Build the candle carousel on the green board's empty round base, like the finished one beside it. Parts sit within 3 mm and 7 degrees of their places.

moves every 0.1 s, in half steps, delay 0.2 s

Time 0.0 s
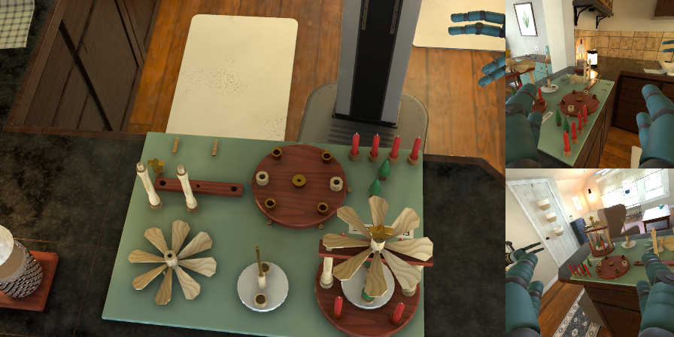C559 R474726516540507409414536465112t519434631i519566631m481566631r481434631e512759594 L591738451404507474473499596112t519566631i519434631m481434631r481566631e663755537

hold
B502497501
B508488505
B516476511
B523464516
B529455519
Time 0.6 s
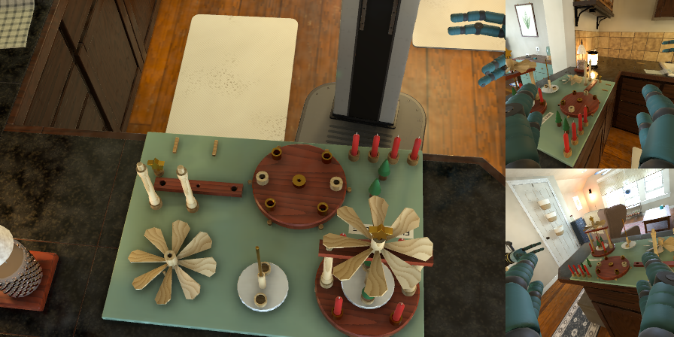C559 R472725514541507409414535464112t519434631i519566631m481566631r481434631e507759592 L590737451404506472472499596112t519566631i519434631m481434631r481566631e658755536

L488500495 B534449522
B536447523
B534448523
B531453521
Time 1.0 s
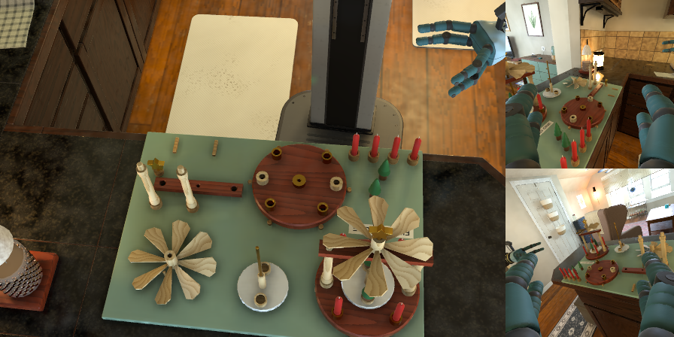C559 R449726499547507412417536459112t519434631i519566631m481566631r481434631e482759580 L571737444406507466466499594112t519566631i519434631m481434631r481566631e637755534

B525456515
B519464514
B512478508
hold
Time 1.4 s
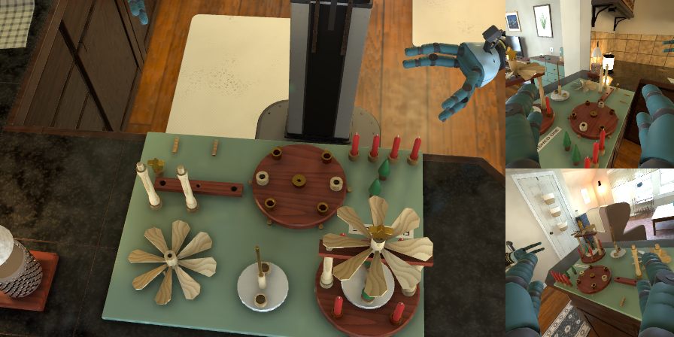C559 R440725481552509415418535454112t519434631i519566631m481566631r481434631e459760568 L565739433408505461461497592112t519566631i519434631m481434631r481566631e620754532

R509500520
hold
hold
hold
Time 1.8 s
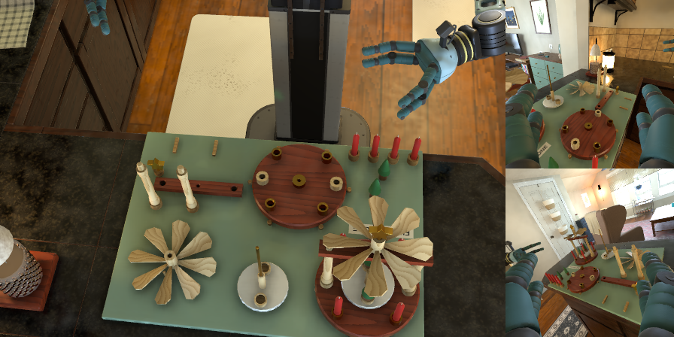C559 R427727482552507415419537454112t519434631i519566631m481566631r481434631e460759568 L551737434408509461461500592112t519566631i519434631m481434631r481566631e615754536

hold
R456518490
hold
hold
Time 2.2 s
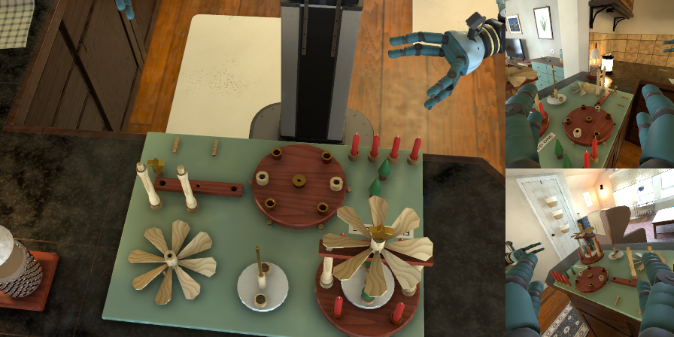C559 R436724488552506415419534453112t519434631i519566631m481566631r481434631e458759568 L561736439408505461461500592112t519566631i519434631m481434631r481566631e617754534

R490510492
L505506506
hold
hold
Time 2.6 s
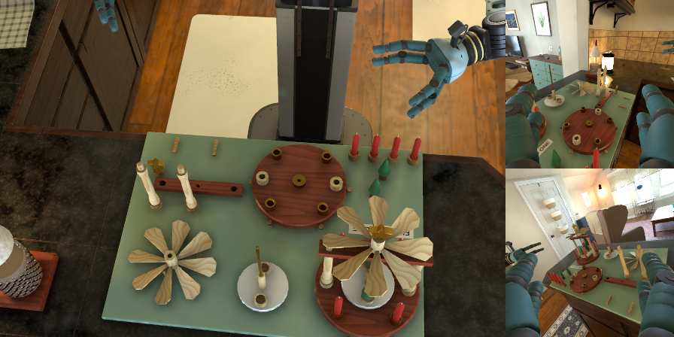C559 R430727482552507415419537454112t519434631i519566631m481566631r481434631e458759568 L555737434408508461461499592112t519566631i519434631m481434631r481566631e616754534

R514492525498500501500 L515494522 B500500500
R503498516 L505496515 E512509
E537527
E566549
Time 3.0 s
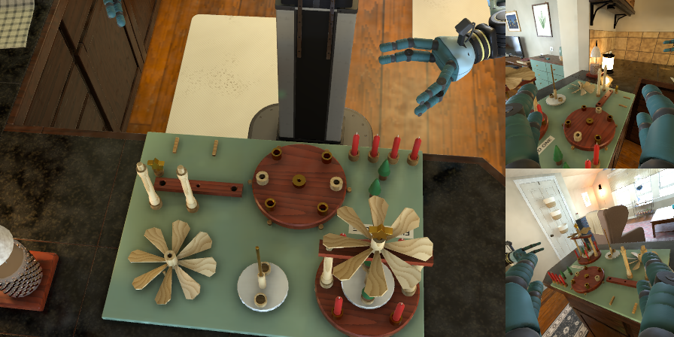C559 R434724486551507414418535454112t519434631i519566631m481566631r481434631e462759568 L559737437408506461461499592112t519566631i519434631m481434631r481566631e616754536

E583561
E578557
E553538
hold
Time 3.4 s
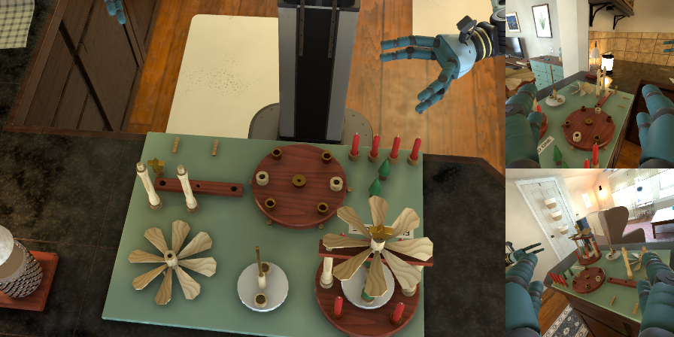C559 R433725485551506414419535454112t519434631i519566631m481566631r481434631e459759568 L557737436408507461461499592112t519566631i519434631m481434631r481566631e616754534

hold
hold
hold
hold
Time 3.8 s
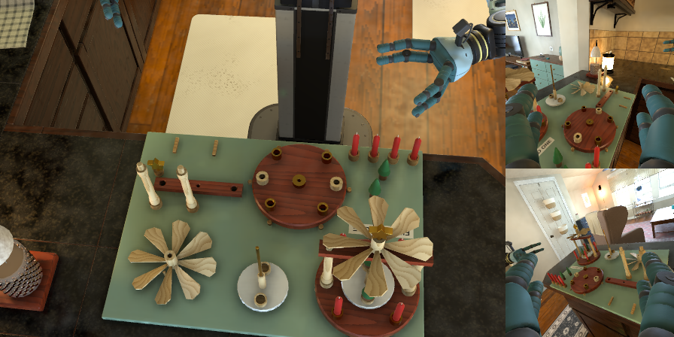C559 R432725484551507414418535454112t519434631i519566631m481566631r481434631e461759568 L557737435408507461461499592112t519566631i519434631m481434631r481566631e616754535

hold
hold
R490504498502500496500
R490502492502500490500
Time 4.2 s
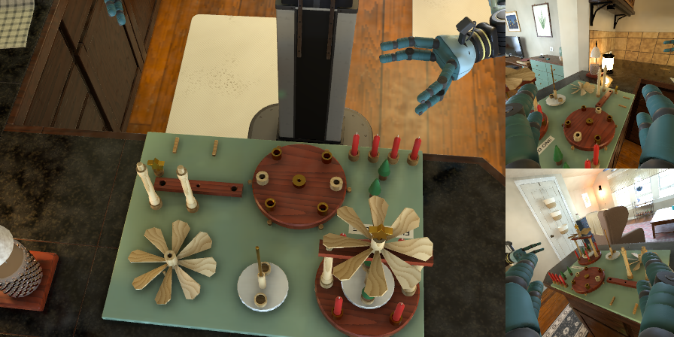C559 R434725485551506414418535454112t519434631i519566631m481566631r481434631e461759568 L558737436408507461461499592112t519566631i519434631m481434631r481566631e616754535

R489498484503500482500
R491490476505498472500
R495482472508498460500
R499474468510496448500e487512483
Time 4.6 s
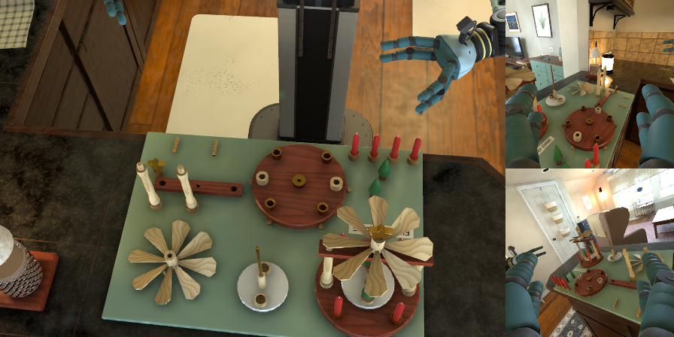C559 R433723483552503414421541454112t519434631i519566631m481566631r481434631e459759567 L558737436408507461461499592112t519566631i519434631m481434631r481566631e616754534

R502464464511494435500e483514479
R506456460515490425500e477514473
R508450456518486415500e471514471
R510446452522480405500e465514469
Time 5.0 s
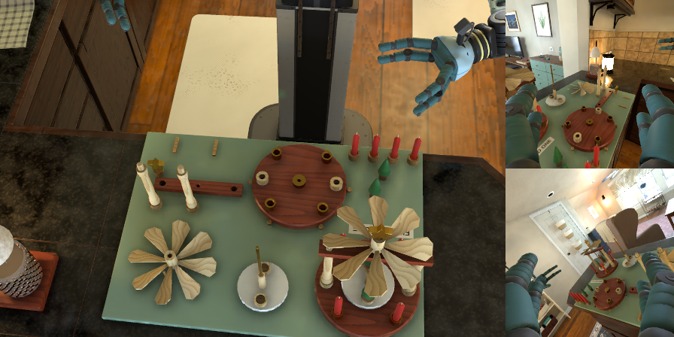C559 R434717477553491416440566455112t519434631i519566631m481566631r481434631e456761565 L557737435408507461461499592112t519566631i519434631m481434631r481566631e616754534

R512442449528474395500e457514466
R514438447531466387500e448514462
R514436445537458378500e444512460
R516436445543448372500e438510457
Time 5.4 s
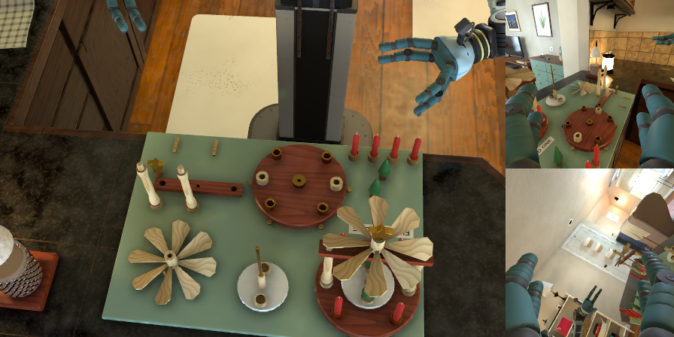C559 R436707468554472420490592462112t519434631i519566631m481566631r481434631e452762562 L557737435408507461461499592112t519566631i519434631m481434631r481566631e616754535

R516438443548440368500e434506453
R518440443552430364500e430504449
R520446441556422361500e426502447
R522452441560416359500e424500443
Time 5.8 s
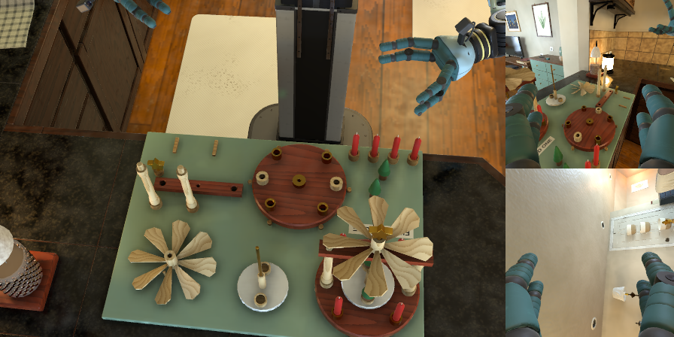C559 R440696459551453428562578492112t519434631i519566631m481566631r481434631e446764557 L558737436408507461461499592112t519566631i519434631m481434631r481566631e616754535

R526462441564410359500e421498441
R525470439568404359500e421494437 L496502506
R525480435570400357500e419492429
R523490427570398353500e420490419
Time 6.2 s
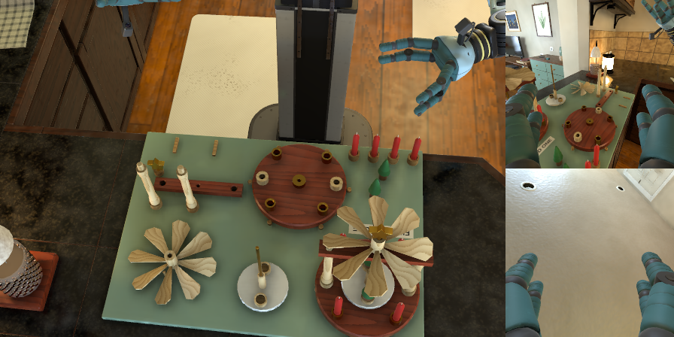C559 R444688449543440432588509547112t519434631i519566631m481566631r481434631e440764552 L558737435408507461461499592112t519566631i519434631m481434631r481566631e616754535

R518504413572400347500e424492407
R511520391573402337500e427490385
R508544358579406322500e434490357
R511570325584418320500
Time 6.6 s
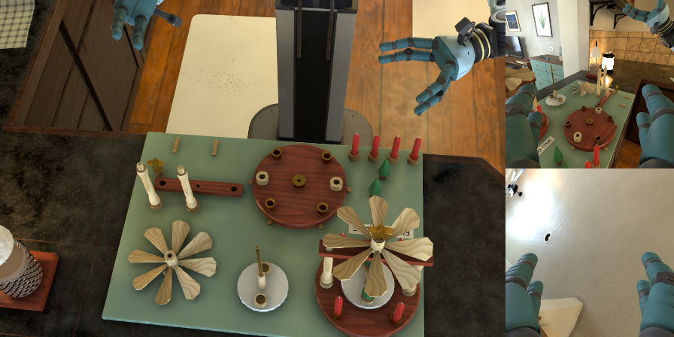C559 R448686435529436429525433570112t519434631i519566631m481566631r481434631e432763545 L558737436408507461461499592112t519566631i519434631m481434631r481566631e616754535

R526596309589434330500e458476306
R546614310592450352500e474464301
R563626329593466374500e488454304
R570632359592480396500e498442316
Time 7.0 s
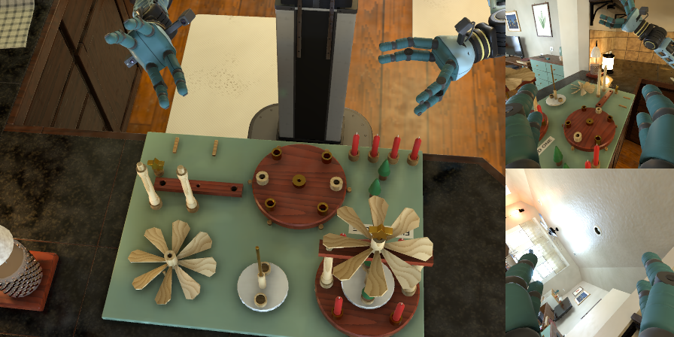C559 R451698405509456411431433526112t519434631i519566631m481566631r481434631e424761524 L557737435408507461461499592112t519566631i519434631m481434631r481566631e616754535

R567632389588492414500e507436330
R557626418583502430500e513430345
R539616440578512445500e520428361
R520604461570518457500e525428375
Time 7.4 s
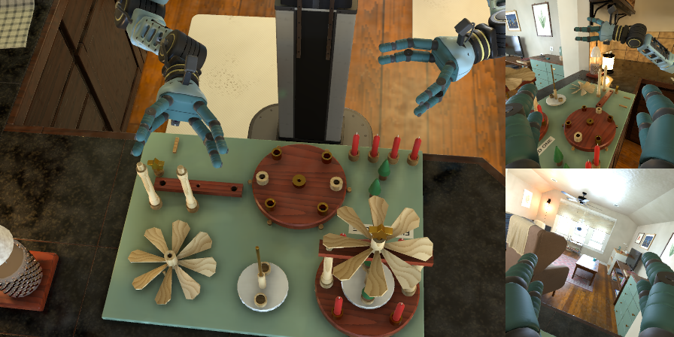C559 R463719383504498400404474496112t519434631i519566631m481566631r481434631e421753504 L557737435408507461461499592112t519566631i519434631m481434631r481566631e616754536

R505590476561524467500e529432389
R491574486551524476500e532440403
R484558495539524482500e536448414
R480542499532522489500e539458426
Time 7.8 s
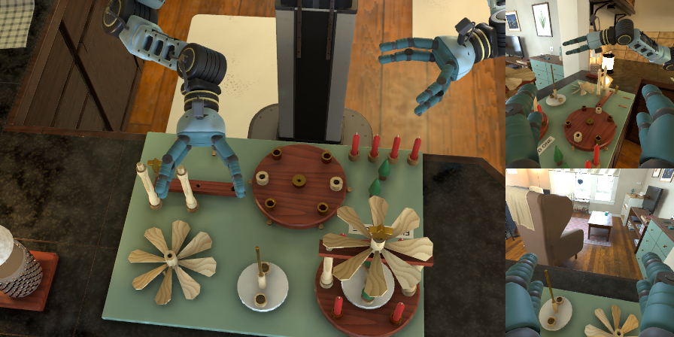C559 R466734377497532405400495502112t519434631i519566631m481566631r481434631e419743492 L558737435408507461461499592112t519566631i519434631m481434631r481566631e616754536

R482528503522518491500e541468436
R484518505514512495500e544478446
hold
hold
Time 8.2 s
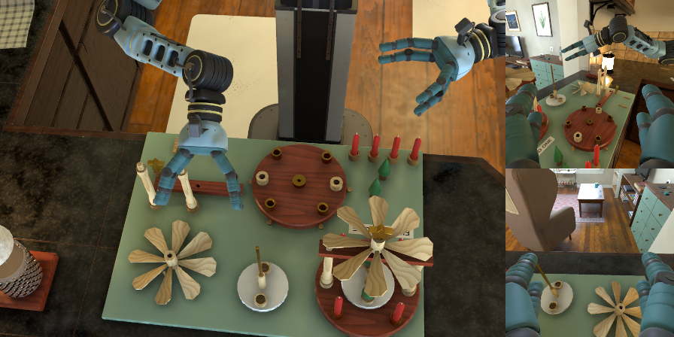C559 R464740377489546412401500512112t519434631i519566631m481566631r481434631e418738488 L558737435408507461461499592112t519566631i519434631m481434631r481566631e616754536

hold
hold
Rt500508500i500492500m500492500r500508500 L500506506500502498500t500492500i500508500m500508500r500492500
Rt500512500i500488500m500488500r500512500 L504512504500504496500t500488500i500512500m500512500r500488500
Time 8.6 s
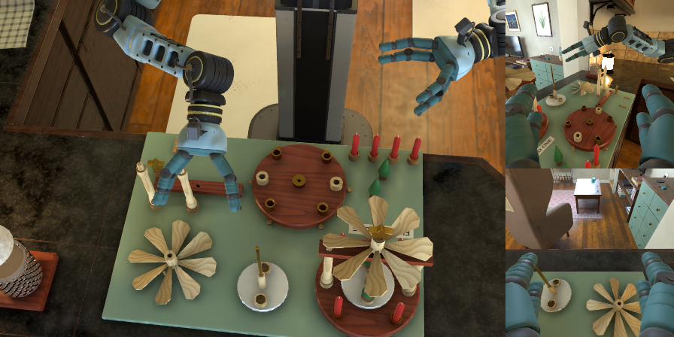C559 R464741377489547413401499513112t519434631i519566631m481566631r481434631e418737487 L558737435408507461461499592112t519566631i519434631m481434631r481566631e616754536

Rt500511500i500489500m500489500r500511500 L510520502500510490500t500489500i500512500m500512500r500488500
Rt500511500i500489500m500489500r500511500 L516528499499514486500t500489500i500511500m500511500r500489500
Rt500511500i500489500m500489500r500511500 L524540495499522480500t500489500i500511500m500511500r500489500
Rt500511500i500489500m500489500r500511500 L532548493499528474500t500489500i500511500m500511500r500489500
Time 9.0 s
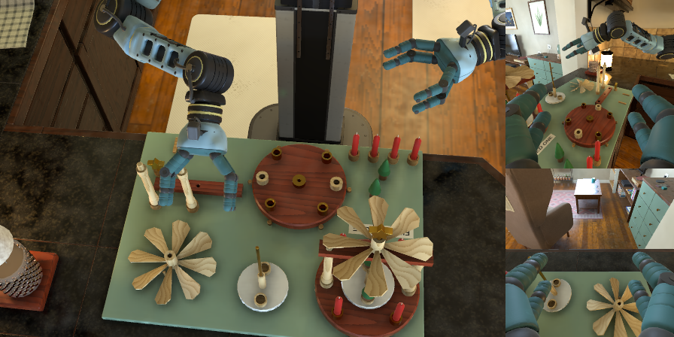C559 R464740377489547412401499513089t519448631i519553632m481553632r481447632e418737487 L559739435407511465465501594089t519552631i519447631m481447631r481553631e617753534

Rt500511500i500490500m500490500r500510500 L540556490499532468500t500489500i500511500m500511500r500489500
Rt500511500i500489500m500489500r500511500 L544560490499534466500t500489500i500511500m500511500r500489500
Rt500511500i500489500m500489500r500511500 L546564490500536464500t500489500i500511500m500511500r500489500
Rt500512499i500489499m500489499r500511499 L546566490500538464500t500494500i500511500m500511500r500489500
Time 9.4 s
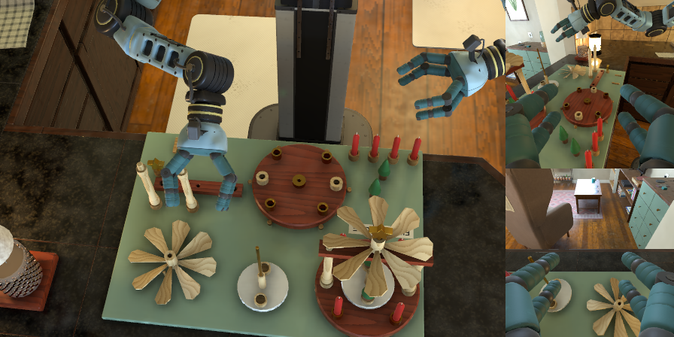C559 R464741377489547413401499513062t519462632i519540632m481540632r481460632e418737488 L565748433405525480481506598062t519538631i519460631m481460631r481540631e624750524

Rt500505499i500489499m500489499r500511499 L548566490500538462500t500495500i500505500m500505500r500495500
Rt500504500i500495500m500495500r500505500 L548564488498536462500t500496500i500505500m500505500r500495500
Ri500495500m500495500r500505500 L548564490498536462500t500492499i500511498m500511498r500490498
Rt500507499i500491498m500491498r500509498 L546562490498536462500t500498500i500503500m500503500r500497500
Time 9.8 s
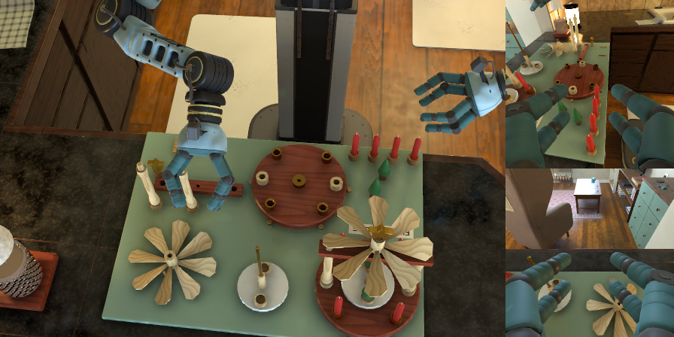C559 R464741377488547413401499513041t519472631i519529631m481529631r481471631e418737488 L573759430410543500503507600045t519530631i519469632m481469632r481531632e630743512

Rt500501500i500499500m500499500r500501500 L542562492498536462500
Ri500501500m500500501r500500501 L534560497496534464500t500502500r500502500
Ri500502501m500502501r500498501 L524556501497532468500
L512552505497526474500i500499500m500499500
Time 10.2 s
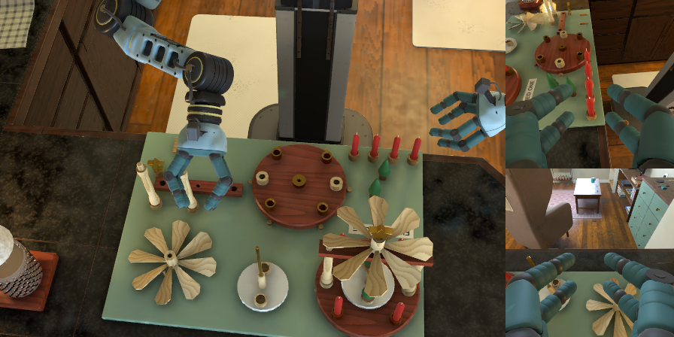C559 R464741377488547413401499513034t519475631i519525631m481525631r481475631e418737488 L581769428422560517524505597039t519528631i519473631m481473631r481527631e632738501

L498542508495522480500
L489534513495516486500
L483522513
L481514515
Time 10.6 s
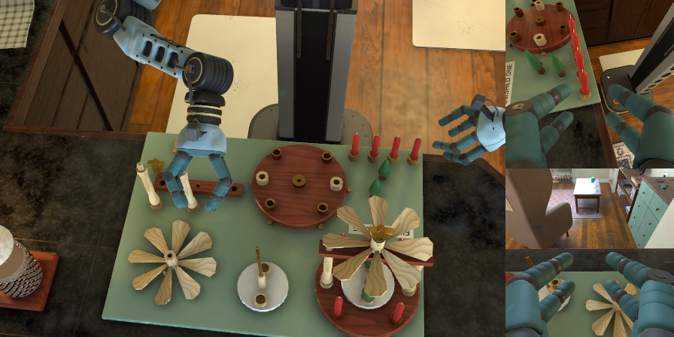C559 R463741377488547413401499513036t519474631i519526631m481526631r481474631e418737488 L584778427432569525536501593040t519528631i519472631m481472631r481528631e631738496

hold
L485498513494504498500
hold
hold
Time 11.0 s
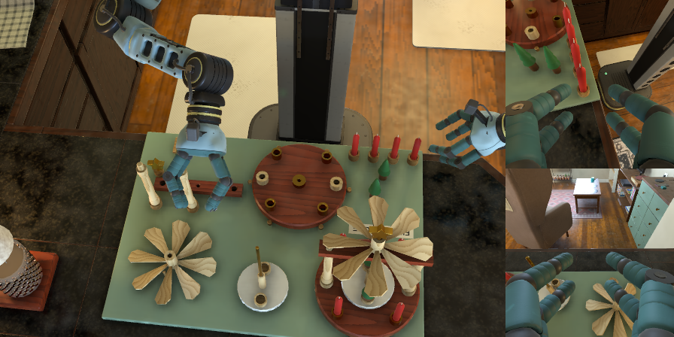C559 R463741377488547413401499513036t519474631i519526631m481526631r481474631e418737488 L583781427434570526537500593040t519528631i519472631m481472631r481528631e630739495

hold
L482494509
L474500509
L462508506
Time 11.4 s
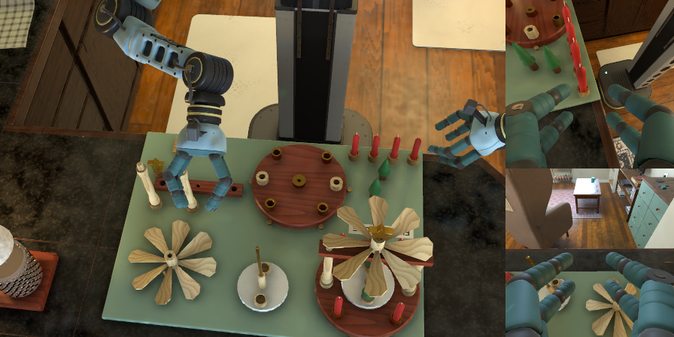C559 R464741377488547413401499513036t519474631i519526631m481526631r481474631e418737488 L583781427434570526537500593040t519528631i519472631m481472631r481528631e630739495

L454514506
L452518508
L454518512
L463516514
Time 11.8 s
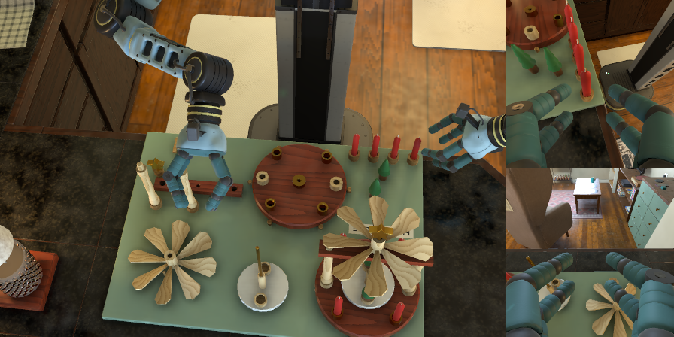C559 R464741377488547413401499513036t519474631i519526631m481526631r481474631e418737488 L578784427434570526537500593040t519528631i519472631m481472631r481528631e628741494

L471510515
L479504513
hold
L488494511
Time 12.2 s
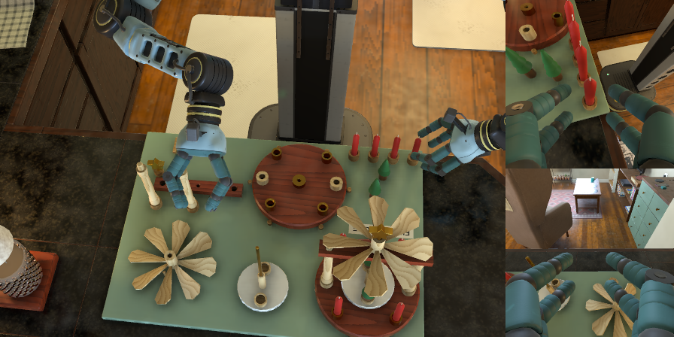C559 R463741377488547413401499513036t519474631i519526631m481526631r481474631e418737488 L574787428434570526537500593040t519528631i519472631m481472631r481528631e626743494

hold
hold
hold
Lt500495500i500506499m500506499r500495500
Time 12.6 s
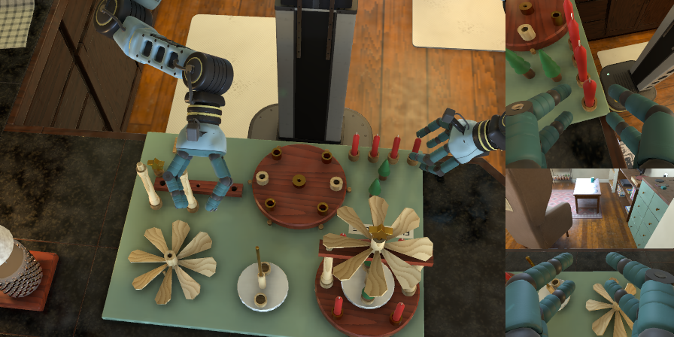C559 R463741377488547413401499513036t519474631i519526631m481526631r481474631e418737488 L574788428434570526537500593040t519528631i519472631m481472631r481528631e626743494

hold
Lt500495500
Lt500495500i500505500m500505500r500496500
L488490509t500495500r500496500
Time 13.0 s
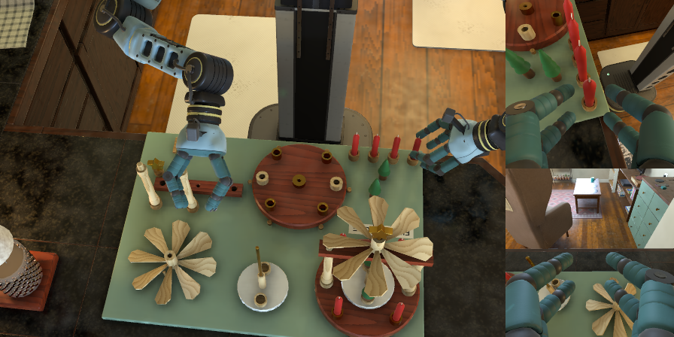C559 R463741377488547413401499513036t519474631i519526631m481526631r481474631e418737488 L574788428434570526537500593030t519523631i519477631m481477631r481524631e626743494

Lt500495500i500504500m500504500r500496500
Lt500495500i500504500m500504500r500496500
Lt500495500i500504500m500504500r500496500
Lt500495500i500504500m500504500r500496500
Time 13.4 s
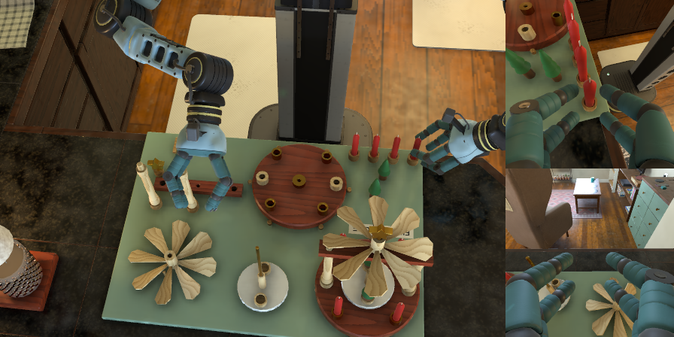C559 R463741377488547413401499513036t519474631i519526631m481526631r481474631e418737488 L574788428434570526537500593019t519517631i519481631m481481631r481519631e626743494

Lt500495500i500504500m500504500r500496500
Lt500495500i500504500m500504500r500496500
Lt500497500i500504500m500504500r500496500
Lt500501500i500499500m500504500r500496500
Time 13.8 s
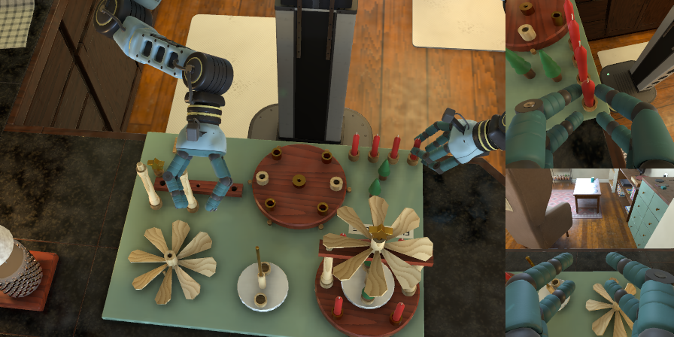C559 R463741377488547413401499513036t519474631i519526631m481526631r481474631e418737488 L574788428434570526537500593010t519511631i519485631m481486631r481515631e626743494

L488492511494506500500m500504500r500496500
Lm500504500r500496500
Lm500504501r500496501
Lm500504501r500496501
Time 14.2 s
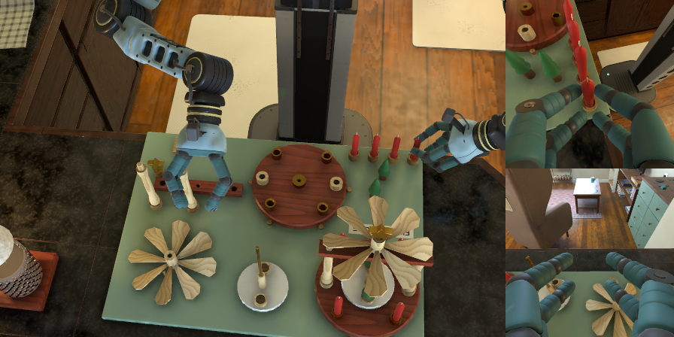C559 R463741377488547413401499513036t519474631i519526631m481526631r481474631e418737488 L574788428434571526538501593012t519512631i519484631m481490631r481510631e626743494

Lm500504500r500495500
L488490509496502500500t500491497i500512496m500511495r500489495
Lt500494500i500505500m500503499r500497499
Lt500497499i500504499m500506498r500494498
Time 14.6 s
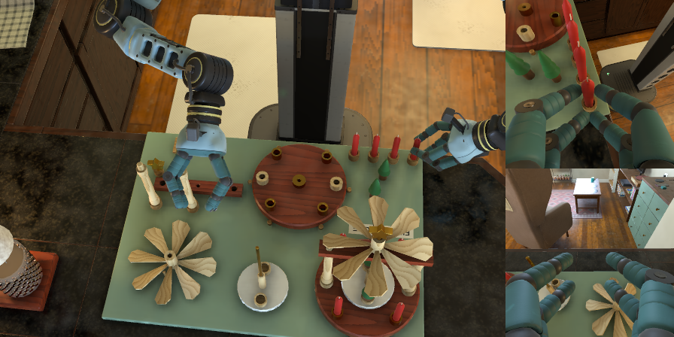C559 R463741377488547413401499513036t519474631i519526631m481526631r481474631e418737488 L574788428434571526538501592010t519511631i519485631m481494631r481506631e626743494

Lt500490495i500516493m500517491r500482491
Lt500483490i500528484m500528482r500472482
Lt500481489i500531482m500531479r500469479
hold
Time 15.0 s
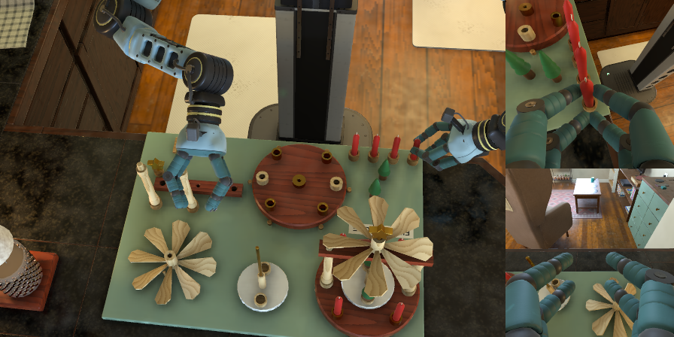C559 R463741377488547413401499513036t519474631i519526631m481526631r481474631e418737488 L574788428434571526538500593007t519509630i519486631m481495631r481505631e626743494

hold
L490488510
L490484510
L490476510
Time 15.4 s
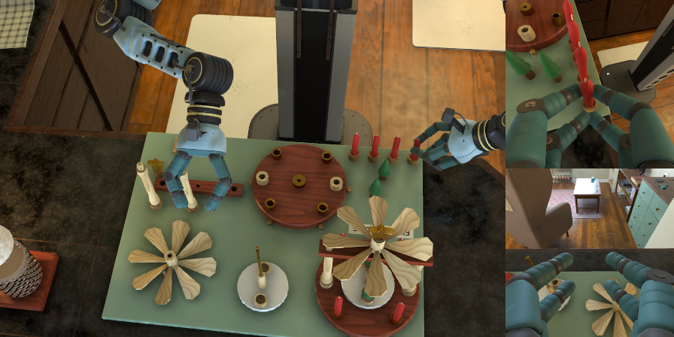C559 R463741377488547413401499513036t519474631i519526631m481526631r481474631e418737488 L574788428434571526538500593006t519508630i519486631m481495631r481505631e626743494

L488466511
L486454511
L484440509496502500500
L480424507
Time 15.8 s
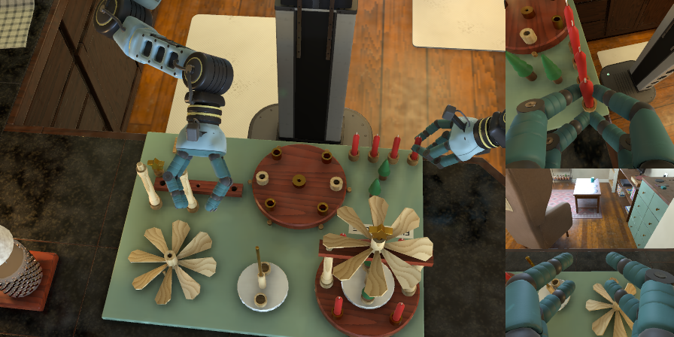C559 R463741377488547413401499513036t519474631i519526631m481526631r481474631e418737488 L574784428434571526537501593006t519508630i519486631m481495631r481505631e627742494

L472410505496498500500
L460402502496496500500
L446400498496492500500
L430408493496488500500
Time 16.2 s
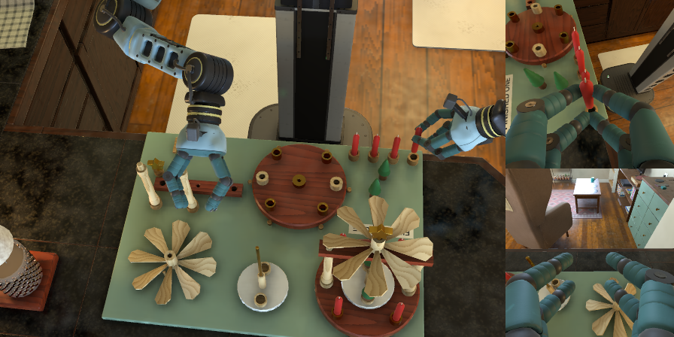C559 R463741377488547413401499513036t519474631i519526631m481526631r481474631e418737488 L572774427434571525536500593006t519508630i519486631m481495631r481505631e628740493

L413418486496482502500
L397438480498478502500
L385456475498474502500
L373474469498472502500
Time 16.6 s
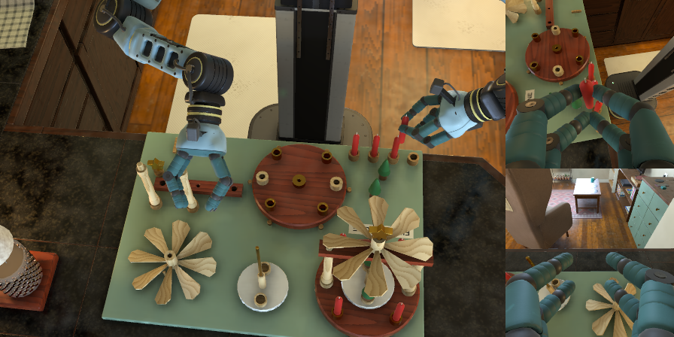C559 R463741377488547413401499513036t519474631i519526631m481526631r481474631e418737488 L560759423432571518527501596006t519508630i519486631m481495631r481505631e625740487

R498498508 L364486466498468502500
L360494464498466502500
L360500464498466502500
L360502464498466500500t500483491i500531482
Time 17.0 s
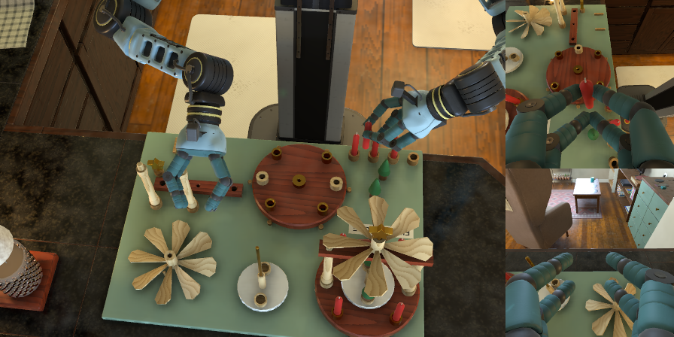C559 R463741377488547413401499513036t519474631i519526631m481526631r481474631e418737488 L540756417430571507511501599006t519508630i519486631m481495631r481505631e615744479

L362506464498466500500
L366514466498468500500
L372526467498470500500
L387544473498472500500
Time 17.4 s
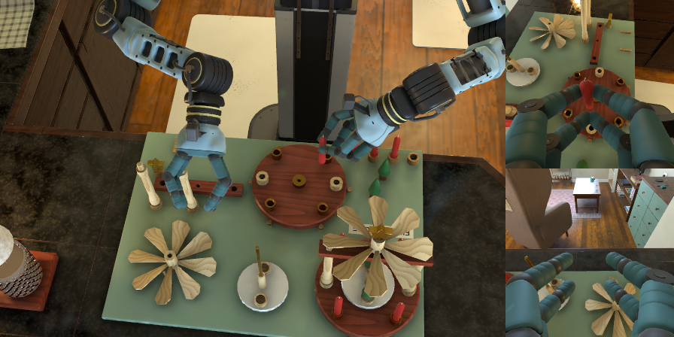C559 R463741377488548413401499513036t519474631i519526631m481526631r481474631e418737488 L518756410429570494493501600006t519509630i519486631m481495631r481505631e602747471

L401558476498476500500
L421570483498480500500
L439576489498486500500
L460572494500490498500
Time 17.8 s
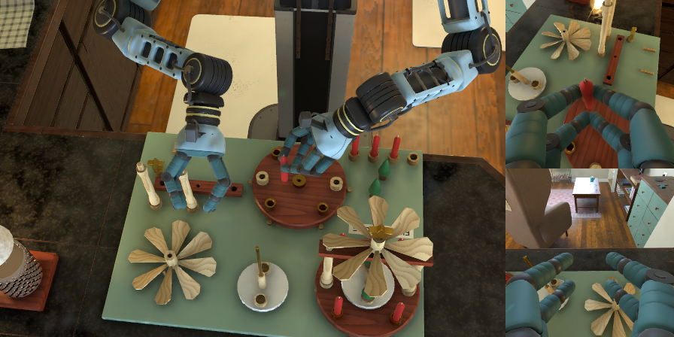C559 R463741377488548413401499514036t519474631i519526631m481526631r481474631e418737488 L502763405430570485480501598006t519509630i519486631m481495631r481505631e591750469

L474564499500494498500
L486548503500496498500
R504492510 L492532504
L496518504
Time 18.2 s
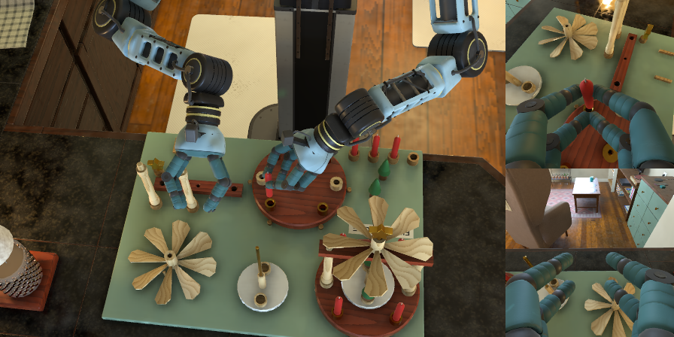C559 R463741377488548413401499514036t519474631i519526631m481526631r481474631e418737488 L496773404431570482475501597006t519509630i519486631m481495631r481505631e586752470

hold
R504494508
hold
hold
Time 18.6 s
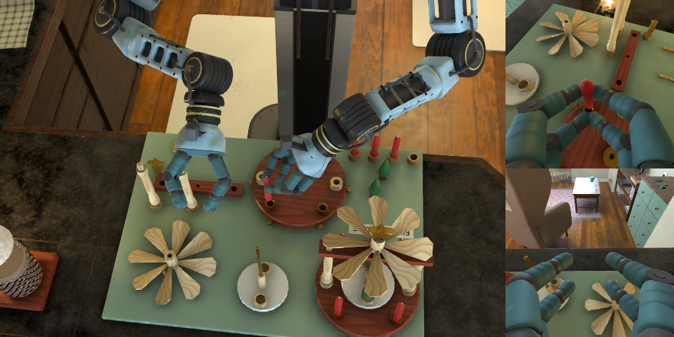C559 R463741377488548413401499514036t519474631i519526631m481526631r481474631e418737488 L496775403431570481475501597006t519509630i519486631m481495631r481505631e586753471

L500504506498500498500
L500508506498502498500
L502510506496504496500
L502514506496506496500
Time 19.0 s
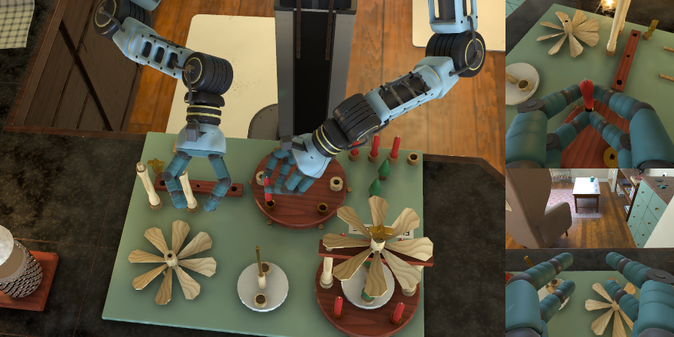C559 R463741377488548413401499514036t519474631i519526631m481526631r481474631e418737487 L496775403431570481475502597006t519509630i519486631m481495631r481505631e586753471

L502514506
L500514506
L498514506498502498500i500531481
L498514506
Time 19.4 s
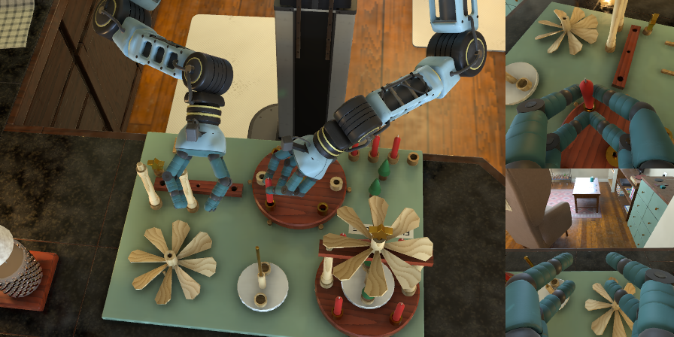C559 R463741377488548413401499514036t519474631i519526631m481526631r481474631e418737487 L497777404431570481477504597006t519509630i519486631m481495631r481505631e587753472

R504494510 L498516504
L498516504
L498516504
L498516506
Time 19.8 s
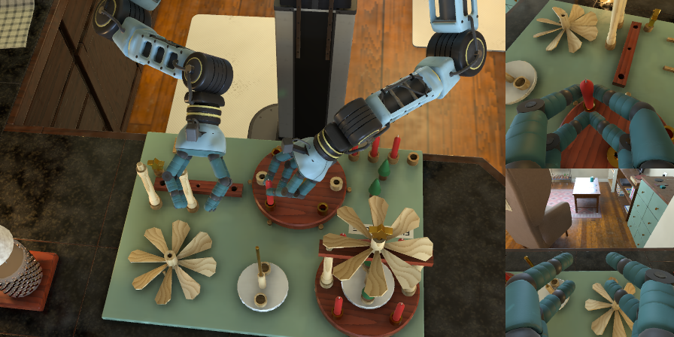C559 R463741377488548413401499514036t519474631i519526631m481526631r481474631e418737487 L497779403431570481478505597006t519509630i519486630m481495631r481505631e587754472

L498518506
L498520506
L498522506
L498524506
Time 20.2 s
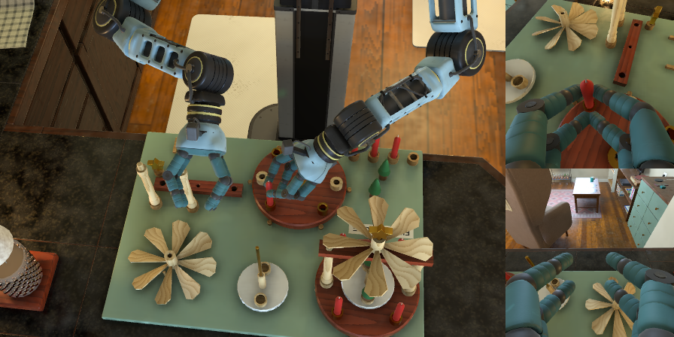C559 R463741377488548413401499513036t519474631i519526631m481526631r481474631e418737487 L497781404431570481478505597006t519509630i519486630m481495631r481505631e587754473

R502496506498498496500 L498524504
L498524504
L498522506
R500496506498498498500 L498518506
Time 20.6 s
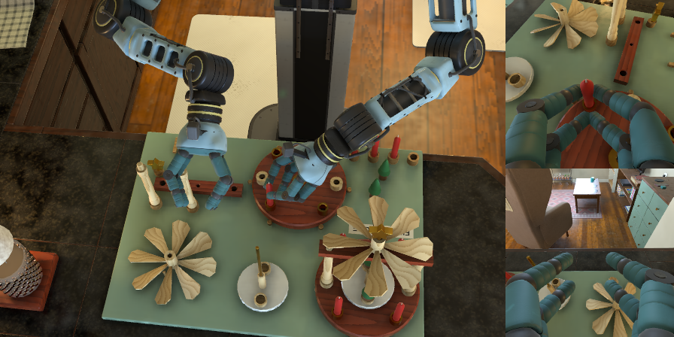C559 R464741377488547413401500513036t519474631i519526631m481526631r481474631e418737487 L497783403431569481478505597006t519509630i519487630m481495631r481505631e587755473

hold
hold
hold
R506504504500498498500t500501500i500498500m500498500r500502500 Lt500487494i500524487m500524485r500476485
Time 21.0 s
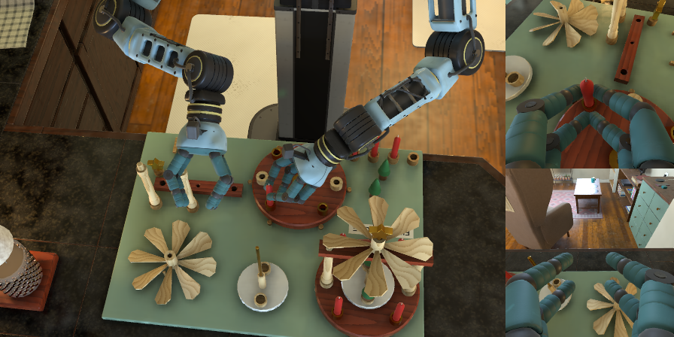C559 R464740377489547413401500513036t519474631i519526631m481526631r481474631e418737488 L497784404430569481478505597006t519509630i519487630m481495631r481505631e587755474

R512510503502496498500t500505499i500493498m500493498r500507498 L498514506t500496498i500509497m500509496r500491496
R528524503508494498500t500501500i500499500m500499500r500501500 Lt500501500i500499500m500499500r500501500
R542536502512492497500 L498512506t500503500i500497500m500497500r500503500
R562550501516488497500 L500504506t500505500i500496500m500495500r500505500
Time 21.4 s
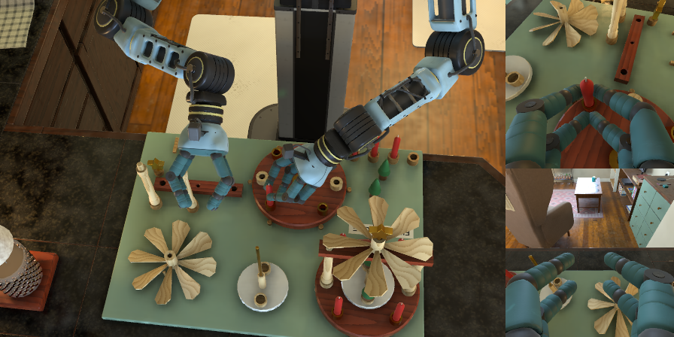C559 R465742377490549413401500512029t519477631i519522630m481522630r481478630e419738487 L497785404431569481478505597009t519510630i519485631m481494631r481506631e587755474

R576562501520486497500 L504496506t499518501i500483500m500481500r500519500
R590570500522482495500e597496434 L510488510t499517501m500480500r500520500
R598570498524482495500 L518482511t500511500i500491500
R596564496520482495500 L531472513500504498500i500499500r500508499
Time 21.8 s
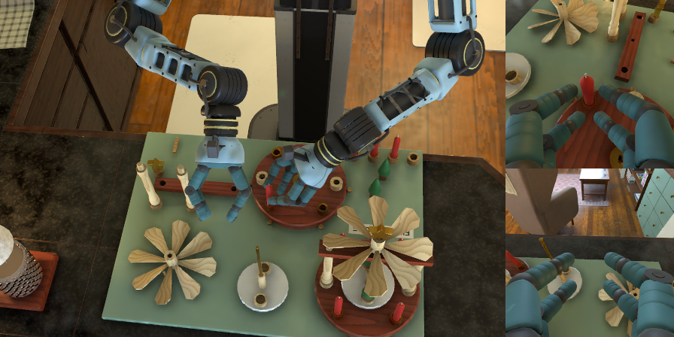C559 R475753375494559419400500507033t519476631i519524631m481524631r481476631e426740483 L498785404431570481478505597037t519525631i519472631m481479632r481521632e587755474

R590554494516482495500 L545462512500508498500
R576538493510484494500 L561458513500514498500
R564522493506484494500 L577458517502520498500
R552504498 L593462516502528498500
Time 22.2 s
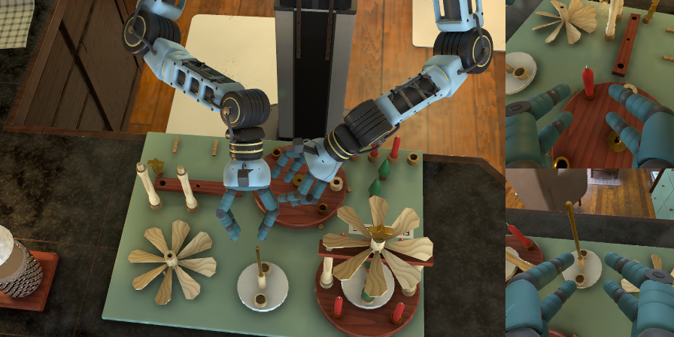C559 R486766372499569427400500501033t519475631i519524631m481524631r481476631e435741478 L504779405431570483481505598041t519528631i519471631m481472631r481528631e593754474

R544488502 L607468517504534498500
R538476506 L617474519502542498500
L621476523502548498500
L623476527500552500500
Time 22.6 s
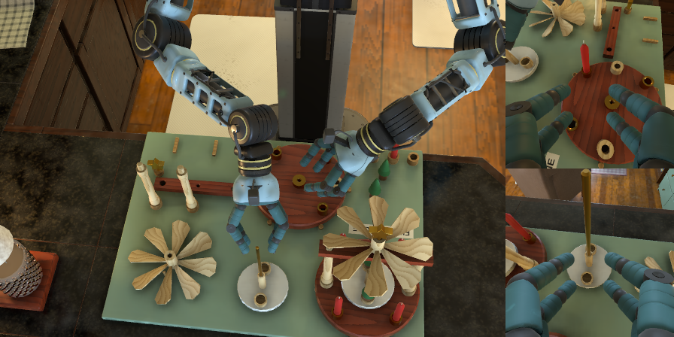C559 R488772370500571430400500500033t519475631i519524631m481524631r481476631e439740477 L521774407430571495496503600041t519528631i519471631m481472631r481529631e603750475

L623478527498554500500
L619484529496554500500
L611492529496554500500
L595504530494550500500
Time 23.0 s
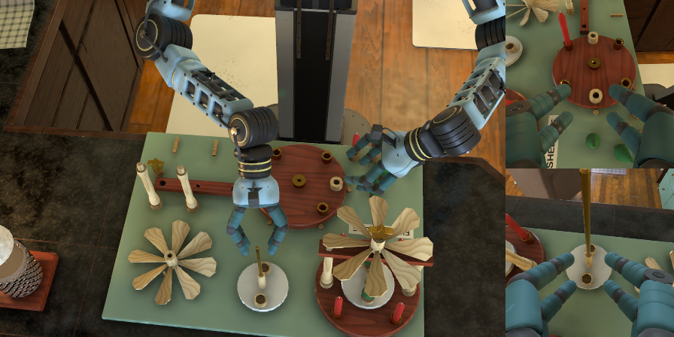C559 R488772370500571430400500500033t519475631i519524631m481524631r481476631e439740477 L543773409432571515522501598041t519528631i519471631m481472631r481529631e611745476

L575514531494546500500
L551524532494540500500
L529530531492534500500
L507530528492526500500
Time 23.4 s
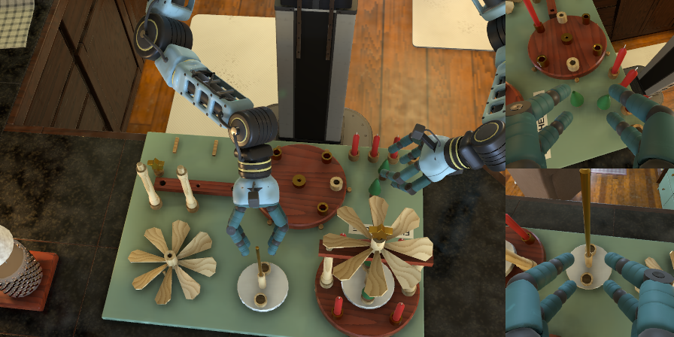C559 R488772370500571430400500500033t519475631i519524631m481524631r481476631e439740477 L559778412436571530542500591041t519528631i519471631m481472631r481529631e615742476

L489524524490520500500
L477512523490516500500
R539462516490488492500 L471500519
L471490517
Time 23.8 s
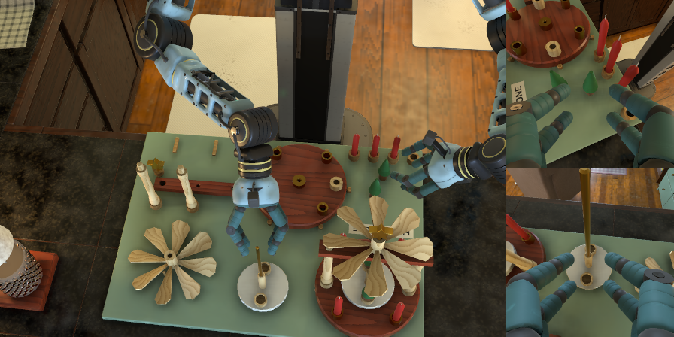C559 R488772370500571430400500500033t519475631i519524631m481524631r481476631e439740477 L563785414439571535549499587041t519528631i519471631m481472631r481529631e614743476

hold
hold
hold
hold
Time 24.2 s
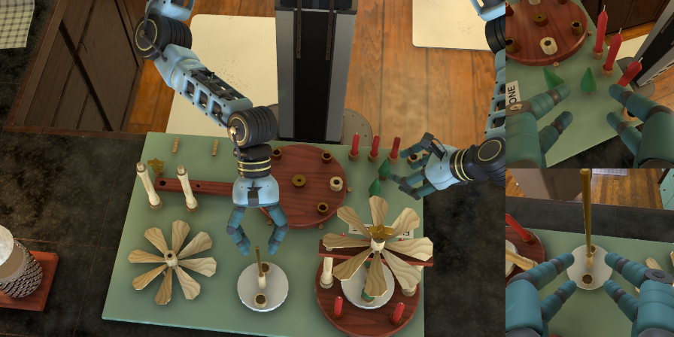C559 R488772370501571429400501499033t519475631i519524631m481524631r481476631e439741477 L563787415439571536549499587041t519528631i519471631m481472631r481529631e614743476

hold
hold
R537462516 L473476515
L471476515
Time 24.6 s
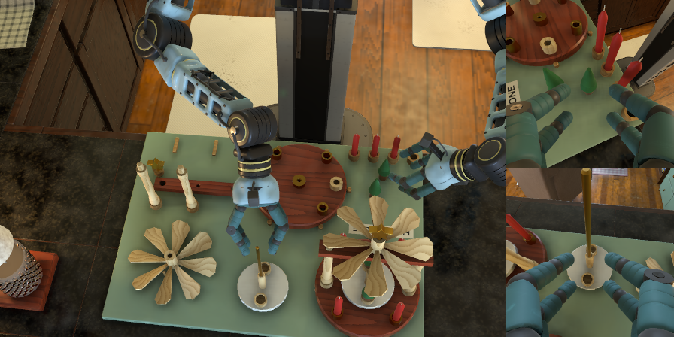C559 R488772370501571429400501499033t519475631i519524631m481524631r481476631e439741477 L563787415439571536549498587041t519528631i519471631m481472631r481529631e614743476

hold
R537462516
hold
hold
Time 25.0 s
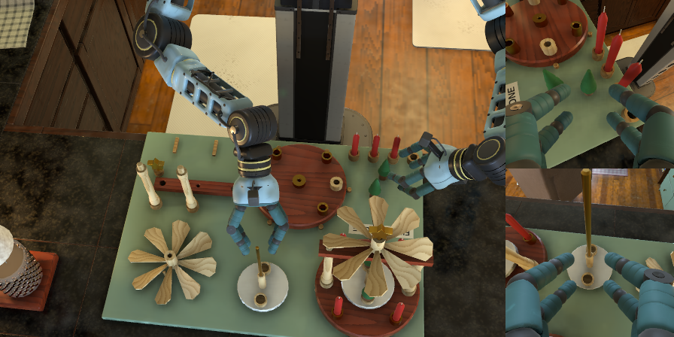C559 R488771370501571429400501499033t519475631i519524631m481524631r481476631e438741477 L562787415439571536549499587041t519528631i519471631m481472631r481529631e614743476

hold
R540468508t500505500i500495500m500495500r500505500
R544472500490490494500
R550478490t500505500i500495500m500495500r500505500
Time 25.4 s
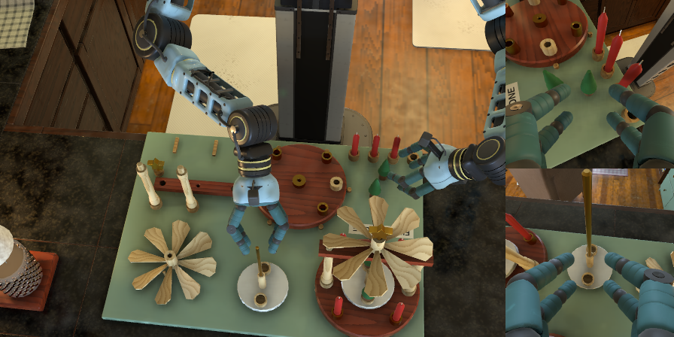C559 R488771370501571429400501499031t519477631i519523631m481523631r481477631e439741477 L562787415439571536549499587041t519528631i519471631m481472631r481529631e614743476

R553480484488488495500t500505500i500495500m500495500r500505500
R553478486t500505500i500495500m500495500r500505500
R554472492488486493500t500505500i500495500m500495500r500505500
R554464502t500505500i500495500m500495500r500505500
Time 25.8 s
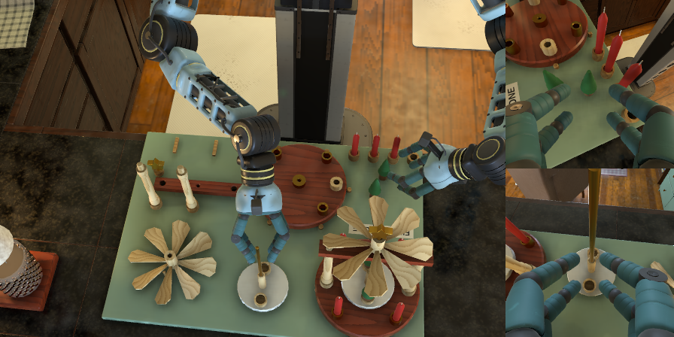C559 R489775365500571429400500500018t519483631i519517631m481517631r481483631e443740475 L562787415439571536549499587041t519528631i519471631m481472631r481529631e614743476

Rt500505500i500495500m500495500r500505500 L475476515
Rt500505500i500495500m500495500r500505500
Rt500505500i500495500m500495500r500505500
Rt500505500i500495500m500495500r500505500
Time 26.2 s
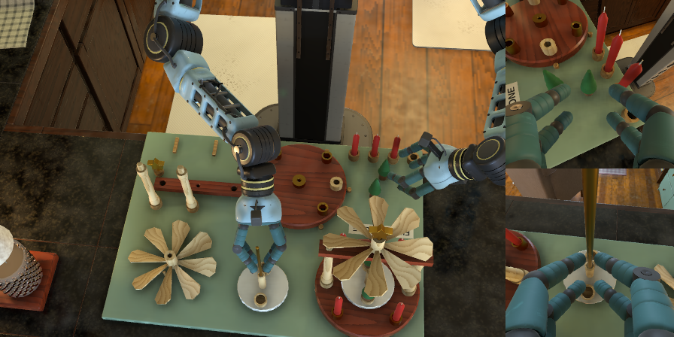C559 R489778364499571430400499501006t519490631i519511631m481511631r481489631e444740475 L562787415439571536549499587041t519528631i519471631m481472631r481529631e614743476

Rt500500499i500499500m500495500r500505500
Rt500503498i500495497m500497498r500503498
Rt500507496i500488494m500492495r500508495
Rt500511495i500483492m500486492r500514492
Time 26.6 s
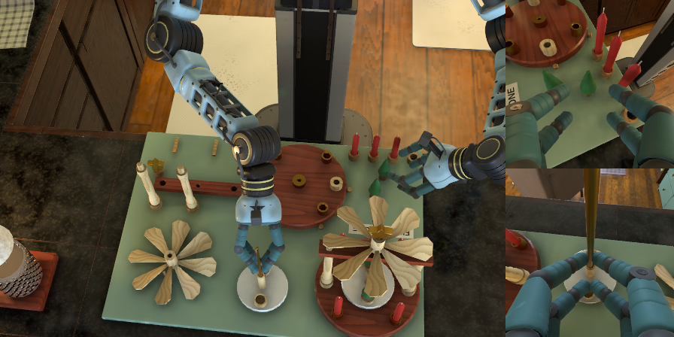C559 R489778364499571430400499501003t519491631i519510632m481507631r481493631e444740475 L562787415439571536550499587041t519528631i519471631m481472631r481529631e614743476

Rt500511495m500486493r500514493
hold
Rt500510496
Rt500507498i500489495m500492496r500508496
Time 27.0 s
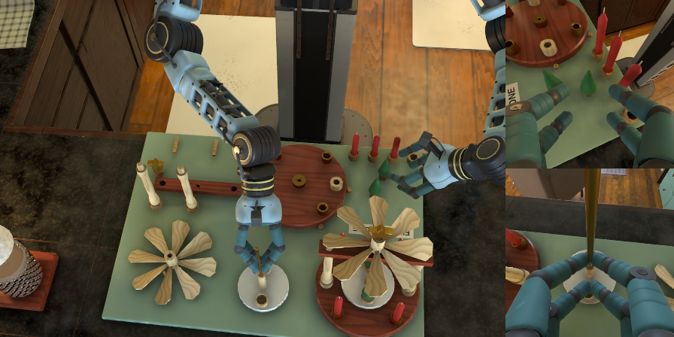C559 R489778364499571430400500500000t519493630i519509631m481506630r481494630e444740475 L562787415439571536549499587041t519528631i519471631m481472631r481529631e614743476

Rt500504499i500493497m500496498r500504498
hold
hold
hold
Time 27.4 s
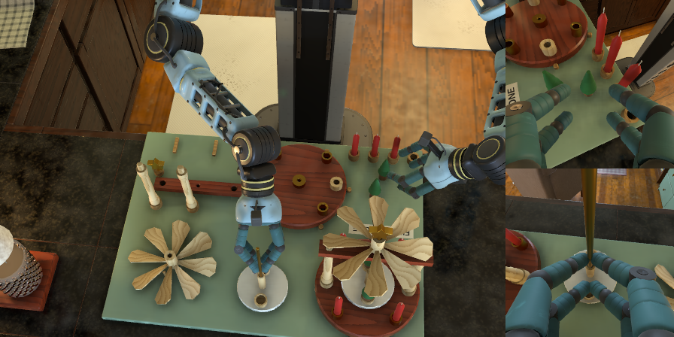C559 R489778364499571430400499500001t519492631i519509631m481506630r481494630e444740475 L562787415439571536549499587041t519528631i519471631m481472631r481529631e614743476

hold
R561440515
hold
hold
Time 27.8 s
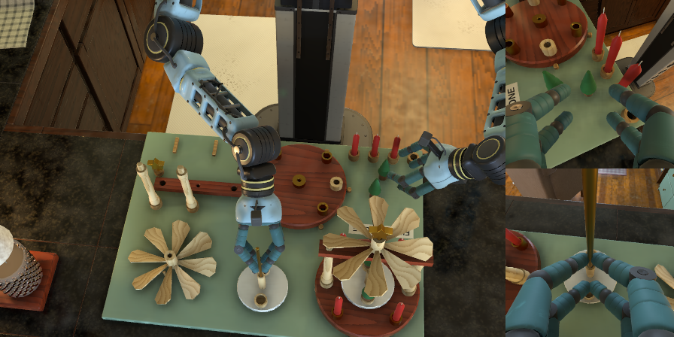C559 R489778364499571430400499500001t519492631i519509631m481506630r481494630e444740475 L562787415439571536549499587041t519528631i519471631m481472631r481529631e614743476

R561436515
R559432516
R559424518
R557416518
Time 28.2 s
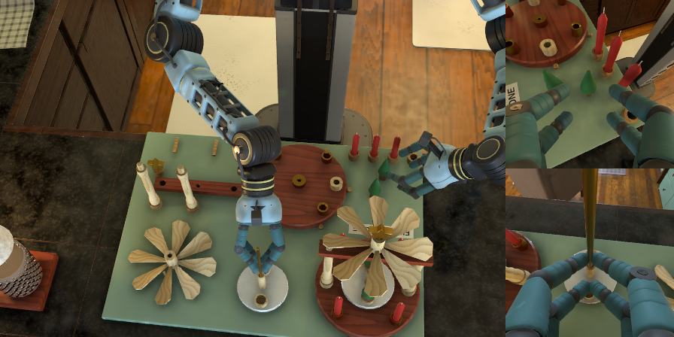C559 R489777363499571430400500500001t519492631i519509631m481506630r481494630e444739474 L562787415439571536549499587041t519528631i519471631m481472631r481529631e614743476

R555402522488484493500e545458466
R551388524488482493500t500505498i500491497m500494498r500506498
R549370530t500506498i500490496m500493497r500507497
R548360536490480494500t500507497i500488495m500491496r500509496
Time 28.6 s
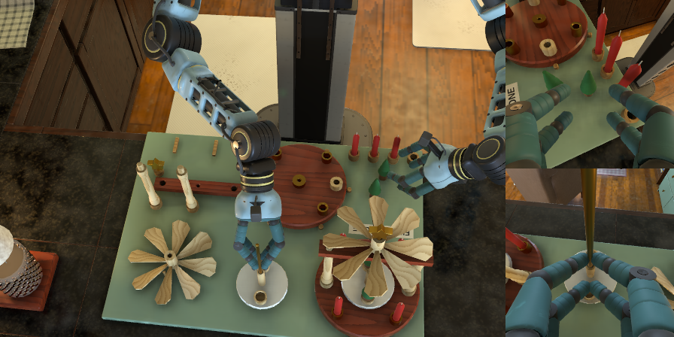C559 R489771364500571430400499500001t519492631i519509631m481506630r481494630e443738474 L562787415439571536550499587041t519528631i519471631m481472631r481529631e614744476

R546356548490476494500t500508496i500486493m500490495r500511495
R547360560492472496500t500509496i500485493m500488494r500512494
R547374574492468496500t500510495i500483491m500487493r500513493
R546394588492462496500e505472484
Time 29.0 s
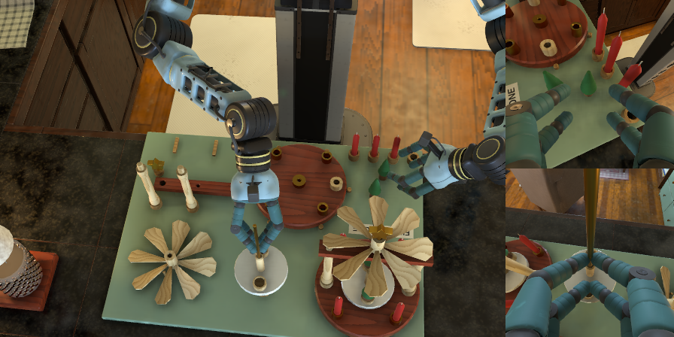C559 R489756367503571430400500495000t518493631i519509631m481506630r481494630e438734473 L562786415439571536550499587041t519528631i519471631m481472631r481529631e614744476

R544420604494456496500i500484492e494484494
R543444618494452498500e488494503
R544466628496448498500i500488494e486506511
R544482634496446498500e487510513
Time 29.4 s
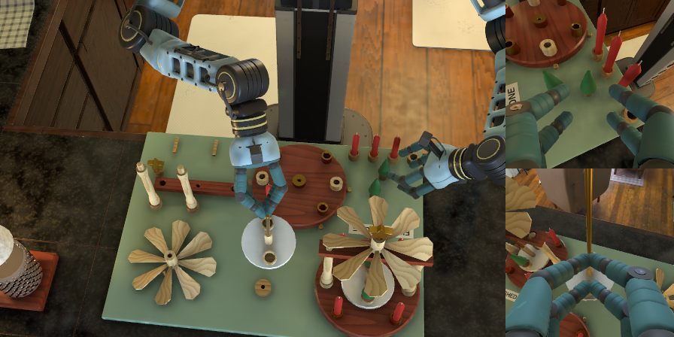C559 R493745379515571431402500478000t518495629i519505629m481506630r481495630e431734476 L562786415439571536550499587041t519528631i519471631m481472631r481529631e614743476

R539490618498452498500
R528494583
hold
hold
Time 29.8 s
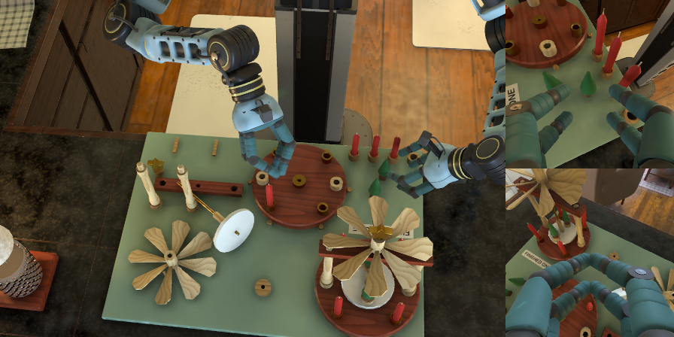C559 R498743396531570436410499456000t518495629i519506630m481506630r481495630e423736482 L562786415439571536550499587041t519528631i519471631m481472631r481529631e614744476

Rt500504499i500493497m500492497r500507497
Rt500499500i500499499m500499499r500501499
R500496508i500499499 L477478513
hold
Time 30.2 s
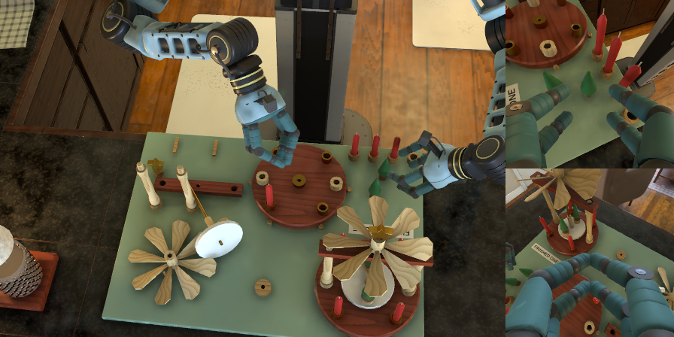C559 R499743398533570437412499453000t518494630i519506630m481506630r481494630e422736483 L562786415440571536550499587041t519528631i519471631m481472631r481529631e614744476

Rm500498499r500502499
hold
Rt500501501i500499501m500499501r500501501
hold
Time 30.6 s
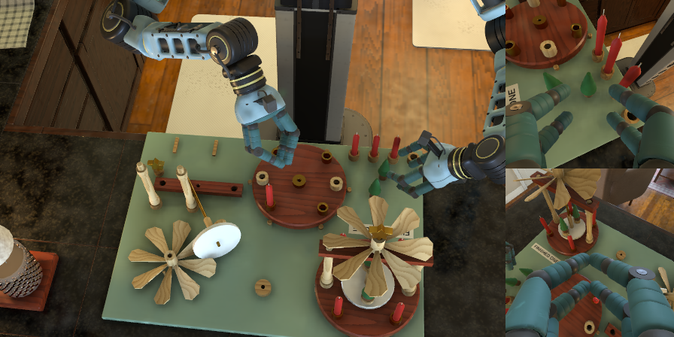C559 R499743398533571437412499453000t518493630i519507630m481507630r481493630e422736483 L562786415440571536550499587041t519528631i519471631m481472631r481529631e614744476

Rt500502501i500498501m500498501r500502501 L477480513
Rt500499500i500500499m500501500r500499500 Lt500495500i500506500m500506499r500494500
R497490512t500495500i500504500m500504500r500496500 L478478511t500490500i500511500r500489500
R493482514t500487500i500512500m500512500r500487500 L482474509i500505500r500494500
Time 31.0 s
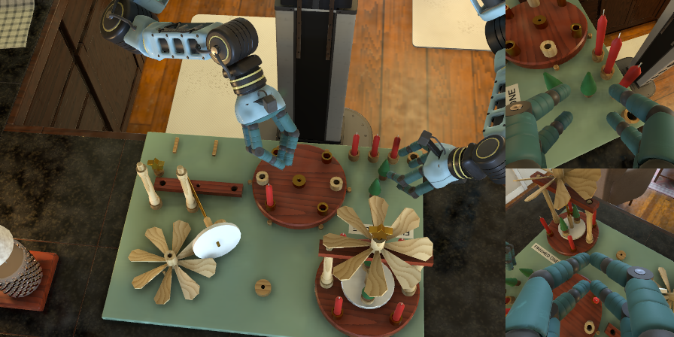C559 R499743398533571437412499453000t518493631i519507631m481507631r481493631e422736483 L562786415440571536550499587039t519527631i519472631m481473631r481528631e614744476

R483466519t500483500i500517500m500517500r500483500 L486464507490510502500t500496500i500505500m500505500r500495500
R475452523i500515500m500515500r500485500 L488456505488510503500t500498500i500503500r500497500
R463432530498500498500t500493500 L486442503486510501500i500503500m500504500
R455416534i500504500 L482430503482508501500t500497500i500504499m500503499r500496499
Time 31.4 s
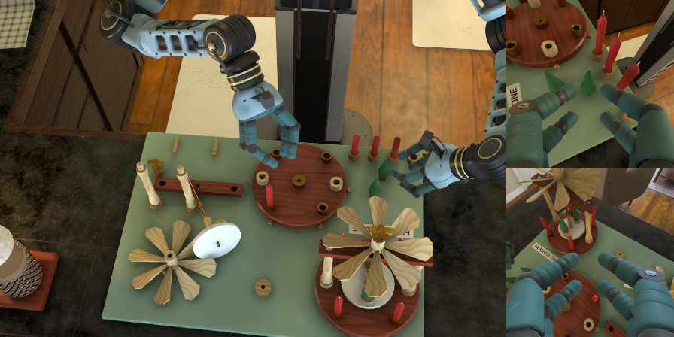C559 R497739399533570437412499453029t518477631i519522631m481522631r481478631e421735483 L563784415439571536550499587023t519519631i519480631m481479631r481520631e614743476

R446400538 L472416503478508499500t500492498i500512496m500511497r500488496
R438392543 L460408504474506499500t500498499i500504499m500504499r500496499
R432394551498500496500 L440406505468506497500t500503501i500497501m500499501r500503501
R422404555 L424414505464506498500
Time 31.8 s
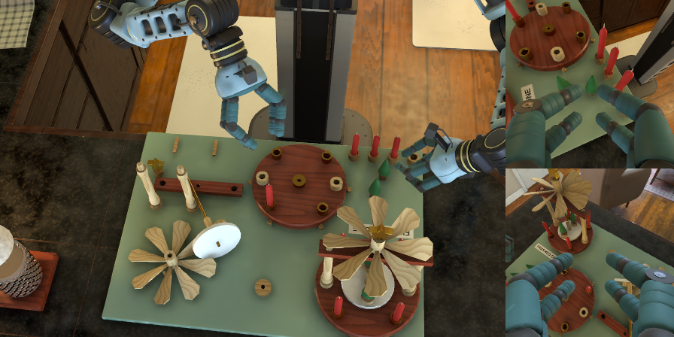C559 R490725404532570436411499454035t518475631i519526631m481526631r481474631e417730483 L563775412440574531550504587009t519513630i519488629m481486629r481512629e616741475

R413420562498500496500e482464499 L408428508458504496500
R403440564 L398446506456504496500
R393464569498500496500 L392466505452502496500
R385488573500500494500 L390482501452502496500
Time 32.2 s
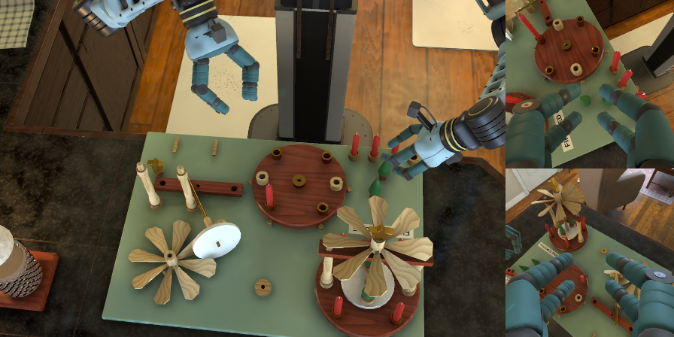C559 R478712413533569436411499454035t518474631i519526631m481526631r481474631e409725489 L552765411443580516550519584020t519518631i519482631m481483631r481517631e615740474

R383516573500502494500e463516570 L390494499450500496500
R379520571494506492500e471530579 L390498499450500496500
R375540567492510492500e486548589 L390502499450498494500
R379556563490510494500e494550596 L390502499450500494500
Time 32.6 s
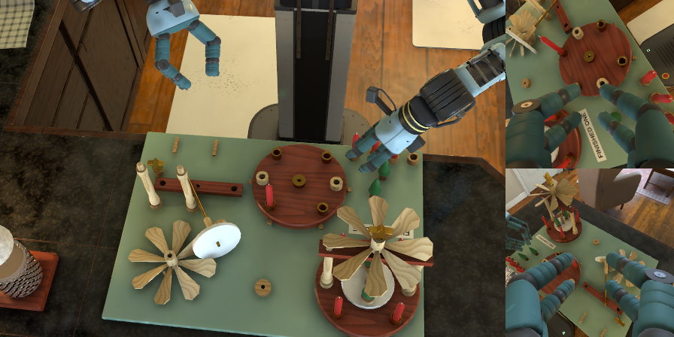C559 R462711423534568435411499454035t518474631i519526631m481526631r481474631e398725507 L534763410445583495552539576020t519518631i519482631m481483631r481518631e610742472

R390568557488508499500e500540598 L388502501450500494500
R402572548486506501500e506532590 L386504501450500494500
R412580542e513530578 L386504501450500494500
R422582539490506498500e517526563 L386506501450500494500
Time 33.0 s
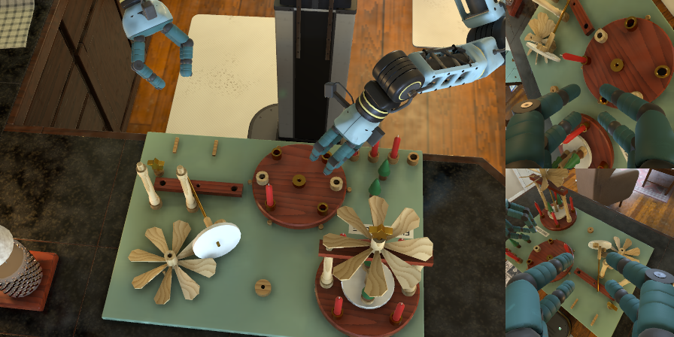C559 R452722430534567434412499453035t518474631i519526631m481526631r481474631e397732523 L519763409447581475553555565020t519518631i519482631m481483631r481518631e605745470

R431572535e514512541 L386506501450500494500
R443560528492504500500 L386508501450500494500
R457538520 L388512501450500494500
R469524515 L390522501452502492500
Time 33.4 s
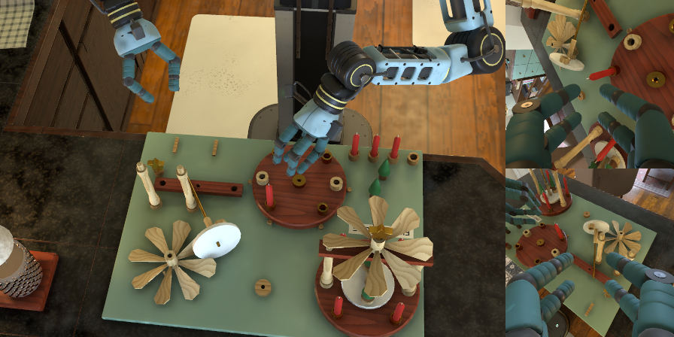C559 R442741436535566434411500454035t518474631i519526631m481526631r481474631e406744545 L500762407449571451554571546020t519518631i519482631m481483631r481518631e591749467

R476510511496502500500 L396538500454500492500
L402554500456500492500
L412572500462500494500
L422584497466502495500
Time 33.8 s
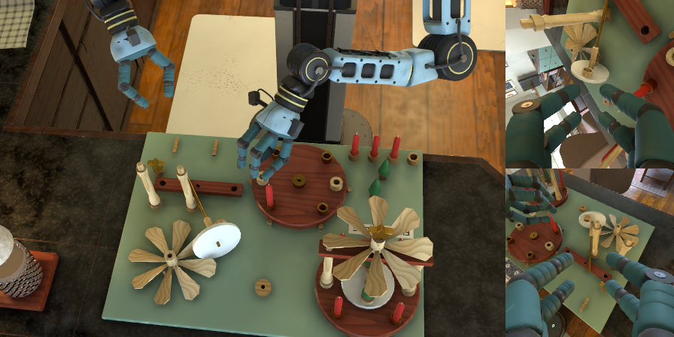C559 R440745437534566433411499454035t518474631i519526631m481526631r481474631e409746549 L483765406451557434556578527020t519518631i519482631m481483631r481518631e578753469

L436592493474502495500
L446590490480502495500
L457580488486502497500
L467564487490502496500
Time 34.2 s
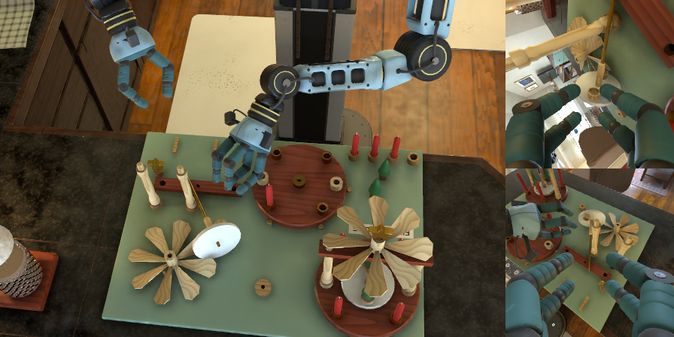C559 R440745438534567434411499454035t518474631i519526631m481526631r481474631e409745549 L472777403452546425558581513020t519518631i519482631m481483631r481518631e568756473

L480546489
L488532493
L494520496
hold
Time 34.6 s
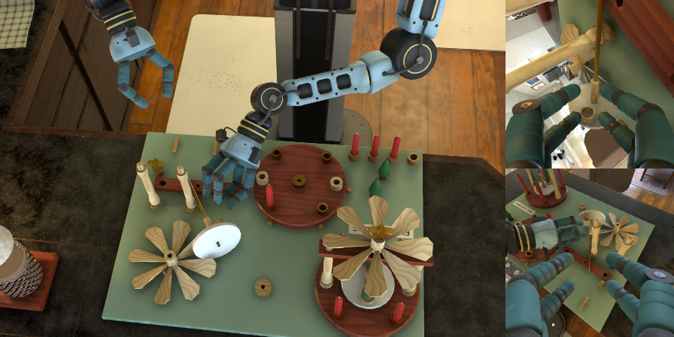C559 R440745438534567434411499454035t518474631i519526631m481526631r481474631e409745549 L468784401452543424559581509020t519518631i519482631m481483631r481518631e563756475

hold
R490490506
hold
R490490504
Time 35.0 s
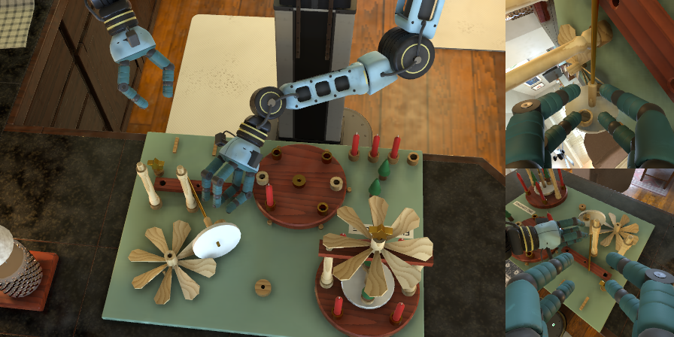C559 R440745438534567434411499454035t518474631i519526631m481526631r481474631e409745549 L467785400452543424559581509020t519518631i519482631m481483631r481518631e563756475

R490490504 L496508502
L492514494502500498500
L485520485
L481524477
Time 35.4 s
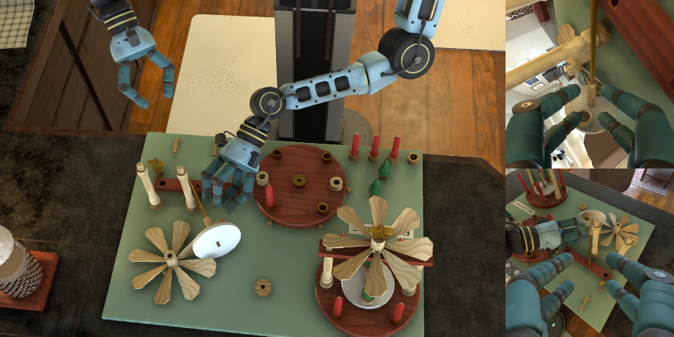C559 R440745438534567434411499454035t518474631i519526631m481526631r481474631e409745549 L467786400452544424559580509020t519518631i519482631m481483631r481518631e562756475

L479526475502500498500
L481524479
R490490504496500498500 L485518487
L492510494
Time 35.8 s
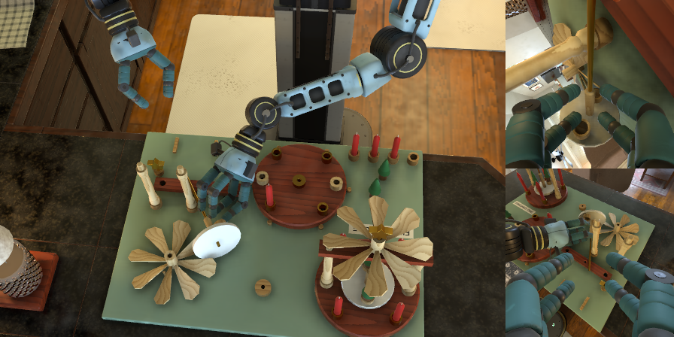C559 R440745438534567434411499454035t518474631i519526631m481526631r481474631e409745549 L464790395453545424559580510020t519518631i519482631m481483631r481518631e557754474

hold
hold
L498502506
hold
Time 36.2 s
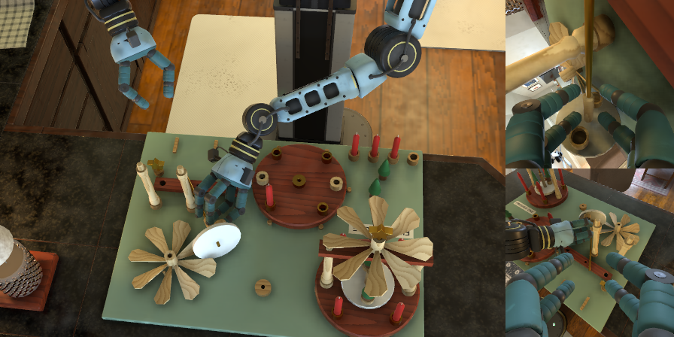C559 R440745438534567434411500454035t518474631i519526631m481526631r481474631e409745549 L464790394453545424559580511020t519518631i519482631m481483631r481518631e555753474

Lt500495500i500505500m500504500r500496500
hold
Lt500495500m500504500r500496500
Lt500495500i500505500m500504500r500496500
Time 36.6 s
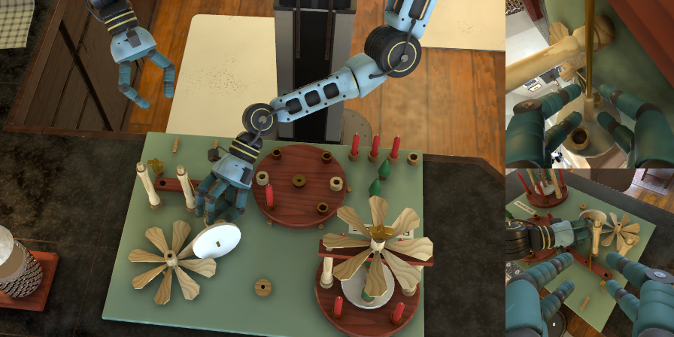C559 R440745438534567434411500454035t518474631i519526631m481526631r481474631e409745549 L463790394453545424559580511014t519515631i519485631m481485631r481515631e555753474

Lt500495500i500505500m500504500r500496500
Lt500494500m500504500r500496500
Lt500494500i500505500m500504500r500496500
Lt499500500i500499500m500504501r500496501
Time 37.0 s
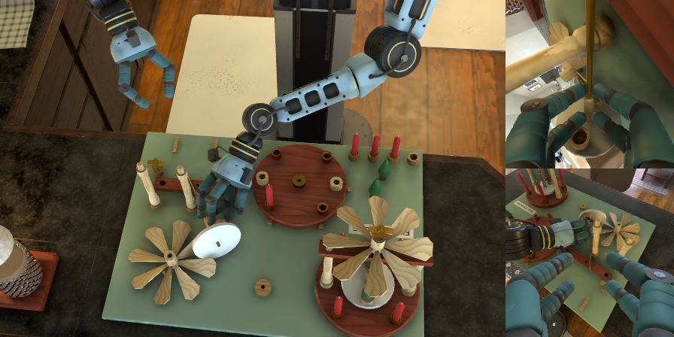C559 R440745438534567434411500454035t518474631i519526631m481526631r481474631e409745549 L463790394453545424559580511004t519509632i519489631m481489631r481511631e555753474

Li500500499m500504500r500496500
Lt500498499i500503499
Lt500490496i500513495m500508495r500491495
Lt500484493i500521490m500517490r500483490
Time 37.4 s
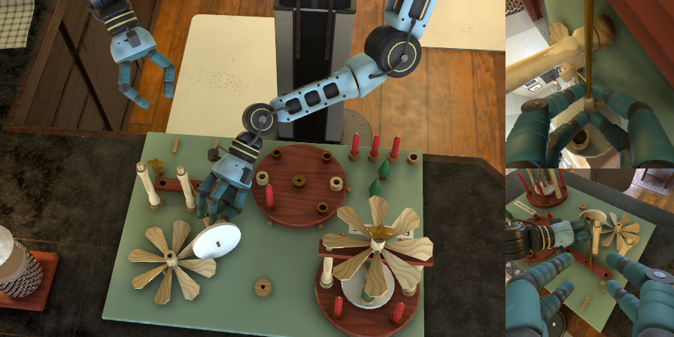C559 R440745438534567434411500454035t518474631i519526631m481526631r481474631e409745549 L463790394453545424559580511004t518509632i519489631m481493631r481507631e555753474

R490490506 Lt500481490i500527485m500523486r500477486
hold
Lm500522487
hold
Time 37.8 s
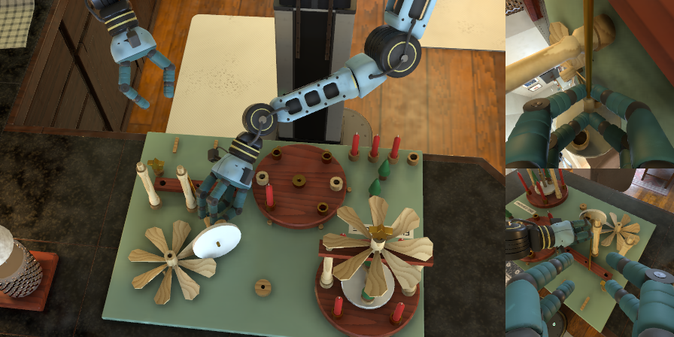C559 R440746438534567434411500454035t518474631i519526631m481526631r481474631e409745549 L464790394453545424559580510000t519506631i519491631m481494630r481505630e555753474

hold
L500500506
L502496506
L506488508500500500500e515484475
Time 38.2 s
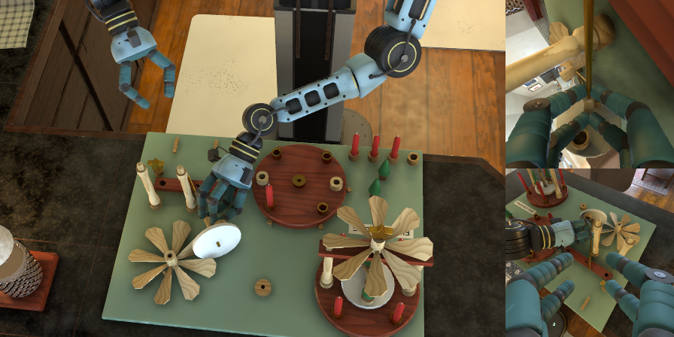C559 R440746438534567434411500454035t518474631i519526631m481526631r481474631e409745549 L464790394453545424559580510000t519506631i519491631m481494630r481505630e555753474

L510478508
L518468509t500485493i500522488m500518490r500483490
L522460511t500490496i500515493m500511494r500490495
L525452513504502500500t500496498i500507497m500510495r500491495
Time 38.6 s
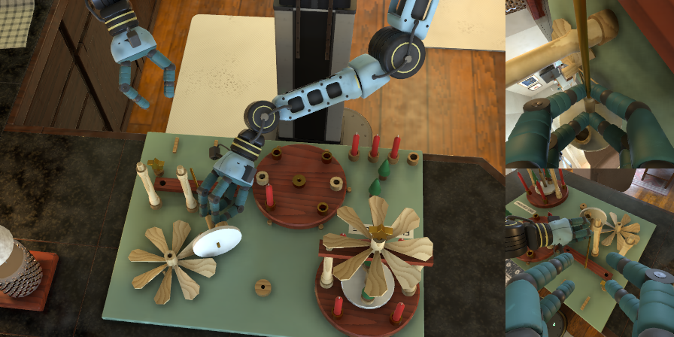C559 R440746438534567434411500454035t518474631i519526631m481526631r481474631e409746549 L465787394453545424559580511000t519501629i519497628m481494630r481505630e558753472

L525448513510502502500t500492496i500511495m500513494r500488494
L523444515516502505500t500489495i500514493m500516492r500485492
L521442517524502507500t500487493i500516491m500518490r500483490
L519442519532502509500t500485492i500519489m500520488r500480489
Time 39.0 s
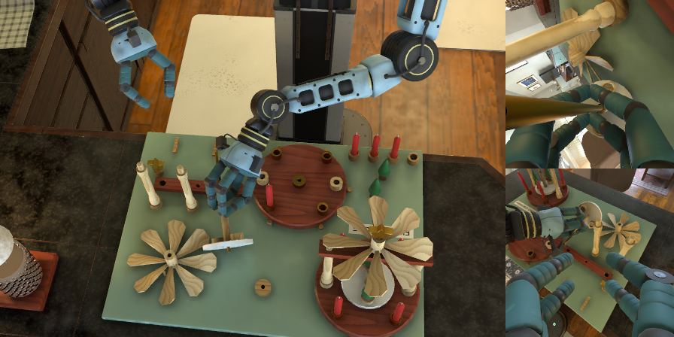C559 R440746438534567434411500454035t518474631i519526631m481526631r481474631e409746549 L470779395452547426558580514000t519504631i519495629m481494630r481505630e565753470

L515440519538504510500t500484491i500521488m500522487r500478487
L513440521543504514500i500522487
L511438524547504514500t500486493i500518490m500518490r500482490
L513438523549504514500t500493497i500508496m500509496r500492496
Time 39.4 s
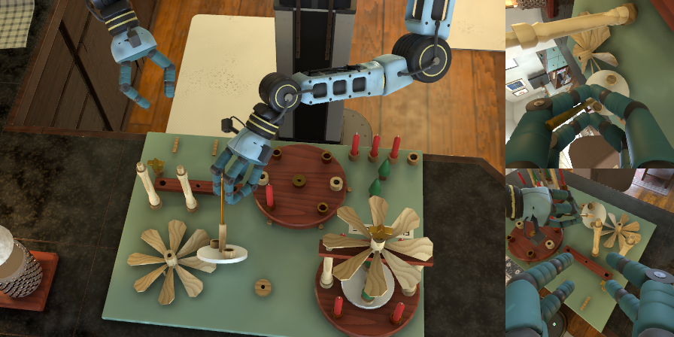C559 R440746438534567434411500454035t518474631i519526631m481526631r481474631e409746549 L473769398448557437553580529000t519505631i519495630m481495630r481505630e569750466

L513440523549504514500t500499498i500500499m500501499r500500499
L517446525549506516500t500499498m500500499
L521452527549504516500t500499499i500501499r500499499
L529462531551504516500
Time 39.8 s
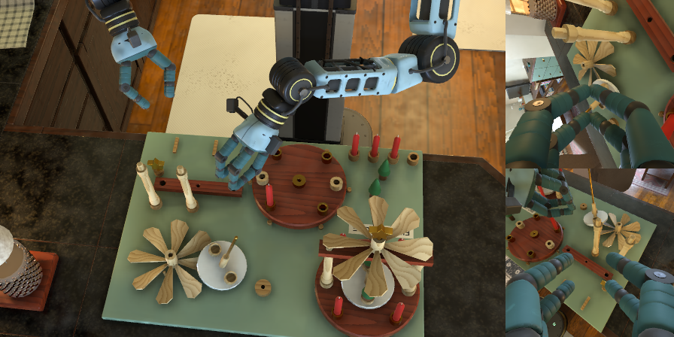C559 R440746438534567434411500454035t518474631i519526631m481526631r481474631e409746549 L476759401441567454547574548000t519506630i519493630m481493630r481507630e571746462

L536470535551504516500m500502499e529484487
L542482538551504516500
L548490542549504514500
L552496544549504514500t500497499
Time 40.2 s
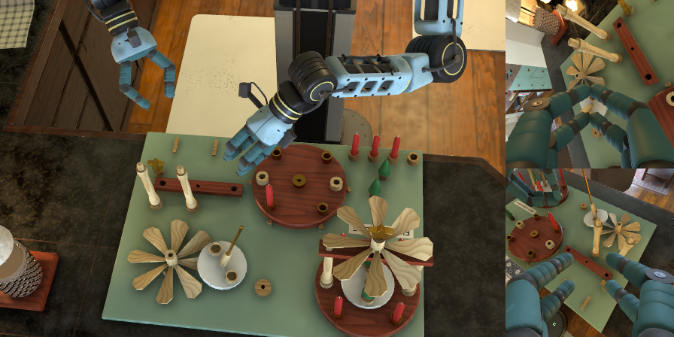C559 R440746438534567434411500454035t518474631i519526631m481526631r481474631e409745549 L481754406434571474542563566000t519506631i519493629m481493630r481507630e575745461

L554500544549504514500r500498500
L556502544551504516500m500503499
L556504544551504516500r500497499
L558510538551504514500t500498499
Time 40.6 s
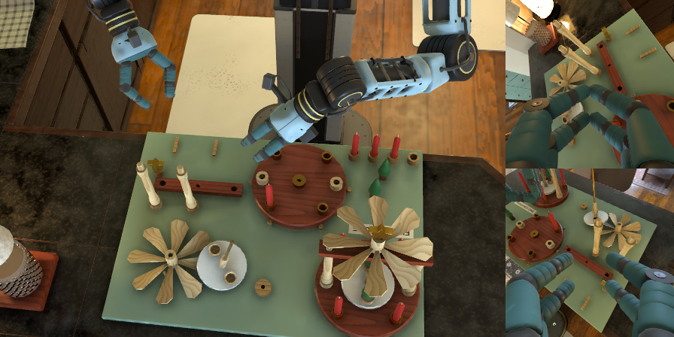C559 R440746438534567434411500454035t518474631i519526631m481526631r481474631e409745549 L490753412428569494538547579000t519506631i519493629m481493630r481507630e581747464

L557516532551504514500
L557528520551504514500
L556538510549504514500
L554548500545504514500m500503499
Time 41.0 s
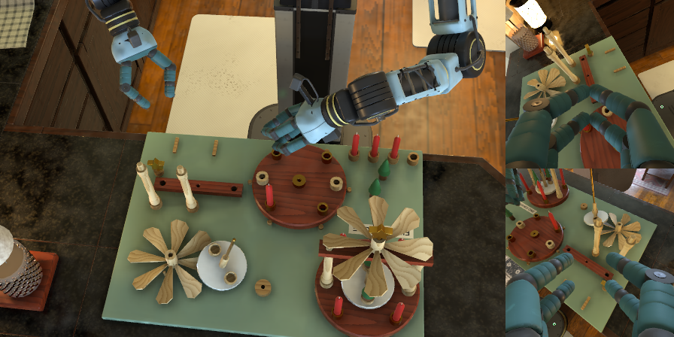C559 R440746438534567434411500454035t518474631i519526631m481526631r481474631e409745549 L499754418422561514537527589000t519506631i519493629m481493630r481507630e586751468

L550552494539504514500
L540554494532504511500r500497499
L530552497524504509500
L518544499514504505500
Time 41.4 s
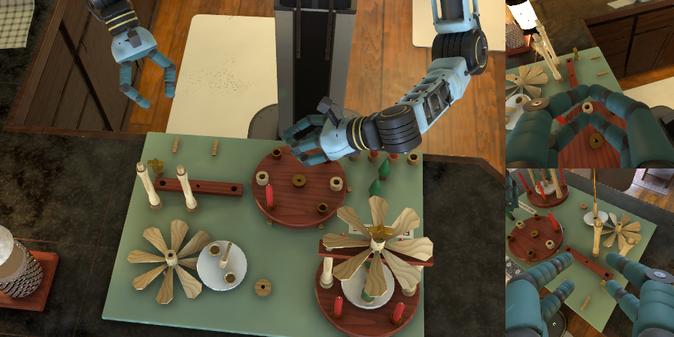C559 R440746438534567434411500454035t518474631i519526631m481526631r481474631e409745549 L508762417418549529537508592000t519506631i519493629m481493630r481507630e588753471

L508534502506504504500
L500522506m500504499
L496510508
L494500510496502500500
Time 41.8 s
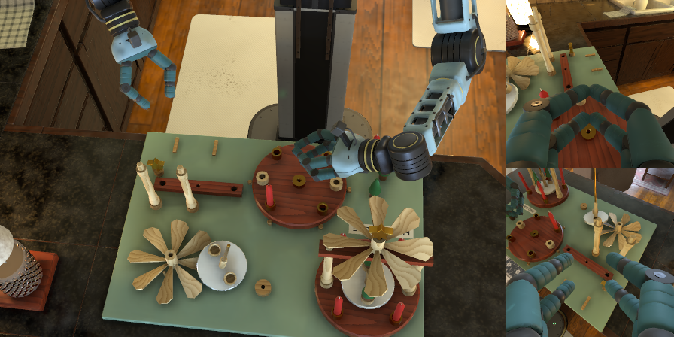C559 R440746438534567434411500454035t518474631i519526631m481526631r481474631e409745549 L511770415417544534538501592000t519506631i519493629m481493630r481507630e588754471

hold
hold
hold
hold
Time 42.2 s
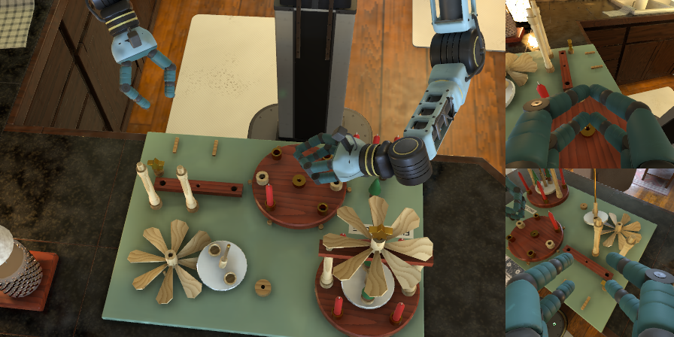C559 R440746438534567434411500454035t518474631i519526631m481526631r481474631e409745549 L511771415417544534538500593000t519506631i519493629m481494630r481507630e588754472

Lt500497499
L492488510
hold
hold
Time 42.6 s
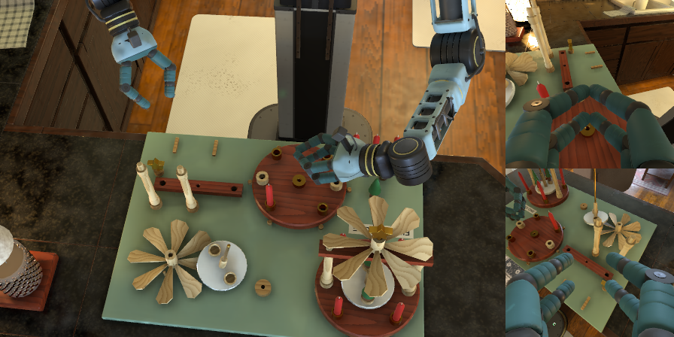C559 R440746438534567434411500454035t518474631i519526631m481526631r481474631e409745549 L511771415417544534538500593000t519506631i519493629m481494630r481507630e588754472

L492488510
hold
L492486510t500498499
hold
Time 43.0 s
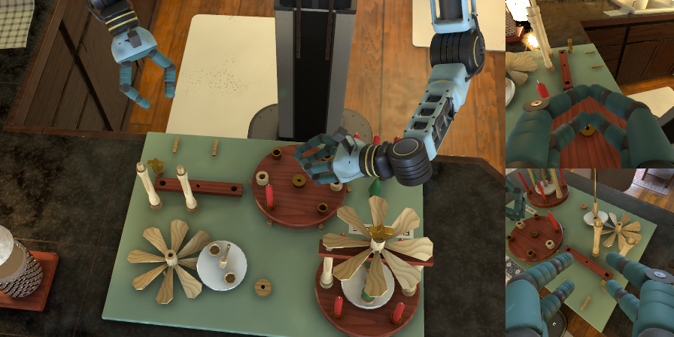C559 R440746438534567434411500454035t518474631i519526631m481526631r481474631e409745549 L512772415417544534538500593000t519506631i519492630m481494630r481507630e588754472

R488488503t500501500i500499500m500499500r500501500 L494484510m500503499
R490486496496502500500t500504499i500494499m500493499r500507499 L500484510492504500500t500504500i500496501m500497500r500503500
R491484486496506502500t500503500i500497500m500496500r500504500 L510484510492504498500t500516501i500485502m500486501r500514501
R497484474498510504500t500504499i500494499m500494499r500507499 L528484509490506494500t500522501i500479502m500479501r500520501
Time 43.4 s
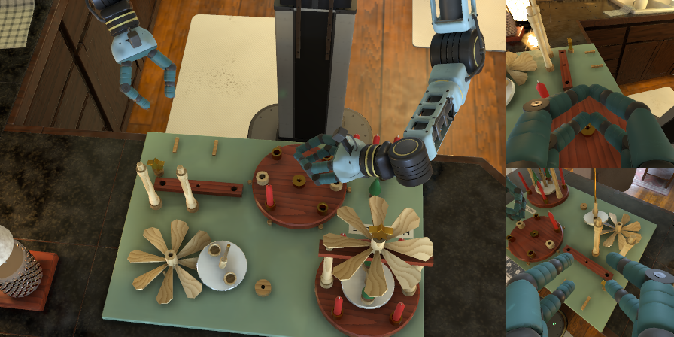C559 R441746438534567434411500454033t518476631i519524631m481525631r481475631e409745549 L512772415417544534538500593000t519507631i519492630m481493630r481507630e588754472

R500494464502516504500t500500501i500500501m500500501r500500501e443454390 L548482508490506492500t500519500i500482501r500518501
R510510450510520506500t500499500i500501500m500501500r500499500e452460362 L572482507487508489500m500489500r500511500
R527518433514522507500t500499500e471470325 L594480506485512485500t500503500
R544508408514524511500e495476286 L612480505483514483500i500499500
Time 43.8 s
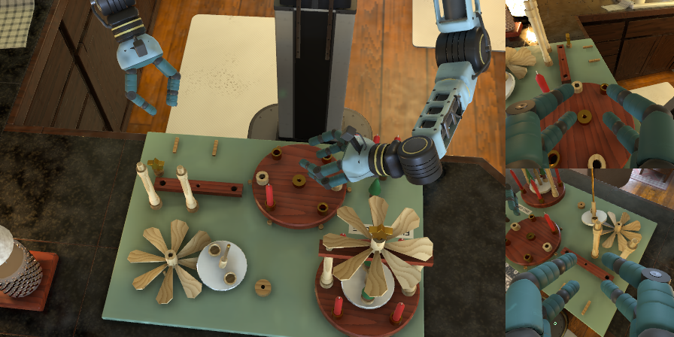C559 R444747431530571436409500458028t518478631i519522631m481522631r481479631e404742540 L520772415419548534539500592041t519529631i519472632m481474631r481527631e592753472

R554506396515524513500e538496264 L622480505481516481500t500499500
R563508389517524515500e582516258 L624482505479516479500
R571506387515522515500 L620486507479518479500
R571516391515522515500 L609498509479518481500
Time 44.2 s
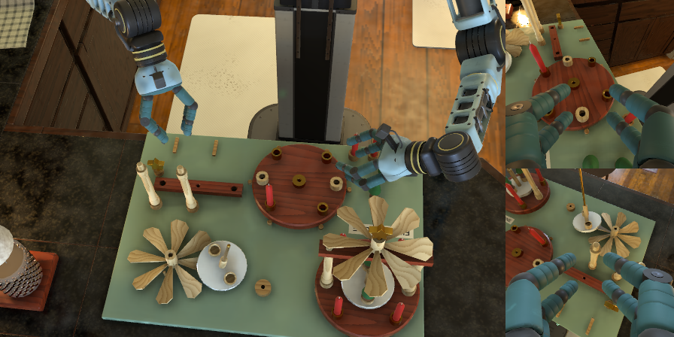C559 R452749415517578440405497470029t518477631i519523631m481523631r481478631e402738515 L540772414427558535543500590042t519529631i519471632m481472631r481528631e603749473

R568528399515522515500 L593510512481518483500e527452473
R566544409513520513500 L565524515483516487500e517458473
R565556417511516512500 L539530518484514489500e505466472
R561570425506512510500 L511530520
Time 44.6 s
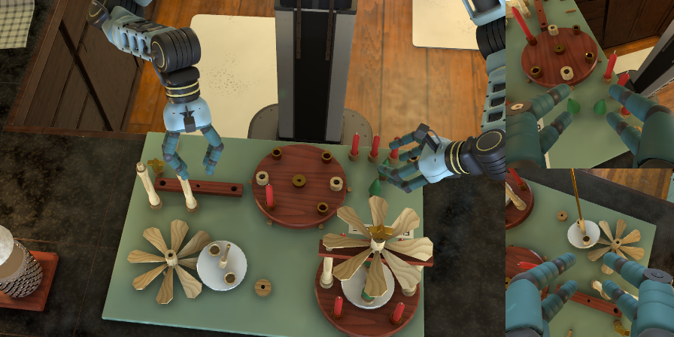C559 R463753397503584446402491482029t518477631i519523631m481523631r481478631e417740490 L559777413435567535548500588042t519529631i519471632m481472631r481528631e612744474

R557578432504510508500 L491524520486512497500
R554574442502508504500 L477514519
R550562450500504502500 L469502519
R546544462 L469490517
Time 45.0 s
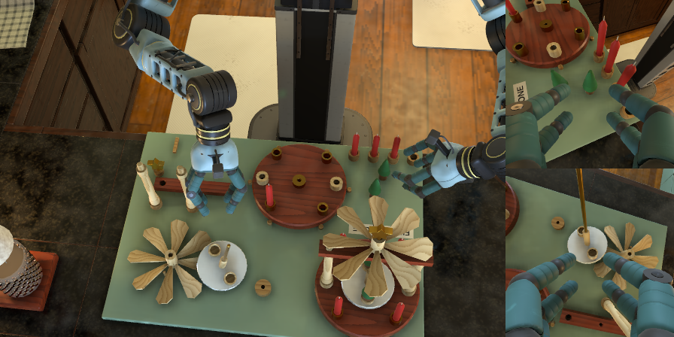C559 R471766385493587452402486489029t518477631i519523631m481523631r481478631e430740480 L564784414438570535549500587042t519529631i519471632m481472631r481528631e614743476

R543528472
R539508484
R540492492
hold
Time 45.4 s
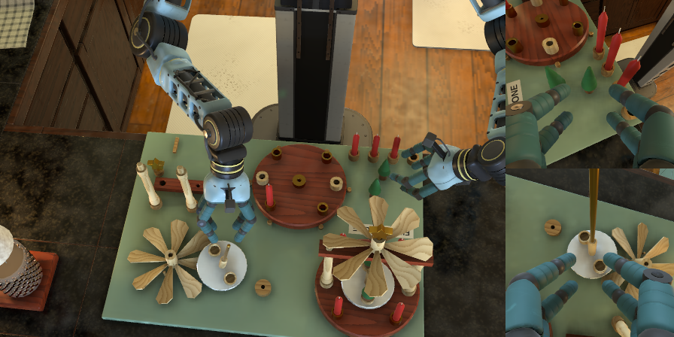C559 R472777378489589455401485493029t518477631i519523631m481523631r481478631e438740477 L563786414438570535549499587042t519529631i519471632m481472631r481528631e614744476

hold
hold
hold
hold
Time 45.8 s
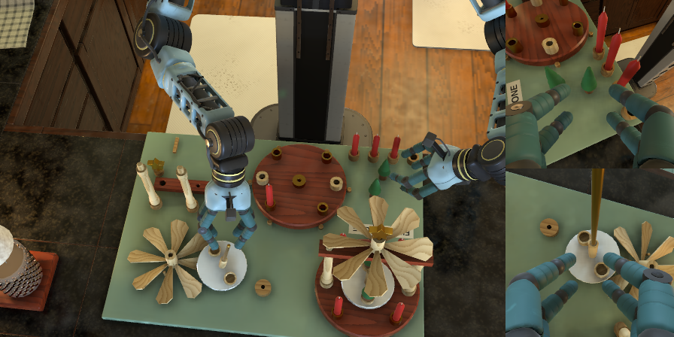C559 R472779377489589456401484493029t518477631i519523631m481523631r481478631e439740476 L563786414438570535549499587042t519529631i519471632m481472631r481528631e614744477

R540460496486488495500
R540466490484488493500
R539472482482486493500
R541478478482486493500
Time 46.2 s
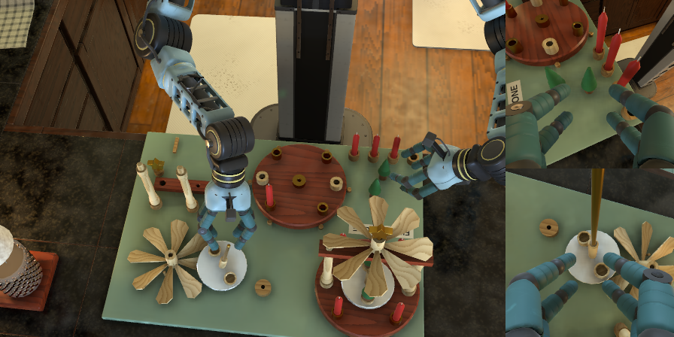C559 R472780377489589455402484493029t518477631i519523631m481523631r481478631e439740476 L563786414438570535549500587042t519529631i519471632m481472631r481528631e614744476

R543478480
R547472486484486493500
R550464492
hold
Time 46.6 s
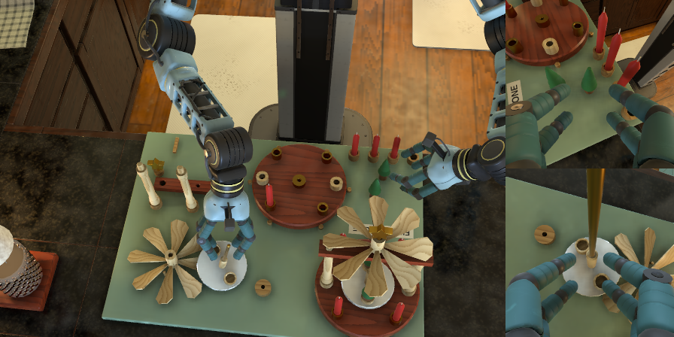C559 R471784373489588454402484493029t518477631i519523631m481523631r481478631e441740475 L563786414438570535549500587042t519529631i519471632m481472631r481528631e614744476

L473476513
hold
hold
hold
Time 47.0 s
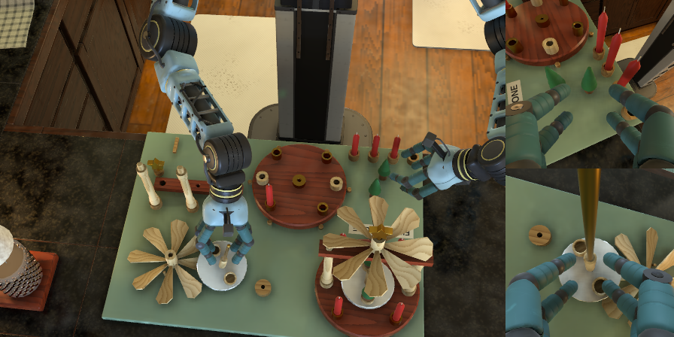C559 R470786372489588454402484494029t518477631i519523631m481523631r481478631e442740475 L563786414438570535549499587042t519529631i519471632m481472631r481528631e614744476

Rt500504500i500495500m500495500r500505500
R558440502
Rt500505500m500495500r500505500
Rt500504500i500495500m500495500r500505500
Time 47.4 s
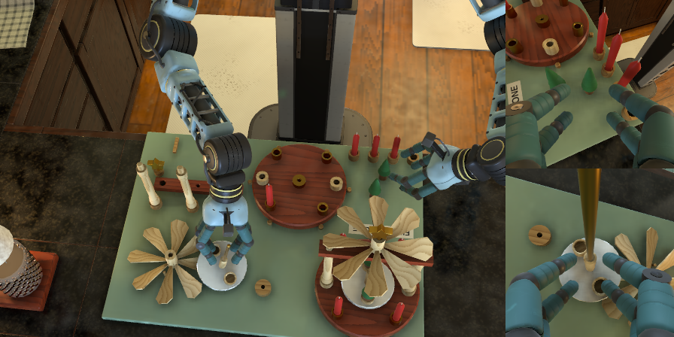C559 R470786372489588454402484494023t518480631i519520631m481520631r481481631e442740475 L563786414438570535549500587042t519529631i519471632m481472631r481528631e614744476

Rt500504500m500495500r500505500
Rt500504500i500496500m500495500r500505500
Rt500504500i500495500m500495500r500505500
Rt500504500m500495500r500505500
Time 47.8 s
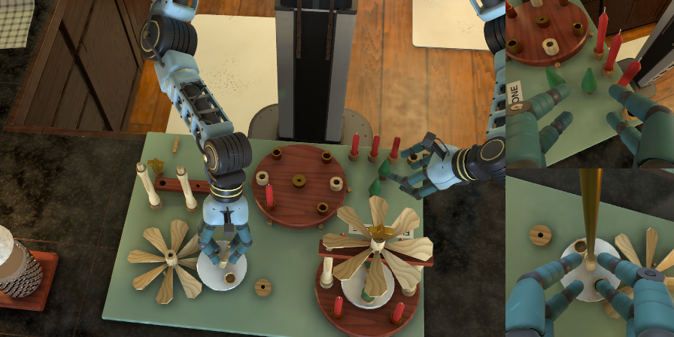C559 R471785373489588454402484494014t518485631i519515631m481514631r481486631e442740475 L563786414438570535549500587042t519529631i519471632m481472631r481528631e614744476

Rt500499500i500501500m500495500r500505500
Rt500499500i500501500m500495500r500505500
Rm500495500r500505500
Rt500503499i500496499m500498499r500502499
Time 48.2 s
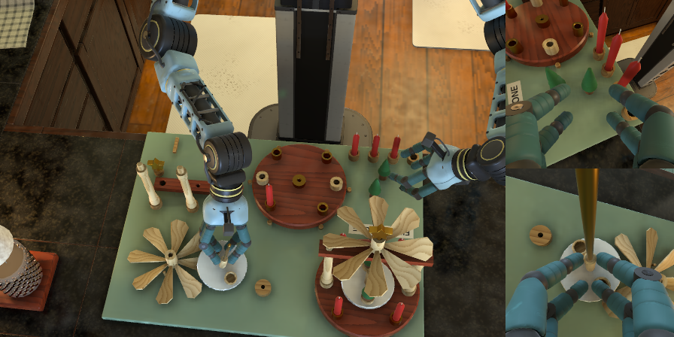C559 R471785373489588454402484494013t518486631i519515631m481508631r481492631e442740475 L563786414438570535549500587042t519529631i519471632m481472631r481528631e614744476

Rt500508497i500488495m500491495r500509495
Rt500512495i500481492m500484491r500516491
Rt500513494i500480490m500482490r500518490
Rt500512495i500480491m500483491r500517491
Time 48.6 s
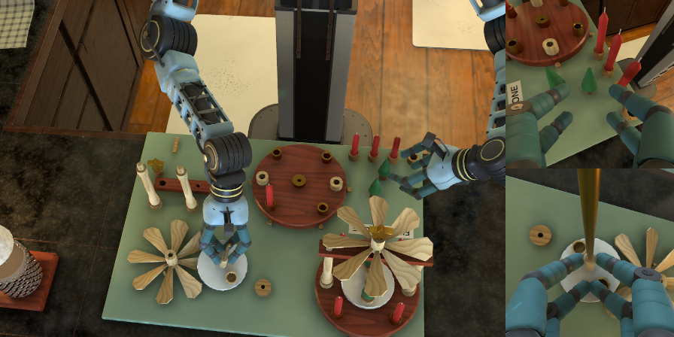C559 R471785373489588454402484494009t518488630i519513631m481506630r481494630e442740475 L563786414438570535549500587042t519529631i519471632m481472631r481528631e614744476

hold
hold
R556438500i500481491
R556434502
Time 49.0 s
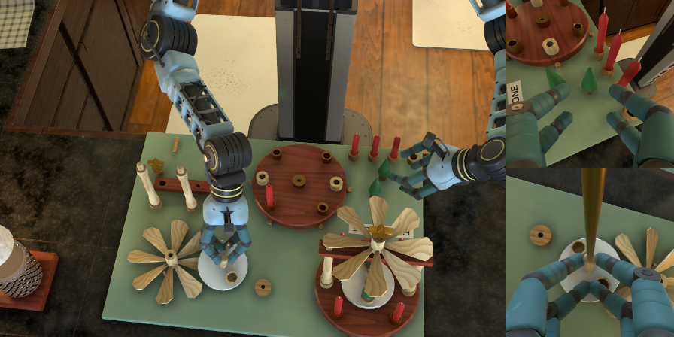C559 R471785373489588454402484494008t518488630i519513631m481505630r481495630e442740475 L563786414438570535549500587042t519529631i519471632m481472631r481528631e614744476

R554426502
R554418504
R552404506
R552390510484486493500
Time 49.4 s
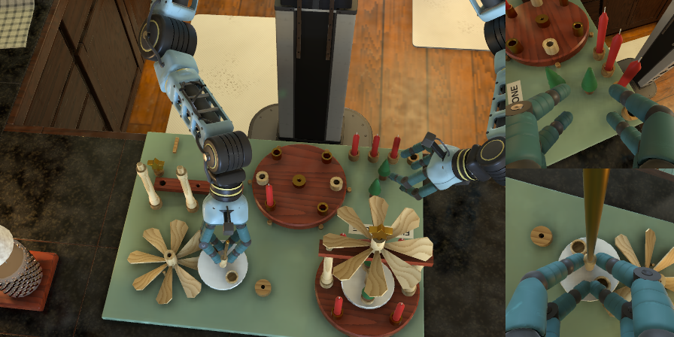C559 R470783373489588454402484494008t518488630i519513631m481505630r481495630e441739475 L563786414438570535549500587042t519529631i519471632m481472631r481528631e614744476

R551374514e538448456
R551360520
R553352530 L475474513
R558354542486488493500
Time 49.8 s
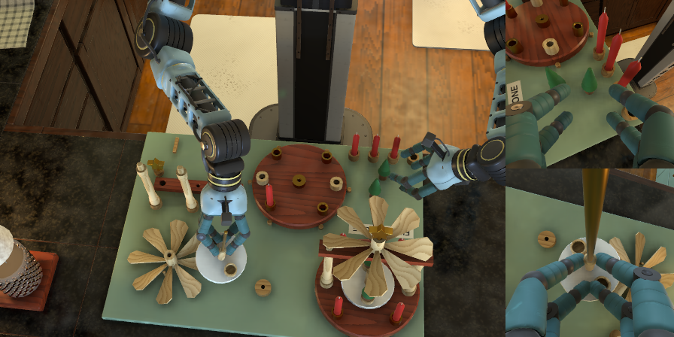C559 R471773373489587453401484494008t518488630i519513631m481505630r481495630e438737474 L563786414438570535549500587042t519529631i519471632m481472631r481528631e614744476

R564368557486488493500
R571384571486488491500
R580410587484488489500
R586432600483488487500
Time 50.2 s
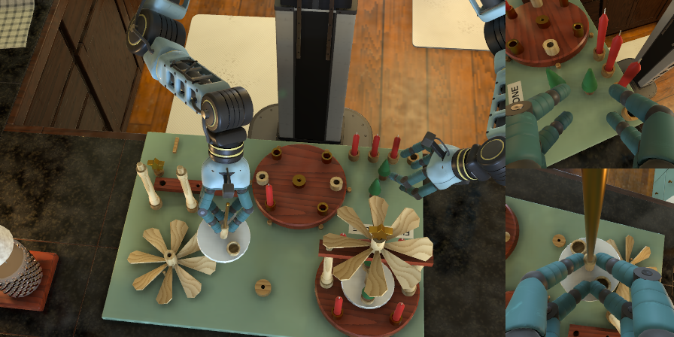C559 R475757379491587451401486494008t518488630i519513631m481505630r481495630e436735474 L563786414438570535549500587042t519529631i519471632m481472631r481528631e614744476

R593456612483490487500
R597474620483490487500e538524500
R597488622483490487500e540526504
R593502620485490487500e542528506
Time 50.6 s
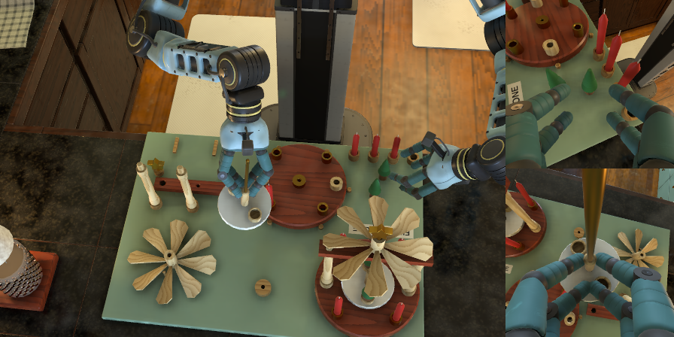C559 R487751394496584445401490492008t518488630i519513631m481505630r481495630e435740478 L563786414438570535549500587042t519529631i519471632m481472631r481528631e614744476

R585520610487492487500e544532510
R574540599488494489500e543536512
R562564581490494490500e539536516
R549582566492496492500e535534519
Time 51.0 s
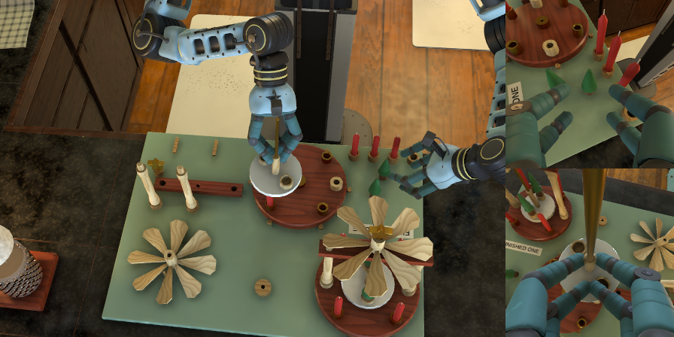C559 R500754410503580440401495489008t518488630i519513631m481505630r481495630e436747483 L563786415438570535549500587042t519529631i519471632m481472631r481528631e614744476

R534592547e531530519
R521594533498498496500e529524515 L476480511490510500500
R511584522e528518507
R505570516e528510499
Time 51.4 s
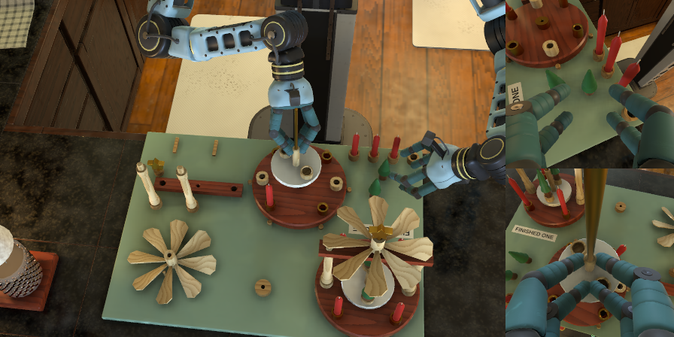C559 R508766419506577437401498488008t518488630i519513631m481505630r481495630e436753490 L563786415438571535549500587042t519529631i519471632m481472631r481528631e613744476

R498548510
R498532508
R496516504498500498500
hold
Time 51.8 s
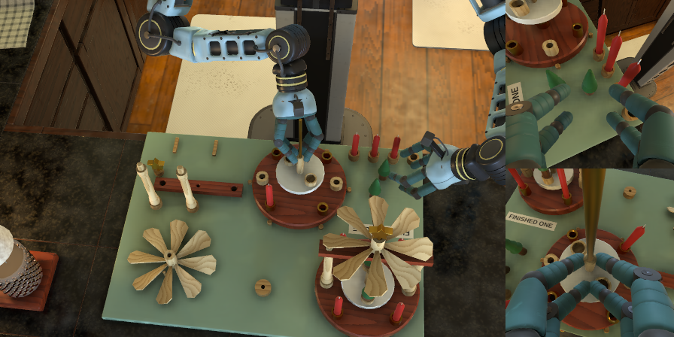C559 R509775420507577437401498487008t518488630i519513631m481505630r481495630e435755494 L563786414439571535550500587042t519529631i519471632m481472631r481528631e613744476

hold
L477478513
R496502504500500500500
hold
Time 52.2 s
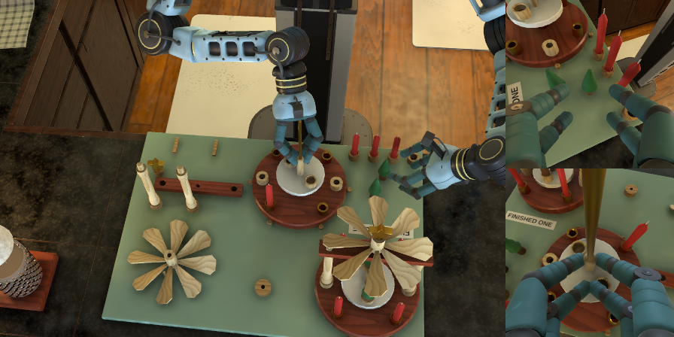C559 R509776420507577436401499487008t518488630i519513631m481505630r481495630e435755494 L563786414439571535550500587042t519529631i519471632m481472631r481528631e613744476

R496504504
R494506504502502502500
R492510504502504502500
R492512504
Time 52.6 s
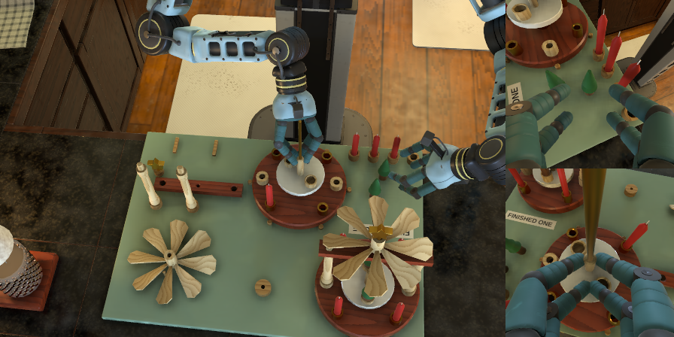C559 R509776420507577437401499487008t518488630i519513631m481505630r481495630e435756494 L563786415439571535550500587042t519529631i519471632m481472631r481528631e613744476

R494514502
R494514504
R496514504
R496514504
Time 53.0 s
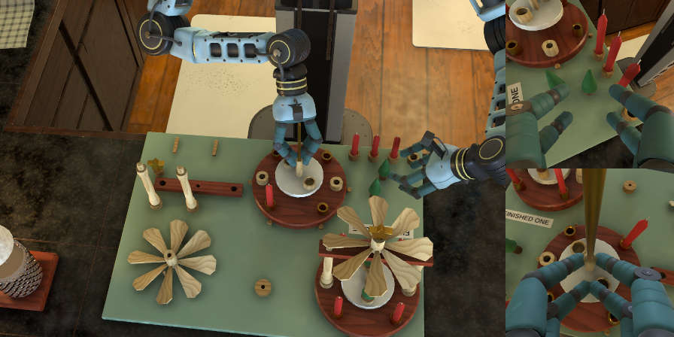C559 R508778420506578437401498489008t518488630i519513631m481505630r481495630e435756494 L563786415439571535550500587042t519529631i519471632m481472631r481528631e613744476

R496516504
R496516504
R496516504
R496516504
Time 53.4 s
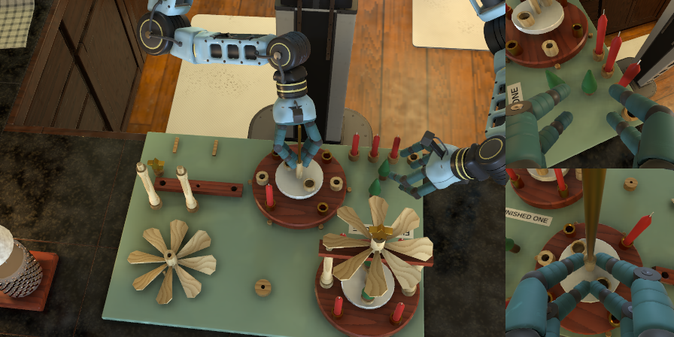C559 R508780420506578437401498489008t518488630i519513631m481505630r481495630e435756495 L563786415439571535550500587042t519529631i519471632m481472631r481528631e613744476

hold
R496508504
hold
hold
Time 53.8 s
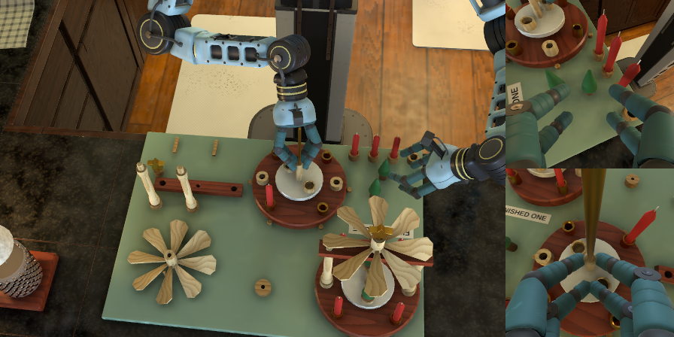C559 R508782420506578437401498489008t518488630i519513631m481505630r481495630e435757496 L563786415439571535550500587042t519529631i519471632m481472631r481528631e613744476

R496506502t500506498i500490496m500491496r500509496 L473488515490508502500t500495500i500506500m500506500r500495500
R496508502t499500500i500500501m500501500r500500501 L467496517
Rt500498500i500502500m500502500r500498500 L459508522t500494500i500506500r500495500
R496506504t500496500i500504500m500504500r500496500 L453512524492508502500t500494500i500506500m500506500r500495500
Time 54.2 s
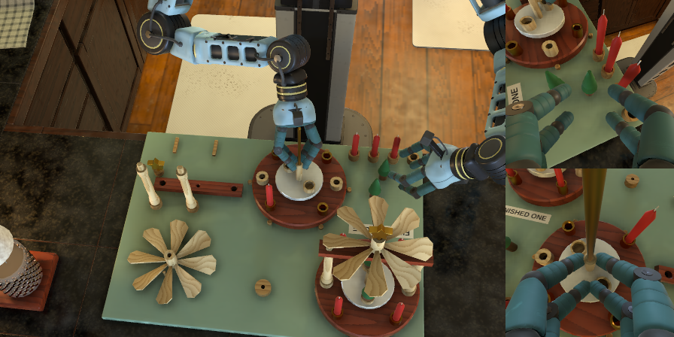C559 R508782420506578437401498489010t518488630i519514631m481506630r481494631e435757496 L562786415439571535550500587034t519525631i519475632m481475631r481525631e613744476

R494500506t500489500i500510499m500513500r500486500 L455512524t500494500i500506500m500506500r500495500
R494494508t500483500i500517499m500520500r500479500 L459506522492506502500t500494500i500506500m500506500r500495500
R495486514t500488501i500512500 L467496517t500494500i500506500m500506500r500495500
R495478518i500506500m500511500r500489500 L475488515492506502500t500494500i500506500m500506500r500495500
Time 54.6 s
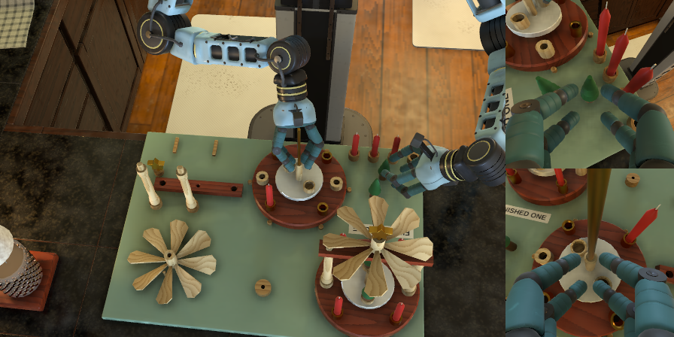C559 R508782420506578437401498489031t518477630i519523631m481518631r481482631e435757496 L558791417439571535550500587020t519518631i519481632m481482631r481520631e612747477

R495462522 Lt500494500i500506500m500506500r500495500
R495446524e534486457 Lt500499500i500501500m500506500r500495500
R495426522e538480448 Li500501499m500506500r500495500
R495410520r500499500e543474440 Lm500506500r500495500
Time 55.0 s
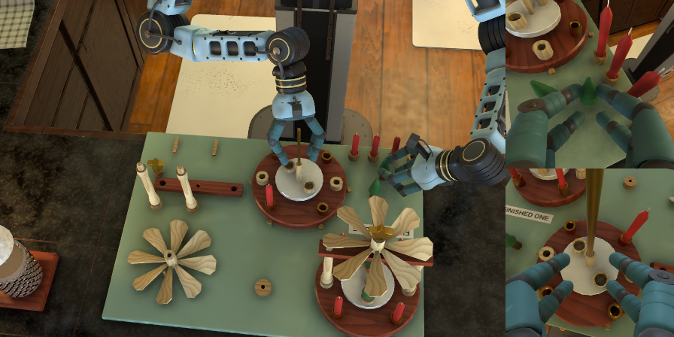C559 R508776423506578437401498489042t518471631i519529631m481528631r481472631e435756496 L557792418438571535550500587013t519514632i519484632m481489631r481514631e612747478

R495392514e551468432 Lm500506500r500495500
R494380510e557462426 Lr500495500
R486378507500502500500e557458424 Lr500495500
R476384505e551454428 Lt500496498i500505498m500504498r500497498
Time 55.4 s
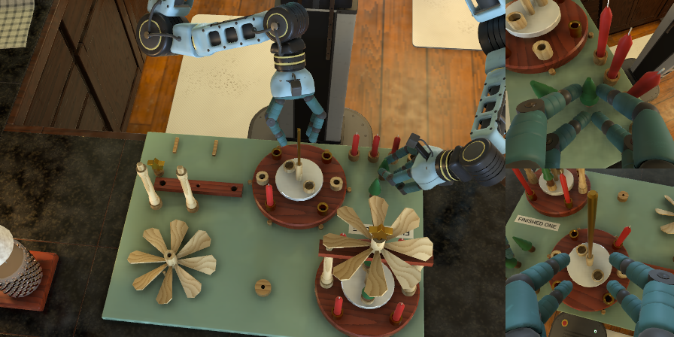C559 R508760425506578437401498489042t518471631i519529631m481529631r481471631e437753490 L557792418438571535550500587014t519514632i519484632m481495632r481509631e612747478

R458400502498506500500 Lt500492497i500510496m500509495r500492496
R440418499496508500500 Lt500491496i500513495m500513493r500489494
R416440496496512498500 L480482509i500513495
R396462492494514498500 Lt500492497i500514495r500489495
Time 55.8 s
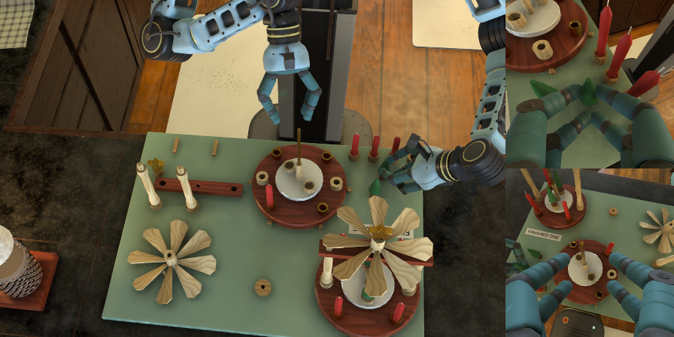C559 R503743425504577436400498491042t518471631i519529631m481529631r481471631e439748483 L557792418438570535550500587011t519512631i519485631m481496631r481508631e612747478

R378480491494516498500e452486512 Lm500512494
R365494490492518498500e441488525 Lr500488494
R357502490492518498500 Lt500492497i500514494
R355508490492518498500 Lm500513493
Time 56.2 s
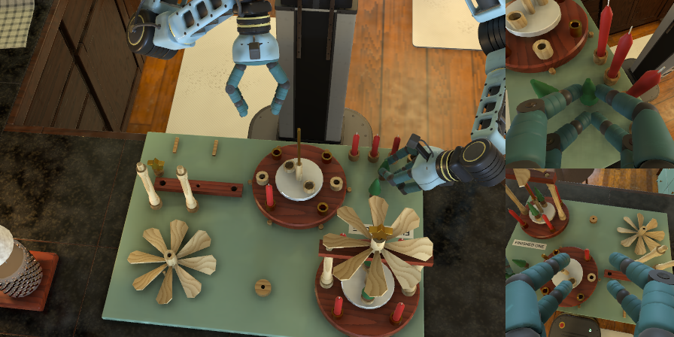C559 R486738423500575434400499498042t518471631i519529631m481529631r481471631e428747488 L557792418438570535550500587010t519512631i519486631m481496631r481507631e611747478

R364518492494518498500 Lt500491497i500515494
R376532493494518498500 Lr500487494
R396552496494516498500 Lm500514493
R414572498496512498500 Li500516493
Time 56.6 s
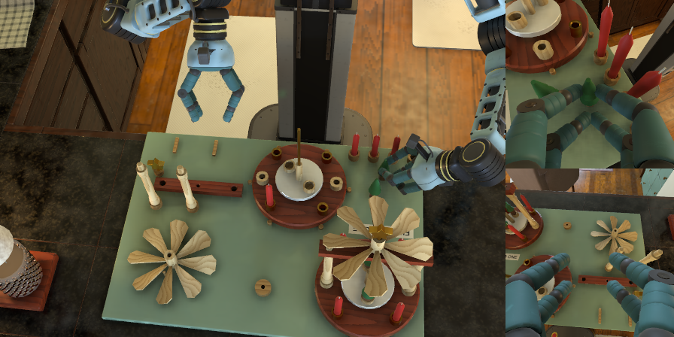C559 R465740421495572431400500508042t518471631i519529631m481529631r481471631e415747502 L557792417438571535550500587010t519512631i519486631m481496631r481507631e612747478

R436592499496510498500e497510530
R456604498e509516518 Lt500490496m500515492r500486493
R472608495e520520501
R482602493 Li500517493
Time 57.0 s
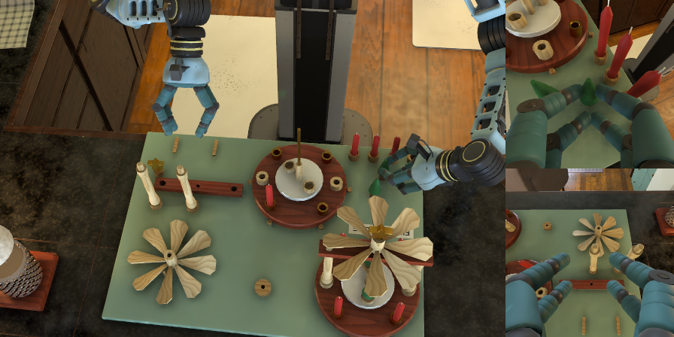C559 R454752420491571430401500513042t518471631i519529631m481529631r481471631e409747516 L557792418438571535550500587010t519512631i519486631m481496631r481507631e612747478

R486586491 Lr500485493
R488568491
R488546491
R490530494
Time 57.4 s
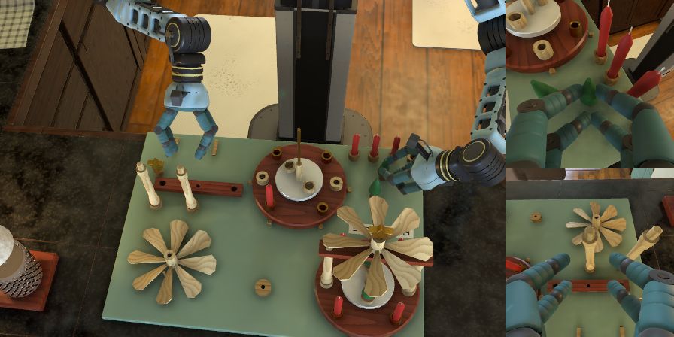C559 R453766417491571430401500513042t518471631i519529631m481529631r481471631e409748521 L557792418438571535550500587010t519512631i519486631m481496631r481507631e612747478

hold
R490508502
hold
hold
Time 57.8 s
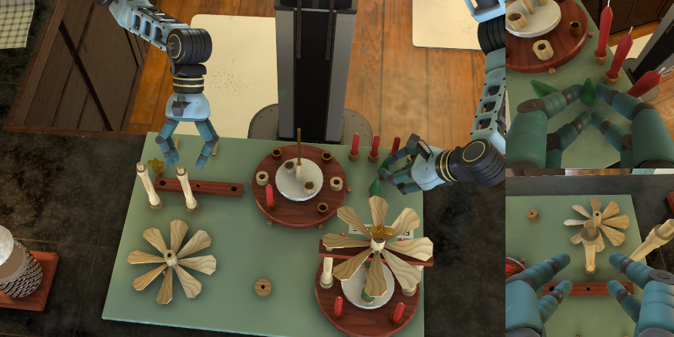C559 R453769416491571430401500513042t518471631i519529631m481529631r481471631e410749521 L557792418438571535550500587010t519512631i519486631m481496631r481507631e612747478

hold
hold
R488508507
R486510507
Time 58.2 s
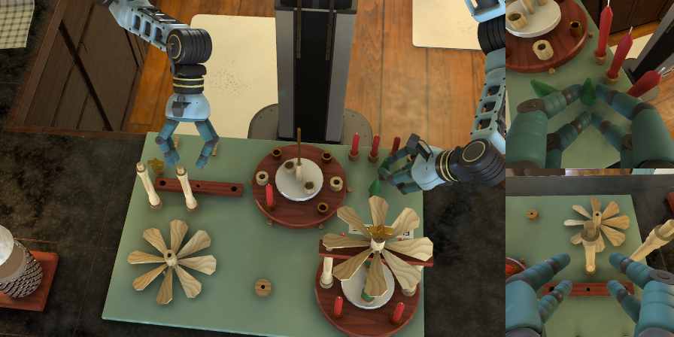C559 R453769416491571430401500513042t518471631i519529631m481529631r481471631e410749520 L557792418438571535550500587010t519512631i519486631m481496631r481507631e612747478

R484510507
hold
hold
R488506507
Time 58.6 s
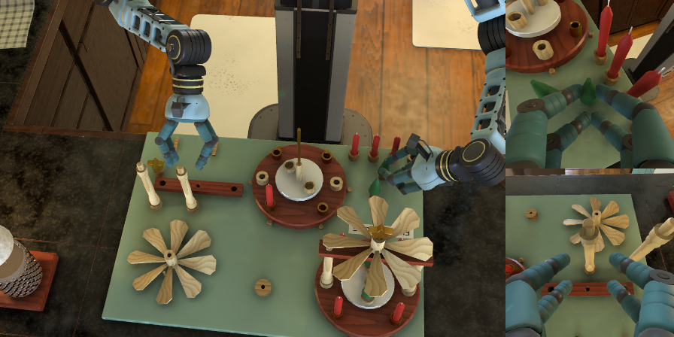C559 R453769416491571430401500513042t518471631i519529631m481529631r481471631e409749521 L557792418438571535550500587010t519512631i519486631m481496631r481507631e612747478

hold
hold
L482480511
L482476511
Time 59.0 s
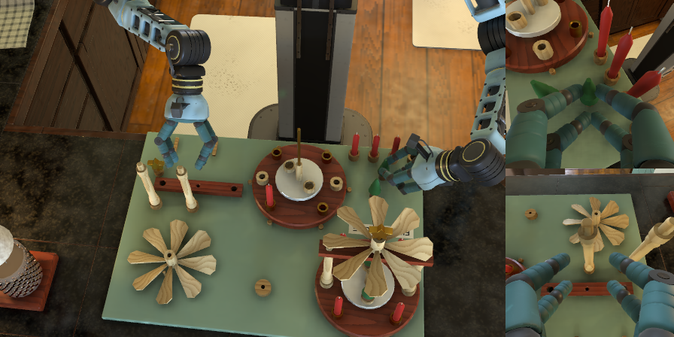C559 R453770416491571430401500513042t518471631i519529631m481529631r481471631e409749521 L557792418438571535550500587010t519512631i519486631m481496631r481507631e612747478

L482466511
L480454511
L476438509494504502500
L470424507494502502500
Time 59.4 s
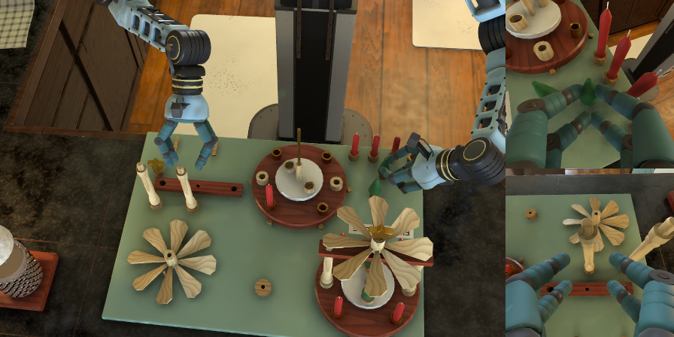C559 R453770416491571430401500513042t518471631i519529631m481529631r481471631e409749521 L557790418439571535550500587010t519512631i519486631m481496631r481507631e612747478

L458414504494500502500
L444412502492498500500
L426418497494494500500
L408428494494490500500
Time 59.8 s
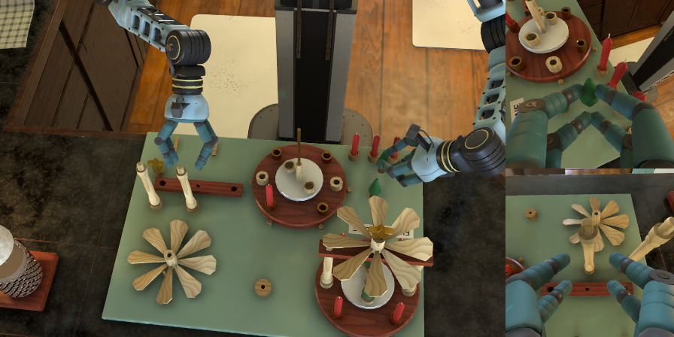C559 R453770416491571430401500513042t518471631i519529631m481529631r481471631e409749521 L554780417438571533547500588009t519512631i519487631m481496631r481507631e612745476

L391444489496486502500
L379462485496482502500
L377482483496480502500
L381496483496480500500
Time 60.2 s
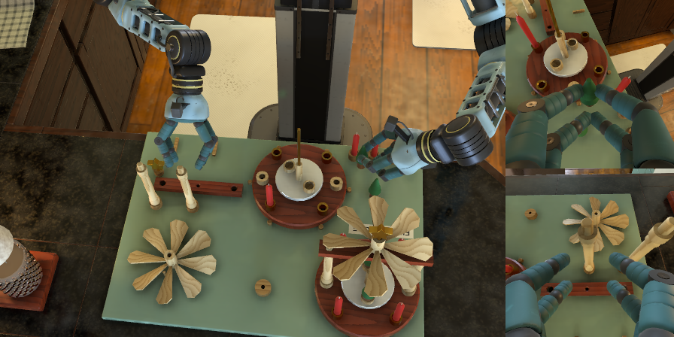C559 R453770416491571430401500513042t518471631i519529631m481529631r481471631e409749521 L540771413435571528540500592009t519512631i519487631m481496631r481507631e606746472

L397508484496482500500
L415514488496484500500
L438518493
L456520498496492500500
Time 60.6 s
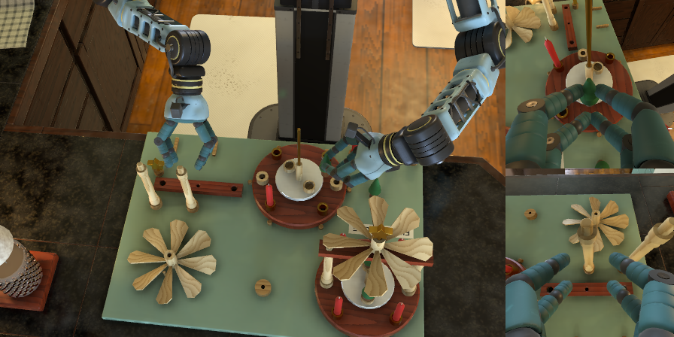C559 R452770416491571430401500513042t518471631i519529631m481529631r481471631e410749521 L523772409433571521530500595009t519512631i519487631m481496631r481507631e597747468

L474514503
L484510507
L490502508
hold
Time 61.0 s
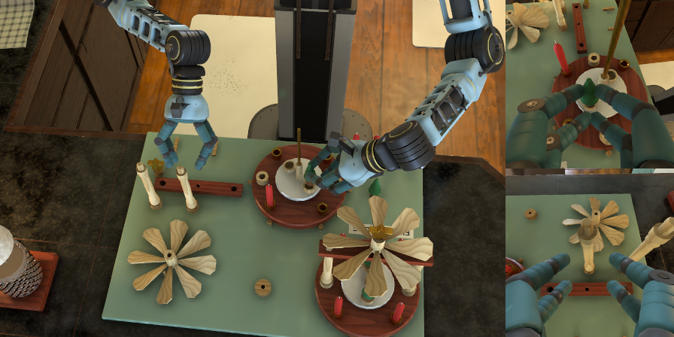C559 R453770416491571430401501513042t518471631i519529631m481529631r481471631e410749521 L518776408432571518526500597009t519512631i519487631m481496631r481507631e594749468

L492494508496502502500
hold
hold
hold
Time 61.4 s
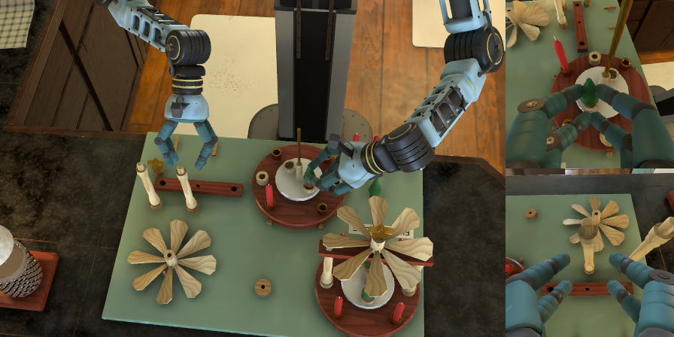C559 R453770416491571430401501513042t518471631i519529631m481529631r481471631e410749521 L518777408431571518525500597009t519512631i519487631m481496631r481507631e594749468

L492488510
L493488512494506502500
L491490514
L491494512
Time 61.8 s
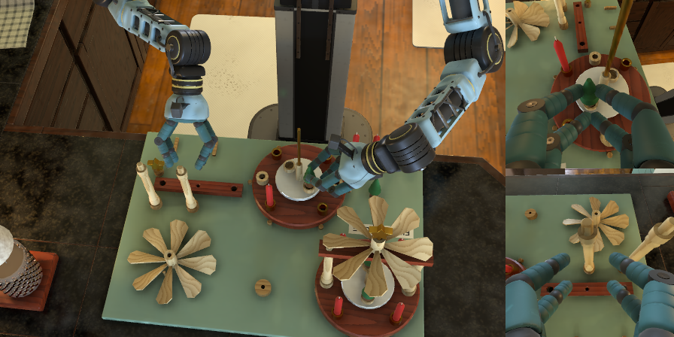C559 R453770416491571430401501513042t518471631i519529631m481529631r481471631e410749521 L518777408431570518525500597009t519512631i519487631m481496631r481507631e594749468

L490496510
L490500510
L490502510
L492504510
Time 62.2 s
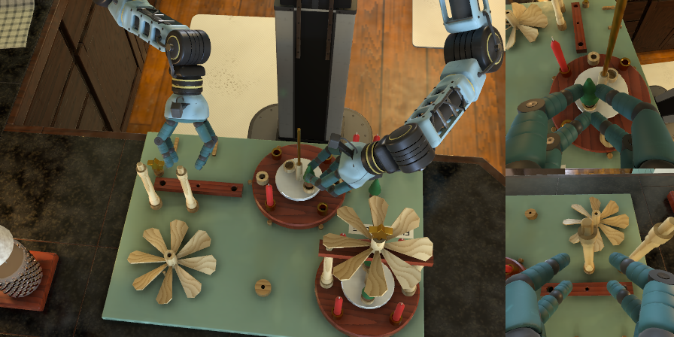C559 R453770416491571430401500513042t518471631i519529631m481529631r481471631e409749521 L518778408431570518527501596009t519512631i519487631m481496631r481507631e594749469

R490504506 L492504508
L492504508
L492502508
hold
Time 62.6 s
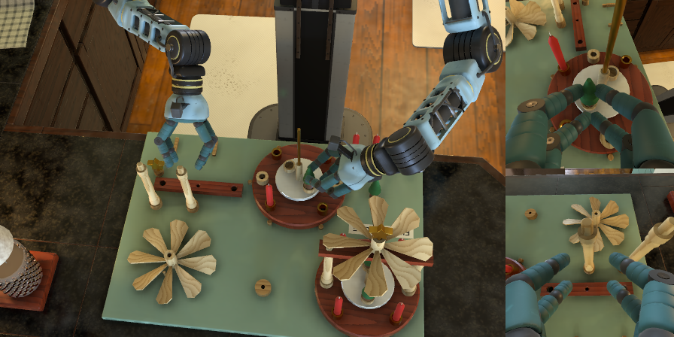C559 R453770416491571430401500513042t518471631i519529631m481529631r481471631e410749521 L518780408431570518527501596009t519512631i519487631m481496631r481507631e594750469

hold
hold
hold
hold
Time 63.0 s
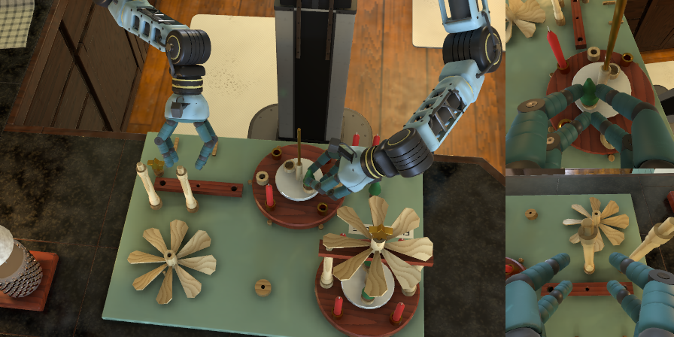C559 R453769416491571430401501513042t518471631i519529631m481529631r481471631e410749521 L518781408431570518527501596009t519512631i519487631m481496631r481507631e594750469

L490488510
hold
hold
hold
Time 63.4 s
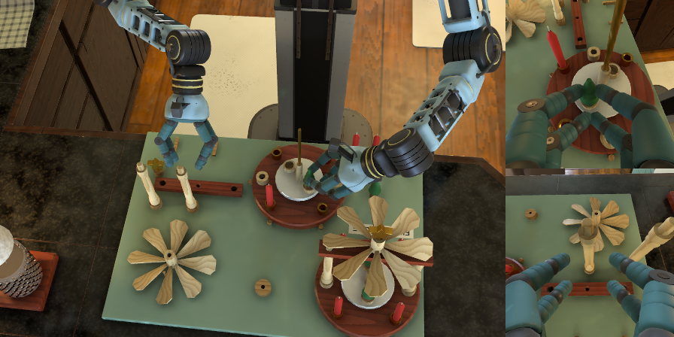C559 R453770416491571430401501513042t518471631i519529631m481529631r481471631e410749521 L518781408431570518527501596009t519512631i519487631m481496631r481507631e594750469

Lt500495498i501508497m500508496r500492497
Lt501500500i500501500m500501500r500501500
Lt500502500i500498500m500498500r500502500
Lt500504500i500496500m500496500r500504500
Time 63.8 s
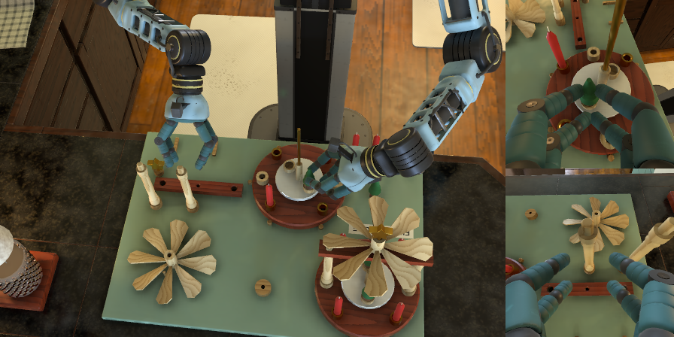C559 R453770416491571430401501513042t518471631i519529631m481529631r481471631e410749521 L518781408431570518527501596011t519513631i519486631m481496631r481508631e594750469

L492486508t499510500i500490500m500484500r500512500
L496482508t500517500i500483500m500478500r500518500
L504476506t500511500i500489500
L512470505i500495500
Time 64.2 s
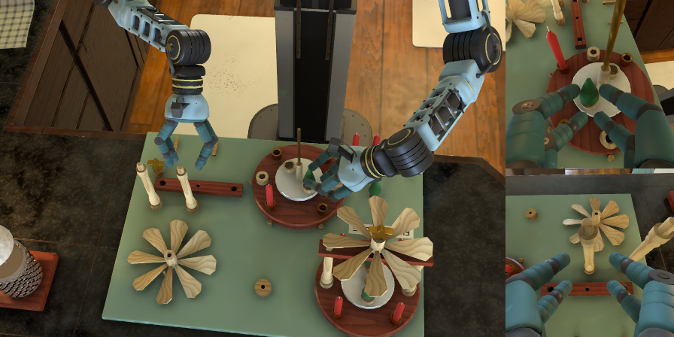C559 R453770416491571430401501513042t518471631i519529631m481529631r481471631e410749521 L518781408431570518527501596031t519524631i519476631m481483631r481519631e594750469

L526468507496498500500m500495500
L542470508496494500500r500502500
L564476509496488500500e540482502
L583482512496482500500
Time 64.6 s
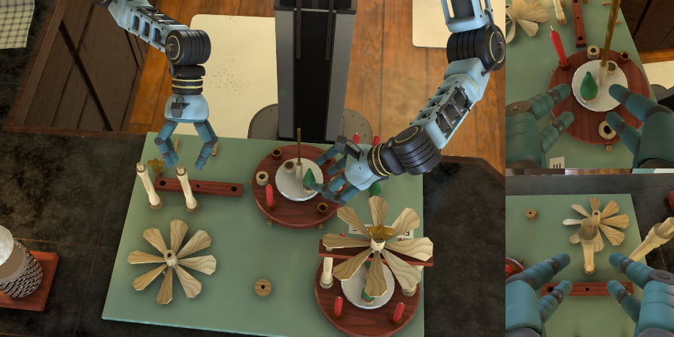C559 R453770416491571430401501513042t518471631i519529631m481529631r481471631e410749521 L523778408431570517524501597041t519529631i519471631m481472631r481528631e597749470

L599490516496474500500
L609498521496470500500
L609506523496468500500
L603514524496468500500
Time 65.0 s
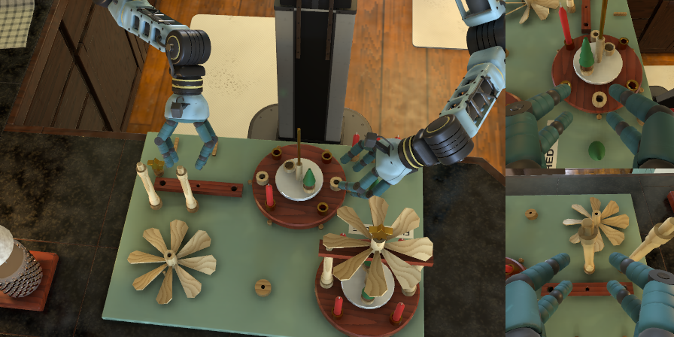C559 R453770416491571430401501513042t518471631i519529631m481529631r481471631e410749521 L539778408429570507510500599041t519529631i519471631m481472631r481528631e610749478

L583518518498472500500
L563522515498476500500
L538522510498482498500
L520522509498488498500
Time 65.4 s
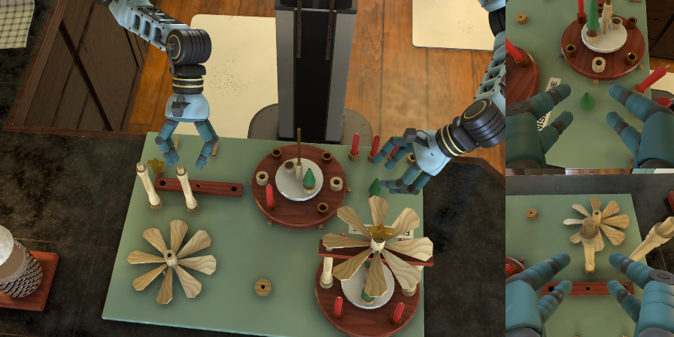C559 R453769416491571430401500513042t518471631i519529631m481529631r481471631e409749521 L555781410429570494493501600041t519529631i519471631m481472631r481528631e620748490

L504518506
L496512504
L492506504
hold
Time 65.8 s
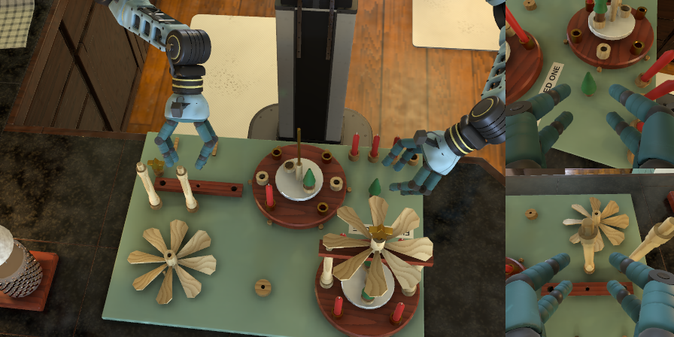C559 R453770416491571430401501513042t518471631i519529631m481529631r481471631e409749521 L558785410430570490487501599041t519529631i519471631m481472631r481528631e622748493

hold
L496498506
hold
hold
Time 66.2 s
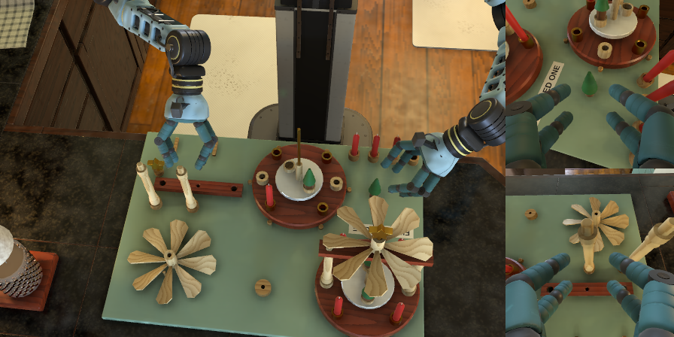C559 R453770416491571430401500513042t518471631i519529631m481529631r481471631e409749521 L558785410430570490487501599041t519529631i519471631m481472631r481528631e622748493

hold
hold
L498498506
hold
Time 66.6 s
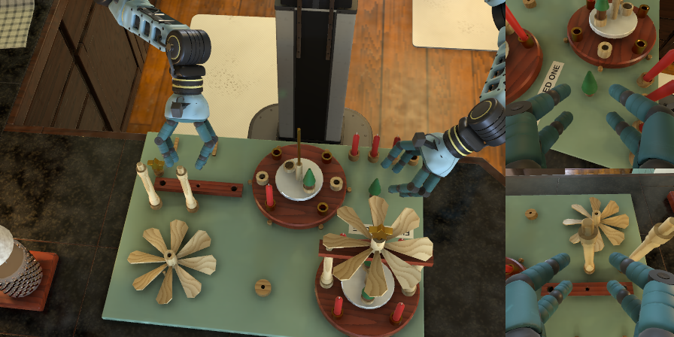C559 R453770416491571430401500513042t518471631i519529631m481529631r481471631e409749521 L558785410430570490487501599041t519529631i519471631m481472631r481528631e622748493

hold
L496498506
hold
hold
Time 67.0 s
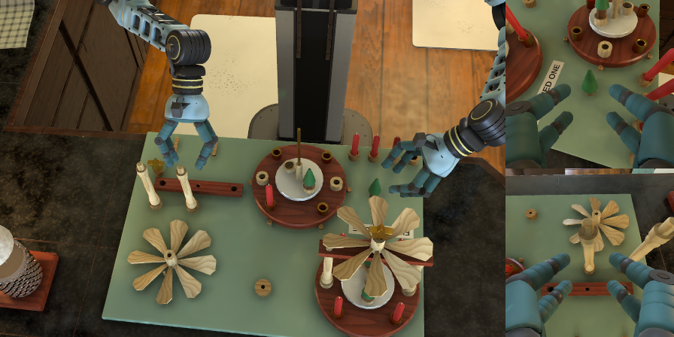C559 R453769416491571430401500513042t518471631i519529631m481529631r481471631e409749521 L558786410430570490487501599041t519529631i519471631m481472631r481528631e622748493

L488504505500500500500t500495500i500505500m500506500r500495500
L480512503500498500500
L470522503t500495500i500505500r500495500
L466528501500498498500t500495500i500505500m500506500r500495500
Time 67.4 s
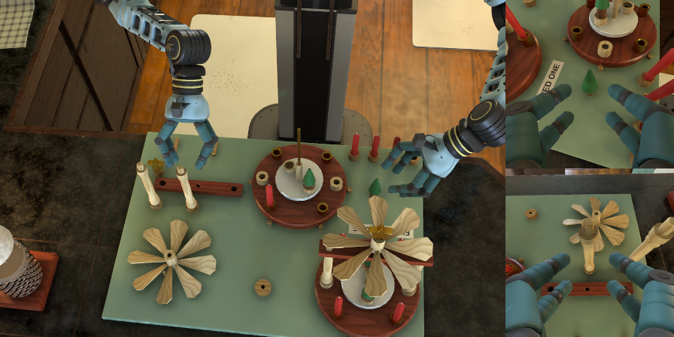C559 R453769416491571430401500513042t518471631i519529631m481529631r481471631e409749521 L557787410430570491487500599034t519525631i519474631m481476631r481525631e621749493

L466526501t500495500i500505500m500506500r500495500
L472522501t500495500i500505500m500506500r500495500
Lt500495500i500505500m500506500r500495500
L490506504t500495500i500505500m500506500r500495500
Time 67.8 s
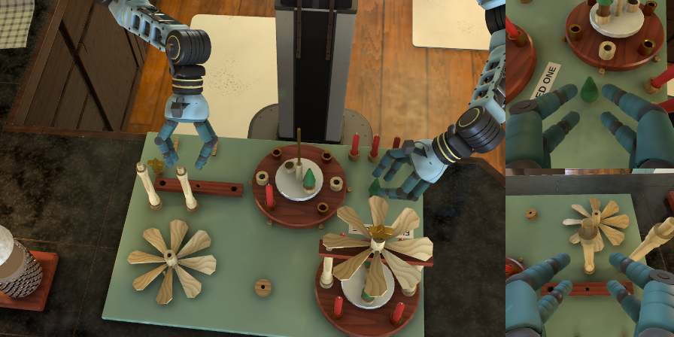C559 R453770416491571430401500513042t518471631i519529631m481529631r481471631e409749521 L552791409430571490486500599023t519519631i519480631m481482631r481519631e618751491

Lt500495500i500505500m500506500r500495500
Lt500495500i500505500m500506500r500495500
Lt499500500i500501500m500506500r500495500
Lt500501500m500506500r500495500
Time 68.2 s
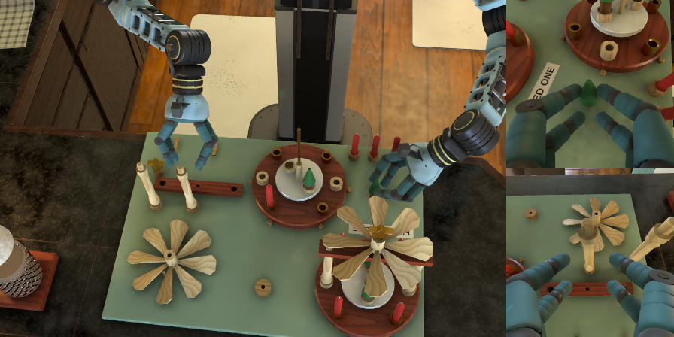C559 R453769416491571430401500513042t518471631i519529631m481529631r481471631e409749521 L552792409430571490486500599014t519514632i519484632m481489631r481514631e617751491

Lm500505500r500495500
Lr500495500
Lr500495500
Lt500496498i500506498m500505497r500496498
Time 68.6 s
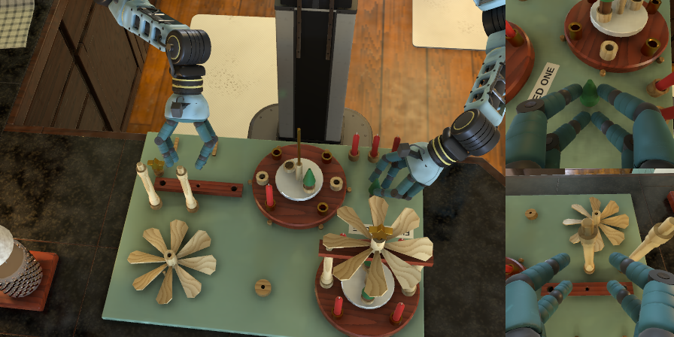C559 R453770416491571430401500513042t518471631i519529631m481529631r481471631e409749521 L552792409430571490486500599015t519516632i519484632m481494632r481509631e617751491

Lt500492497i500511496m500510495r500492496
Lt500494498i500509497m500508496r500494496
hold
Lm500508497
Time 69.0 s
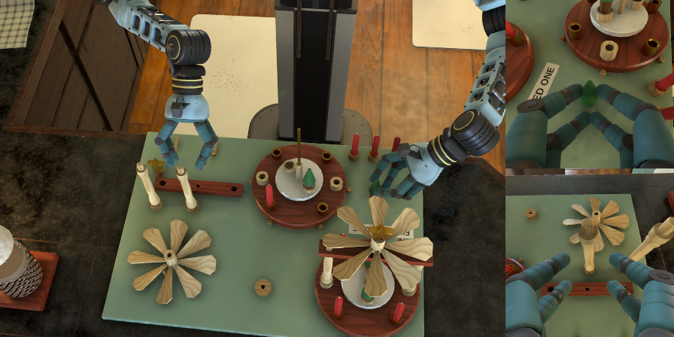C559 R453769416491571430401500513042t518471631i519529631m481529631r481471631e409749521 L552792409430571490486500599012t519514631i519486631m481495631r481507631e617751491

Li500509497r500493497
Lm500508496
L496494506t500494498m500508496r500492497
L496486506i500510497
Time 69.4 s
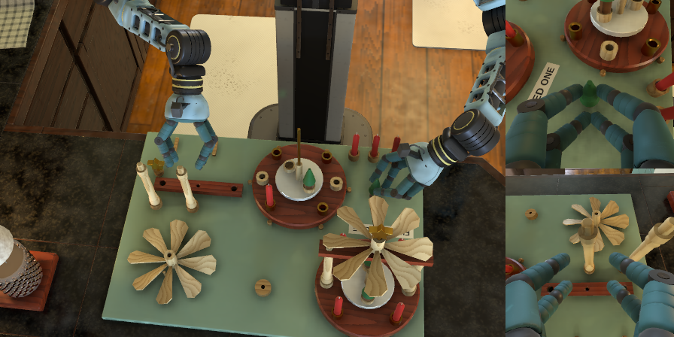C559 R453770416491571430401500513042t518471631i519529631m481529631r481471631e409749521 L552792409430571490486500599012t519514631i519486631m481496631r481508631e617751491

L496470506i500510496m500509496r500491496
L494448506498498500500
L490424508500494500500t500493498i500511496
L484398511500490500500r500490496
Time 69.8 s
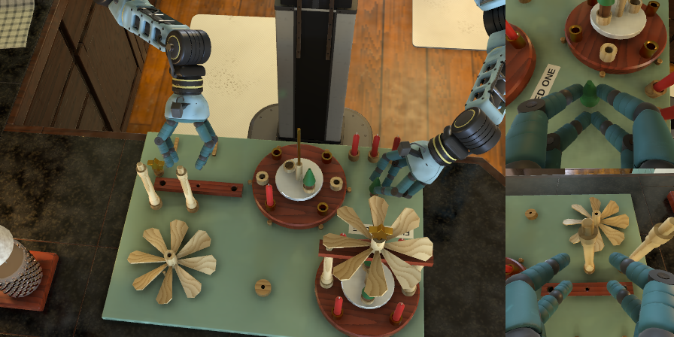C559 R453770416491571430401500513042t518471631i519529631m481529631r481471631e409749521 L552789409430571490486500599012t519514631i519486631m481496631r481508631e618750491

L479380513500484500500m500510495
L473370515498482500500t500492497i500512495m500511494r500489495
L465380518498476500500t500491496i500514494m500512493r500488494
L457402522498470500500t500490496i500515493m500514492r500486493
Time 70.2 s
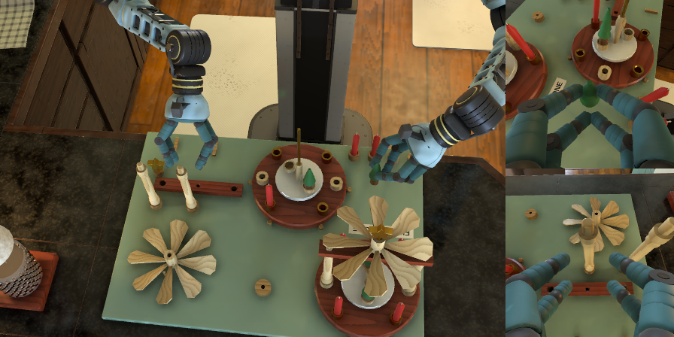C559 R453770416491571430401500513042t518471631i519529631m481529631r481471631e409749521 L549772410431571485478499598011t519514631i519486631m481496631r481508631e621747490

L449430524500462500500i500517493m500515492r500485493
L441456527502456500500
L435472529500452500500
L431478529500452500500
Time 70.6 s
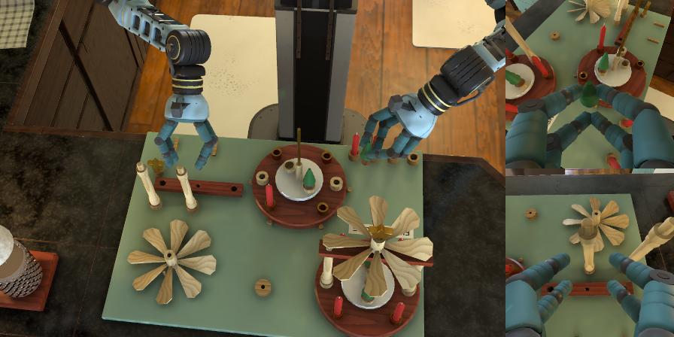C559 R453770416491571430401500513042t518471631i519529631m481529631r481471631e410749521 L542759413435571472460500592011t519513631i519486631m481496630r481507631e621746488

L429482533500450500500
L425484535500450500500
L422488543500450500500
L416490554500450500500
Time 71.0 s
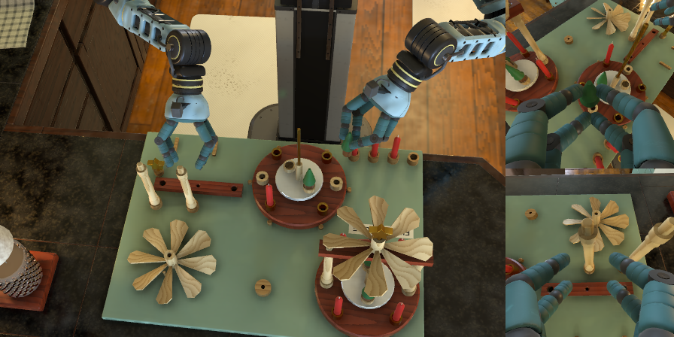C559 R453770416491571430401500513042t518471631i519529631m481529631r481471631e410749521 L532755416445571456437500577011t519513631i519486631m481496630r481507631e614751486

L413494562500450500500
L409496570498450500500
L407498572498450500500
L407500574498450498500e389518481
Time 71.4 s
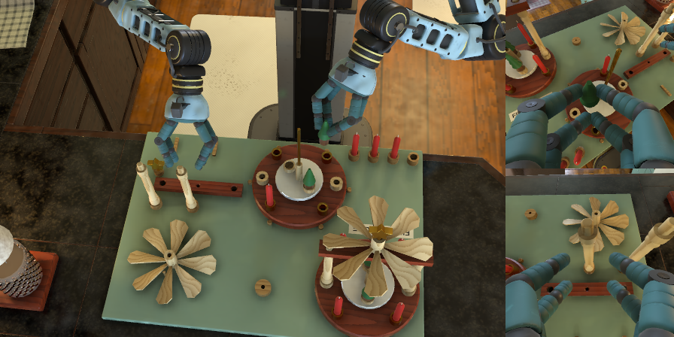C559 R453770416491571430401500513042t518471631i519529631m481529631r481471631e410749521 L520754424459571442418499557011t519513631i519486631m481496630r481507631e598758482

L415510562500452498500e399510486
L428530541500454498500e424506497
L448556510500460500500e462508510
L469584479500466500500e497510516
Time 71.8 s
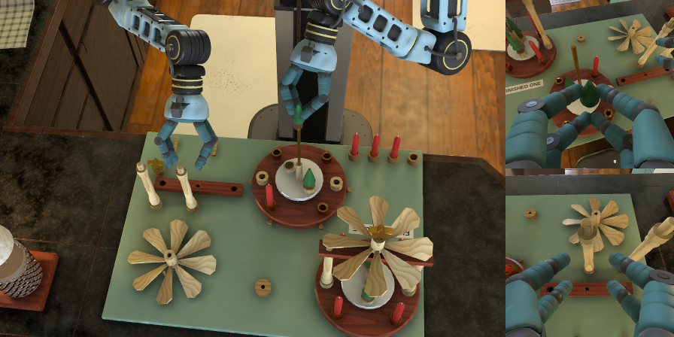C559 R452770416491571430401500513042t518471631i519529631m481529631r481471631e410749521 L508754433477571433405500533011t519513631i519486631m481496630r481507631e578761480

L486600463500472500500e521510515
L496602460500478500500e531508515
L499588470500486500500e532504511
L499566486e532502505
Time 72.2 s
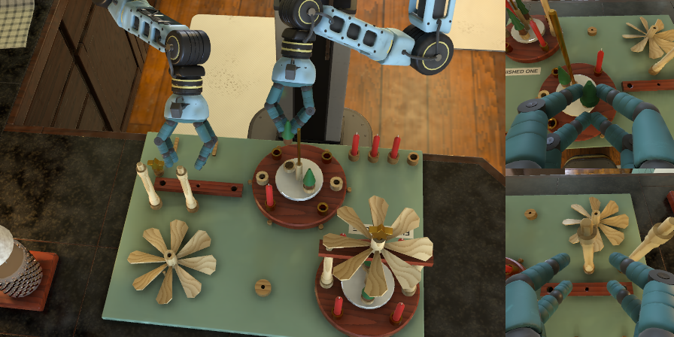C559 R453770416491571430401501513042t518471631i519529631m481529631r481471631e410749521 L504768429489570430401499515011t519513631i519486631m481496630r481507631e575763483

L498542496
hold
hold
hold
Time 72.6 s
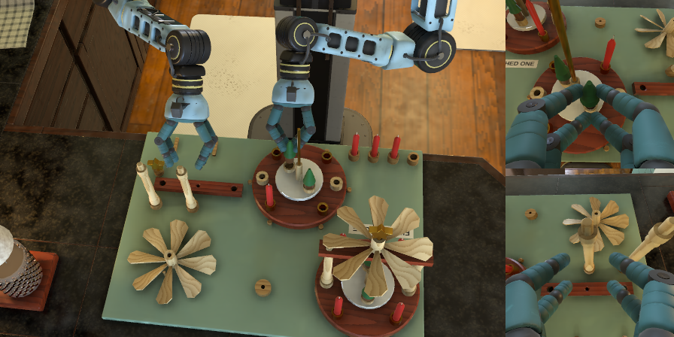C559 R453770416491571430401501513042t518471631i519529631m481529631r481471631e410749521 L505776426491570430401499512011t519513631i519486631m481496630r481507631e576764485

hold
hold
L496504504
L494508504498502496500
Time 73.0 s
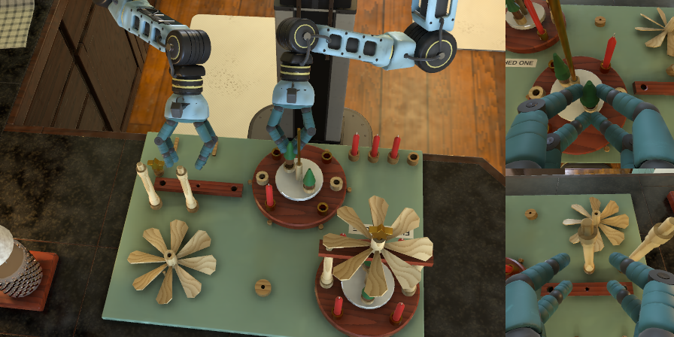C559 R453770416491571430401501513042t518471631i519529631m481529631r481471631e410749521 L505776426491570430401499512011t519513631i519486631m481496630r481507631e576764485

L494510502
L492512502498502494500
L494512502500502496500
L494514504
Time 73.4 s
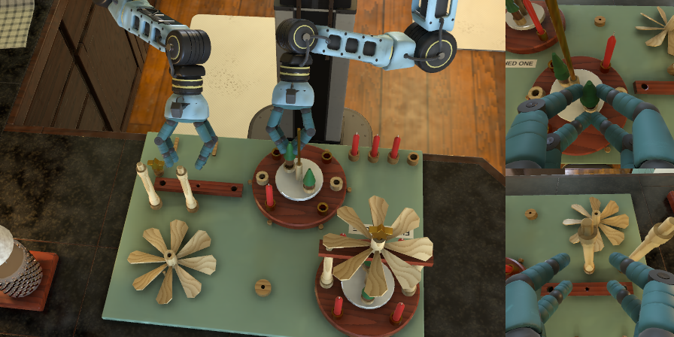C559 R453770416491571430401501513042t518471631i519529631m481529631r481471631e410749521 L504777426491570429401500513011t519513631i519486631m481496630r481507631e576764485

L496516504
L496518504
L496518504
L496518504
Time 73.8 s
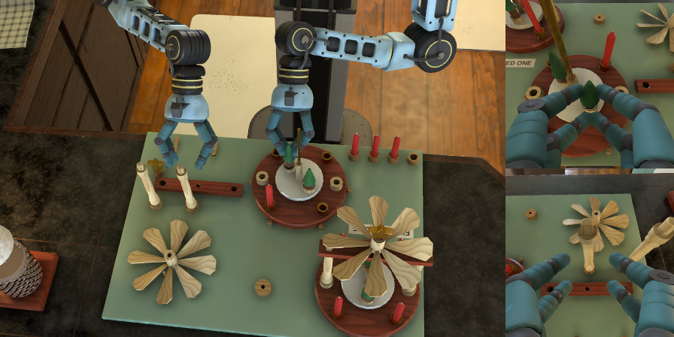C559 R453770416491571430401501513042t518471631i519529631m481529631r481471631e410749521 L504779426491570429401501513011t519513631i519486631m481496630r481507631e577764486

L496516504
hold
hold
hold
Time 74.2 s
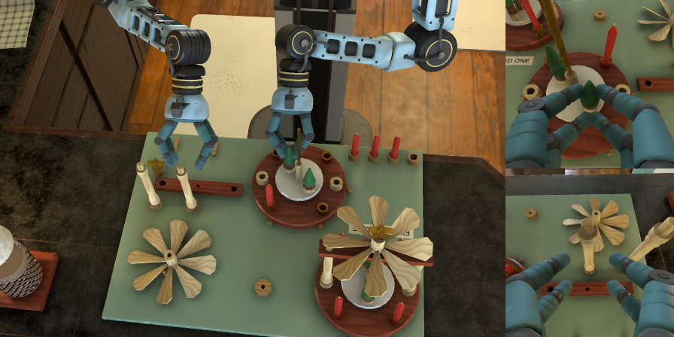C559 R453770416491571430401501513042t518471631i519529631m481529631r481471631e410749521 L504781426491570429401501513011t519513631i519486631m481496630r481507631e577764486

hold
hold
hold
L494504506
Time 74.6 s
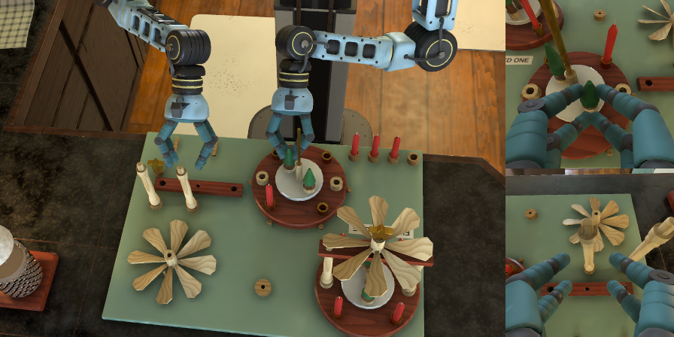C559 R453770416491571430401501513042t518471631i519529631m481529631r481471631e410749521 L504781426491570429401501513011t519513631i519486631m481496630r481507631e577764486

L492504506
hold
hold
hold
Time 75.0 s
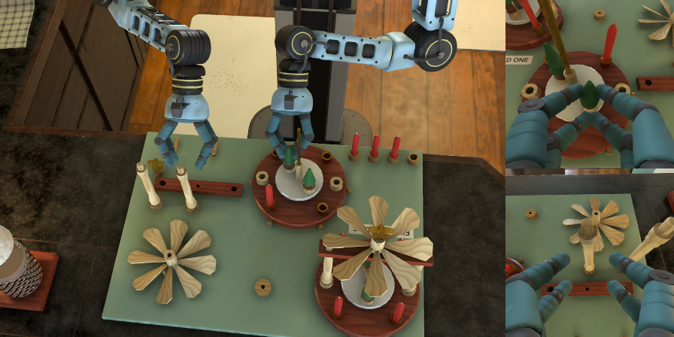C559 R453770416491571430401501513042t518471631i519529631m481529631r481471631e410749521 L504781426491570429401501513011t519513631i519486631m481496630r481507631e577764486

L500500508
L504500510
L511500512i501517492
L514500511t500494498i500509496m500516492r500484492
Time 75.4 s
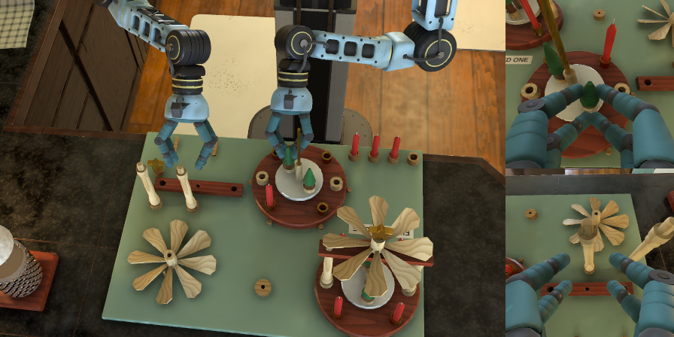C559 R453770416491571430401501513042t518471631i519529631m481529631r481471631e410749521 L504781427491570429401501513000t519508629i519494629m481496630r481507631e577765487

L516502509t500498499i500502499m500511495r500489495
L516502509t500500503i500498504m500500501r500497501
L516504507t500500502
L516504507t500498501i500500502r500496500
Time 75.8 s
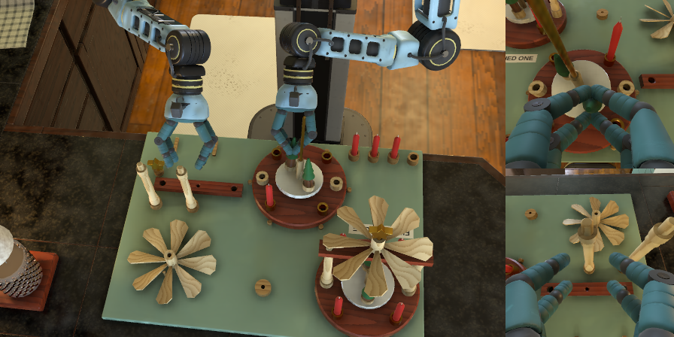C559 R453770416491571430401501513042t518471631i519529631m481529631r481471631e410749521 L507781427491570429401501513000t519508630i519494629m481496631r481508631e580765488

L514504505t500498499i500501499m500504498r500495498
L510504504t500494498i500508496m500511495r500489495e533488487
L506504502t500492497i500511495m500514493r500486493
Lt500494498i500508497m500511495r500489495
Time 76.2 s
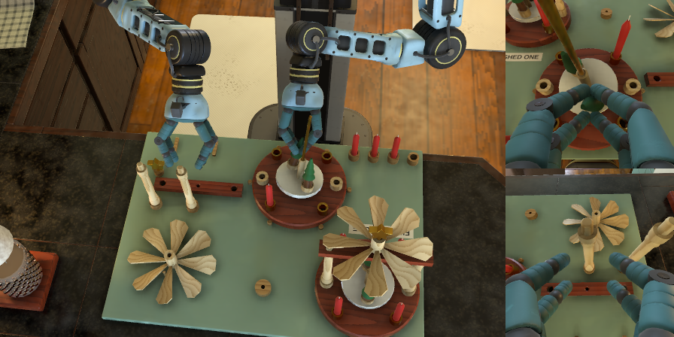C559 R453770416491571430401501513042t518471631i519529631m481529631r481471631e410749521 L510781428491570429401501513000t519507631i519494630m481495632r481507632e583765488

Lt500494497i500510496m500512494r500487494
Li500511495m500513494r500486494
hold
hold
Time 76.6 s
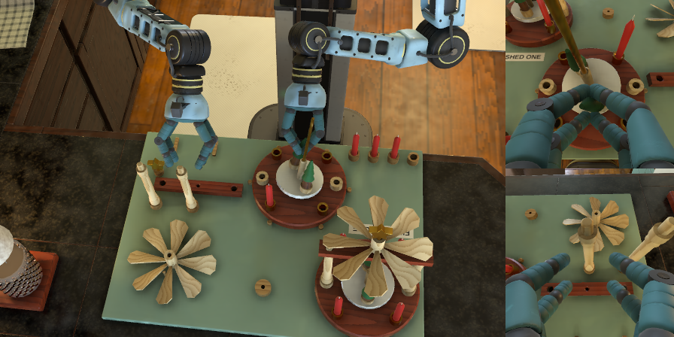C559 R453770416491571430401501513042t518471631i519529631m481529631r481471631e410749521 L511781428491570429401501513000t519506631i519494631m481495632r481506632e584764488

Lt499496498i500507496m500510495r500490495
L496506502t499506500i500496499m500497498r500502498
Lt500518501i500482501m500482500r500517500
L496504504t500521501i500478501m500478500r500521500
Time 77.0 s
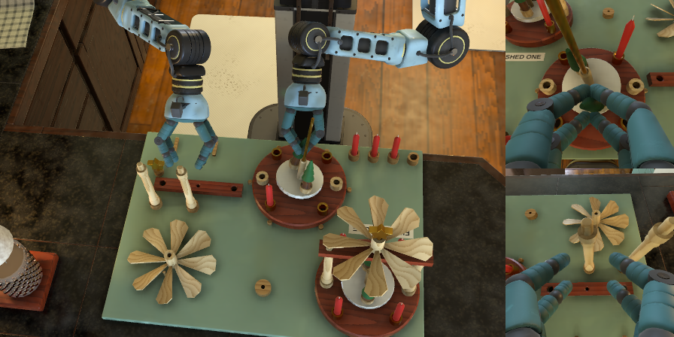C559 R453770416491571430401501513042t518471631i519529631m481529631r481471631e410749521 L511781428491570429401501513000t519508630i519494630m481494631r481507631e584764488

L496500508t500518500r500521500
L497496512t500512499r500516499
L497488518t500504499r500507499
L499482524498504498500t500499500r500500499
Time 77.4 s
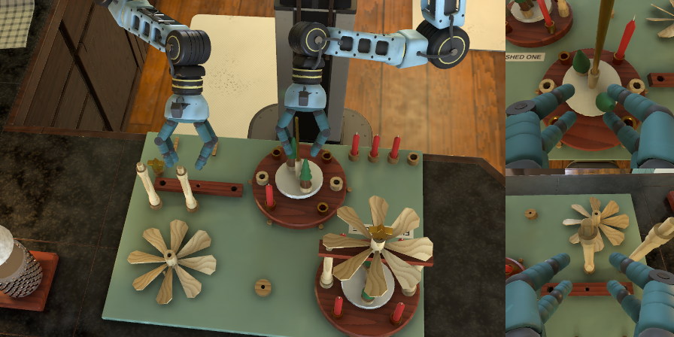C559 R453770416491571430401501513042t518471631i519529631m481529631r481471631e410749521 L511781428491570429401501513041t519530631i519473631m481474632r481529631e584764488

L505472526500508498500t500497500r500497500
L513464525500514498500t500497501
L521458519500520500500
L526458509500528498500t500499500
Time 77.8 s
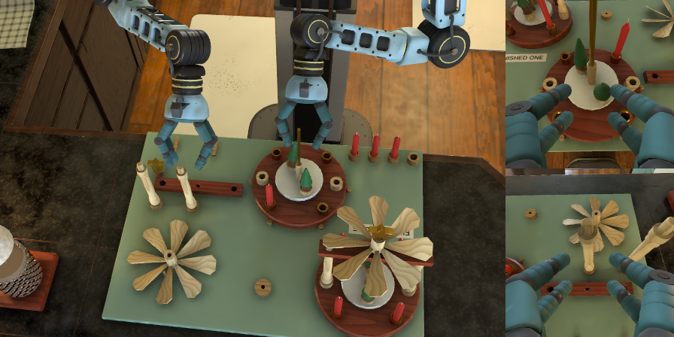C559 R453770416491571430401501513042t518471631i519529631m481529631r481471631e410749521 L512776431489570430401501517041t519529631i519472631m481472631r481529631e585764488

L532462495500538498500e595464476
L535468480500544498500e607452473
L535478466500548498500e615442475
L532486457500550498500
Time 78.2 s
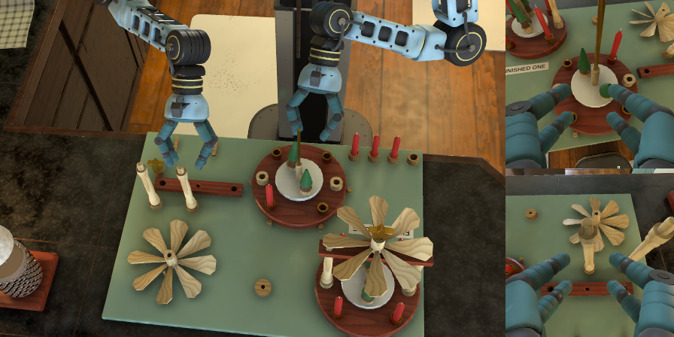C559 R453770416491571430401501513042t518471631i519529631m481529631r481471631e410749521 L517770430476570433406501534040t519528631i519472631m481472631r481528631e595761486

L530494451500552498500
L530498447500552498500
L530500443500552500500
L530500443500552500500
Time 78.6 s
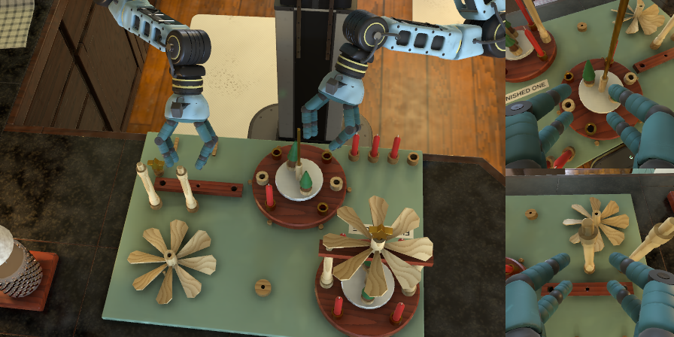C559 R453770416491571430401501513042t518471631i519529631m481529631r481471631e410749521 L523768423459571442419502559040t519528631i519472631m481472631r481528631e610753484

L532502445502552500500
L534502449502552500500
L538500458502552500500
L543500470500552500500
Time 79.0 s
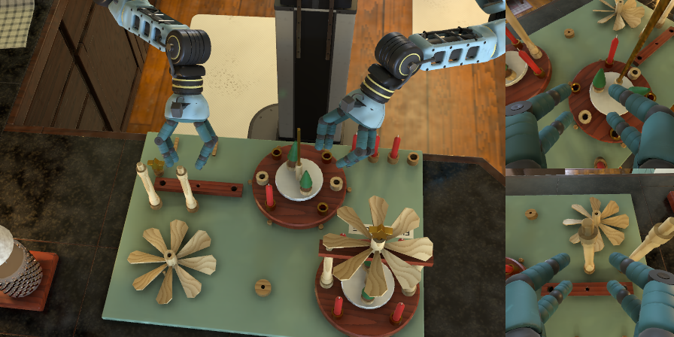C559 R453770416491571430401501513042t518471631i519529631m481529631r481471631e410749521 L528768413445571456439502579040t519528631i519472631m481472631r481528631e619743481

L552500488500550500500
L560500503500550500500
L567500519500550500500
L573500531500552500500
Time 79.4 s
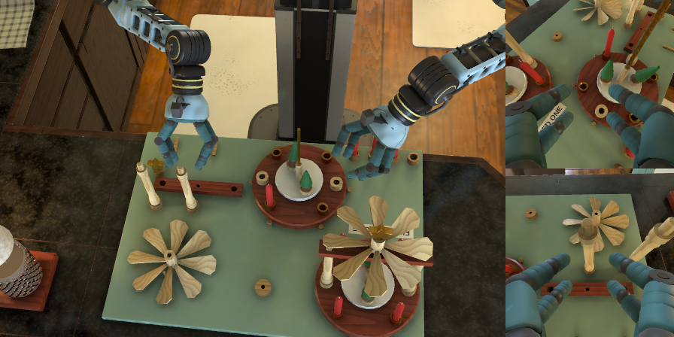C559 R453770416491571430401501513042t518471631i519529631m481529631r481471631e410749521 L536768409435571473464501593040t519528631i519472631m481472631r481528631e625736481

L576500539500552500500
L576500543500554500500
L576498545500554498500
L572500549500554498500
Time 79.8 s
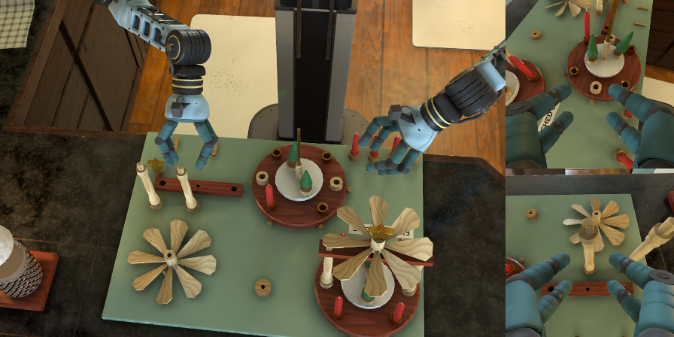C559 R453769416491571430401501513042t518471631i519529631m481529631r481471631e409749521 L548767414430571492491502600040t519528631i519472631m481472631r481528631e631731485

L570504547500556498500
L564512545500556500500
L558524540500556500500
L545534534500552498500
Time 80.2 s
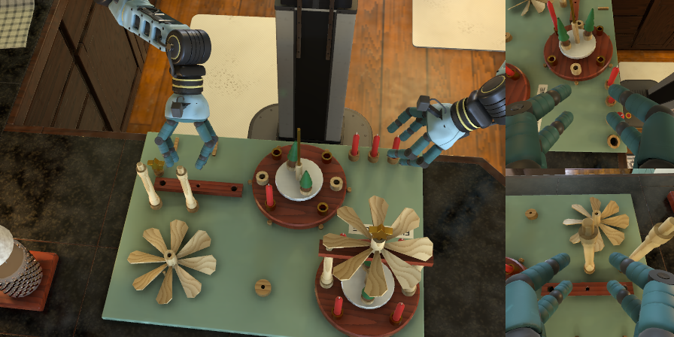C559 R453769416491571430401500513042t518471631i519529631m481529631r481471631e409749521 L561768420431571512519502598040t519528631i519472631m481472631r481528631e633728487

L531544531500548498500
L515548527498542498500
L501546524498532500500
L491538522498524500500
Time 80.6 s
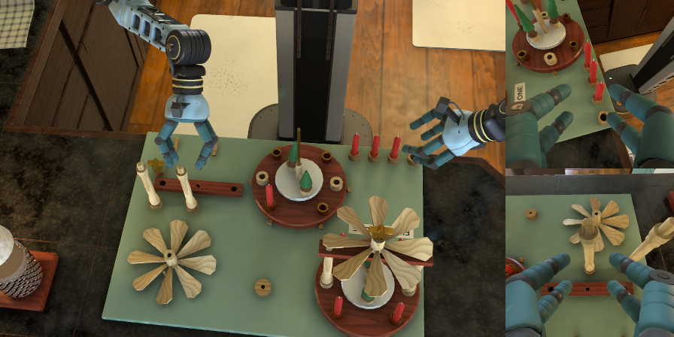C559 R453769416491571430401500513042t518471631i519529631m481529631r481471631e409749521 L569775423436571529542501591040t519528631i519472631m481472631r481528631e630730485

L483526521
L481516519496510498500
L481506517
hold
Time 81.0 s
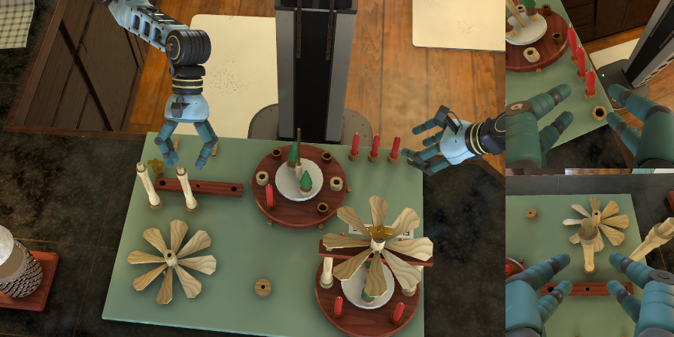C559 R453770416491571430401500513042t518471631i519529631m481529631r481471631e409749521 L569781425438570535550500587040t519528631i519472631m481472631r481528631e628733483

L485494513
hold
hold
R496506508500500500500t500505500i500495500m500496501r500505500
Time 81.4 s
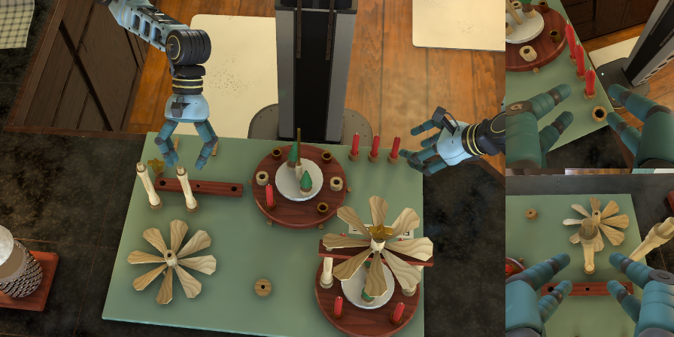C559 R453769416491571430401500513042t518471631i519529631m481529631r481471631e409749521 L569782425439571535550500587040t519528631i519472631m481472631r481528631e628733483

R507506514498498502500
R523506521498494502500t500501500i500498500m500499500r500502500
R539508530496492504500t500505499i500493499m500493499r500507499e542528450
R560508539496488504500t500501500i500499500m500498500r500501500e548532450
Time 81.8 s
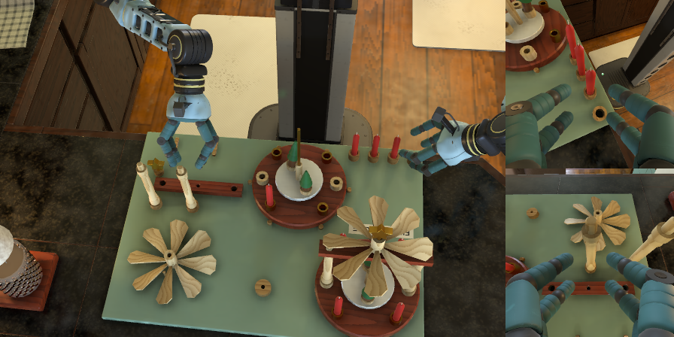C559 R455770417491571430401499512035t518475631i519525631m481526631r481475631e410750521 L569782425439571535550500587040t519528631i519472631m481472631r481528631e628733483

R578510549494484506500m500499500e556538450
R596510556494480508500e566544449
R609510561494478508500e576550447
R617510565494476510500e584550444
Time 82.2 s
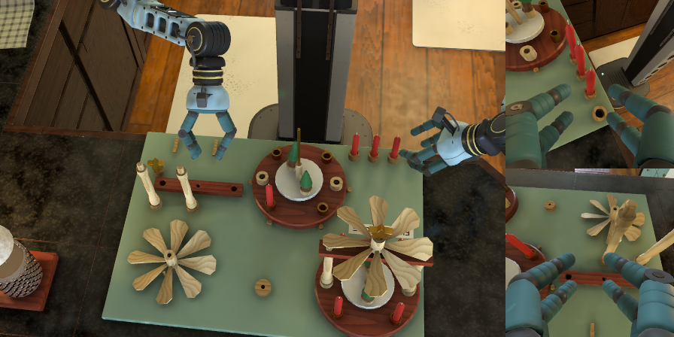C559 R467770423495569427400496503032t518476631i519524631m481523631r481476631e413752521 L569782425439571535550500587040t519528631i519472631m481472631r481528631e628734483

R619510565494476510500e590550444
R617512559492476508500e594548444
R608516551494478508500e592542446
R592520540494480506500e588536448
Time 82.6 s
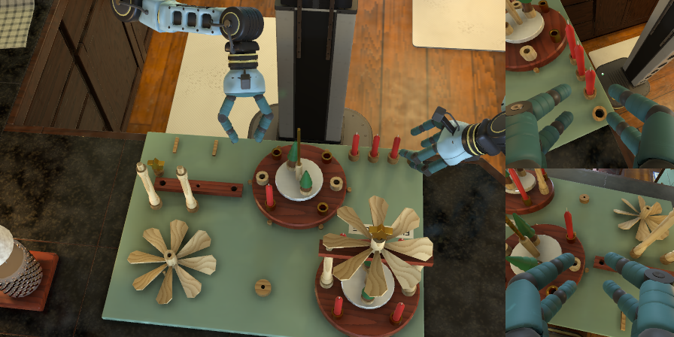C559 R487771432501566425401490490032t518476631i519524631m481524631r481476631e421758519 L569782425439571535550500587040t519528631i519472631m481472631r481528631e628733483

R575522529496484506500e580528449
R555524516496488504500
R536524504498492504500
R520520497498494502500
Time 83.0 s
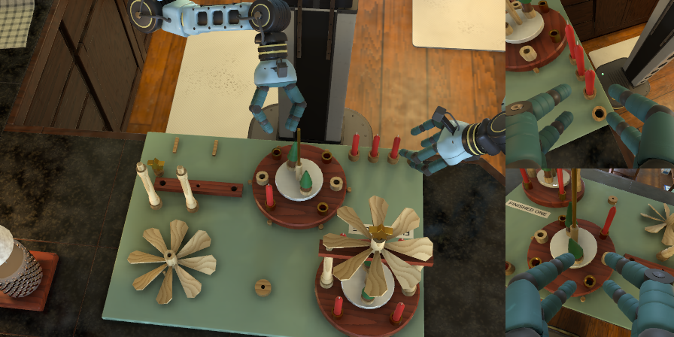C559 R502774437505564423403486481032t518476631i519524631m481524631r481476631e428762516 L569782425439571535550500587040t519528631i519472631m481472631r481528631e628734483

R508516496
R500512498
hold
R494506502
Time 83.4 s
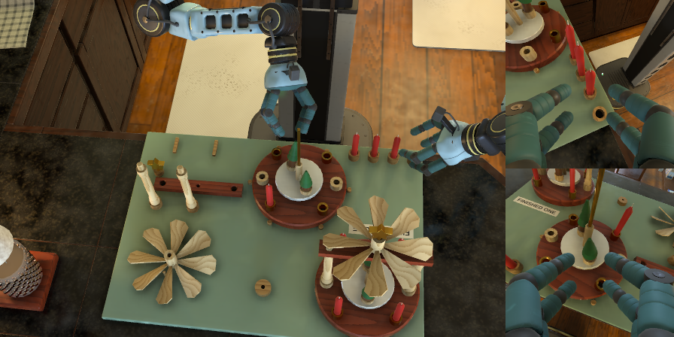C559 R505776436507564423403485479032t518476631i519524631m481524631r481476631e430763515 L569782425439571535550500587040t519528631i519472631m481472631r481528631e628734483

hold
hold
R496510496
R495518486
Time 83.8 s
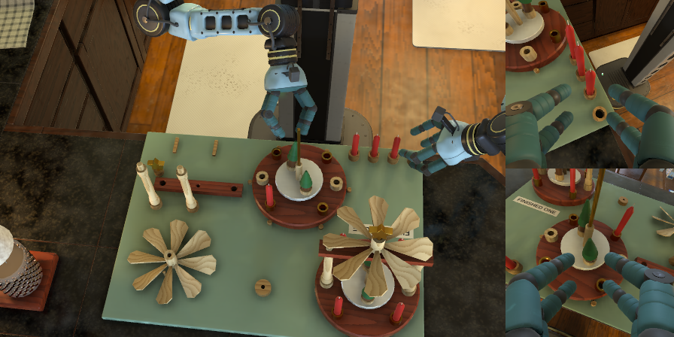C559 R505776436507564423403485479032t518476631i519524631m481524631r481476631e430763515 L569782425439571535550500587040t519528631i519472631m481472631r481528631e628734483

R497526476500502500500
R497530470
R497530472
R497526478
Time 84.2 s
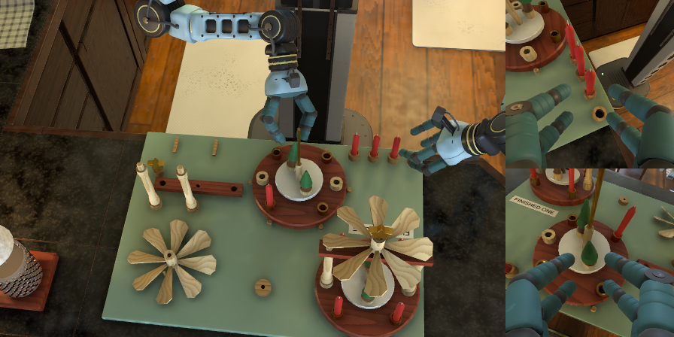C559 R505779432506564423403485480032t518476631i519524631m481524631r481476631e431763514 L569782425439571535550500587040t519528631i519472631m481472631r481528631e628734483

hold
R496510496
hold
hold
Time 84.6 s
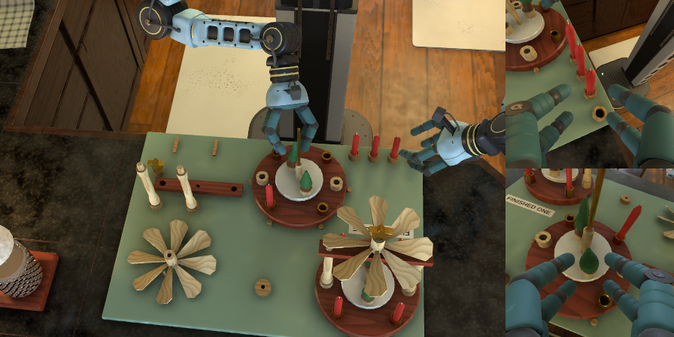C559 R505782429506564423403485480032t518476631i519524631m481524631r481476631e432763513 L569782425439571535550500587040t519528631i519472631m481472631r481528631e628734483

hold
Rt500505500i500495500m500495500r500505500
hold
Rt500506500m500495500
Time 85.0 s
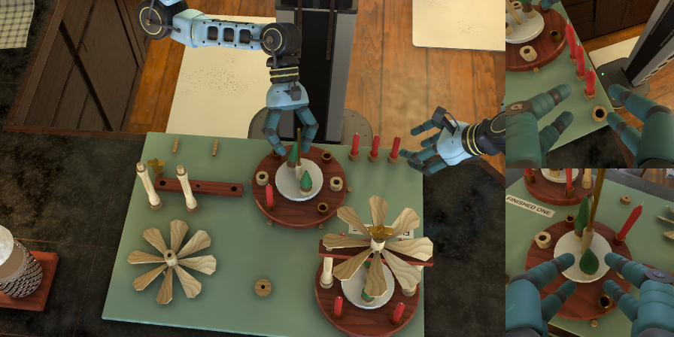C559 R505782429506564423403485480030t518477631i519523631m481523631r481477631e432763513 L569782425439571535550500587040t519528631i519472631m481472631r481528631e628734483

Rt500506500i500495500m500495500r500505500
Rt500506500m500495500r500505500
Rt500506500i500496500m500495500
Rt500506500i500495500m500495500r500505500
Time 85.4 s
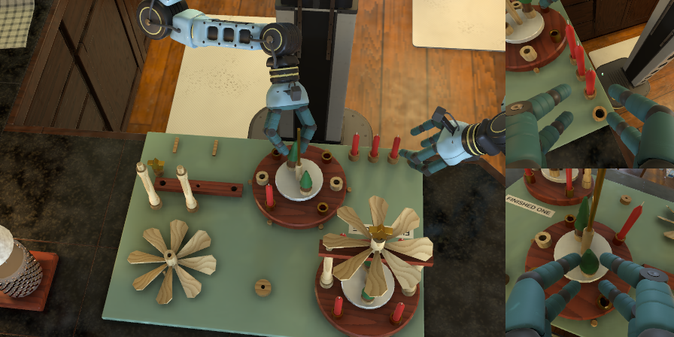C559 R505782429506564423403485480017t518485631i519517631m481517631r481483631e432763513 L569782425439571535550500587040t519528631i519472631m481472631r481528631e628734483

Rt500500499i500501500m500495500r500505500
Rt500499499i500500499m500495500
Ri500500499m500495500r500505500
Rm500495500r500505500
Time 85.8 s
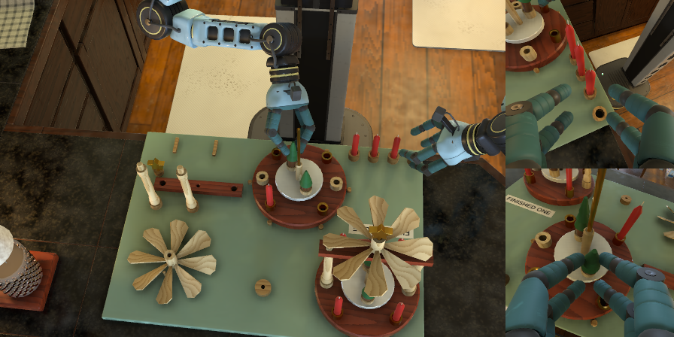C559 R505782429506564423403485480016t518486631i519518631m481511631r481488631e432763513 L569782425439571535550500587040t519528631i519472631m481472631r481528631e628734483

Rm500495500
Rr500505500
Rt500502499i500496499m500496498r500503498
Rt500507498i500490497m500491495r500509496
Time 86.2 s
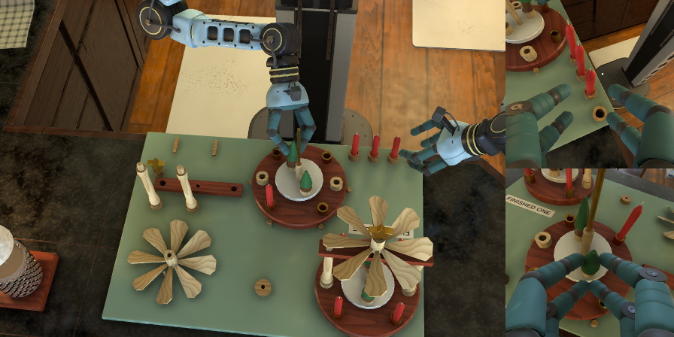C559 R505782429506564423403485480016t518486631i519518631m481506631r481492631e432763513 L569782425439571535550500587040t519528631i519472631m481472631r481528631e628734483

hold
Rt500504499i500494498m500494497r500506497
Ri500493498m500494497r500507497
hold
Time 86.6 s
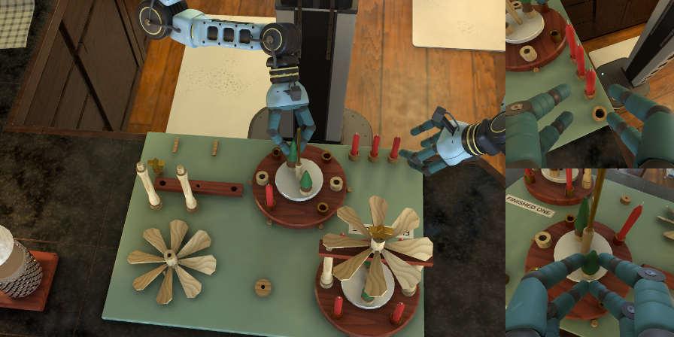C559 R505782429506564423403485480012t518488631i519516631m481505630r481493631e432763513 L569782425439571535550500587040t519528631i519472631m481472631r481528631e628734483

Rm500493497
Rt500505498i500492497
Rm500492496r500508496
R494504504500500500500i500491497m500491496
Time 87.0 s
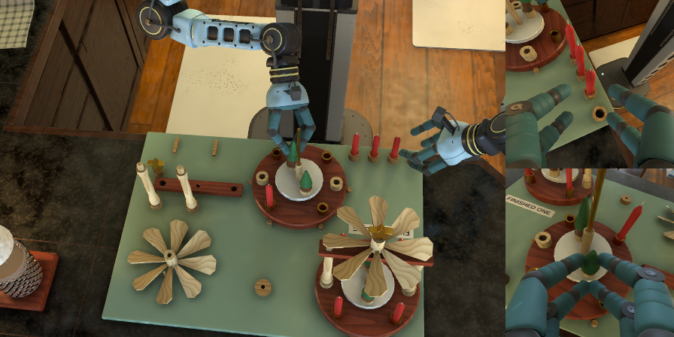C559 R505782429506564423403485480012t518488631i519516631m481505630r481493631e432763513 L569782425439571535550500587040t519528631i519472631m481472631r481528631e628734483

R494502502504498498500r500509496
R494502502508496498500t500506498
R494500498512494495500i500490497
R492500498516494495500m500490496r500510496
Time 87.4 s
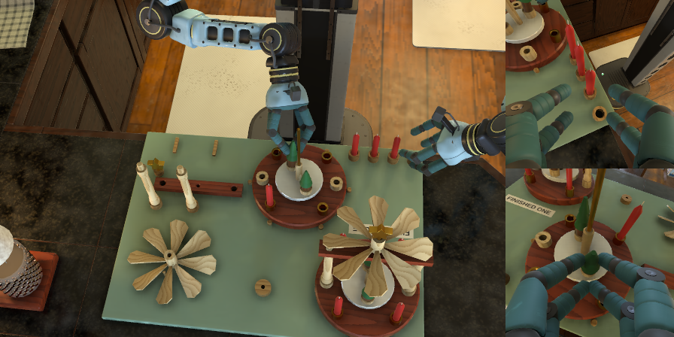C559 R505781429507565425403486479012t518488630i519516631m481505630r481493630e432763513 L569782425439571535550500587040t519528631i519472631m481472631r481528631e628734483

R490498496518494495500
R492498496518492495500i500489496m500489495e530492443
R492498498514494495500t500506498r500511495
R492502498510494496500
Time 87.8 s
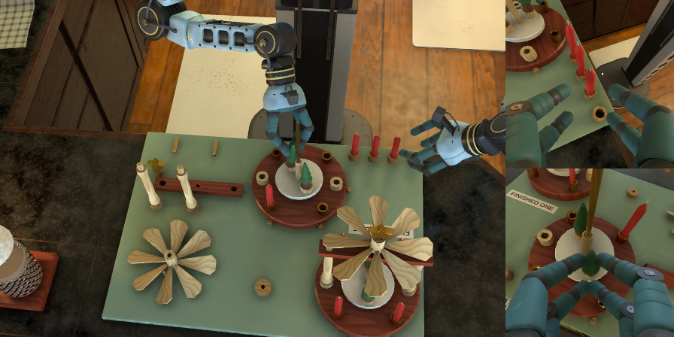C559 R505781428512572431404491474010t518489630i519515631m481505631r481493631e431762511 L569782425439571535550500587040t519528631i519472631m481472631r481528631e628734483

R494504500506498498500
R494506502
hold
hold
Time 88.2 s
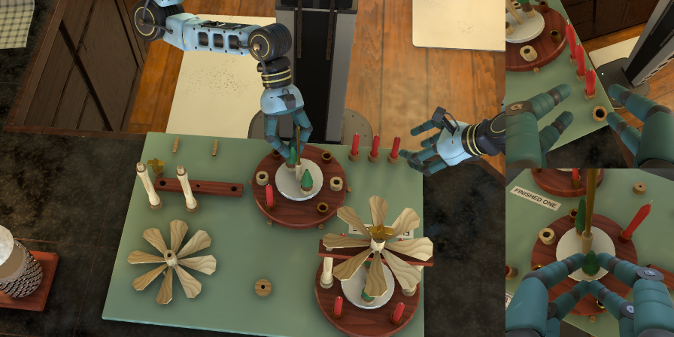C559 R504781427515574435404494471010t518489630i519515631m481505631r481494631e431761509 L569782425439571535550500587040t519528631i519472631m481472631r481528631e628734483

R496506504
hold
hold
hold
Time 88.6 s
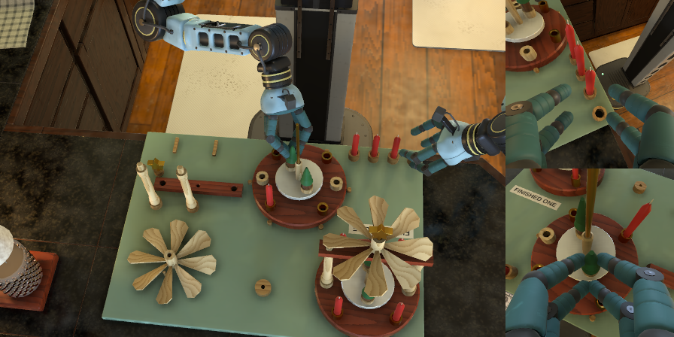C559 R504781427515575435404494471010t518489630i519515631m481505631r481494631e431761509 L569782425439571535550500587040t519528631i519472631m481472631r481528631e628734483

hold
R494506502
hold
hold
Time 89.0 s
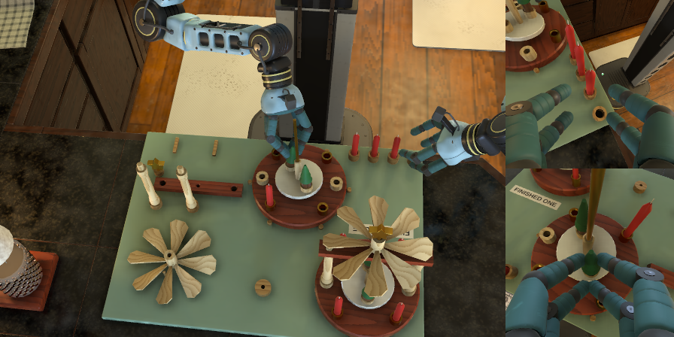C559 R505781427515575435404494471010t518489630i519515631m481505631r481494631e431761509 L569782425439571535550500587040t519528631i519472631m481472631r481528631e628734483

hold
hold
hold
hold
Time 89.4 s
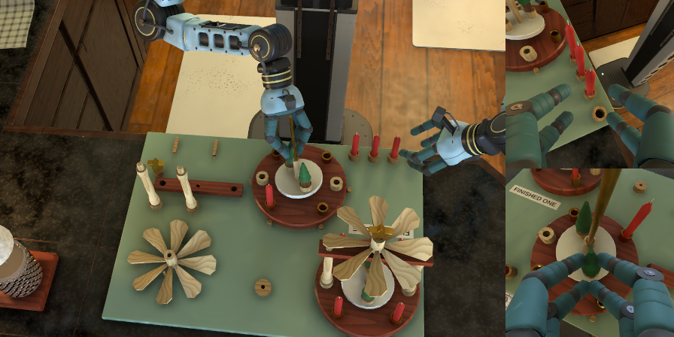C559 R504781427515575435404494471010t518489630i519515630m481505631r481494631e431761509 L569782425439571535550500587040t519528631i519472631m481472631r481528631e628734483

R494502502
hold
R492500502
hold
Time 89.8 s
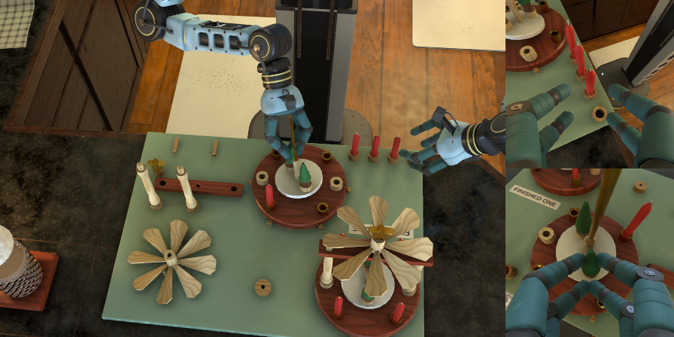C559 R504781427514575435404494471010t518489630i519515630m481505631r481494631e431761509 L569782425439571535550500587040t519528631i519472631m481472631r481528631e628734483

hold
R494502502t500505498i500492497m500491496r500509496
Rt500503499i500494498m500493497r500507497
hold
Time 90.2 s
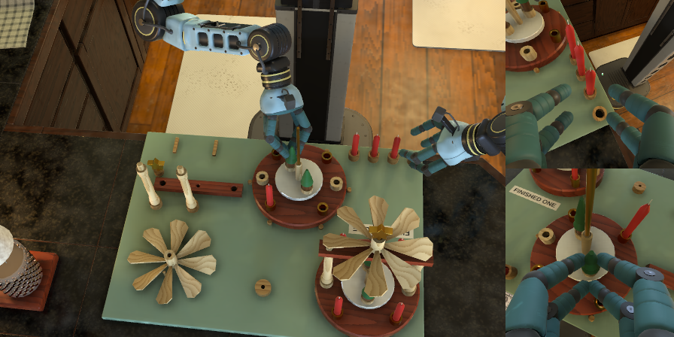C559 R504780427515575435404494471010t518489630i519515630m481505631r481493631e430761509 L569782425439571535550500587040t519528631i519472631m481472631r481528631e628734483

hold
R496504504
R496504504500504500500
R500502506500508500500
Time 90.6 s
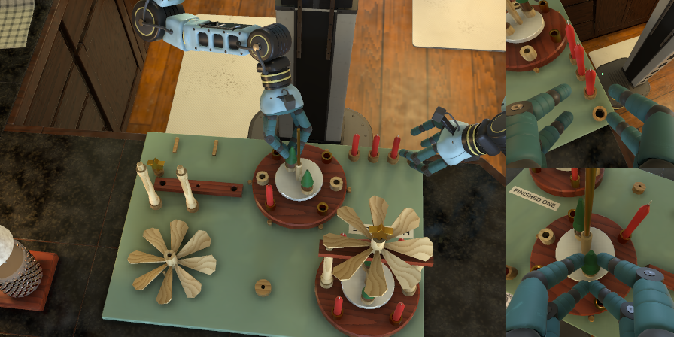C559 R504780427514575435404494471011t518488631i519515631m481505631r481493631e430761509 L569782425439571535550500587040t519528631i519472631m481472631r481528631e628734483

R502502506500512500500
R504502506500514500500
R506504508500518500500
R508504508500520500500
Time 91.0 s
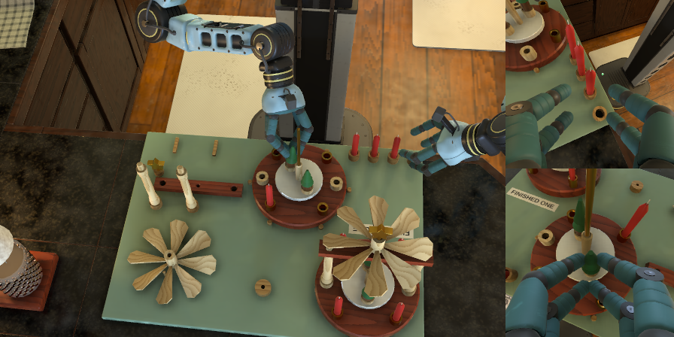C559 R505780427511575435403494476011t518488631i519515631m481505631r481493631e433762509 L569782425439571535550500587040t519528631i519472631m481472631r481528631e628734483

R510504508498522500500
R510504508498524500500
R510502506498524500500
R510502506500524500500
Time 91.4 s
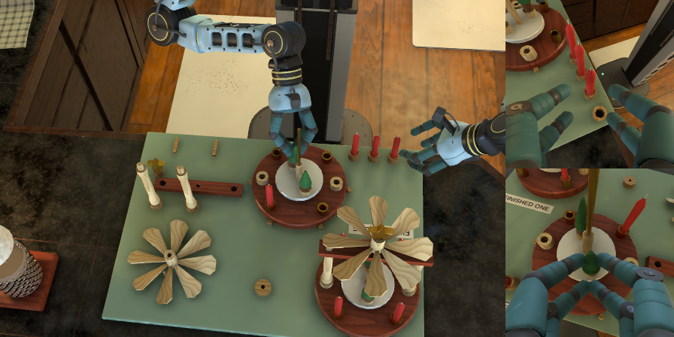C559 R507780428504575434401494488011t518488631i519515631m481505631r481493631e439764508 L569782425439571535550500587040t519528631i519472631m481472631r481528631e628734483

R510502504500522500500e572498455
R510502504500520500500e570496455
R508502504500518500500e566494455
R506502504500516500500
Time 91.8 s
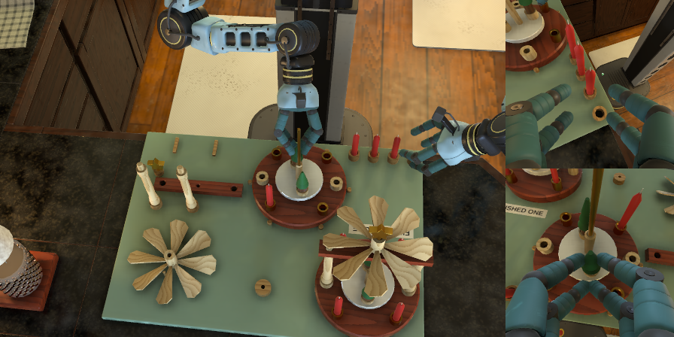C559 R509780428495575434400494500011t518488631i519515631m481505631r481493631e445765507 L569782425439571535550500587040t519528631i519472631m481472631r481528631e628734483

R504502504500514500500
hold
hold
R498504502498502500500
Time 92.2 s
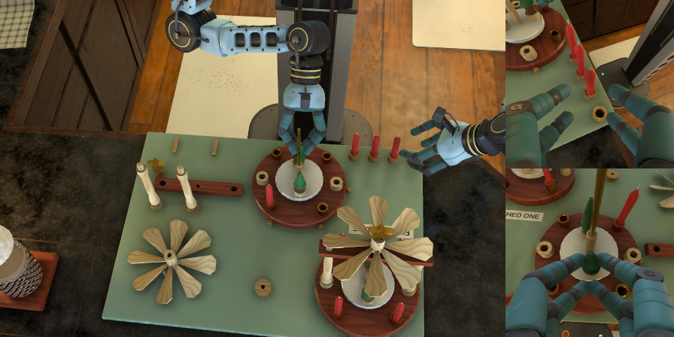C559 R510780428490575435401494508011t518488631i519515631m481505631r481493631e449766506 L569782425439571535550500587040t519528631i519472631m481472631r481528631e628734483

R496504502
hold
hold
R496502504500500498500
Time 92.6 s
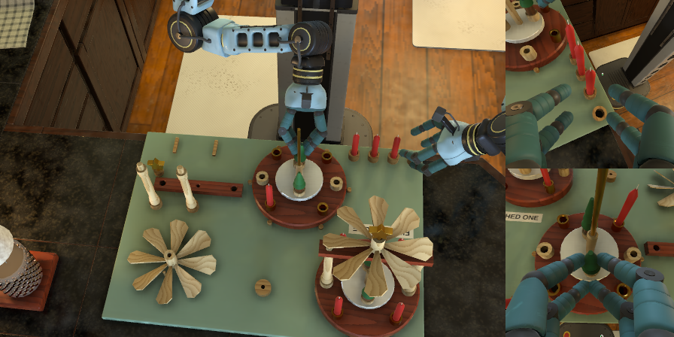C559 R510780428490575434401494509011t518488631i519515631m481505631r481493631e449766506 L569782425439571535550500587040t519528631i519472631m481472631r481528631e628734483

R496502504500500494500
R496502504498500492500
R496504504498500490500
R496504504498500492500
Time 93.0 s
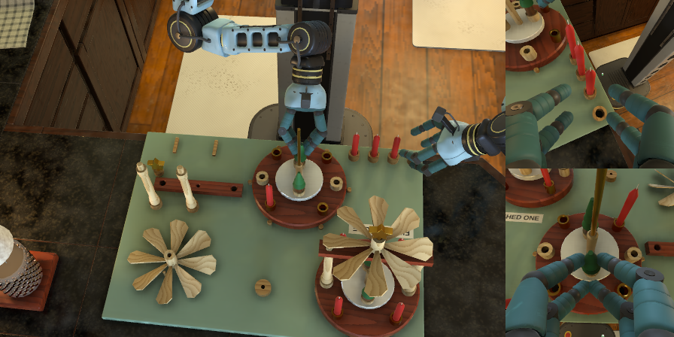C559 R511780428491575434400496509011t518488631i519515631m481505631r481493631e449766506 L569782425439571535550500587040t519528631i519472631m481472631r481528631e628734483

hold
hold
R494502502500500498500
hold
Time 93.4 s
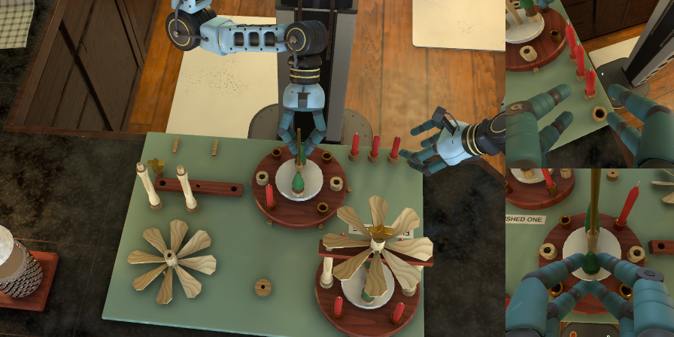C559 R511780428494575434400500509011t518488631i519515631m481505631r481493631e448766507 L569782425439571535550500587040t519528631i519472631m481472631r481528631e628734483

hold
hold
R496504504
hold
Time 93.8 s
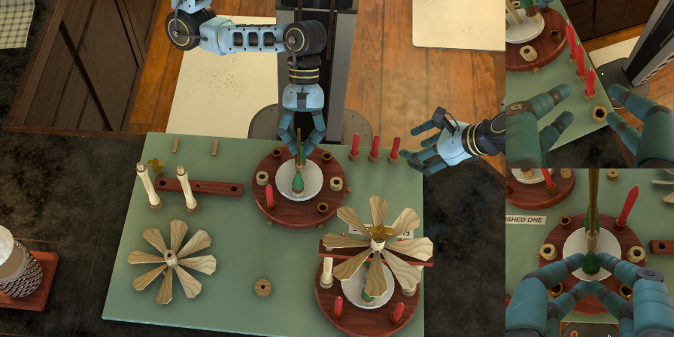C559 R510780428495575434400500509011t518488631i519515631m481505631r481493631e448766508 L569782425439571535550500587040t519528631i519472631m481472631r481528631e628734483

Rt500502499i500497499m500496498r500503498 L483496515t500495500i500505500m500506500r500496500
Rt501500500i500500501m500501500r500501500 L479502517
R496504504t500498500i500502500m500502500r500498500 L471512523498504502500t500495500i500505500m500506500r500496500
Rt500496500i500504500m500504500r500496500 L465520526t500495500i500505500m500506500r500496500
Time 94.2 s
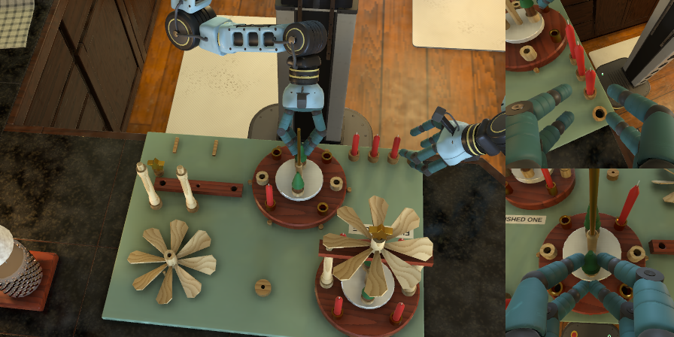C559 R511780428494575434400500509012t518488631i519515631m481506631r481493631e448766508 L568782425439571535550500587033t519524631i519475631m481476631r481526631e628734483

R496502504t500489500i500511500m500515500r500486500 L463522526t500495500i500505500m500506500r500496500
R496498506t500484500i500517500m500522500r500480500 L467520523t500495500i500505500m500506500r500496500
R497490512t500488500i500510500m500518500 L473512519t500495500i500505500m500506499r500496500
R495482518i500504500 Lt500495500i500505500m500506499r500496500
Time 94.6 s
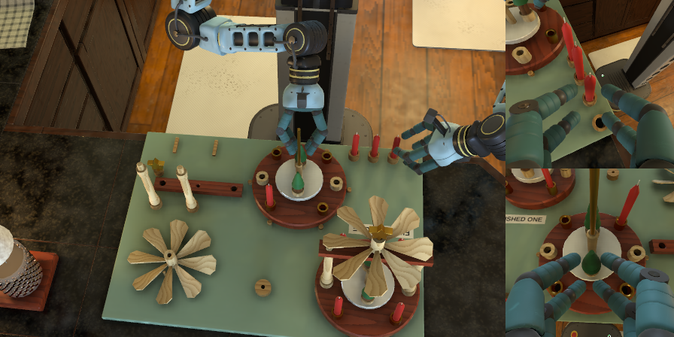C559 R511780428495575434400500509032t519477631i519525631m481519631r481481631e448766508 L565787428439571536550500586022t519518631i519481631m481483631r481521631e627736484

R489470522 L485498513t500495500i500505500m500505500r500496500
R481458523498498500500r500498500 Lt500495500i500505500m500505500r500496500
R465448518e512486461 Lt500495500i500505500m500504500r500496500
R446444512498496500500 Lt500501500i500500499m500505500r500496500
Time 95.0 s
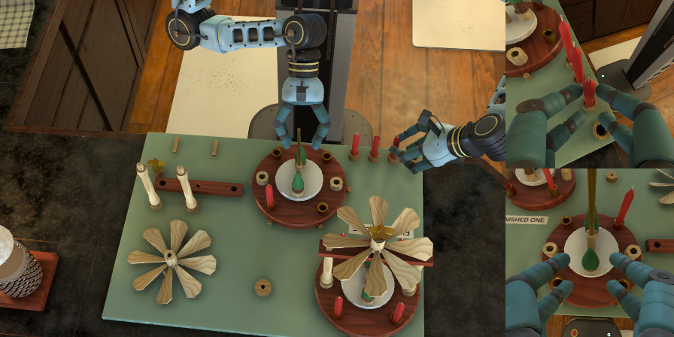C559 R510776431495575434400501508043t519471631i519529631m481529631r481471631e448766508 L563788428439570536550500586011t519513631i519486631m481489631r481517631e626737484

R422446501498494500500 Li500500499m500505500r500496500
R399454490496490502500 Lm500505500r500496500
R377468481496488502500e439478487 L490494508m500503500r500496500
R361482478496488500500e424472499 Lt500499500r500496500
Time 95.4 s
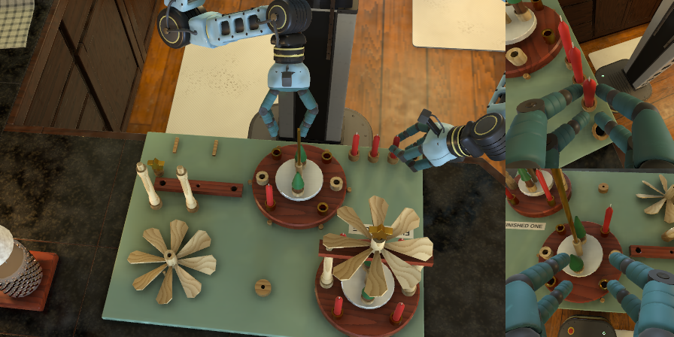C559 R500767431497574433400501505043t519471631i519529631m481529631r481471631e441764508 L563788429439570536550500586012t519514631i519485631m481494631r481512631e626737484

R351494474496488500500e416466512 Lr500496500
R345500475496488500500e419462519 Lr500496500
R345506475494488500500e427458521 Lr500495500
R349508474494490500500 Lt500499500r500499500
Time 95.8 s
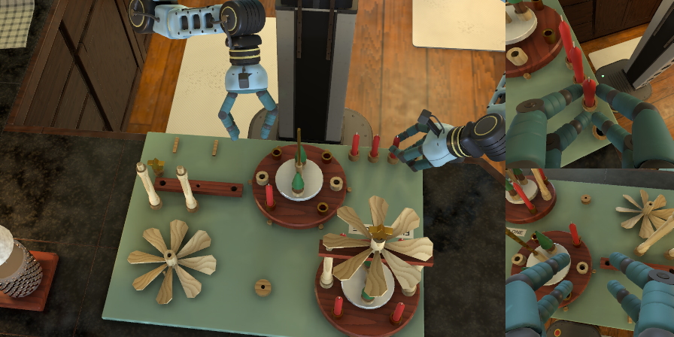C559 R479764427503573432400500497043t519471631i519529631m481529631r481471631e422759516 L563788428439571536550500586012t519513631i519485631m481495631r481509631e626737484

R361512474494492500500 Lt500491496i500512495m500513493r500488494
R379516473496494498500 Lt500484492i500523488m500524485r500478486
R403520474496496498500 Lt500480489i500530483m500530479r500471480
R427522477498496498500
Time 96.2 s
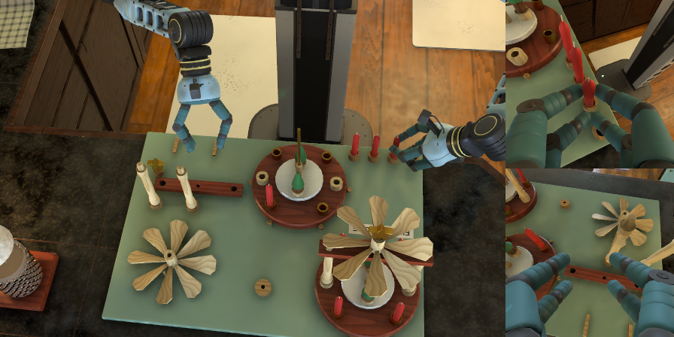C559 R458765421507571430401500490043t519471631i519529631m481529631r481471631e409750527 L563788428439571536550500586007t519511630i519487630m481496631r481507631e626737484

R451522482 Lt500482491r500473482
R469520487498500500500 Lt500488495i500521490m500522487r500480488
R482516495 Lt500494498i500513495m500514493r500488494
hold
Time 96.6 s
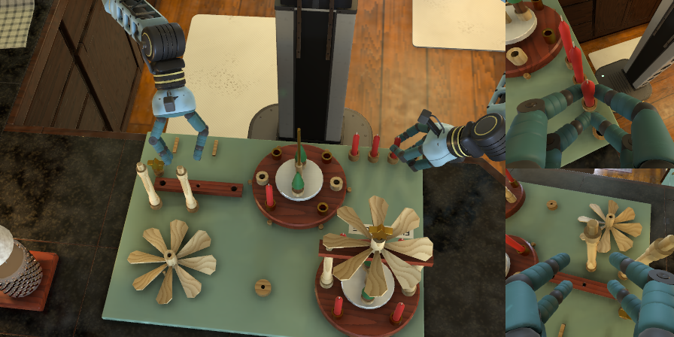C559 R450768417509571430401500487043t519471631i519529631m481529631r481471631e407747528 L563788428439571536550500586007t519510630i519487630m481496630r481506630e627737484

hold
Lt500492497
hold
hold
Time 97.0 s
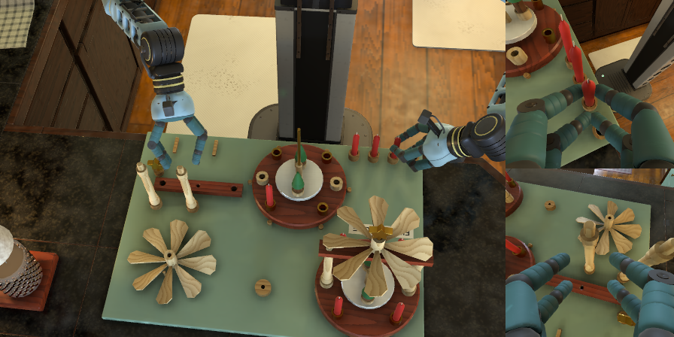C559 R450768416509571430401500487043t519471631i519529631m481529631r481471631e407747528 L564788428439571536550500586008t519511630i519487630m481496631r481507630e627737484

hold
hold
hold
hold
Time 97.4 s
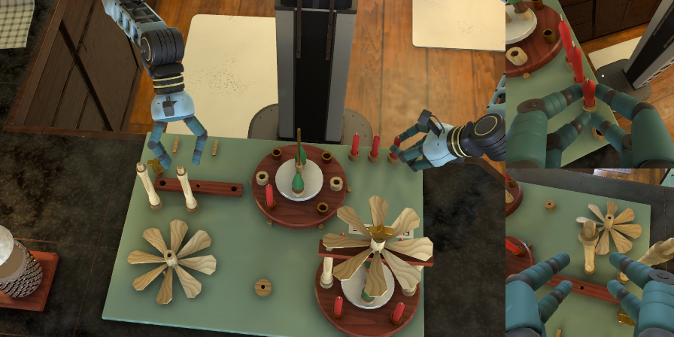C559 R450768416509571430401500487043t519471631i519529631m481529631r481471631e407747528 L564788428439571536550500586008t519511630i519487630m481496631r481507630e626737484

hold
hold
hold
hold
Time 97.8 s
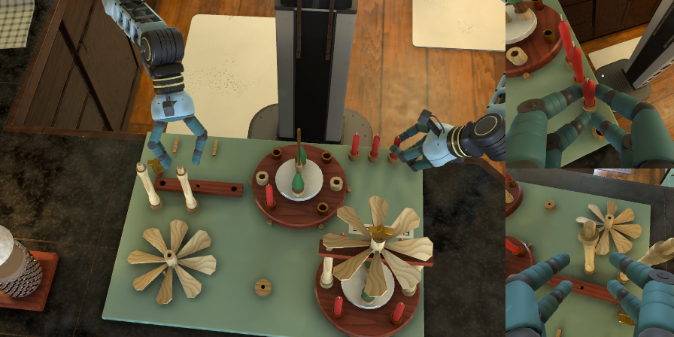C559 R450768416509571430401500487043t519471631i519529631m481529631r481471631e407747528 L564788428439571536550500586008t519511630i519487630m481496631r481507630e626737484

hold
hold
hold
hold
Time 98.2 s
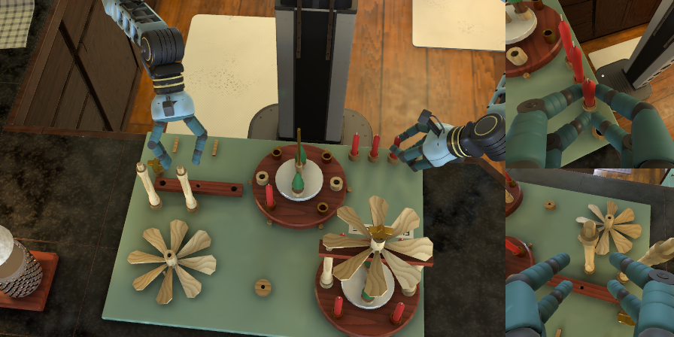C559 R450768416509571430401500487043t519471631i519529631m481529631r481471631e407747528 L564788428439571536550500586008t519511630i519487630m481496631r481507630e626737484

hold
hold
hold
L490490510
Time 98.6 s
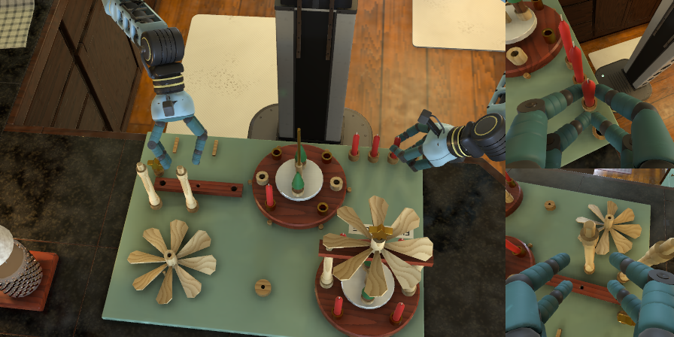C559 R450768416509571430401500487043t519471631i519529631m481529631r481471631e407747528 L564788428439571536550500586008t519511630i519487630m481496631r481507630e626737484

L490486510
L490478510
L490470510e481498471
L486462509496500500500
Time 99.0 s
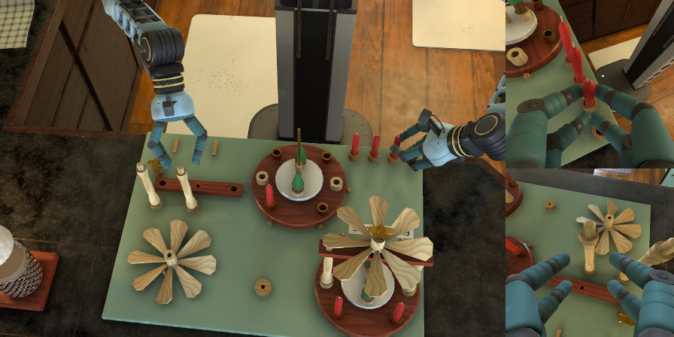C559 R450768416509571430401500487043t519471631i519529631m481529631r481471631e407747528 L564787428439571536550500586008t519511630i519487630m481496631r481507630e627736484

L482456505496498500500
L474452499498494500500
L464452492498488502500
L451458482498480502500
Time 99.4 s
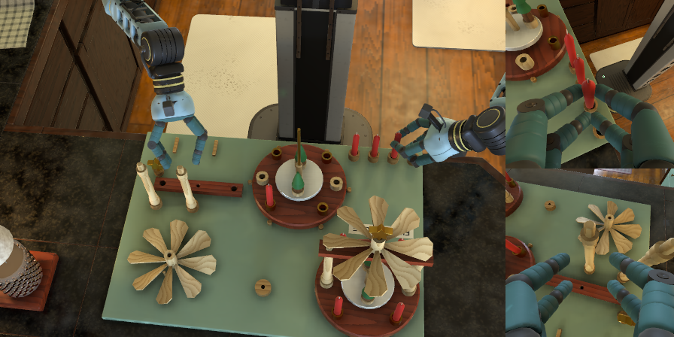C559 R450768416509571430401500487043t519471631i519529631m481529631r481471631e407747528 L563782428438571534548500588008t519511630i519487630m481496631r481507630e628734484

L439464473498472502500
L426472463498464500500
L420480455498458500500i500515494m500516492r500485493
L414484450498454500500t500490496i500518492m500519490r500482491
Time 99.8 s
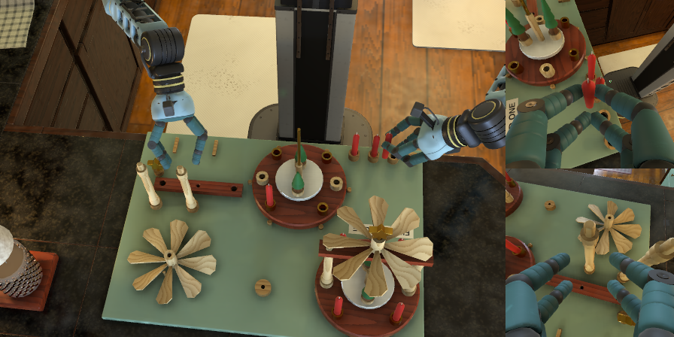C559 R450768416509571430401500487043t519471631i519529631m481529631r481471631e407747528 L555776422434571525535500594008t519511630i519487630m481496631r481507630e626734482

L414488446498452500500t500487494i500521489m500521487r500480488
L414488444498450500500t500485493i500524488m500524485r500477486
L416490444498450500500t500484492i500526485m500526482r500474484
L420496445498450500500t499482491i500529483m500529480r500472482
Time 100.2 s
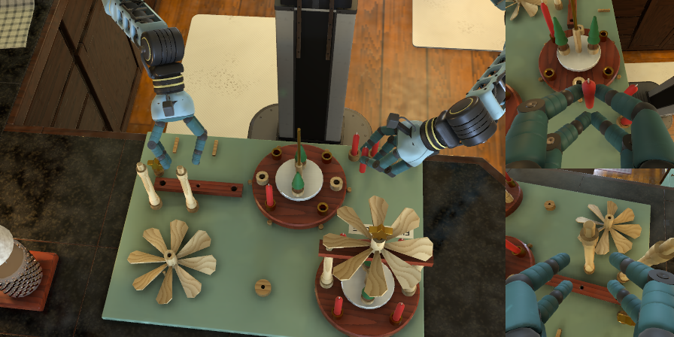C559 R450768416509571430401500487043t519471631i519529631m481529631r481471631e407747528 L541774413430571508511500599007t519511630i519488630m481497631r481507630e621738478

L424500451498454500500
L432506459498460500500
L445510466498468500500t500482491m500528480
L459514478498476500500
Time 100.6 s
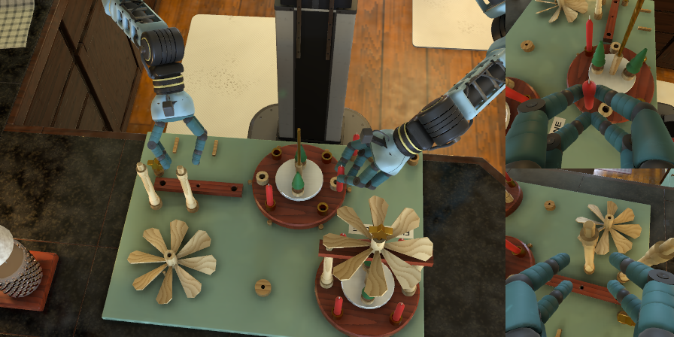C559 R450768416509571430401500487043t519471631i519529631m481529631r481471631e407747528 L529773404430570490486500599006t518510630i519488630m481497630r481507630e615740474

L471516485498484500500
R490504508 L482516495500490498500
L490514500t500487494i500521489m500521487r500479488
L496510504t500493498i500513495m500513493r500487494
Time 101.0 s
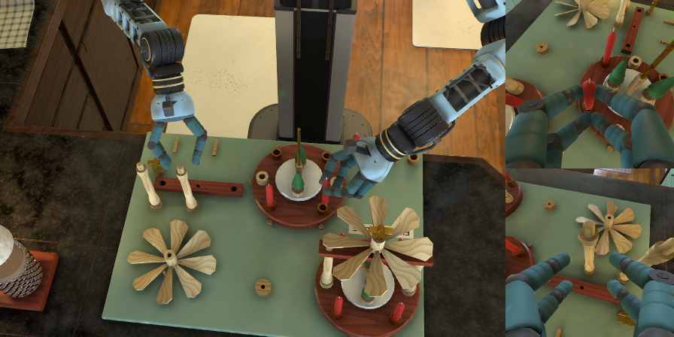C559 R450768416509571430401500487043t519471631i519529631m481529631r481471631e407747528 L524775400431570482476500597006t518510630i519488630m481497630r481507630e611742472

hold
hold
Li500513494
hold
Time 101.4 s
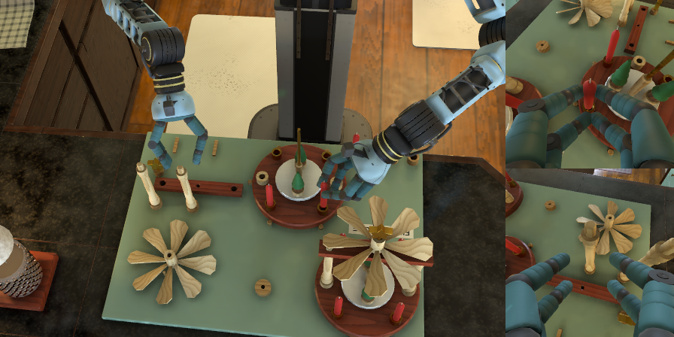C559 R451768416509571430401500487043t519471631i519529631m481529631r481471631e407747528 L524777400431570482474500597008t518511631i519488630m481497631r481508631e611743472

hold
L498504504500498500500
L496508504502494502500
L496512504504494502500
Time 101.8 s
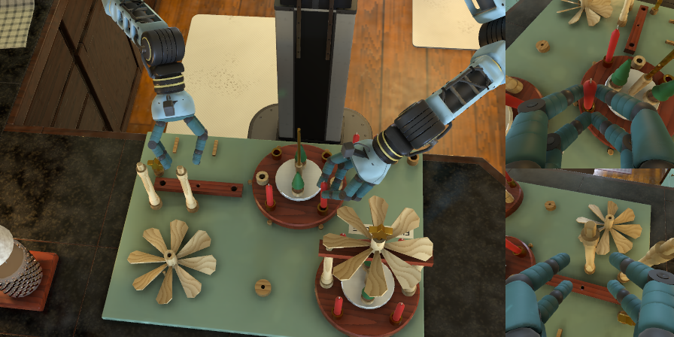C559 R450768416509571430401500487043t519471631i519529631m481529631r481471631e407747528 L524777400431570482474500597008t518512631i519488630m481497631r481508631e611743472

L496514504
L498516504
L498516504
L498516504
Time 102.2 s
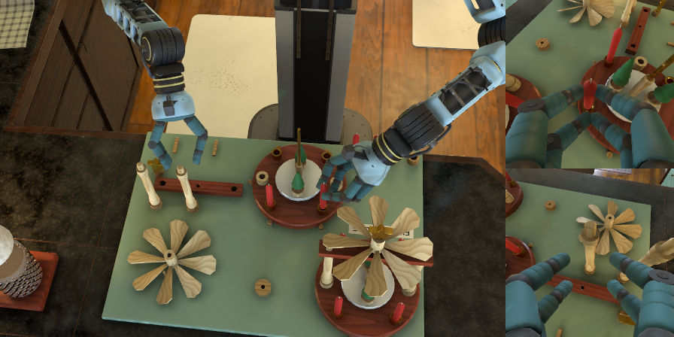C559 R450768416509571430401500487043t519471631i519529631m481529631r481471631e407747528 L523779400430569481472498596008t518512631i519488630m481497631r481508631e610744473

L498516504
L498516506
L498518506
L498518504t500490496i499516493m500517491r500483492
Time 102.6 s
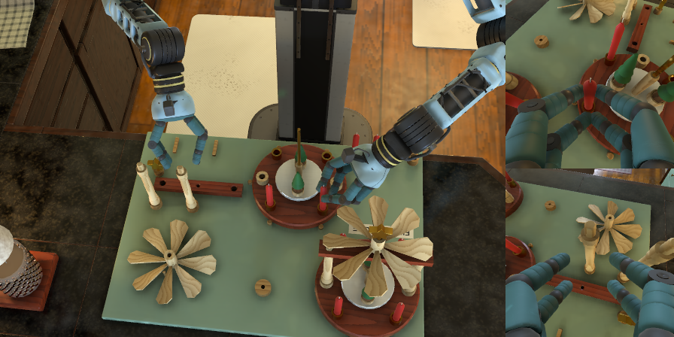C559 R450768416509571430401500487043t519471631i519529631m481529631r481471631e407747528 L523781400430569481472498596008t518512631i519488630m481497631r481508631e610744473

L498520504t500487494i499519491m500520488r500480489
L498520502t500485493i499521489m500522486r500478487
L500520504t500484492i499524487m500525484r500475485
L500518504t500483491i499527484m500527481r500473482
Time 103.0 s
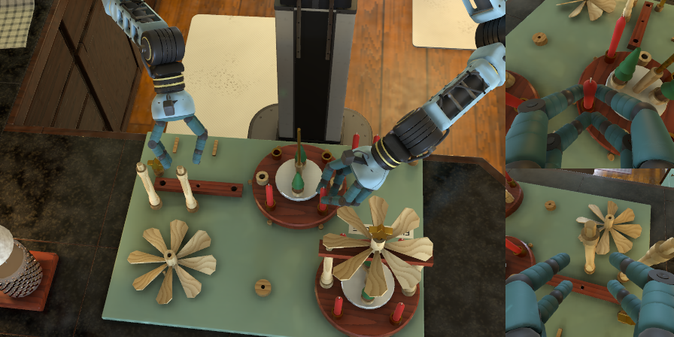C559 R450768416509571430401500487043t519471631i519529631m481529631r481471631e407747528 L523783400430569481472498596007t519511630i519488630m481497631r481507631e610745474

Lt500482491i499528484m500528480r500472482
Li499528484
Li499528484
hold
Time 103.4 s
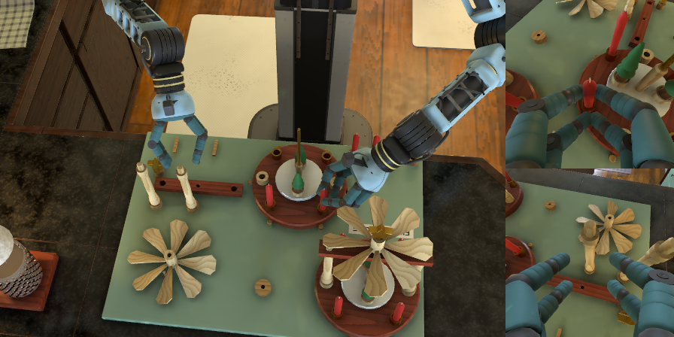C559 R450768416509570430401500487043t519471631i519529631m481529631r481471631e407747528 L523784400430569481472498596006t519510630i519488630m481497630r481507630e609745474

hold
L498510504t500491496i499515493m500515491r500485492
Lt499500500i500499500m500500501r500501500
Lt500502500i500498500m500498500r500502500
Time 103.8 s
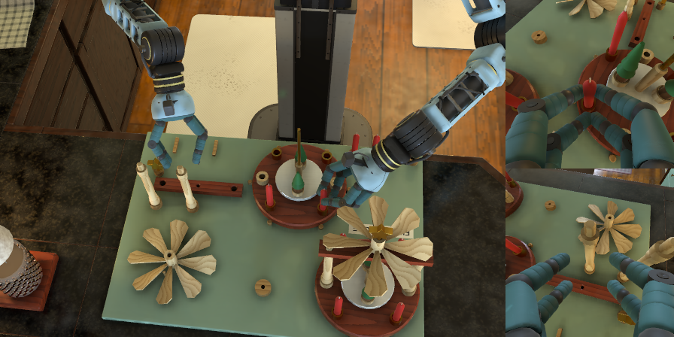C559 R450768416509570430401500487043t519471631i519529631m481529631r481471631e407747528 L524784400430569481472498596006t519511630i519488630m481497630r481507630e609746474

Lt500504500i500496500m500496500r500504500
L500500506t500511500i500490500m500485499r500511500
L504494508t500518500i500484501m500478500r500517500
L512486511t500512501i500489501r500515500
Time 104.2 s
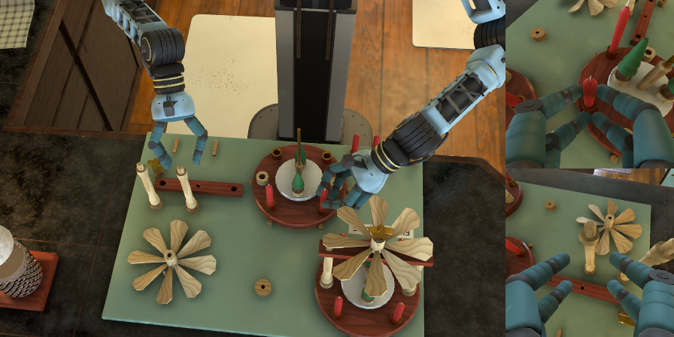C559 R450768416509571430401500487043t519471631i519529631m481529631r481471631e407747528 L524785400430569481472498596017t519516630i519483630m481491631r481513631e609746474

L521480513500502498500
L535476519500506498500m500495500
R488506507 L545474526500512496500r500502500
L556474536500520496500
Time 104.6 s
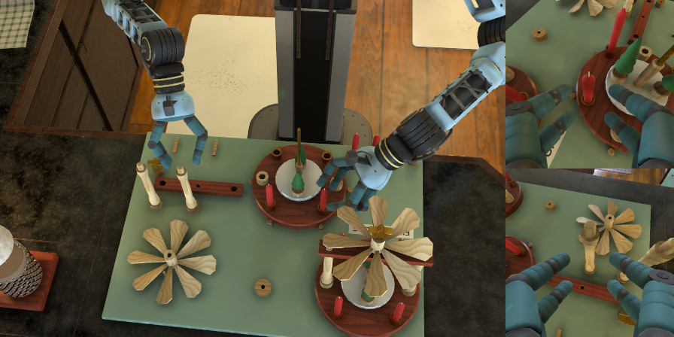C559 R450768416509571430401500487043t519471631i519529631m481529631r481471631e407747528 L527783401430570482473498596040t519528631i519472631m481473631r481527631e612744475

L564476545498530494500e528472499
L570478555498538492500
L575482563498546492500
L575484569498550492500
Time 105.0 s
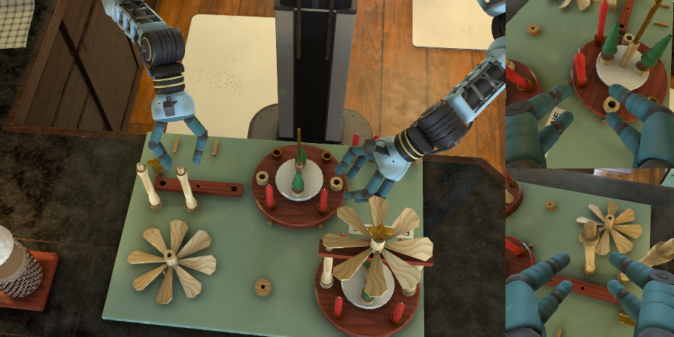C559 R451768416509571430401500487043t519471631i519529631m481529631r481471631e407747528 L537779407431571491485499599040t519528631i519472631m481472631r481528631e620740478

L575486573498554492500
L571488573498554492500
L565492571498552492500
L551498566498546494500
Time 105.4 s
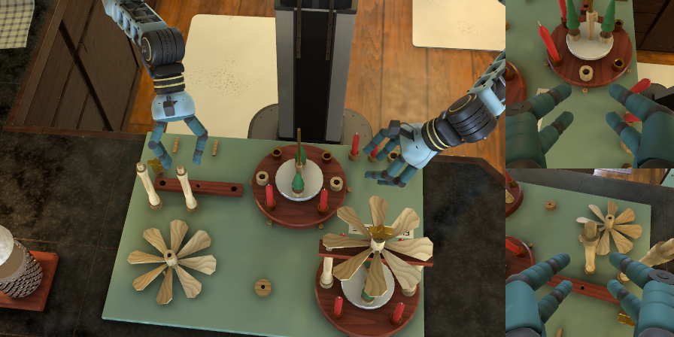C559 R451768416509571430401500487043t519471631i519529631m481529631r481471631e407747528 L551778417434574508511499599040t519528631i519472631m481472631r481528631e627734482

L537506559498540494500
L522510547498530496500
L510514538498522496500
L497514526
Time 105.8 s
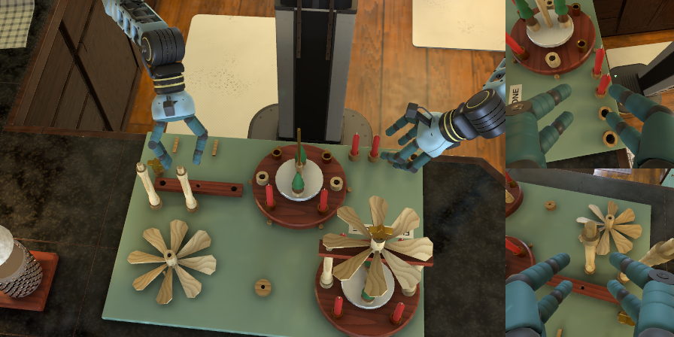C559 R451768416509571430401500487043t519471631i519529631m481529631r481471631e407747528 L559779425439576521532499595040t519528631i519472631m481472631r481528631e630731485

L491512518
L491508512
hold
hold
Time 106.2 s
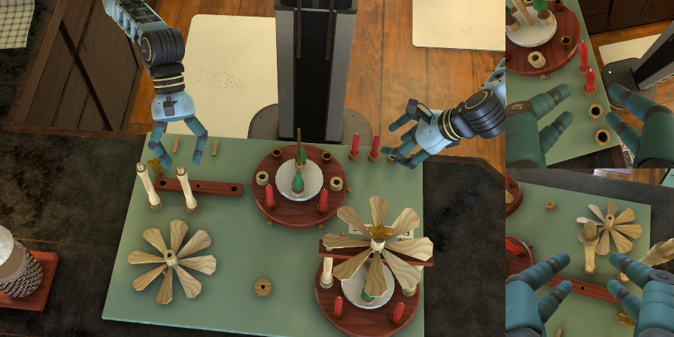C559 R450768416509571430401500487043t519471631i519529631m481529631r481471631e407747528 L559781428441577524537499593040t519528631i519472631m481472631r481528631e630732485

hold
hold
hold
hold
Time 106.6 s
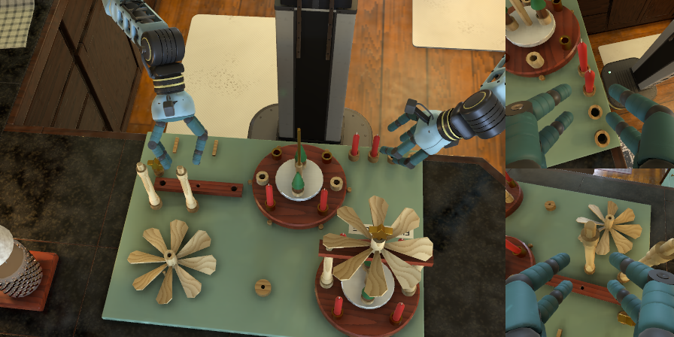C559 R450768416509571430401500487043t519471631i519529631m481529631r481471631e407747528 L559781428441577524537499593040t519528631i519472631m481472631r481528631e630732485

L498496504
hold
hold
L496498504
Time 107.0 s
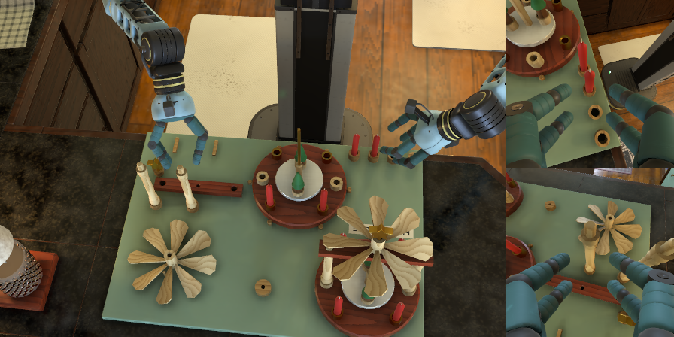C559 R450768416509571430401500487043t519471631i519529631m481529631r481471631e407747528 L559781428441577524537499593040t519528631i519472631m481472631r481528631e630732485

hold
hold
L490506508t500495500i500505500m500505500r500495500
L482514511498502500500
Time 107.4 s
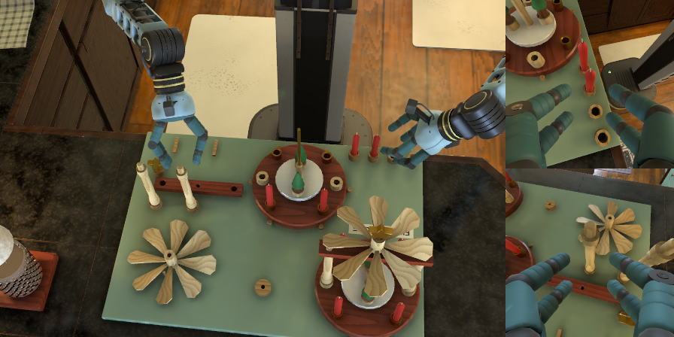C559 R450768416509571430401500487043t519471631i519529631m481529631r481471631e407747528 L559781428441577524537499593040t519528631i519472631m481472631r481528631e630732485

L475524515t500495500i500505500m500505500
L471532515t500495500i500505500m500505500r500495500
L473530515t500495500i500505500m500505500
L478526511t500494500i500505500m500505500r500496500
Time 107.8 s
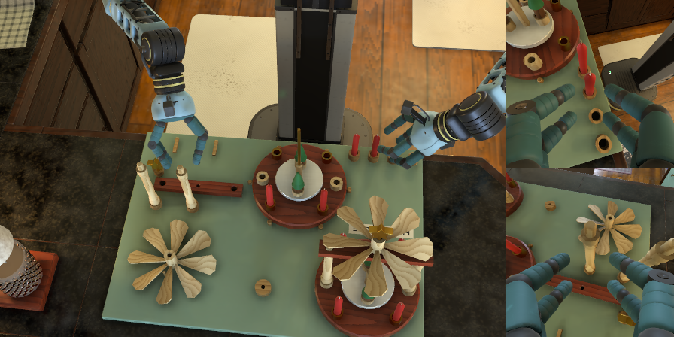C559 R450768416509571430401500487043t519471631i519529631m481529631r481471631e407747528 L556784429441577525538499592028t519522631i519478631m481478631r481522631e629734485

L488518509t500494500i500505500m500505500r500496500
L494510506t500495500i500505500m500505500r500496500
Lt500494500i500505500m500505500r500496500
Lt500494500i500505500m500505500r500496500
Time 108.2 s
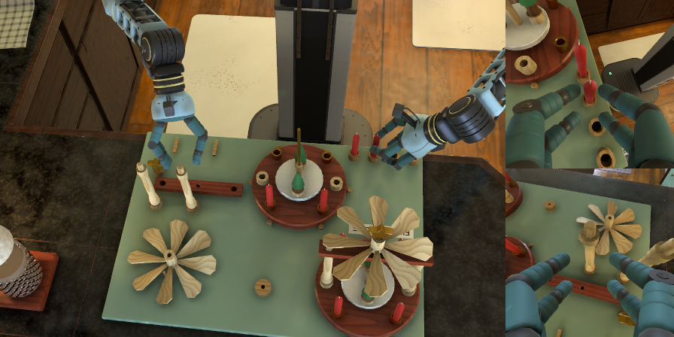C559 R450768416509571430401500487043t519471631i519529631m481529631r481471631e407747528 L554788430441577525538500592015t519515631i519484631m481484631r481518631e628736485

Lt500494500i500505500m500505500r500496500
Lt500500499i500500499m500505500r500496500
Lt500501499i500500499m500505500r500496500
Lm500505500r500496500
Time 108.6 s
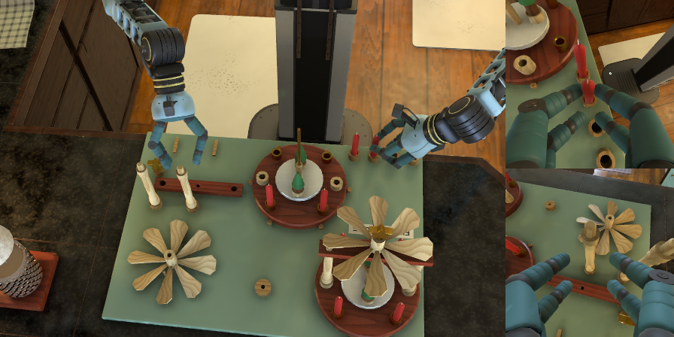C559 R450768416509571430401500487043t519471631i519529631m481529631r481471631e407747528 L554788430441577525538500592010t519511632i519485632m481490631r481513631e628736485

Lm500505500r500496500
Lr500496500
Lr500496500
Lr500495500
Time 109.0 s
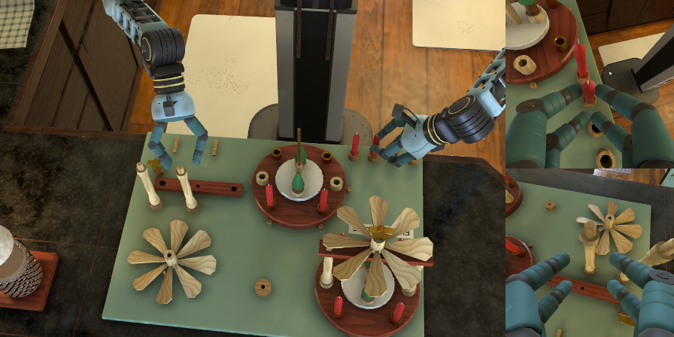C559 R450768416509571430401500487043t519471631i519529631m481529631r481471631e407747528 L554788430441577525538500592012t519513631i519485631m481494631r481509631e628736485

Lt500492497i500512496m500512494r500489495
Lt500485493i500523489m500523486r500479487
Lt500480489i500530483m500531478r500472480
Lt500481490m500530479
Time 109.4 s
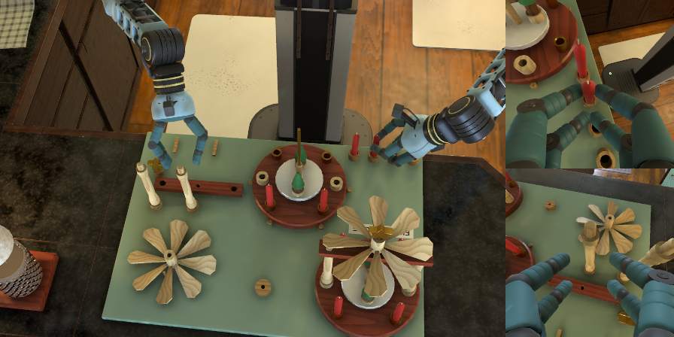C559 R450768416509571430401500487043t519471631i519529631m481529631r481471631e407747528 L554788430441577525538500592007t519511630i519487631m481495631r481506631e628736485

hold
hold
Li500529483r500473482
hold
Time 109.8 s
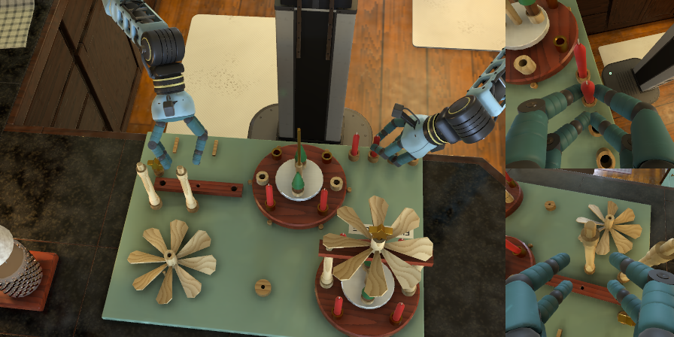C559 R450768416509571430401500487043t519471631i519529631m481529631r481471631e407747528 L554788430441577525538500592006t519510630i519487630m481496631r481506630e628736485

hold
L498496504
L498492504
L498484502
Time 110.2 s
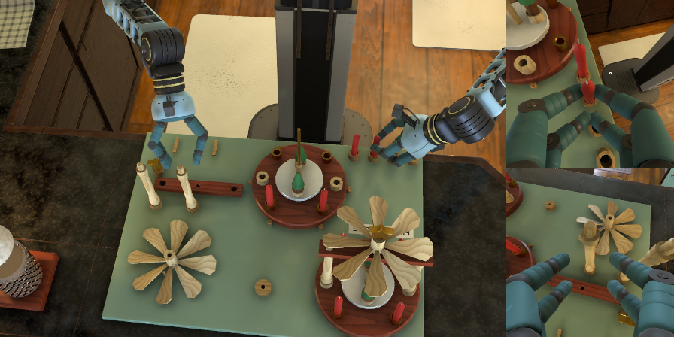C559 R450768416509571430401500487043t519471631i519529631m481529631r481471631e407747528 L554788430441577525538500592006t519510630i519487630m481496631r481506630e628736485

L498476504
L498462504
L496450504
L496434502500498500500
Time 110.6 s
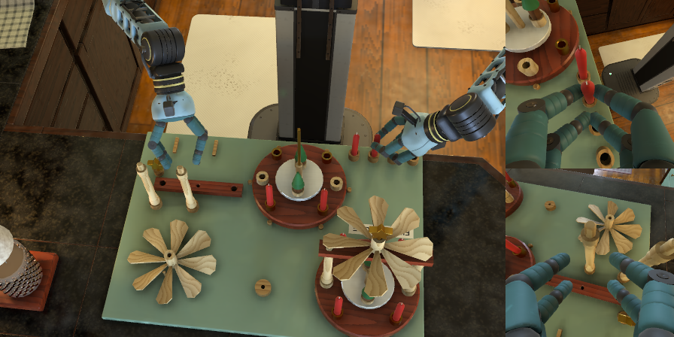C559 R450768416509571430401500487043t519471631i519529631m481529631r481471631e407747528 L554784430441577525538500592006t519510630i519487630m481496631r481506630e628734485

L492422502
L486418505500494500500
L478420507498490500500
L466430509500482500500
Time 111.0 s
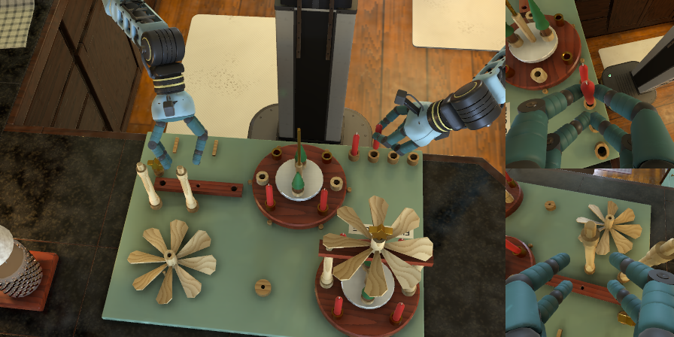C559 R450768416509571430401500487043t519471631i519529631m481529631r481471631e407747528 L553773430440577524537500593006t519510630i519487630m481496631r481506630e629731484

L456444510500474500500
L444462510500464500500
L434478511500458500500
L426490511498454500500e483512485
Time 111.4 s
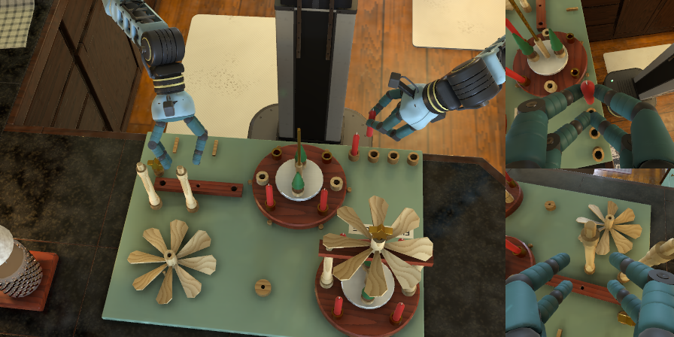C559 R450768416509571430401500487043t519471631i519529631m481529631r481471631e407747528 L547763431438577517525499597006t519510630i519487630m481496631r481506630e630729483

L422498513500452500500
L420502513500450500500
L419502515500450500500
L417502516500450500500
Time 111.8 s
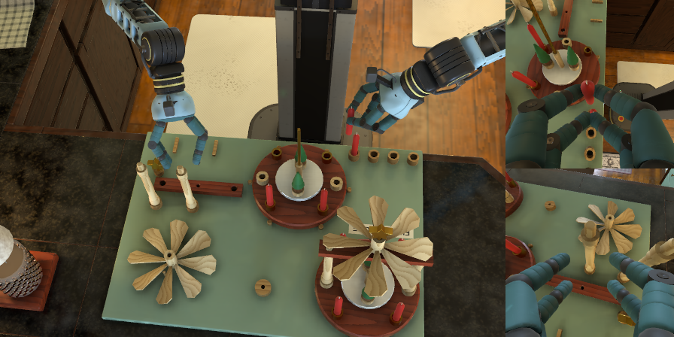C559 R450768416509571430401500487043t519471631i519529631m481529631r481471631e407747528 L536762432436577500500499600006t519510630i519487630m481496631r481506630e629731482

L417502518500450498500
L417504518500450498500
L415504518500450498500
L415504518500450500500
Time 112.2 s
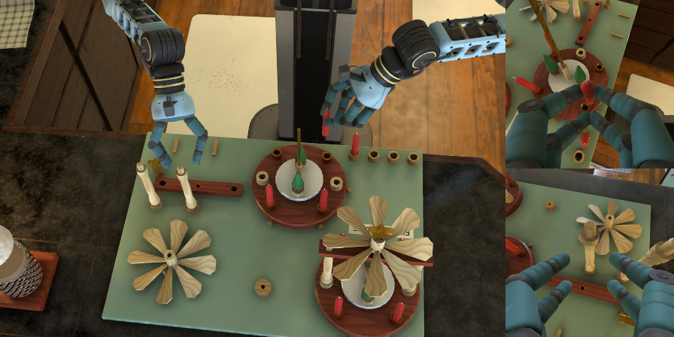C559 R450768416509571430401499487043t519471631i519529631m481529631r481471631e407747528 L524762433439577483472500596006t519510630i519487630m481496631r481506630e622737478

L415504518498452500500
L419508515498454500500t500483492i500530482
L425516515498456498500
L435528515500460500500
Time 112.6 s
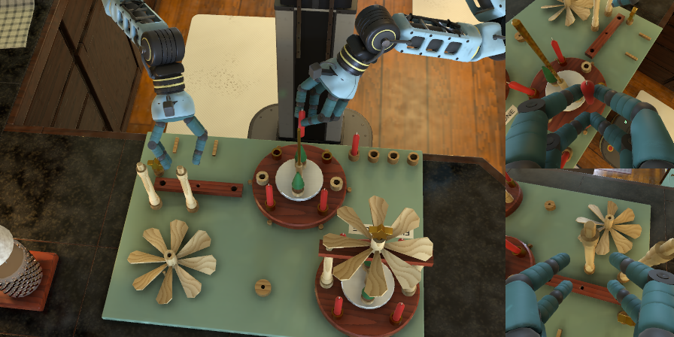C559 R450768416509571430401500487043t519471631i519529631m481529631r481471631e407748528 L511762434446577467448500585006t519510630i519487630m481496631r481506630e607746473

L445540514500466500500
L456550512500476500500
L468558509498484498500e497512512
L482558507498490498500e513504511
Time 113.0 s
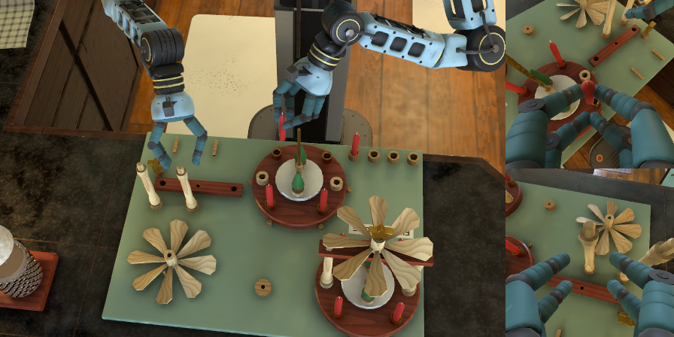C559 R450768416509571430401500487043t519471631i519529631m481529631r481471631e407748528 L502767435453577457432499573006t519510630i519488630m481496631r481506630e595752472

L490554508
L494542508
L494528506
L494518506
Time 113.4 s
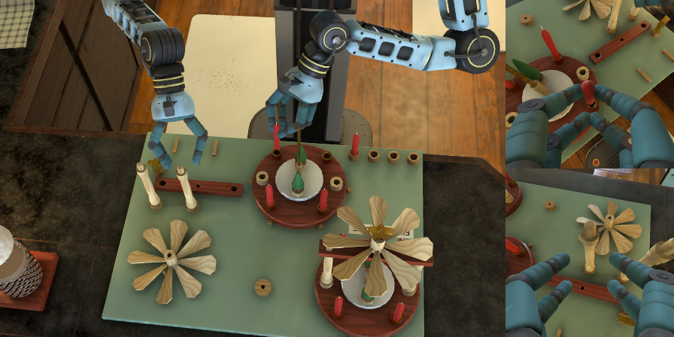C559 R450768416509571430401500487043t519471631i519529631m481529631r481471631e407748528 L501775435455577454428500570006t519510630i519488630m481496631r481506630e594755475

hold
hold
L496504506
hold
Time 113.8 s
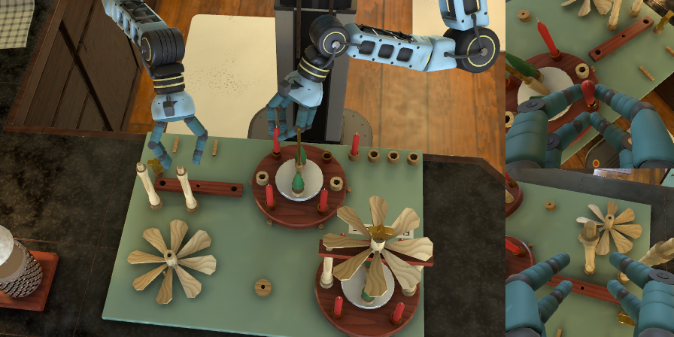C559 R450768416509571430401500487043t519471631i519529631m481529631r481471631e407748528 L501777435455577454428500570006t519510630i519488630m481496631r481506630e594755476

hold
L494504508500504496500
L492504510498510494500
L492506510496512494500
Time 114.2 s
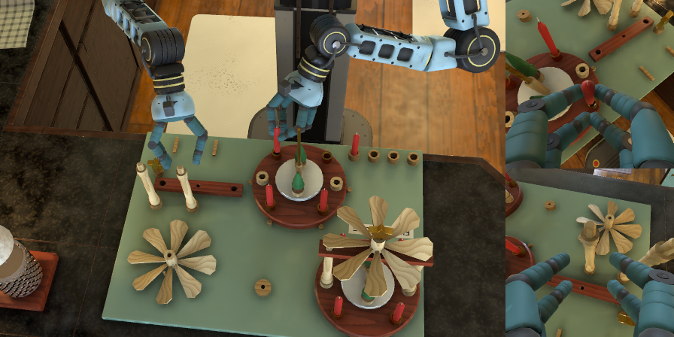C559 R450768416509571430401500487043t519471631i519529631m481529631r481471631e407748528 L501777435455577454428500570006t519510630i519488630m481496631r481506630e594755476

L492508508
L494512508
L496516506
L496520506
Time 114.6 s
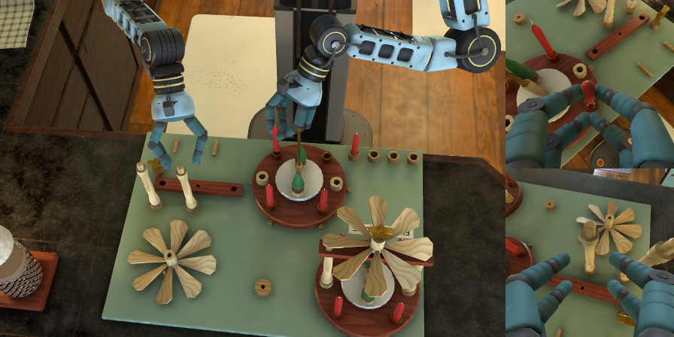C559 R450768416509571430401500487043t519471631i519529631m481529631r481471631e407748528 L500777436455577455432503573006t519510630i519488630m481496631r481506630e595755475

L496520506
L494520506
L494520506
L496520506
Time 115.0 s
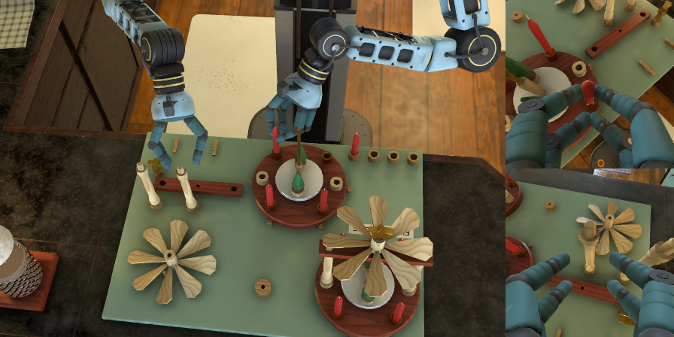C559 R450768416509571430401500487043t519471631i519529631m481529631r481471631e407748528 L500779436455577455432503573006t519510630i519488630m481496631r481506630e595755476

L496520506
L496522506
L496524506
L496524506
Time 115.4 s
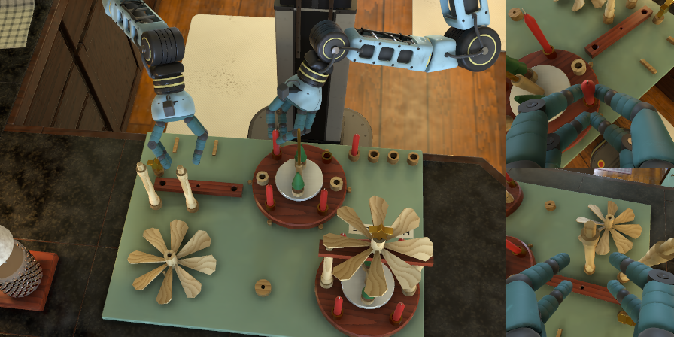C559 R450768416509571430401500487043t519471631i519529631m481529631r481471631e407748528 L500781436454576454432503573006t519510630i519488630m481496631r481506630e595756477

L496524506
L496520506
L494516506
hold
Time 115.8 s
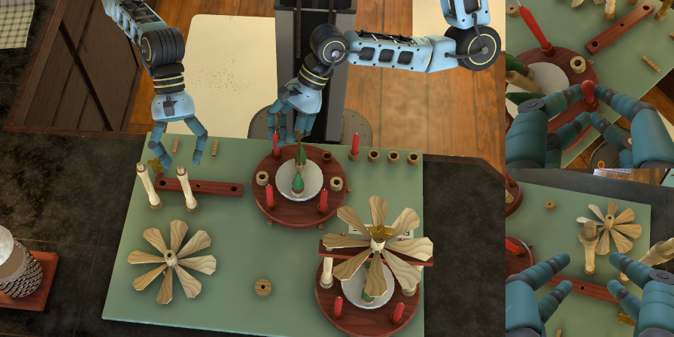C559 R450768416509571430401500487043t519471631i519529631m481529631r481471631e407748528 L500784436454576454432503573006t519510630i519488630m481496631r481506630e596756478

hold
L496514506t500487494i500523488m500523486r500479487
Lt500495498i500508496m500508496r500492496
Lt500501500i500499500m500499500r500501500
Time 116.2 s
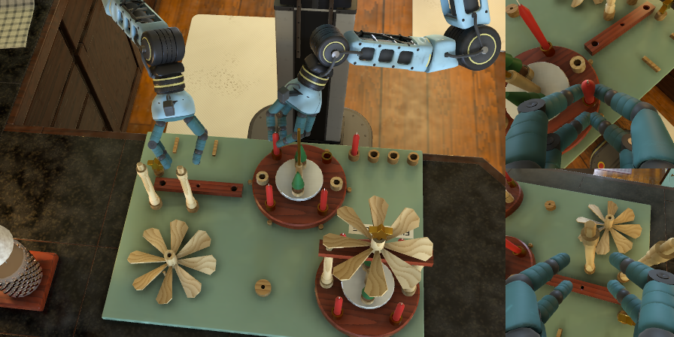C559 R450768416509571430401500487043t519471631i519529631m481529631r481471631e407748528 L500784436454576454432503573006t519510630i519488630m481496631r481506630e596756478

Lt500503500i500497500m500497500r500503500
L496508506t500505500i500496500m500495500r500504500
L498498510t499518500i500483500m500479500r500518500
L505488514t499516501i500485501r500518501
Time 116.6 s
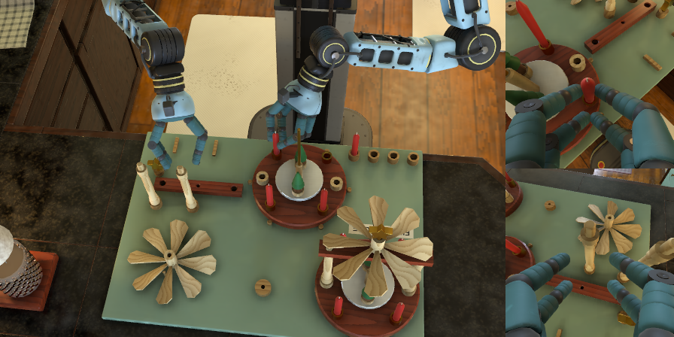C559 R450768416509571430401500487043t519471631i519529631m481529631r481471631e407748528 L500785436455577455432503573013t519514630i519484630m481493631r481509631e596757479

L511482518500502498500t500510501i500492501m500484500
L519474517500506498500i500498500r500507500e543468484
L527466517502512498500
L539462512502520498500
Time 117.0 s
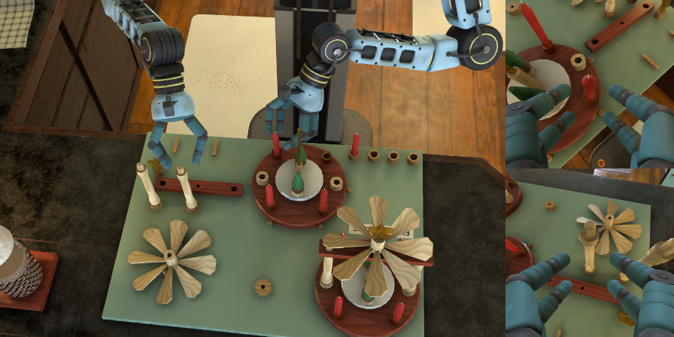C559 R450768416509571430401500487043t519471631i519529631m481529631r481471631e407748528 L502782437454577455432503574041t519529631i519472631m481473631r481526631e598756478

L548464508502526498500r500501500
L560470503502534498500
L566478497502540498500
L572486493502546498500
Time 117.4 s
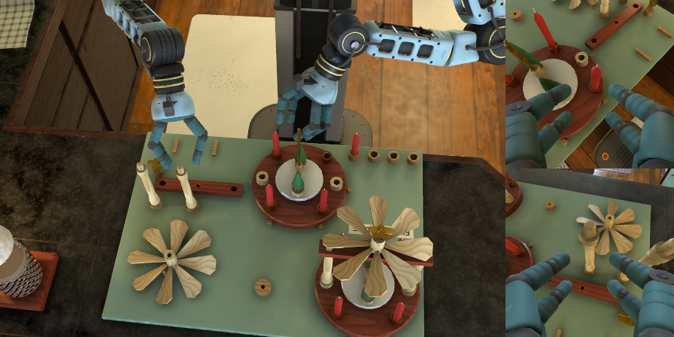C559 R450768416509571430401500487043t519471631i519529631m481529631r481471631e407747528 L510776438449577462442502581040t519529631i519472631m481472631r481528631e608749477

L576494489502548498500
L578498487502550500500
L579500485504550500500
L579500483504550500500
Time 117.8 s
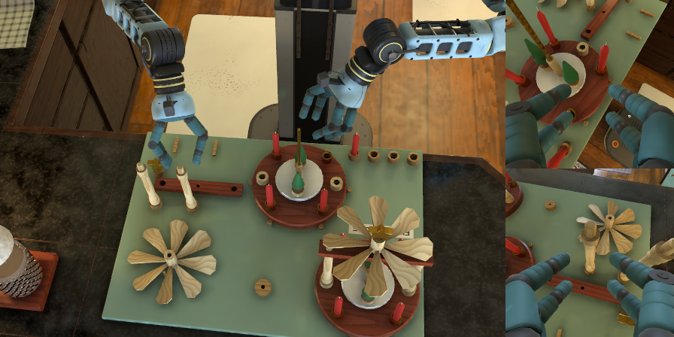C559 R451768416509570430401500487043t519471631i519529631m481529631r481471631e407747528 L522773436442578476464502593040t519528631i519472631m481472631r481528631e623737480

L579500483502548500500
L579502483502548500500
L577504483502548500500
L571510485502548500500
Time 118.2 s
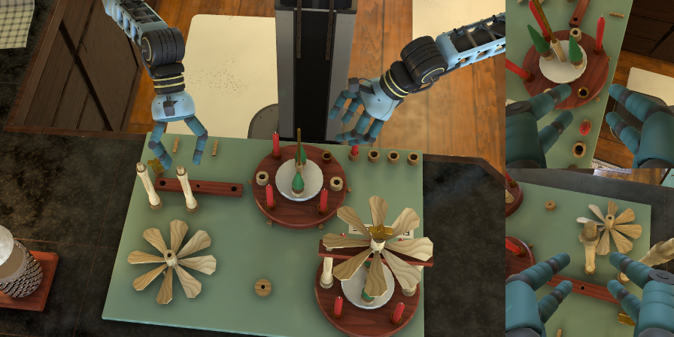C559 R451768416509570430401500487043t519471631i519529631m481529631r481471631e407747528 L536773433437578494490500600040t519528631i519472631m481472631r481528631e631727484

L562518489502544500500
L548526494502538500500
L534532497502532500500
L518534499500522498500
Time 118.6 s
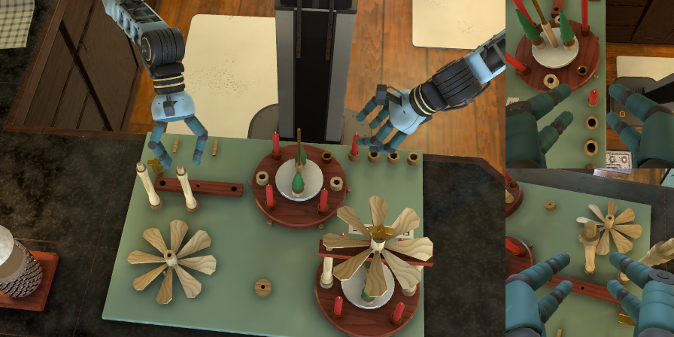C559 R451768416509571430401500487043t519471631i519529631m481529631r481471631e407747528 L547775431437577510515499599040t519528631i519472631m481472631r481528631e633725485

L508534502500516498500
L498528506
L494520506
L492512506
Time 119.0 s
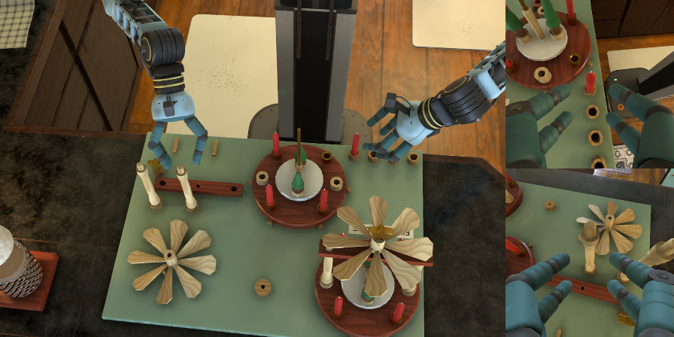C559 R450768416509571430401500487043t519471631i519529631m481529631r481471631e407747528 L549780430438577517526499597040t519528631i519472631m481472631r481528631e631727484

hold
hold
L498502502
hold
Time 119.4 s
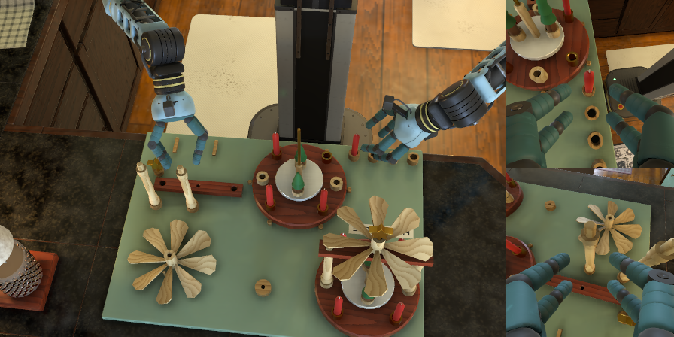C559 R450768416509571430401500487043t519471631i519529631m481529631r481471631e407747528 L549782431439577518526499597040t519528631i519472631m481472631r481528631e631728483

hold
L492508504t500495500i500505500m500506500r500495500
L486514507498498500500
L478524509t500495500m500506500r500495500
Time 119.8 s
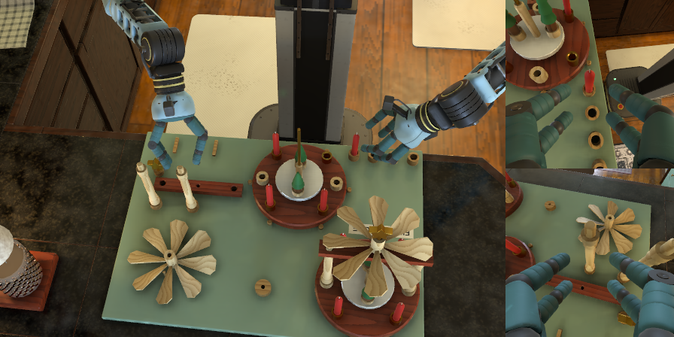C559 R450768416509571430401500487043t519471631i519529631m481529631r481471631e407747528 L549782431439577518526499597038t519527631i519473631m481473631r481527631e631728483

L472530509t500494500i500504500m500506500r500495500
L474530509498500500500t500495500i500504500m500506500r500495500
L478526509t500494500i500504500m500506500r500495500
Lt500494500i500504500m500506500r500495500
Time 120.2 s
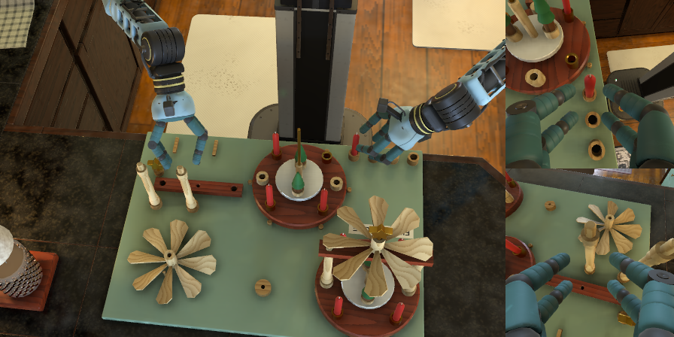C559 R450768416509571430401500487043t519471631i519529631m481529631r481471631e407747528 L545786431438577517525499597026t519520631i519478631m481481631r481520631e629731483

L492510506t500494500i500504500m500506500r500495500
Lt499494500i500504500m500506500r500495500
Lt499494500i500504500m500506500r500495500
Lt500494500i500504500m500506500r500495500
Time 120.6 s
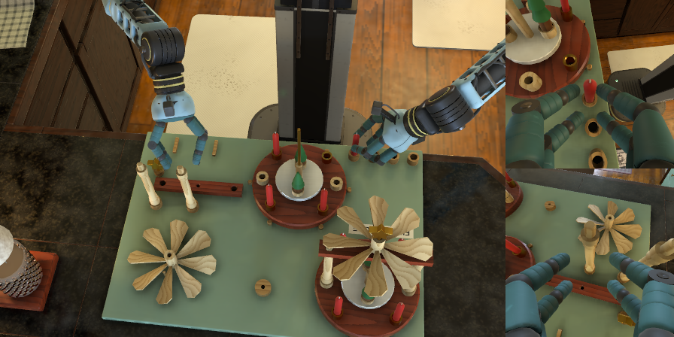C559 R450768416509571430401500487043t519471631i519529631m481529631r481471631e407747528 L544788432438577517526500597014t519513631i519483631m481487631r481515631e628732483

Lt500499500i500499500m500506500r500495500
Lm500505500r500495500
Lr500495500
Lt500498499i500502499m500502499r500499499
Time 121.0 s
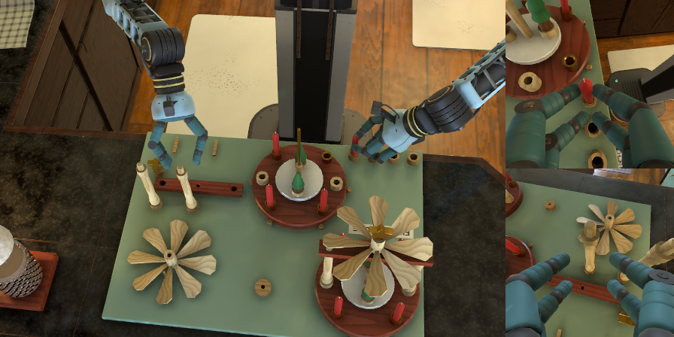C559 R450768416509571430401500487043t519471631i519529631m481529631r481471631e407747528 L544788432438577517526500597012t519510632i519482631m481494632r481509631e628732483

Lt500490496i500513495m500513493r500488494
Lt500483491i500525489m500524485r500477486
Lt500479488i500531483m500529479r500471480
Lt500481489m500528480r500472481
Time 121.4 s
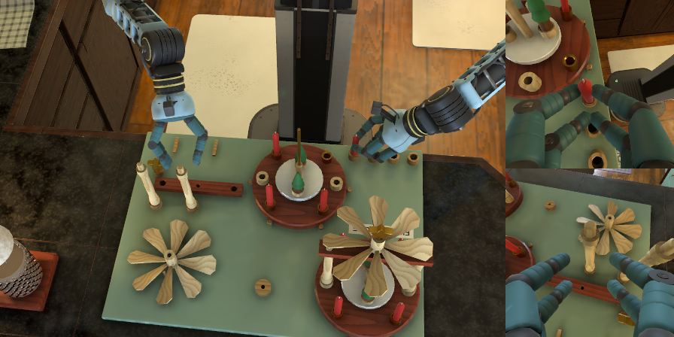C559 R450768416509571430401500487043t519471631i519529631m481529631r481471631e407747528 L544788432438577517526500597007t518508630i519484630m481496630r481507630e628732483

Lr500472482
hold
hold
L498498502
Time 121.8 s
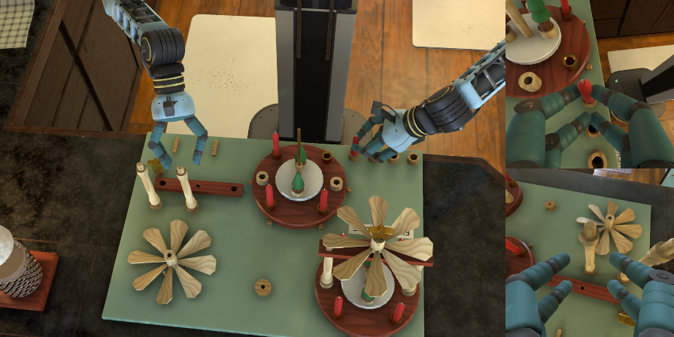C559 R450768416509571430401500487043t519471631i519529631m481529631r481471631e407747528 L544788432438577517526500597006t518507630i519484630m481497630r481506630e628732483

L498494502
L498484502
L498476504
L496468504498498498500
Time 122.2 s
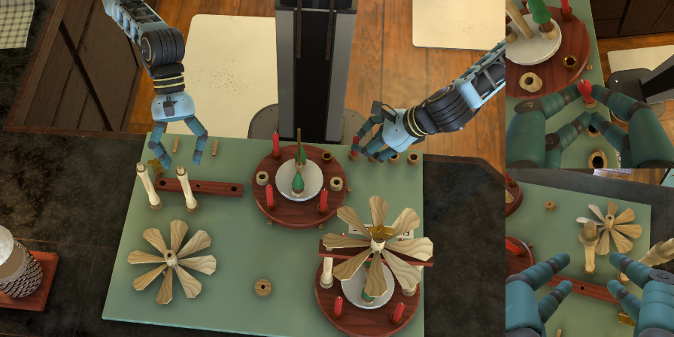C559 R450768416509571430401500487043t519471631i519529631m481529631r481471631e407747528 L544787432438577517526500597006t518507630i519484630m481497630r481506630e628732482

L492462502500494498500
L484458503500490498500
L476456501500484500500
L464460500500476500500e489498482
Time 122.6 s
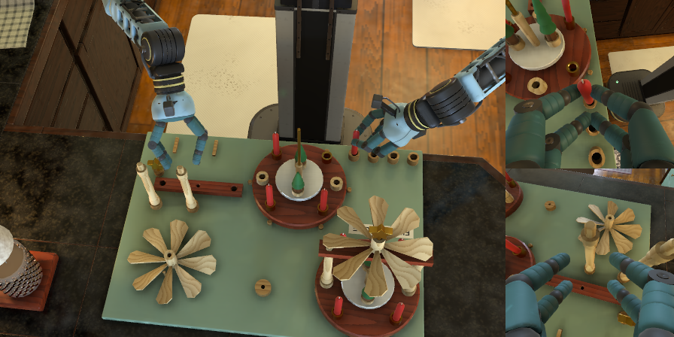C559 R450768416509571430401500487043t519471631i519529631m481529631r481471631e407747528 L543781432438577515523500597006t518507630i519484630m481497630r481506630e629730482

L456466498500468500500
L450476498500464500500
L446484500500462500500
L450494500498464500500
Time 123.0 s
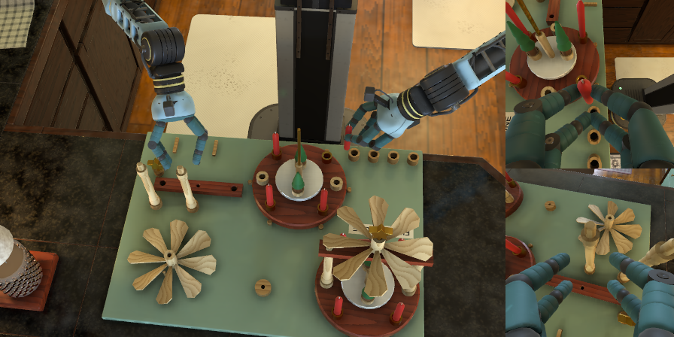C559 R450768416509571430401500487043t519471631i519529631m481529631r481471631e407747528 L537775431436577506509500600006t518507630i519484630m481497630r481506630e629728481

L456502502498470500500
L466510501500476500500
L474514503500484500500
L484516505
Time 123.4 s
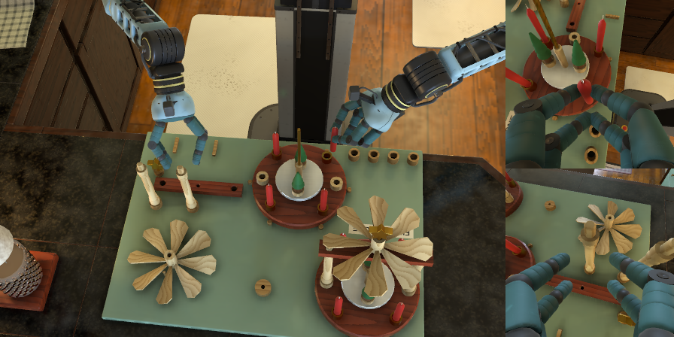C559 R450768416509571430401500487043t519471631i519529631m481529631r481471631e407747528 L530774430435576494491500600006t518507630i519484630m481497630r481506630e627730480

L490516506500496498500
L494512506
hold
hold
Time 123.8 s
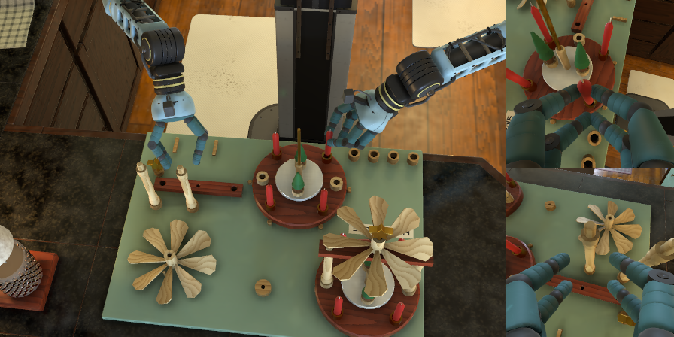C559 R450768416509571430401500487043t519471631i519529631m481529631r481471631e407747528 L529776430436576491487500599006t518507630i519484630m481497630r481506630e627732480

hold
Lt500482491i500531483
hold
hold
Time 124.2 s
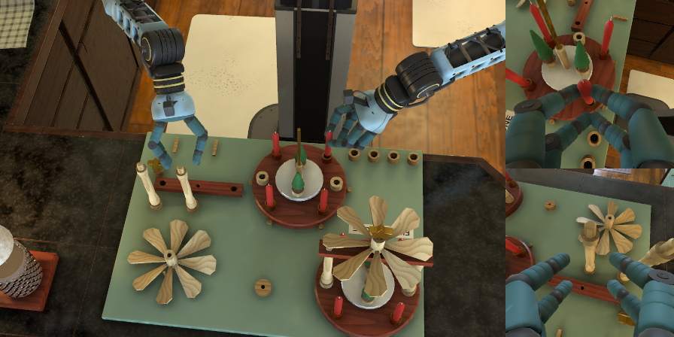C559 R450768416509571430401500487043t519471631i519529631m481529631r481471631e407747528 L529776430436576491487500599006t518507630i519484630m481497630r481506630e626732480

L494504506
hold
hold
hold
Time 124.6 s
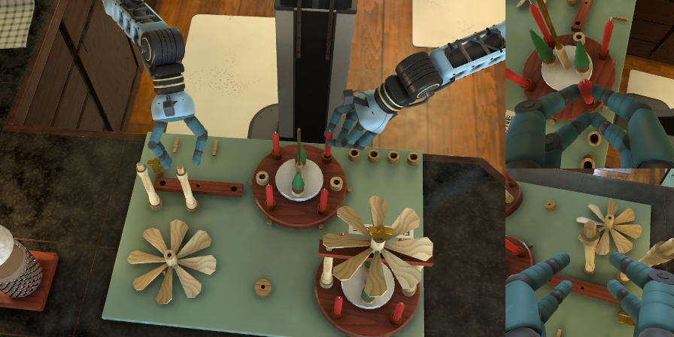C559 R450768416509571430401500487043t519471631i519529631m481529631r481471631e407747528 L529776430436576491487500599006t518507630i519485630m481497630r481506630e626732480

hold
L494502510496506496500
L495502512492510492500
L495506512
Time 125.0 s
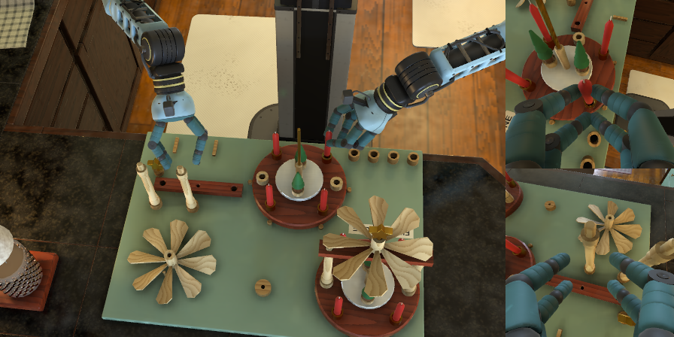C559 R450768416509571430401500487043t519471631i519529631m481529631r481471631e407747528 L528776430436576491487500599006t518507630i519485630m481497630r481506630e626732480

L494510510
L494514508
L496516506
L496518506
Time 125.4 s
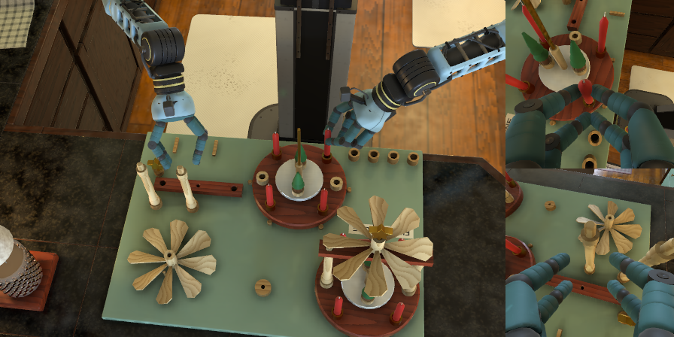C559 R450768416509571430401500487043t519471631i519529631m481529631r481471631e407747528 L528777431437577491491504600006t518507630i519485630m481497630r481506630e626732479

L496518506
L496518506
L496518504
L496520504
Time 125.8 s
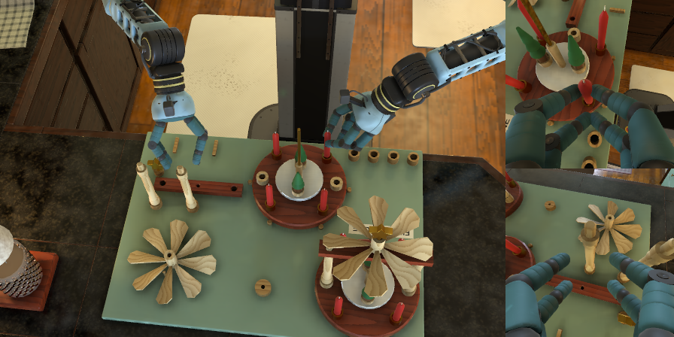C559 R450768416509571430401500487043t519471631i519529631m481529631r481471631e407747528 L528779431437577491491504600006t518507630i519485630m481497630r481506630e626733480

L496520506
L496522506
L496524506
L496524506
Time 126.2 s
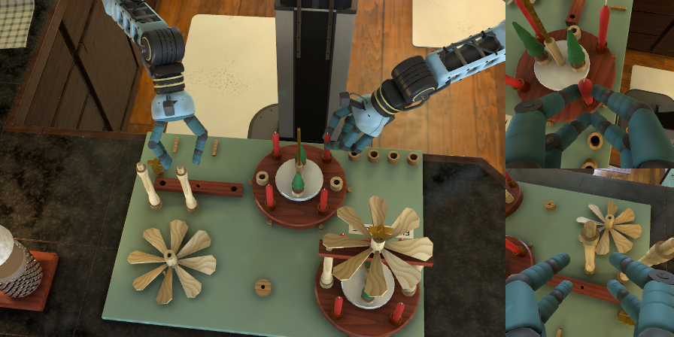C559 R450768416509570430401500487043t519471631i519529631m481529631r481471631e407747528 L528781431437577491491504600006t519507630i519485630m481497630r481506630e626734480

L496524506
L496520506
hold
hold
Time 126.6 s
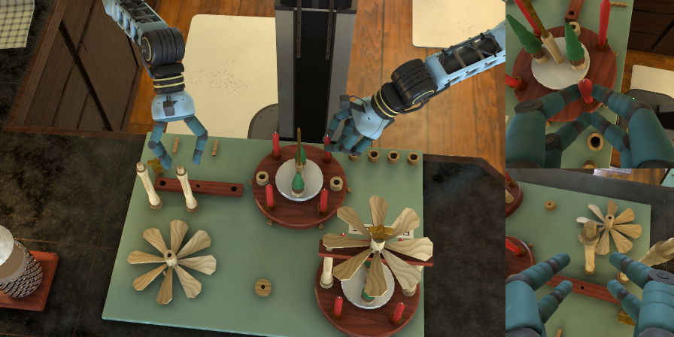C559 R450768416509571430401500487043t519471631i519529631m481529631r481471631e407747528 L528784430437577491491504600006t519507630i519485630m481497630r481506630e625734481

R490512498t500505500i500495500m500495500r500505500 L496512506t500486493i500524488m500522486r500478487
R492520490 Lt500495498i500509497m500508496r500492496
R493528478500500498500t500505500i500495500m500495500r500505500 Lt500501500i500499500m500499500r500501500
R495534472t500505500i500495500m500495500r500505500 Lt500503500i500497500m500497500r500503500
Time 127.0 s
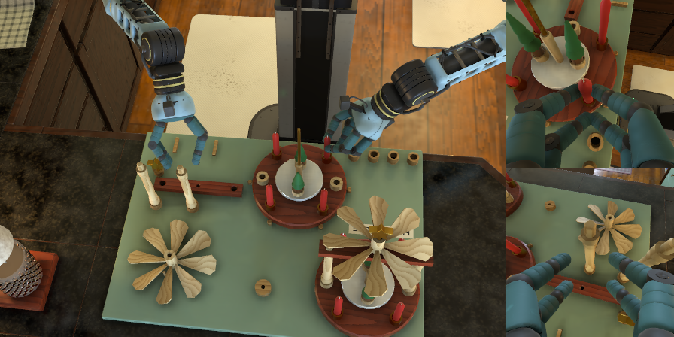C559 R450769415509571430401500487036t519474631i519526631m481526631r481474631e408748527 L528784431437577491491504599007t519508630i519484630m481496630r481507630e625734481

R495532474t500505500i500495500m500495500r500505500 L498506506t500505500i500496500m500495500r500505500
R495528482t500504500i500495500m500495500r500505500 L500498506t500518500i500483500m500481500r500516500
Rt500504500i500495500m500495500r500505500 L506488508i500486500m500481500
R492510502t500504500i500495500m500495500r500505500 L512480509t500511500i500493500r500512500
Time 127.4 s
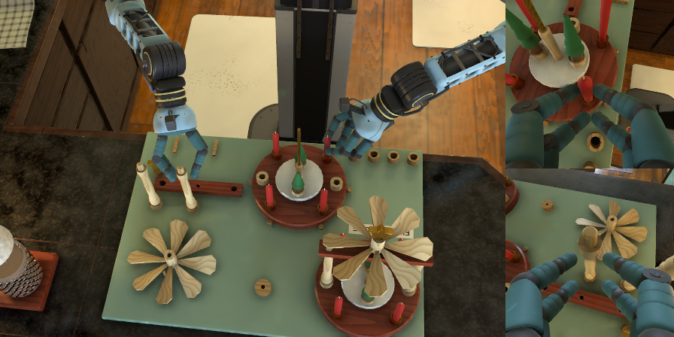C559 R451774410510571430401500487025t519480631i519521631m481520631r481480631e410750524 L529785430437577491491504600022t519516631i519478631m481489631r481514630e625735481

Rt500504500i500495500m500495500r500505500 L518474505500496498500t500503500i500503500m500493500
Rt500504500i500495500m500495500r500505500 L524468501500492500500
Rt500504500i500495500m500495500r500505500 L528464491498484500500
Rt500502500i500497500m500495500r500505500 L529464481498478502500
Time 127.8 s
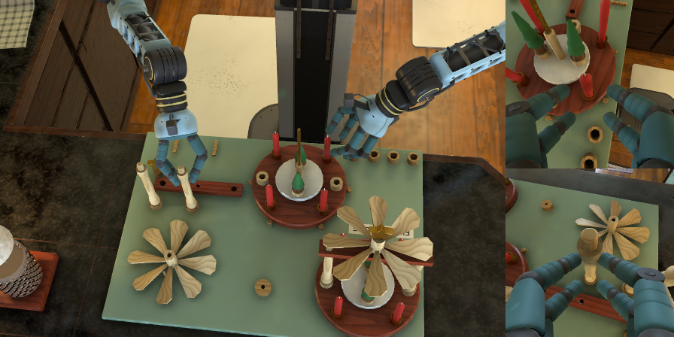C559 R451774409510571430401500486014t519485631i519515631m481515631r481485631e411751523 L532780430437577490489504599038t519526631i519472631m481475631r481525631e628732482

Rt500499500i500500499m500495500r500505500 L529468467498470502500
Rm500495500r500505500 L528474453498462504500
Rm500495500r500505500 L524482441498458504500
Rm500495500r500505500 L521488433496454504500
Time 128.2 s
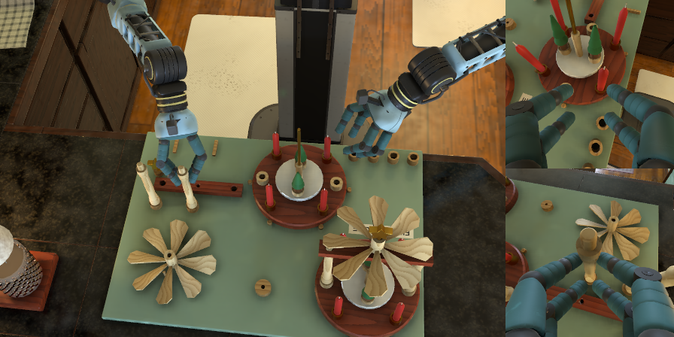C559 R451774409510571430401500486015t519484631i519515631m481509631r481491631e411751523 L537775425438576480475504597036t519526631i519474631m481474631r481526631e631728484

Rt500508497i500488496m500489495r500510495 L521494431496454504500
Rt500517493i500476489m500478487r500521487 L521498433496452504500
Rt500521490i500469483m500471480r500528480 L526500443496452506500
L530502455496452506500
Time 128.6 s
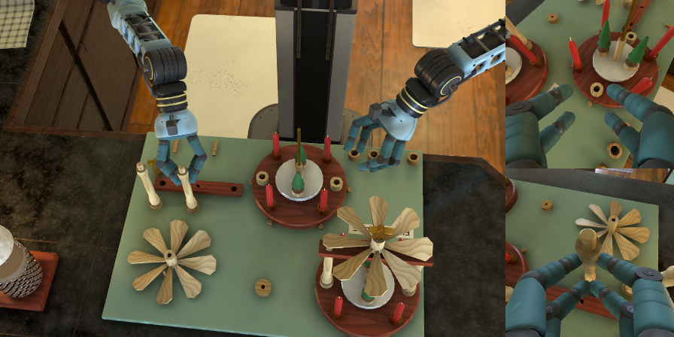C559 R451774409510571430401500486010t519486630i519513630m481505631r481495630e411751523 L541773413443574464452505587036t519526631i519474631m481474631r481526631e631728484

L535502468496452506500e498506500
L539500480496452504500
L544500490496452504500
L544498496496454504500
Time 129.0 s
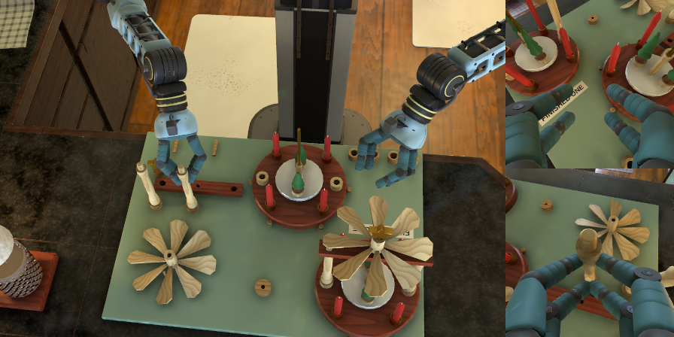C559 R451774409510571430401500486009t519487630i519512630m481505631r481495630e411751523 L547773405451571449430504571036t519526631i519474631m481474631r481526631e632728486

L542500500498456504500
L538500500498460504500
L532502501498464504500
L526502501498470502500
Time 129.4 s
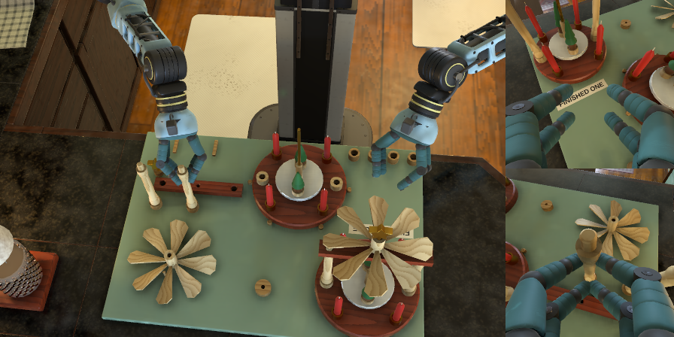C559 R451774409510571430401500486009t519487630i519512630m481505631r481495630e411751523 L555772403464569437415502552036t519526631i519474631m481474631r481526631e634728489

L518502503498478502500
L510502506500486500500
L504502506
hold
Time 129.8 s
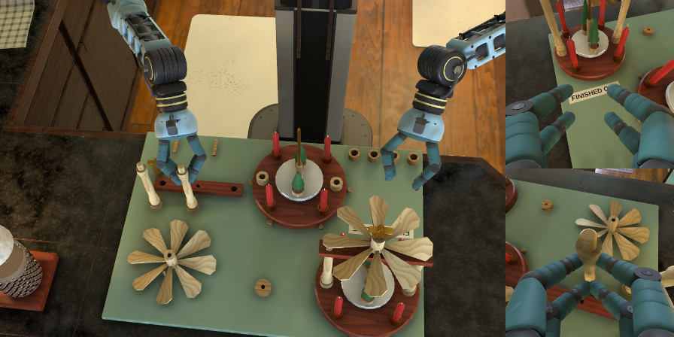C559 R451774409510571430401500486009t519487630i519512630m481505631r481495630e411751523 L559772403471567432408501539036t519526631i519474631m481474631r481526631e634729491

hold
hold
hold
hold
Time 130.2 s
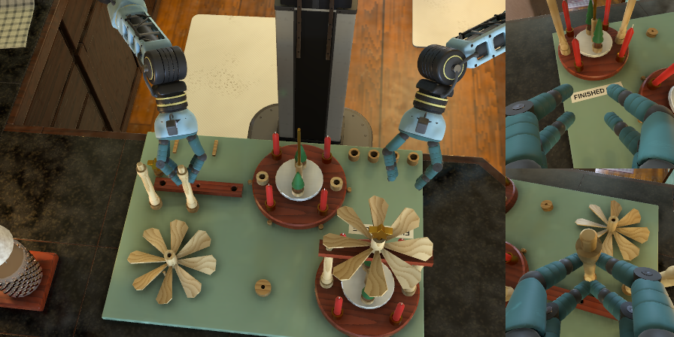C559 R451774409510571430401500486009t519487630i519512630m481505631r481495630e411751523 L560771402472567432408501538036t519526631i519474631m481474631r481526631e634729491

hold
R488504507
hold
hold
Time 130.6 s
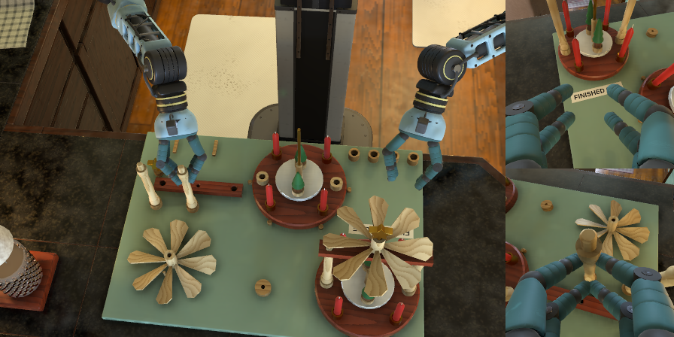C559 R451774409510571430401500486009t519487630i519512630m481505631r481495630e411751523 L560771402472567432408501538036t519526631i519474631m481474631r481526631e634729491

hold
R490500508
R490496508
R490488508
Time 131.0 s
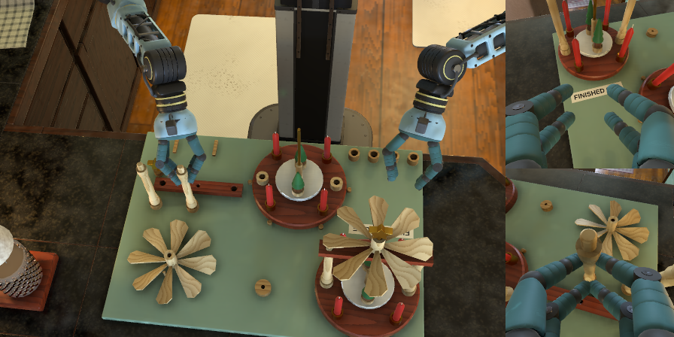C559 R451774409510571430401500486009t519487630i519512630m481505631r481495630e411751523 L560771402472567432408501538036t519526631i519474631m481474631r481526631e634729491

R490480506
R490466506e519504435
R490450506
R488432507
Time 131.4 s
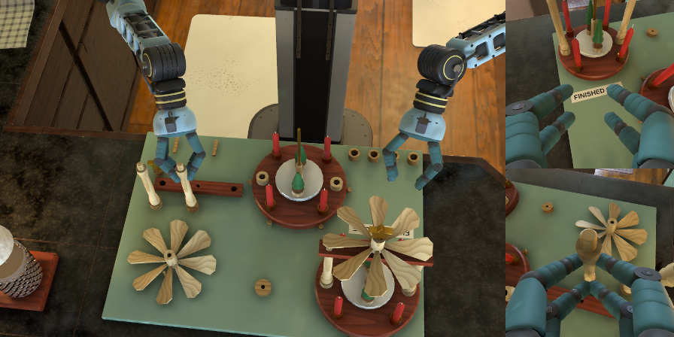C559 R451771410510571430401500486009t519487630i519512630m481505631r481495630e410750522 L560771402472567432408501538036t519526631i519474631m481474631r481526631e634729491

R488416507500502498500
R492402504
R500398500
R516404489500500498500
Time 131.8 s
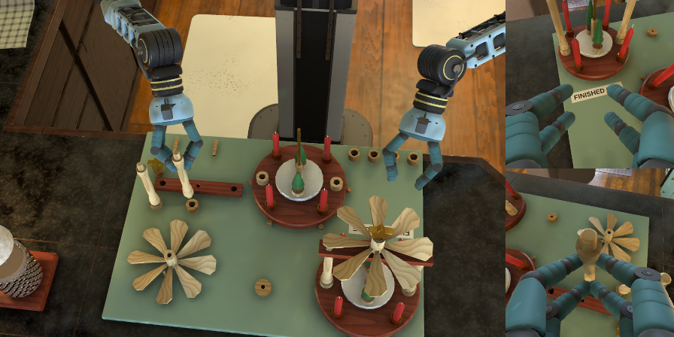C559 R451758410509571430401500487009t519487630i519512630m481505631r481495630e408747518 L560771402472567432408501538036t519526631i519474631m481474631r481526631e634729491

R531414479
R553432466500498498500
R570450455500496498500
R590470444
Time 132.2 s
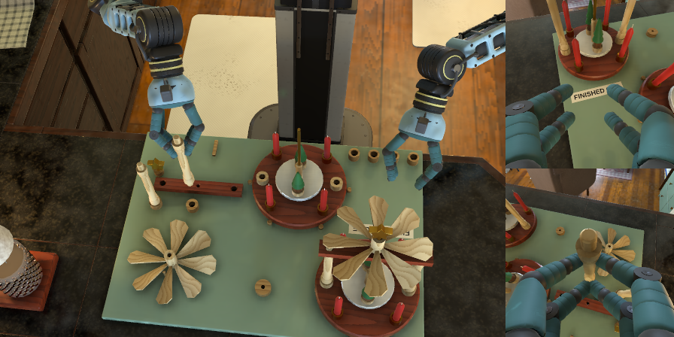C559 R456743406510571430401500486009t519487630i519512630m481505631r481495630e412746506 L560771402472567432408501538036t519526631i519474631m481474631r481526631e634729491

R601484436498496498500e606478365
R611494431498496498500e613472373
R615496433496494498500
R618494443496492498500
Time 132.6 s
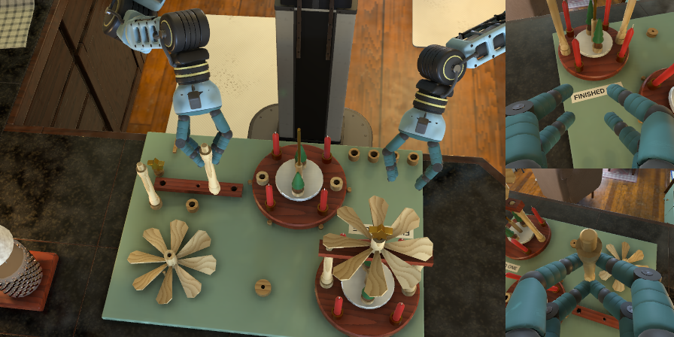C559 R472739396511571431401500484009t519487630i519512630m481505631r481495630e423744489 L560771402472567432408501538036t519526631i519474631m481474631r481526631e634729491

R618492457496492498500
R615494481496492498500
R610494505
R604494538496492498500i500470482
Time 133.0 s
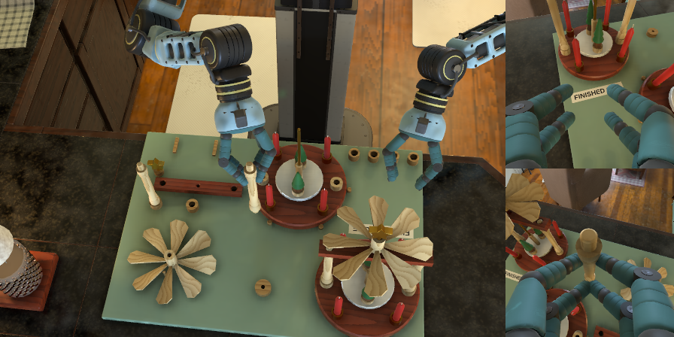C559 R491738387513571431402500481009t519487630i519512630m481505631r481495630e436741479 L560771402472567432408501538036t519526631i519474631m481474631r481526631e634729491

R599492564e577488471
R594492590496492496500
R593494604496492496500
R589496612496490498500
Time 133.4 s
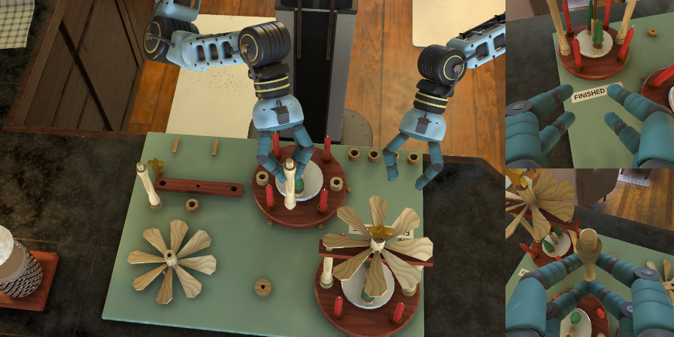C559 R506740393514571431402499479009t519487630i519512630m481505631r481495630e444742476 L560771402472567432408501538036t519526631i519474631m481474631r481526631e634729491

R583504611
R572518599498492498500e560506495
R562536585e550510500
R547556566e540512506
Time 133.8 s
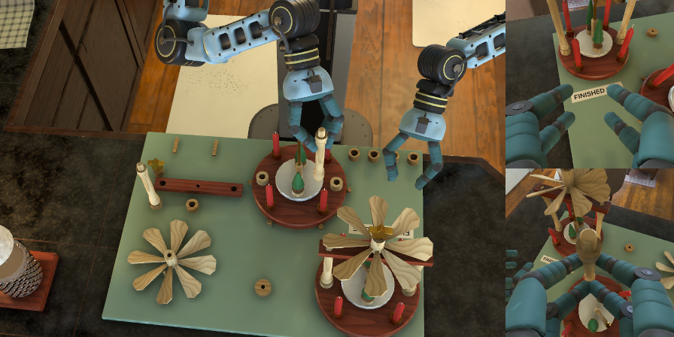C559 R519741408516570431403499476009t519487630i519512630m481505631r481495630e449746478 L560771402472567432408501538036t519526631i519474631m481474631r481526631e634729491

R532572549500496498500e532516511
R517582531
R507584520
R500576510
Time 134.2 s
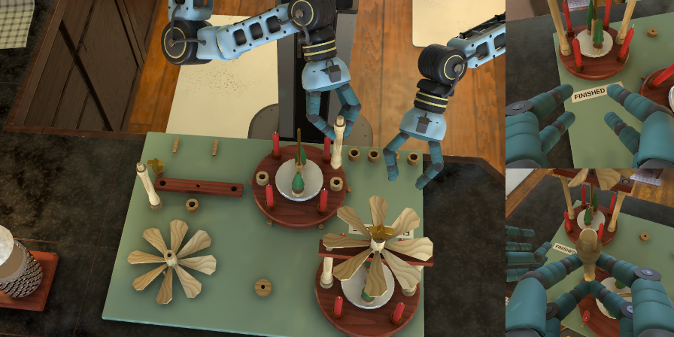C559 R526751417518570431403499475009t519487630i519512630m481505631r481495630e450751483 L560771403472567431408501538036t519526631i519474631m481474631r481526631e634729490

R496562506
R496544504
R496528504
hold
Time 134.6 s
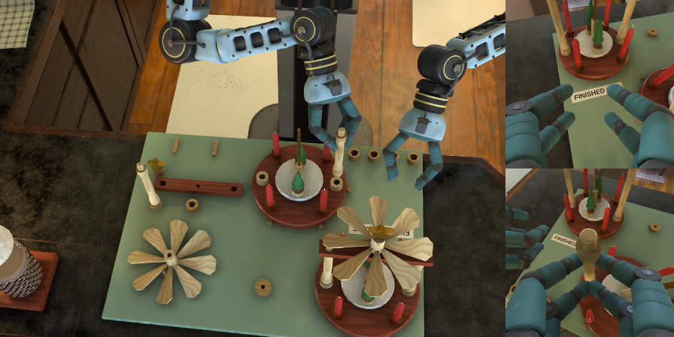C559 R527762418518570431403500474009t519487630i519512630m481505631r481495630e448755487 L560771402472567432408501538036t519526631i519474631m481474631r481526631e634729490

R496508504
hold
hold
hold
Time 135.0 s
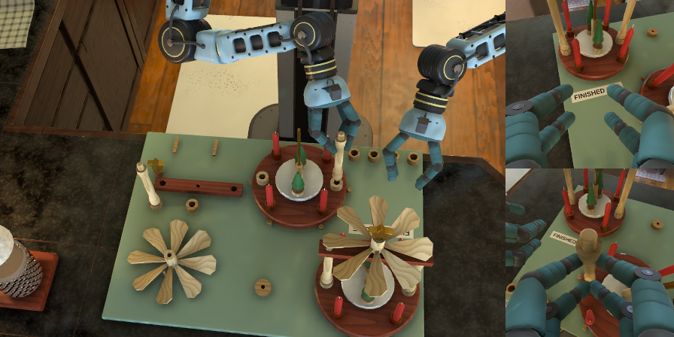C559 R527764418518570431403500474009t519487630i519512630m481505631r481495630e448755488 L560771402472567431408501538036t519526631i519474631m481474631r481526631e634729490

hold
R496504502
R496508502
R496510502
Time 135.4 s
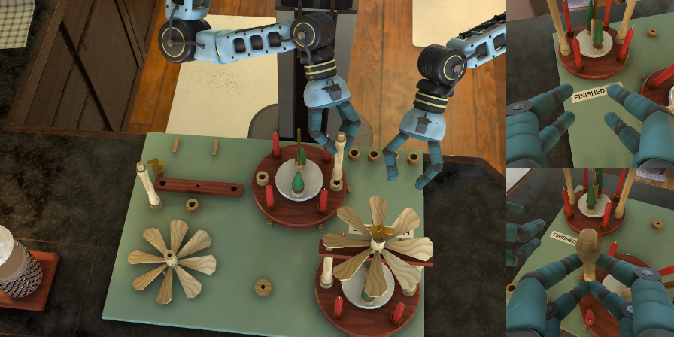C559 R527764417518570431403500474009t519487630i519512630m481505631r481495630e448755488 L560771402472567431408501538036t519526631i519474631m481474631r481526631e634729490

R496510502
R496512502
R496514502
R496516502
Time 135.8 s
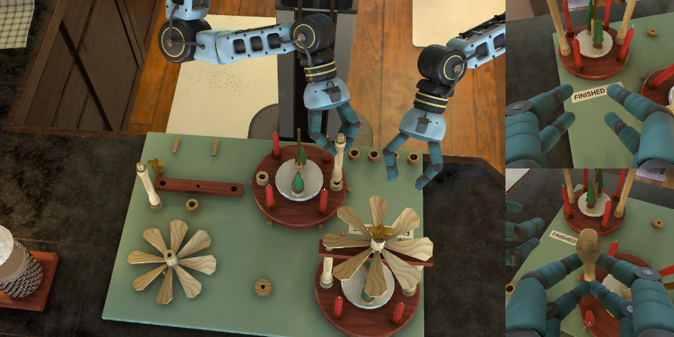C559 R527765417518570431403500474009t519487630i519512630m481505631r481495630e447756488 L560771402472567431408501538036t519526631i519474631m481474631r481526631e634729490

R496516504e531486475
R496514504
R496514504
R496514502
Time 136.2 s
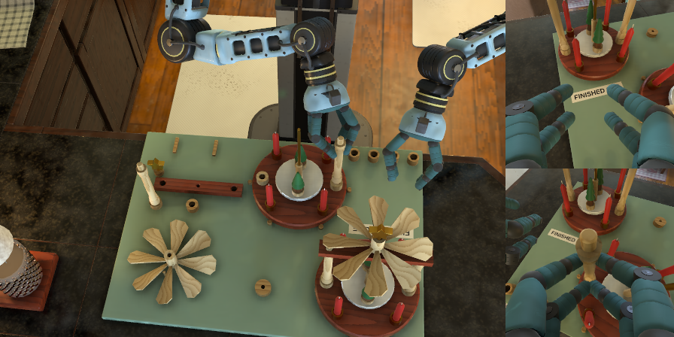C559 R527767417518570431403500474009t519487630i519512630m481505631r481495630e447756489 L560771402472567432408501538036t519526631i519474631m481474631r481526631e634729490

R496516504
R496516504
R496516504
R496516504
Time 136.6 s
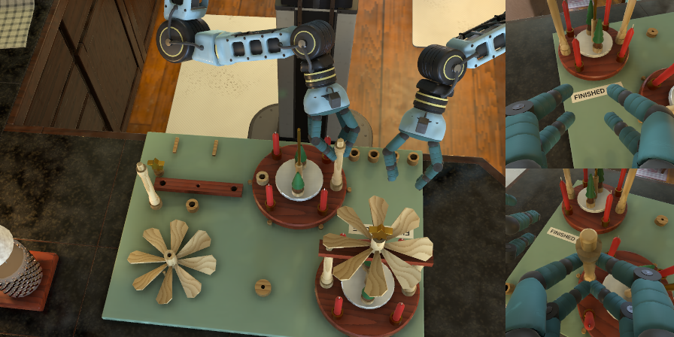C559 R527769417518570431403500474009t519487630i519512630m481505631r481495630e446756489 L560771402472567431408501538036t519526631i519474631m481474631r481526631e634729490

R496516502
hold
hold
R496512504
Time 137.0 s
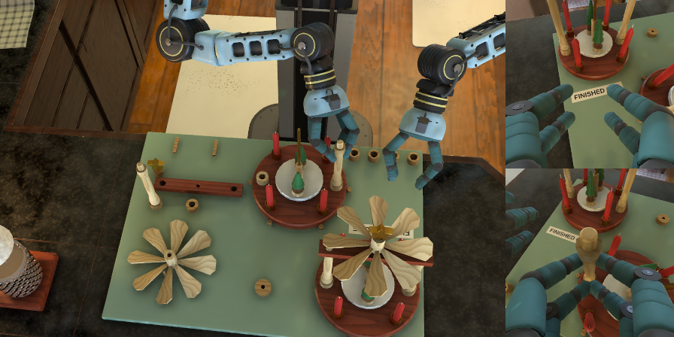C559 R527770417518570431403500474009t519487630i519512630m481505631r481495630e446756490 L560771403472567431408501538036t519526631i519474631m481474631r481526631e634729490

hold
hold
hold
Rt500509496i500483492m500485492r500514492
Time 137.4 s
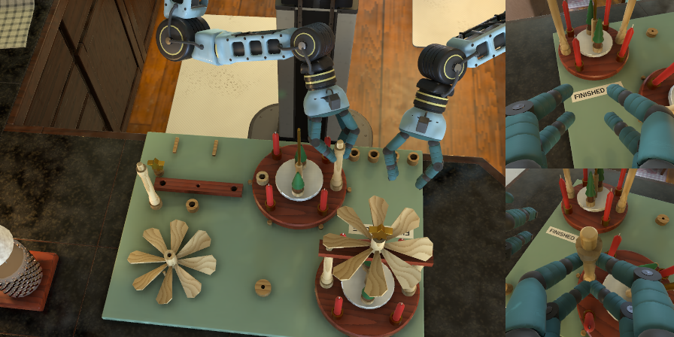C559 R527770417518569430403500474009t519487630i519512630m481505631r481495630e446757490 L560771403472567431408501538036t519526631i519474631m481474631r481526631e634729490

R496514504t500501500i500501500m500499500r500499500
Rt500498500i500502500m500502500r500498500
R496506504t500496500i500504500m500504500r500497500
R496498506t500489500i500510500m500516500r500486500
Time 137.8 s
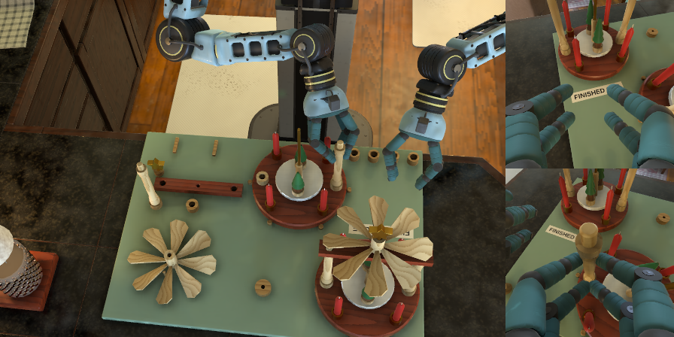C559 R527772417518570431403500474013t519486630i519515631m481506631r481493631e446757490 L560771402472567432408501538036t519526631i519474631m481474631r481526631e634729490

R497492512t500482500i500517500m500521500r500480500
R495486516t499489501i500512501m500518500r500482501
R493478522i500506500r500489500
R491460524t500501500
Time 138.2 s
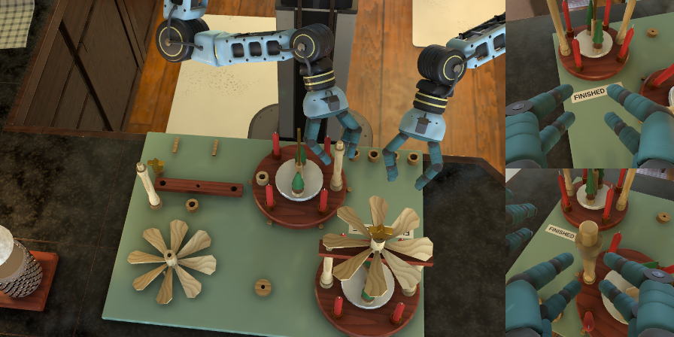C559 R526771418518570431403500474042t519470631i519528631m481524631r481476631e446757490 L560771402472567431408501538036t519526631i519474631m481474631r481526631e634729490

R491442526t500501500e536476462
R489420524m500501500e542468452
R487406521e546462446
R477398513500504502500e548460444
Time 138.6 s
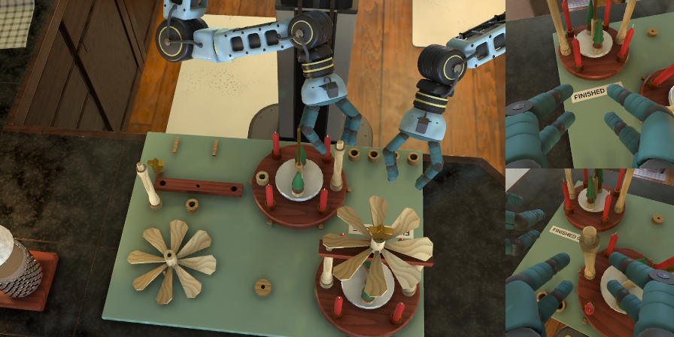C559 R526762421519570431403500474042t519471631i519529631m481529631r481471631e446756489 L560771402472567431408501538036t519526631i519474631m481474631r481526631e634729490

R464402510502506502500e542460446
R444414504502510500500e528462455
R422430503502512500500e509468466
R396452502502518500500e485478481
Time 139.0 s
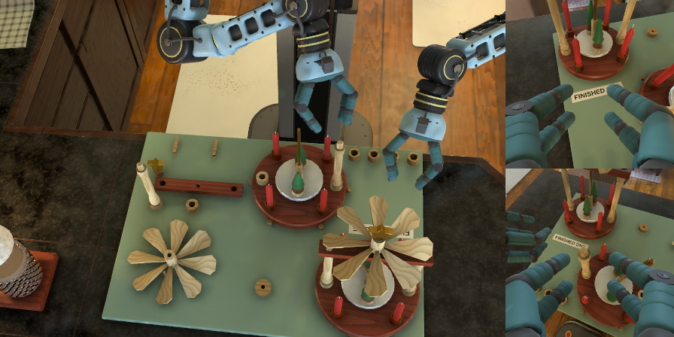C559 R521747423516571431403500476042t518471631i519529631m481529631r481471631e447751484 L560771402472567431408501538036t519526631i519474631m481474631r481526631e634729490

R374472501504520500500e470486493
R360488500504524500500e456492506
R352496500506526500500e451492514
R348500500506526500500e449492518
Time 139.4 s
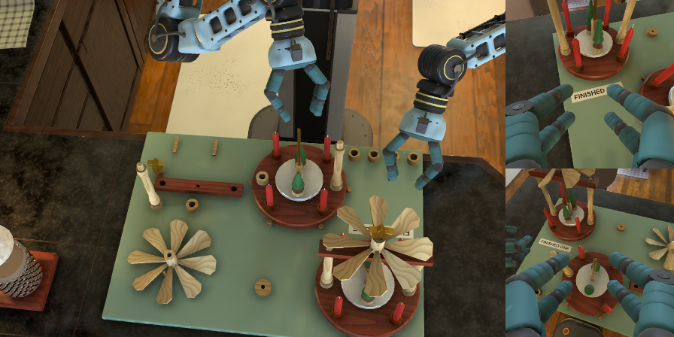C559 R504740422510572431401500486042t519471631i519529631m481529631r481471631e439751485 L560771402472567432408501538036t519526631i519474631m481474631r481526631e634729490

R346502501506526500500e451490520
R344504499506528500500e453490520
R342504501506528500500e457488522
R342504501506528500500e459486520
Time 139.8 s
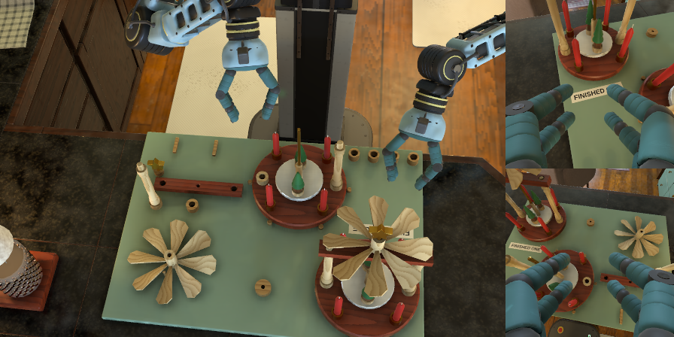C559 R481740422501574433400500499042t518471631i519529631m481529631r481471631e427751494 L560771402472567432408501538036t519526631i519474631m481474631r481526631e634729491

R342506501504528500500
R346512503504528500500
R352522502504526498500
R368538504504522498500
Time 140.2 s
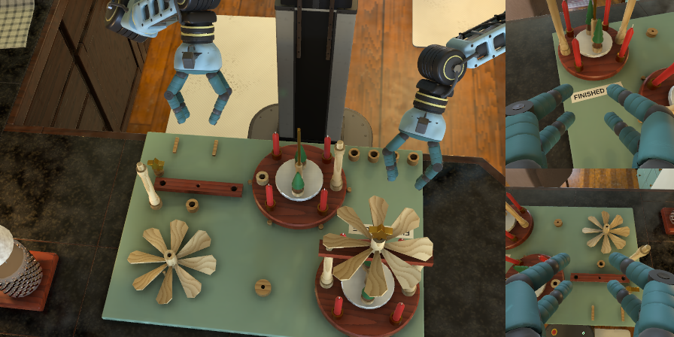C559 R457740421491576435401500513042t518471631i519529631m481529631r481471631e416749504 L560771402472567432408501538036t519526631i519474631m481474631r481526631e634729491

R386558505504520498500
R412580506
R436598505502512500500
R458606502e516518503
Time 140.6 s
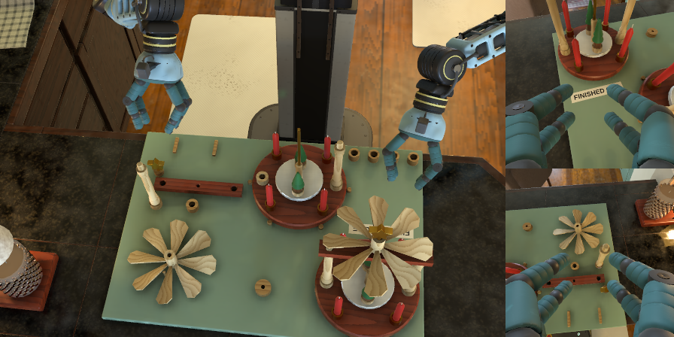C559 R439747421485577438403500523042t518471631i519529631m481529631r481471631e411749515 L560771402472567432408501538036t519526631i519474631m481474631r481526631e634729491

R474606497e522518491
R482592495
R486574493
R486552495
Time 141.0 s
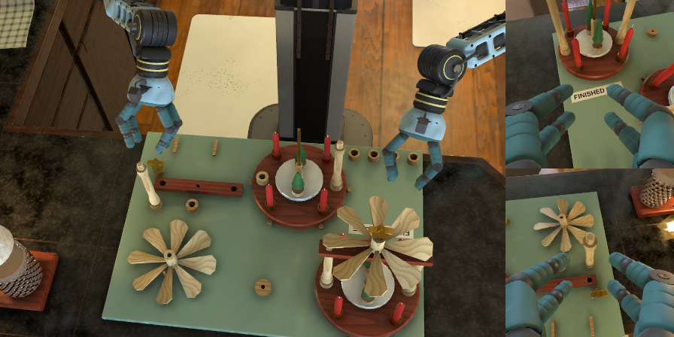C559 R435762420483578439403499525042t518471631i519529631m481529631r481471631e410750524 L560771402472567432408501538036t519526631i519474631m481474631r481526631e634729491

R488534497
hold
R490510504
hold
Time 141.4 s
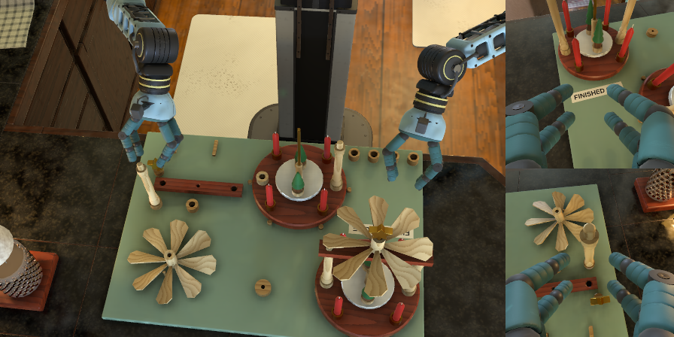C559 R434768418483577439403499525042t518471631i519529631m481529631r481471631e411751525 L560771402472567432408501538036t519526631i519474631m481474631r481526631e634729491

hold
hold
hold
R492506506
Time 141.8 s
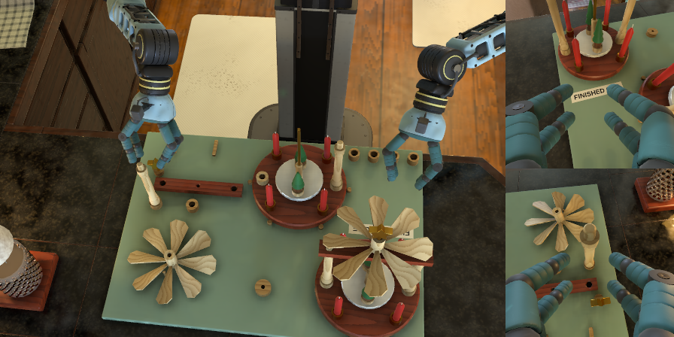C559 R435768418483577439403499525042t518471631i519529631m481529631r481471631e411751525 L560771402472567432408501538036t519526631i519474631m481474631r481526631e634729491

hold
hold
hold
R490512502t500505500i500495500m500495500r500505500
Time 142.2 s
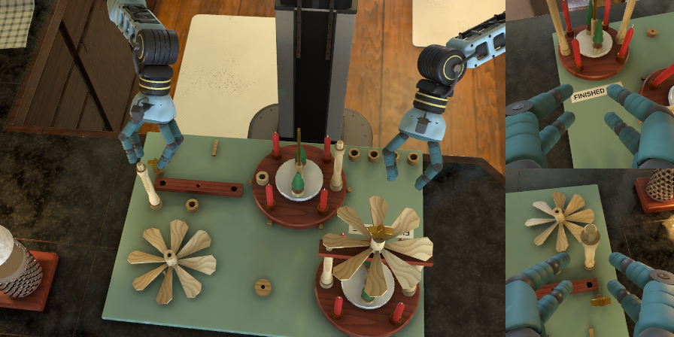C559 R435768417483577439403499525042t518471631i519529631m481529631r481471631e411751524 L560771402472567432408501538036t519526631i519474631m481474631r481526631e634729491

R488518497498502498500
R486528489t500505500m500495500
R485534483t500505500i500495500m500495500r500505500
R485534483498500498500t500505500m500495500
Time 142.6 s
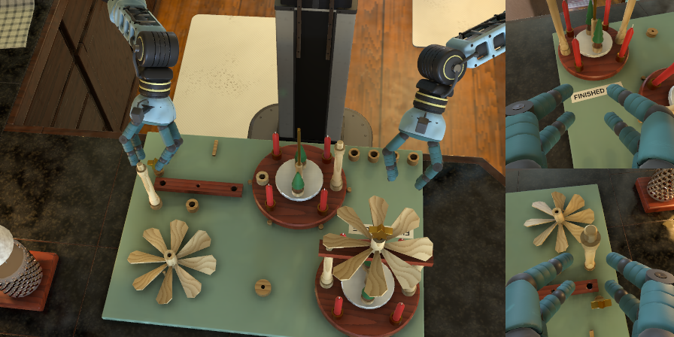C559 R434770416483577439403499526033t519476631i519525631m481525631r481475631e412752524 L560771402472567432408501538036t519526631i519474631m481474631r481526631e634729491

R487528489t500505500i500496500m500495500r500504500
R488520497498500498500t500505500i500496500m500495500r500504500
Rt500505500i500496500m500495500r500504500
Rt500505500i500496500m500495500r500504500
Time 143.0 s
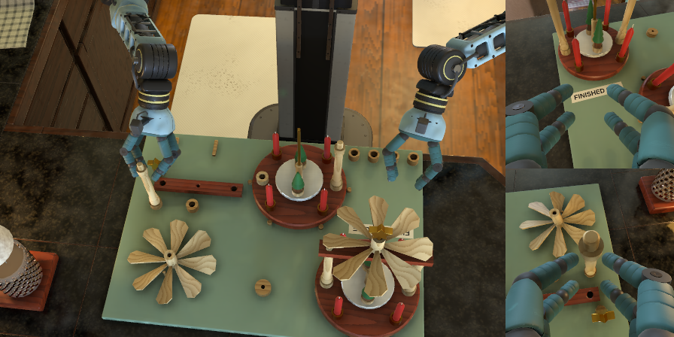C559 R434774413484577438403500525022t519482631i519520631m481519631r481480631e413753523 L560771402472567432408501538036t519526631i519474631m481474631r481526631e634729491

Rt500505500i500496500m500495500r500504500
Rt500505500i500496500m500495500r500504500
Rt500503500i500498500m500495500r500504500
Rt500499500i500501500m500495500r500504500
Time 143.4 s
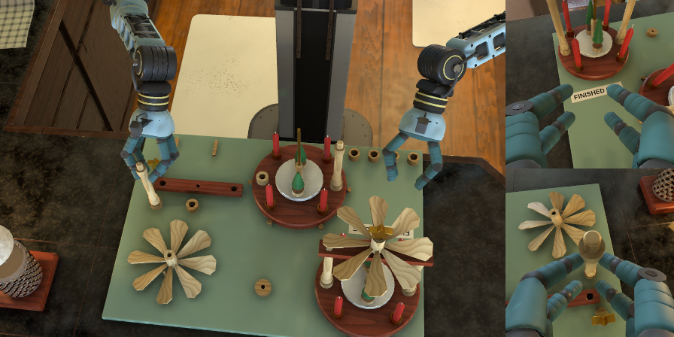C559 R433774412484577438403500525013t518487631i519517631m481513631r481485631e413753523 L560771402472567432408501538036t519526631i519474631m481474631r481526631e634729491

Rm500495500r500504501
Rm500495500r500504501
Rm500495500r500505500
Rr500506500
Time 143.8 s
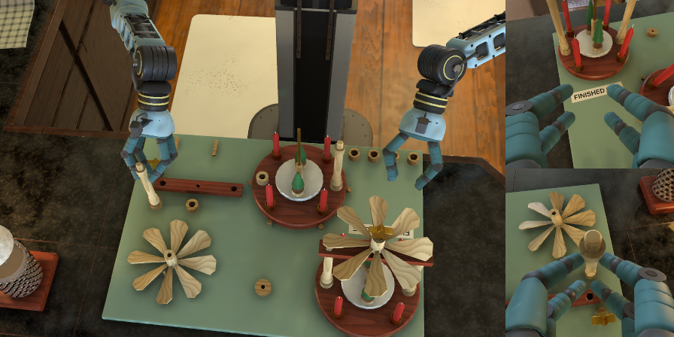C559 R433774412484577438403500525015t518486631i519518631m481508631r481489632e413753523 L560771402472567432408501538036t519526631i519474631m481474631r481526631e634729491

Rt500505498i500494498m500495497r500506497
Rt500513495i500481493m500483491r500517491
Rt500502500i500498500m500497499r500504499
Rt500508497i500487495m500486493r500515493
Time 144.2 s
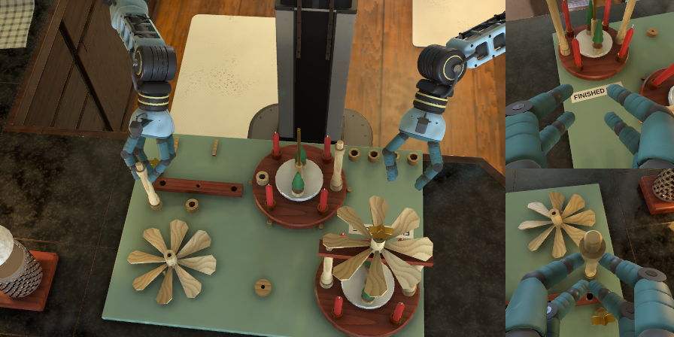C559 R433774412484577438403500525011t518489631i519516631m481505631r481493631e413753523 L560771402472567432408501538036t519526631i519474631m481474631r481526631e634729491

Rt500515492i500475488m500475485r500525485
Rt500520489i500469483m500470479r500531479
Rt500518490i500470483r500530480
hold
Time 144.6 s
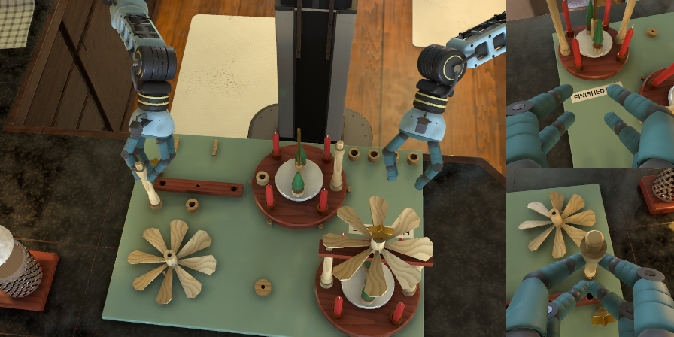C559 R433774412484577438403500525010t518490630i519516631m481504631r481494631e413753523 L560771402472567432408501538036t519526631i519474631m481474631r481526631e634729491

hold
hold
R492502506
R492496506e520506443
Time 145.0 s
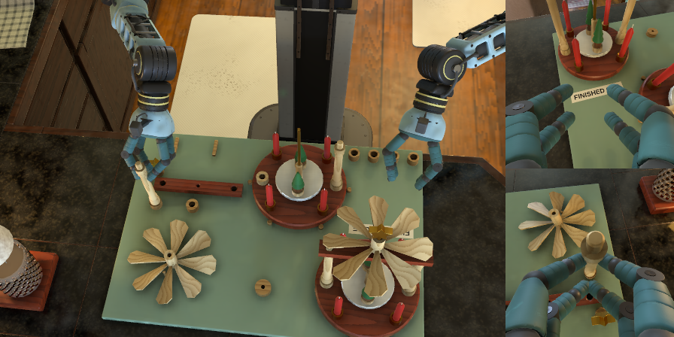C559 R433774412484577438403500525009t518490630i519515631m481504631r481494631e413753523 L560771402472567432408501538036t519526631i519474631m481474631r481526631e634729491

R492488506
R492480508
R496472510500498498500
R502466510500494498500
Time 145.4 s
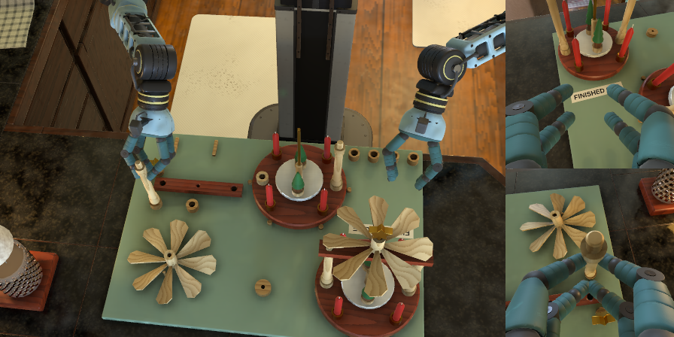C559 R433772412484577438403500525009t518490630i519515631m481504631r481494631e412752522 L560771402472567432408501538036t519526631i519474631m481474631r481526631e634729491

R515464513500486498500
R529466515500480498500
R543474518500470498500
R555482520498464498500
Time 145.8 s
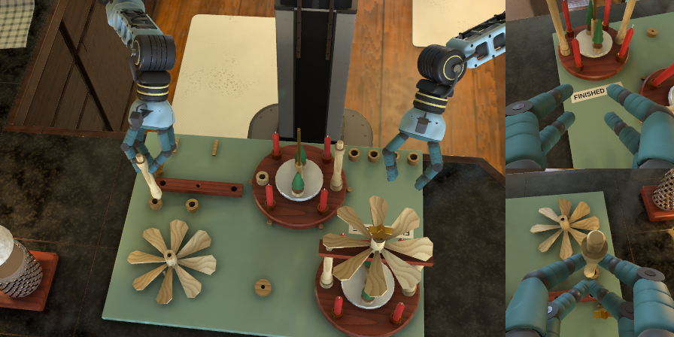C559 R437766413488577437402500519009t518490630i519515631m481504631r481494631e411751521 L560771402472567432408501538036t519526631i519474631m481474631r481526631e634729491

R565488521498456498500
R573492521500452498500
R577494523500450498500
R577496521500450498500
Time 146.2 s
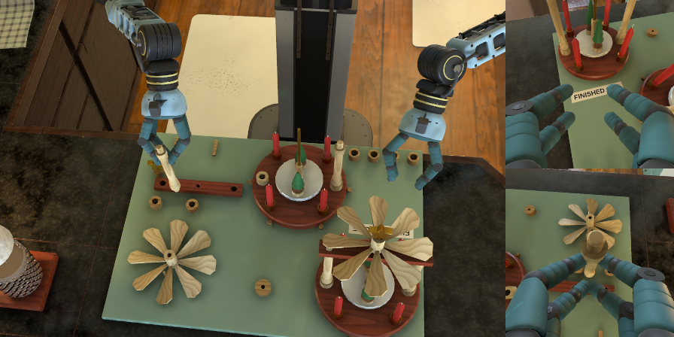C559 R448762415502577436400500496009t518490630i519515631m481504631r481494631e411750520 L560771402472567432408501538036t519526631i519474631m481474631r481526631e634729491

R577494521498450496500e527506433
R579494521500448496500e529506427
R579494521500448498500e533506423
R579494521500448498500t500517492i500469482e539508418
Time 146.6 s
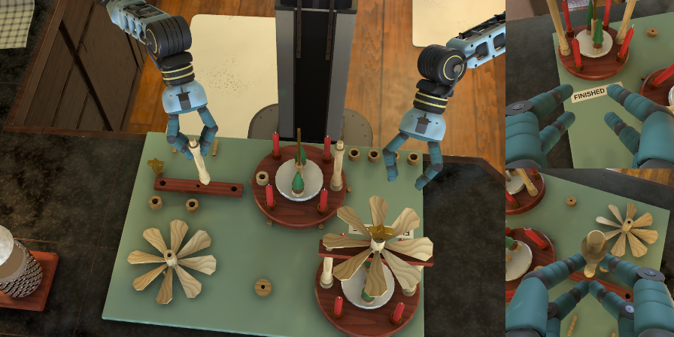C559 R463761418520577439405500469009t518490630i519515631m481504631r481494631e410749518 L560771402472567432408501538036t519526631i519474631m481474631r481526631e634729491

R577496519500450498500
R573500517500454498500
R563506515500460498500
R551512514498466498500
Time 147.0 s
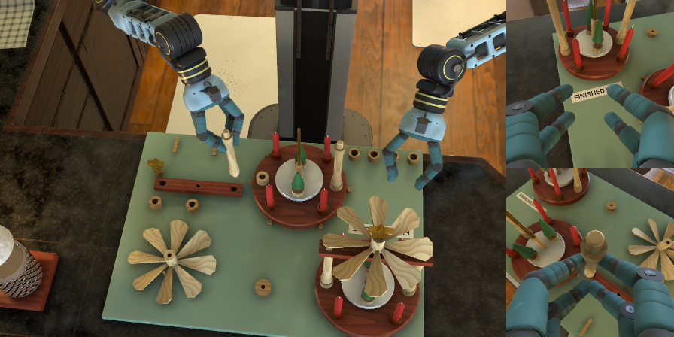C559 R477760420536577447418500443009t518490630i519515631m481504631r481494631e412749513 L560771402472567432408501538036t519526631i519474631m481474631r481526631e634729491

R536516510498474496500
R522520509500482496500
R510518508
R500518506500496498500
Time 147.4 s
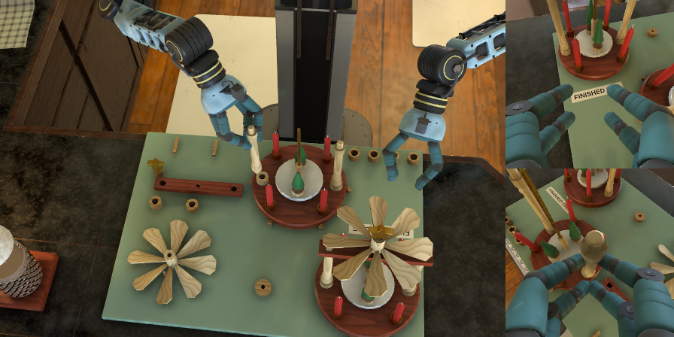C559 R485761422545576454428500430009t518490630i519515631m481504631r481494631e414750510 L560771402472567432408501538036t519526631i519474631m481474631r481526631e634729491

hold
hold
hold
hold
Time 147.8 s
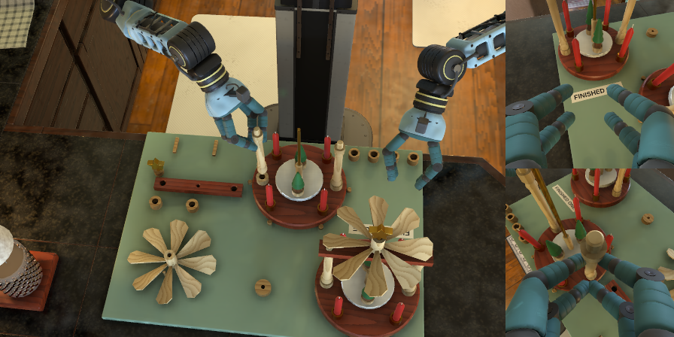C559 R486763422546576455430500428009t518490630i519515631m481504631r481494631e415751510 L560771402472567432408501538036t519526631i519474631m481474631r481526631e634729491

hold
hold
hold
R490504502
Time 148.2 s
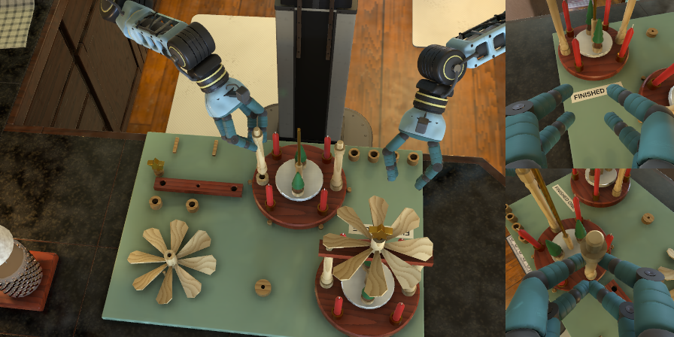C559 R486763422546576455430500429009t518490630i519515631m481504631r481494631e415751510 L560771402472567432408501538036t519526631i519474631m481474631r481526631e634729491

hold
hold
hold
hold
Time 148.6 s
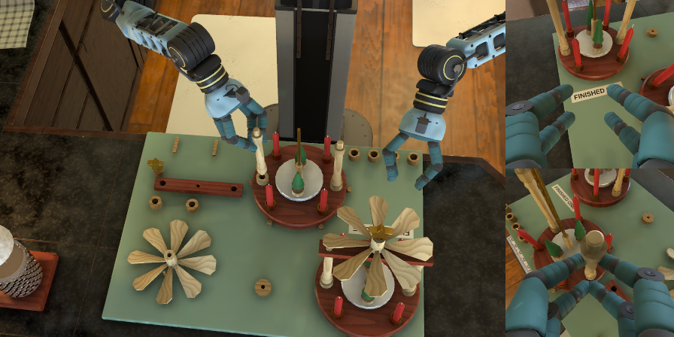C559 R486763422546576455430500429009t518490630i519515631m481504631r481494631e415751510 L560771402472567432408501538036t519526631i519474631m481474631r481526631e634729491

R492506504498498500500
R494508504496496502500
R494512504
R492512504
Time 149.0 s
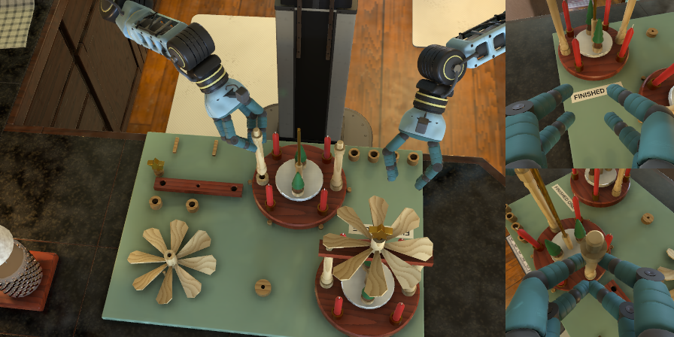C559 R486764422546576455431499428009t518490630i519515631m481504631r481494631e414751511 L560771402472567432408501538036t519526631i519474631m481474631r481526631e634729491

R492514504498500500500
R492516504
R492516504
R492516502
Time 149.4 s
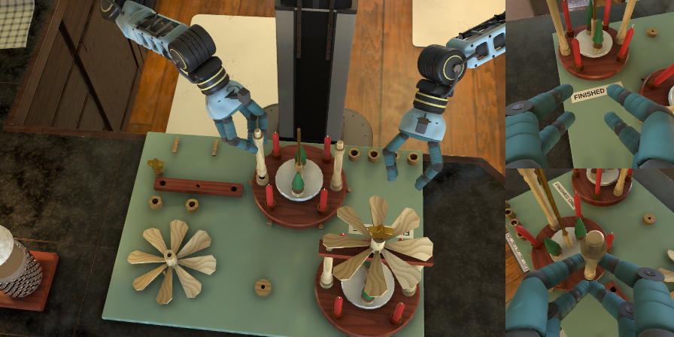C559 R486765422546576455432497427009t518490630i519515631m481504631r481494631e414751511 L560771402472567432408501538036t519526631i519474631m481474631r481526631e634729491

R492516502
R492518502
R492518504
R492518504
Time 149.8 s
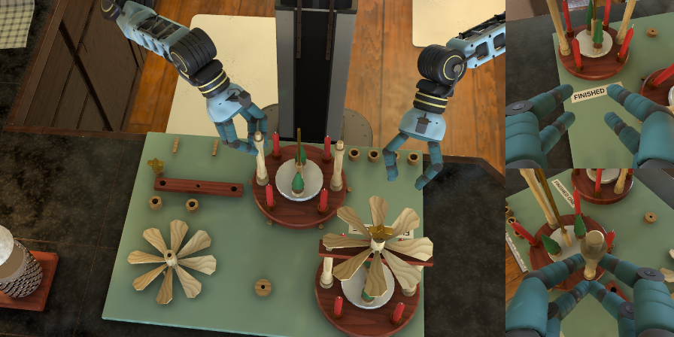C559 R486768422546576455432497427009t518490630i519515631m481504631r481494631e415751512 L560771402472567432408501538036t519526631i519474631m481474631r481526631e634729491

R490518504
R490518504
R492516504
R492516504
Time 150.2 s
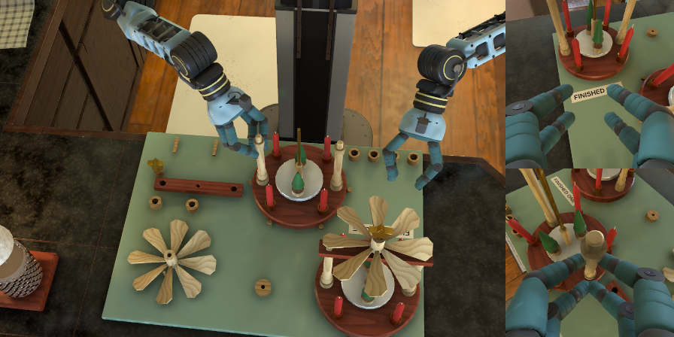C559 R486770422546576455432497427009t518490630i519515630m481504631r481494631e415752513 L560771402472567432408501538036t519526631i519474631m481474631r481526631e634729491

hold
hold
hold
R492516502t500513495i500476488m500477486r500524486
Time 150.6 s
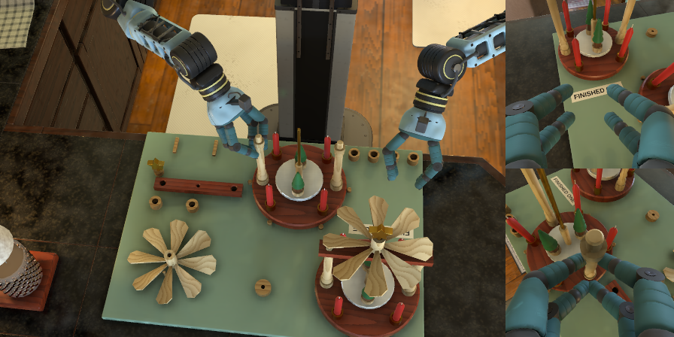C559 R486770422546576454432497427009t519490630i519515630m481504631r481494631e415752513 L560771403472567431408501538036t519526631i519474631m481474631r481526631e634729491

Rt500504498i500491497m500492496r500508496
Rt500499500i500501500m500501500r500499500
R492508502t500497500i500503500m500503500r500497500
R490502504t500496500i500505500m500505500r500495500
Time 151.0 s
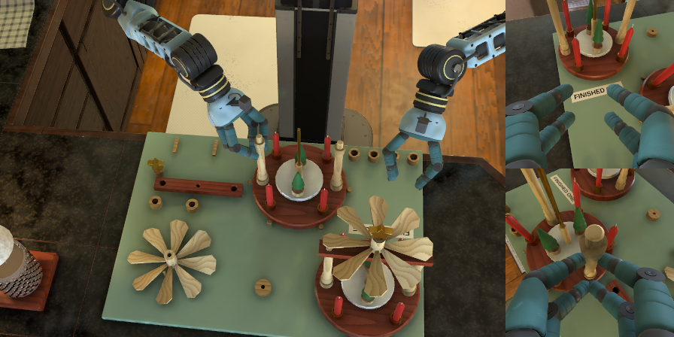C559 R486771422546576454432497427012t519488630i519516631m481505631r481493631e415752514 L560771402472567432408501538036t519526631i519474631m481474631r481526631e634729490

R488496509t500482500i500517500m500521500r500481500
R485490513t500478501i500521500m500527500r500475500
R481486515500500500500t500484501i500514500
R473484515502498502500t500493500i500505500
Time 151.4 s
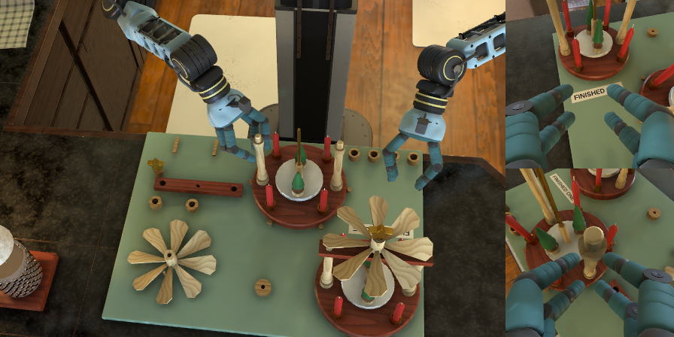C559 R486771422546576455432497427042t519472631i519530631m481522632r481477632e414752514 L560771402472567432408501538036t519526631i519474631m481474631r481526631e634729491

R469486513504494506500
R462492510506490510500i500499500
R458500506509484514500m500501500
R456510498511480518500
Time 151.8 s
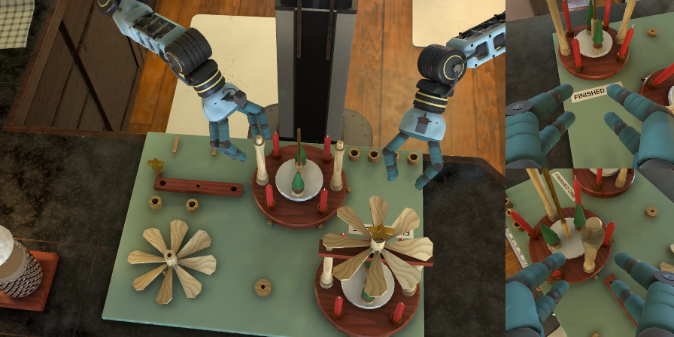C559 R483768424545579457434496425054t519466631i519535631m481534631r481466631e412749514 L560771402472567432408501538036t519526631i519474631m481474631r481526631e634729491

R456520492513474521500
R457530488513472525500
R457536484515470527500
R457538484515468529500
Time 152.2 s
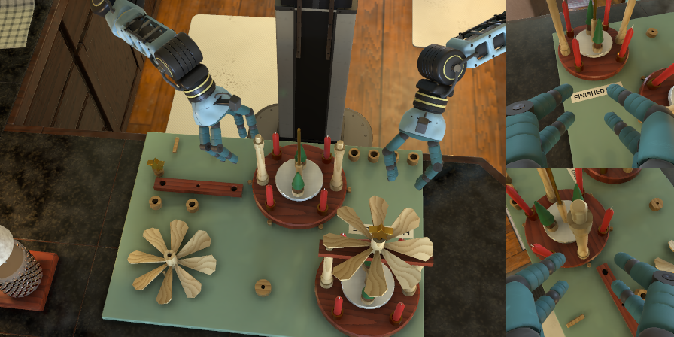C559 R477770423540586468446495416053t519465631i519535631m481534631r481466631e411746508 L560771402472567432408501538036t519526631i519474631m481474631r481526631e634729491

R457538482515468529500
R457538484515468529500
R457540484515468529500
R461540486515470529500
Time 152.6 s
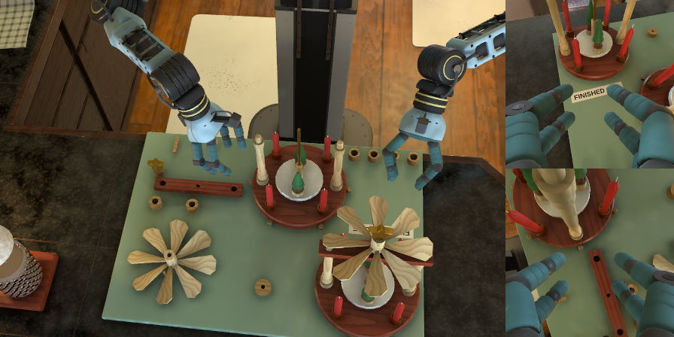C559 R470776419530594483463495407053t519465631i519535631m481534631r481466631e413743500 L560771402472567432408501538036t519526631i519474631m481474631r481526631e634729491

R463544488515472527500
R470544489513476521500
R476544493509480518500
R484540497507484512500
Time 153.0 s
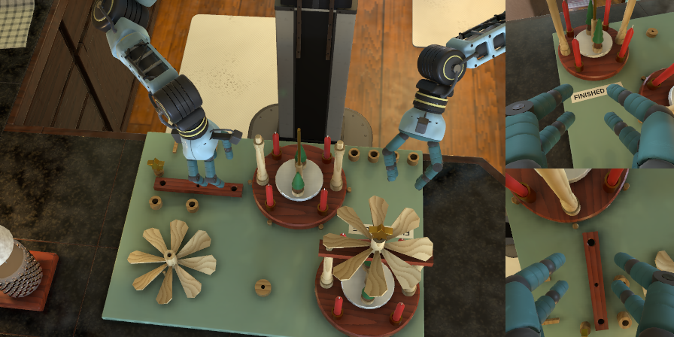C559 R465783417517598495479499402053t519465631i519535631m481534631r481466631e416741493 L560771402472567432408501538036t519526631i519474631m481474631r481526631e634729491

R490536498502490510500
R496528502500494504500
R500520504
hold
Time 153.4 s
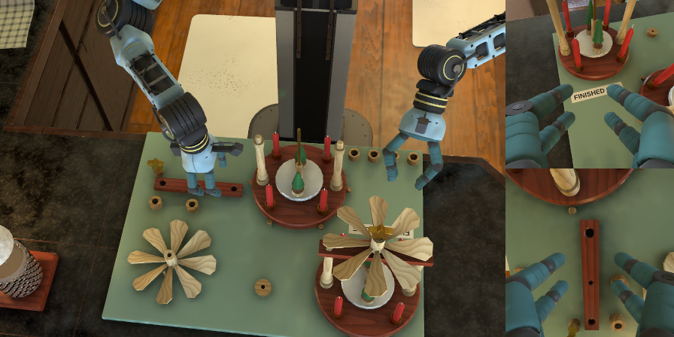C559 R463789416511599500486501401053t519465631i519535631m481534631r481466631e418741491 L560771402472567432408501538036t519526631i519474631m481474631r481526631e634729491

hold
hold
R502500504
hold
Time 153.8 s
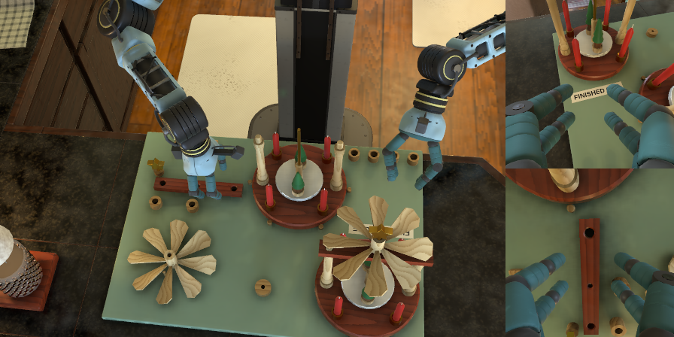C559 R463790416510599500486501401053t519465631i519535631m481534631r481466631e418742491 L560771402472567432408501538036t519526631i519474631m481474631r481526631e634729491

hold
R504504506498498498500t500505500i500495500m500495500r500505500
R508512506
R510524506t500505500i500495500m500495500r500505500
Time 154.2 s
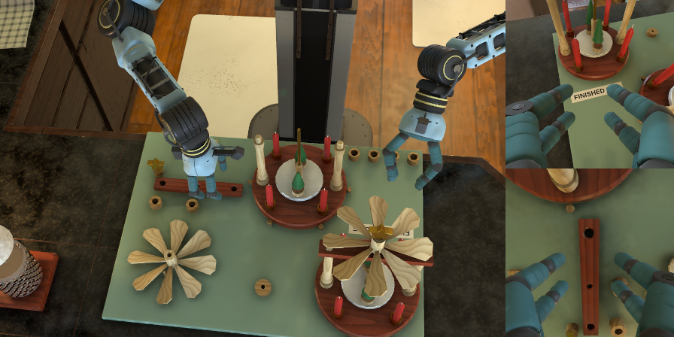C559 R463791416510599500486501401051t519467631i519534631m481533631r481466631e418742491 L560771402472567432408501538036t519526631i519474631m481474631r481526631e634729491

R510532504496498498500t500505500i500495500m500495500r500505500
R508530504t500505500i500495500m500495500r500505500
R506526504t500505500i500495500m500495500r500505500
Rt500505500i500495500m500495500r500506500
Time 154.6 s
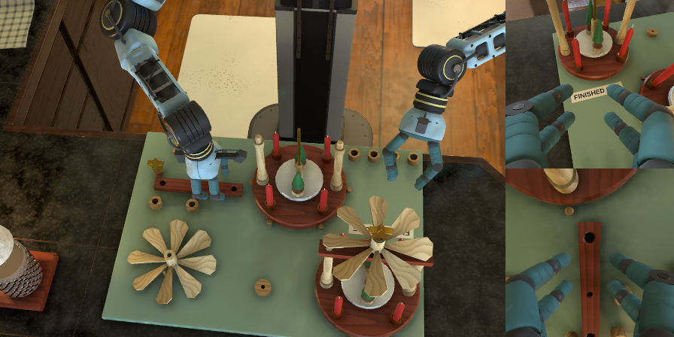C559 R464795415510599499487500401039t519473631i519528631m481527631r481472631e420743491 L560771402472567432408501538036t519526631i519474631m481474631r481526631e634729491

Rt500505500i500495500m500495500r500506500
Rt500505500i500495500m500495500r500506500
Rt500505500i500495500m500495500r500506500
Rt500505500i500495500m500495500r500506500
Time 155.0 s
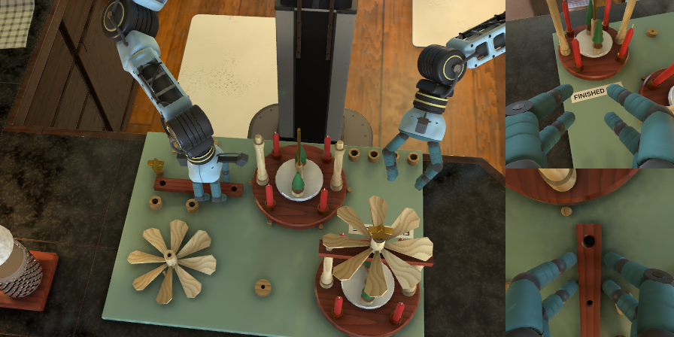C559 R464797415510599499487500401027t519479631i519522631m481521631r481479631e420744491 L560771402472567432408501538036t519526631i519474631m481474631r481526631e634729491

Rt500499500i500499500m500499500r500506500
Rt500504499i500494498m500493498r500507498
Rt500512496i500483494m500482493r500518493
Rt500519492i500473488m500472487r500527486
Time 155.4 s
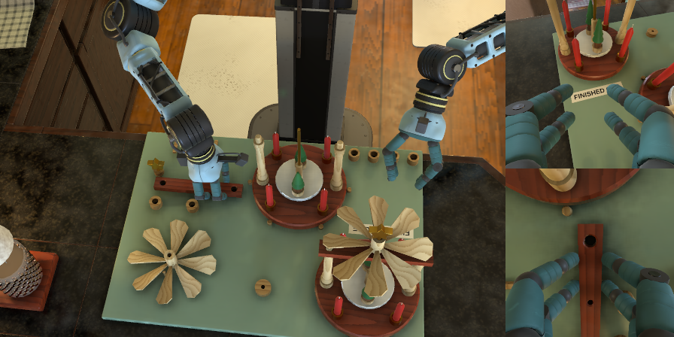C559 R464797416510599499487500401024t519481631i519520631m481520632r481481632e420744491 L560771402472567432408501538036t519526631i519474631m481474631r481526631e634729491

Rt500519491i500471486m500471485r500529485
R502498506t500518492
Rr500527486 L496504508
Rm500471486
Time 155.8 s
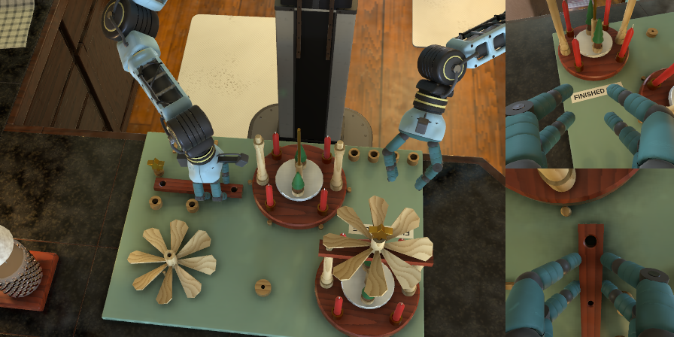C559 R464797415510599499487500401020t519483630i519519631m481519631r481483631e420744491 L560771402472567432408501538036t519526631i519474631m481474631r481526631e634729491

hold
hold
hold
hold
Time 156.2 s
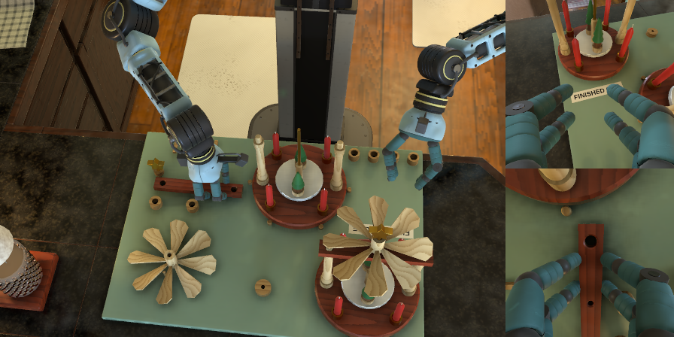C559 R464797415510599499487500401020t519483630i519519631m481519631r481483631e420744491 L560771402472567432408501538036t519526631i519474631m481474631r481526631e634729491

R508496504
R510494504
hold
R506496506498498498500
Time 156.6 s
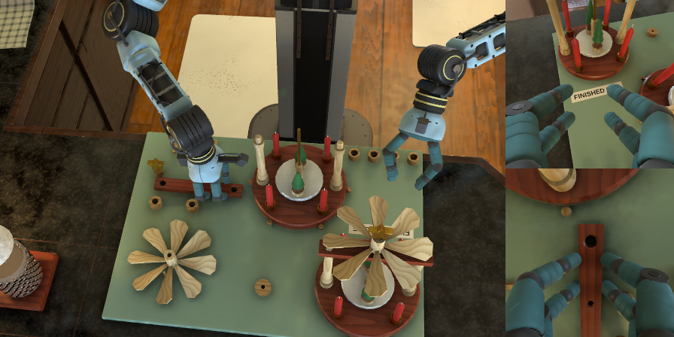C559 R465797415510599499487500401020t519483630i519519631m481519631r481483631e420744491 L560771402472567432408501538036t519526631i519474631m481474631r481526631e634729491

hold
hold
R502492504
R502486504
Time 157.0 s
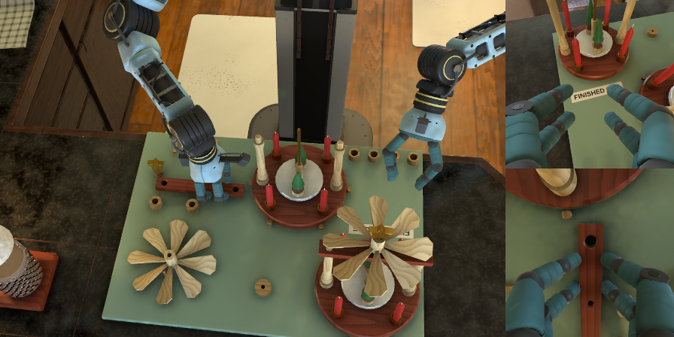C559 R465797415510599499487500401020t519483630i519519631m481519631r481483631e420744491 L560771402472567432408501538036t519526631i519474631m481474631r481526631e634729491

R504476504
R504464506
R506442506
R508422506
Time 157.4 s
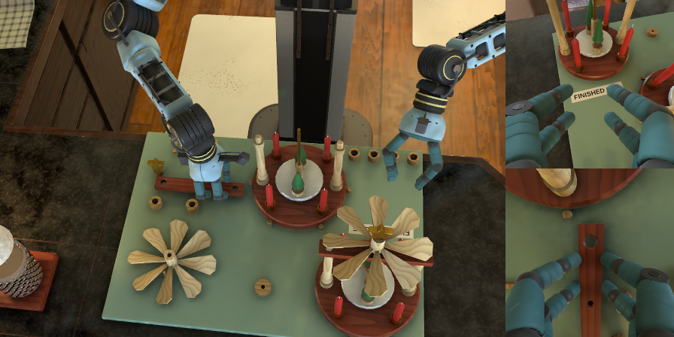C559 R465795415510599499487500401020t519483630i519519631m481519631r481483631e420743491 L560772402472567432408501538036t519526631i519474631m481474631r481526631e634729491

R512400505e535464438
R516382505e537458432
R518366507e537448426
R520356507498496498500e533430423
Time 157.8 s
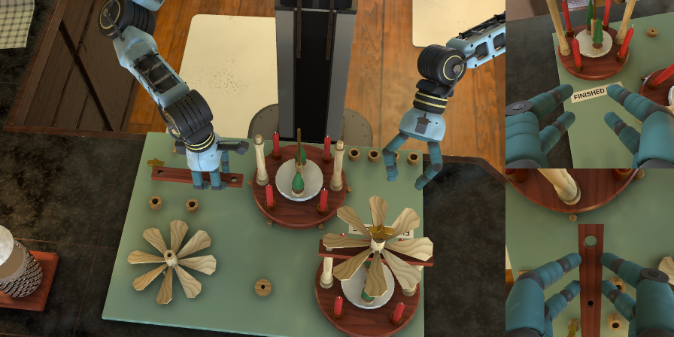C559 R466781415510599499486500401020t519483630i519519631m481519631r481483631e419739489 L560771402472567432408501538036t519526631i519474631m481474631r481526631e634729491

R520352509e527408421
R522350509498494498500e527390421
R530358511e533384423
R541368512e543380424
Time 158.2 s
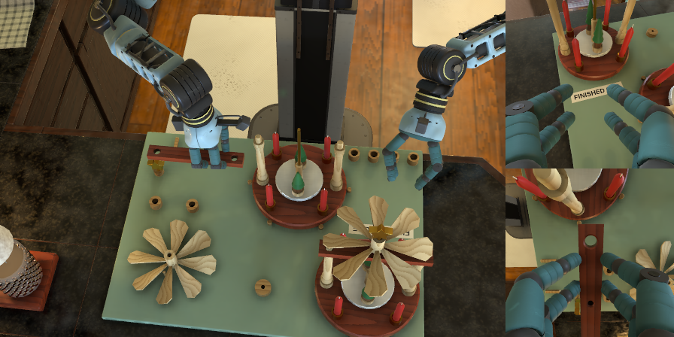C559 R468759415510599499486500401020t519483630i519519631m481519631r481483631e416728483 L560771402472567432408501538036t519526631i519474631m481474631r481526631e634729491

R561388515498494498500e559390425
R581408517496492498500e575402427
R603436518e597420424
R623458519496490500500e615444425
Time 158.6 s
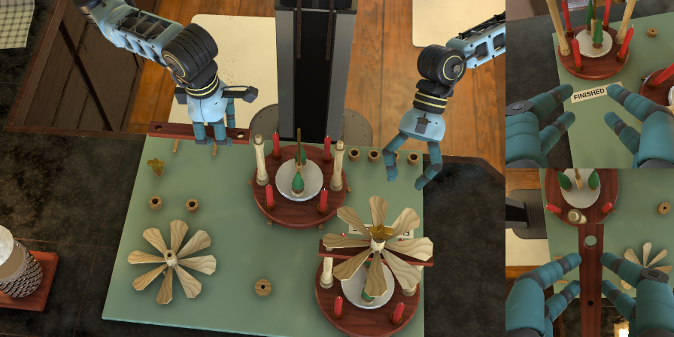C559 R475741415510599499487500401020t519484630i519519631m481519631r481483631e416711477 L560771402472567432408501538036t519526631i519474631m481474631r481526631e634729491

R639476520e635460424
R651486524496490498500t500516493
R651494526496488498500
R645498530
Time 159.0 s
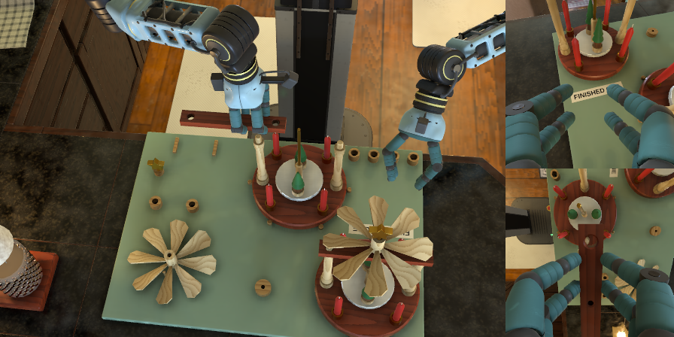C559 R494735415510600499487500401020t519483630i519519631m481519631r481483631e428704469 L560772402472567432408501538036t519526631i519474631m481474631r481526631e634729491

R629504531496486498500
R612508533
R586510534
R564510535494486498500
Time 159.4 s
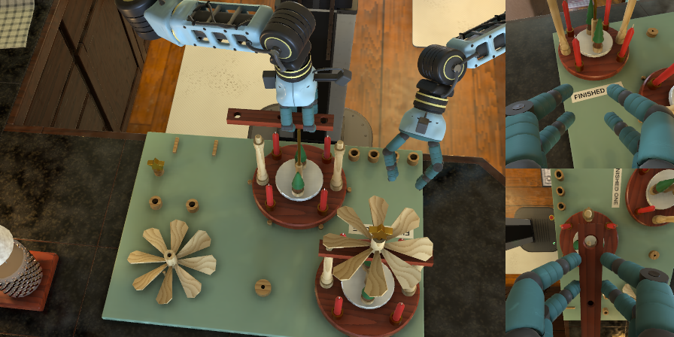C559 R514736415510600499488500401020t519483630i519519631m481519631r481483631e442703463 L560771402472567431408501538036t519526631i519474631m481474631r481526631e634729491

R542510536
R530508537
R522504537
hold
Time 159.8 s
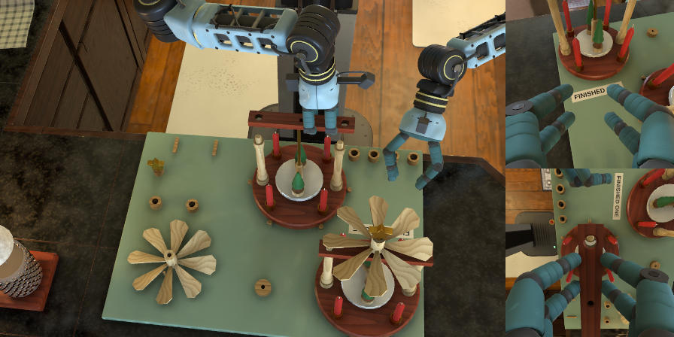C559 R520738414510600498487500401020t519483630i519519631m481519631r481483631e447704462 L560771402472567431408501538036t519526631i519474631m481474631r481526631e634729491

hold
hold
hold
R518494539
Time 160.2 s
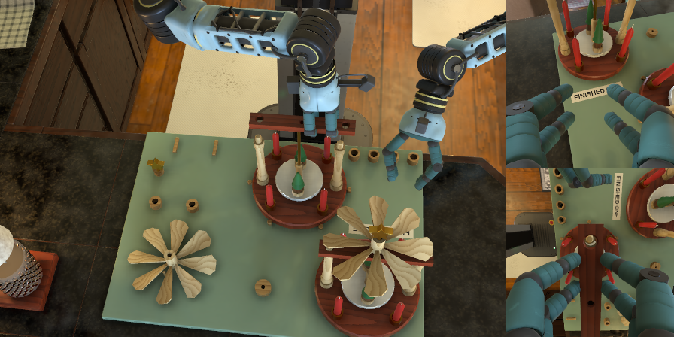C559 R520739414510599498487500401020t519483630i519519631m481519631r481483631e447704462 L560771402472567432408501538036t519526631i519474631m481474631r481526631e634729491

R514496539
R510498542
R510498542
R510498542496482498500
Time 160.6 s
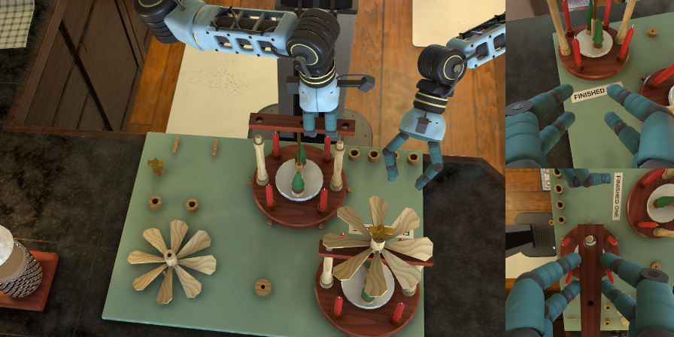C559 R519739414510599498487500401020t519483630i519519631m481519631r481483631e447704462 L560771402472567432408501538036t519526631i519474631m481474631r481526631e634729491

R514500539
R516502539
R518506539
R520508539
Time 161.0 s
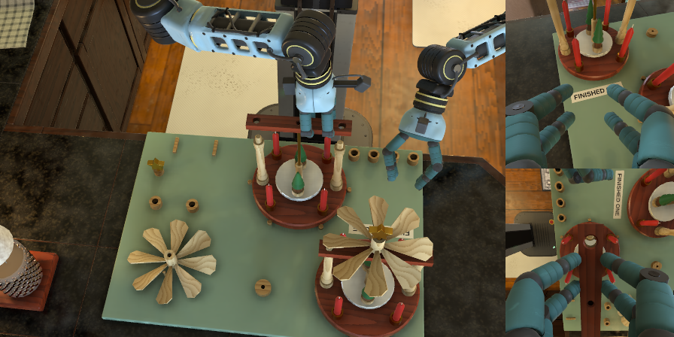C559 R518740414510599499488500401020t519483630i519519631m481519631r481483631e446705463 L560771402472567432408501538036t519526631i519474631m481474631r481526631e634729491

R520508537
R518508537
R518508537
R518508537
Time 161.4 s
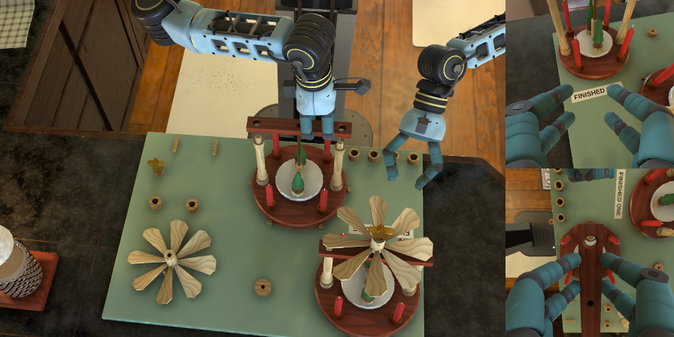C559 R518743415510599499488500401020t519483630i519519631m481519631r481483631e445706463 L560771402472567432408501538036t519526631i519474631m481474631r481526631e634729491

R520508537
R520508537
R518508537
R518508537
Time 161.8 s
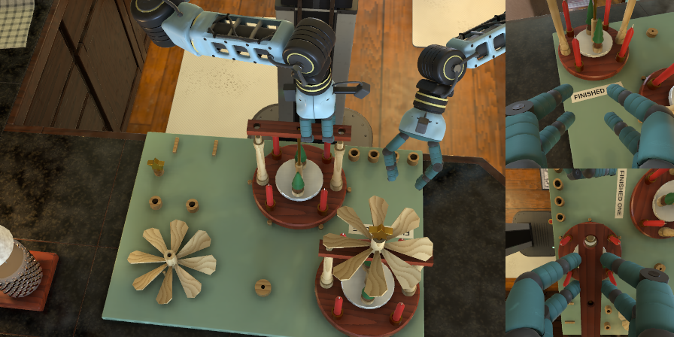C559 R518745415510599499488500401020t519483630i519519631m481519631r481483631e445708463 L560771402472567432408501538036t519526631i519474631m481474631r481526631e634729491

R518506537
R518506537
R518506537
R520508535496486496500
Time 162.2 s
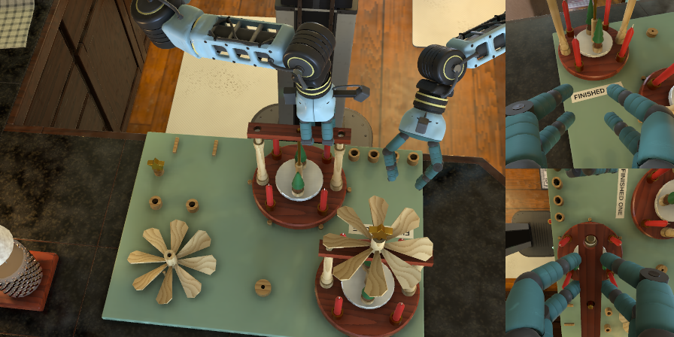C559 R518748415510599499488500401020t519483630i519519631m481519631r481483631e445709463 L560771402472567432408501538036t519526631i519474631m481474631r481526631e634729491

R520508535e556496492
R520506535i500471485m500471485
R518506537
R518506537
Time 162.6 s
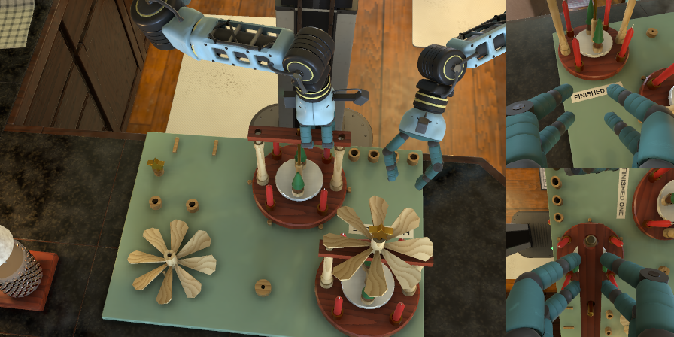C559 R518750415511599499488500401020t519483630i519519631m481519631r481483631e444710463 L560771402472567431408501538036t519526631i519474631m481474631r481526631e634729491

R520508537
R520506535
R520506535
R520506535
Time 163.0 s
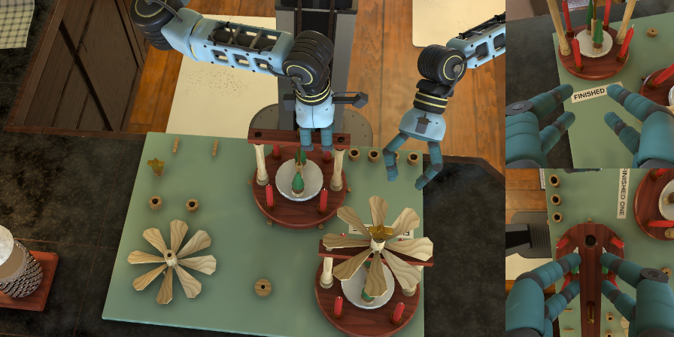C559 R518752415511599498488500401020t519483630i519519631m481519631r481483631e444710463 L560771402472567432408501538036t519526631i519474631m481474631r481526631e634729491

R520506537
R520504537
hold
hold
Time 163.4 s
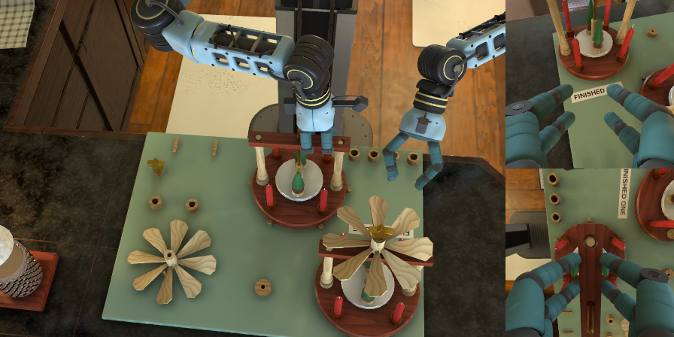C559 R519755415511599498488500401020t519483630i519519631m481519631r481483631e444711463 L560771402472567432408501538036t519526631i519474631m481474631r481526631e634729491

hold
hold
R518498535t500513495i500478490m500478490r500521490
Rt500504499i500492498m500492498r500508498
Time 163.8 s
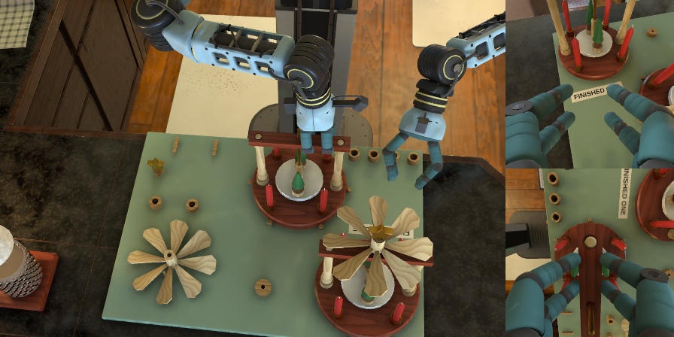C559 R519755415511599498488499401020t519483630i519519630m481518631r481483631e444711463 L560771403472567431408501538036t519526631i519474631m481474631r481526631e634729491

Rt500499500i500501500m500501500r500499500
Rt500497500i500503500m500503500r500497500
R519494533t500495500i500505500m500505500r500495500
R517484533t500486500i500514500m500513500r500485500
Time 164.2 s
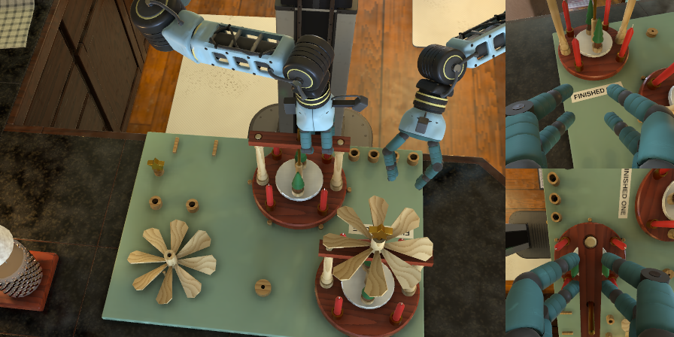C559 R518755415511599498488499401025t519481631i519521631m481521631r481480631e444712464 L560771403472567431408501538036t519526631i519474631m481474631r481526631e634729491

R516472535i500511500m500511500r500487500
R512462536t500492500i500507500r500492500
R505446534494490496500m500503500
R497434530494492494500
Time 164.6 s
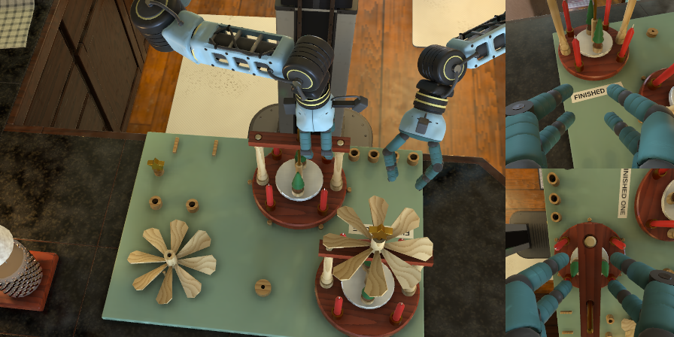C559 R518753414511599498488500401048t519468631i519532631m481532631r481468631e444711463 L560771402472567431408501538036t519526631i519474631m481474631r481526631e634729491

R485424523492498492500
R469420515490502490500
R452426506487510487500e500468498
R438436499485516483500
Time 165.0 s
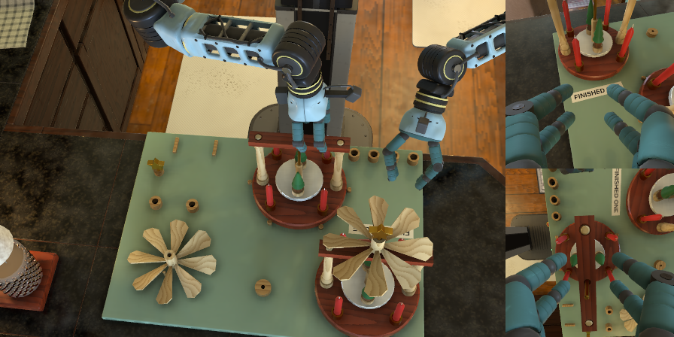C559 R514743413513599496482498402049t519467631i519532631m481532631r481468631e440708464 L560771402472567432408501538036t519526631i519474631m481474631r481526631e634729491

R424450491483522481500
R415466486481526479500
R407480480481530479500
R403490474481534477500
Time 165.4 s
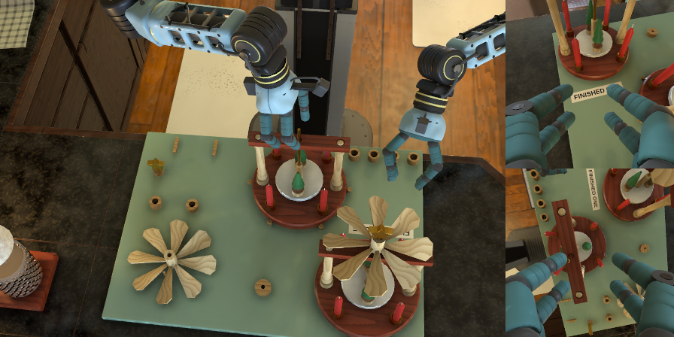C559 R500734407521597486466494406049t519467631i519532631m481532631r481468631e428706469 L560771402472567432408501538036t519526631i519474631m481474631r481526631e634729491

R399496472481536477500
R397498468481536477500
R394500466481538477500
R392502465481538477500e489514513
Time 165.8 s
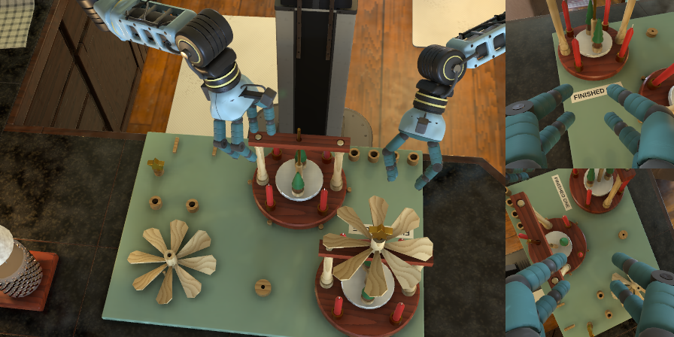C559 R483733400528592471445491417049t519467631i519532631m481532631r481468631e415710477 L560771402472567432408501538036t519526631i519474631m481474631r481526631e634729491

R390502465481540477500e490508510
R388502463481540477500
R388510463483540477500
R394520464483538477500
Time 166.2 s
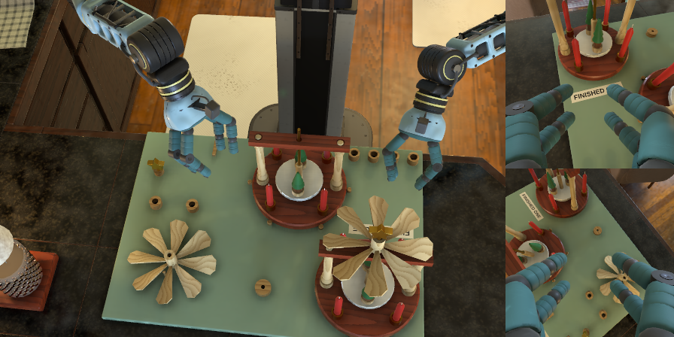C559 R466734393531584456427492432049t519467631i519532631m481532631r481468631e406712486 L560771402472567432408501538036t519526631i519474631m481474631r481526631e634728491

R405538468485536479500
R415556472487532483500
R431580479489526486500
R443598484491520488500
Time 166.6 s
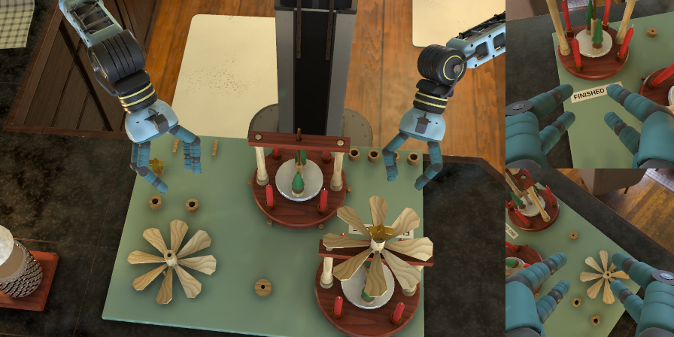C559 R451738386530577444415496448049t519467631i519532631m481532631r481468631e402715494 L560771402472567432408501538036t519526631i519474631m481474631r481526631e634728491

R456618490492516490500
R464630492494512492500
R472634493494510494500
R476632491496510496500e554552450
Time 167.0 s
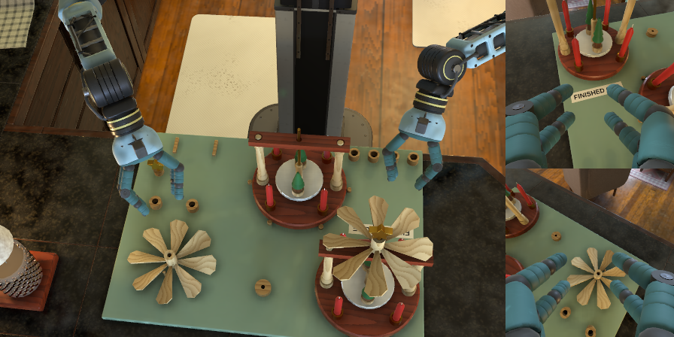C559 R444754383529573438410499457049t519467631i519532631m481532631r481468631e401721498 L560771402472567432408501538036t519526631i519474631m481474631r481526631e634728491

R482620489496508496500e558546445
R486606489496506498500
R491584488496504498500
R495564488498504498500
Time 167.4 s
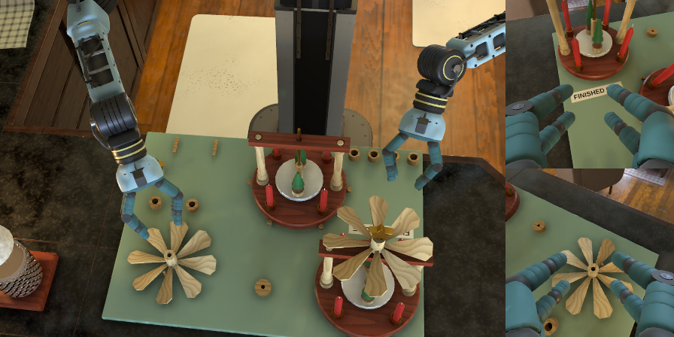C559 R441774381528571436408500460049t519467631i519532631m481532631r481468631e404727497 L560771402472567432408501538036t519526631i519474631m481474631r481526631e634728491

R500542490
R500528494
hold
hold
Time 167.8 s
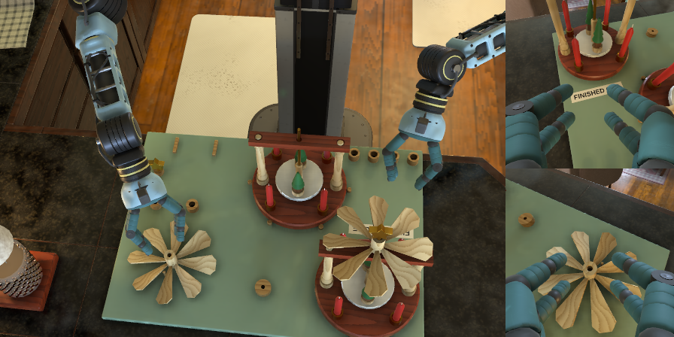C559 R441782378527571435408500462049t519467631i519532631m481532631r481468631e407731495 L560772402472567432408501538036t519526631i519474631m481474631r481526631e634728491

R496502504
hold
hold
hold
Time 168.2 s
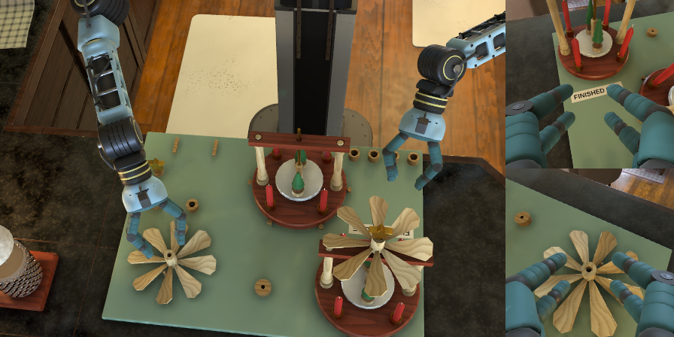C559 R441783377527571435408500462049t519467631i519532631m481532631r481468631e408731495 L560771402472567432408501538036t519526631i519474631m481474631r481526631e634728491

R506504500t500505500i500495500m500495500r500505500
R512508493498500500500
R521514485496498500500m500495500r500505500
R527516481t500504500i500495500m500495500r500506500
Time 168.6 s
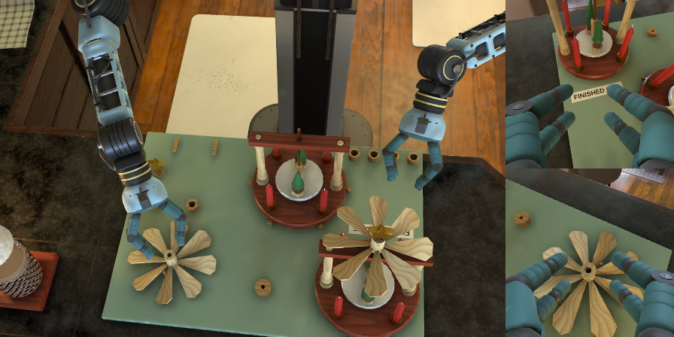C559 R441784377527571435407500462043t519471631i519529631m481530631r481471631e408732494 L560771402472567432408501538036t519526631i519474631m481474631r481526631e634728491

R525516481496496498500t500504500i500495500m500495500r500506500
R523512487t500504500i500495500m500495500r500506500
R520504495t500504500i500495500m500495500r500506500
Rt500504500i500495500m500495500r500506500
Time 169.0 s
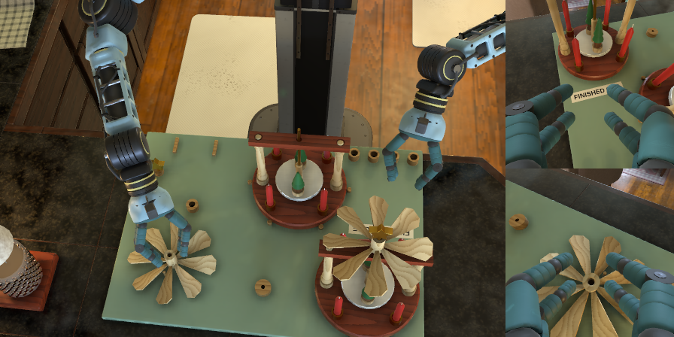C559 R444787372527571435408500461033t519475631i519524631m481524631r481477631e413734490 L560772402472567432408501538036t519526631i519474631m481474631r481526631e634728491

Rt500504500i500495500m500495500r500506500
Rt500504500i500496500m500495500r500506500
R518490507t500504500i500496500m500495500r500506500
Rt500504500i500496500m500500499r500501499
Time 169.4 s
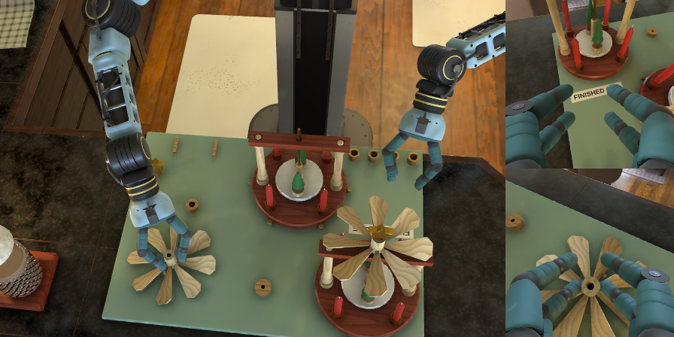C559 R444788372527571434407500462022t519480631i519519631m481519631r481483632e413734489 L560771402472567432408501538036t519526631i519474631m481474631r481526631e634728491

Rt500504500i500496500m500500499r500500499
Rt500504500i500496500
Rt500504500i500496500
Rt500504500i500496500m500500501
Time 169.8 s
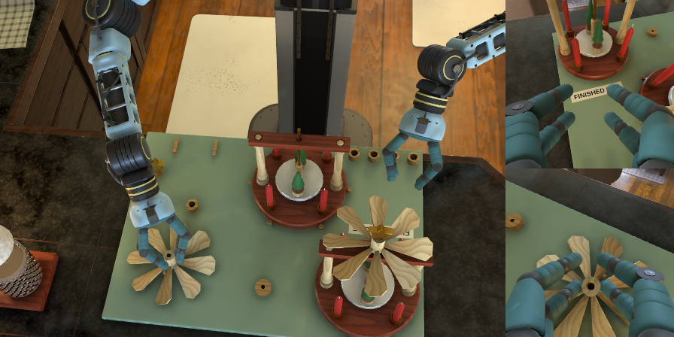C559 R444788372527571434407500462013t519485631i519514631m481520631r481483631e413734489 L560772402472567432408501538036t519526631i519474631m481474631r481526631e634728491

Rt500504500i500496500m500500501
Rt500504500i500496500m500500501
Rt500504500i500496500m500500499
Rt500504500i500496500
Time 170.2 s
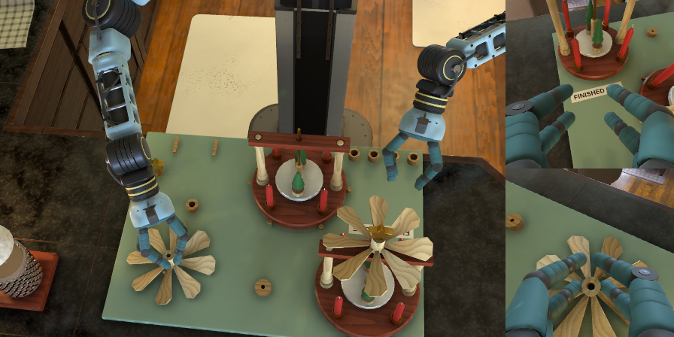C559 R444788372527571434407500462003t519490631i519510631m481520632r481483631e413734489 L560771402472567432408501538036t519526631i519474631m481474631r481526631e634728491

Rt500504500i500496500
Rt500501499i500496498m500493498r500505498
Rt500505497i500490495m500486496r500512496
Rt500501499i500497498m500494499r500505499
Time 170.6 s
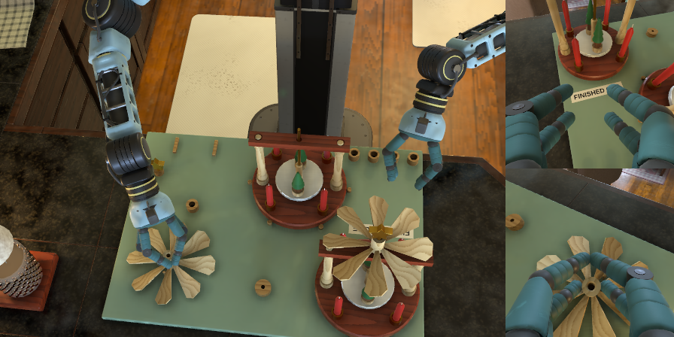C559 R444788372527571434407500462000t519493631i519507631m481520631r481484631e413734489 L560772402472567432408501538036t519526631i519474631m481474631r481526631e634728491

R520488509m500495499
hold
Rr500505498
R520488507
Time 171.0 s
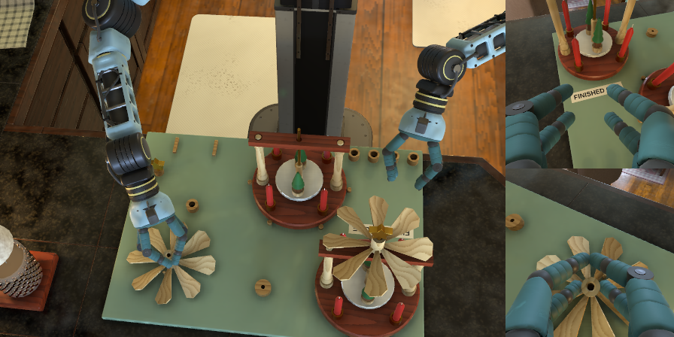C559 R444788372527571434407500462000t519493630i519507630m481518631r481484631e413734489 L560771402472567432408501538036t519526631i519474631m481474631r481526631e634728491

hold
hold
hold
hold
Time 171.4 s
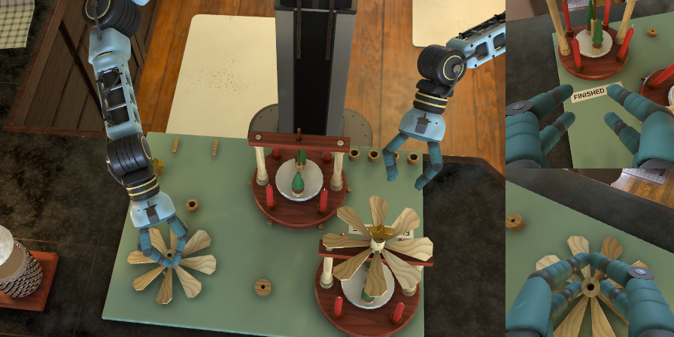C559 R444788372527571434407500462000t519493630i519507630m481518631r481484631e413734489 L560772402472567432408501538036t519526631i519474631m481474631r481526631e634728491

hold
hold
hold
hold
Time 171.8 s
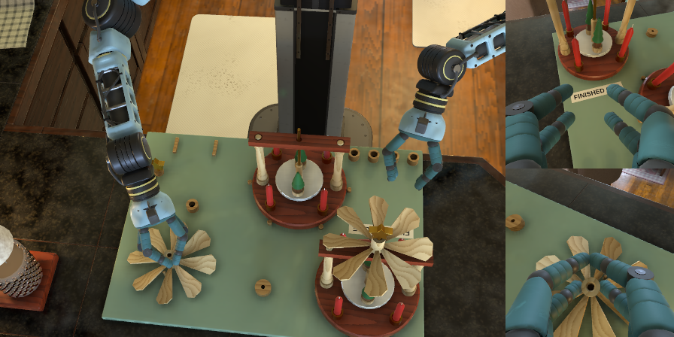C559 R444788372527571434407500462000t519493630i519507630m481518631r481484631e413734489 L560771402472567432408501538036t519526631i519474631m481474631r481526631e634728491

hold
hold
hold
hold
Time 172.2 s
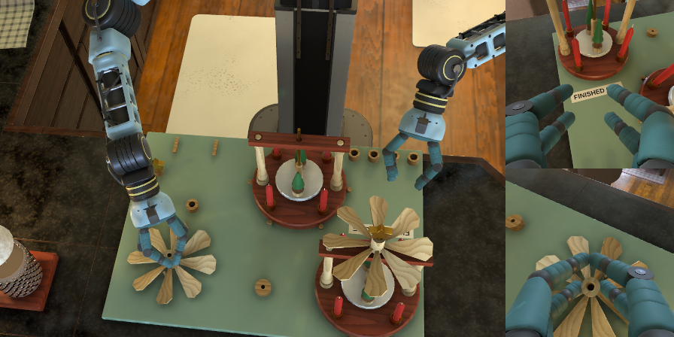C559 R444788372527571434407500462000t519493630i519507630m481518631r481484631e413734489 L560772402472567432408501538036t519526631i519474631m481474631r481526631e634728491

hold
hold
hold
R518484509
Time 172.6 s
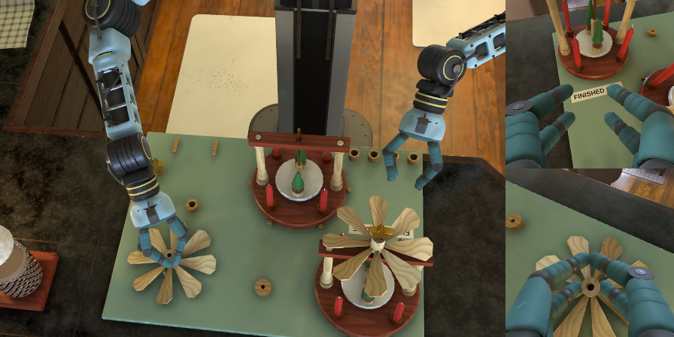C559 R444788372527571434407500462000t519493630i519507630m481518631r481484631e413734489 L560772402472567432408501538036t519526631i519474631m481474631r481526631e634728491

R518480509
R518472509
R518462509
R518448509
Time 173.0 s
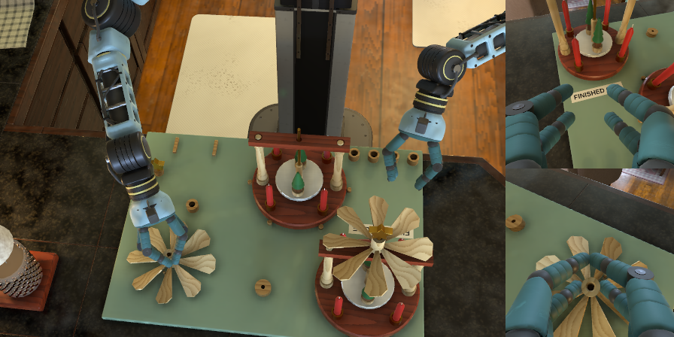C559 R444787372527571434407500462000t519493630i519507630m481518631r481484631e413733489 L560772402472567432408501538036t519526631i519474631m481474631r481526631e634728491

R520432511498496498500
R523414513
R525396515
R527380517e522462451
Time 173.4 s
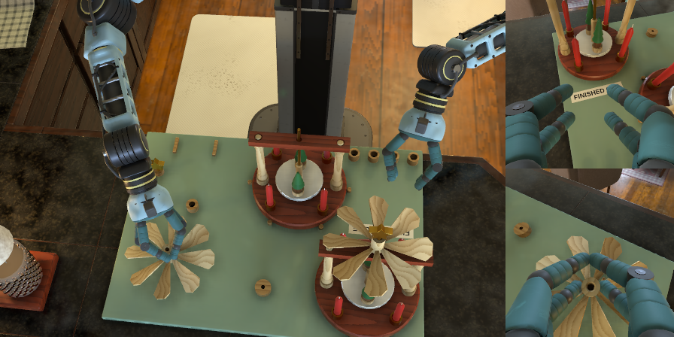C559 R444779372526571435407500462000t519493630i519507630m481518631r481484631e411731490 L560772402472567432408501538036t519526631i519474631m481474631r481526631e634728491

R531370521498498498500e520456453
R537364526
R543368532
R556380540
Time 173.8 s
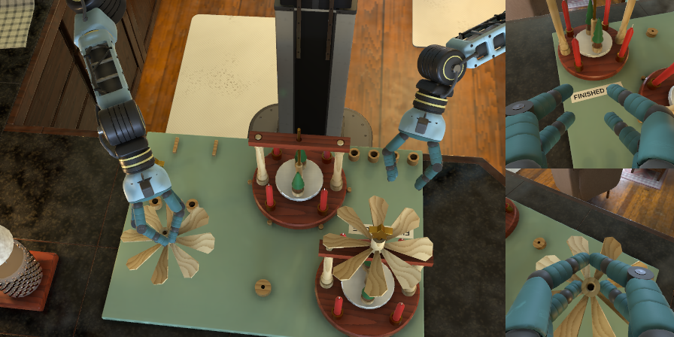C559 R447760374526571434407500463000t519493630i519507630m481518631r481484631e406724491 L560772402472567432408501538036t519526631i519474631m481474631r481526631e634728491

R566394547
R582412557
R595430566
R609446573
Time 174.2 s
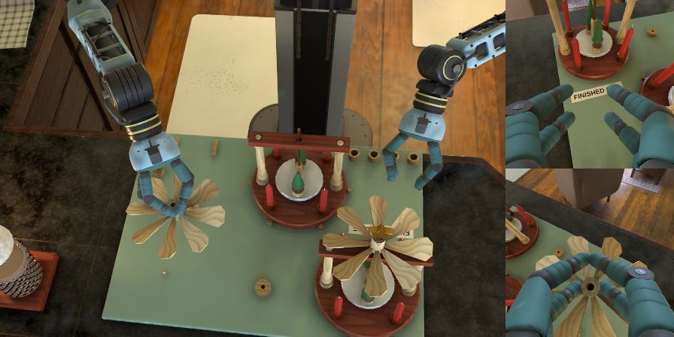C559 R456743380526571434407500463000t519493630i519507630m481518631r481484631e404719491 L560772402472567432408501538036t519526631i519474631m481474631r481526631e634728491

R617456579e551492436
R624462583e559496429
R624466585
R624468585
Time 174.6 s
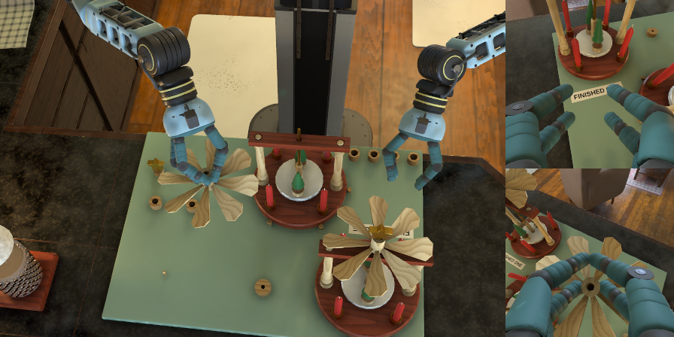C559 R473735390526570434407499463000t519493630i519507630m481518631r481484631e405717489 L560772402472567432408501538036t519526631i519474631m481474631r481526631e634728491

R624468585
R620472583
R611476579
R595486570
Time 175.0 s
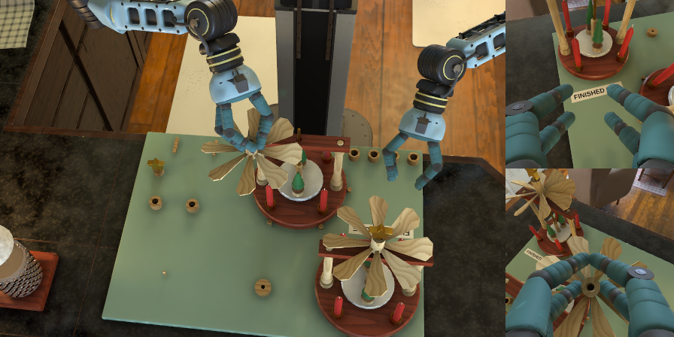C559 R493730403526570434407499462000t519493630i519507630m481518631r481484631e412717482 L560771402472567432408501538036t519526631i519474631m481474631r481526631e634729491

R579494559500498500500e589494434
R558504546
R539508532
R521512521
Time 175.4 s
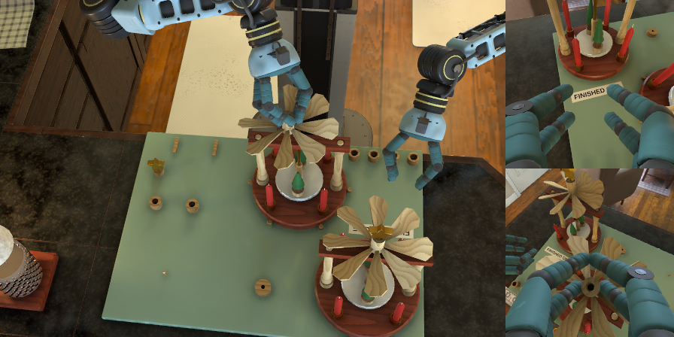C559 R507729412526570434407499462000t519493631i519507630m481518631r481484631e420717475 L560771403472567432408501538036t519526631i519474631m481474631r481526631e634729491

R509512512
hold
hold
hold
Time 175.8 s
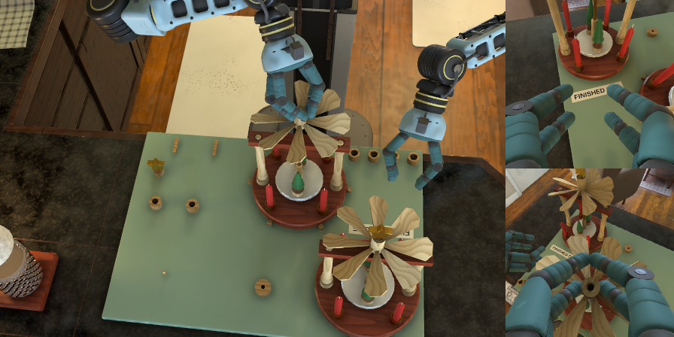C559 R510730414526570434408499462000t519493630i519507630m481518631r481484631e421717474 L560771402472567432408501538036t519526631i519474631m481474631r481526631e634729491

hold
R496500506
hold
hold
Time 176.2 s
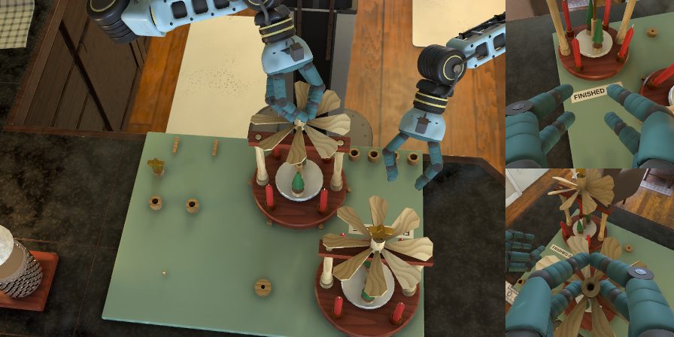C559 R510731414527570434408499462000t519493630i519507630m481518631r481484631e421718474 L560771402472567432408501538036t519526631i519474631m481474631r481526631e634729491

hold
hold
hold
hold
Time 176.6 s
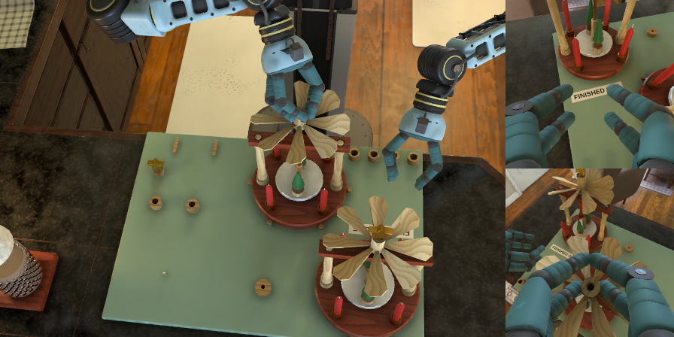C559 R510731414527570434408499462000t519493630i519507630m481518631r481484631e421718474 L560771402472567432408501538036t519526631i519474631m481474631r481526631e634729491

hold
hold
hold
hold
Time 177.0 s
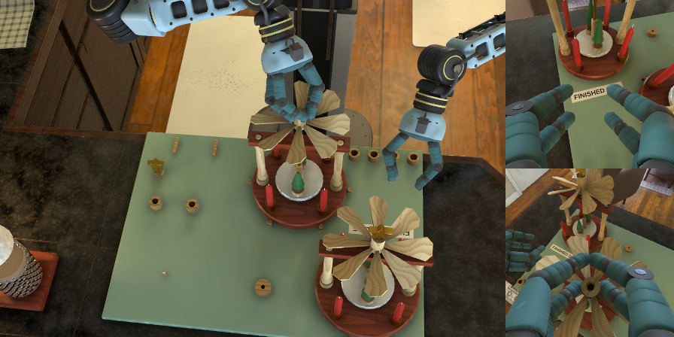C559 R510731414527570434408499462000t519493630i519507630m481518631r481484631e421718474 L560771402472567432408501538036t519526631i519474631m481474631r481526631e634729491

hold
hold
hold
hold
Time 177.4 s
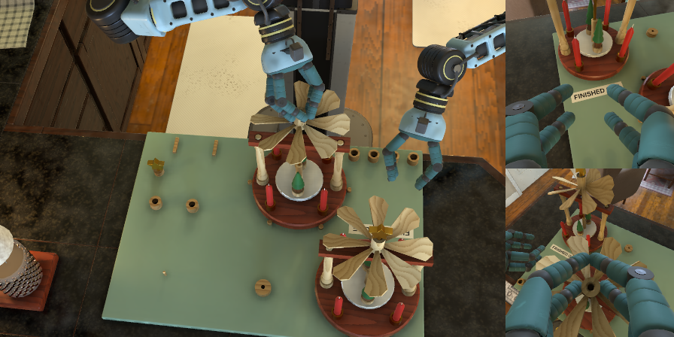C559 R510731414527570434408499462000t519493630i519507630m481518631r481484631e421718474 L560771402472567432408501538036t519526631i519474631m481474631r481526631e634729491

hold
hold
hold
hold
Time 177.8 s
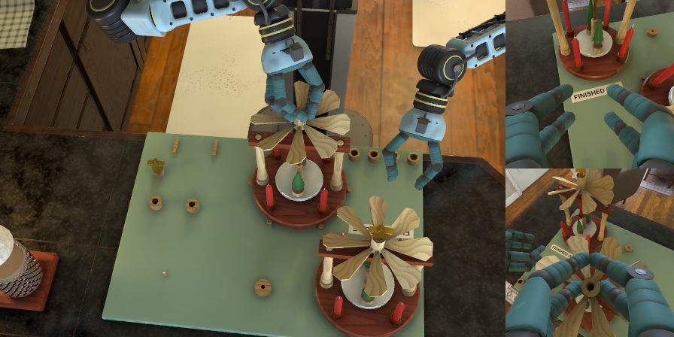C559 R510731414527570434408499462000t519493630i519507630m481518631r481484631e421718474 L560771402472567432408501538036t519526631i519474631m481474631r481526631e634729491

hold
hold
hold
hold
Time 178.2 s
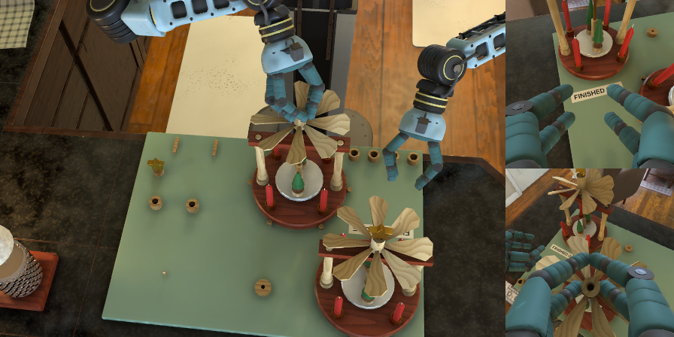C559 R510731414527570434408499462000t519493630i519507630m481518631r481484631e421718474 L560771402472567432408501538036t519526631i519474631m481474631r481526631e634729491

hold
hold
hold
hold
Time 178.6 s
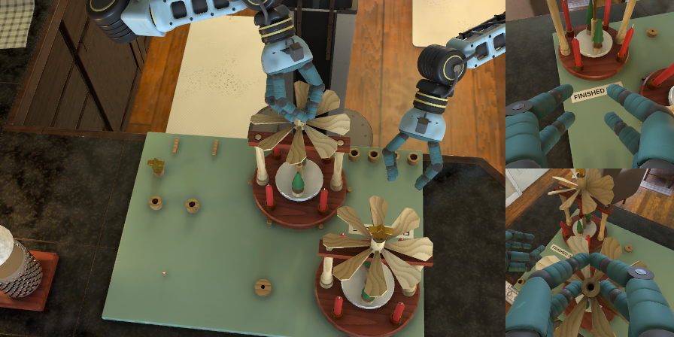C559 R510731414527570434408499462000t519493630i519507630m481518631r481484631e421718474 L560771402472567432408501538036t519526631i519474631m481474631r481526631e634729491

hold
hold
hold
hold
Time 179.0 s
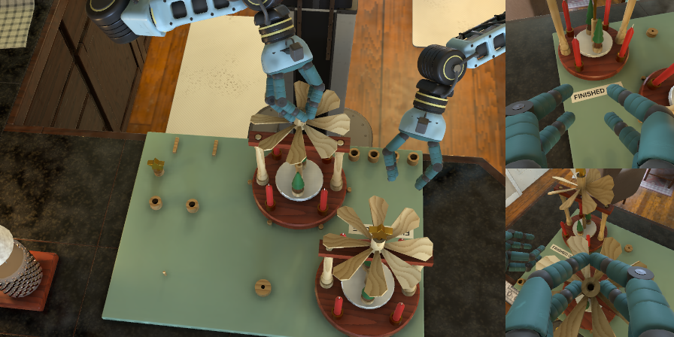C559 R510731414527570434408499462000t519493630i519507630m481518631r481484631e421718474 L560771402472567432408501538036t519526631i519474631m481474631r481526631e634729491

hold
hold
hold
hold
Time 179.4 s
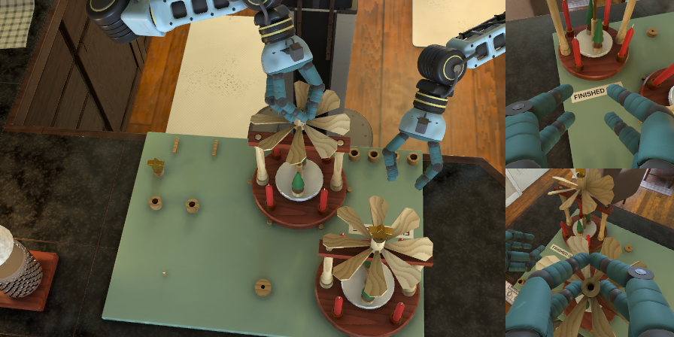C559 R510731414527570434408499462000t519493630i519507630m481518631r481484631e421718474 L560771402472567432408501538036t519526631i519474631m481474631r481526631e634729491

hold
hold
hold
hold
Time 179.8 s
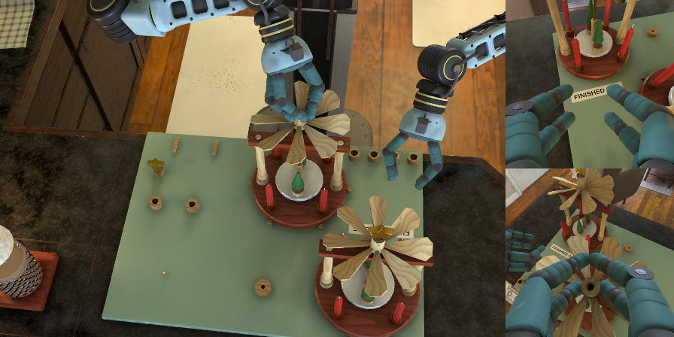C559 R510731414527570434408499462000t519493630i519507630m481518631r481484631e421718474 L560771402472567432408501538036t519526631i519474631m481474631r481526631e634729491

hold
hold
hold
hold
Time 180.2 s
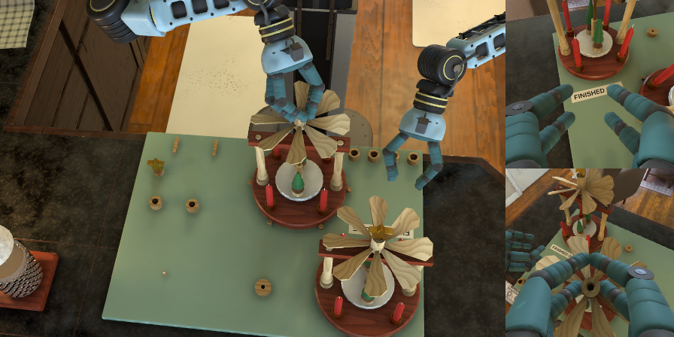C559 R510731414527570434408499462000t519493630i519507630m481518631r481484631e421718474 L560771402472567432408501538036t519526631i519474631m481474631r481526631e634729491

hold
hold
hold
hold
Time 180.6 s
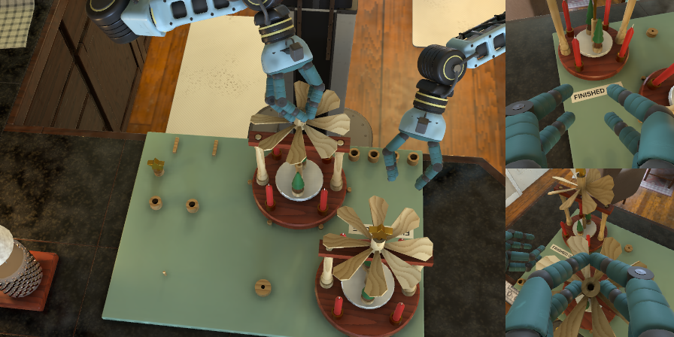C559 R510731414527570434408499462000t519493630i519507630m481518631r481484631e421718474 L560771402472567432408501538036t519526631i519474631m481474631r481526631e634729491

hold
hold
hold
hold
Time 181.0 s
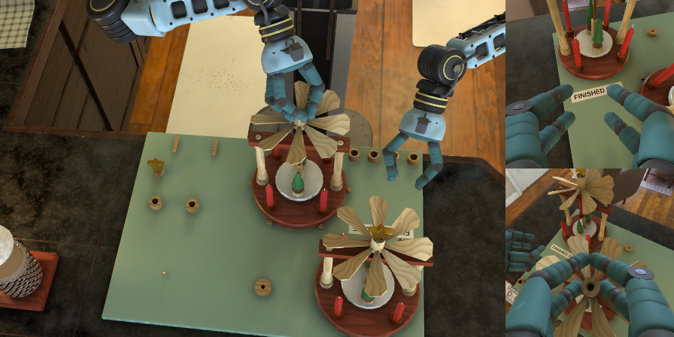C559 R510731414527570434408499462000t519493630i519507630m481518631r481484631e421718474 L560771402472567432408501538036t519526631i519474631m481474631r481526631e634729491

hold
hold
hold
hold
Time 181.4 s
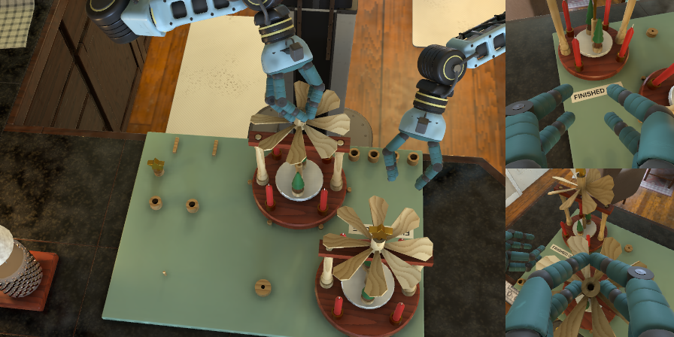C559 R510731414527570434408499462000t519493630i519507630m481518631r481484631e421718474 L560771402472567432408501538036t519526631i519474631m481474631r481526631e634729491

hold
hold
hold
hold
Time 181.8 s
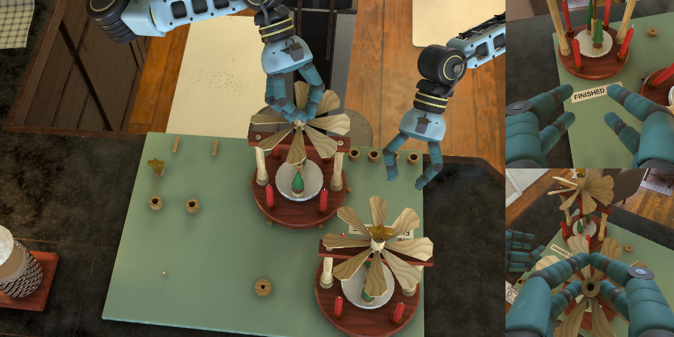C559 R510731414527570434408499462000t519493630i519507630m481518631r481484631e421718474 L560771402472567432408501538036t519526631i519474631m481474631r481526631e634729491

hold
hold
hold
hold
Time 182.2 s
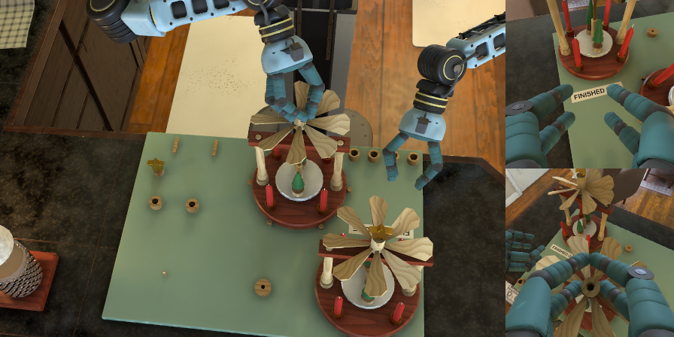C559 R510731414527570434408499462000t519493630i519507630m481518631r481484631e421718474 L560771402472567432408501538036t519526631i519474631m481474631r481526631e634729491

R496502504
R494504502502500500500
R494506502
R494508504
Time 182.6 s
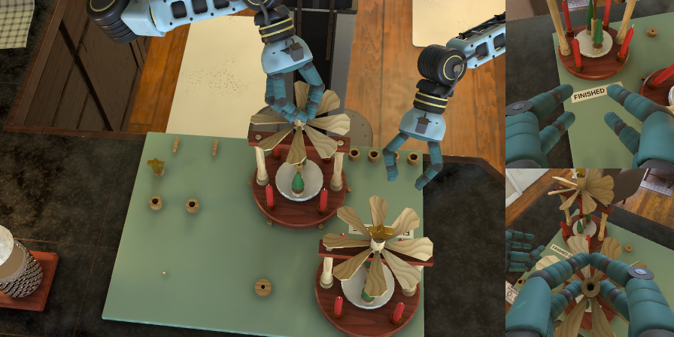C559 R510731414527570434408499462000t519493630i519507630m481518631r481484631e421718474 L560771402472567432408501538036t519526631i519474631m481474631r481526631e634729491

R496512504
R496514506500500498500
R498514506
R498514506
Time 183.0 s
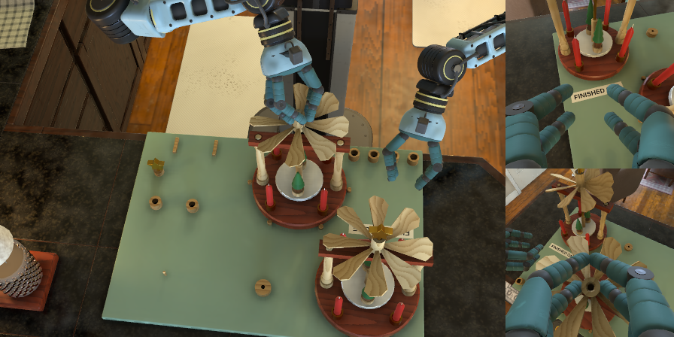C559 R510732413526571435408499462000t519493631i519507630m481518631r481484631e421718475 L560771402472567432408501538036t519526631i519474631m481474631r481526631e634729491

R498514504
R496516504
R496516504
R496516506
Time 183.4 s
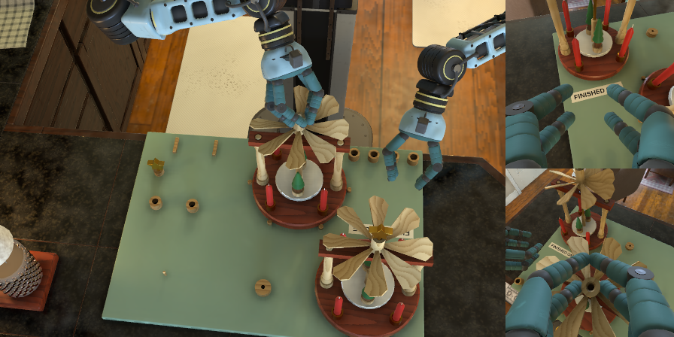C559 R510735413526571435407500462000t519493630i519507630m481518631r481484631e421720475 L560771402472567432408501538036t519526631i519474631m481474631r481526631e634729491

R496514506
R496514506
R496516504
R498516504
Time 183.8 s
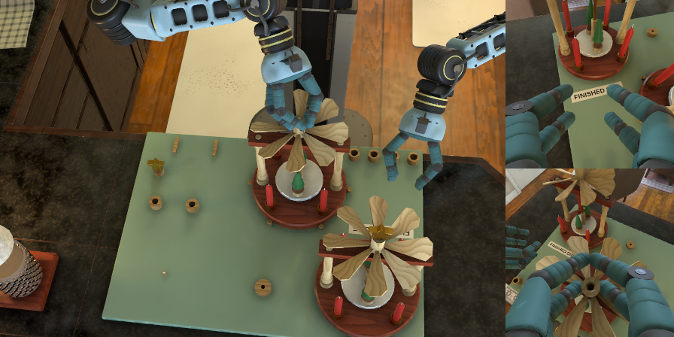C559 R510737413527571435407500462000t519493630i519507630m481518631r481484631e421721476 L560771402472567432408501538036t519526631i519474631m481474631r481526631e634729491

hold
hold
R496504504
R496504504
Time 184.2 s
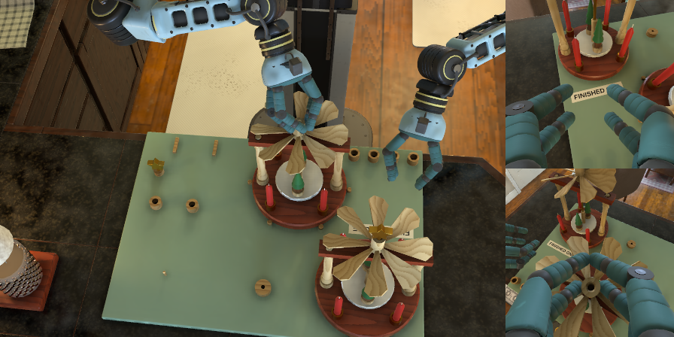C559 R510739413527571435407500462000t519493630i519507630m481518631r481484631e421722476 L560771403472567432408501538036t519526631i519474631m481474631r481526631e634729491

hold
hold
hold
hold
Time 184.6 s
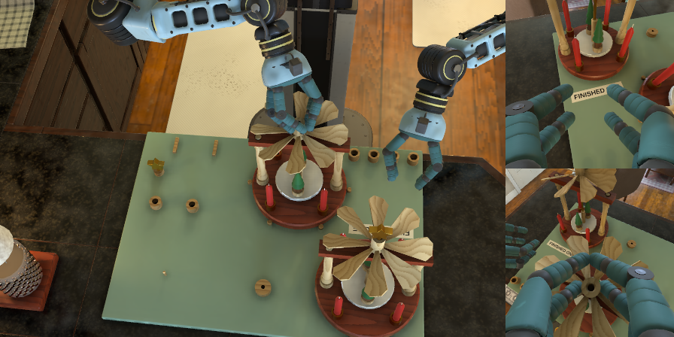C559 R510739413527571435407500462000t519493630i519507630m481518631r481484631e420722476 L560772402472567432408501538036t519526631i519474631m481474631r481526631e634729491

hold
hold
hold
hold
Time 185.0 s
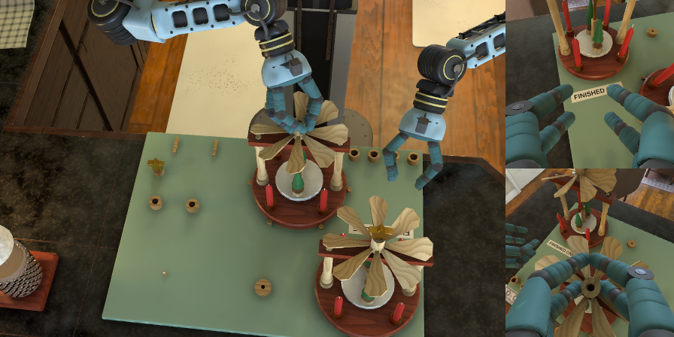C559 R510739413527571435407500462000t519493631i519507630m481518631r481484631e420722476 L560771402472567432408501538036t519526631i519474631m481474631r481526631e634729491

hold
hold
hold
hold
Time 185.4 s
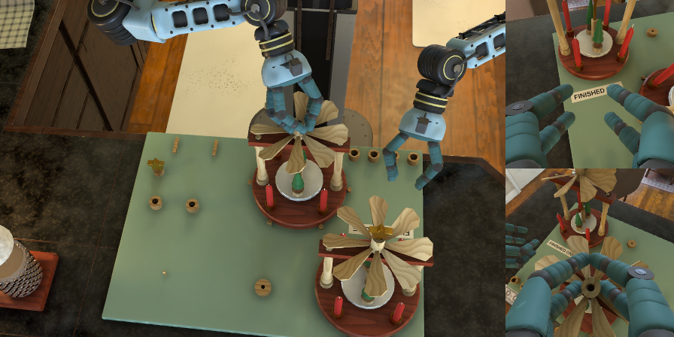C559 R510739413527571435407500462000t519493631i519507630m481518631r481484631e420722476 L560771402472567432408501538036t519526631i519474631m481474631r481526631e634729491

hold
hold
hold
hold
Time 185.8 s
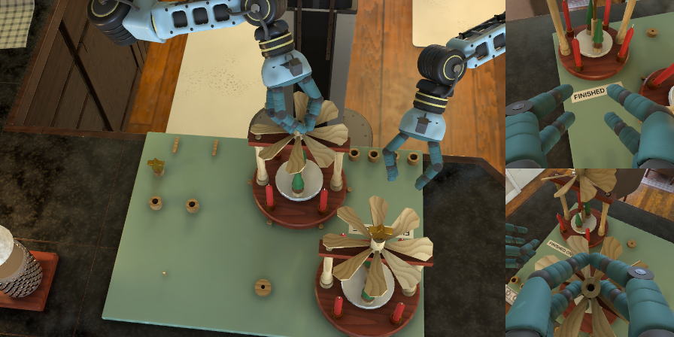C559 R510739413527571435407500462000t519493630i519507630m481518631r481484631e420722476 L560771402472567432408501538036t519526631i519474631m481474631r481526631e634729491

hold
hold
hold
hold
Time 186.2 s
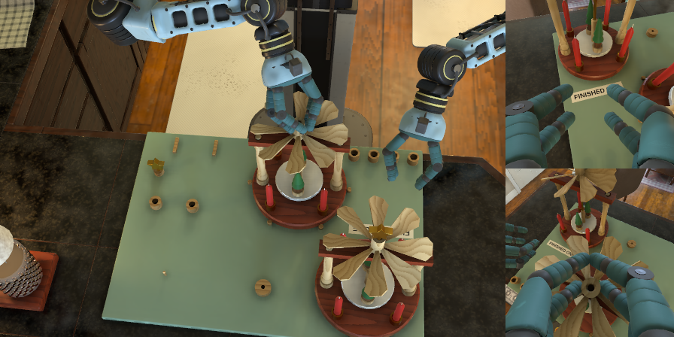C559 R510739413527571435407500462000t519493630i519507630m481518631r481484631e420722476 L560771402472567432408501538036t519526631i519474631m481474631r481526631e634729491

hold
hold
hold
hold
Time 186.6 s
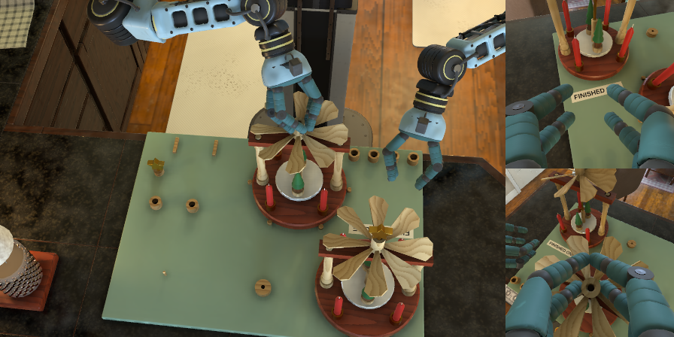C559 R510739413527571435407500462000t519493630i519507630m481518631r481484631e420722476 L560771402472567432408501538036t519526631i519474631m481474631r481526631e634729491

hold
hold
hold
hold
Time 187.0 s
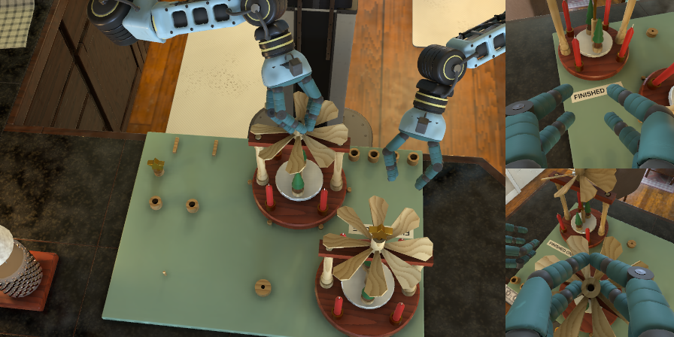C559 R510739413527571435407500462000t519493630i519507630m481518631r481484631e420722476 L560771402472567432408501538036t519526631i519474631m481474631r481526631e634729491

hold
hold
hold
hold
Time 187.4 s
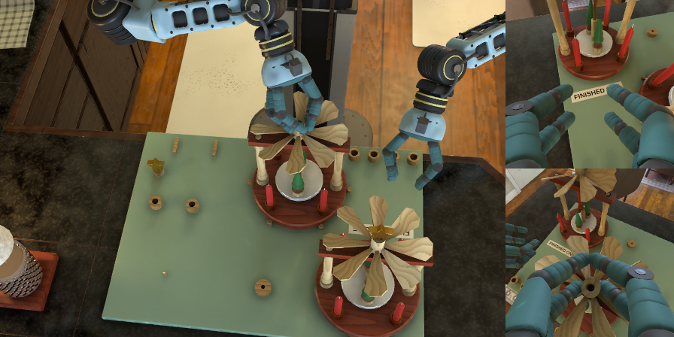C559 R510739413527571435407500462000t519493630i519507630m481518631r481484631e420722476 L560771402472567432408501538036t519526631i519474631m481474631r481526631e634729491

hold
hold
hold
hold
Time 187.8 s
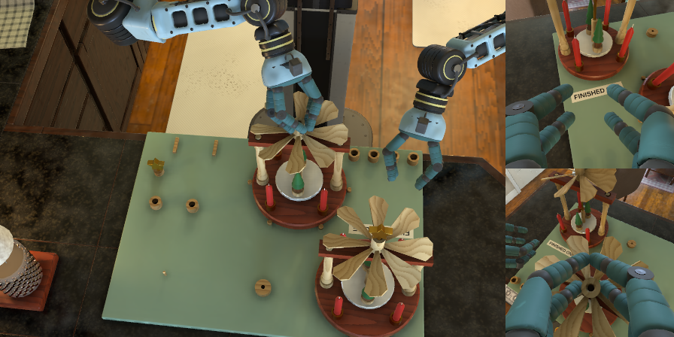C559 R510739413527571435407500462000t519493630i519507630m481518631r481484631e420722476 L560771402472567432408501538036t519526631i519474631m481474631r481526631e634729491

hold
hold
hold
hold
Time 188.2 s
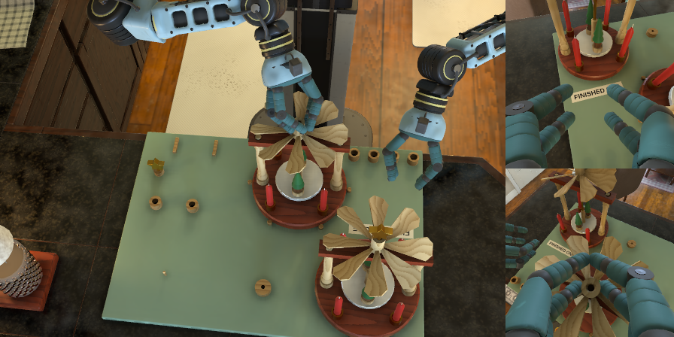C559 R510739413527571435407500462000t519493630i519507630m481518631r481484631e420722476 L560771402472567432408501538036t519526631i519474631m481474631r481526631e634729491

hold
hold
hold
hold
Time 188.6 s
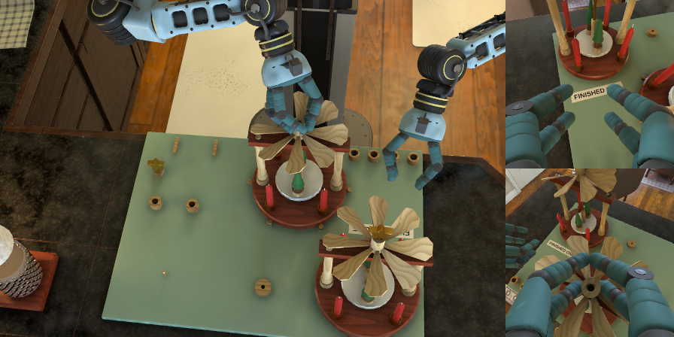C559 R510739413527571435407500462000t519493630i519507630m481518631r481484631e420722476 L560771402472567432408501538036t519526631i519474631m481474631r481526631e634729491

hold
hold
hold
hold
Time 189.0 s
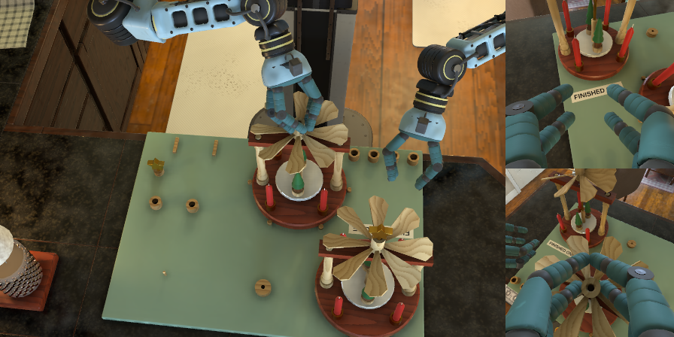C559 R510739413527571435407500462000t519493630i519507630m481518631r481484631e420722476 L560771402472567432408501538036t519526631i519474631m481474631r481526631e634729491

hold
hold
hold
hold
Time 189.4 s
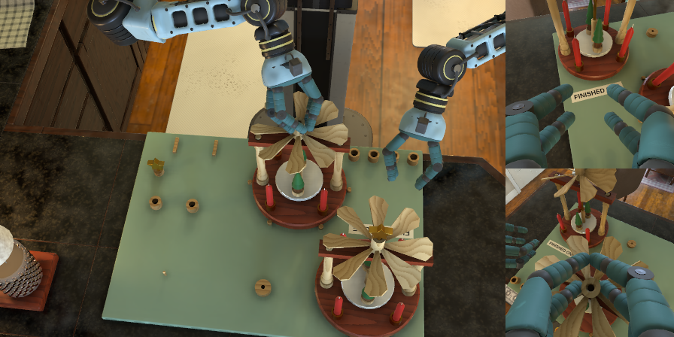C559 R510739413527571435407500462000t519493630i519507630m481518631r481484631e420722476 L560771402472567432408501538036t519526631i519474631m481474631r481526631e634729491

hold
hold
hold
hold
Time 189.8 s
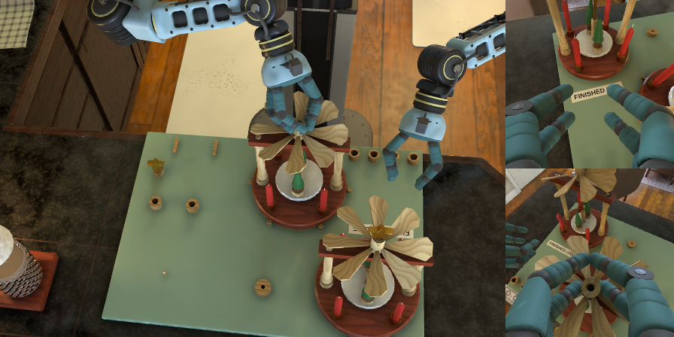C559 R510739413527571435407500462000t519493630i519507630m481518631r481484631e420722476 L560771402472567432408501538036t519526631i519474631m481474631r481526631e634729491

hold
hold
hold
hold
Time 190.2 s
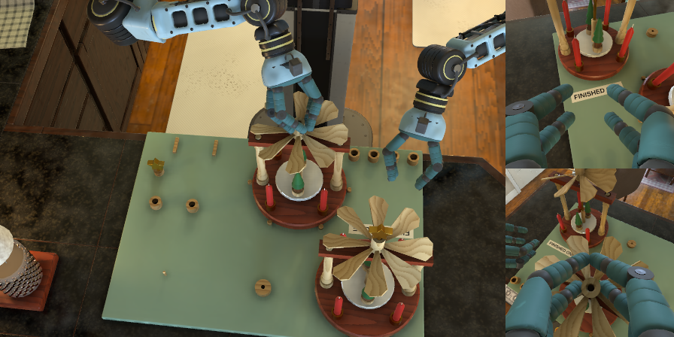C559 R510739413527571435407500462000t519493630i519507630m481518631r481484631e420722476 L560771402472567432408501538036t519526631i519474631m481474631r481526631e634729491

hold
hold
hold
hold
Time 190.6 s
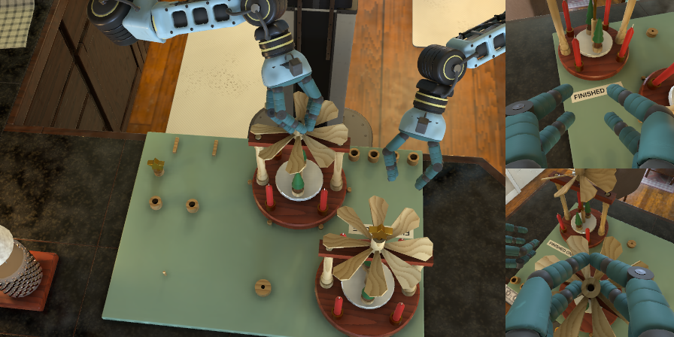C559 R510739413527571435407500462000t519493630i519507630m481518631r481484631e420722476 L560771402472567432408501538036t519526631i519474631m481474631r481526631e634729491

hold
hold
hold
hold
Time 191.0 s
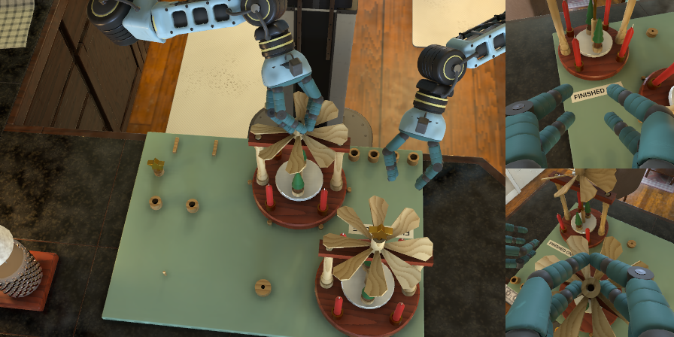C559 R510739413527571435407500462000t519493630i519507630m481518631r481484631e420722476 L560771402472567432408501538036t519526631i519474631m481474631r481526631e634729491

hold
hold
hold
hold
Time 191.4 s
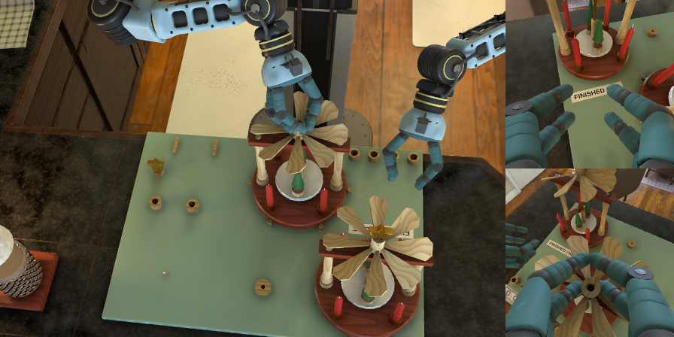C559 R510739413527571435407500462000t519493630i519507630m481518631r481484631e420722476 L560771402472567432408501538036t519526631i519474631m481474631r481526631e634729491

hold
hold
hold
hold
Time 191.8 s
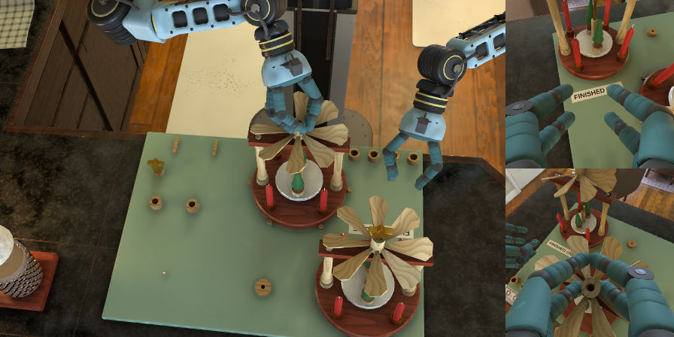C559 R510739413527571435407500462000t519493631i519507630m481518631r481484631e420722476 L560771402472567432408501538036t519526631i519474631m481474631r481526631e634729491

hold
hold
hold
hold
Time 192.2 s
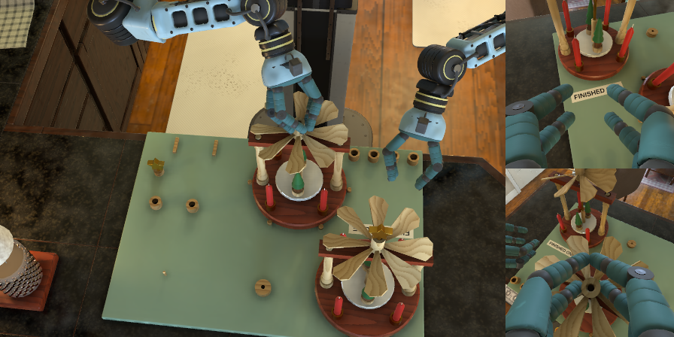C559 R510739413527571435407500462000t519493630i519507630m481518631r481484631e420722476 L560771402472567432408501538036t519526631i519474631m481474631r481526631e634729491

hold
hold
hold
hold
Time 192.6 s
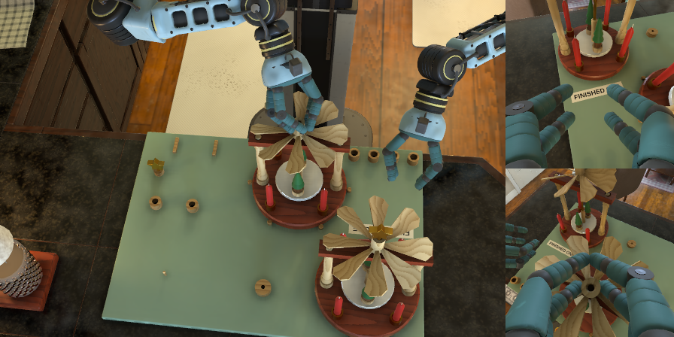C559 R510739413527571435407500462000t519493630i519507630m481518631r481484631e420722476 L560771402472567432408501538036t519526631i519474631m481474631r481526631e634729491

hold
hold
hold
hold
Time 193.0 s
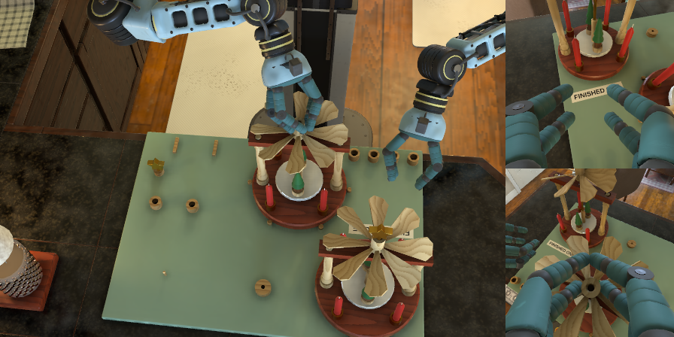C559 R510739413527571435407500462000t519493630i519507630m481518631r481484631e420722476 L560771402472567432408501538036t519526631i519474631m481474631r481526631e634729491

hold
hold
hold
hold
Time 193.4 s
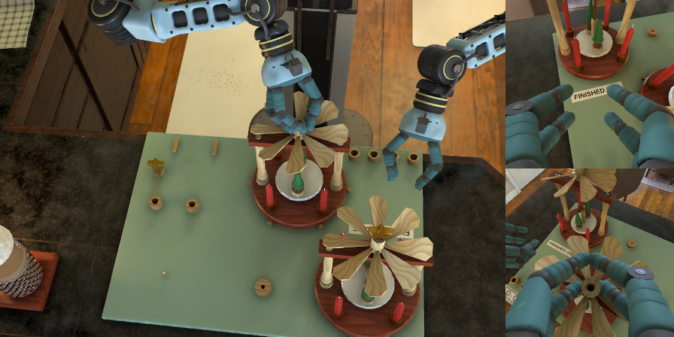C559 R510739413527571435407500462000t519493631i519507630m481518631r481484631e420722476 L560771402472567432408501538036t519526631i519474631m481474631r481526631e634729491

hold
hold
hold
hold
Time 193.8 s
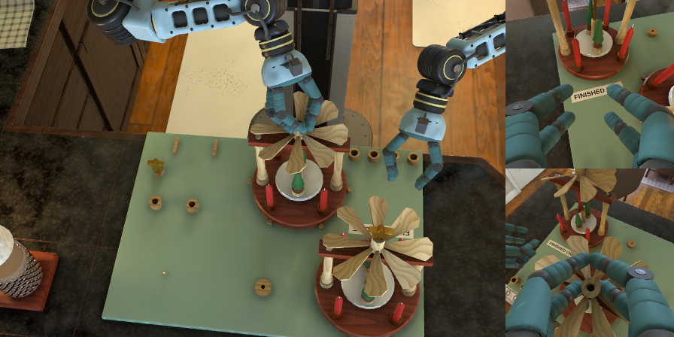C559 R510739413527571435407500462000t519493630i519507630m481518631r481484631e420722476 L560771402472567432408501538036t519526631i519474631m481474631r481526631e634729491

hold
hold
hold
hold
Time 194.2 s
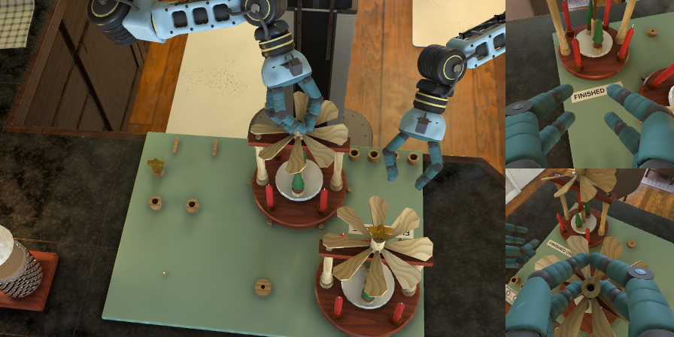C559 R510739413527571435407500462000t519493630i519507630m481518631r481484631e420722476 L560771402472567432408501538036t519526631i519474631m481474631r481526631e634729491

hold
hold
hold
hold
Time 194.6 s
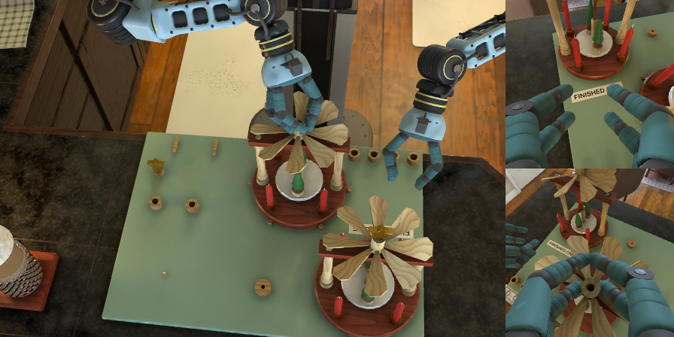C559 R510739413527571435407500462000t519493630i519507630m481518631r481484631e420722476 L560771402472567432408501538036t519526631i519474631m481474631r481526631e634729491

hold
hold
hold
hold
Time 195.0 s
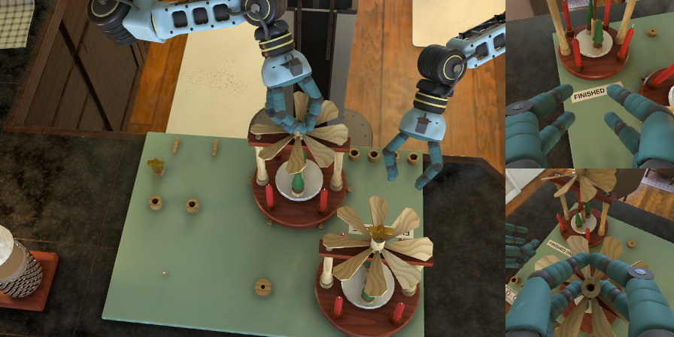C559 R510739413527571435407500462000t519493630i519507630m481518631r481484631e420722476 L560771402472567432408501538036t519526631i519474631m481474631r481526631e634729491

hold
hold
hold
hold
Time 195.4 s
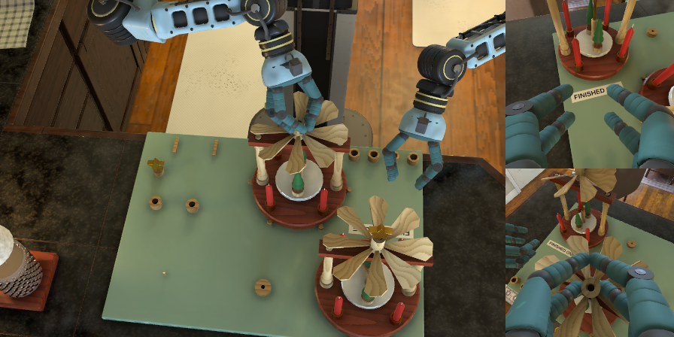C559 R510739413527571435407500462000t519493630i519507630m481518631r481484631e420722476 L560771402472567432408501538036t519526631i519474631m481474631r481526631e634729491

hold
hold
hold
hold
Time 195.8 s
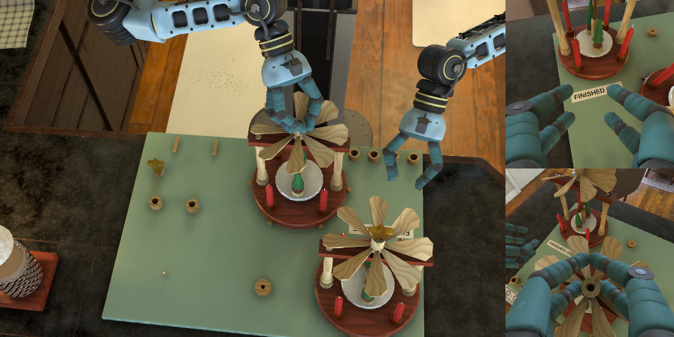C559 R510739413527571435407500462000t519493630i519507630m481518631r481484631e420722476 L560771402472567432408501538036t519526631i519474631m481474631r481526631e634729491

hold
hold
Rt500500499i500498499m500495499r500504499
R496504504t500494500i500505500m500500499r500499499
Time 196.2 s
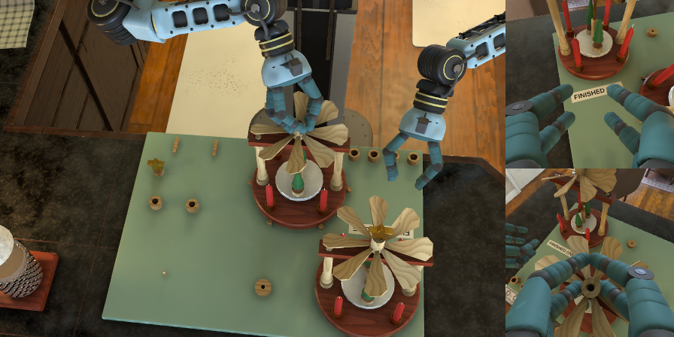C559 R510739413527571435407500462000t519493630i519507630m481518631r481484631e420722476 L560771402472567432408501538036t519526631i519474631m481474631r481526631e634729491

Rt500485501i500515501m500506500r500492500
R496502504t500481501i500520501m500509500r500489500
R494496508
R493490512
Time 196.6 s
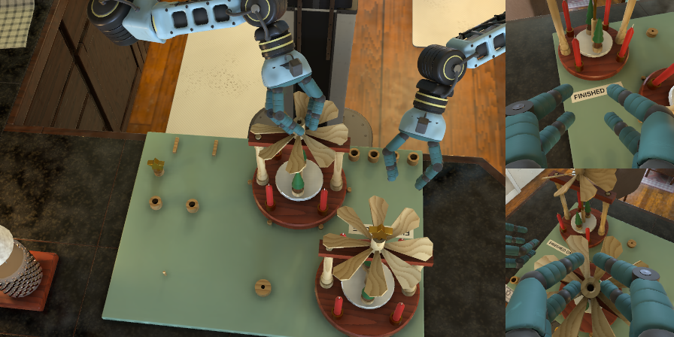C559 R510740413527571435407500462023t519479631i519518631m481523631r481478631e420722477 L560771402472567432408501538036t519526631i519474631m481474631r481526631e634729491

R489482520e531484475
R481476527500498500500e523482479
R463476528500492500500
R443480522500484500500
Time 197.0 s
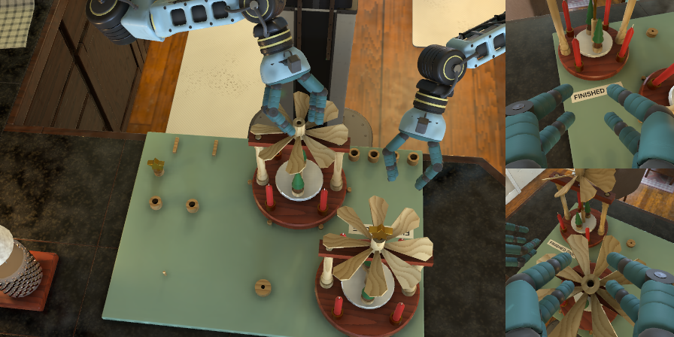C559 R509737415527571435408500462038t519472631i519527631m481527631r481473631e419720477 L560771402472567432408501538036t519526631i519474631m481474631r481526631e634729491

R414494510500474498500
R390506497500466498500
R371516485500460498500
R361522480500456498500
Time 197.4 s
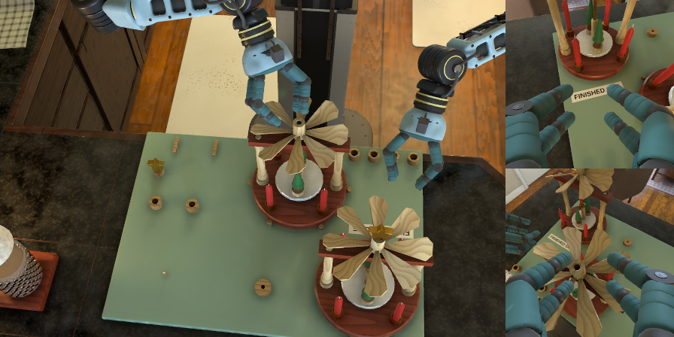C559 R499735417534571438413499451039t519472631i519527631m481527631r481473631e408719487 L560771403472567432408501538036t519526631i519474631m481474631r481526631e634729491

R357524480500454498500
R357522482498454498500e481490531
R360518496498454498500
R362516512498454498500
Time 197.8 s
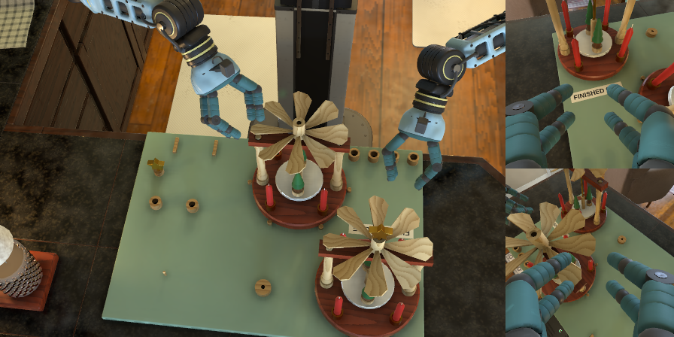C559 R478739414548572449427500431039t519472631i519527631m481527631r481473631e396716505 L560771402472567432408501538036t519526631i519474631m481474631r481526631e634729491

R365512532498454498500
R368510550498454498500
R370508560498454498500
R375512565500456498500
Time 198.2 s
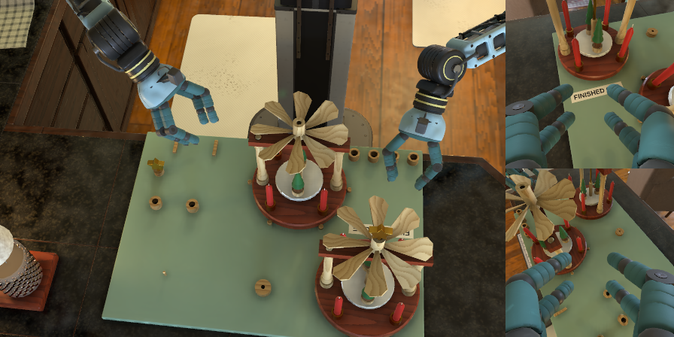C559 R457741417559571462446500416039t519472631i519527631m481527631r481473631e392712516 L560772402472567432408501538036t519526631i519474631m481474631r481526631e634728491

R386528561500458498500
R400550554502464498500
R418580542500468498500
R431606531502474500500
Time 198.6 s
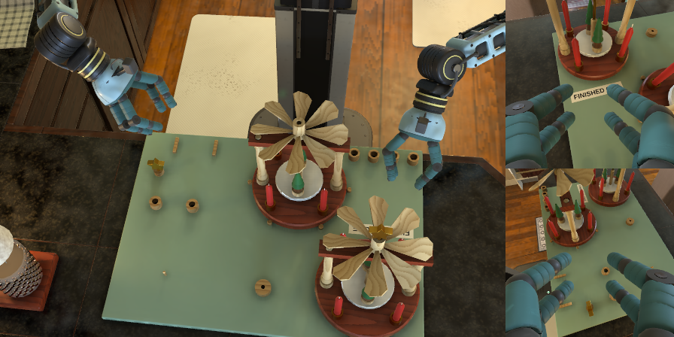C559 R439744425566571476466499406039t519472631i519527631m481527631r481473631e391709522 L560771403472567432408501538036t519526631i519474631m481474631r481526631e634728491

R445626522502478500500
R451634516500482500500
R461634514500484500500
R470626511500486500500e537568418
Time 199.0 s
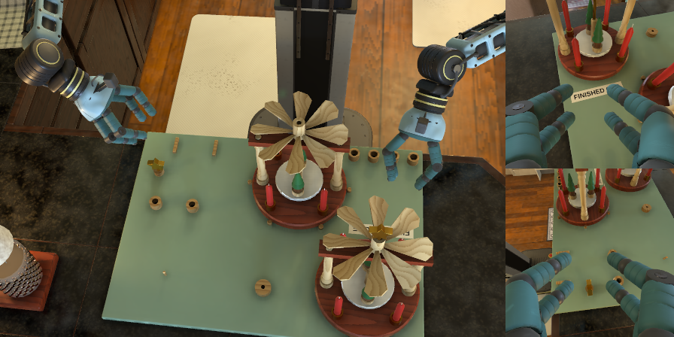C559 R430761428569570485479500402039t519472631i519527631m481528631r481473631e392714520 L560772402472568432408501538036t519526631i519474631m481474631r481526631e634728491

R486608511500490502500
R498588508500492502500
R506562508
R510540506
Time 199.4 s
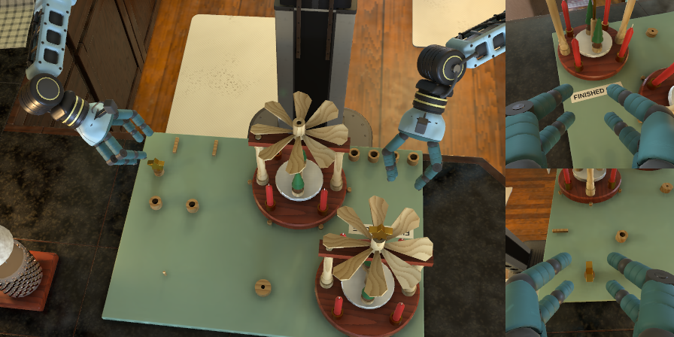C559 R426778429570570490486500401039t519472631i519527631m481528631r481473631e394721515 L560772402472568432408501538036t519526631i519474631m481474631r481526631e634728491

R508522506
hold
hold
hold
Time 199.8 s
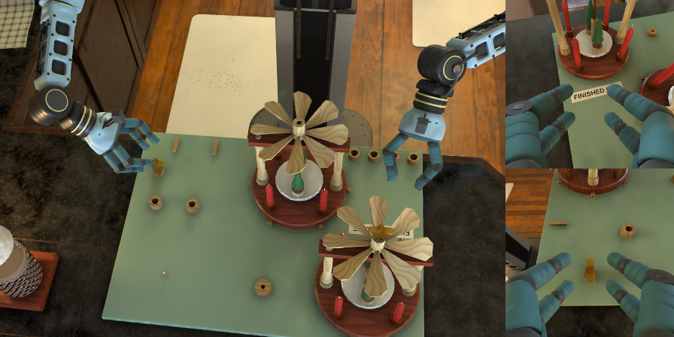C559 R428783429570571491487500401039t519472631i519527631m481528631r481473631e395723514 L560772402472567432408501538036t519526631i519474631m481474631r481526631e634728491

R504510506t500505500i500494500m500495500r500504500
R512518505
R522526505t500505500i500494500m500495500r500504500
R526532503498500498500t500505500i500494500m500495500r500504500
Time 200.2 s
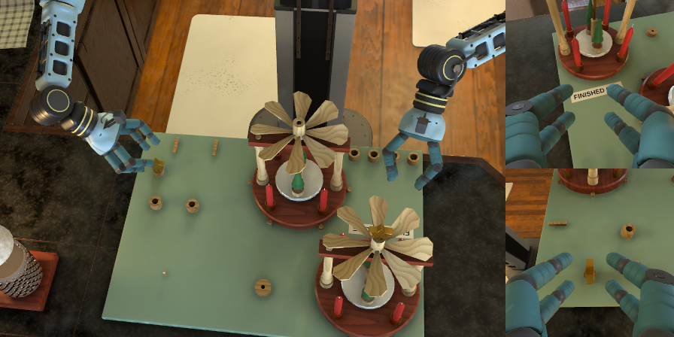C559 R429784429570571491487501401031t519476631i519523631m481524631r481475631e395724514 L560772402472567432408501538036t519526631i519474631m481474631r481526631e634728491

R526530503t500505500i500494500m500495500r500504500
R520526503t500505500i500494500m500495500r500504500
Rt500505500i500494500m500495500r500504500
R504510506t500505500i500494500m500495500r500504500
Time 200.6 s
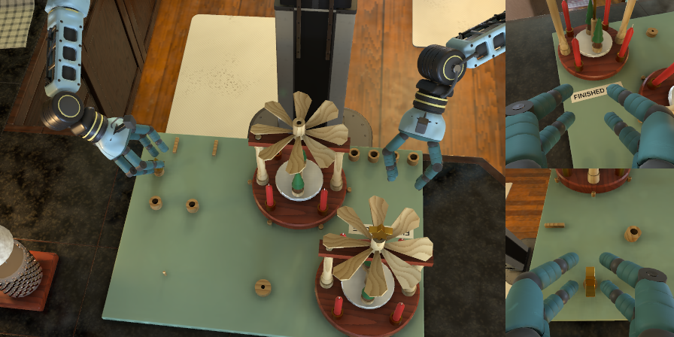C559 R433788428570571491487500401020t519481631i519518631m481520631r481479631e396725513 L560772402472567432408501538036t519526631i519474631m481474631r481526631e634728491

Rt500505500i500494500m500495500r500504500
R498504506t500505500i500494500m500495500r500504500
Rt500505500i500494500m500495500r500504500
Rt500505500i500494500m500495500r500504500
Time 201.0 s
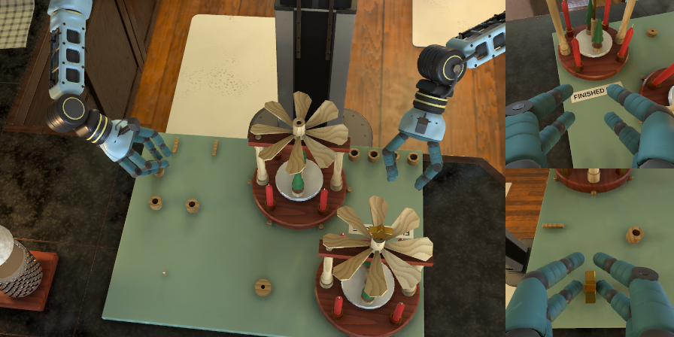C559 R434789428570571491487500401006t519488631i519510631m481513631r481484631e397726513 L560772402472567432408501538036t519526631i519474631m481474631r481526631e634728491

Rt500505500m500498500r500504500
Rt500501499i500498499m500498499r500501500
Rt500504497i500492495m500492496r500507497
Rt500502498i500495497m500494498r500504498
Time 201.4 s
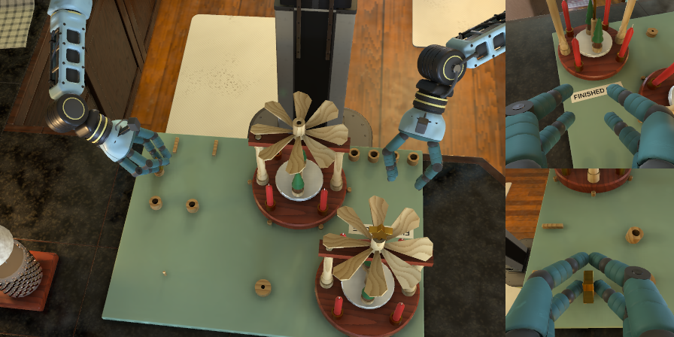C559 R434789428570571491487500401000t519492631i519506632m481512631r481486631e397726513 L560772402472567432408501538036t519526631i519474631m481474631r481526631e634728491

Rm500495498
hold
hold
hold
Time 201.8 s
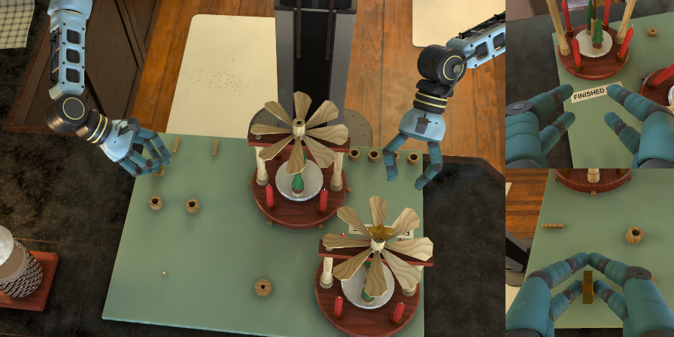C559 R434789428570571491487500401000t519492630i519505631m481511631r481486631e397726513 L560772402472567432408501538036t519526631i519474631m481474631r481526631e634728491

hold
R494506508
hold
hold
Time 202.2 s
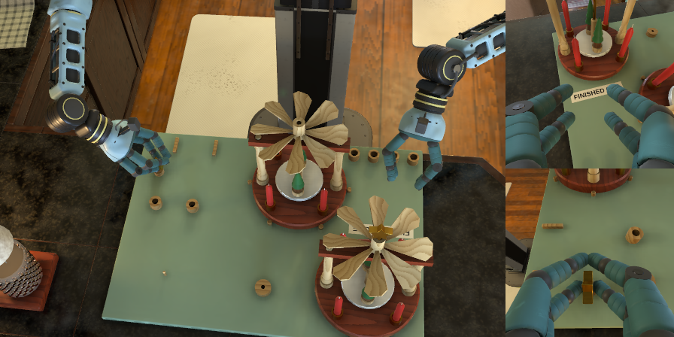C559 R434789428570571491487500401000t519492630i519505631m481510631r481486631e397726513 L560772402472567432408501538036t519526631i519474631m481474631r481526631e634728491

hold
R494500506i500497498
R494492506
R496478506
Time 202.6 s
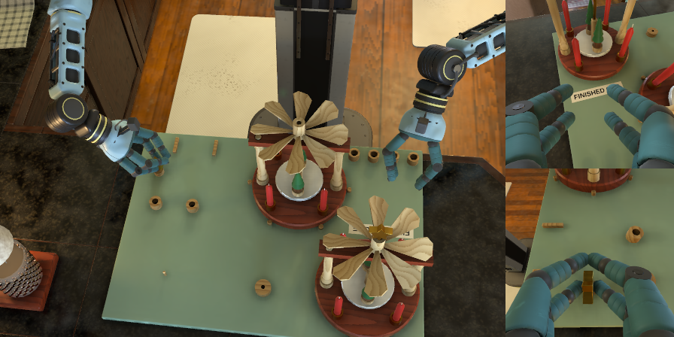C559 R434789428570571491487500401000t519492630i519505631m481511631r481486631e397726513 L560772402472567432408501538036t519526631i519474631m481474631r481526631e634728491

R500462506
R508444506
R518430503
R538416500
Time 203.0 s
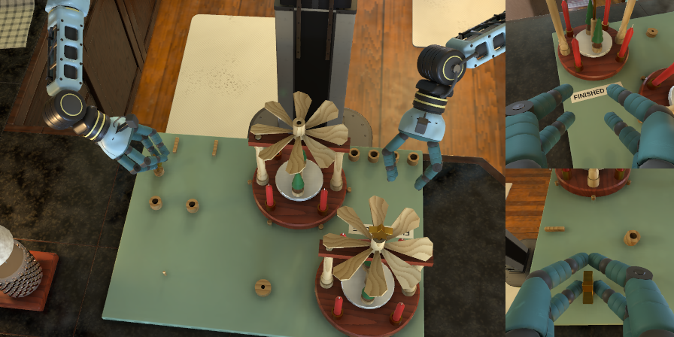C559 R434784428570571491487500401000t519492630i519505630m481511631r481486631e396724514 L560772402472567432408501538036t519526631i519474631m481474631r481526631e634728491

R554404496
R570394493
R578390493e519496435
R586390492
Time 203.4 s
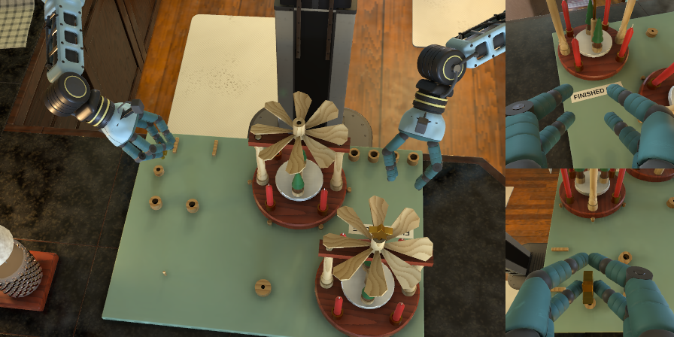C559 R442769426570571491487500401000t519492630i519505630m481511631r481486631e394720515 L560772402472567432408501538036t519526631i519474631m481474631r481526631e634728491

R592394490
R600402488
R606412487
R613420485
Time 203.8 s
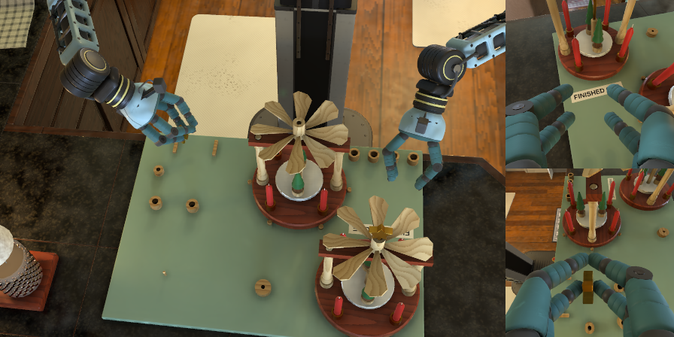C559 R458752424570571491487500401000t519492630i519505630m481511631r481486631e394717510 L560772402472567432408501538036t519526631i519474631m481474631r481526631e634728491

R619426485498500496500
R621430485
R623430485
R623430485
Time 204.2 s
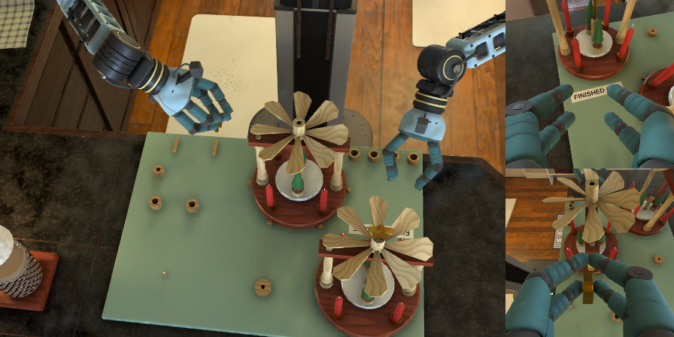C559 R477739421570571491487500401000t519492630i519505630m481511631r481486631e399718499 L560772402472567432408501538036t519526631i519474631m481474631r481526631e634728491

R624430487498500496500e604484367
R620436491498498496500e609476375
R612446493e607474389
R588466498498498498500
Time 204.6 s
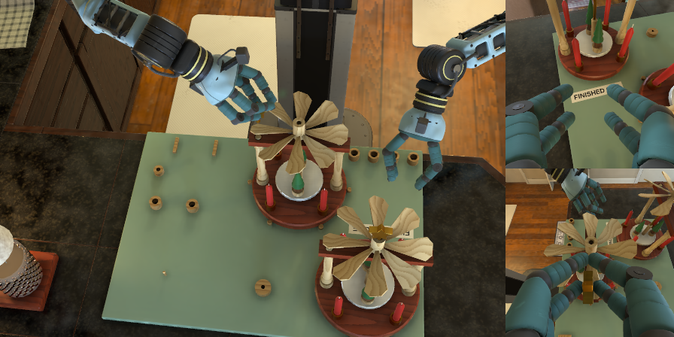C559 R497728418570571491488500401000t519492630i519505630m481511631r481486631e408716486 L560772402472567432408501538036t519526631i519474631m481474631r481526631e634728491

R564486501
R536502506
R518510509
hold
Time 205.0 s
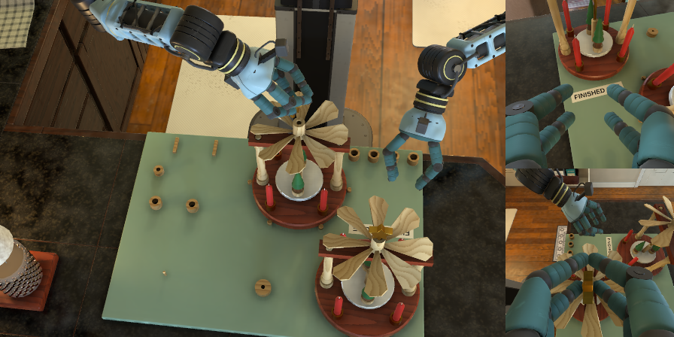C559 R510725416570571491487500401000t519492630i519505630m481511631r481486631e415714478 L560772402472567432408501538036t519526631i519474631m481474631r481526631e634729491

R503504514
hold
hold
hold
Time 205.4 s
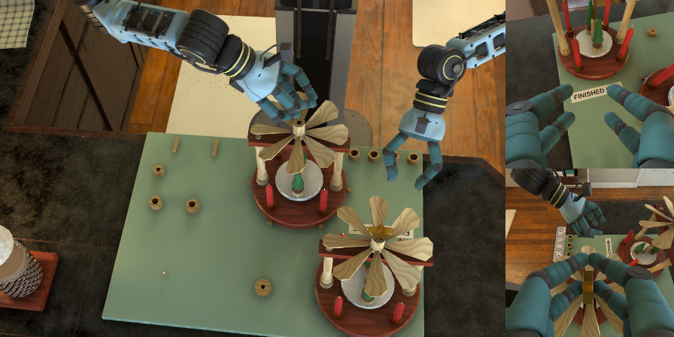C559 R510726415570570490487500401000t519492630i519505630m481511631r481486631e415714478 L560771402472567432408501538036t519526631i519474631m481474631r481526631e634729491

hold
R507496516
R509494516498494498500
R509496516
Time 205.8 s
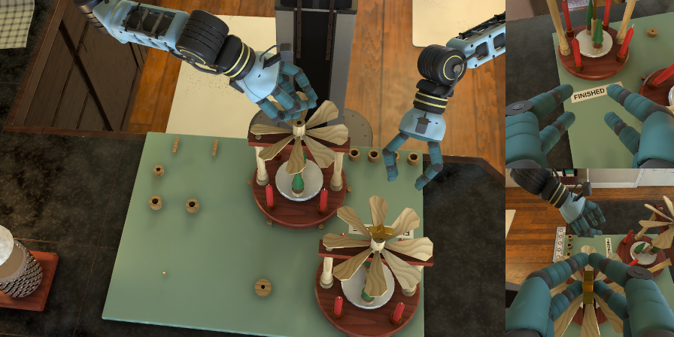C559 R510726415570570490487500401000t519492630i519505630m481511631r481486631e416714478 L560771402472567432408501538036t519526631i519474631m481474631r481526631e634729491

R507502516
R505506516
R505508518
R503510518
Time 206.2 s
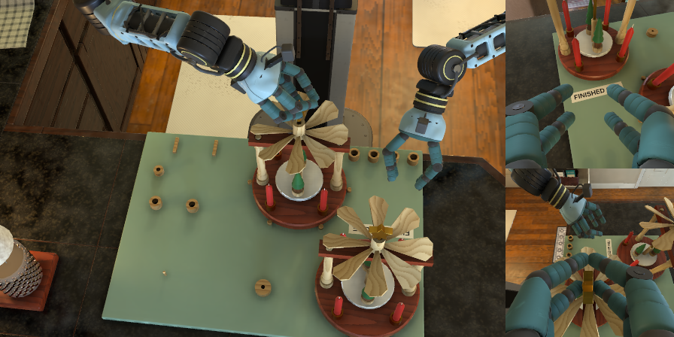C559 R511727415571570491488500401000t519492630i519505630m481511631r481486631e416715478 L560772402472567432408501538036t519526631i519474631m481474631r481526631e634729491

R503510518
R503510516
R503510516
R505510516
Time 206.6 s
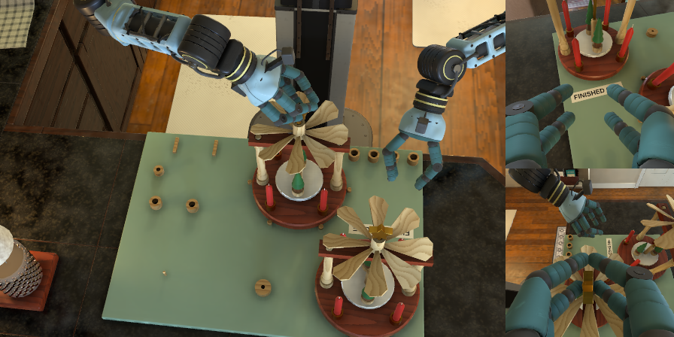C559 R511729415571570491488500401000t519492630i519505630m481511631r481486631e416716478 L560771402472567432408501538036t519526631i519474631m481474631r481526631e634729491

R505510518
R505510518
R503510516
R503506516
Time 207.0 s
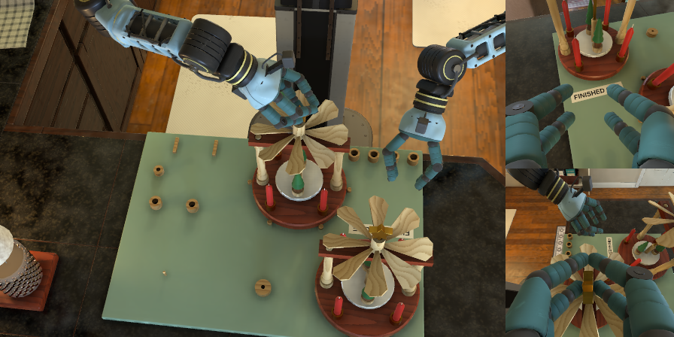C559 R511731415571570491488500401000t519492630i519505630m481511631r481486631e416716478 L560771402472567432408501538036t519526631i519474631m481474631r481526631e634729491

hold
hold
Rt500501500i500497499m500496499
R503500516t500491502i500508502m500506501r500495501
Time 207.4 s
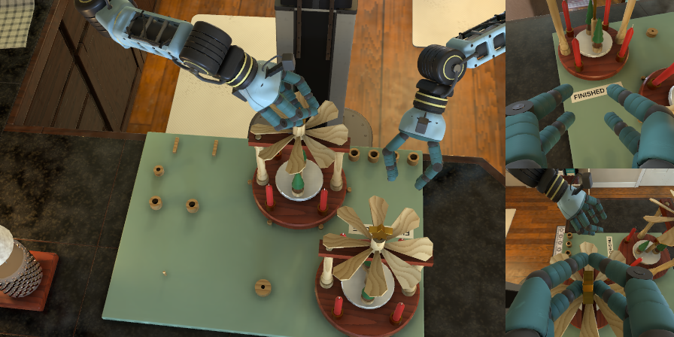C559 R511732415571570491488500401000t519492630i519505630m481510631r481486631e416717478 L560771402472567432408501538036t519526631i519474631m481474631r481526631e634729491

Rt500473503i500528503m500524502r500479502
R503498516t500464501i500541501m500535501r500468501
R501494516t500470498i500535499m500531499r500472499
R497490516i500521498
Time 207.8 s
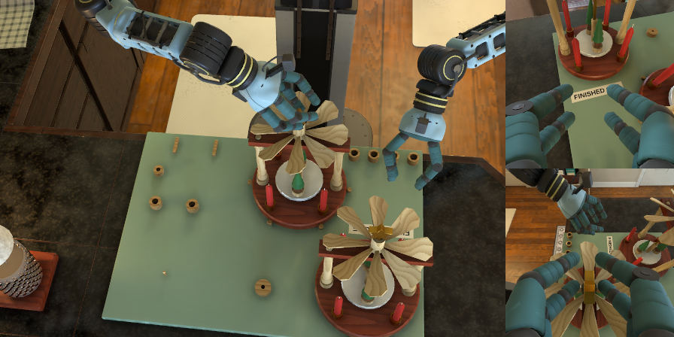C559 R511732415571570491488500401044t519468633i519528633m481529633r481469633e416717479 L560772402472567432408501538036t519526631i519474631m481474631r481526631e634729491

R491482518i500509498
R483476519
R471464519r500499500
R457454520498498498500
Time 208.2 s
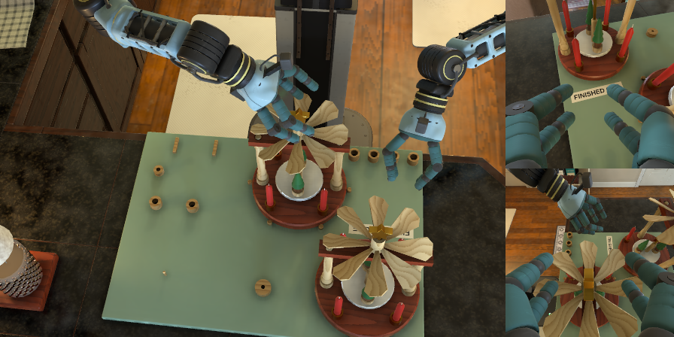C559 R509730415571570491488500401080t519452631i519548631m481548631r481452631e415717479 L560771402472567432408501538036t519526631i519474631m481474631r481526631e634729491

R443440520
R431430521
R425424521
R425424519
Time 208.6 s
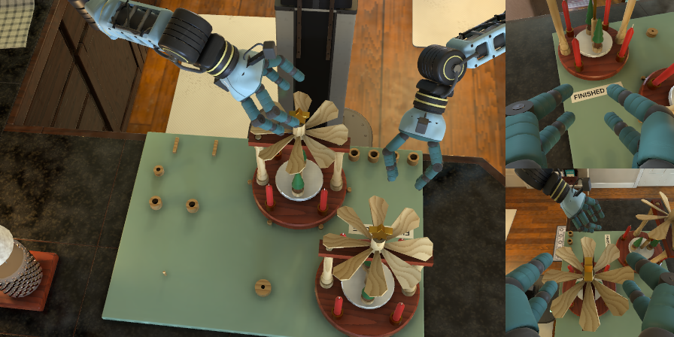C559 R501722416571570490487500401081t519452631i519548631m481548631r481452631e411714482 L560771402472567432408501538036t519526631i519474631m481474631r481526631e634729491

R431432519500498498500e521464473
R441442517
R455456514
R468470511
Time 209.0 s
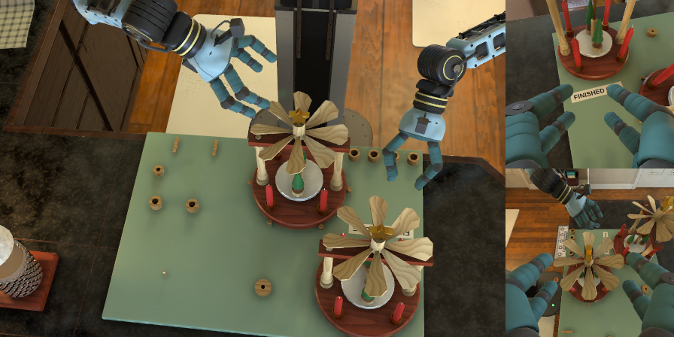C559 R490711418571570491487500401081t519451631i519548631m481548631r481452631e407709485 L560772402472567432408501538036t519526631i519474631m481474631r481526631e634729491

R480484509
hold
hold
hold
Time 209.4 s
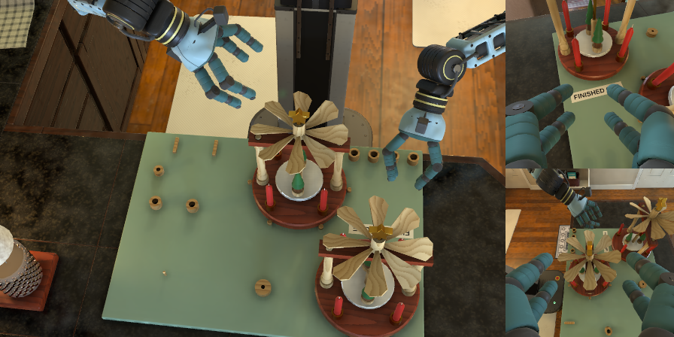C559 R486707418571570491488500401081t519451631i519548631m481548631r481452631e406707486 L560772402472567432408501538036t519526631i519474631m481474631r481526631e634729491

hold
hold
hold
hold
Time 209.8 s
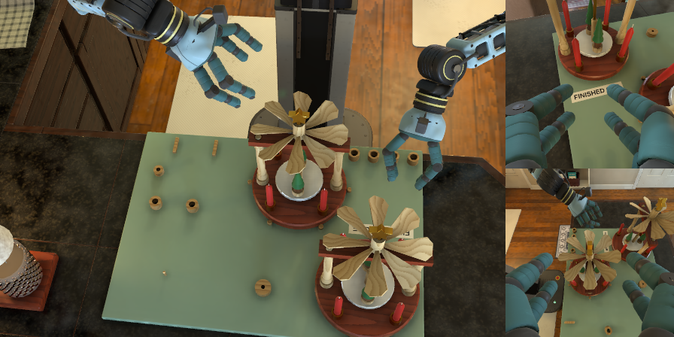C559 R486707418571570491488500401081t519451631i519548631m481548631r481452631e406707486 L560771402472567432408501538036t519526631i519474631m481474631r481526631e634729491

hold
hold
hold
hold
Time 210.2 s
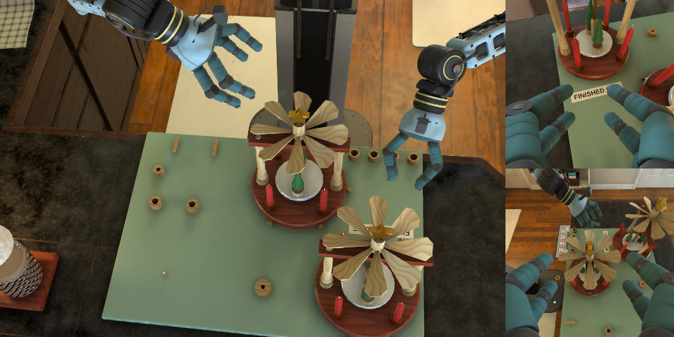C559 R486707418571570491488500401081t519451631i519548631m481548631r481452631e406707486 L560771402472567432408501538036t519526631i519474631m481474631r481526631e634729491

hold
hold
hold
hold
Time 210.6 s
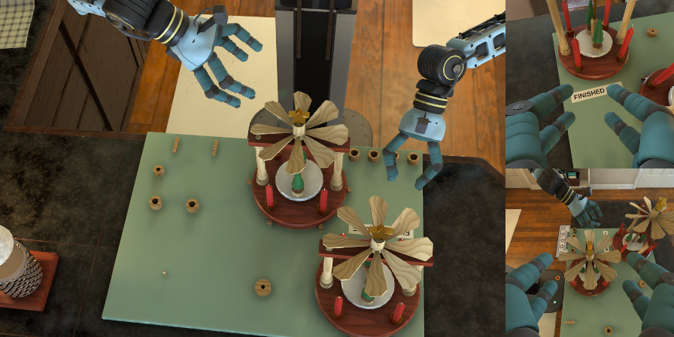C559 R486707418571570491488500401081t519451631i519548631m481548631r481452631e406707486 L560771402472567432408501538036t519526631i519474631m481474631r481526631e634729491

hold
hold
hold
hold
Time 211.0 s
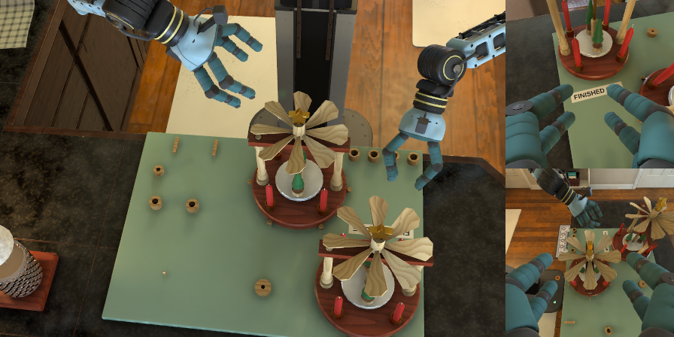C559 R486707418571570491488500401081t519451631i519548631m481548631r481452631e406707486 L560771402472567432408501538036t519526631i519474631m481474631r481526631e634729491

done
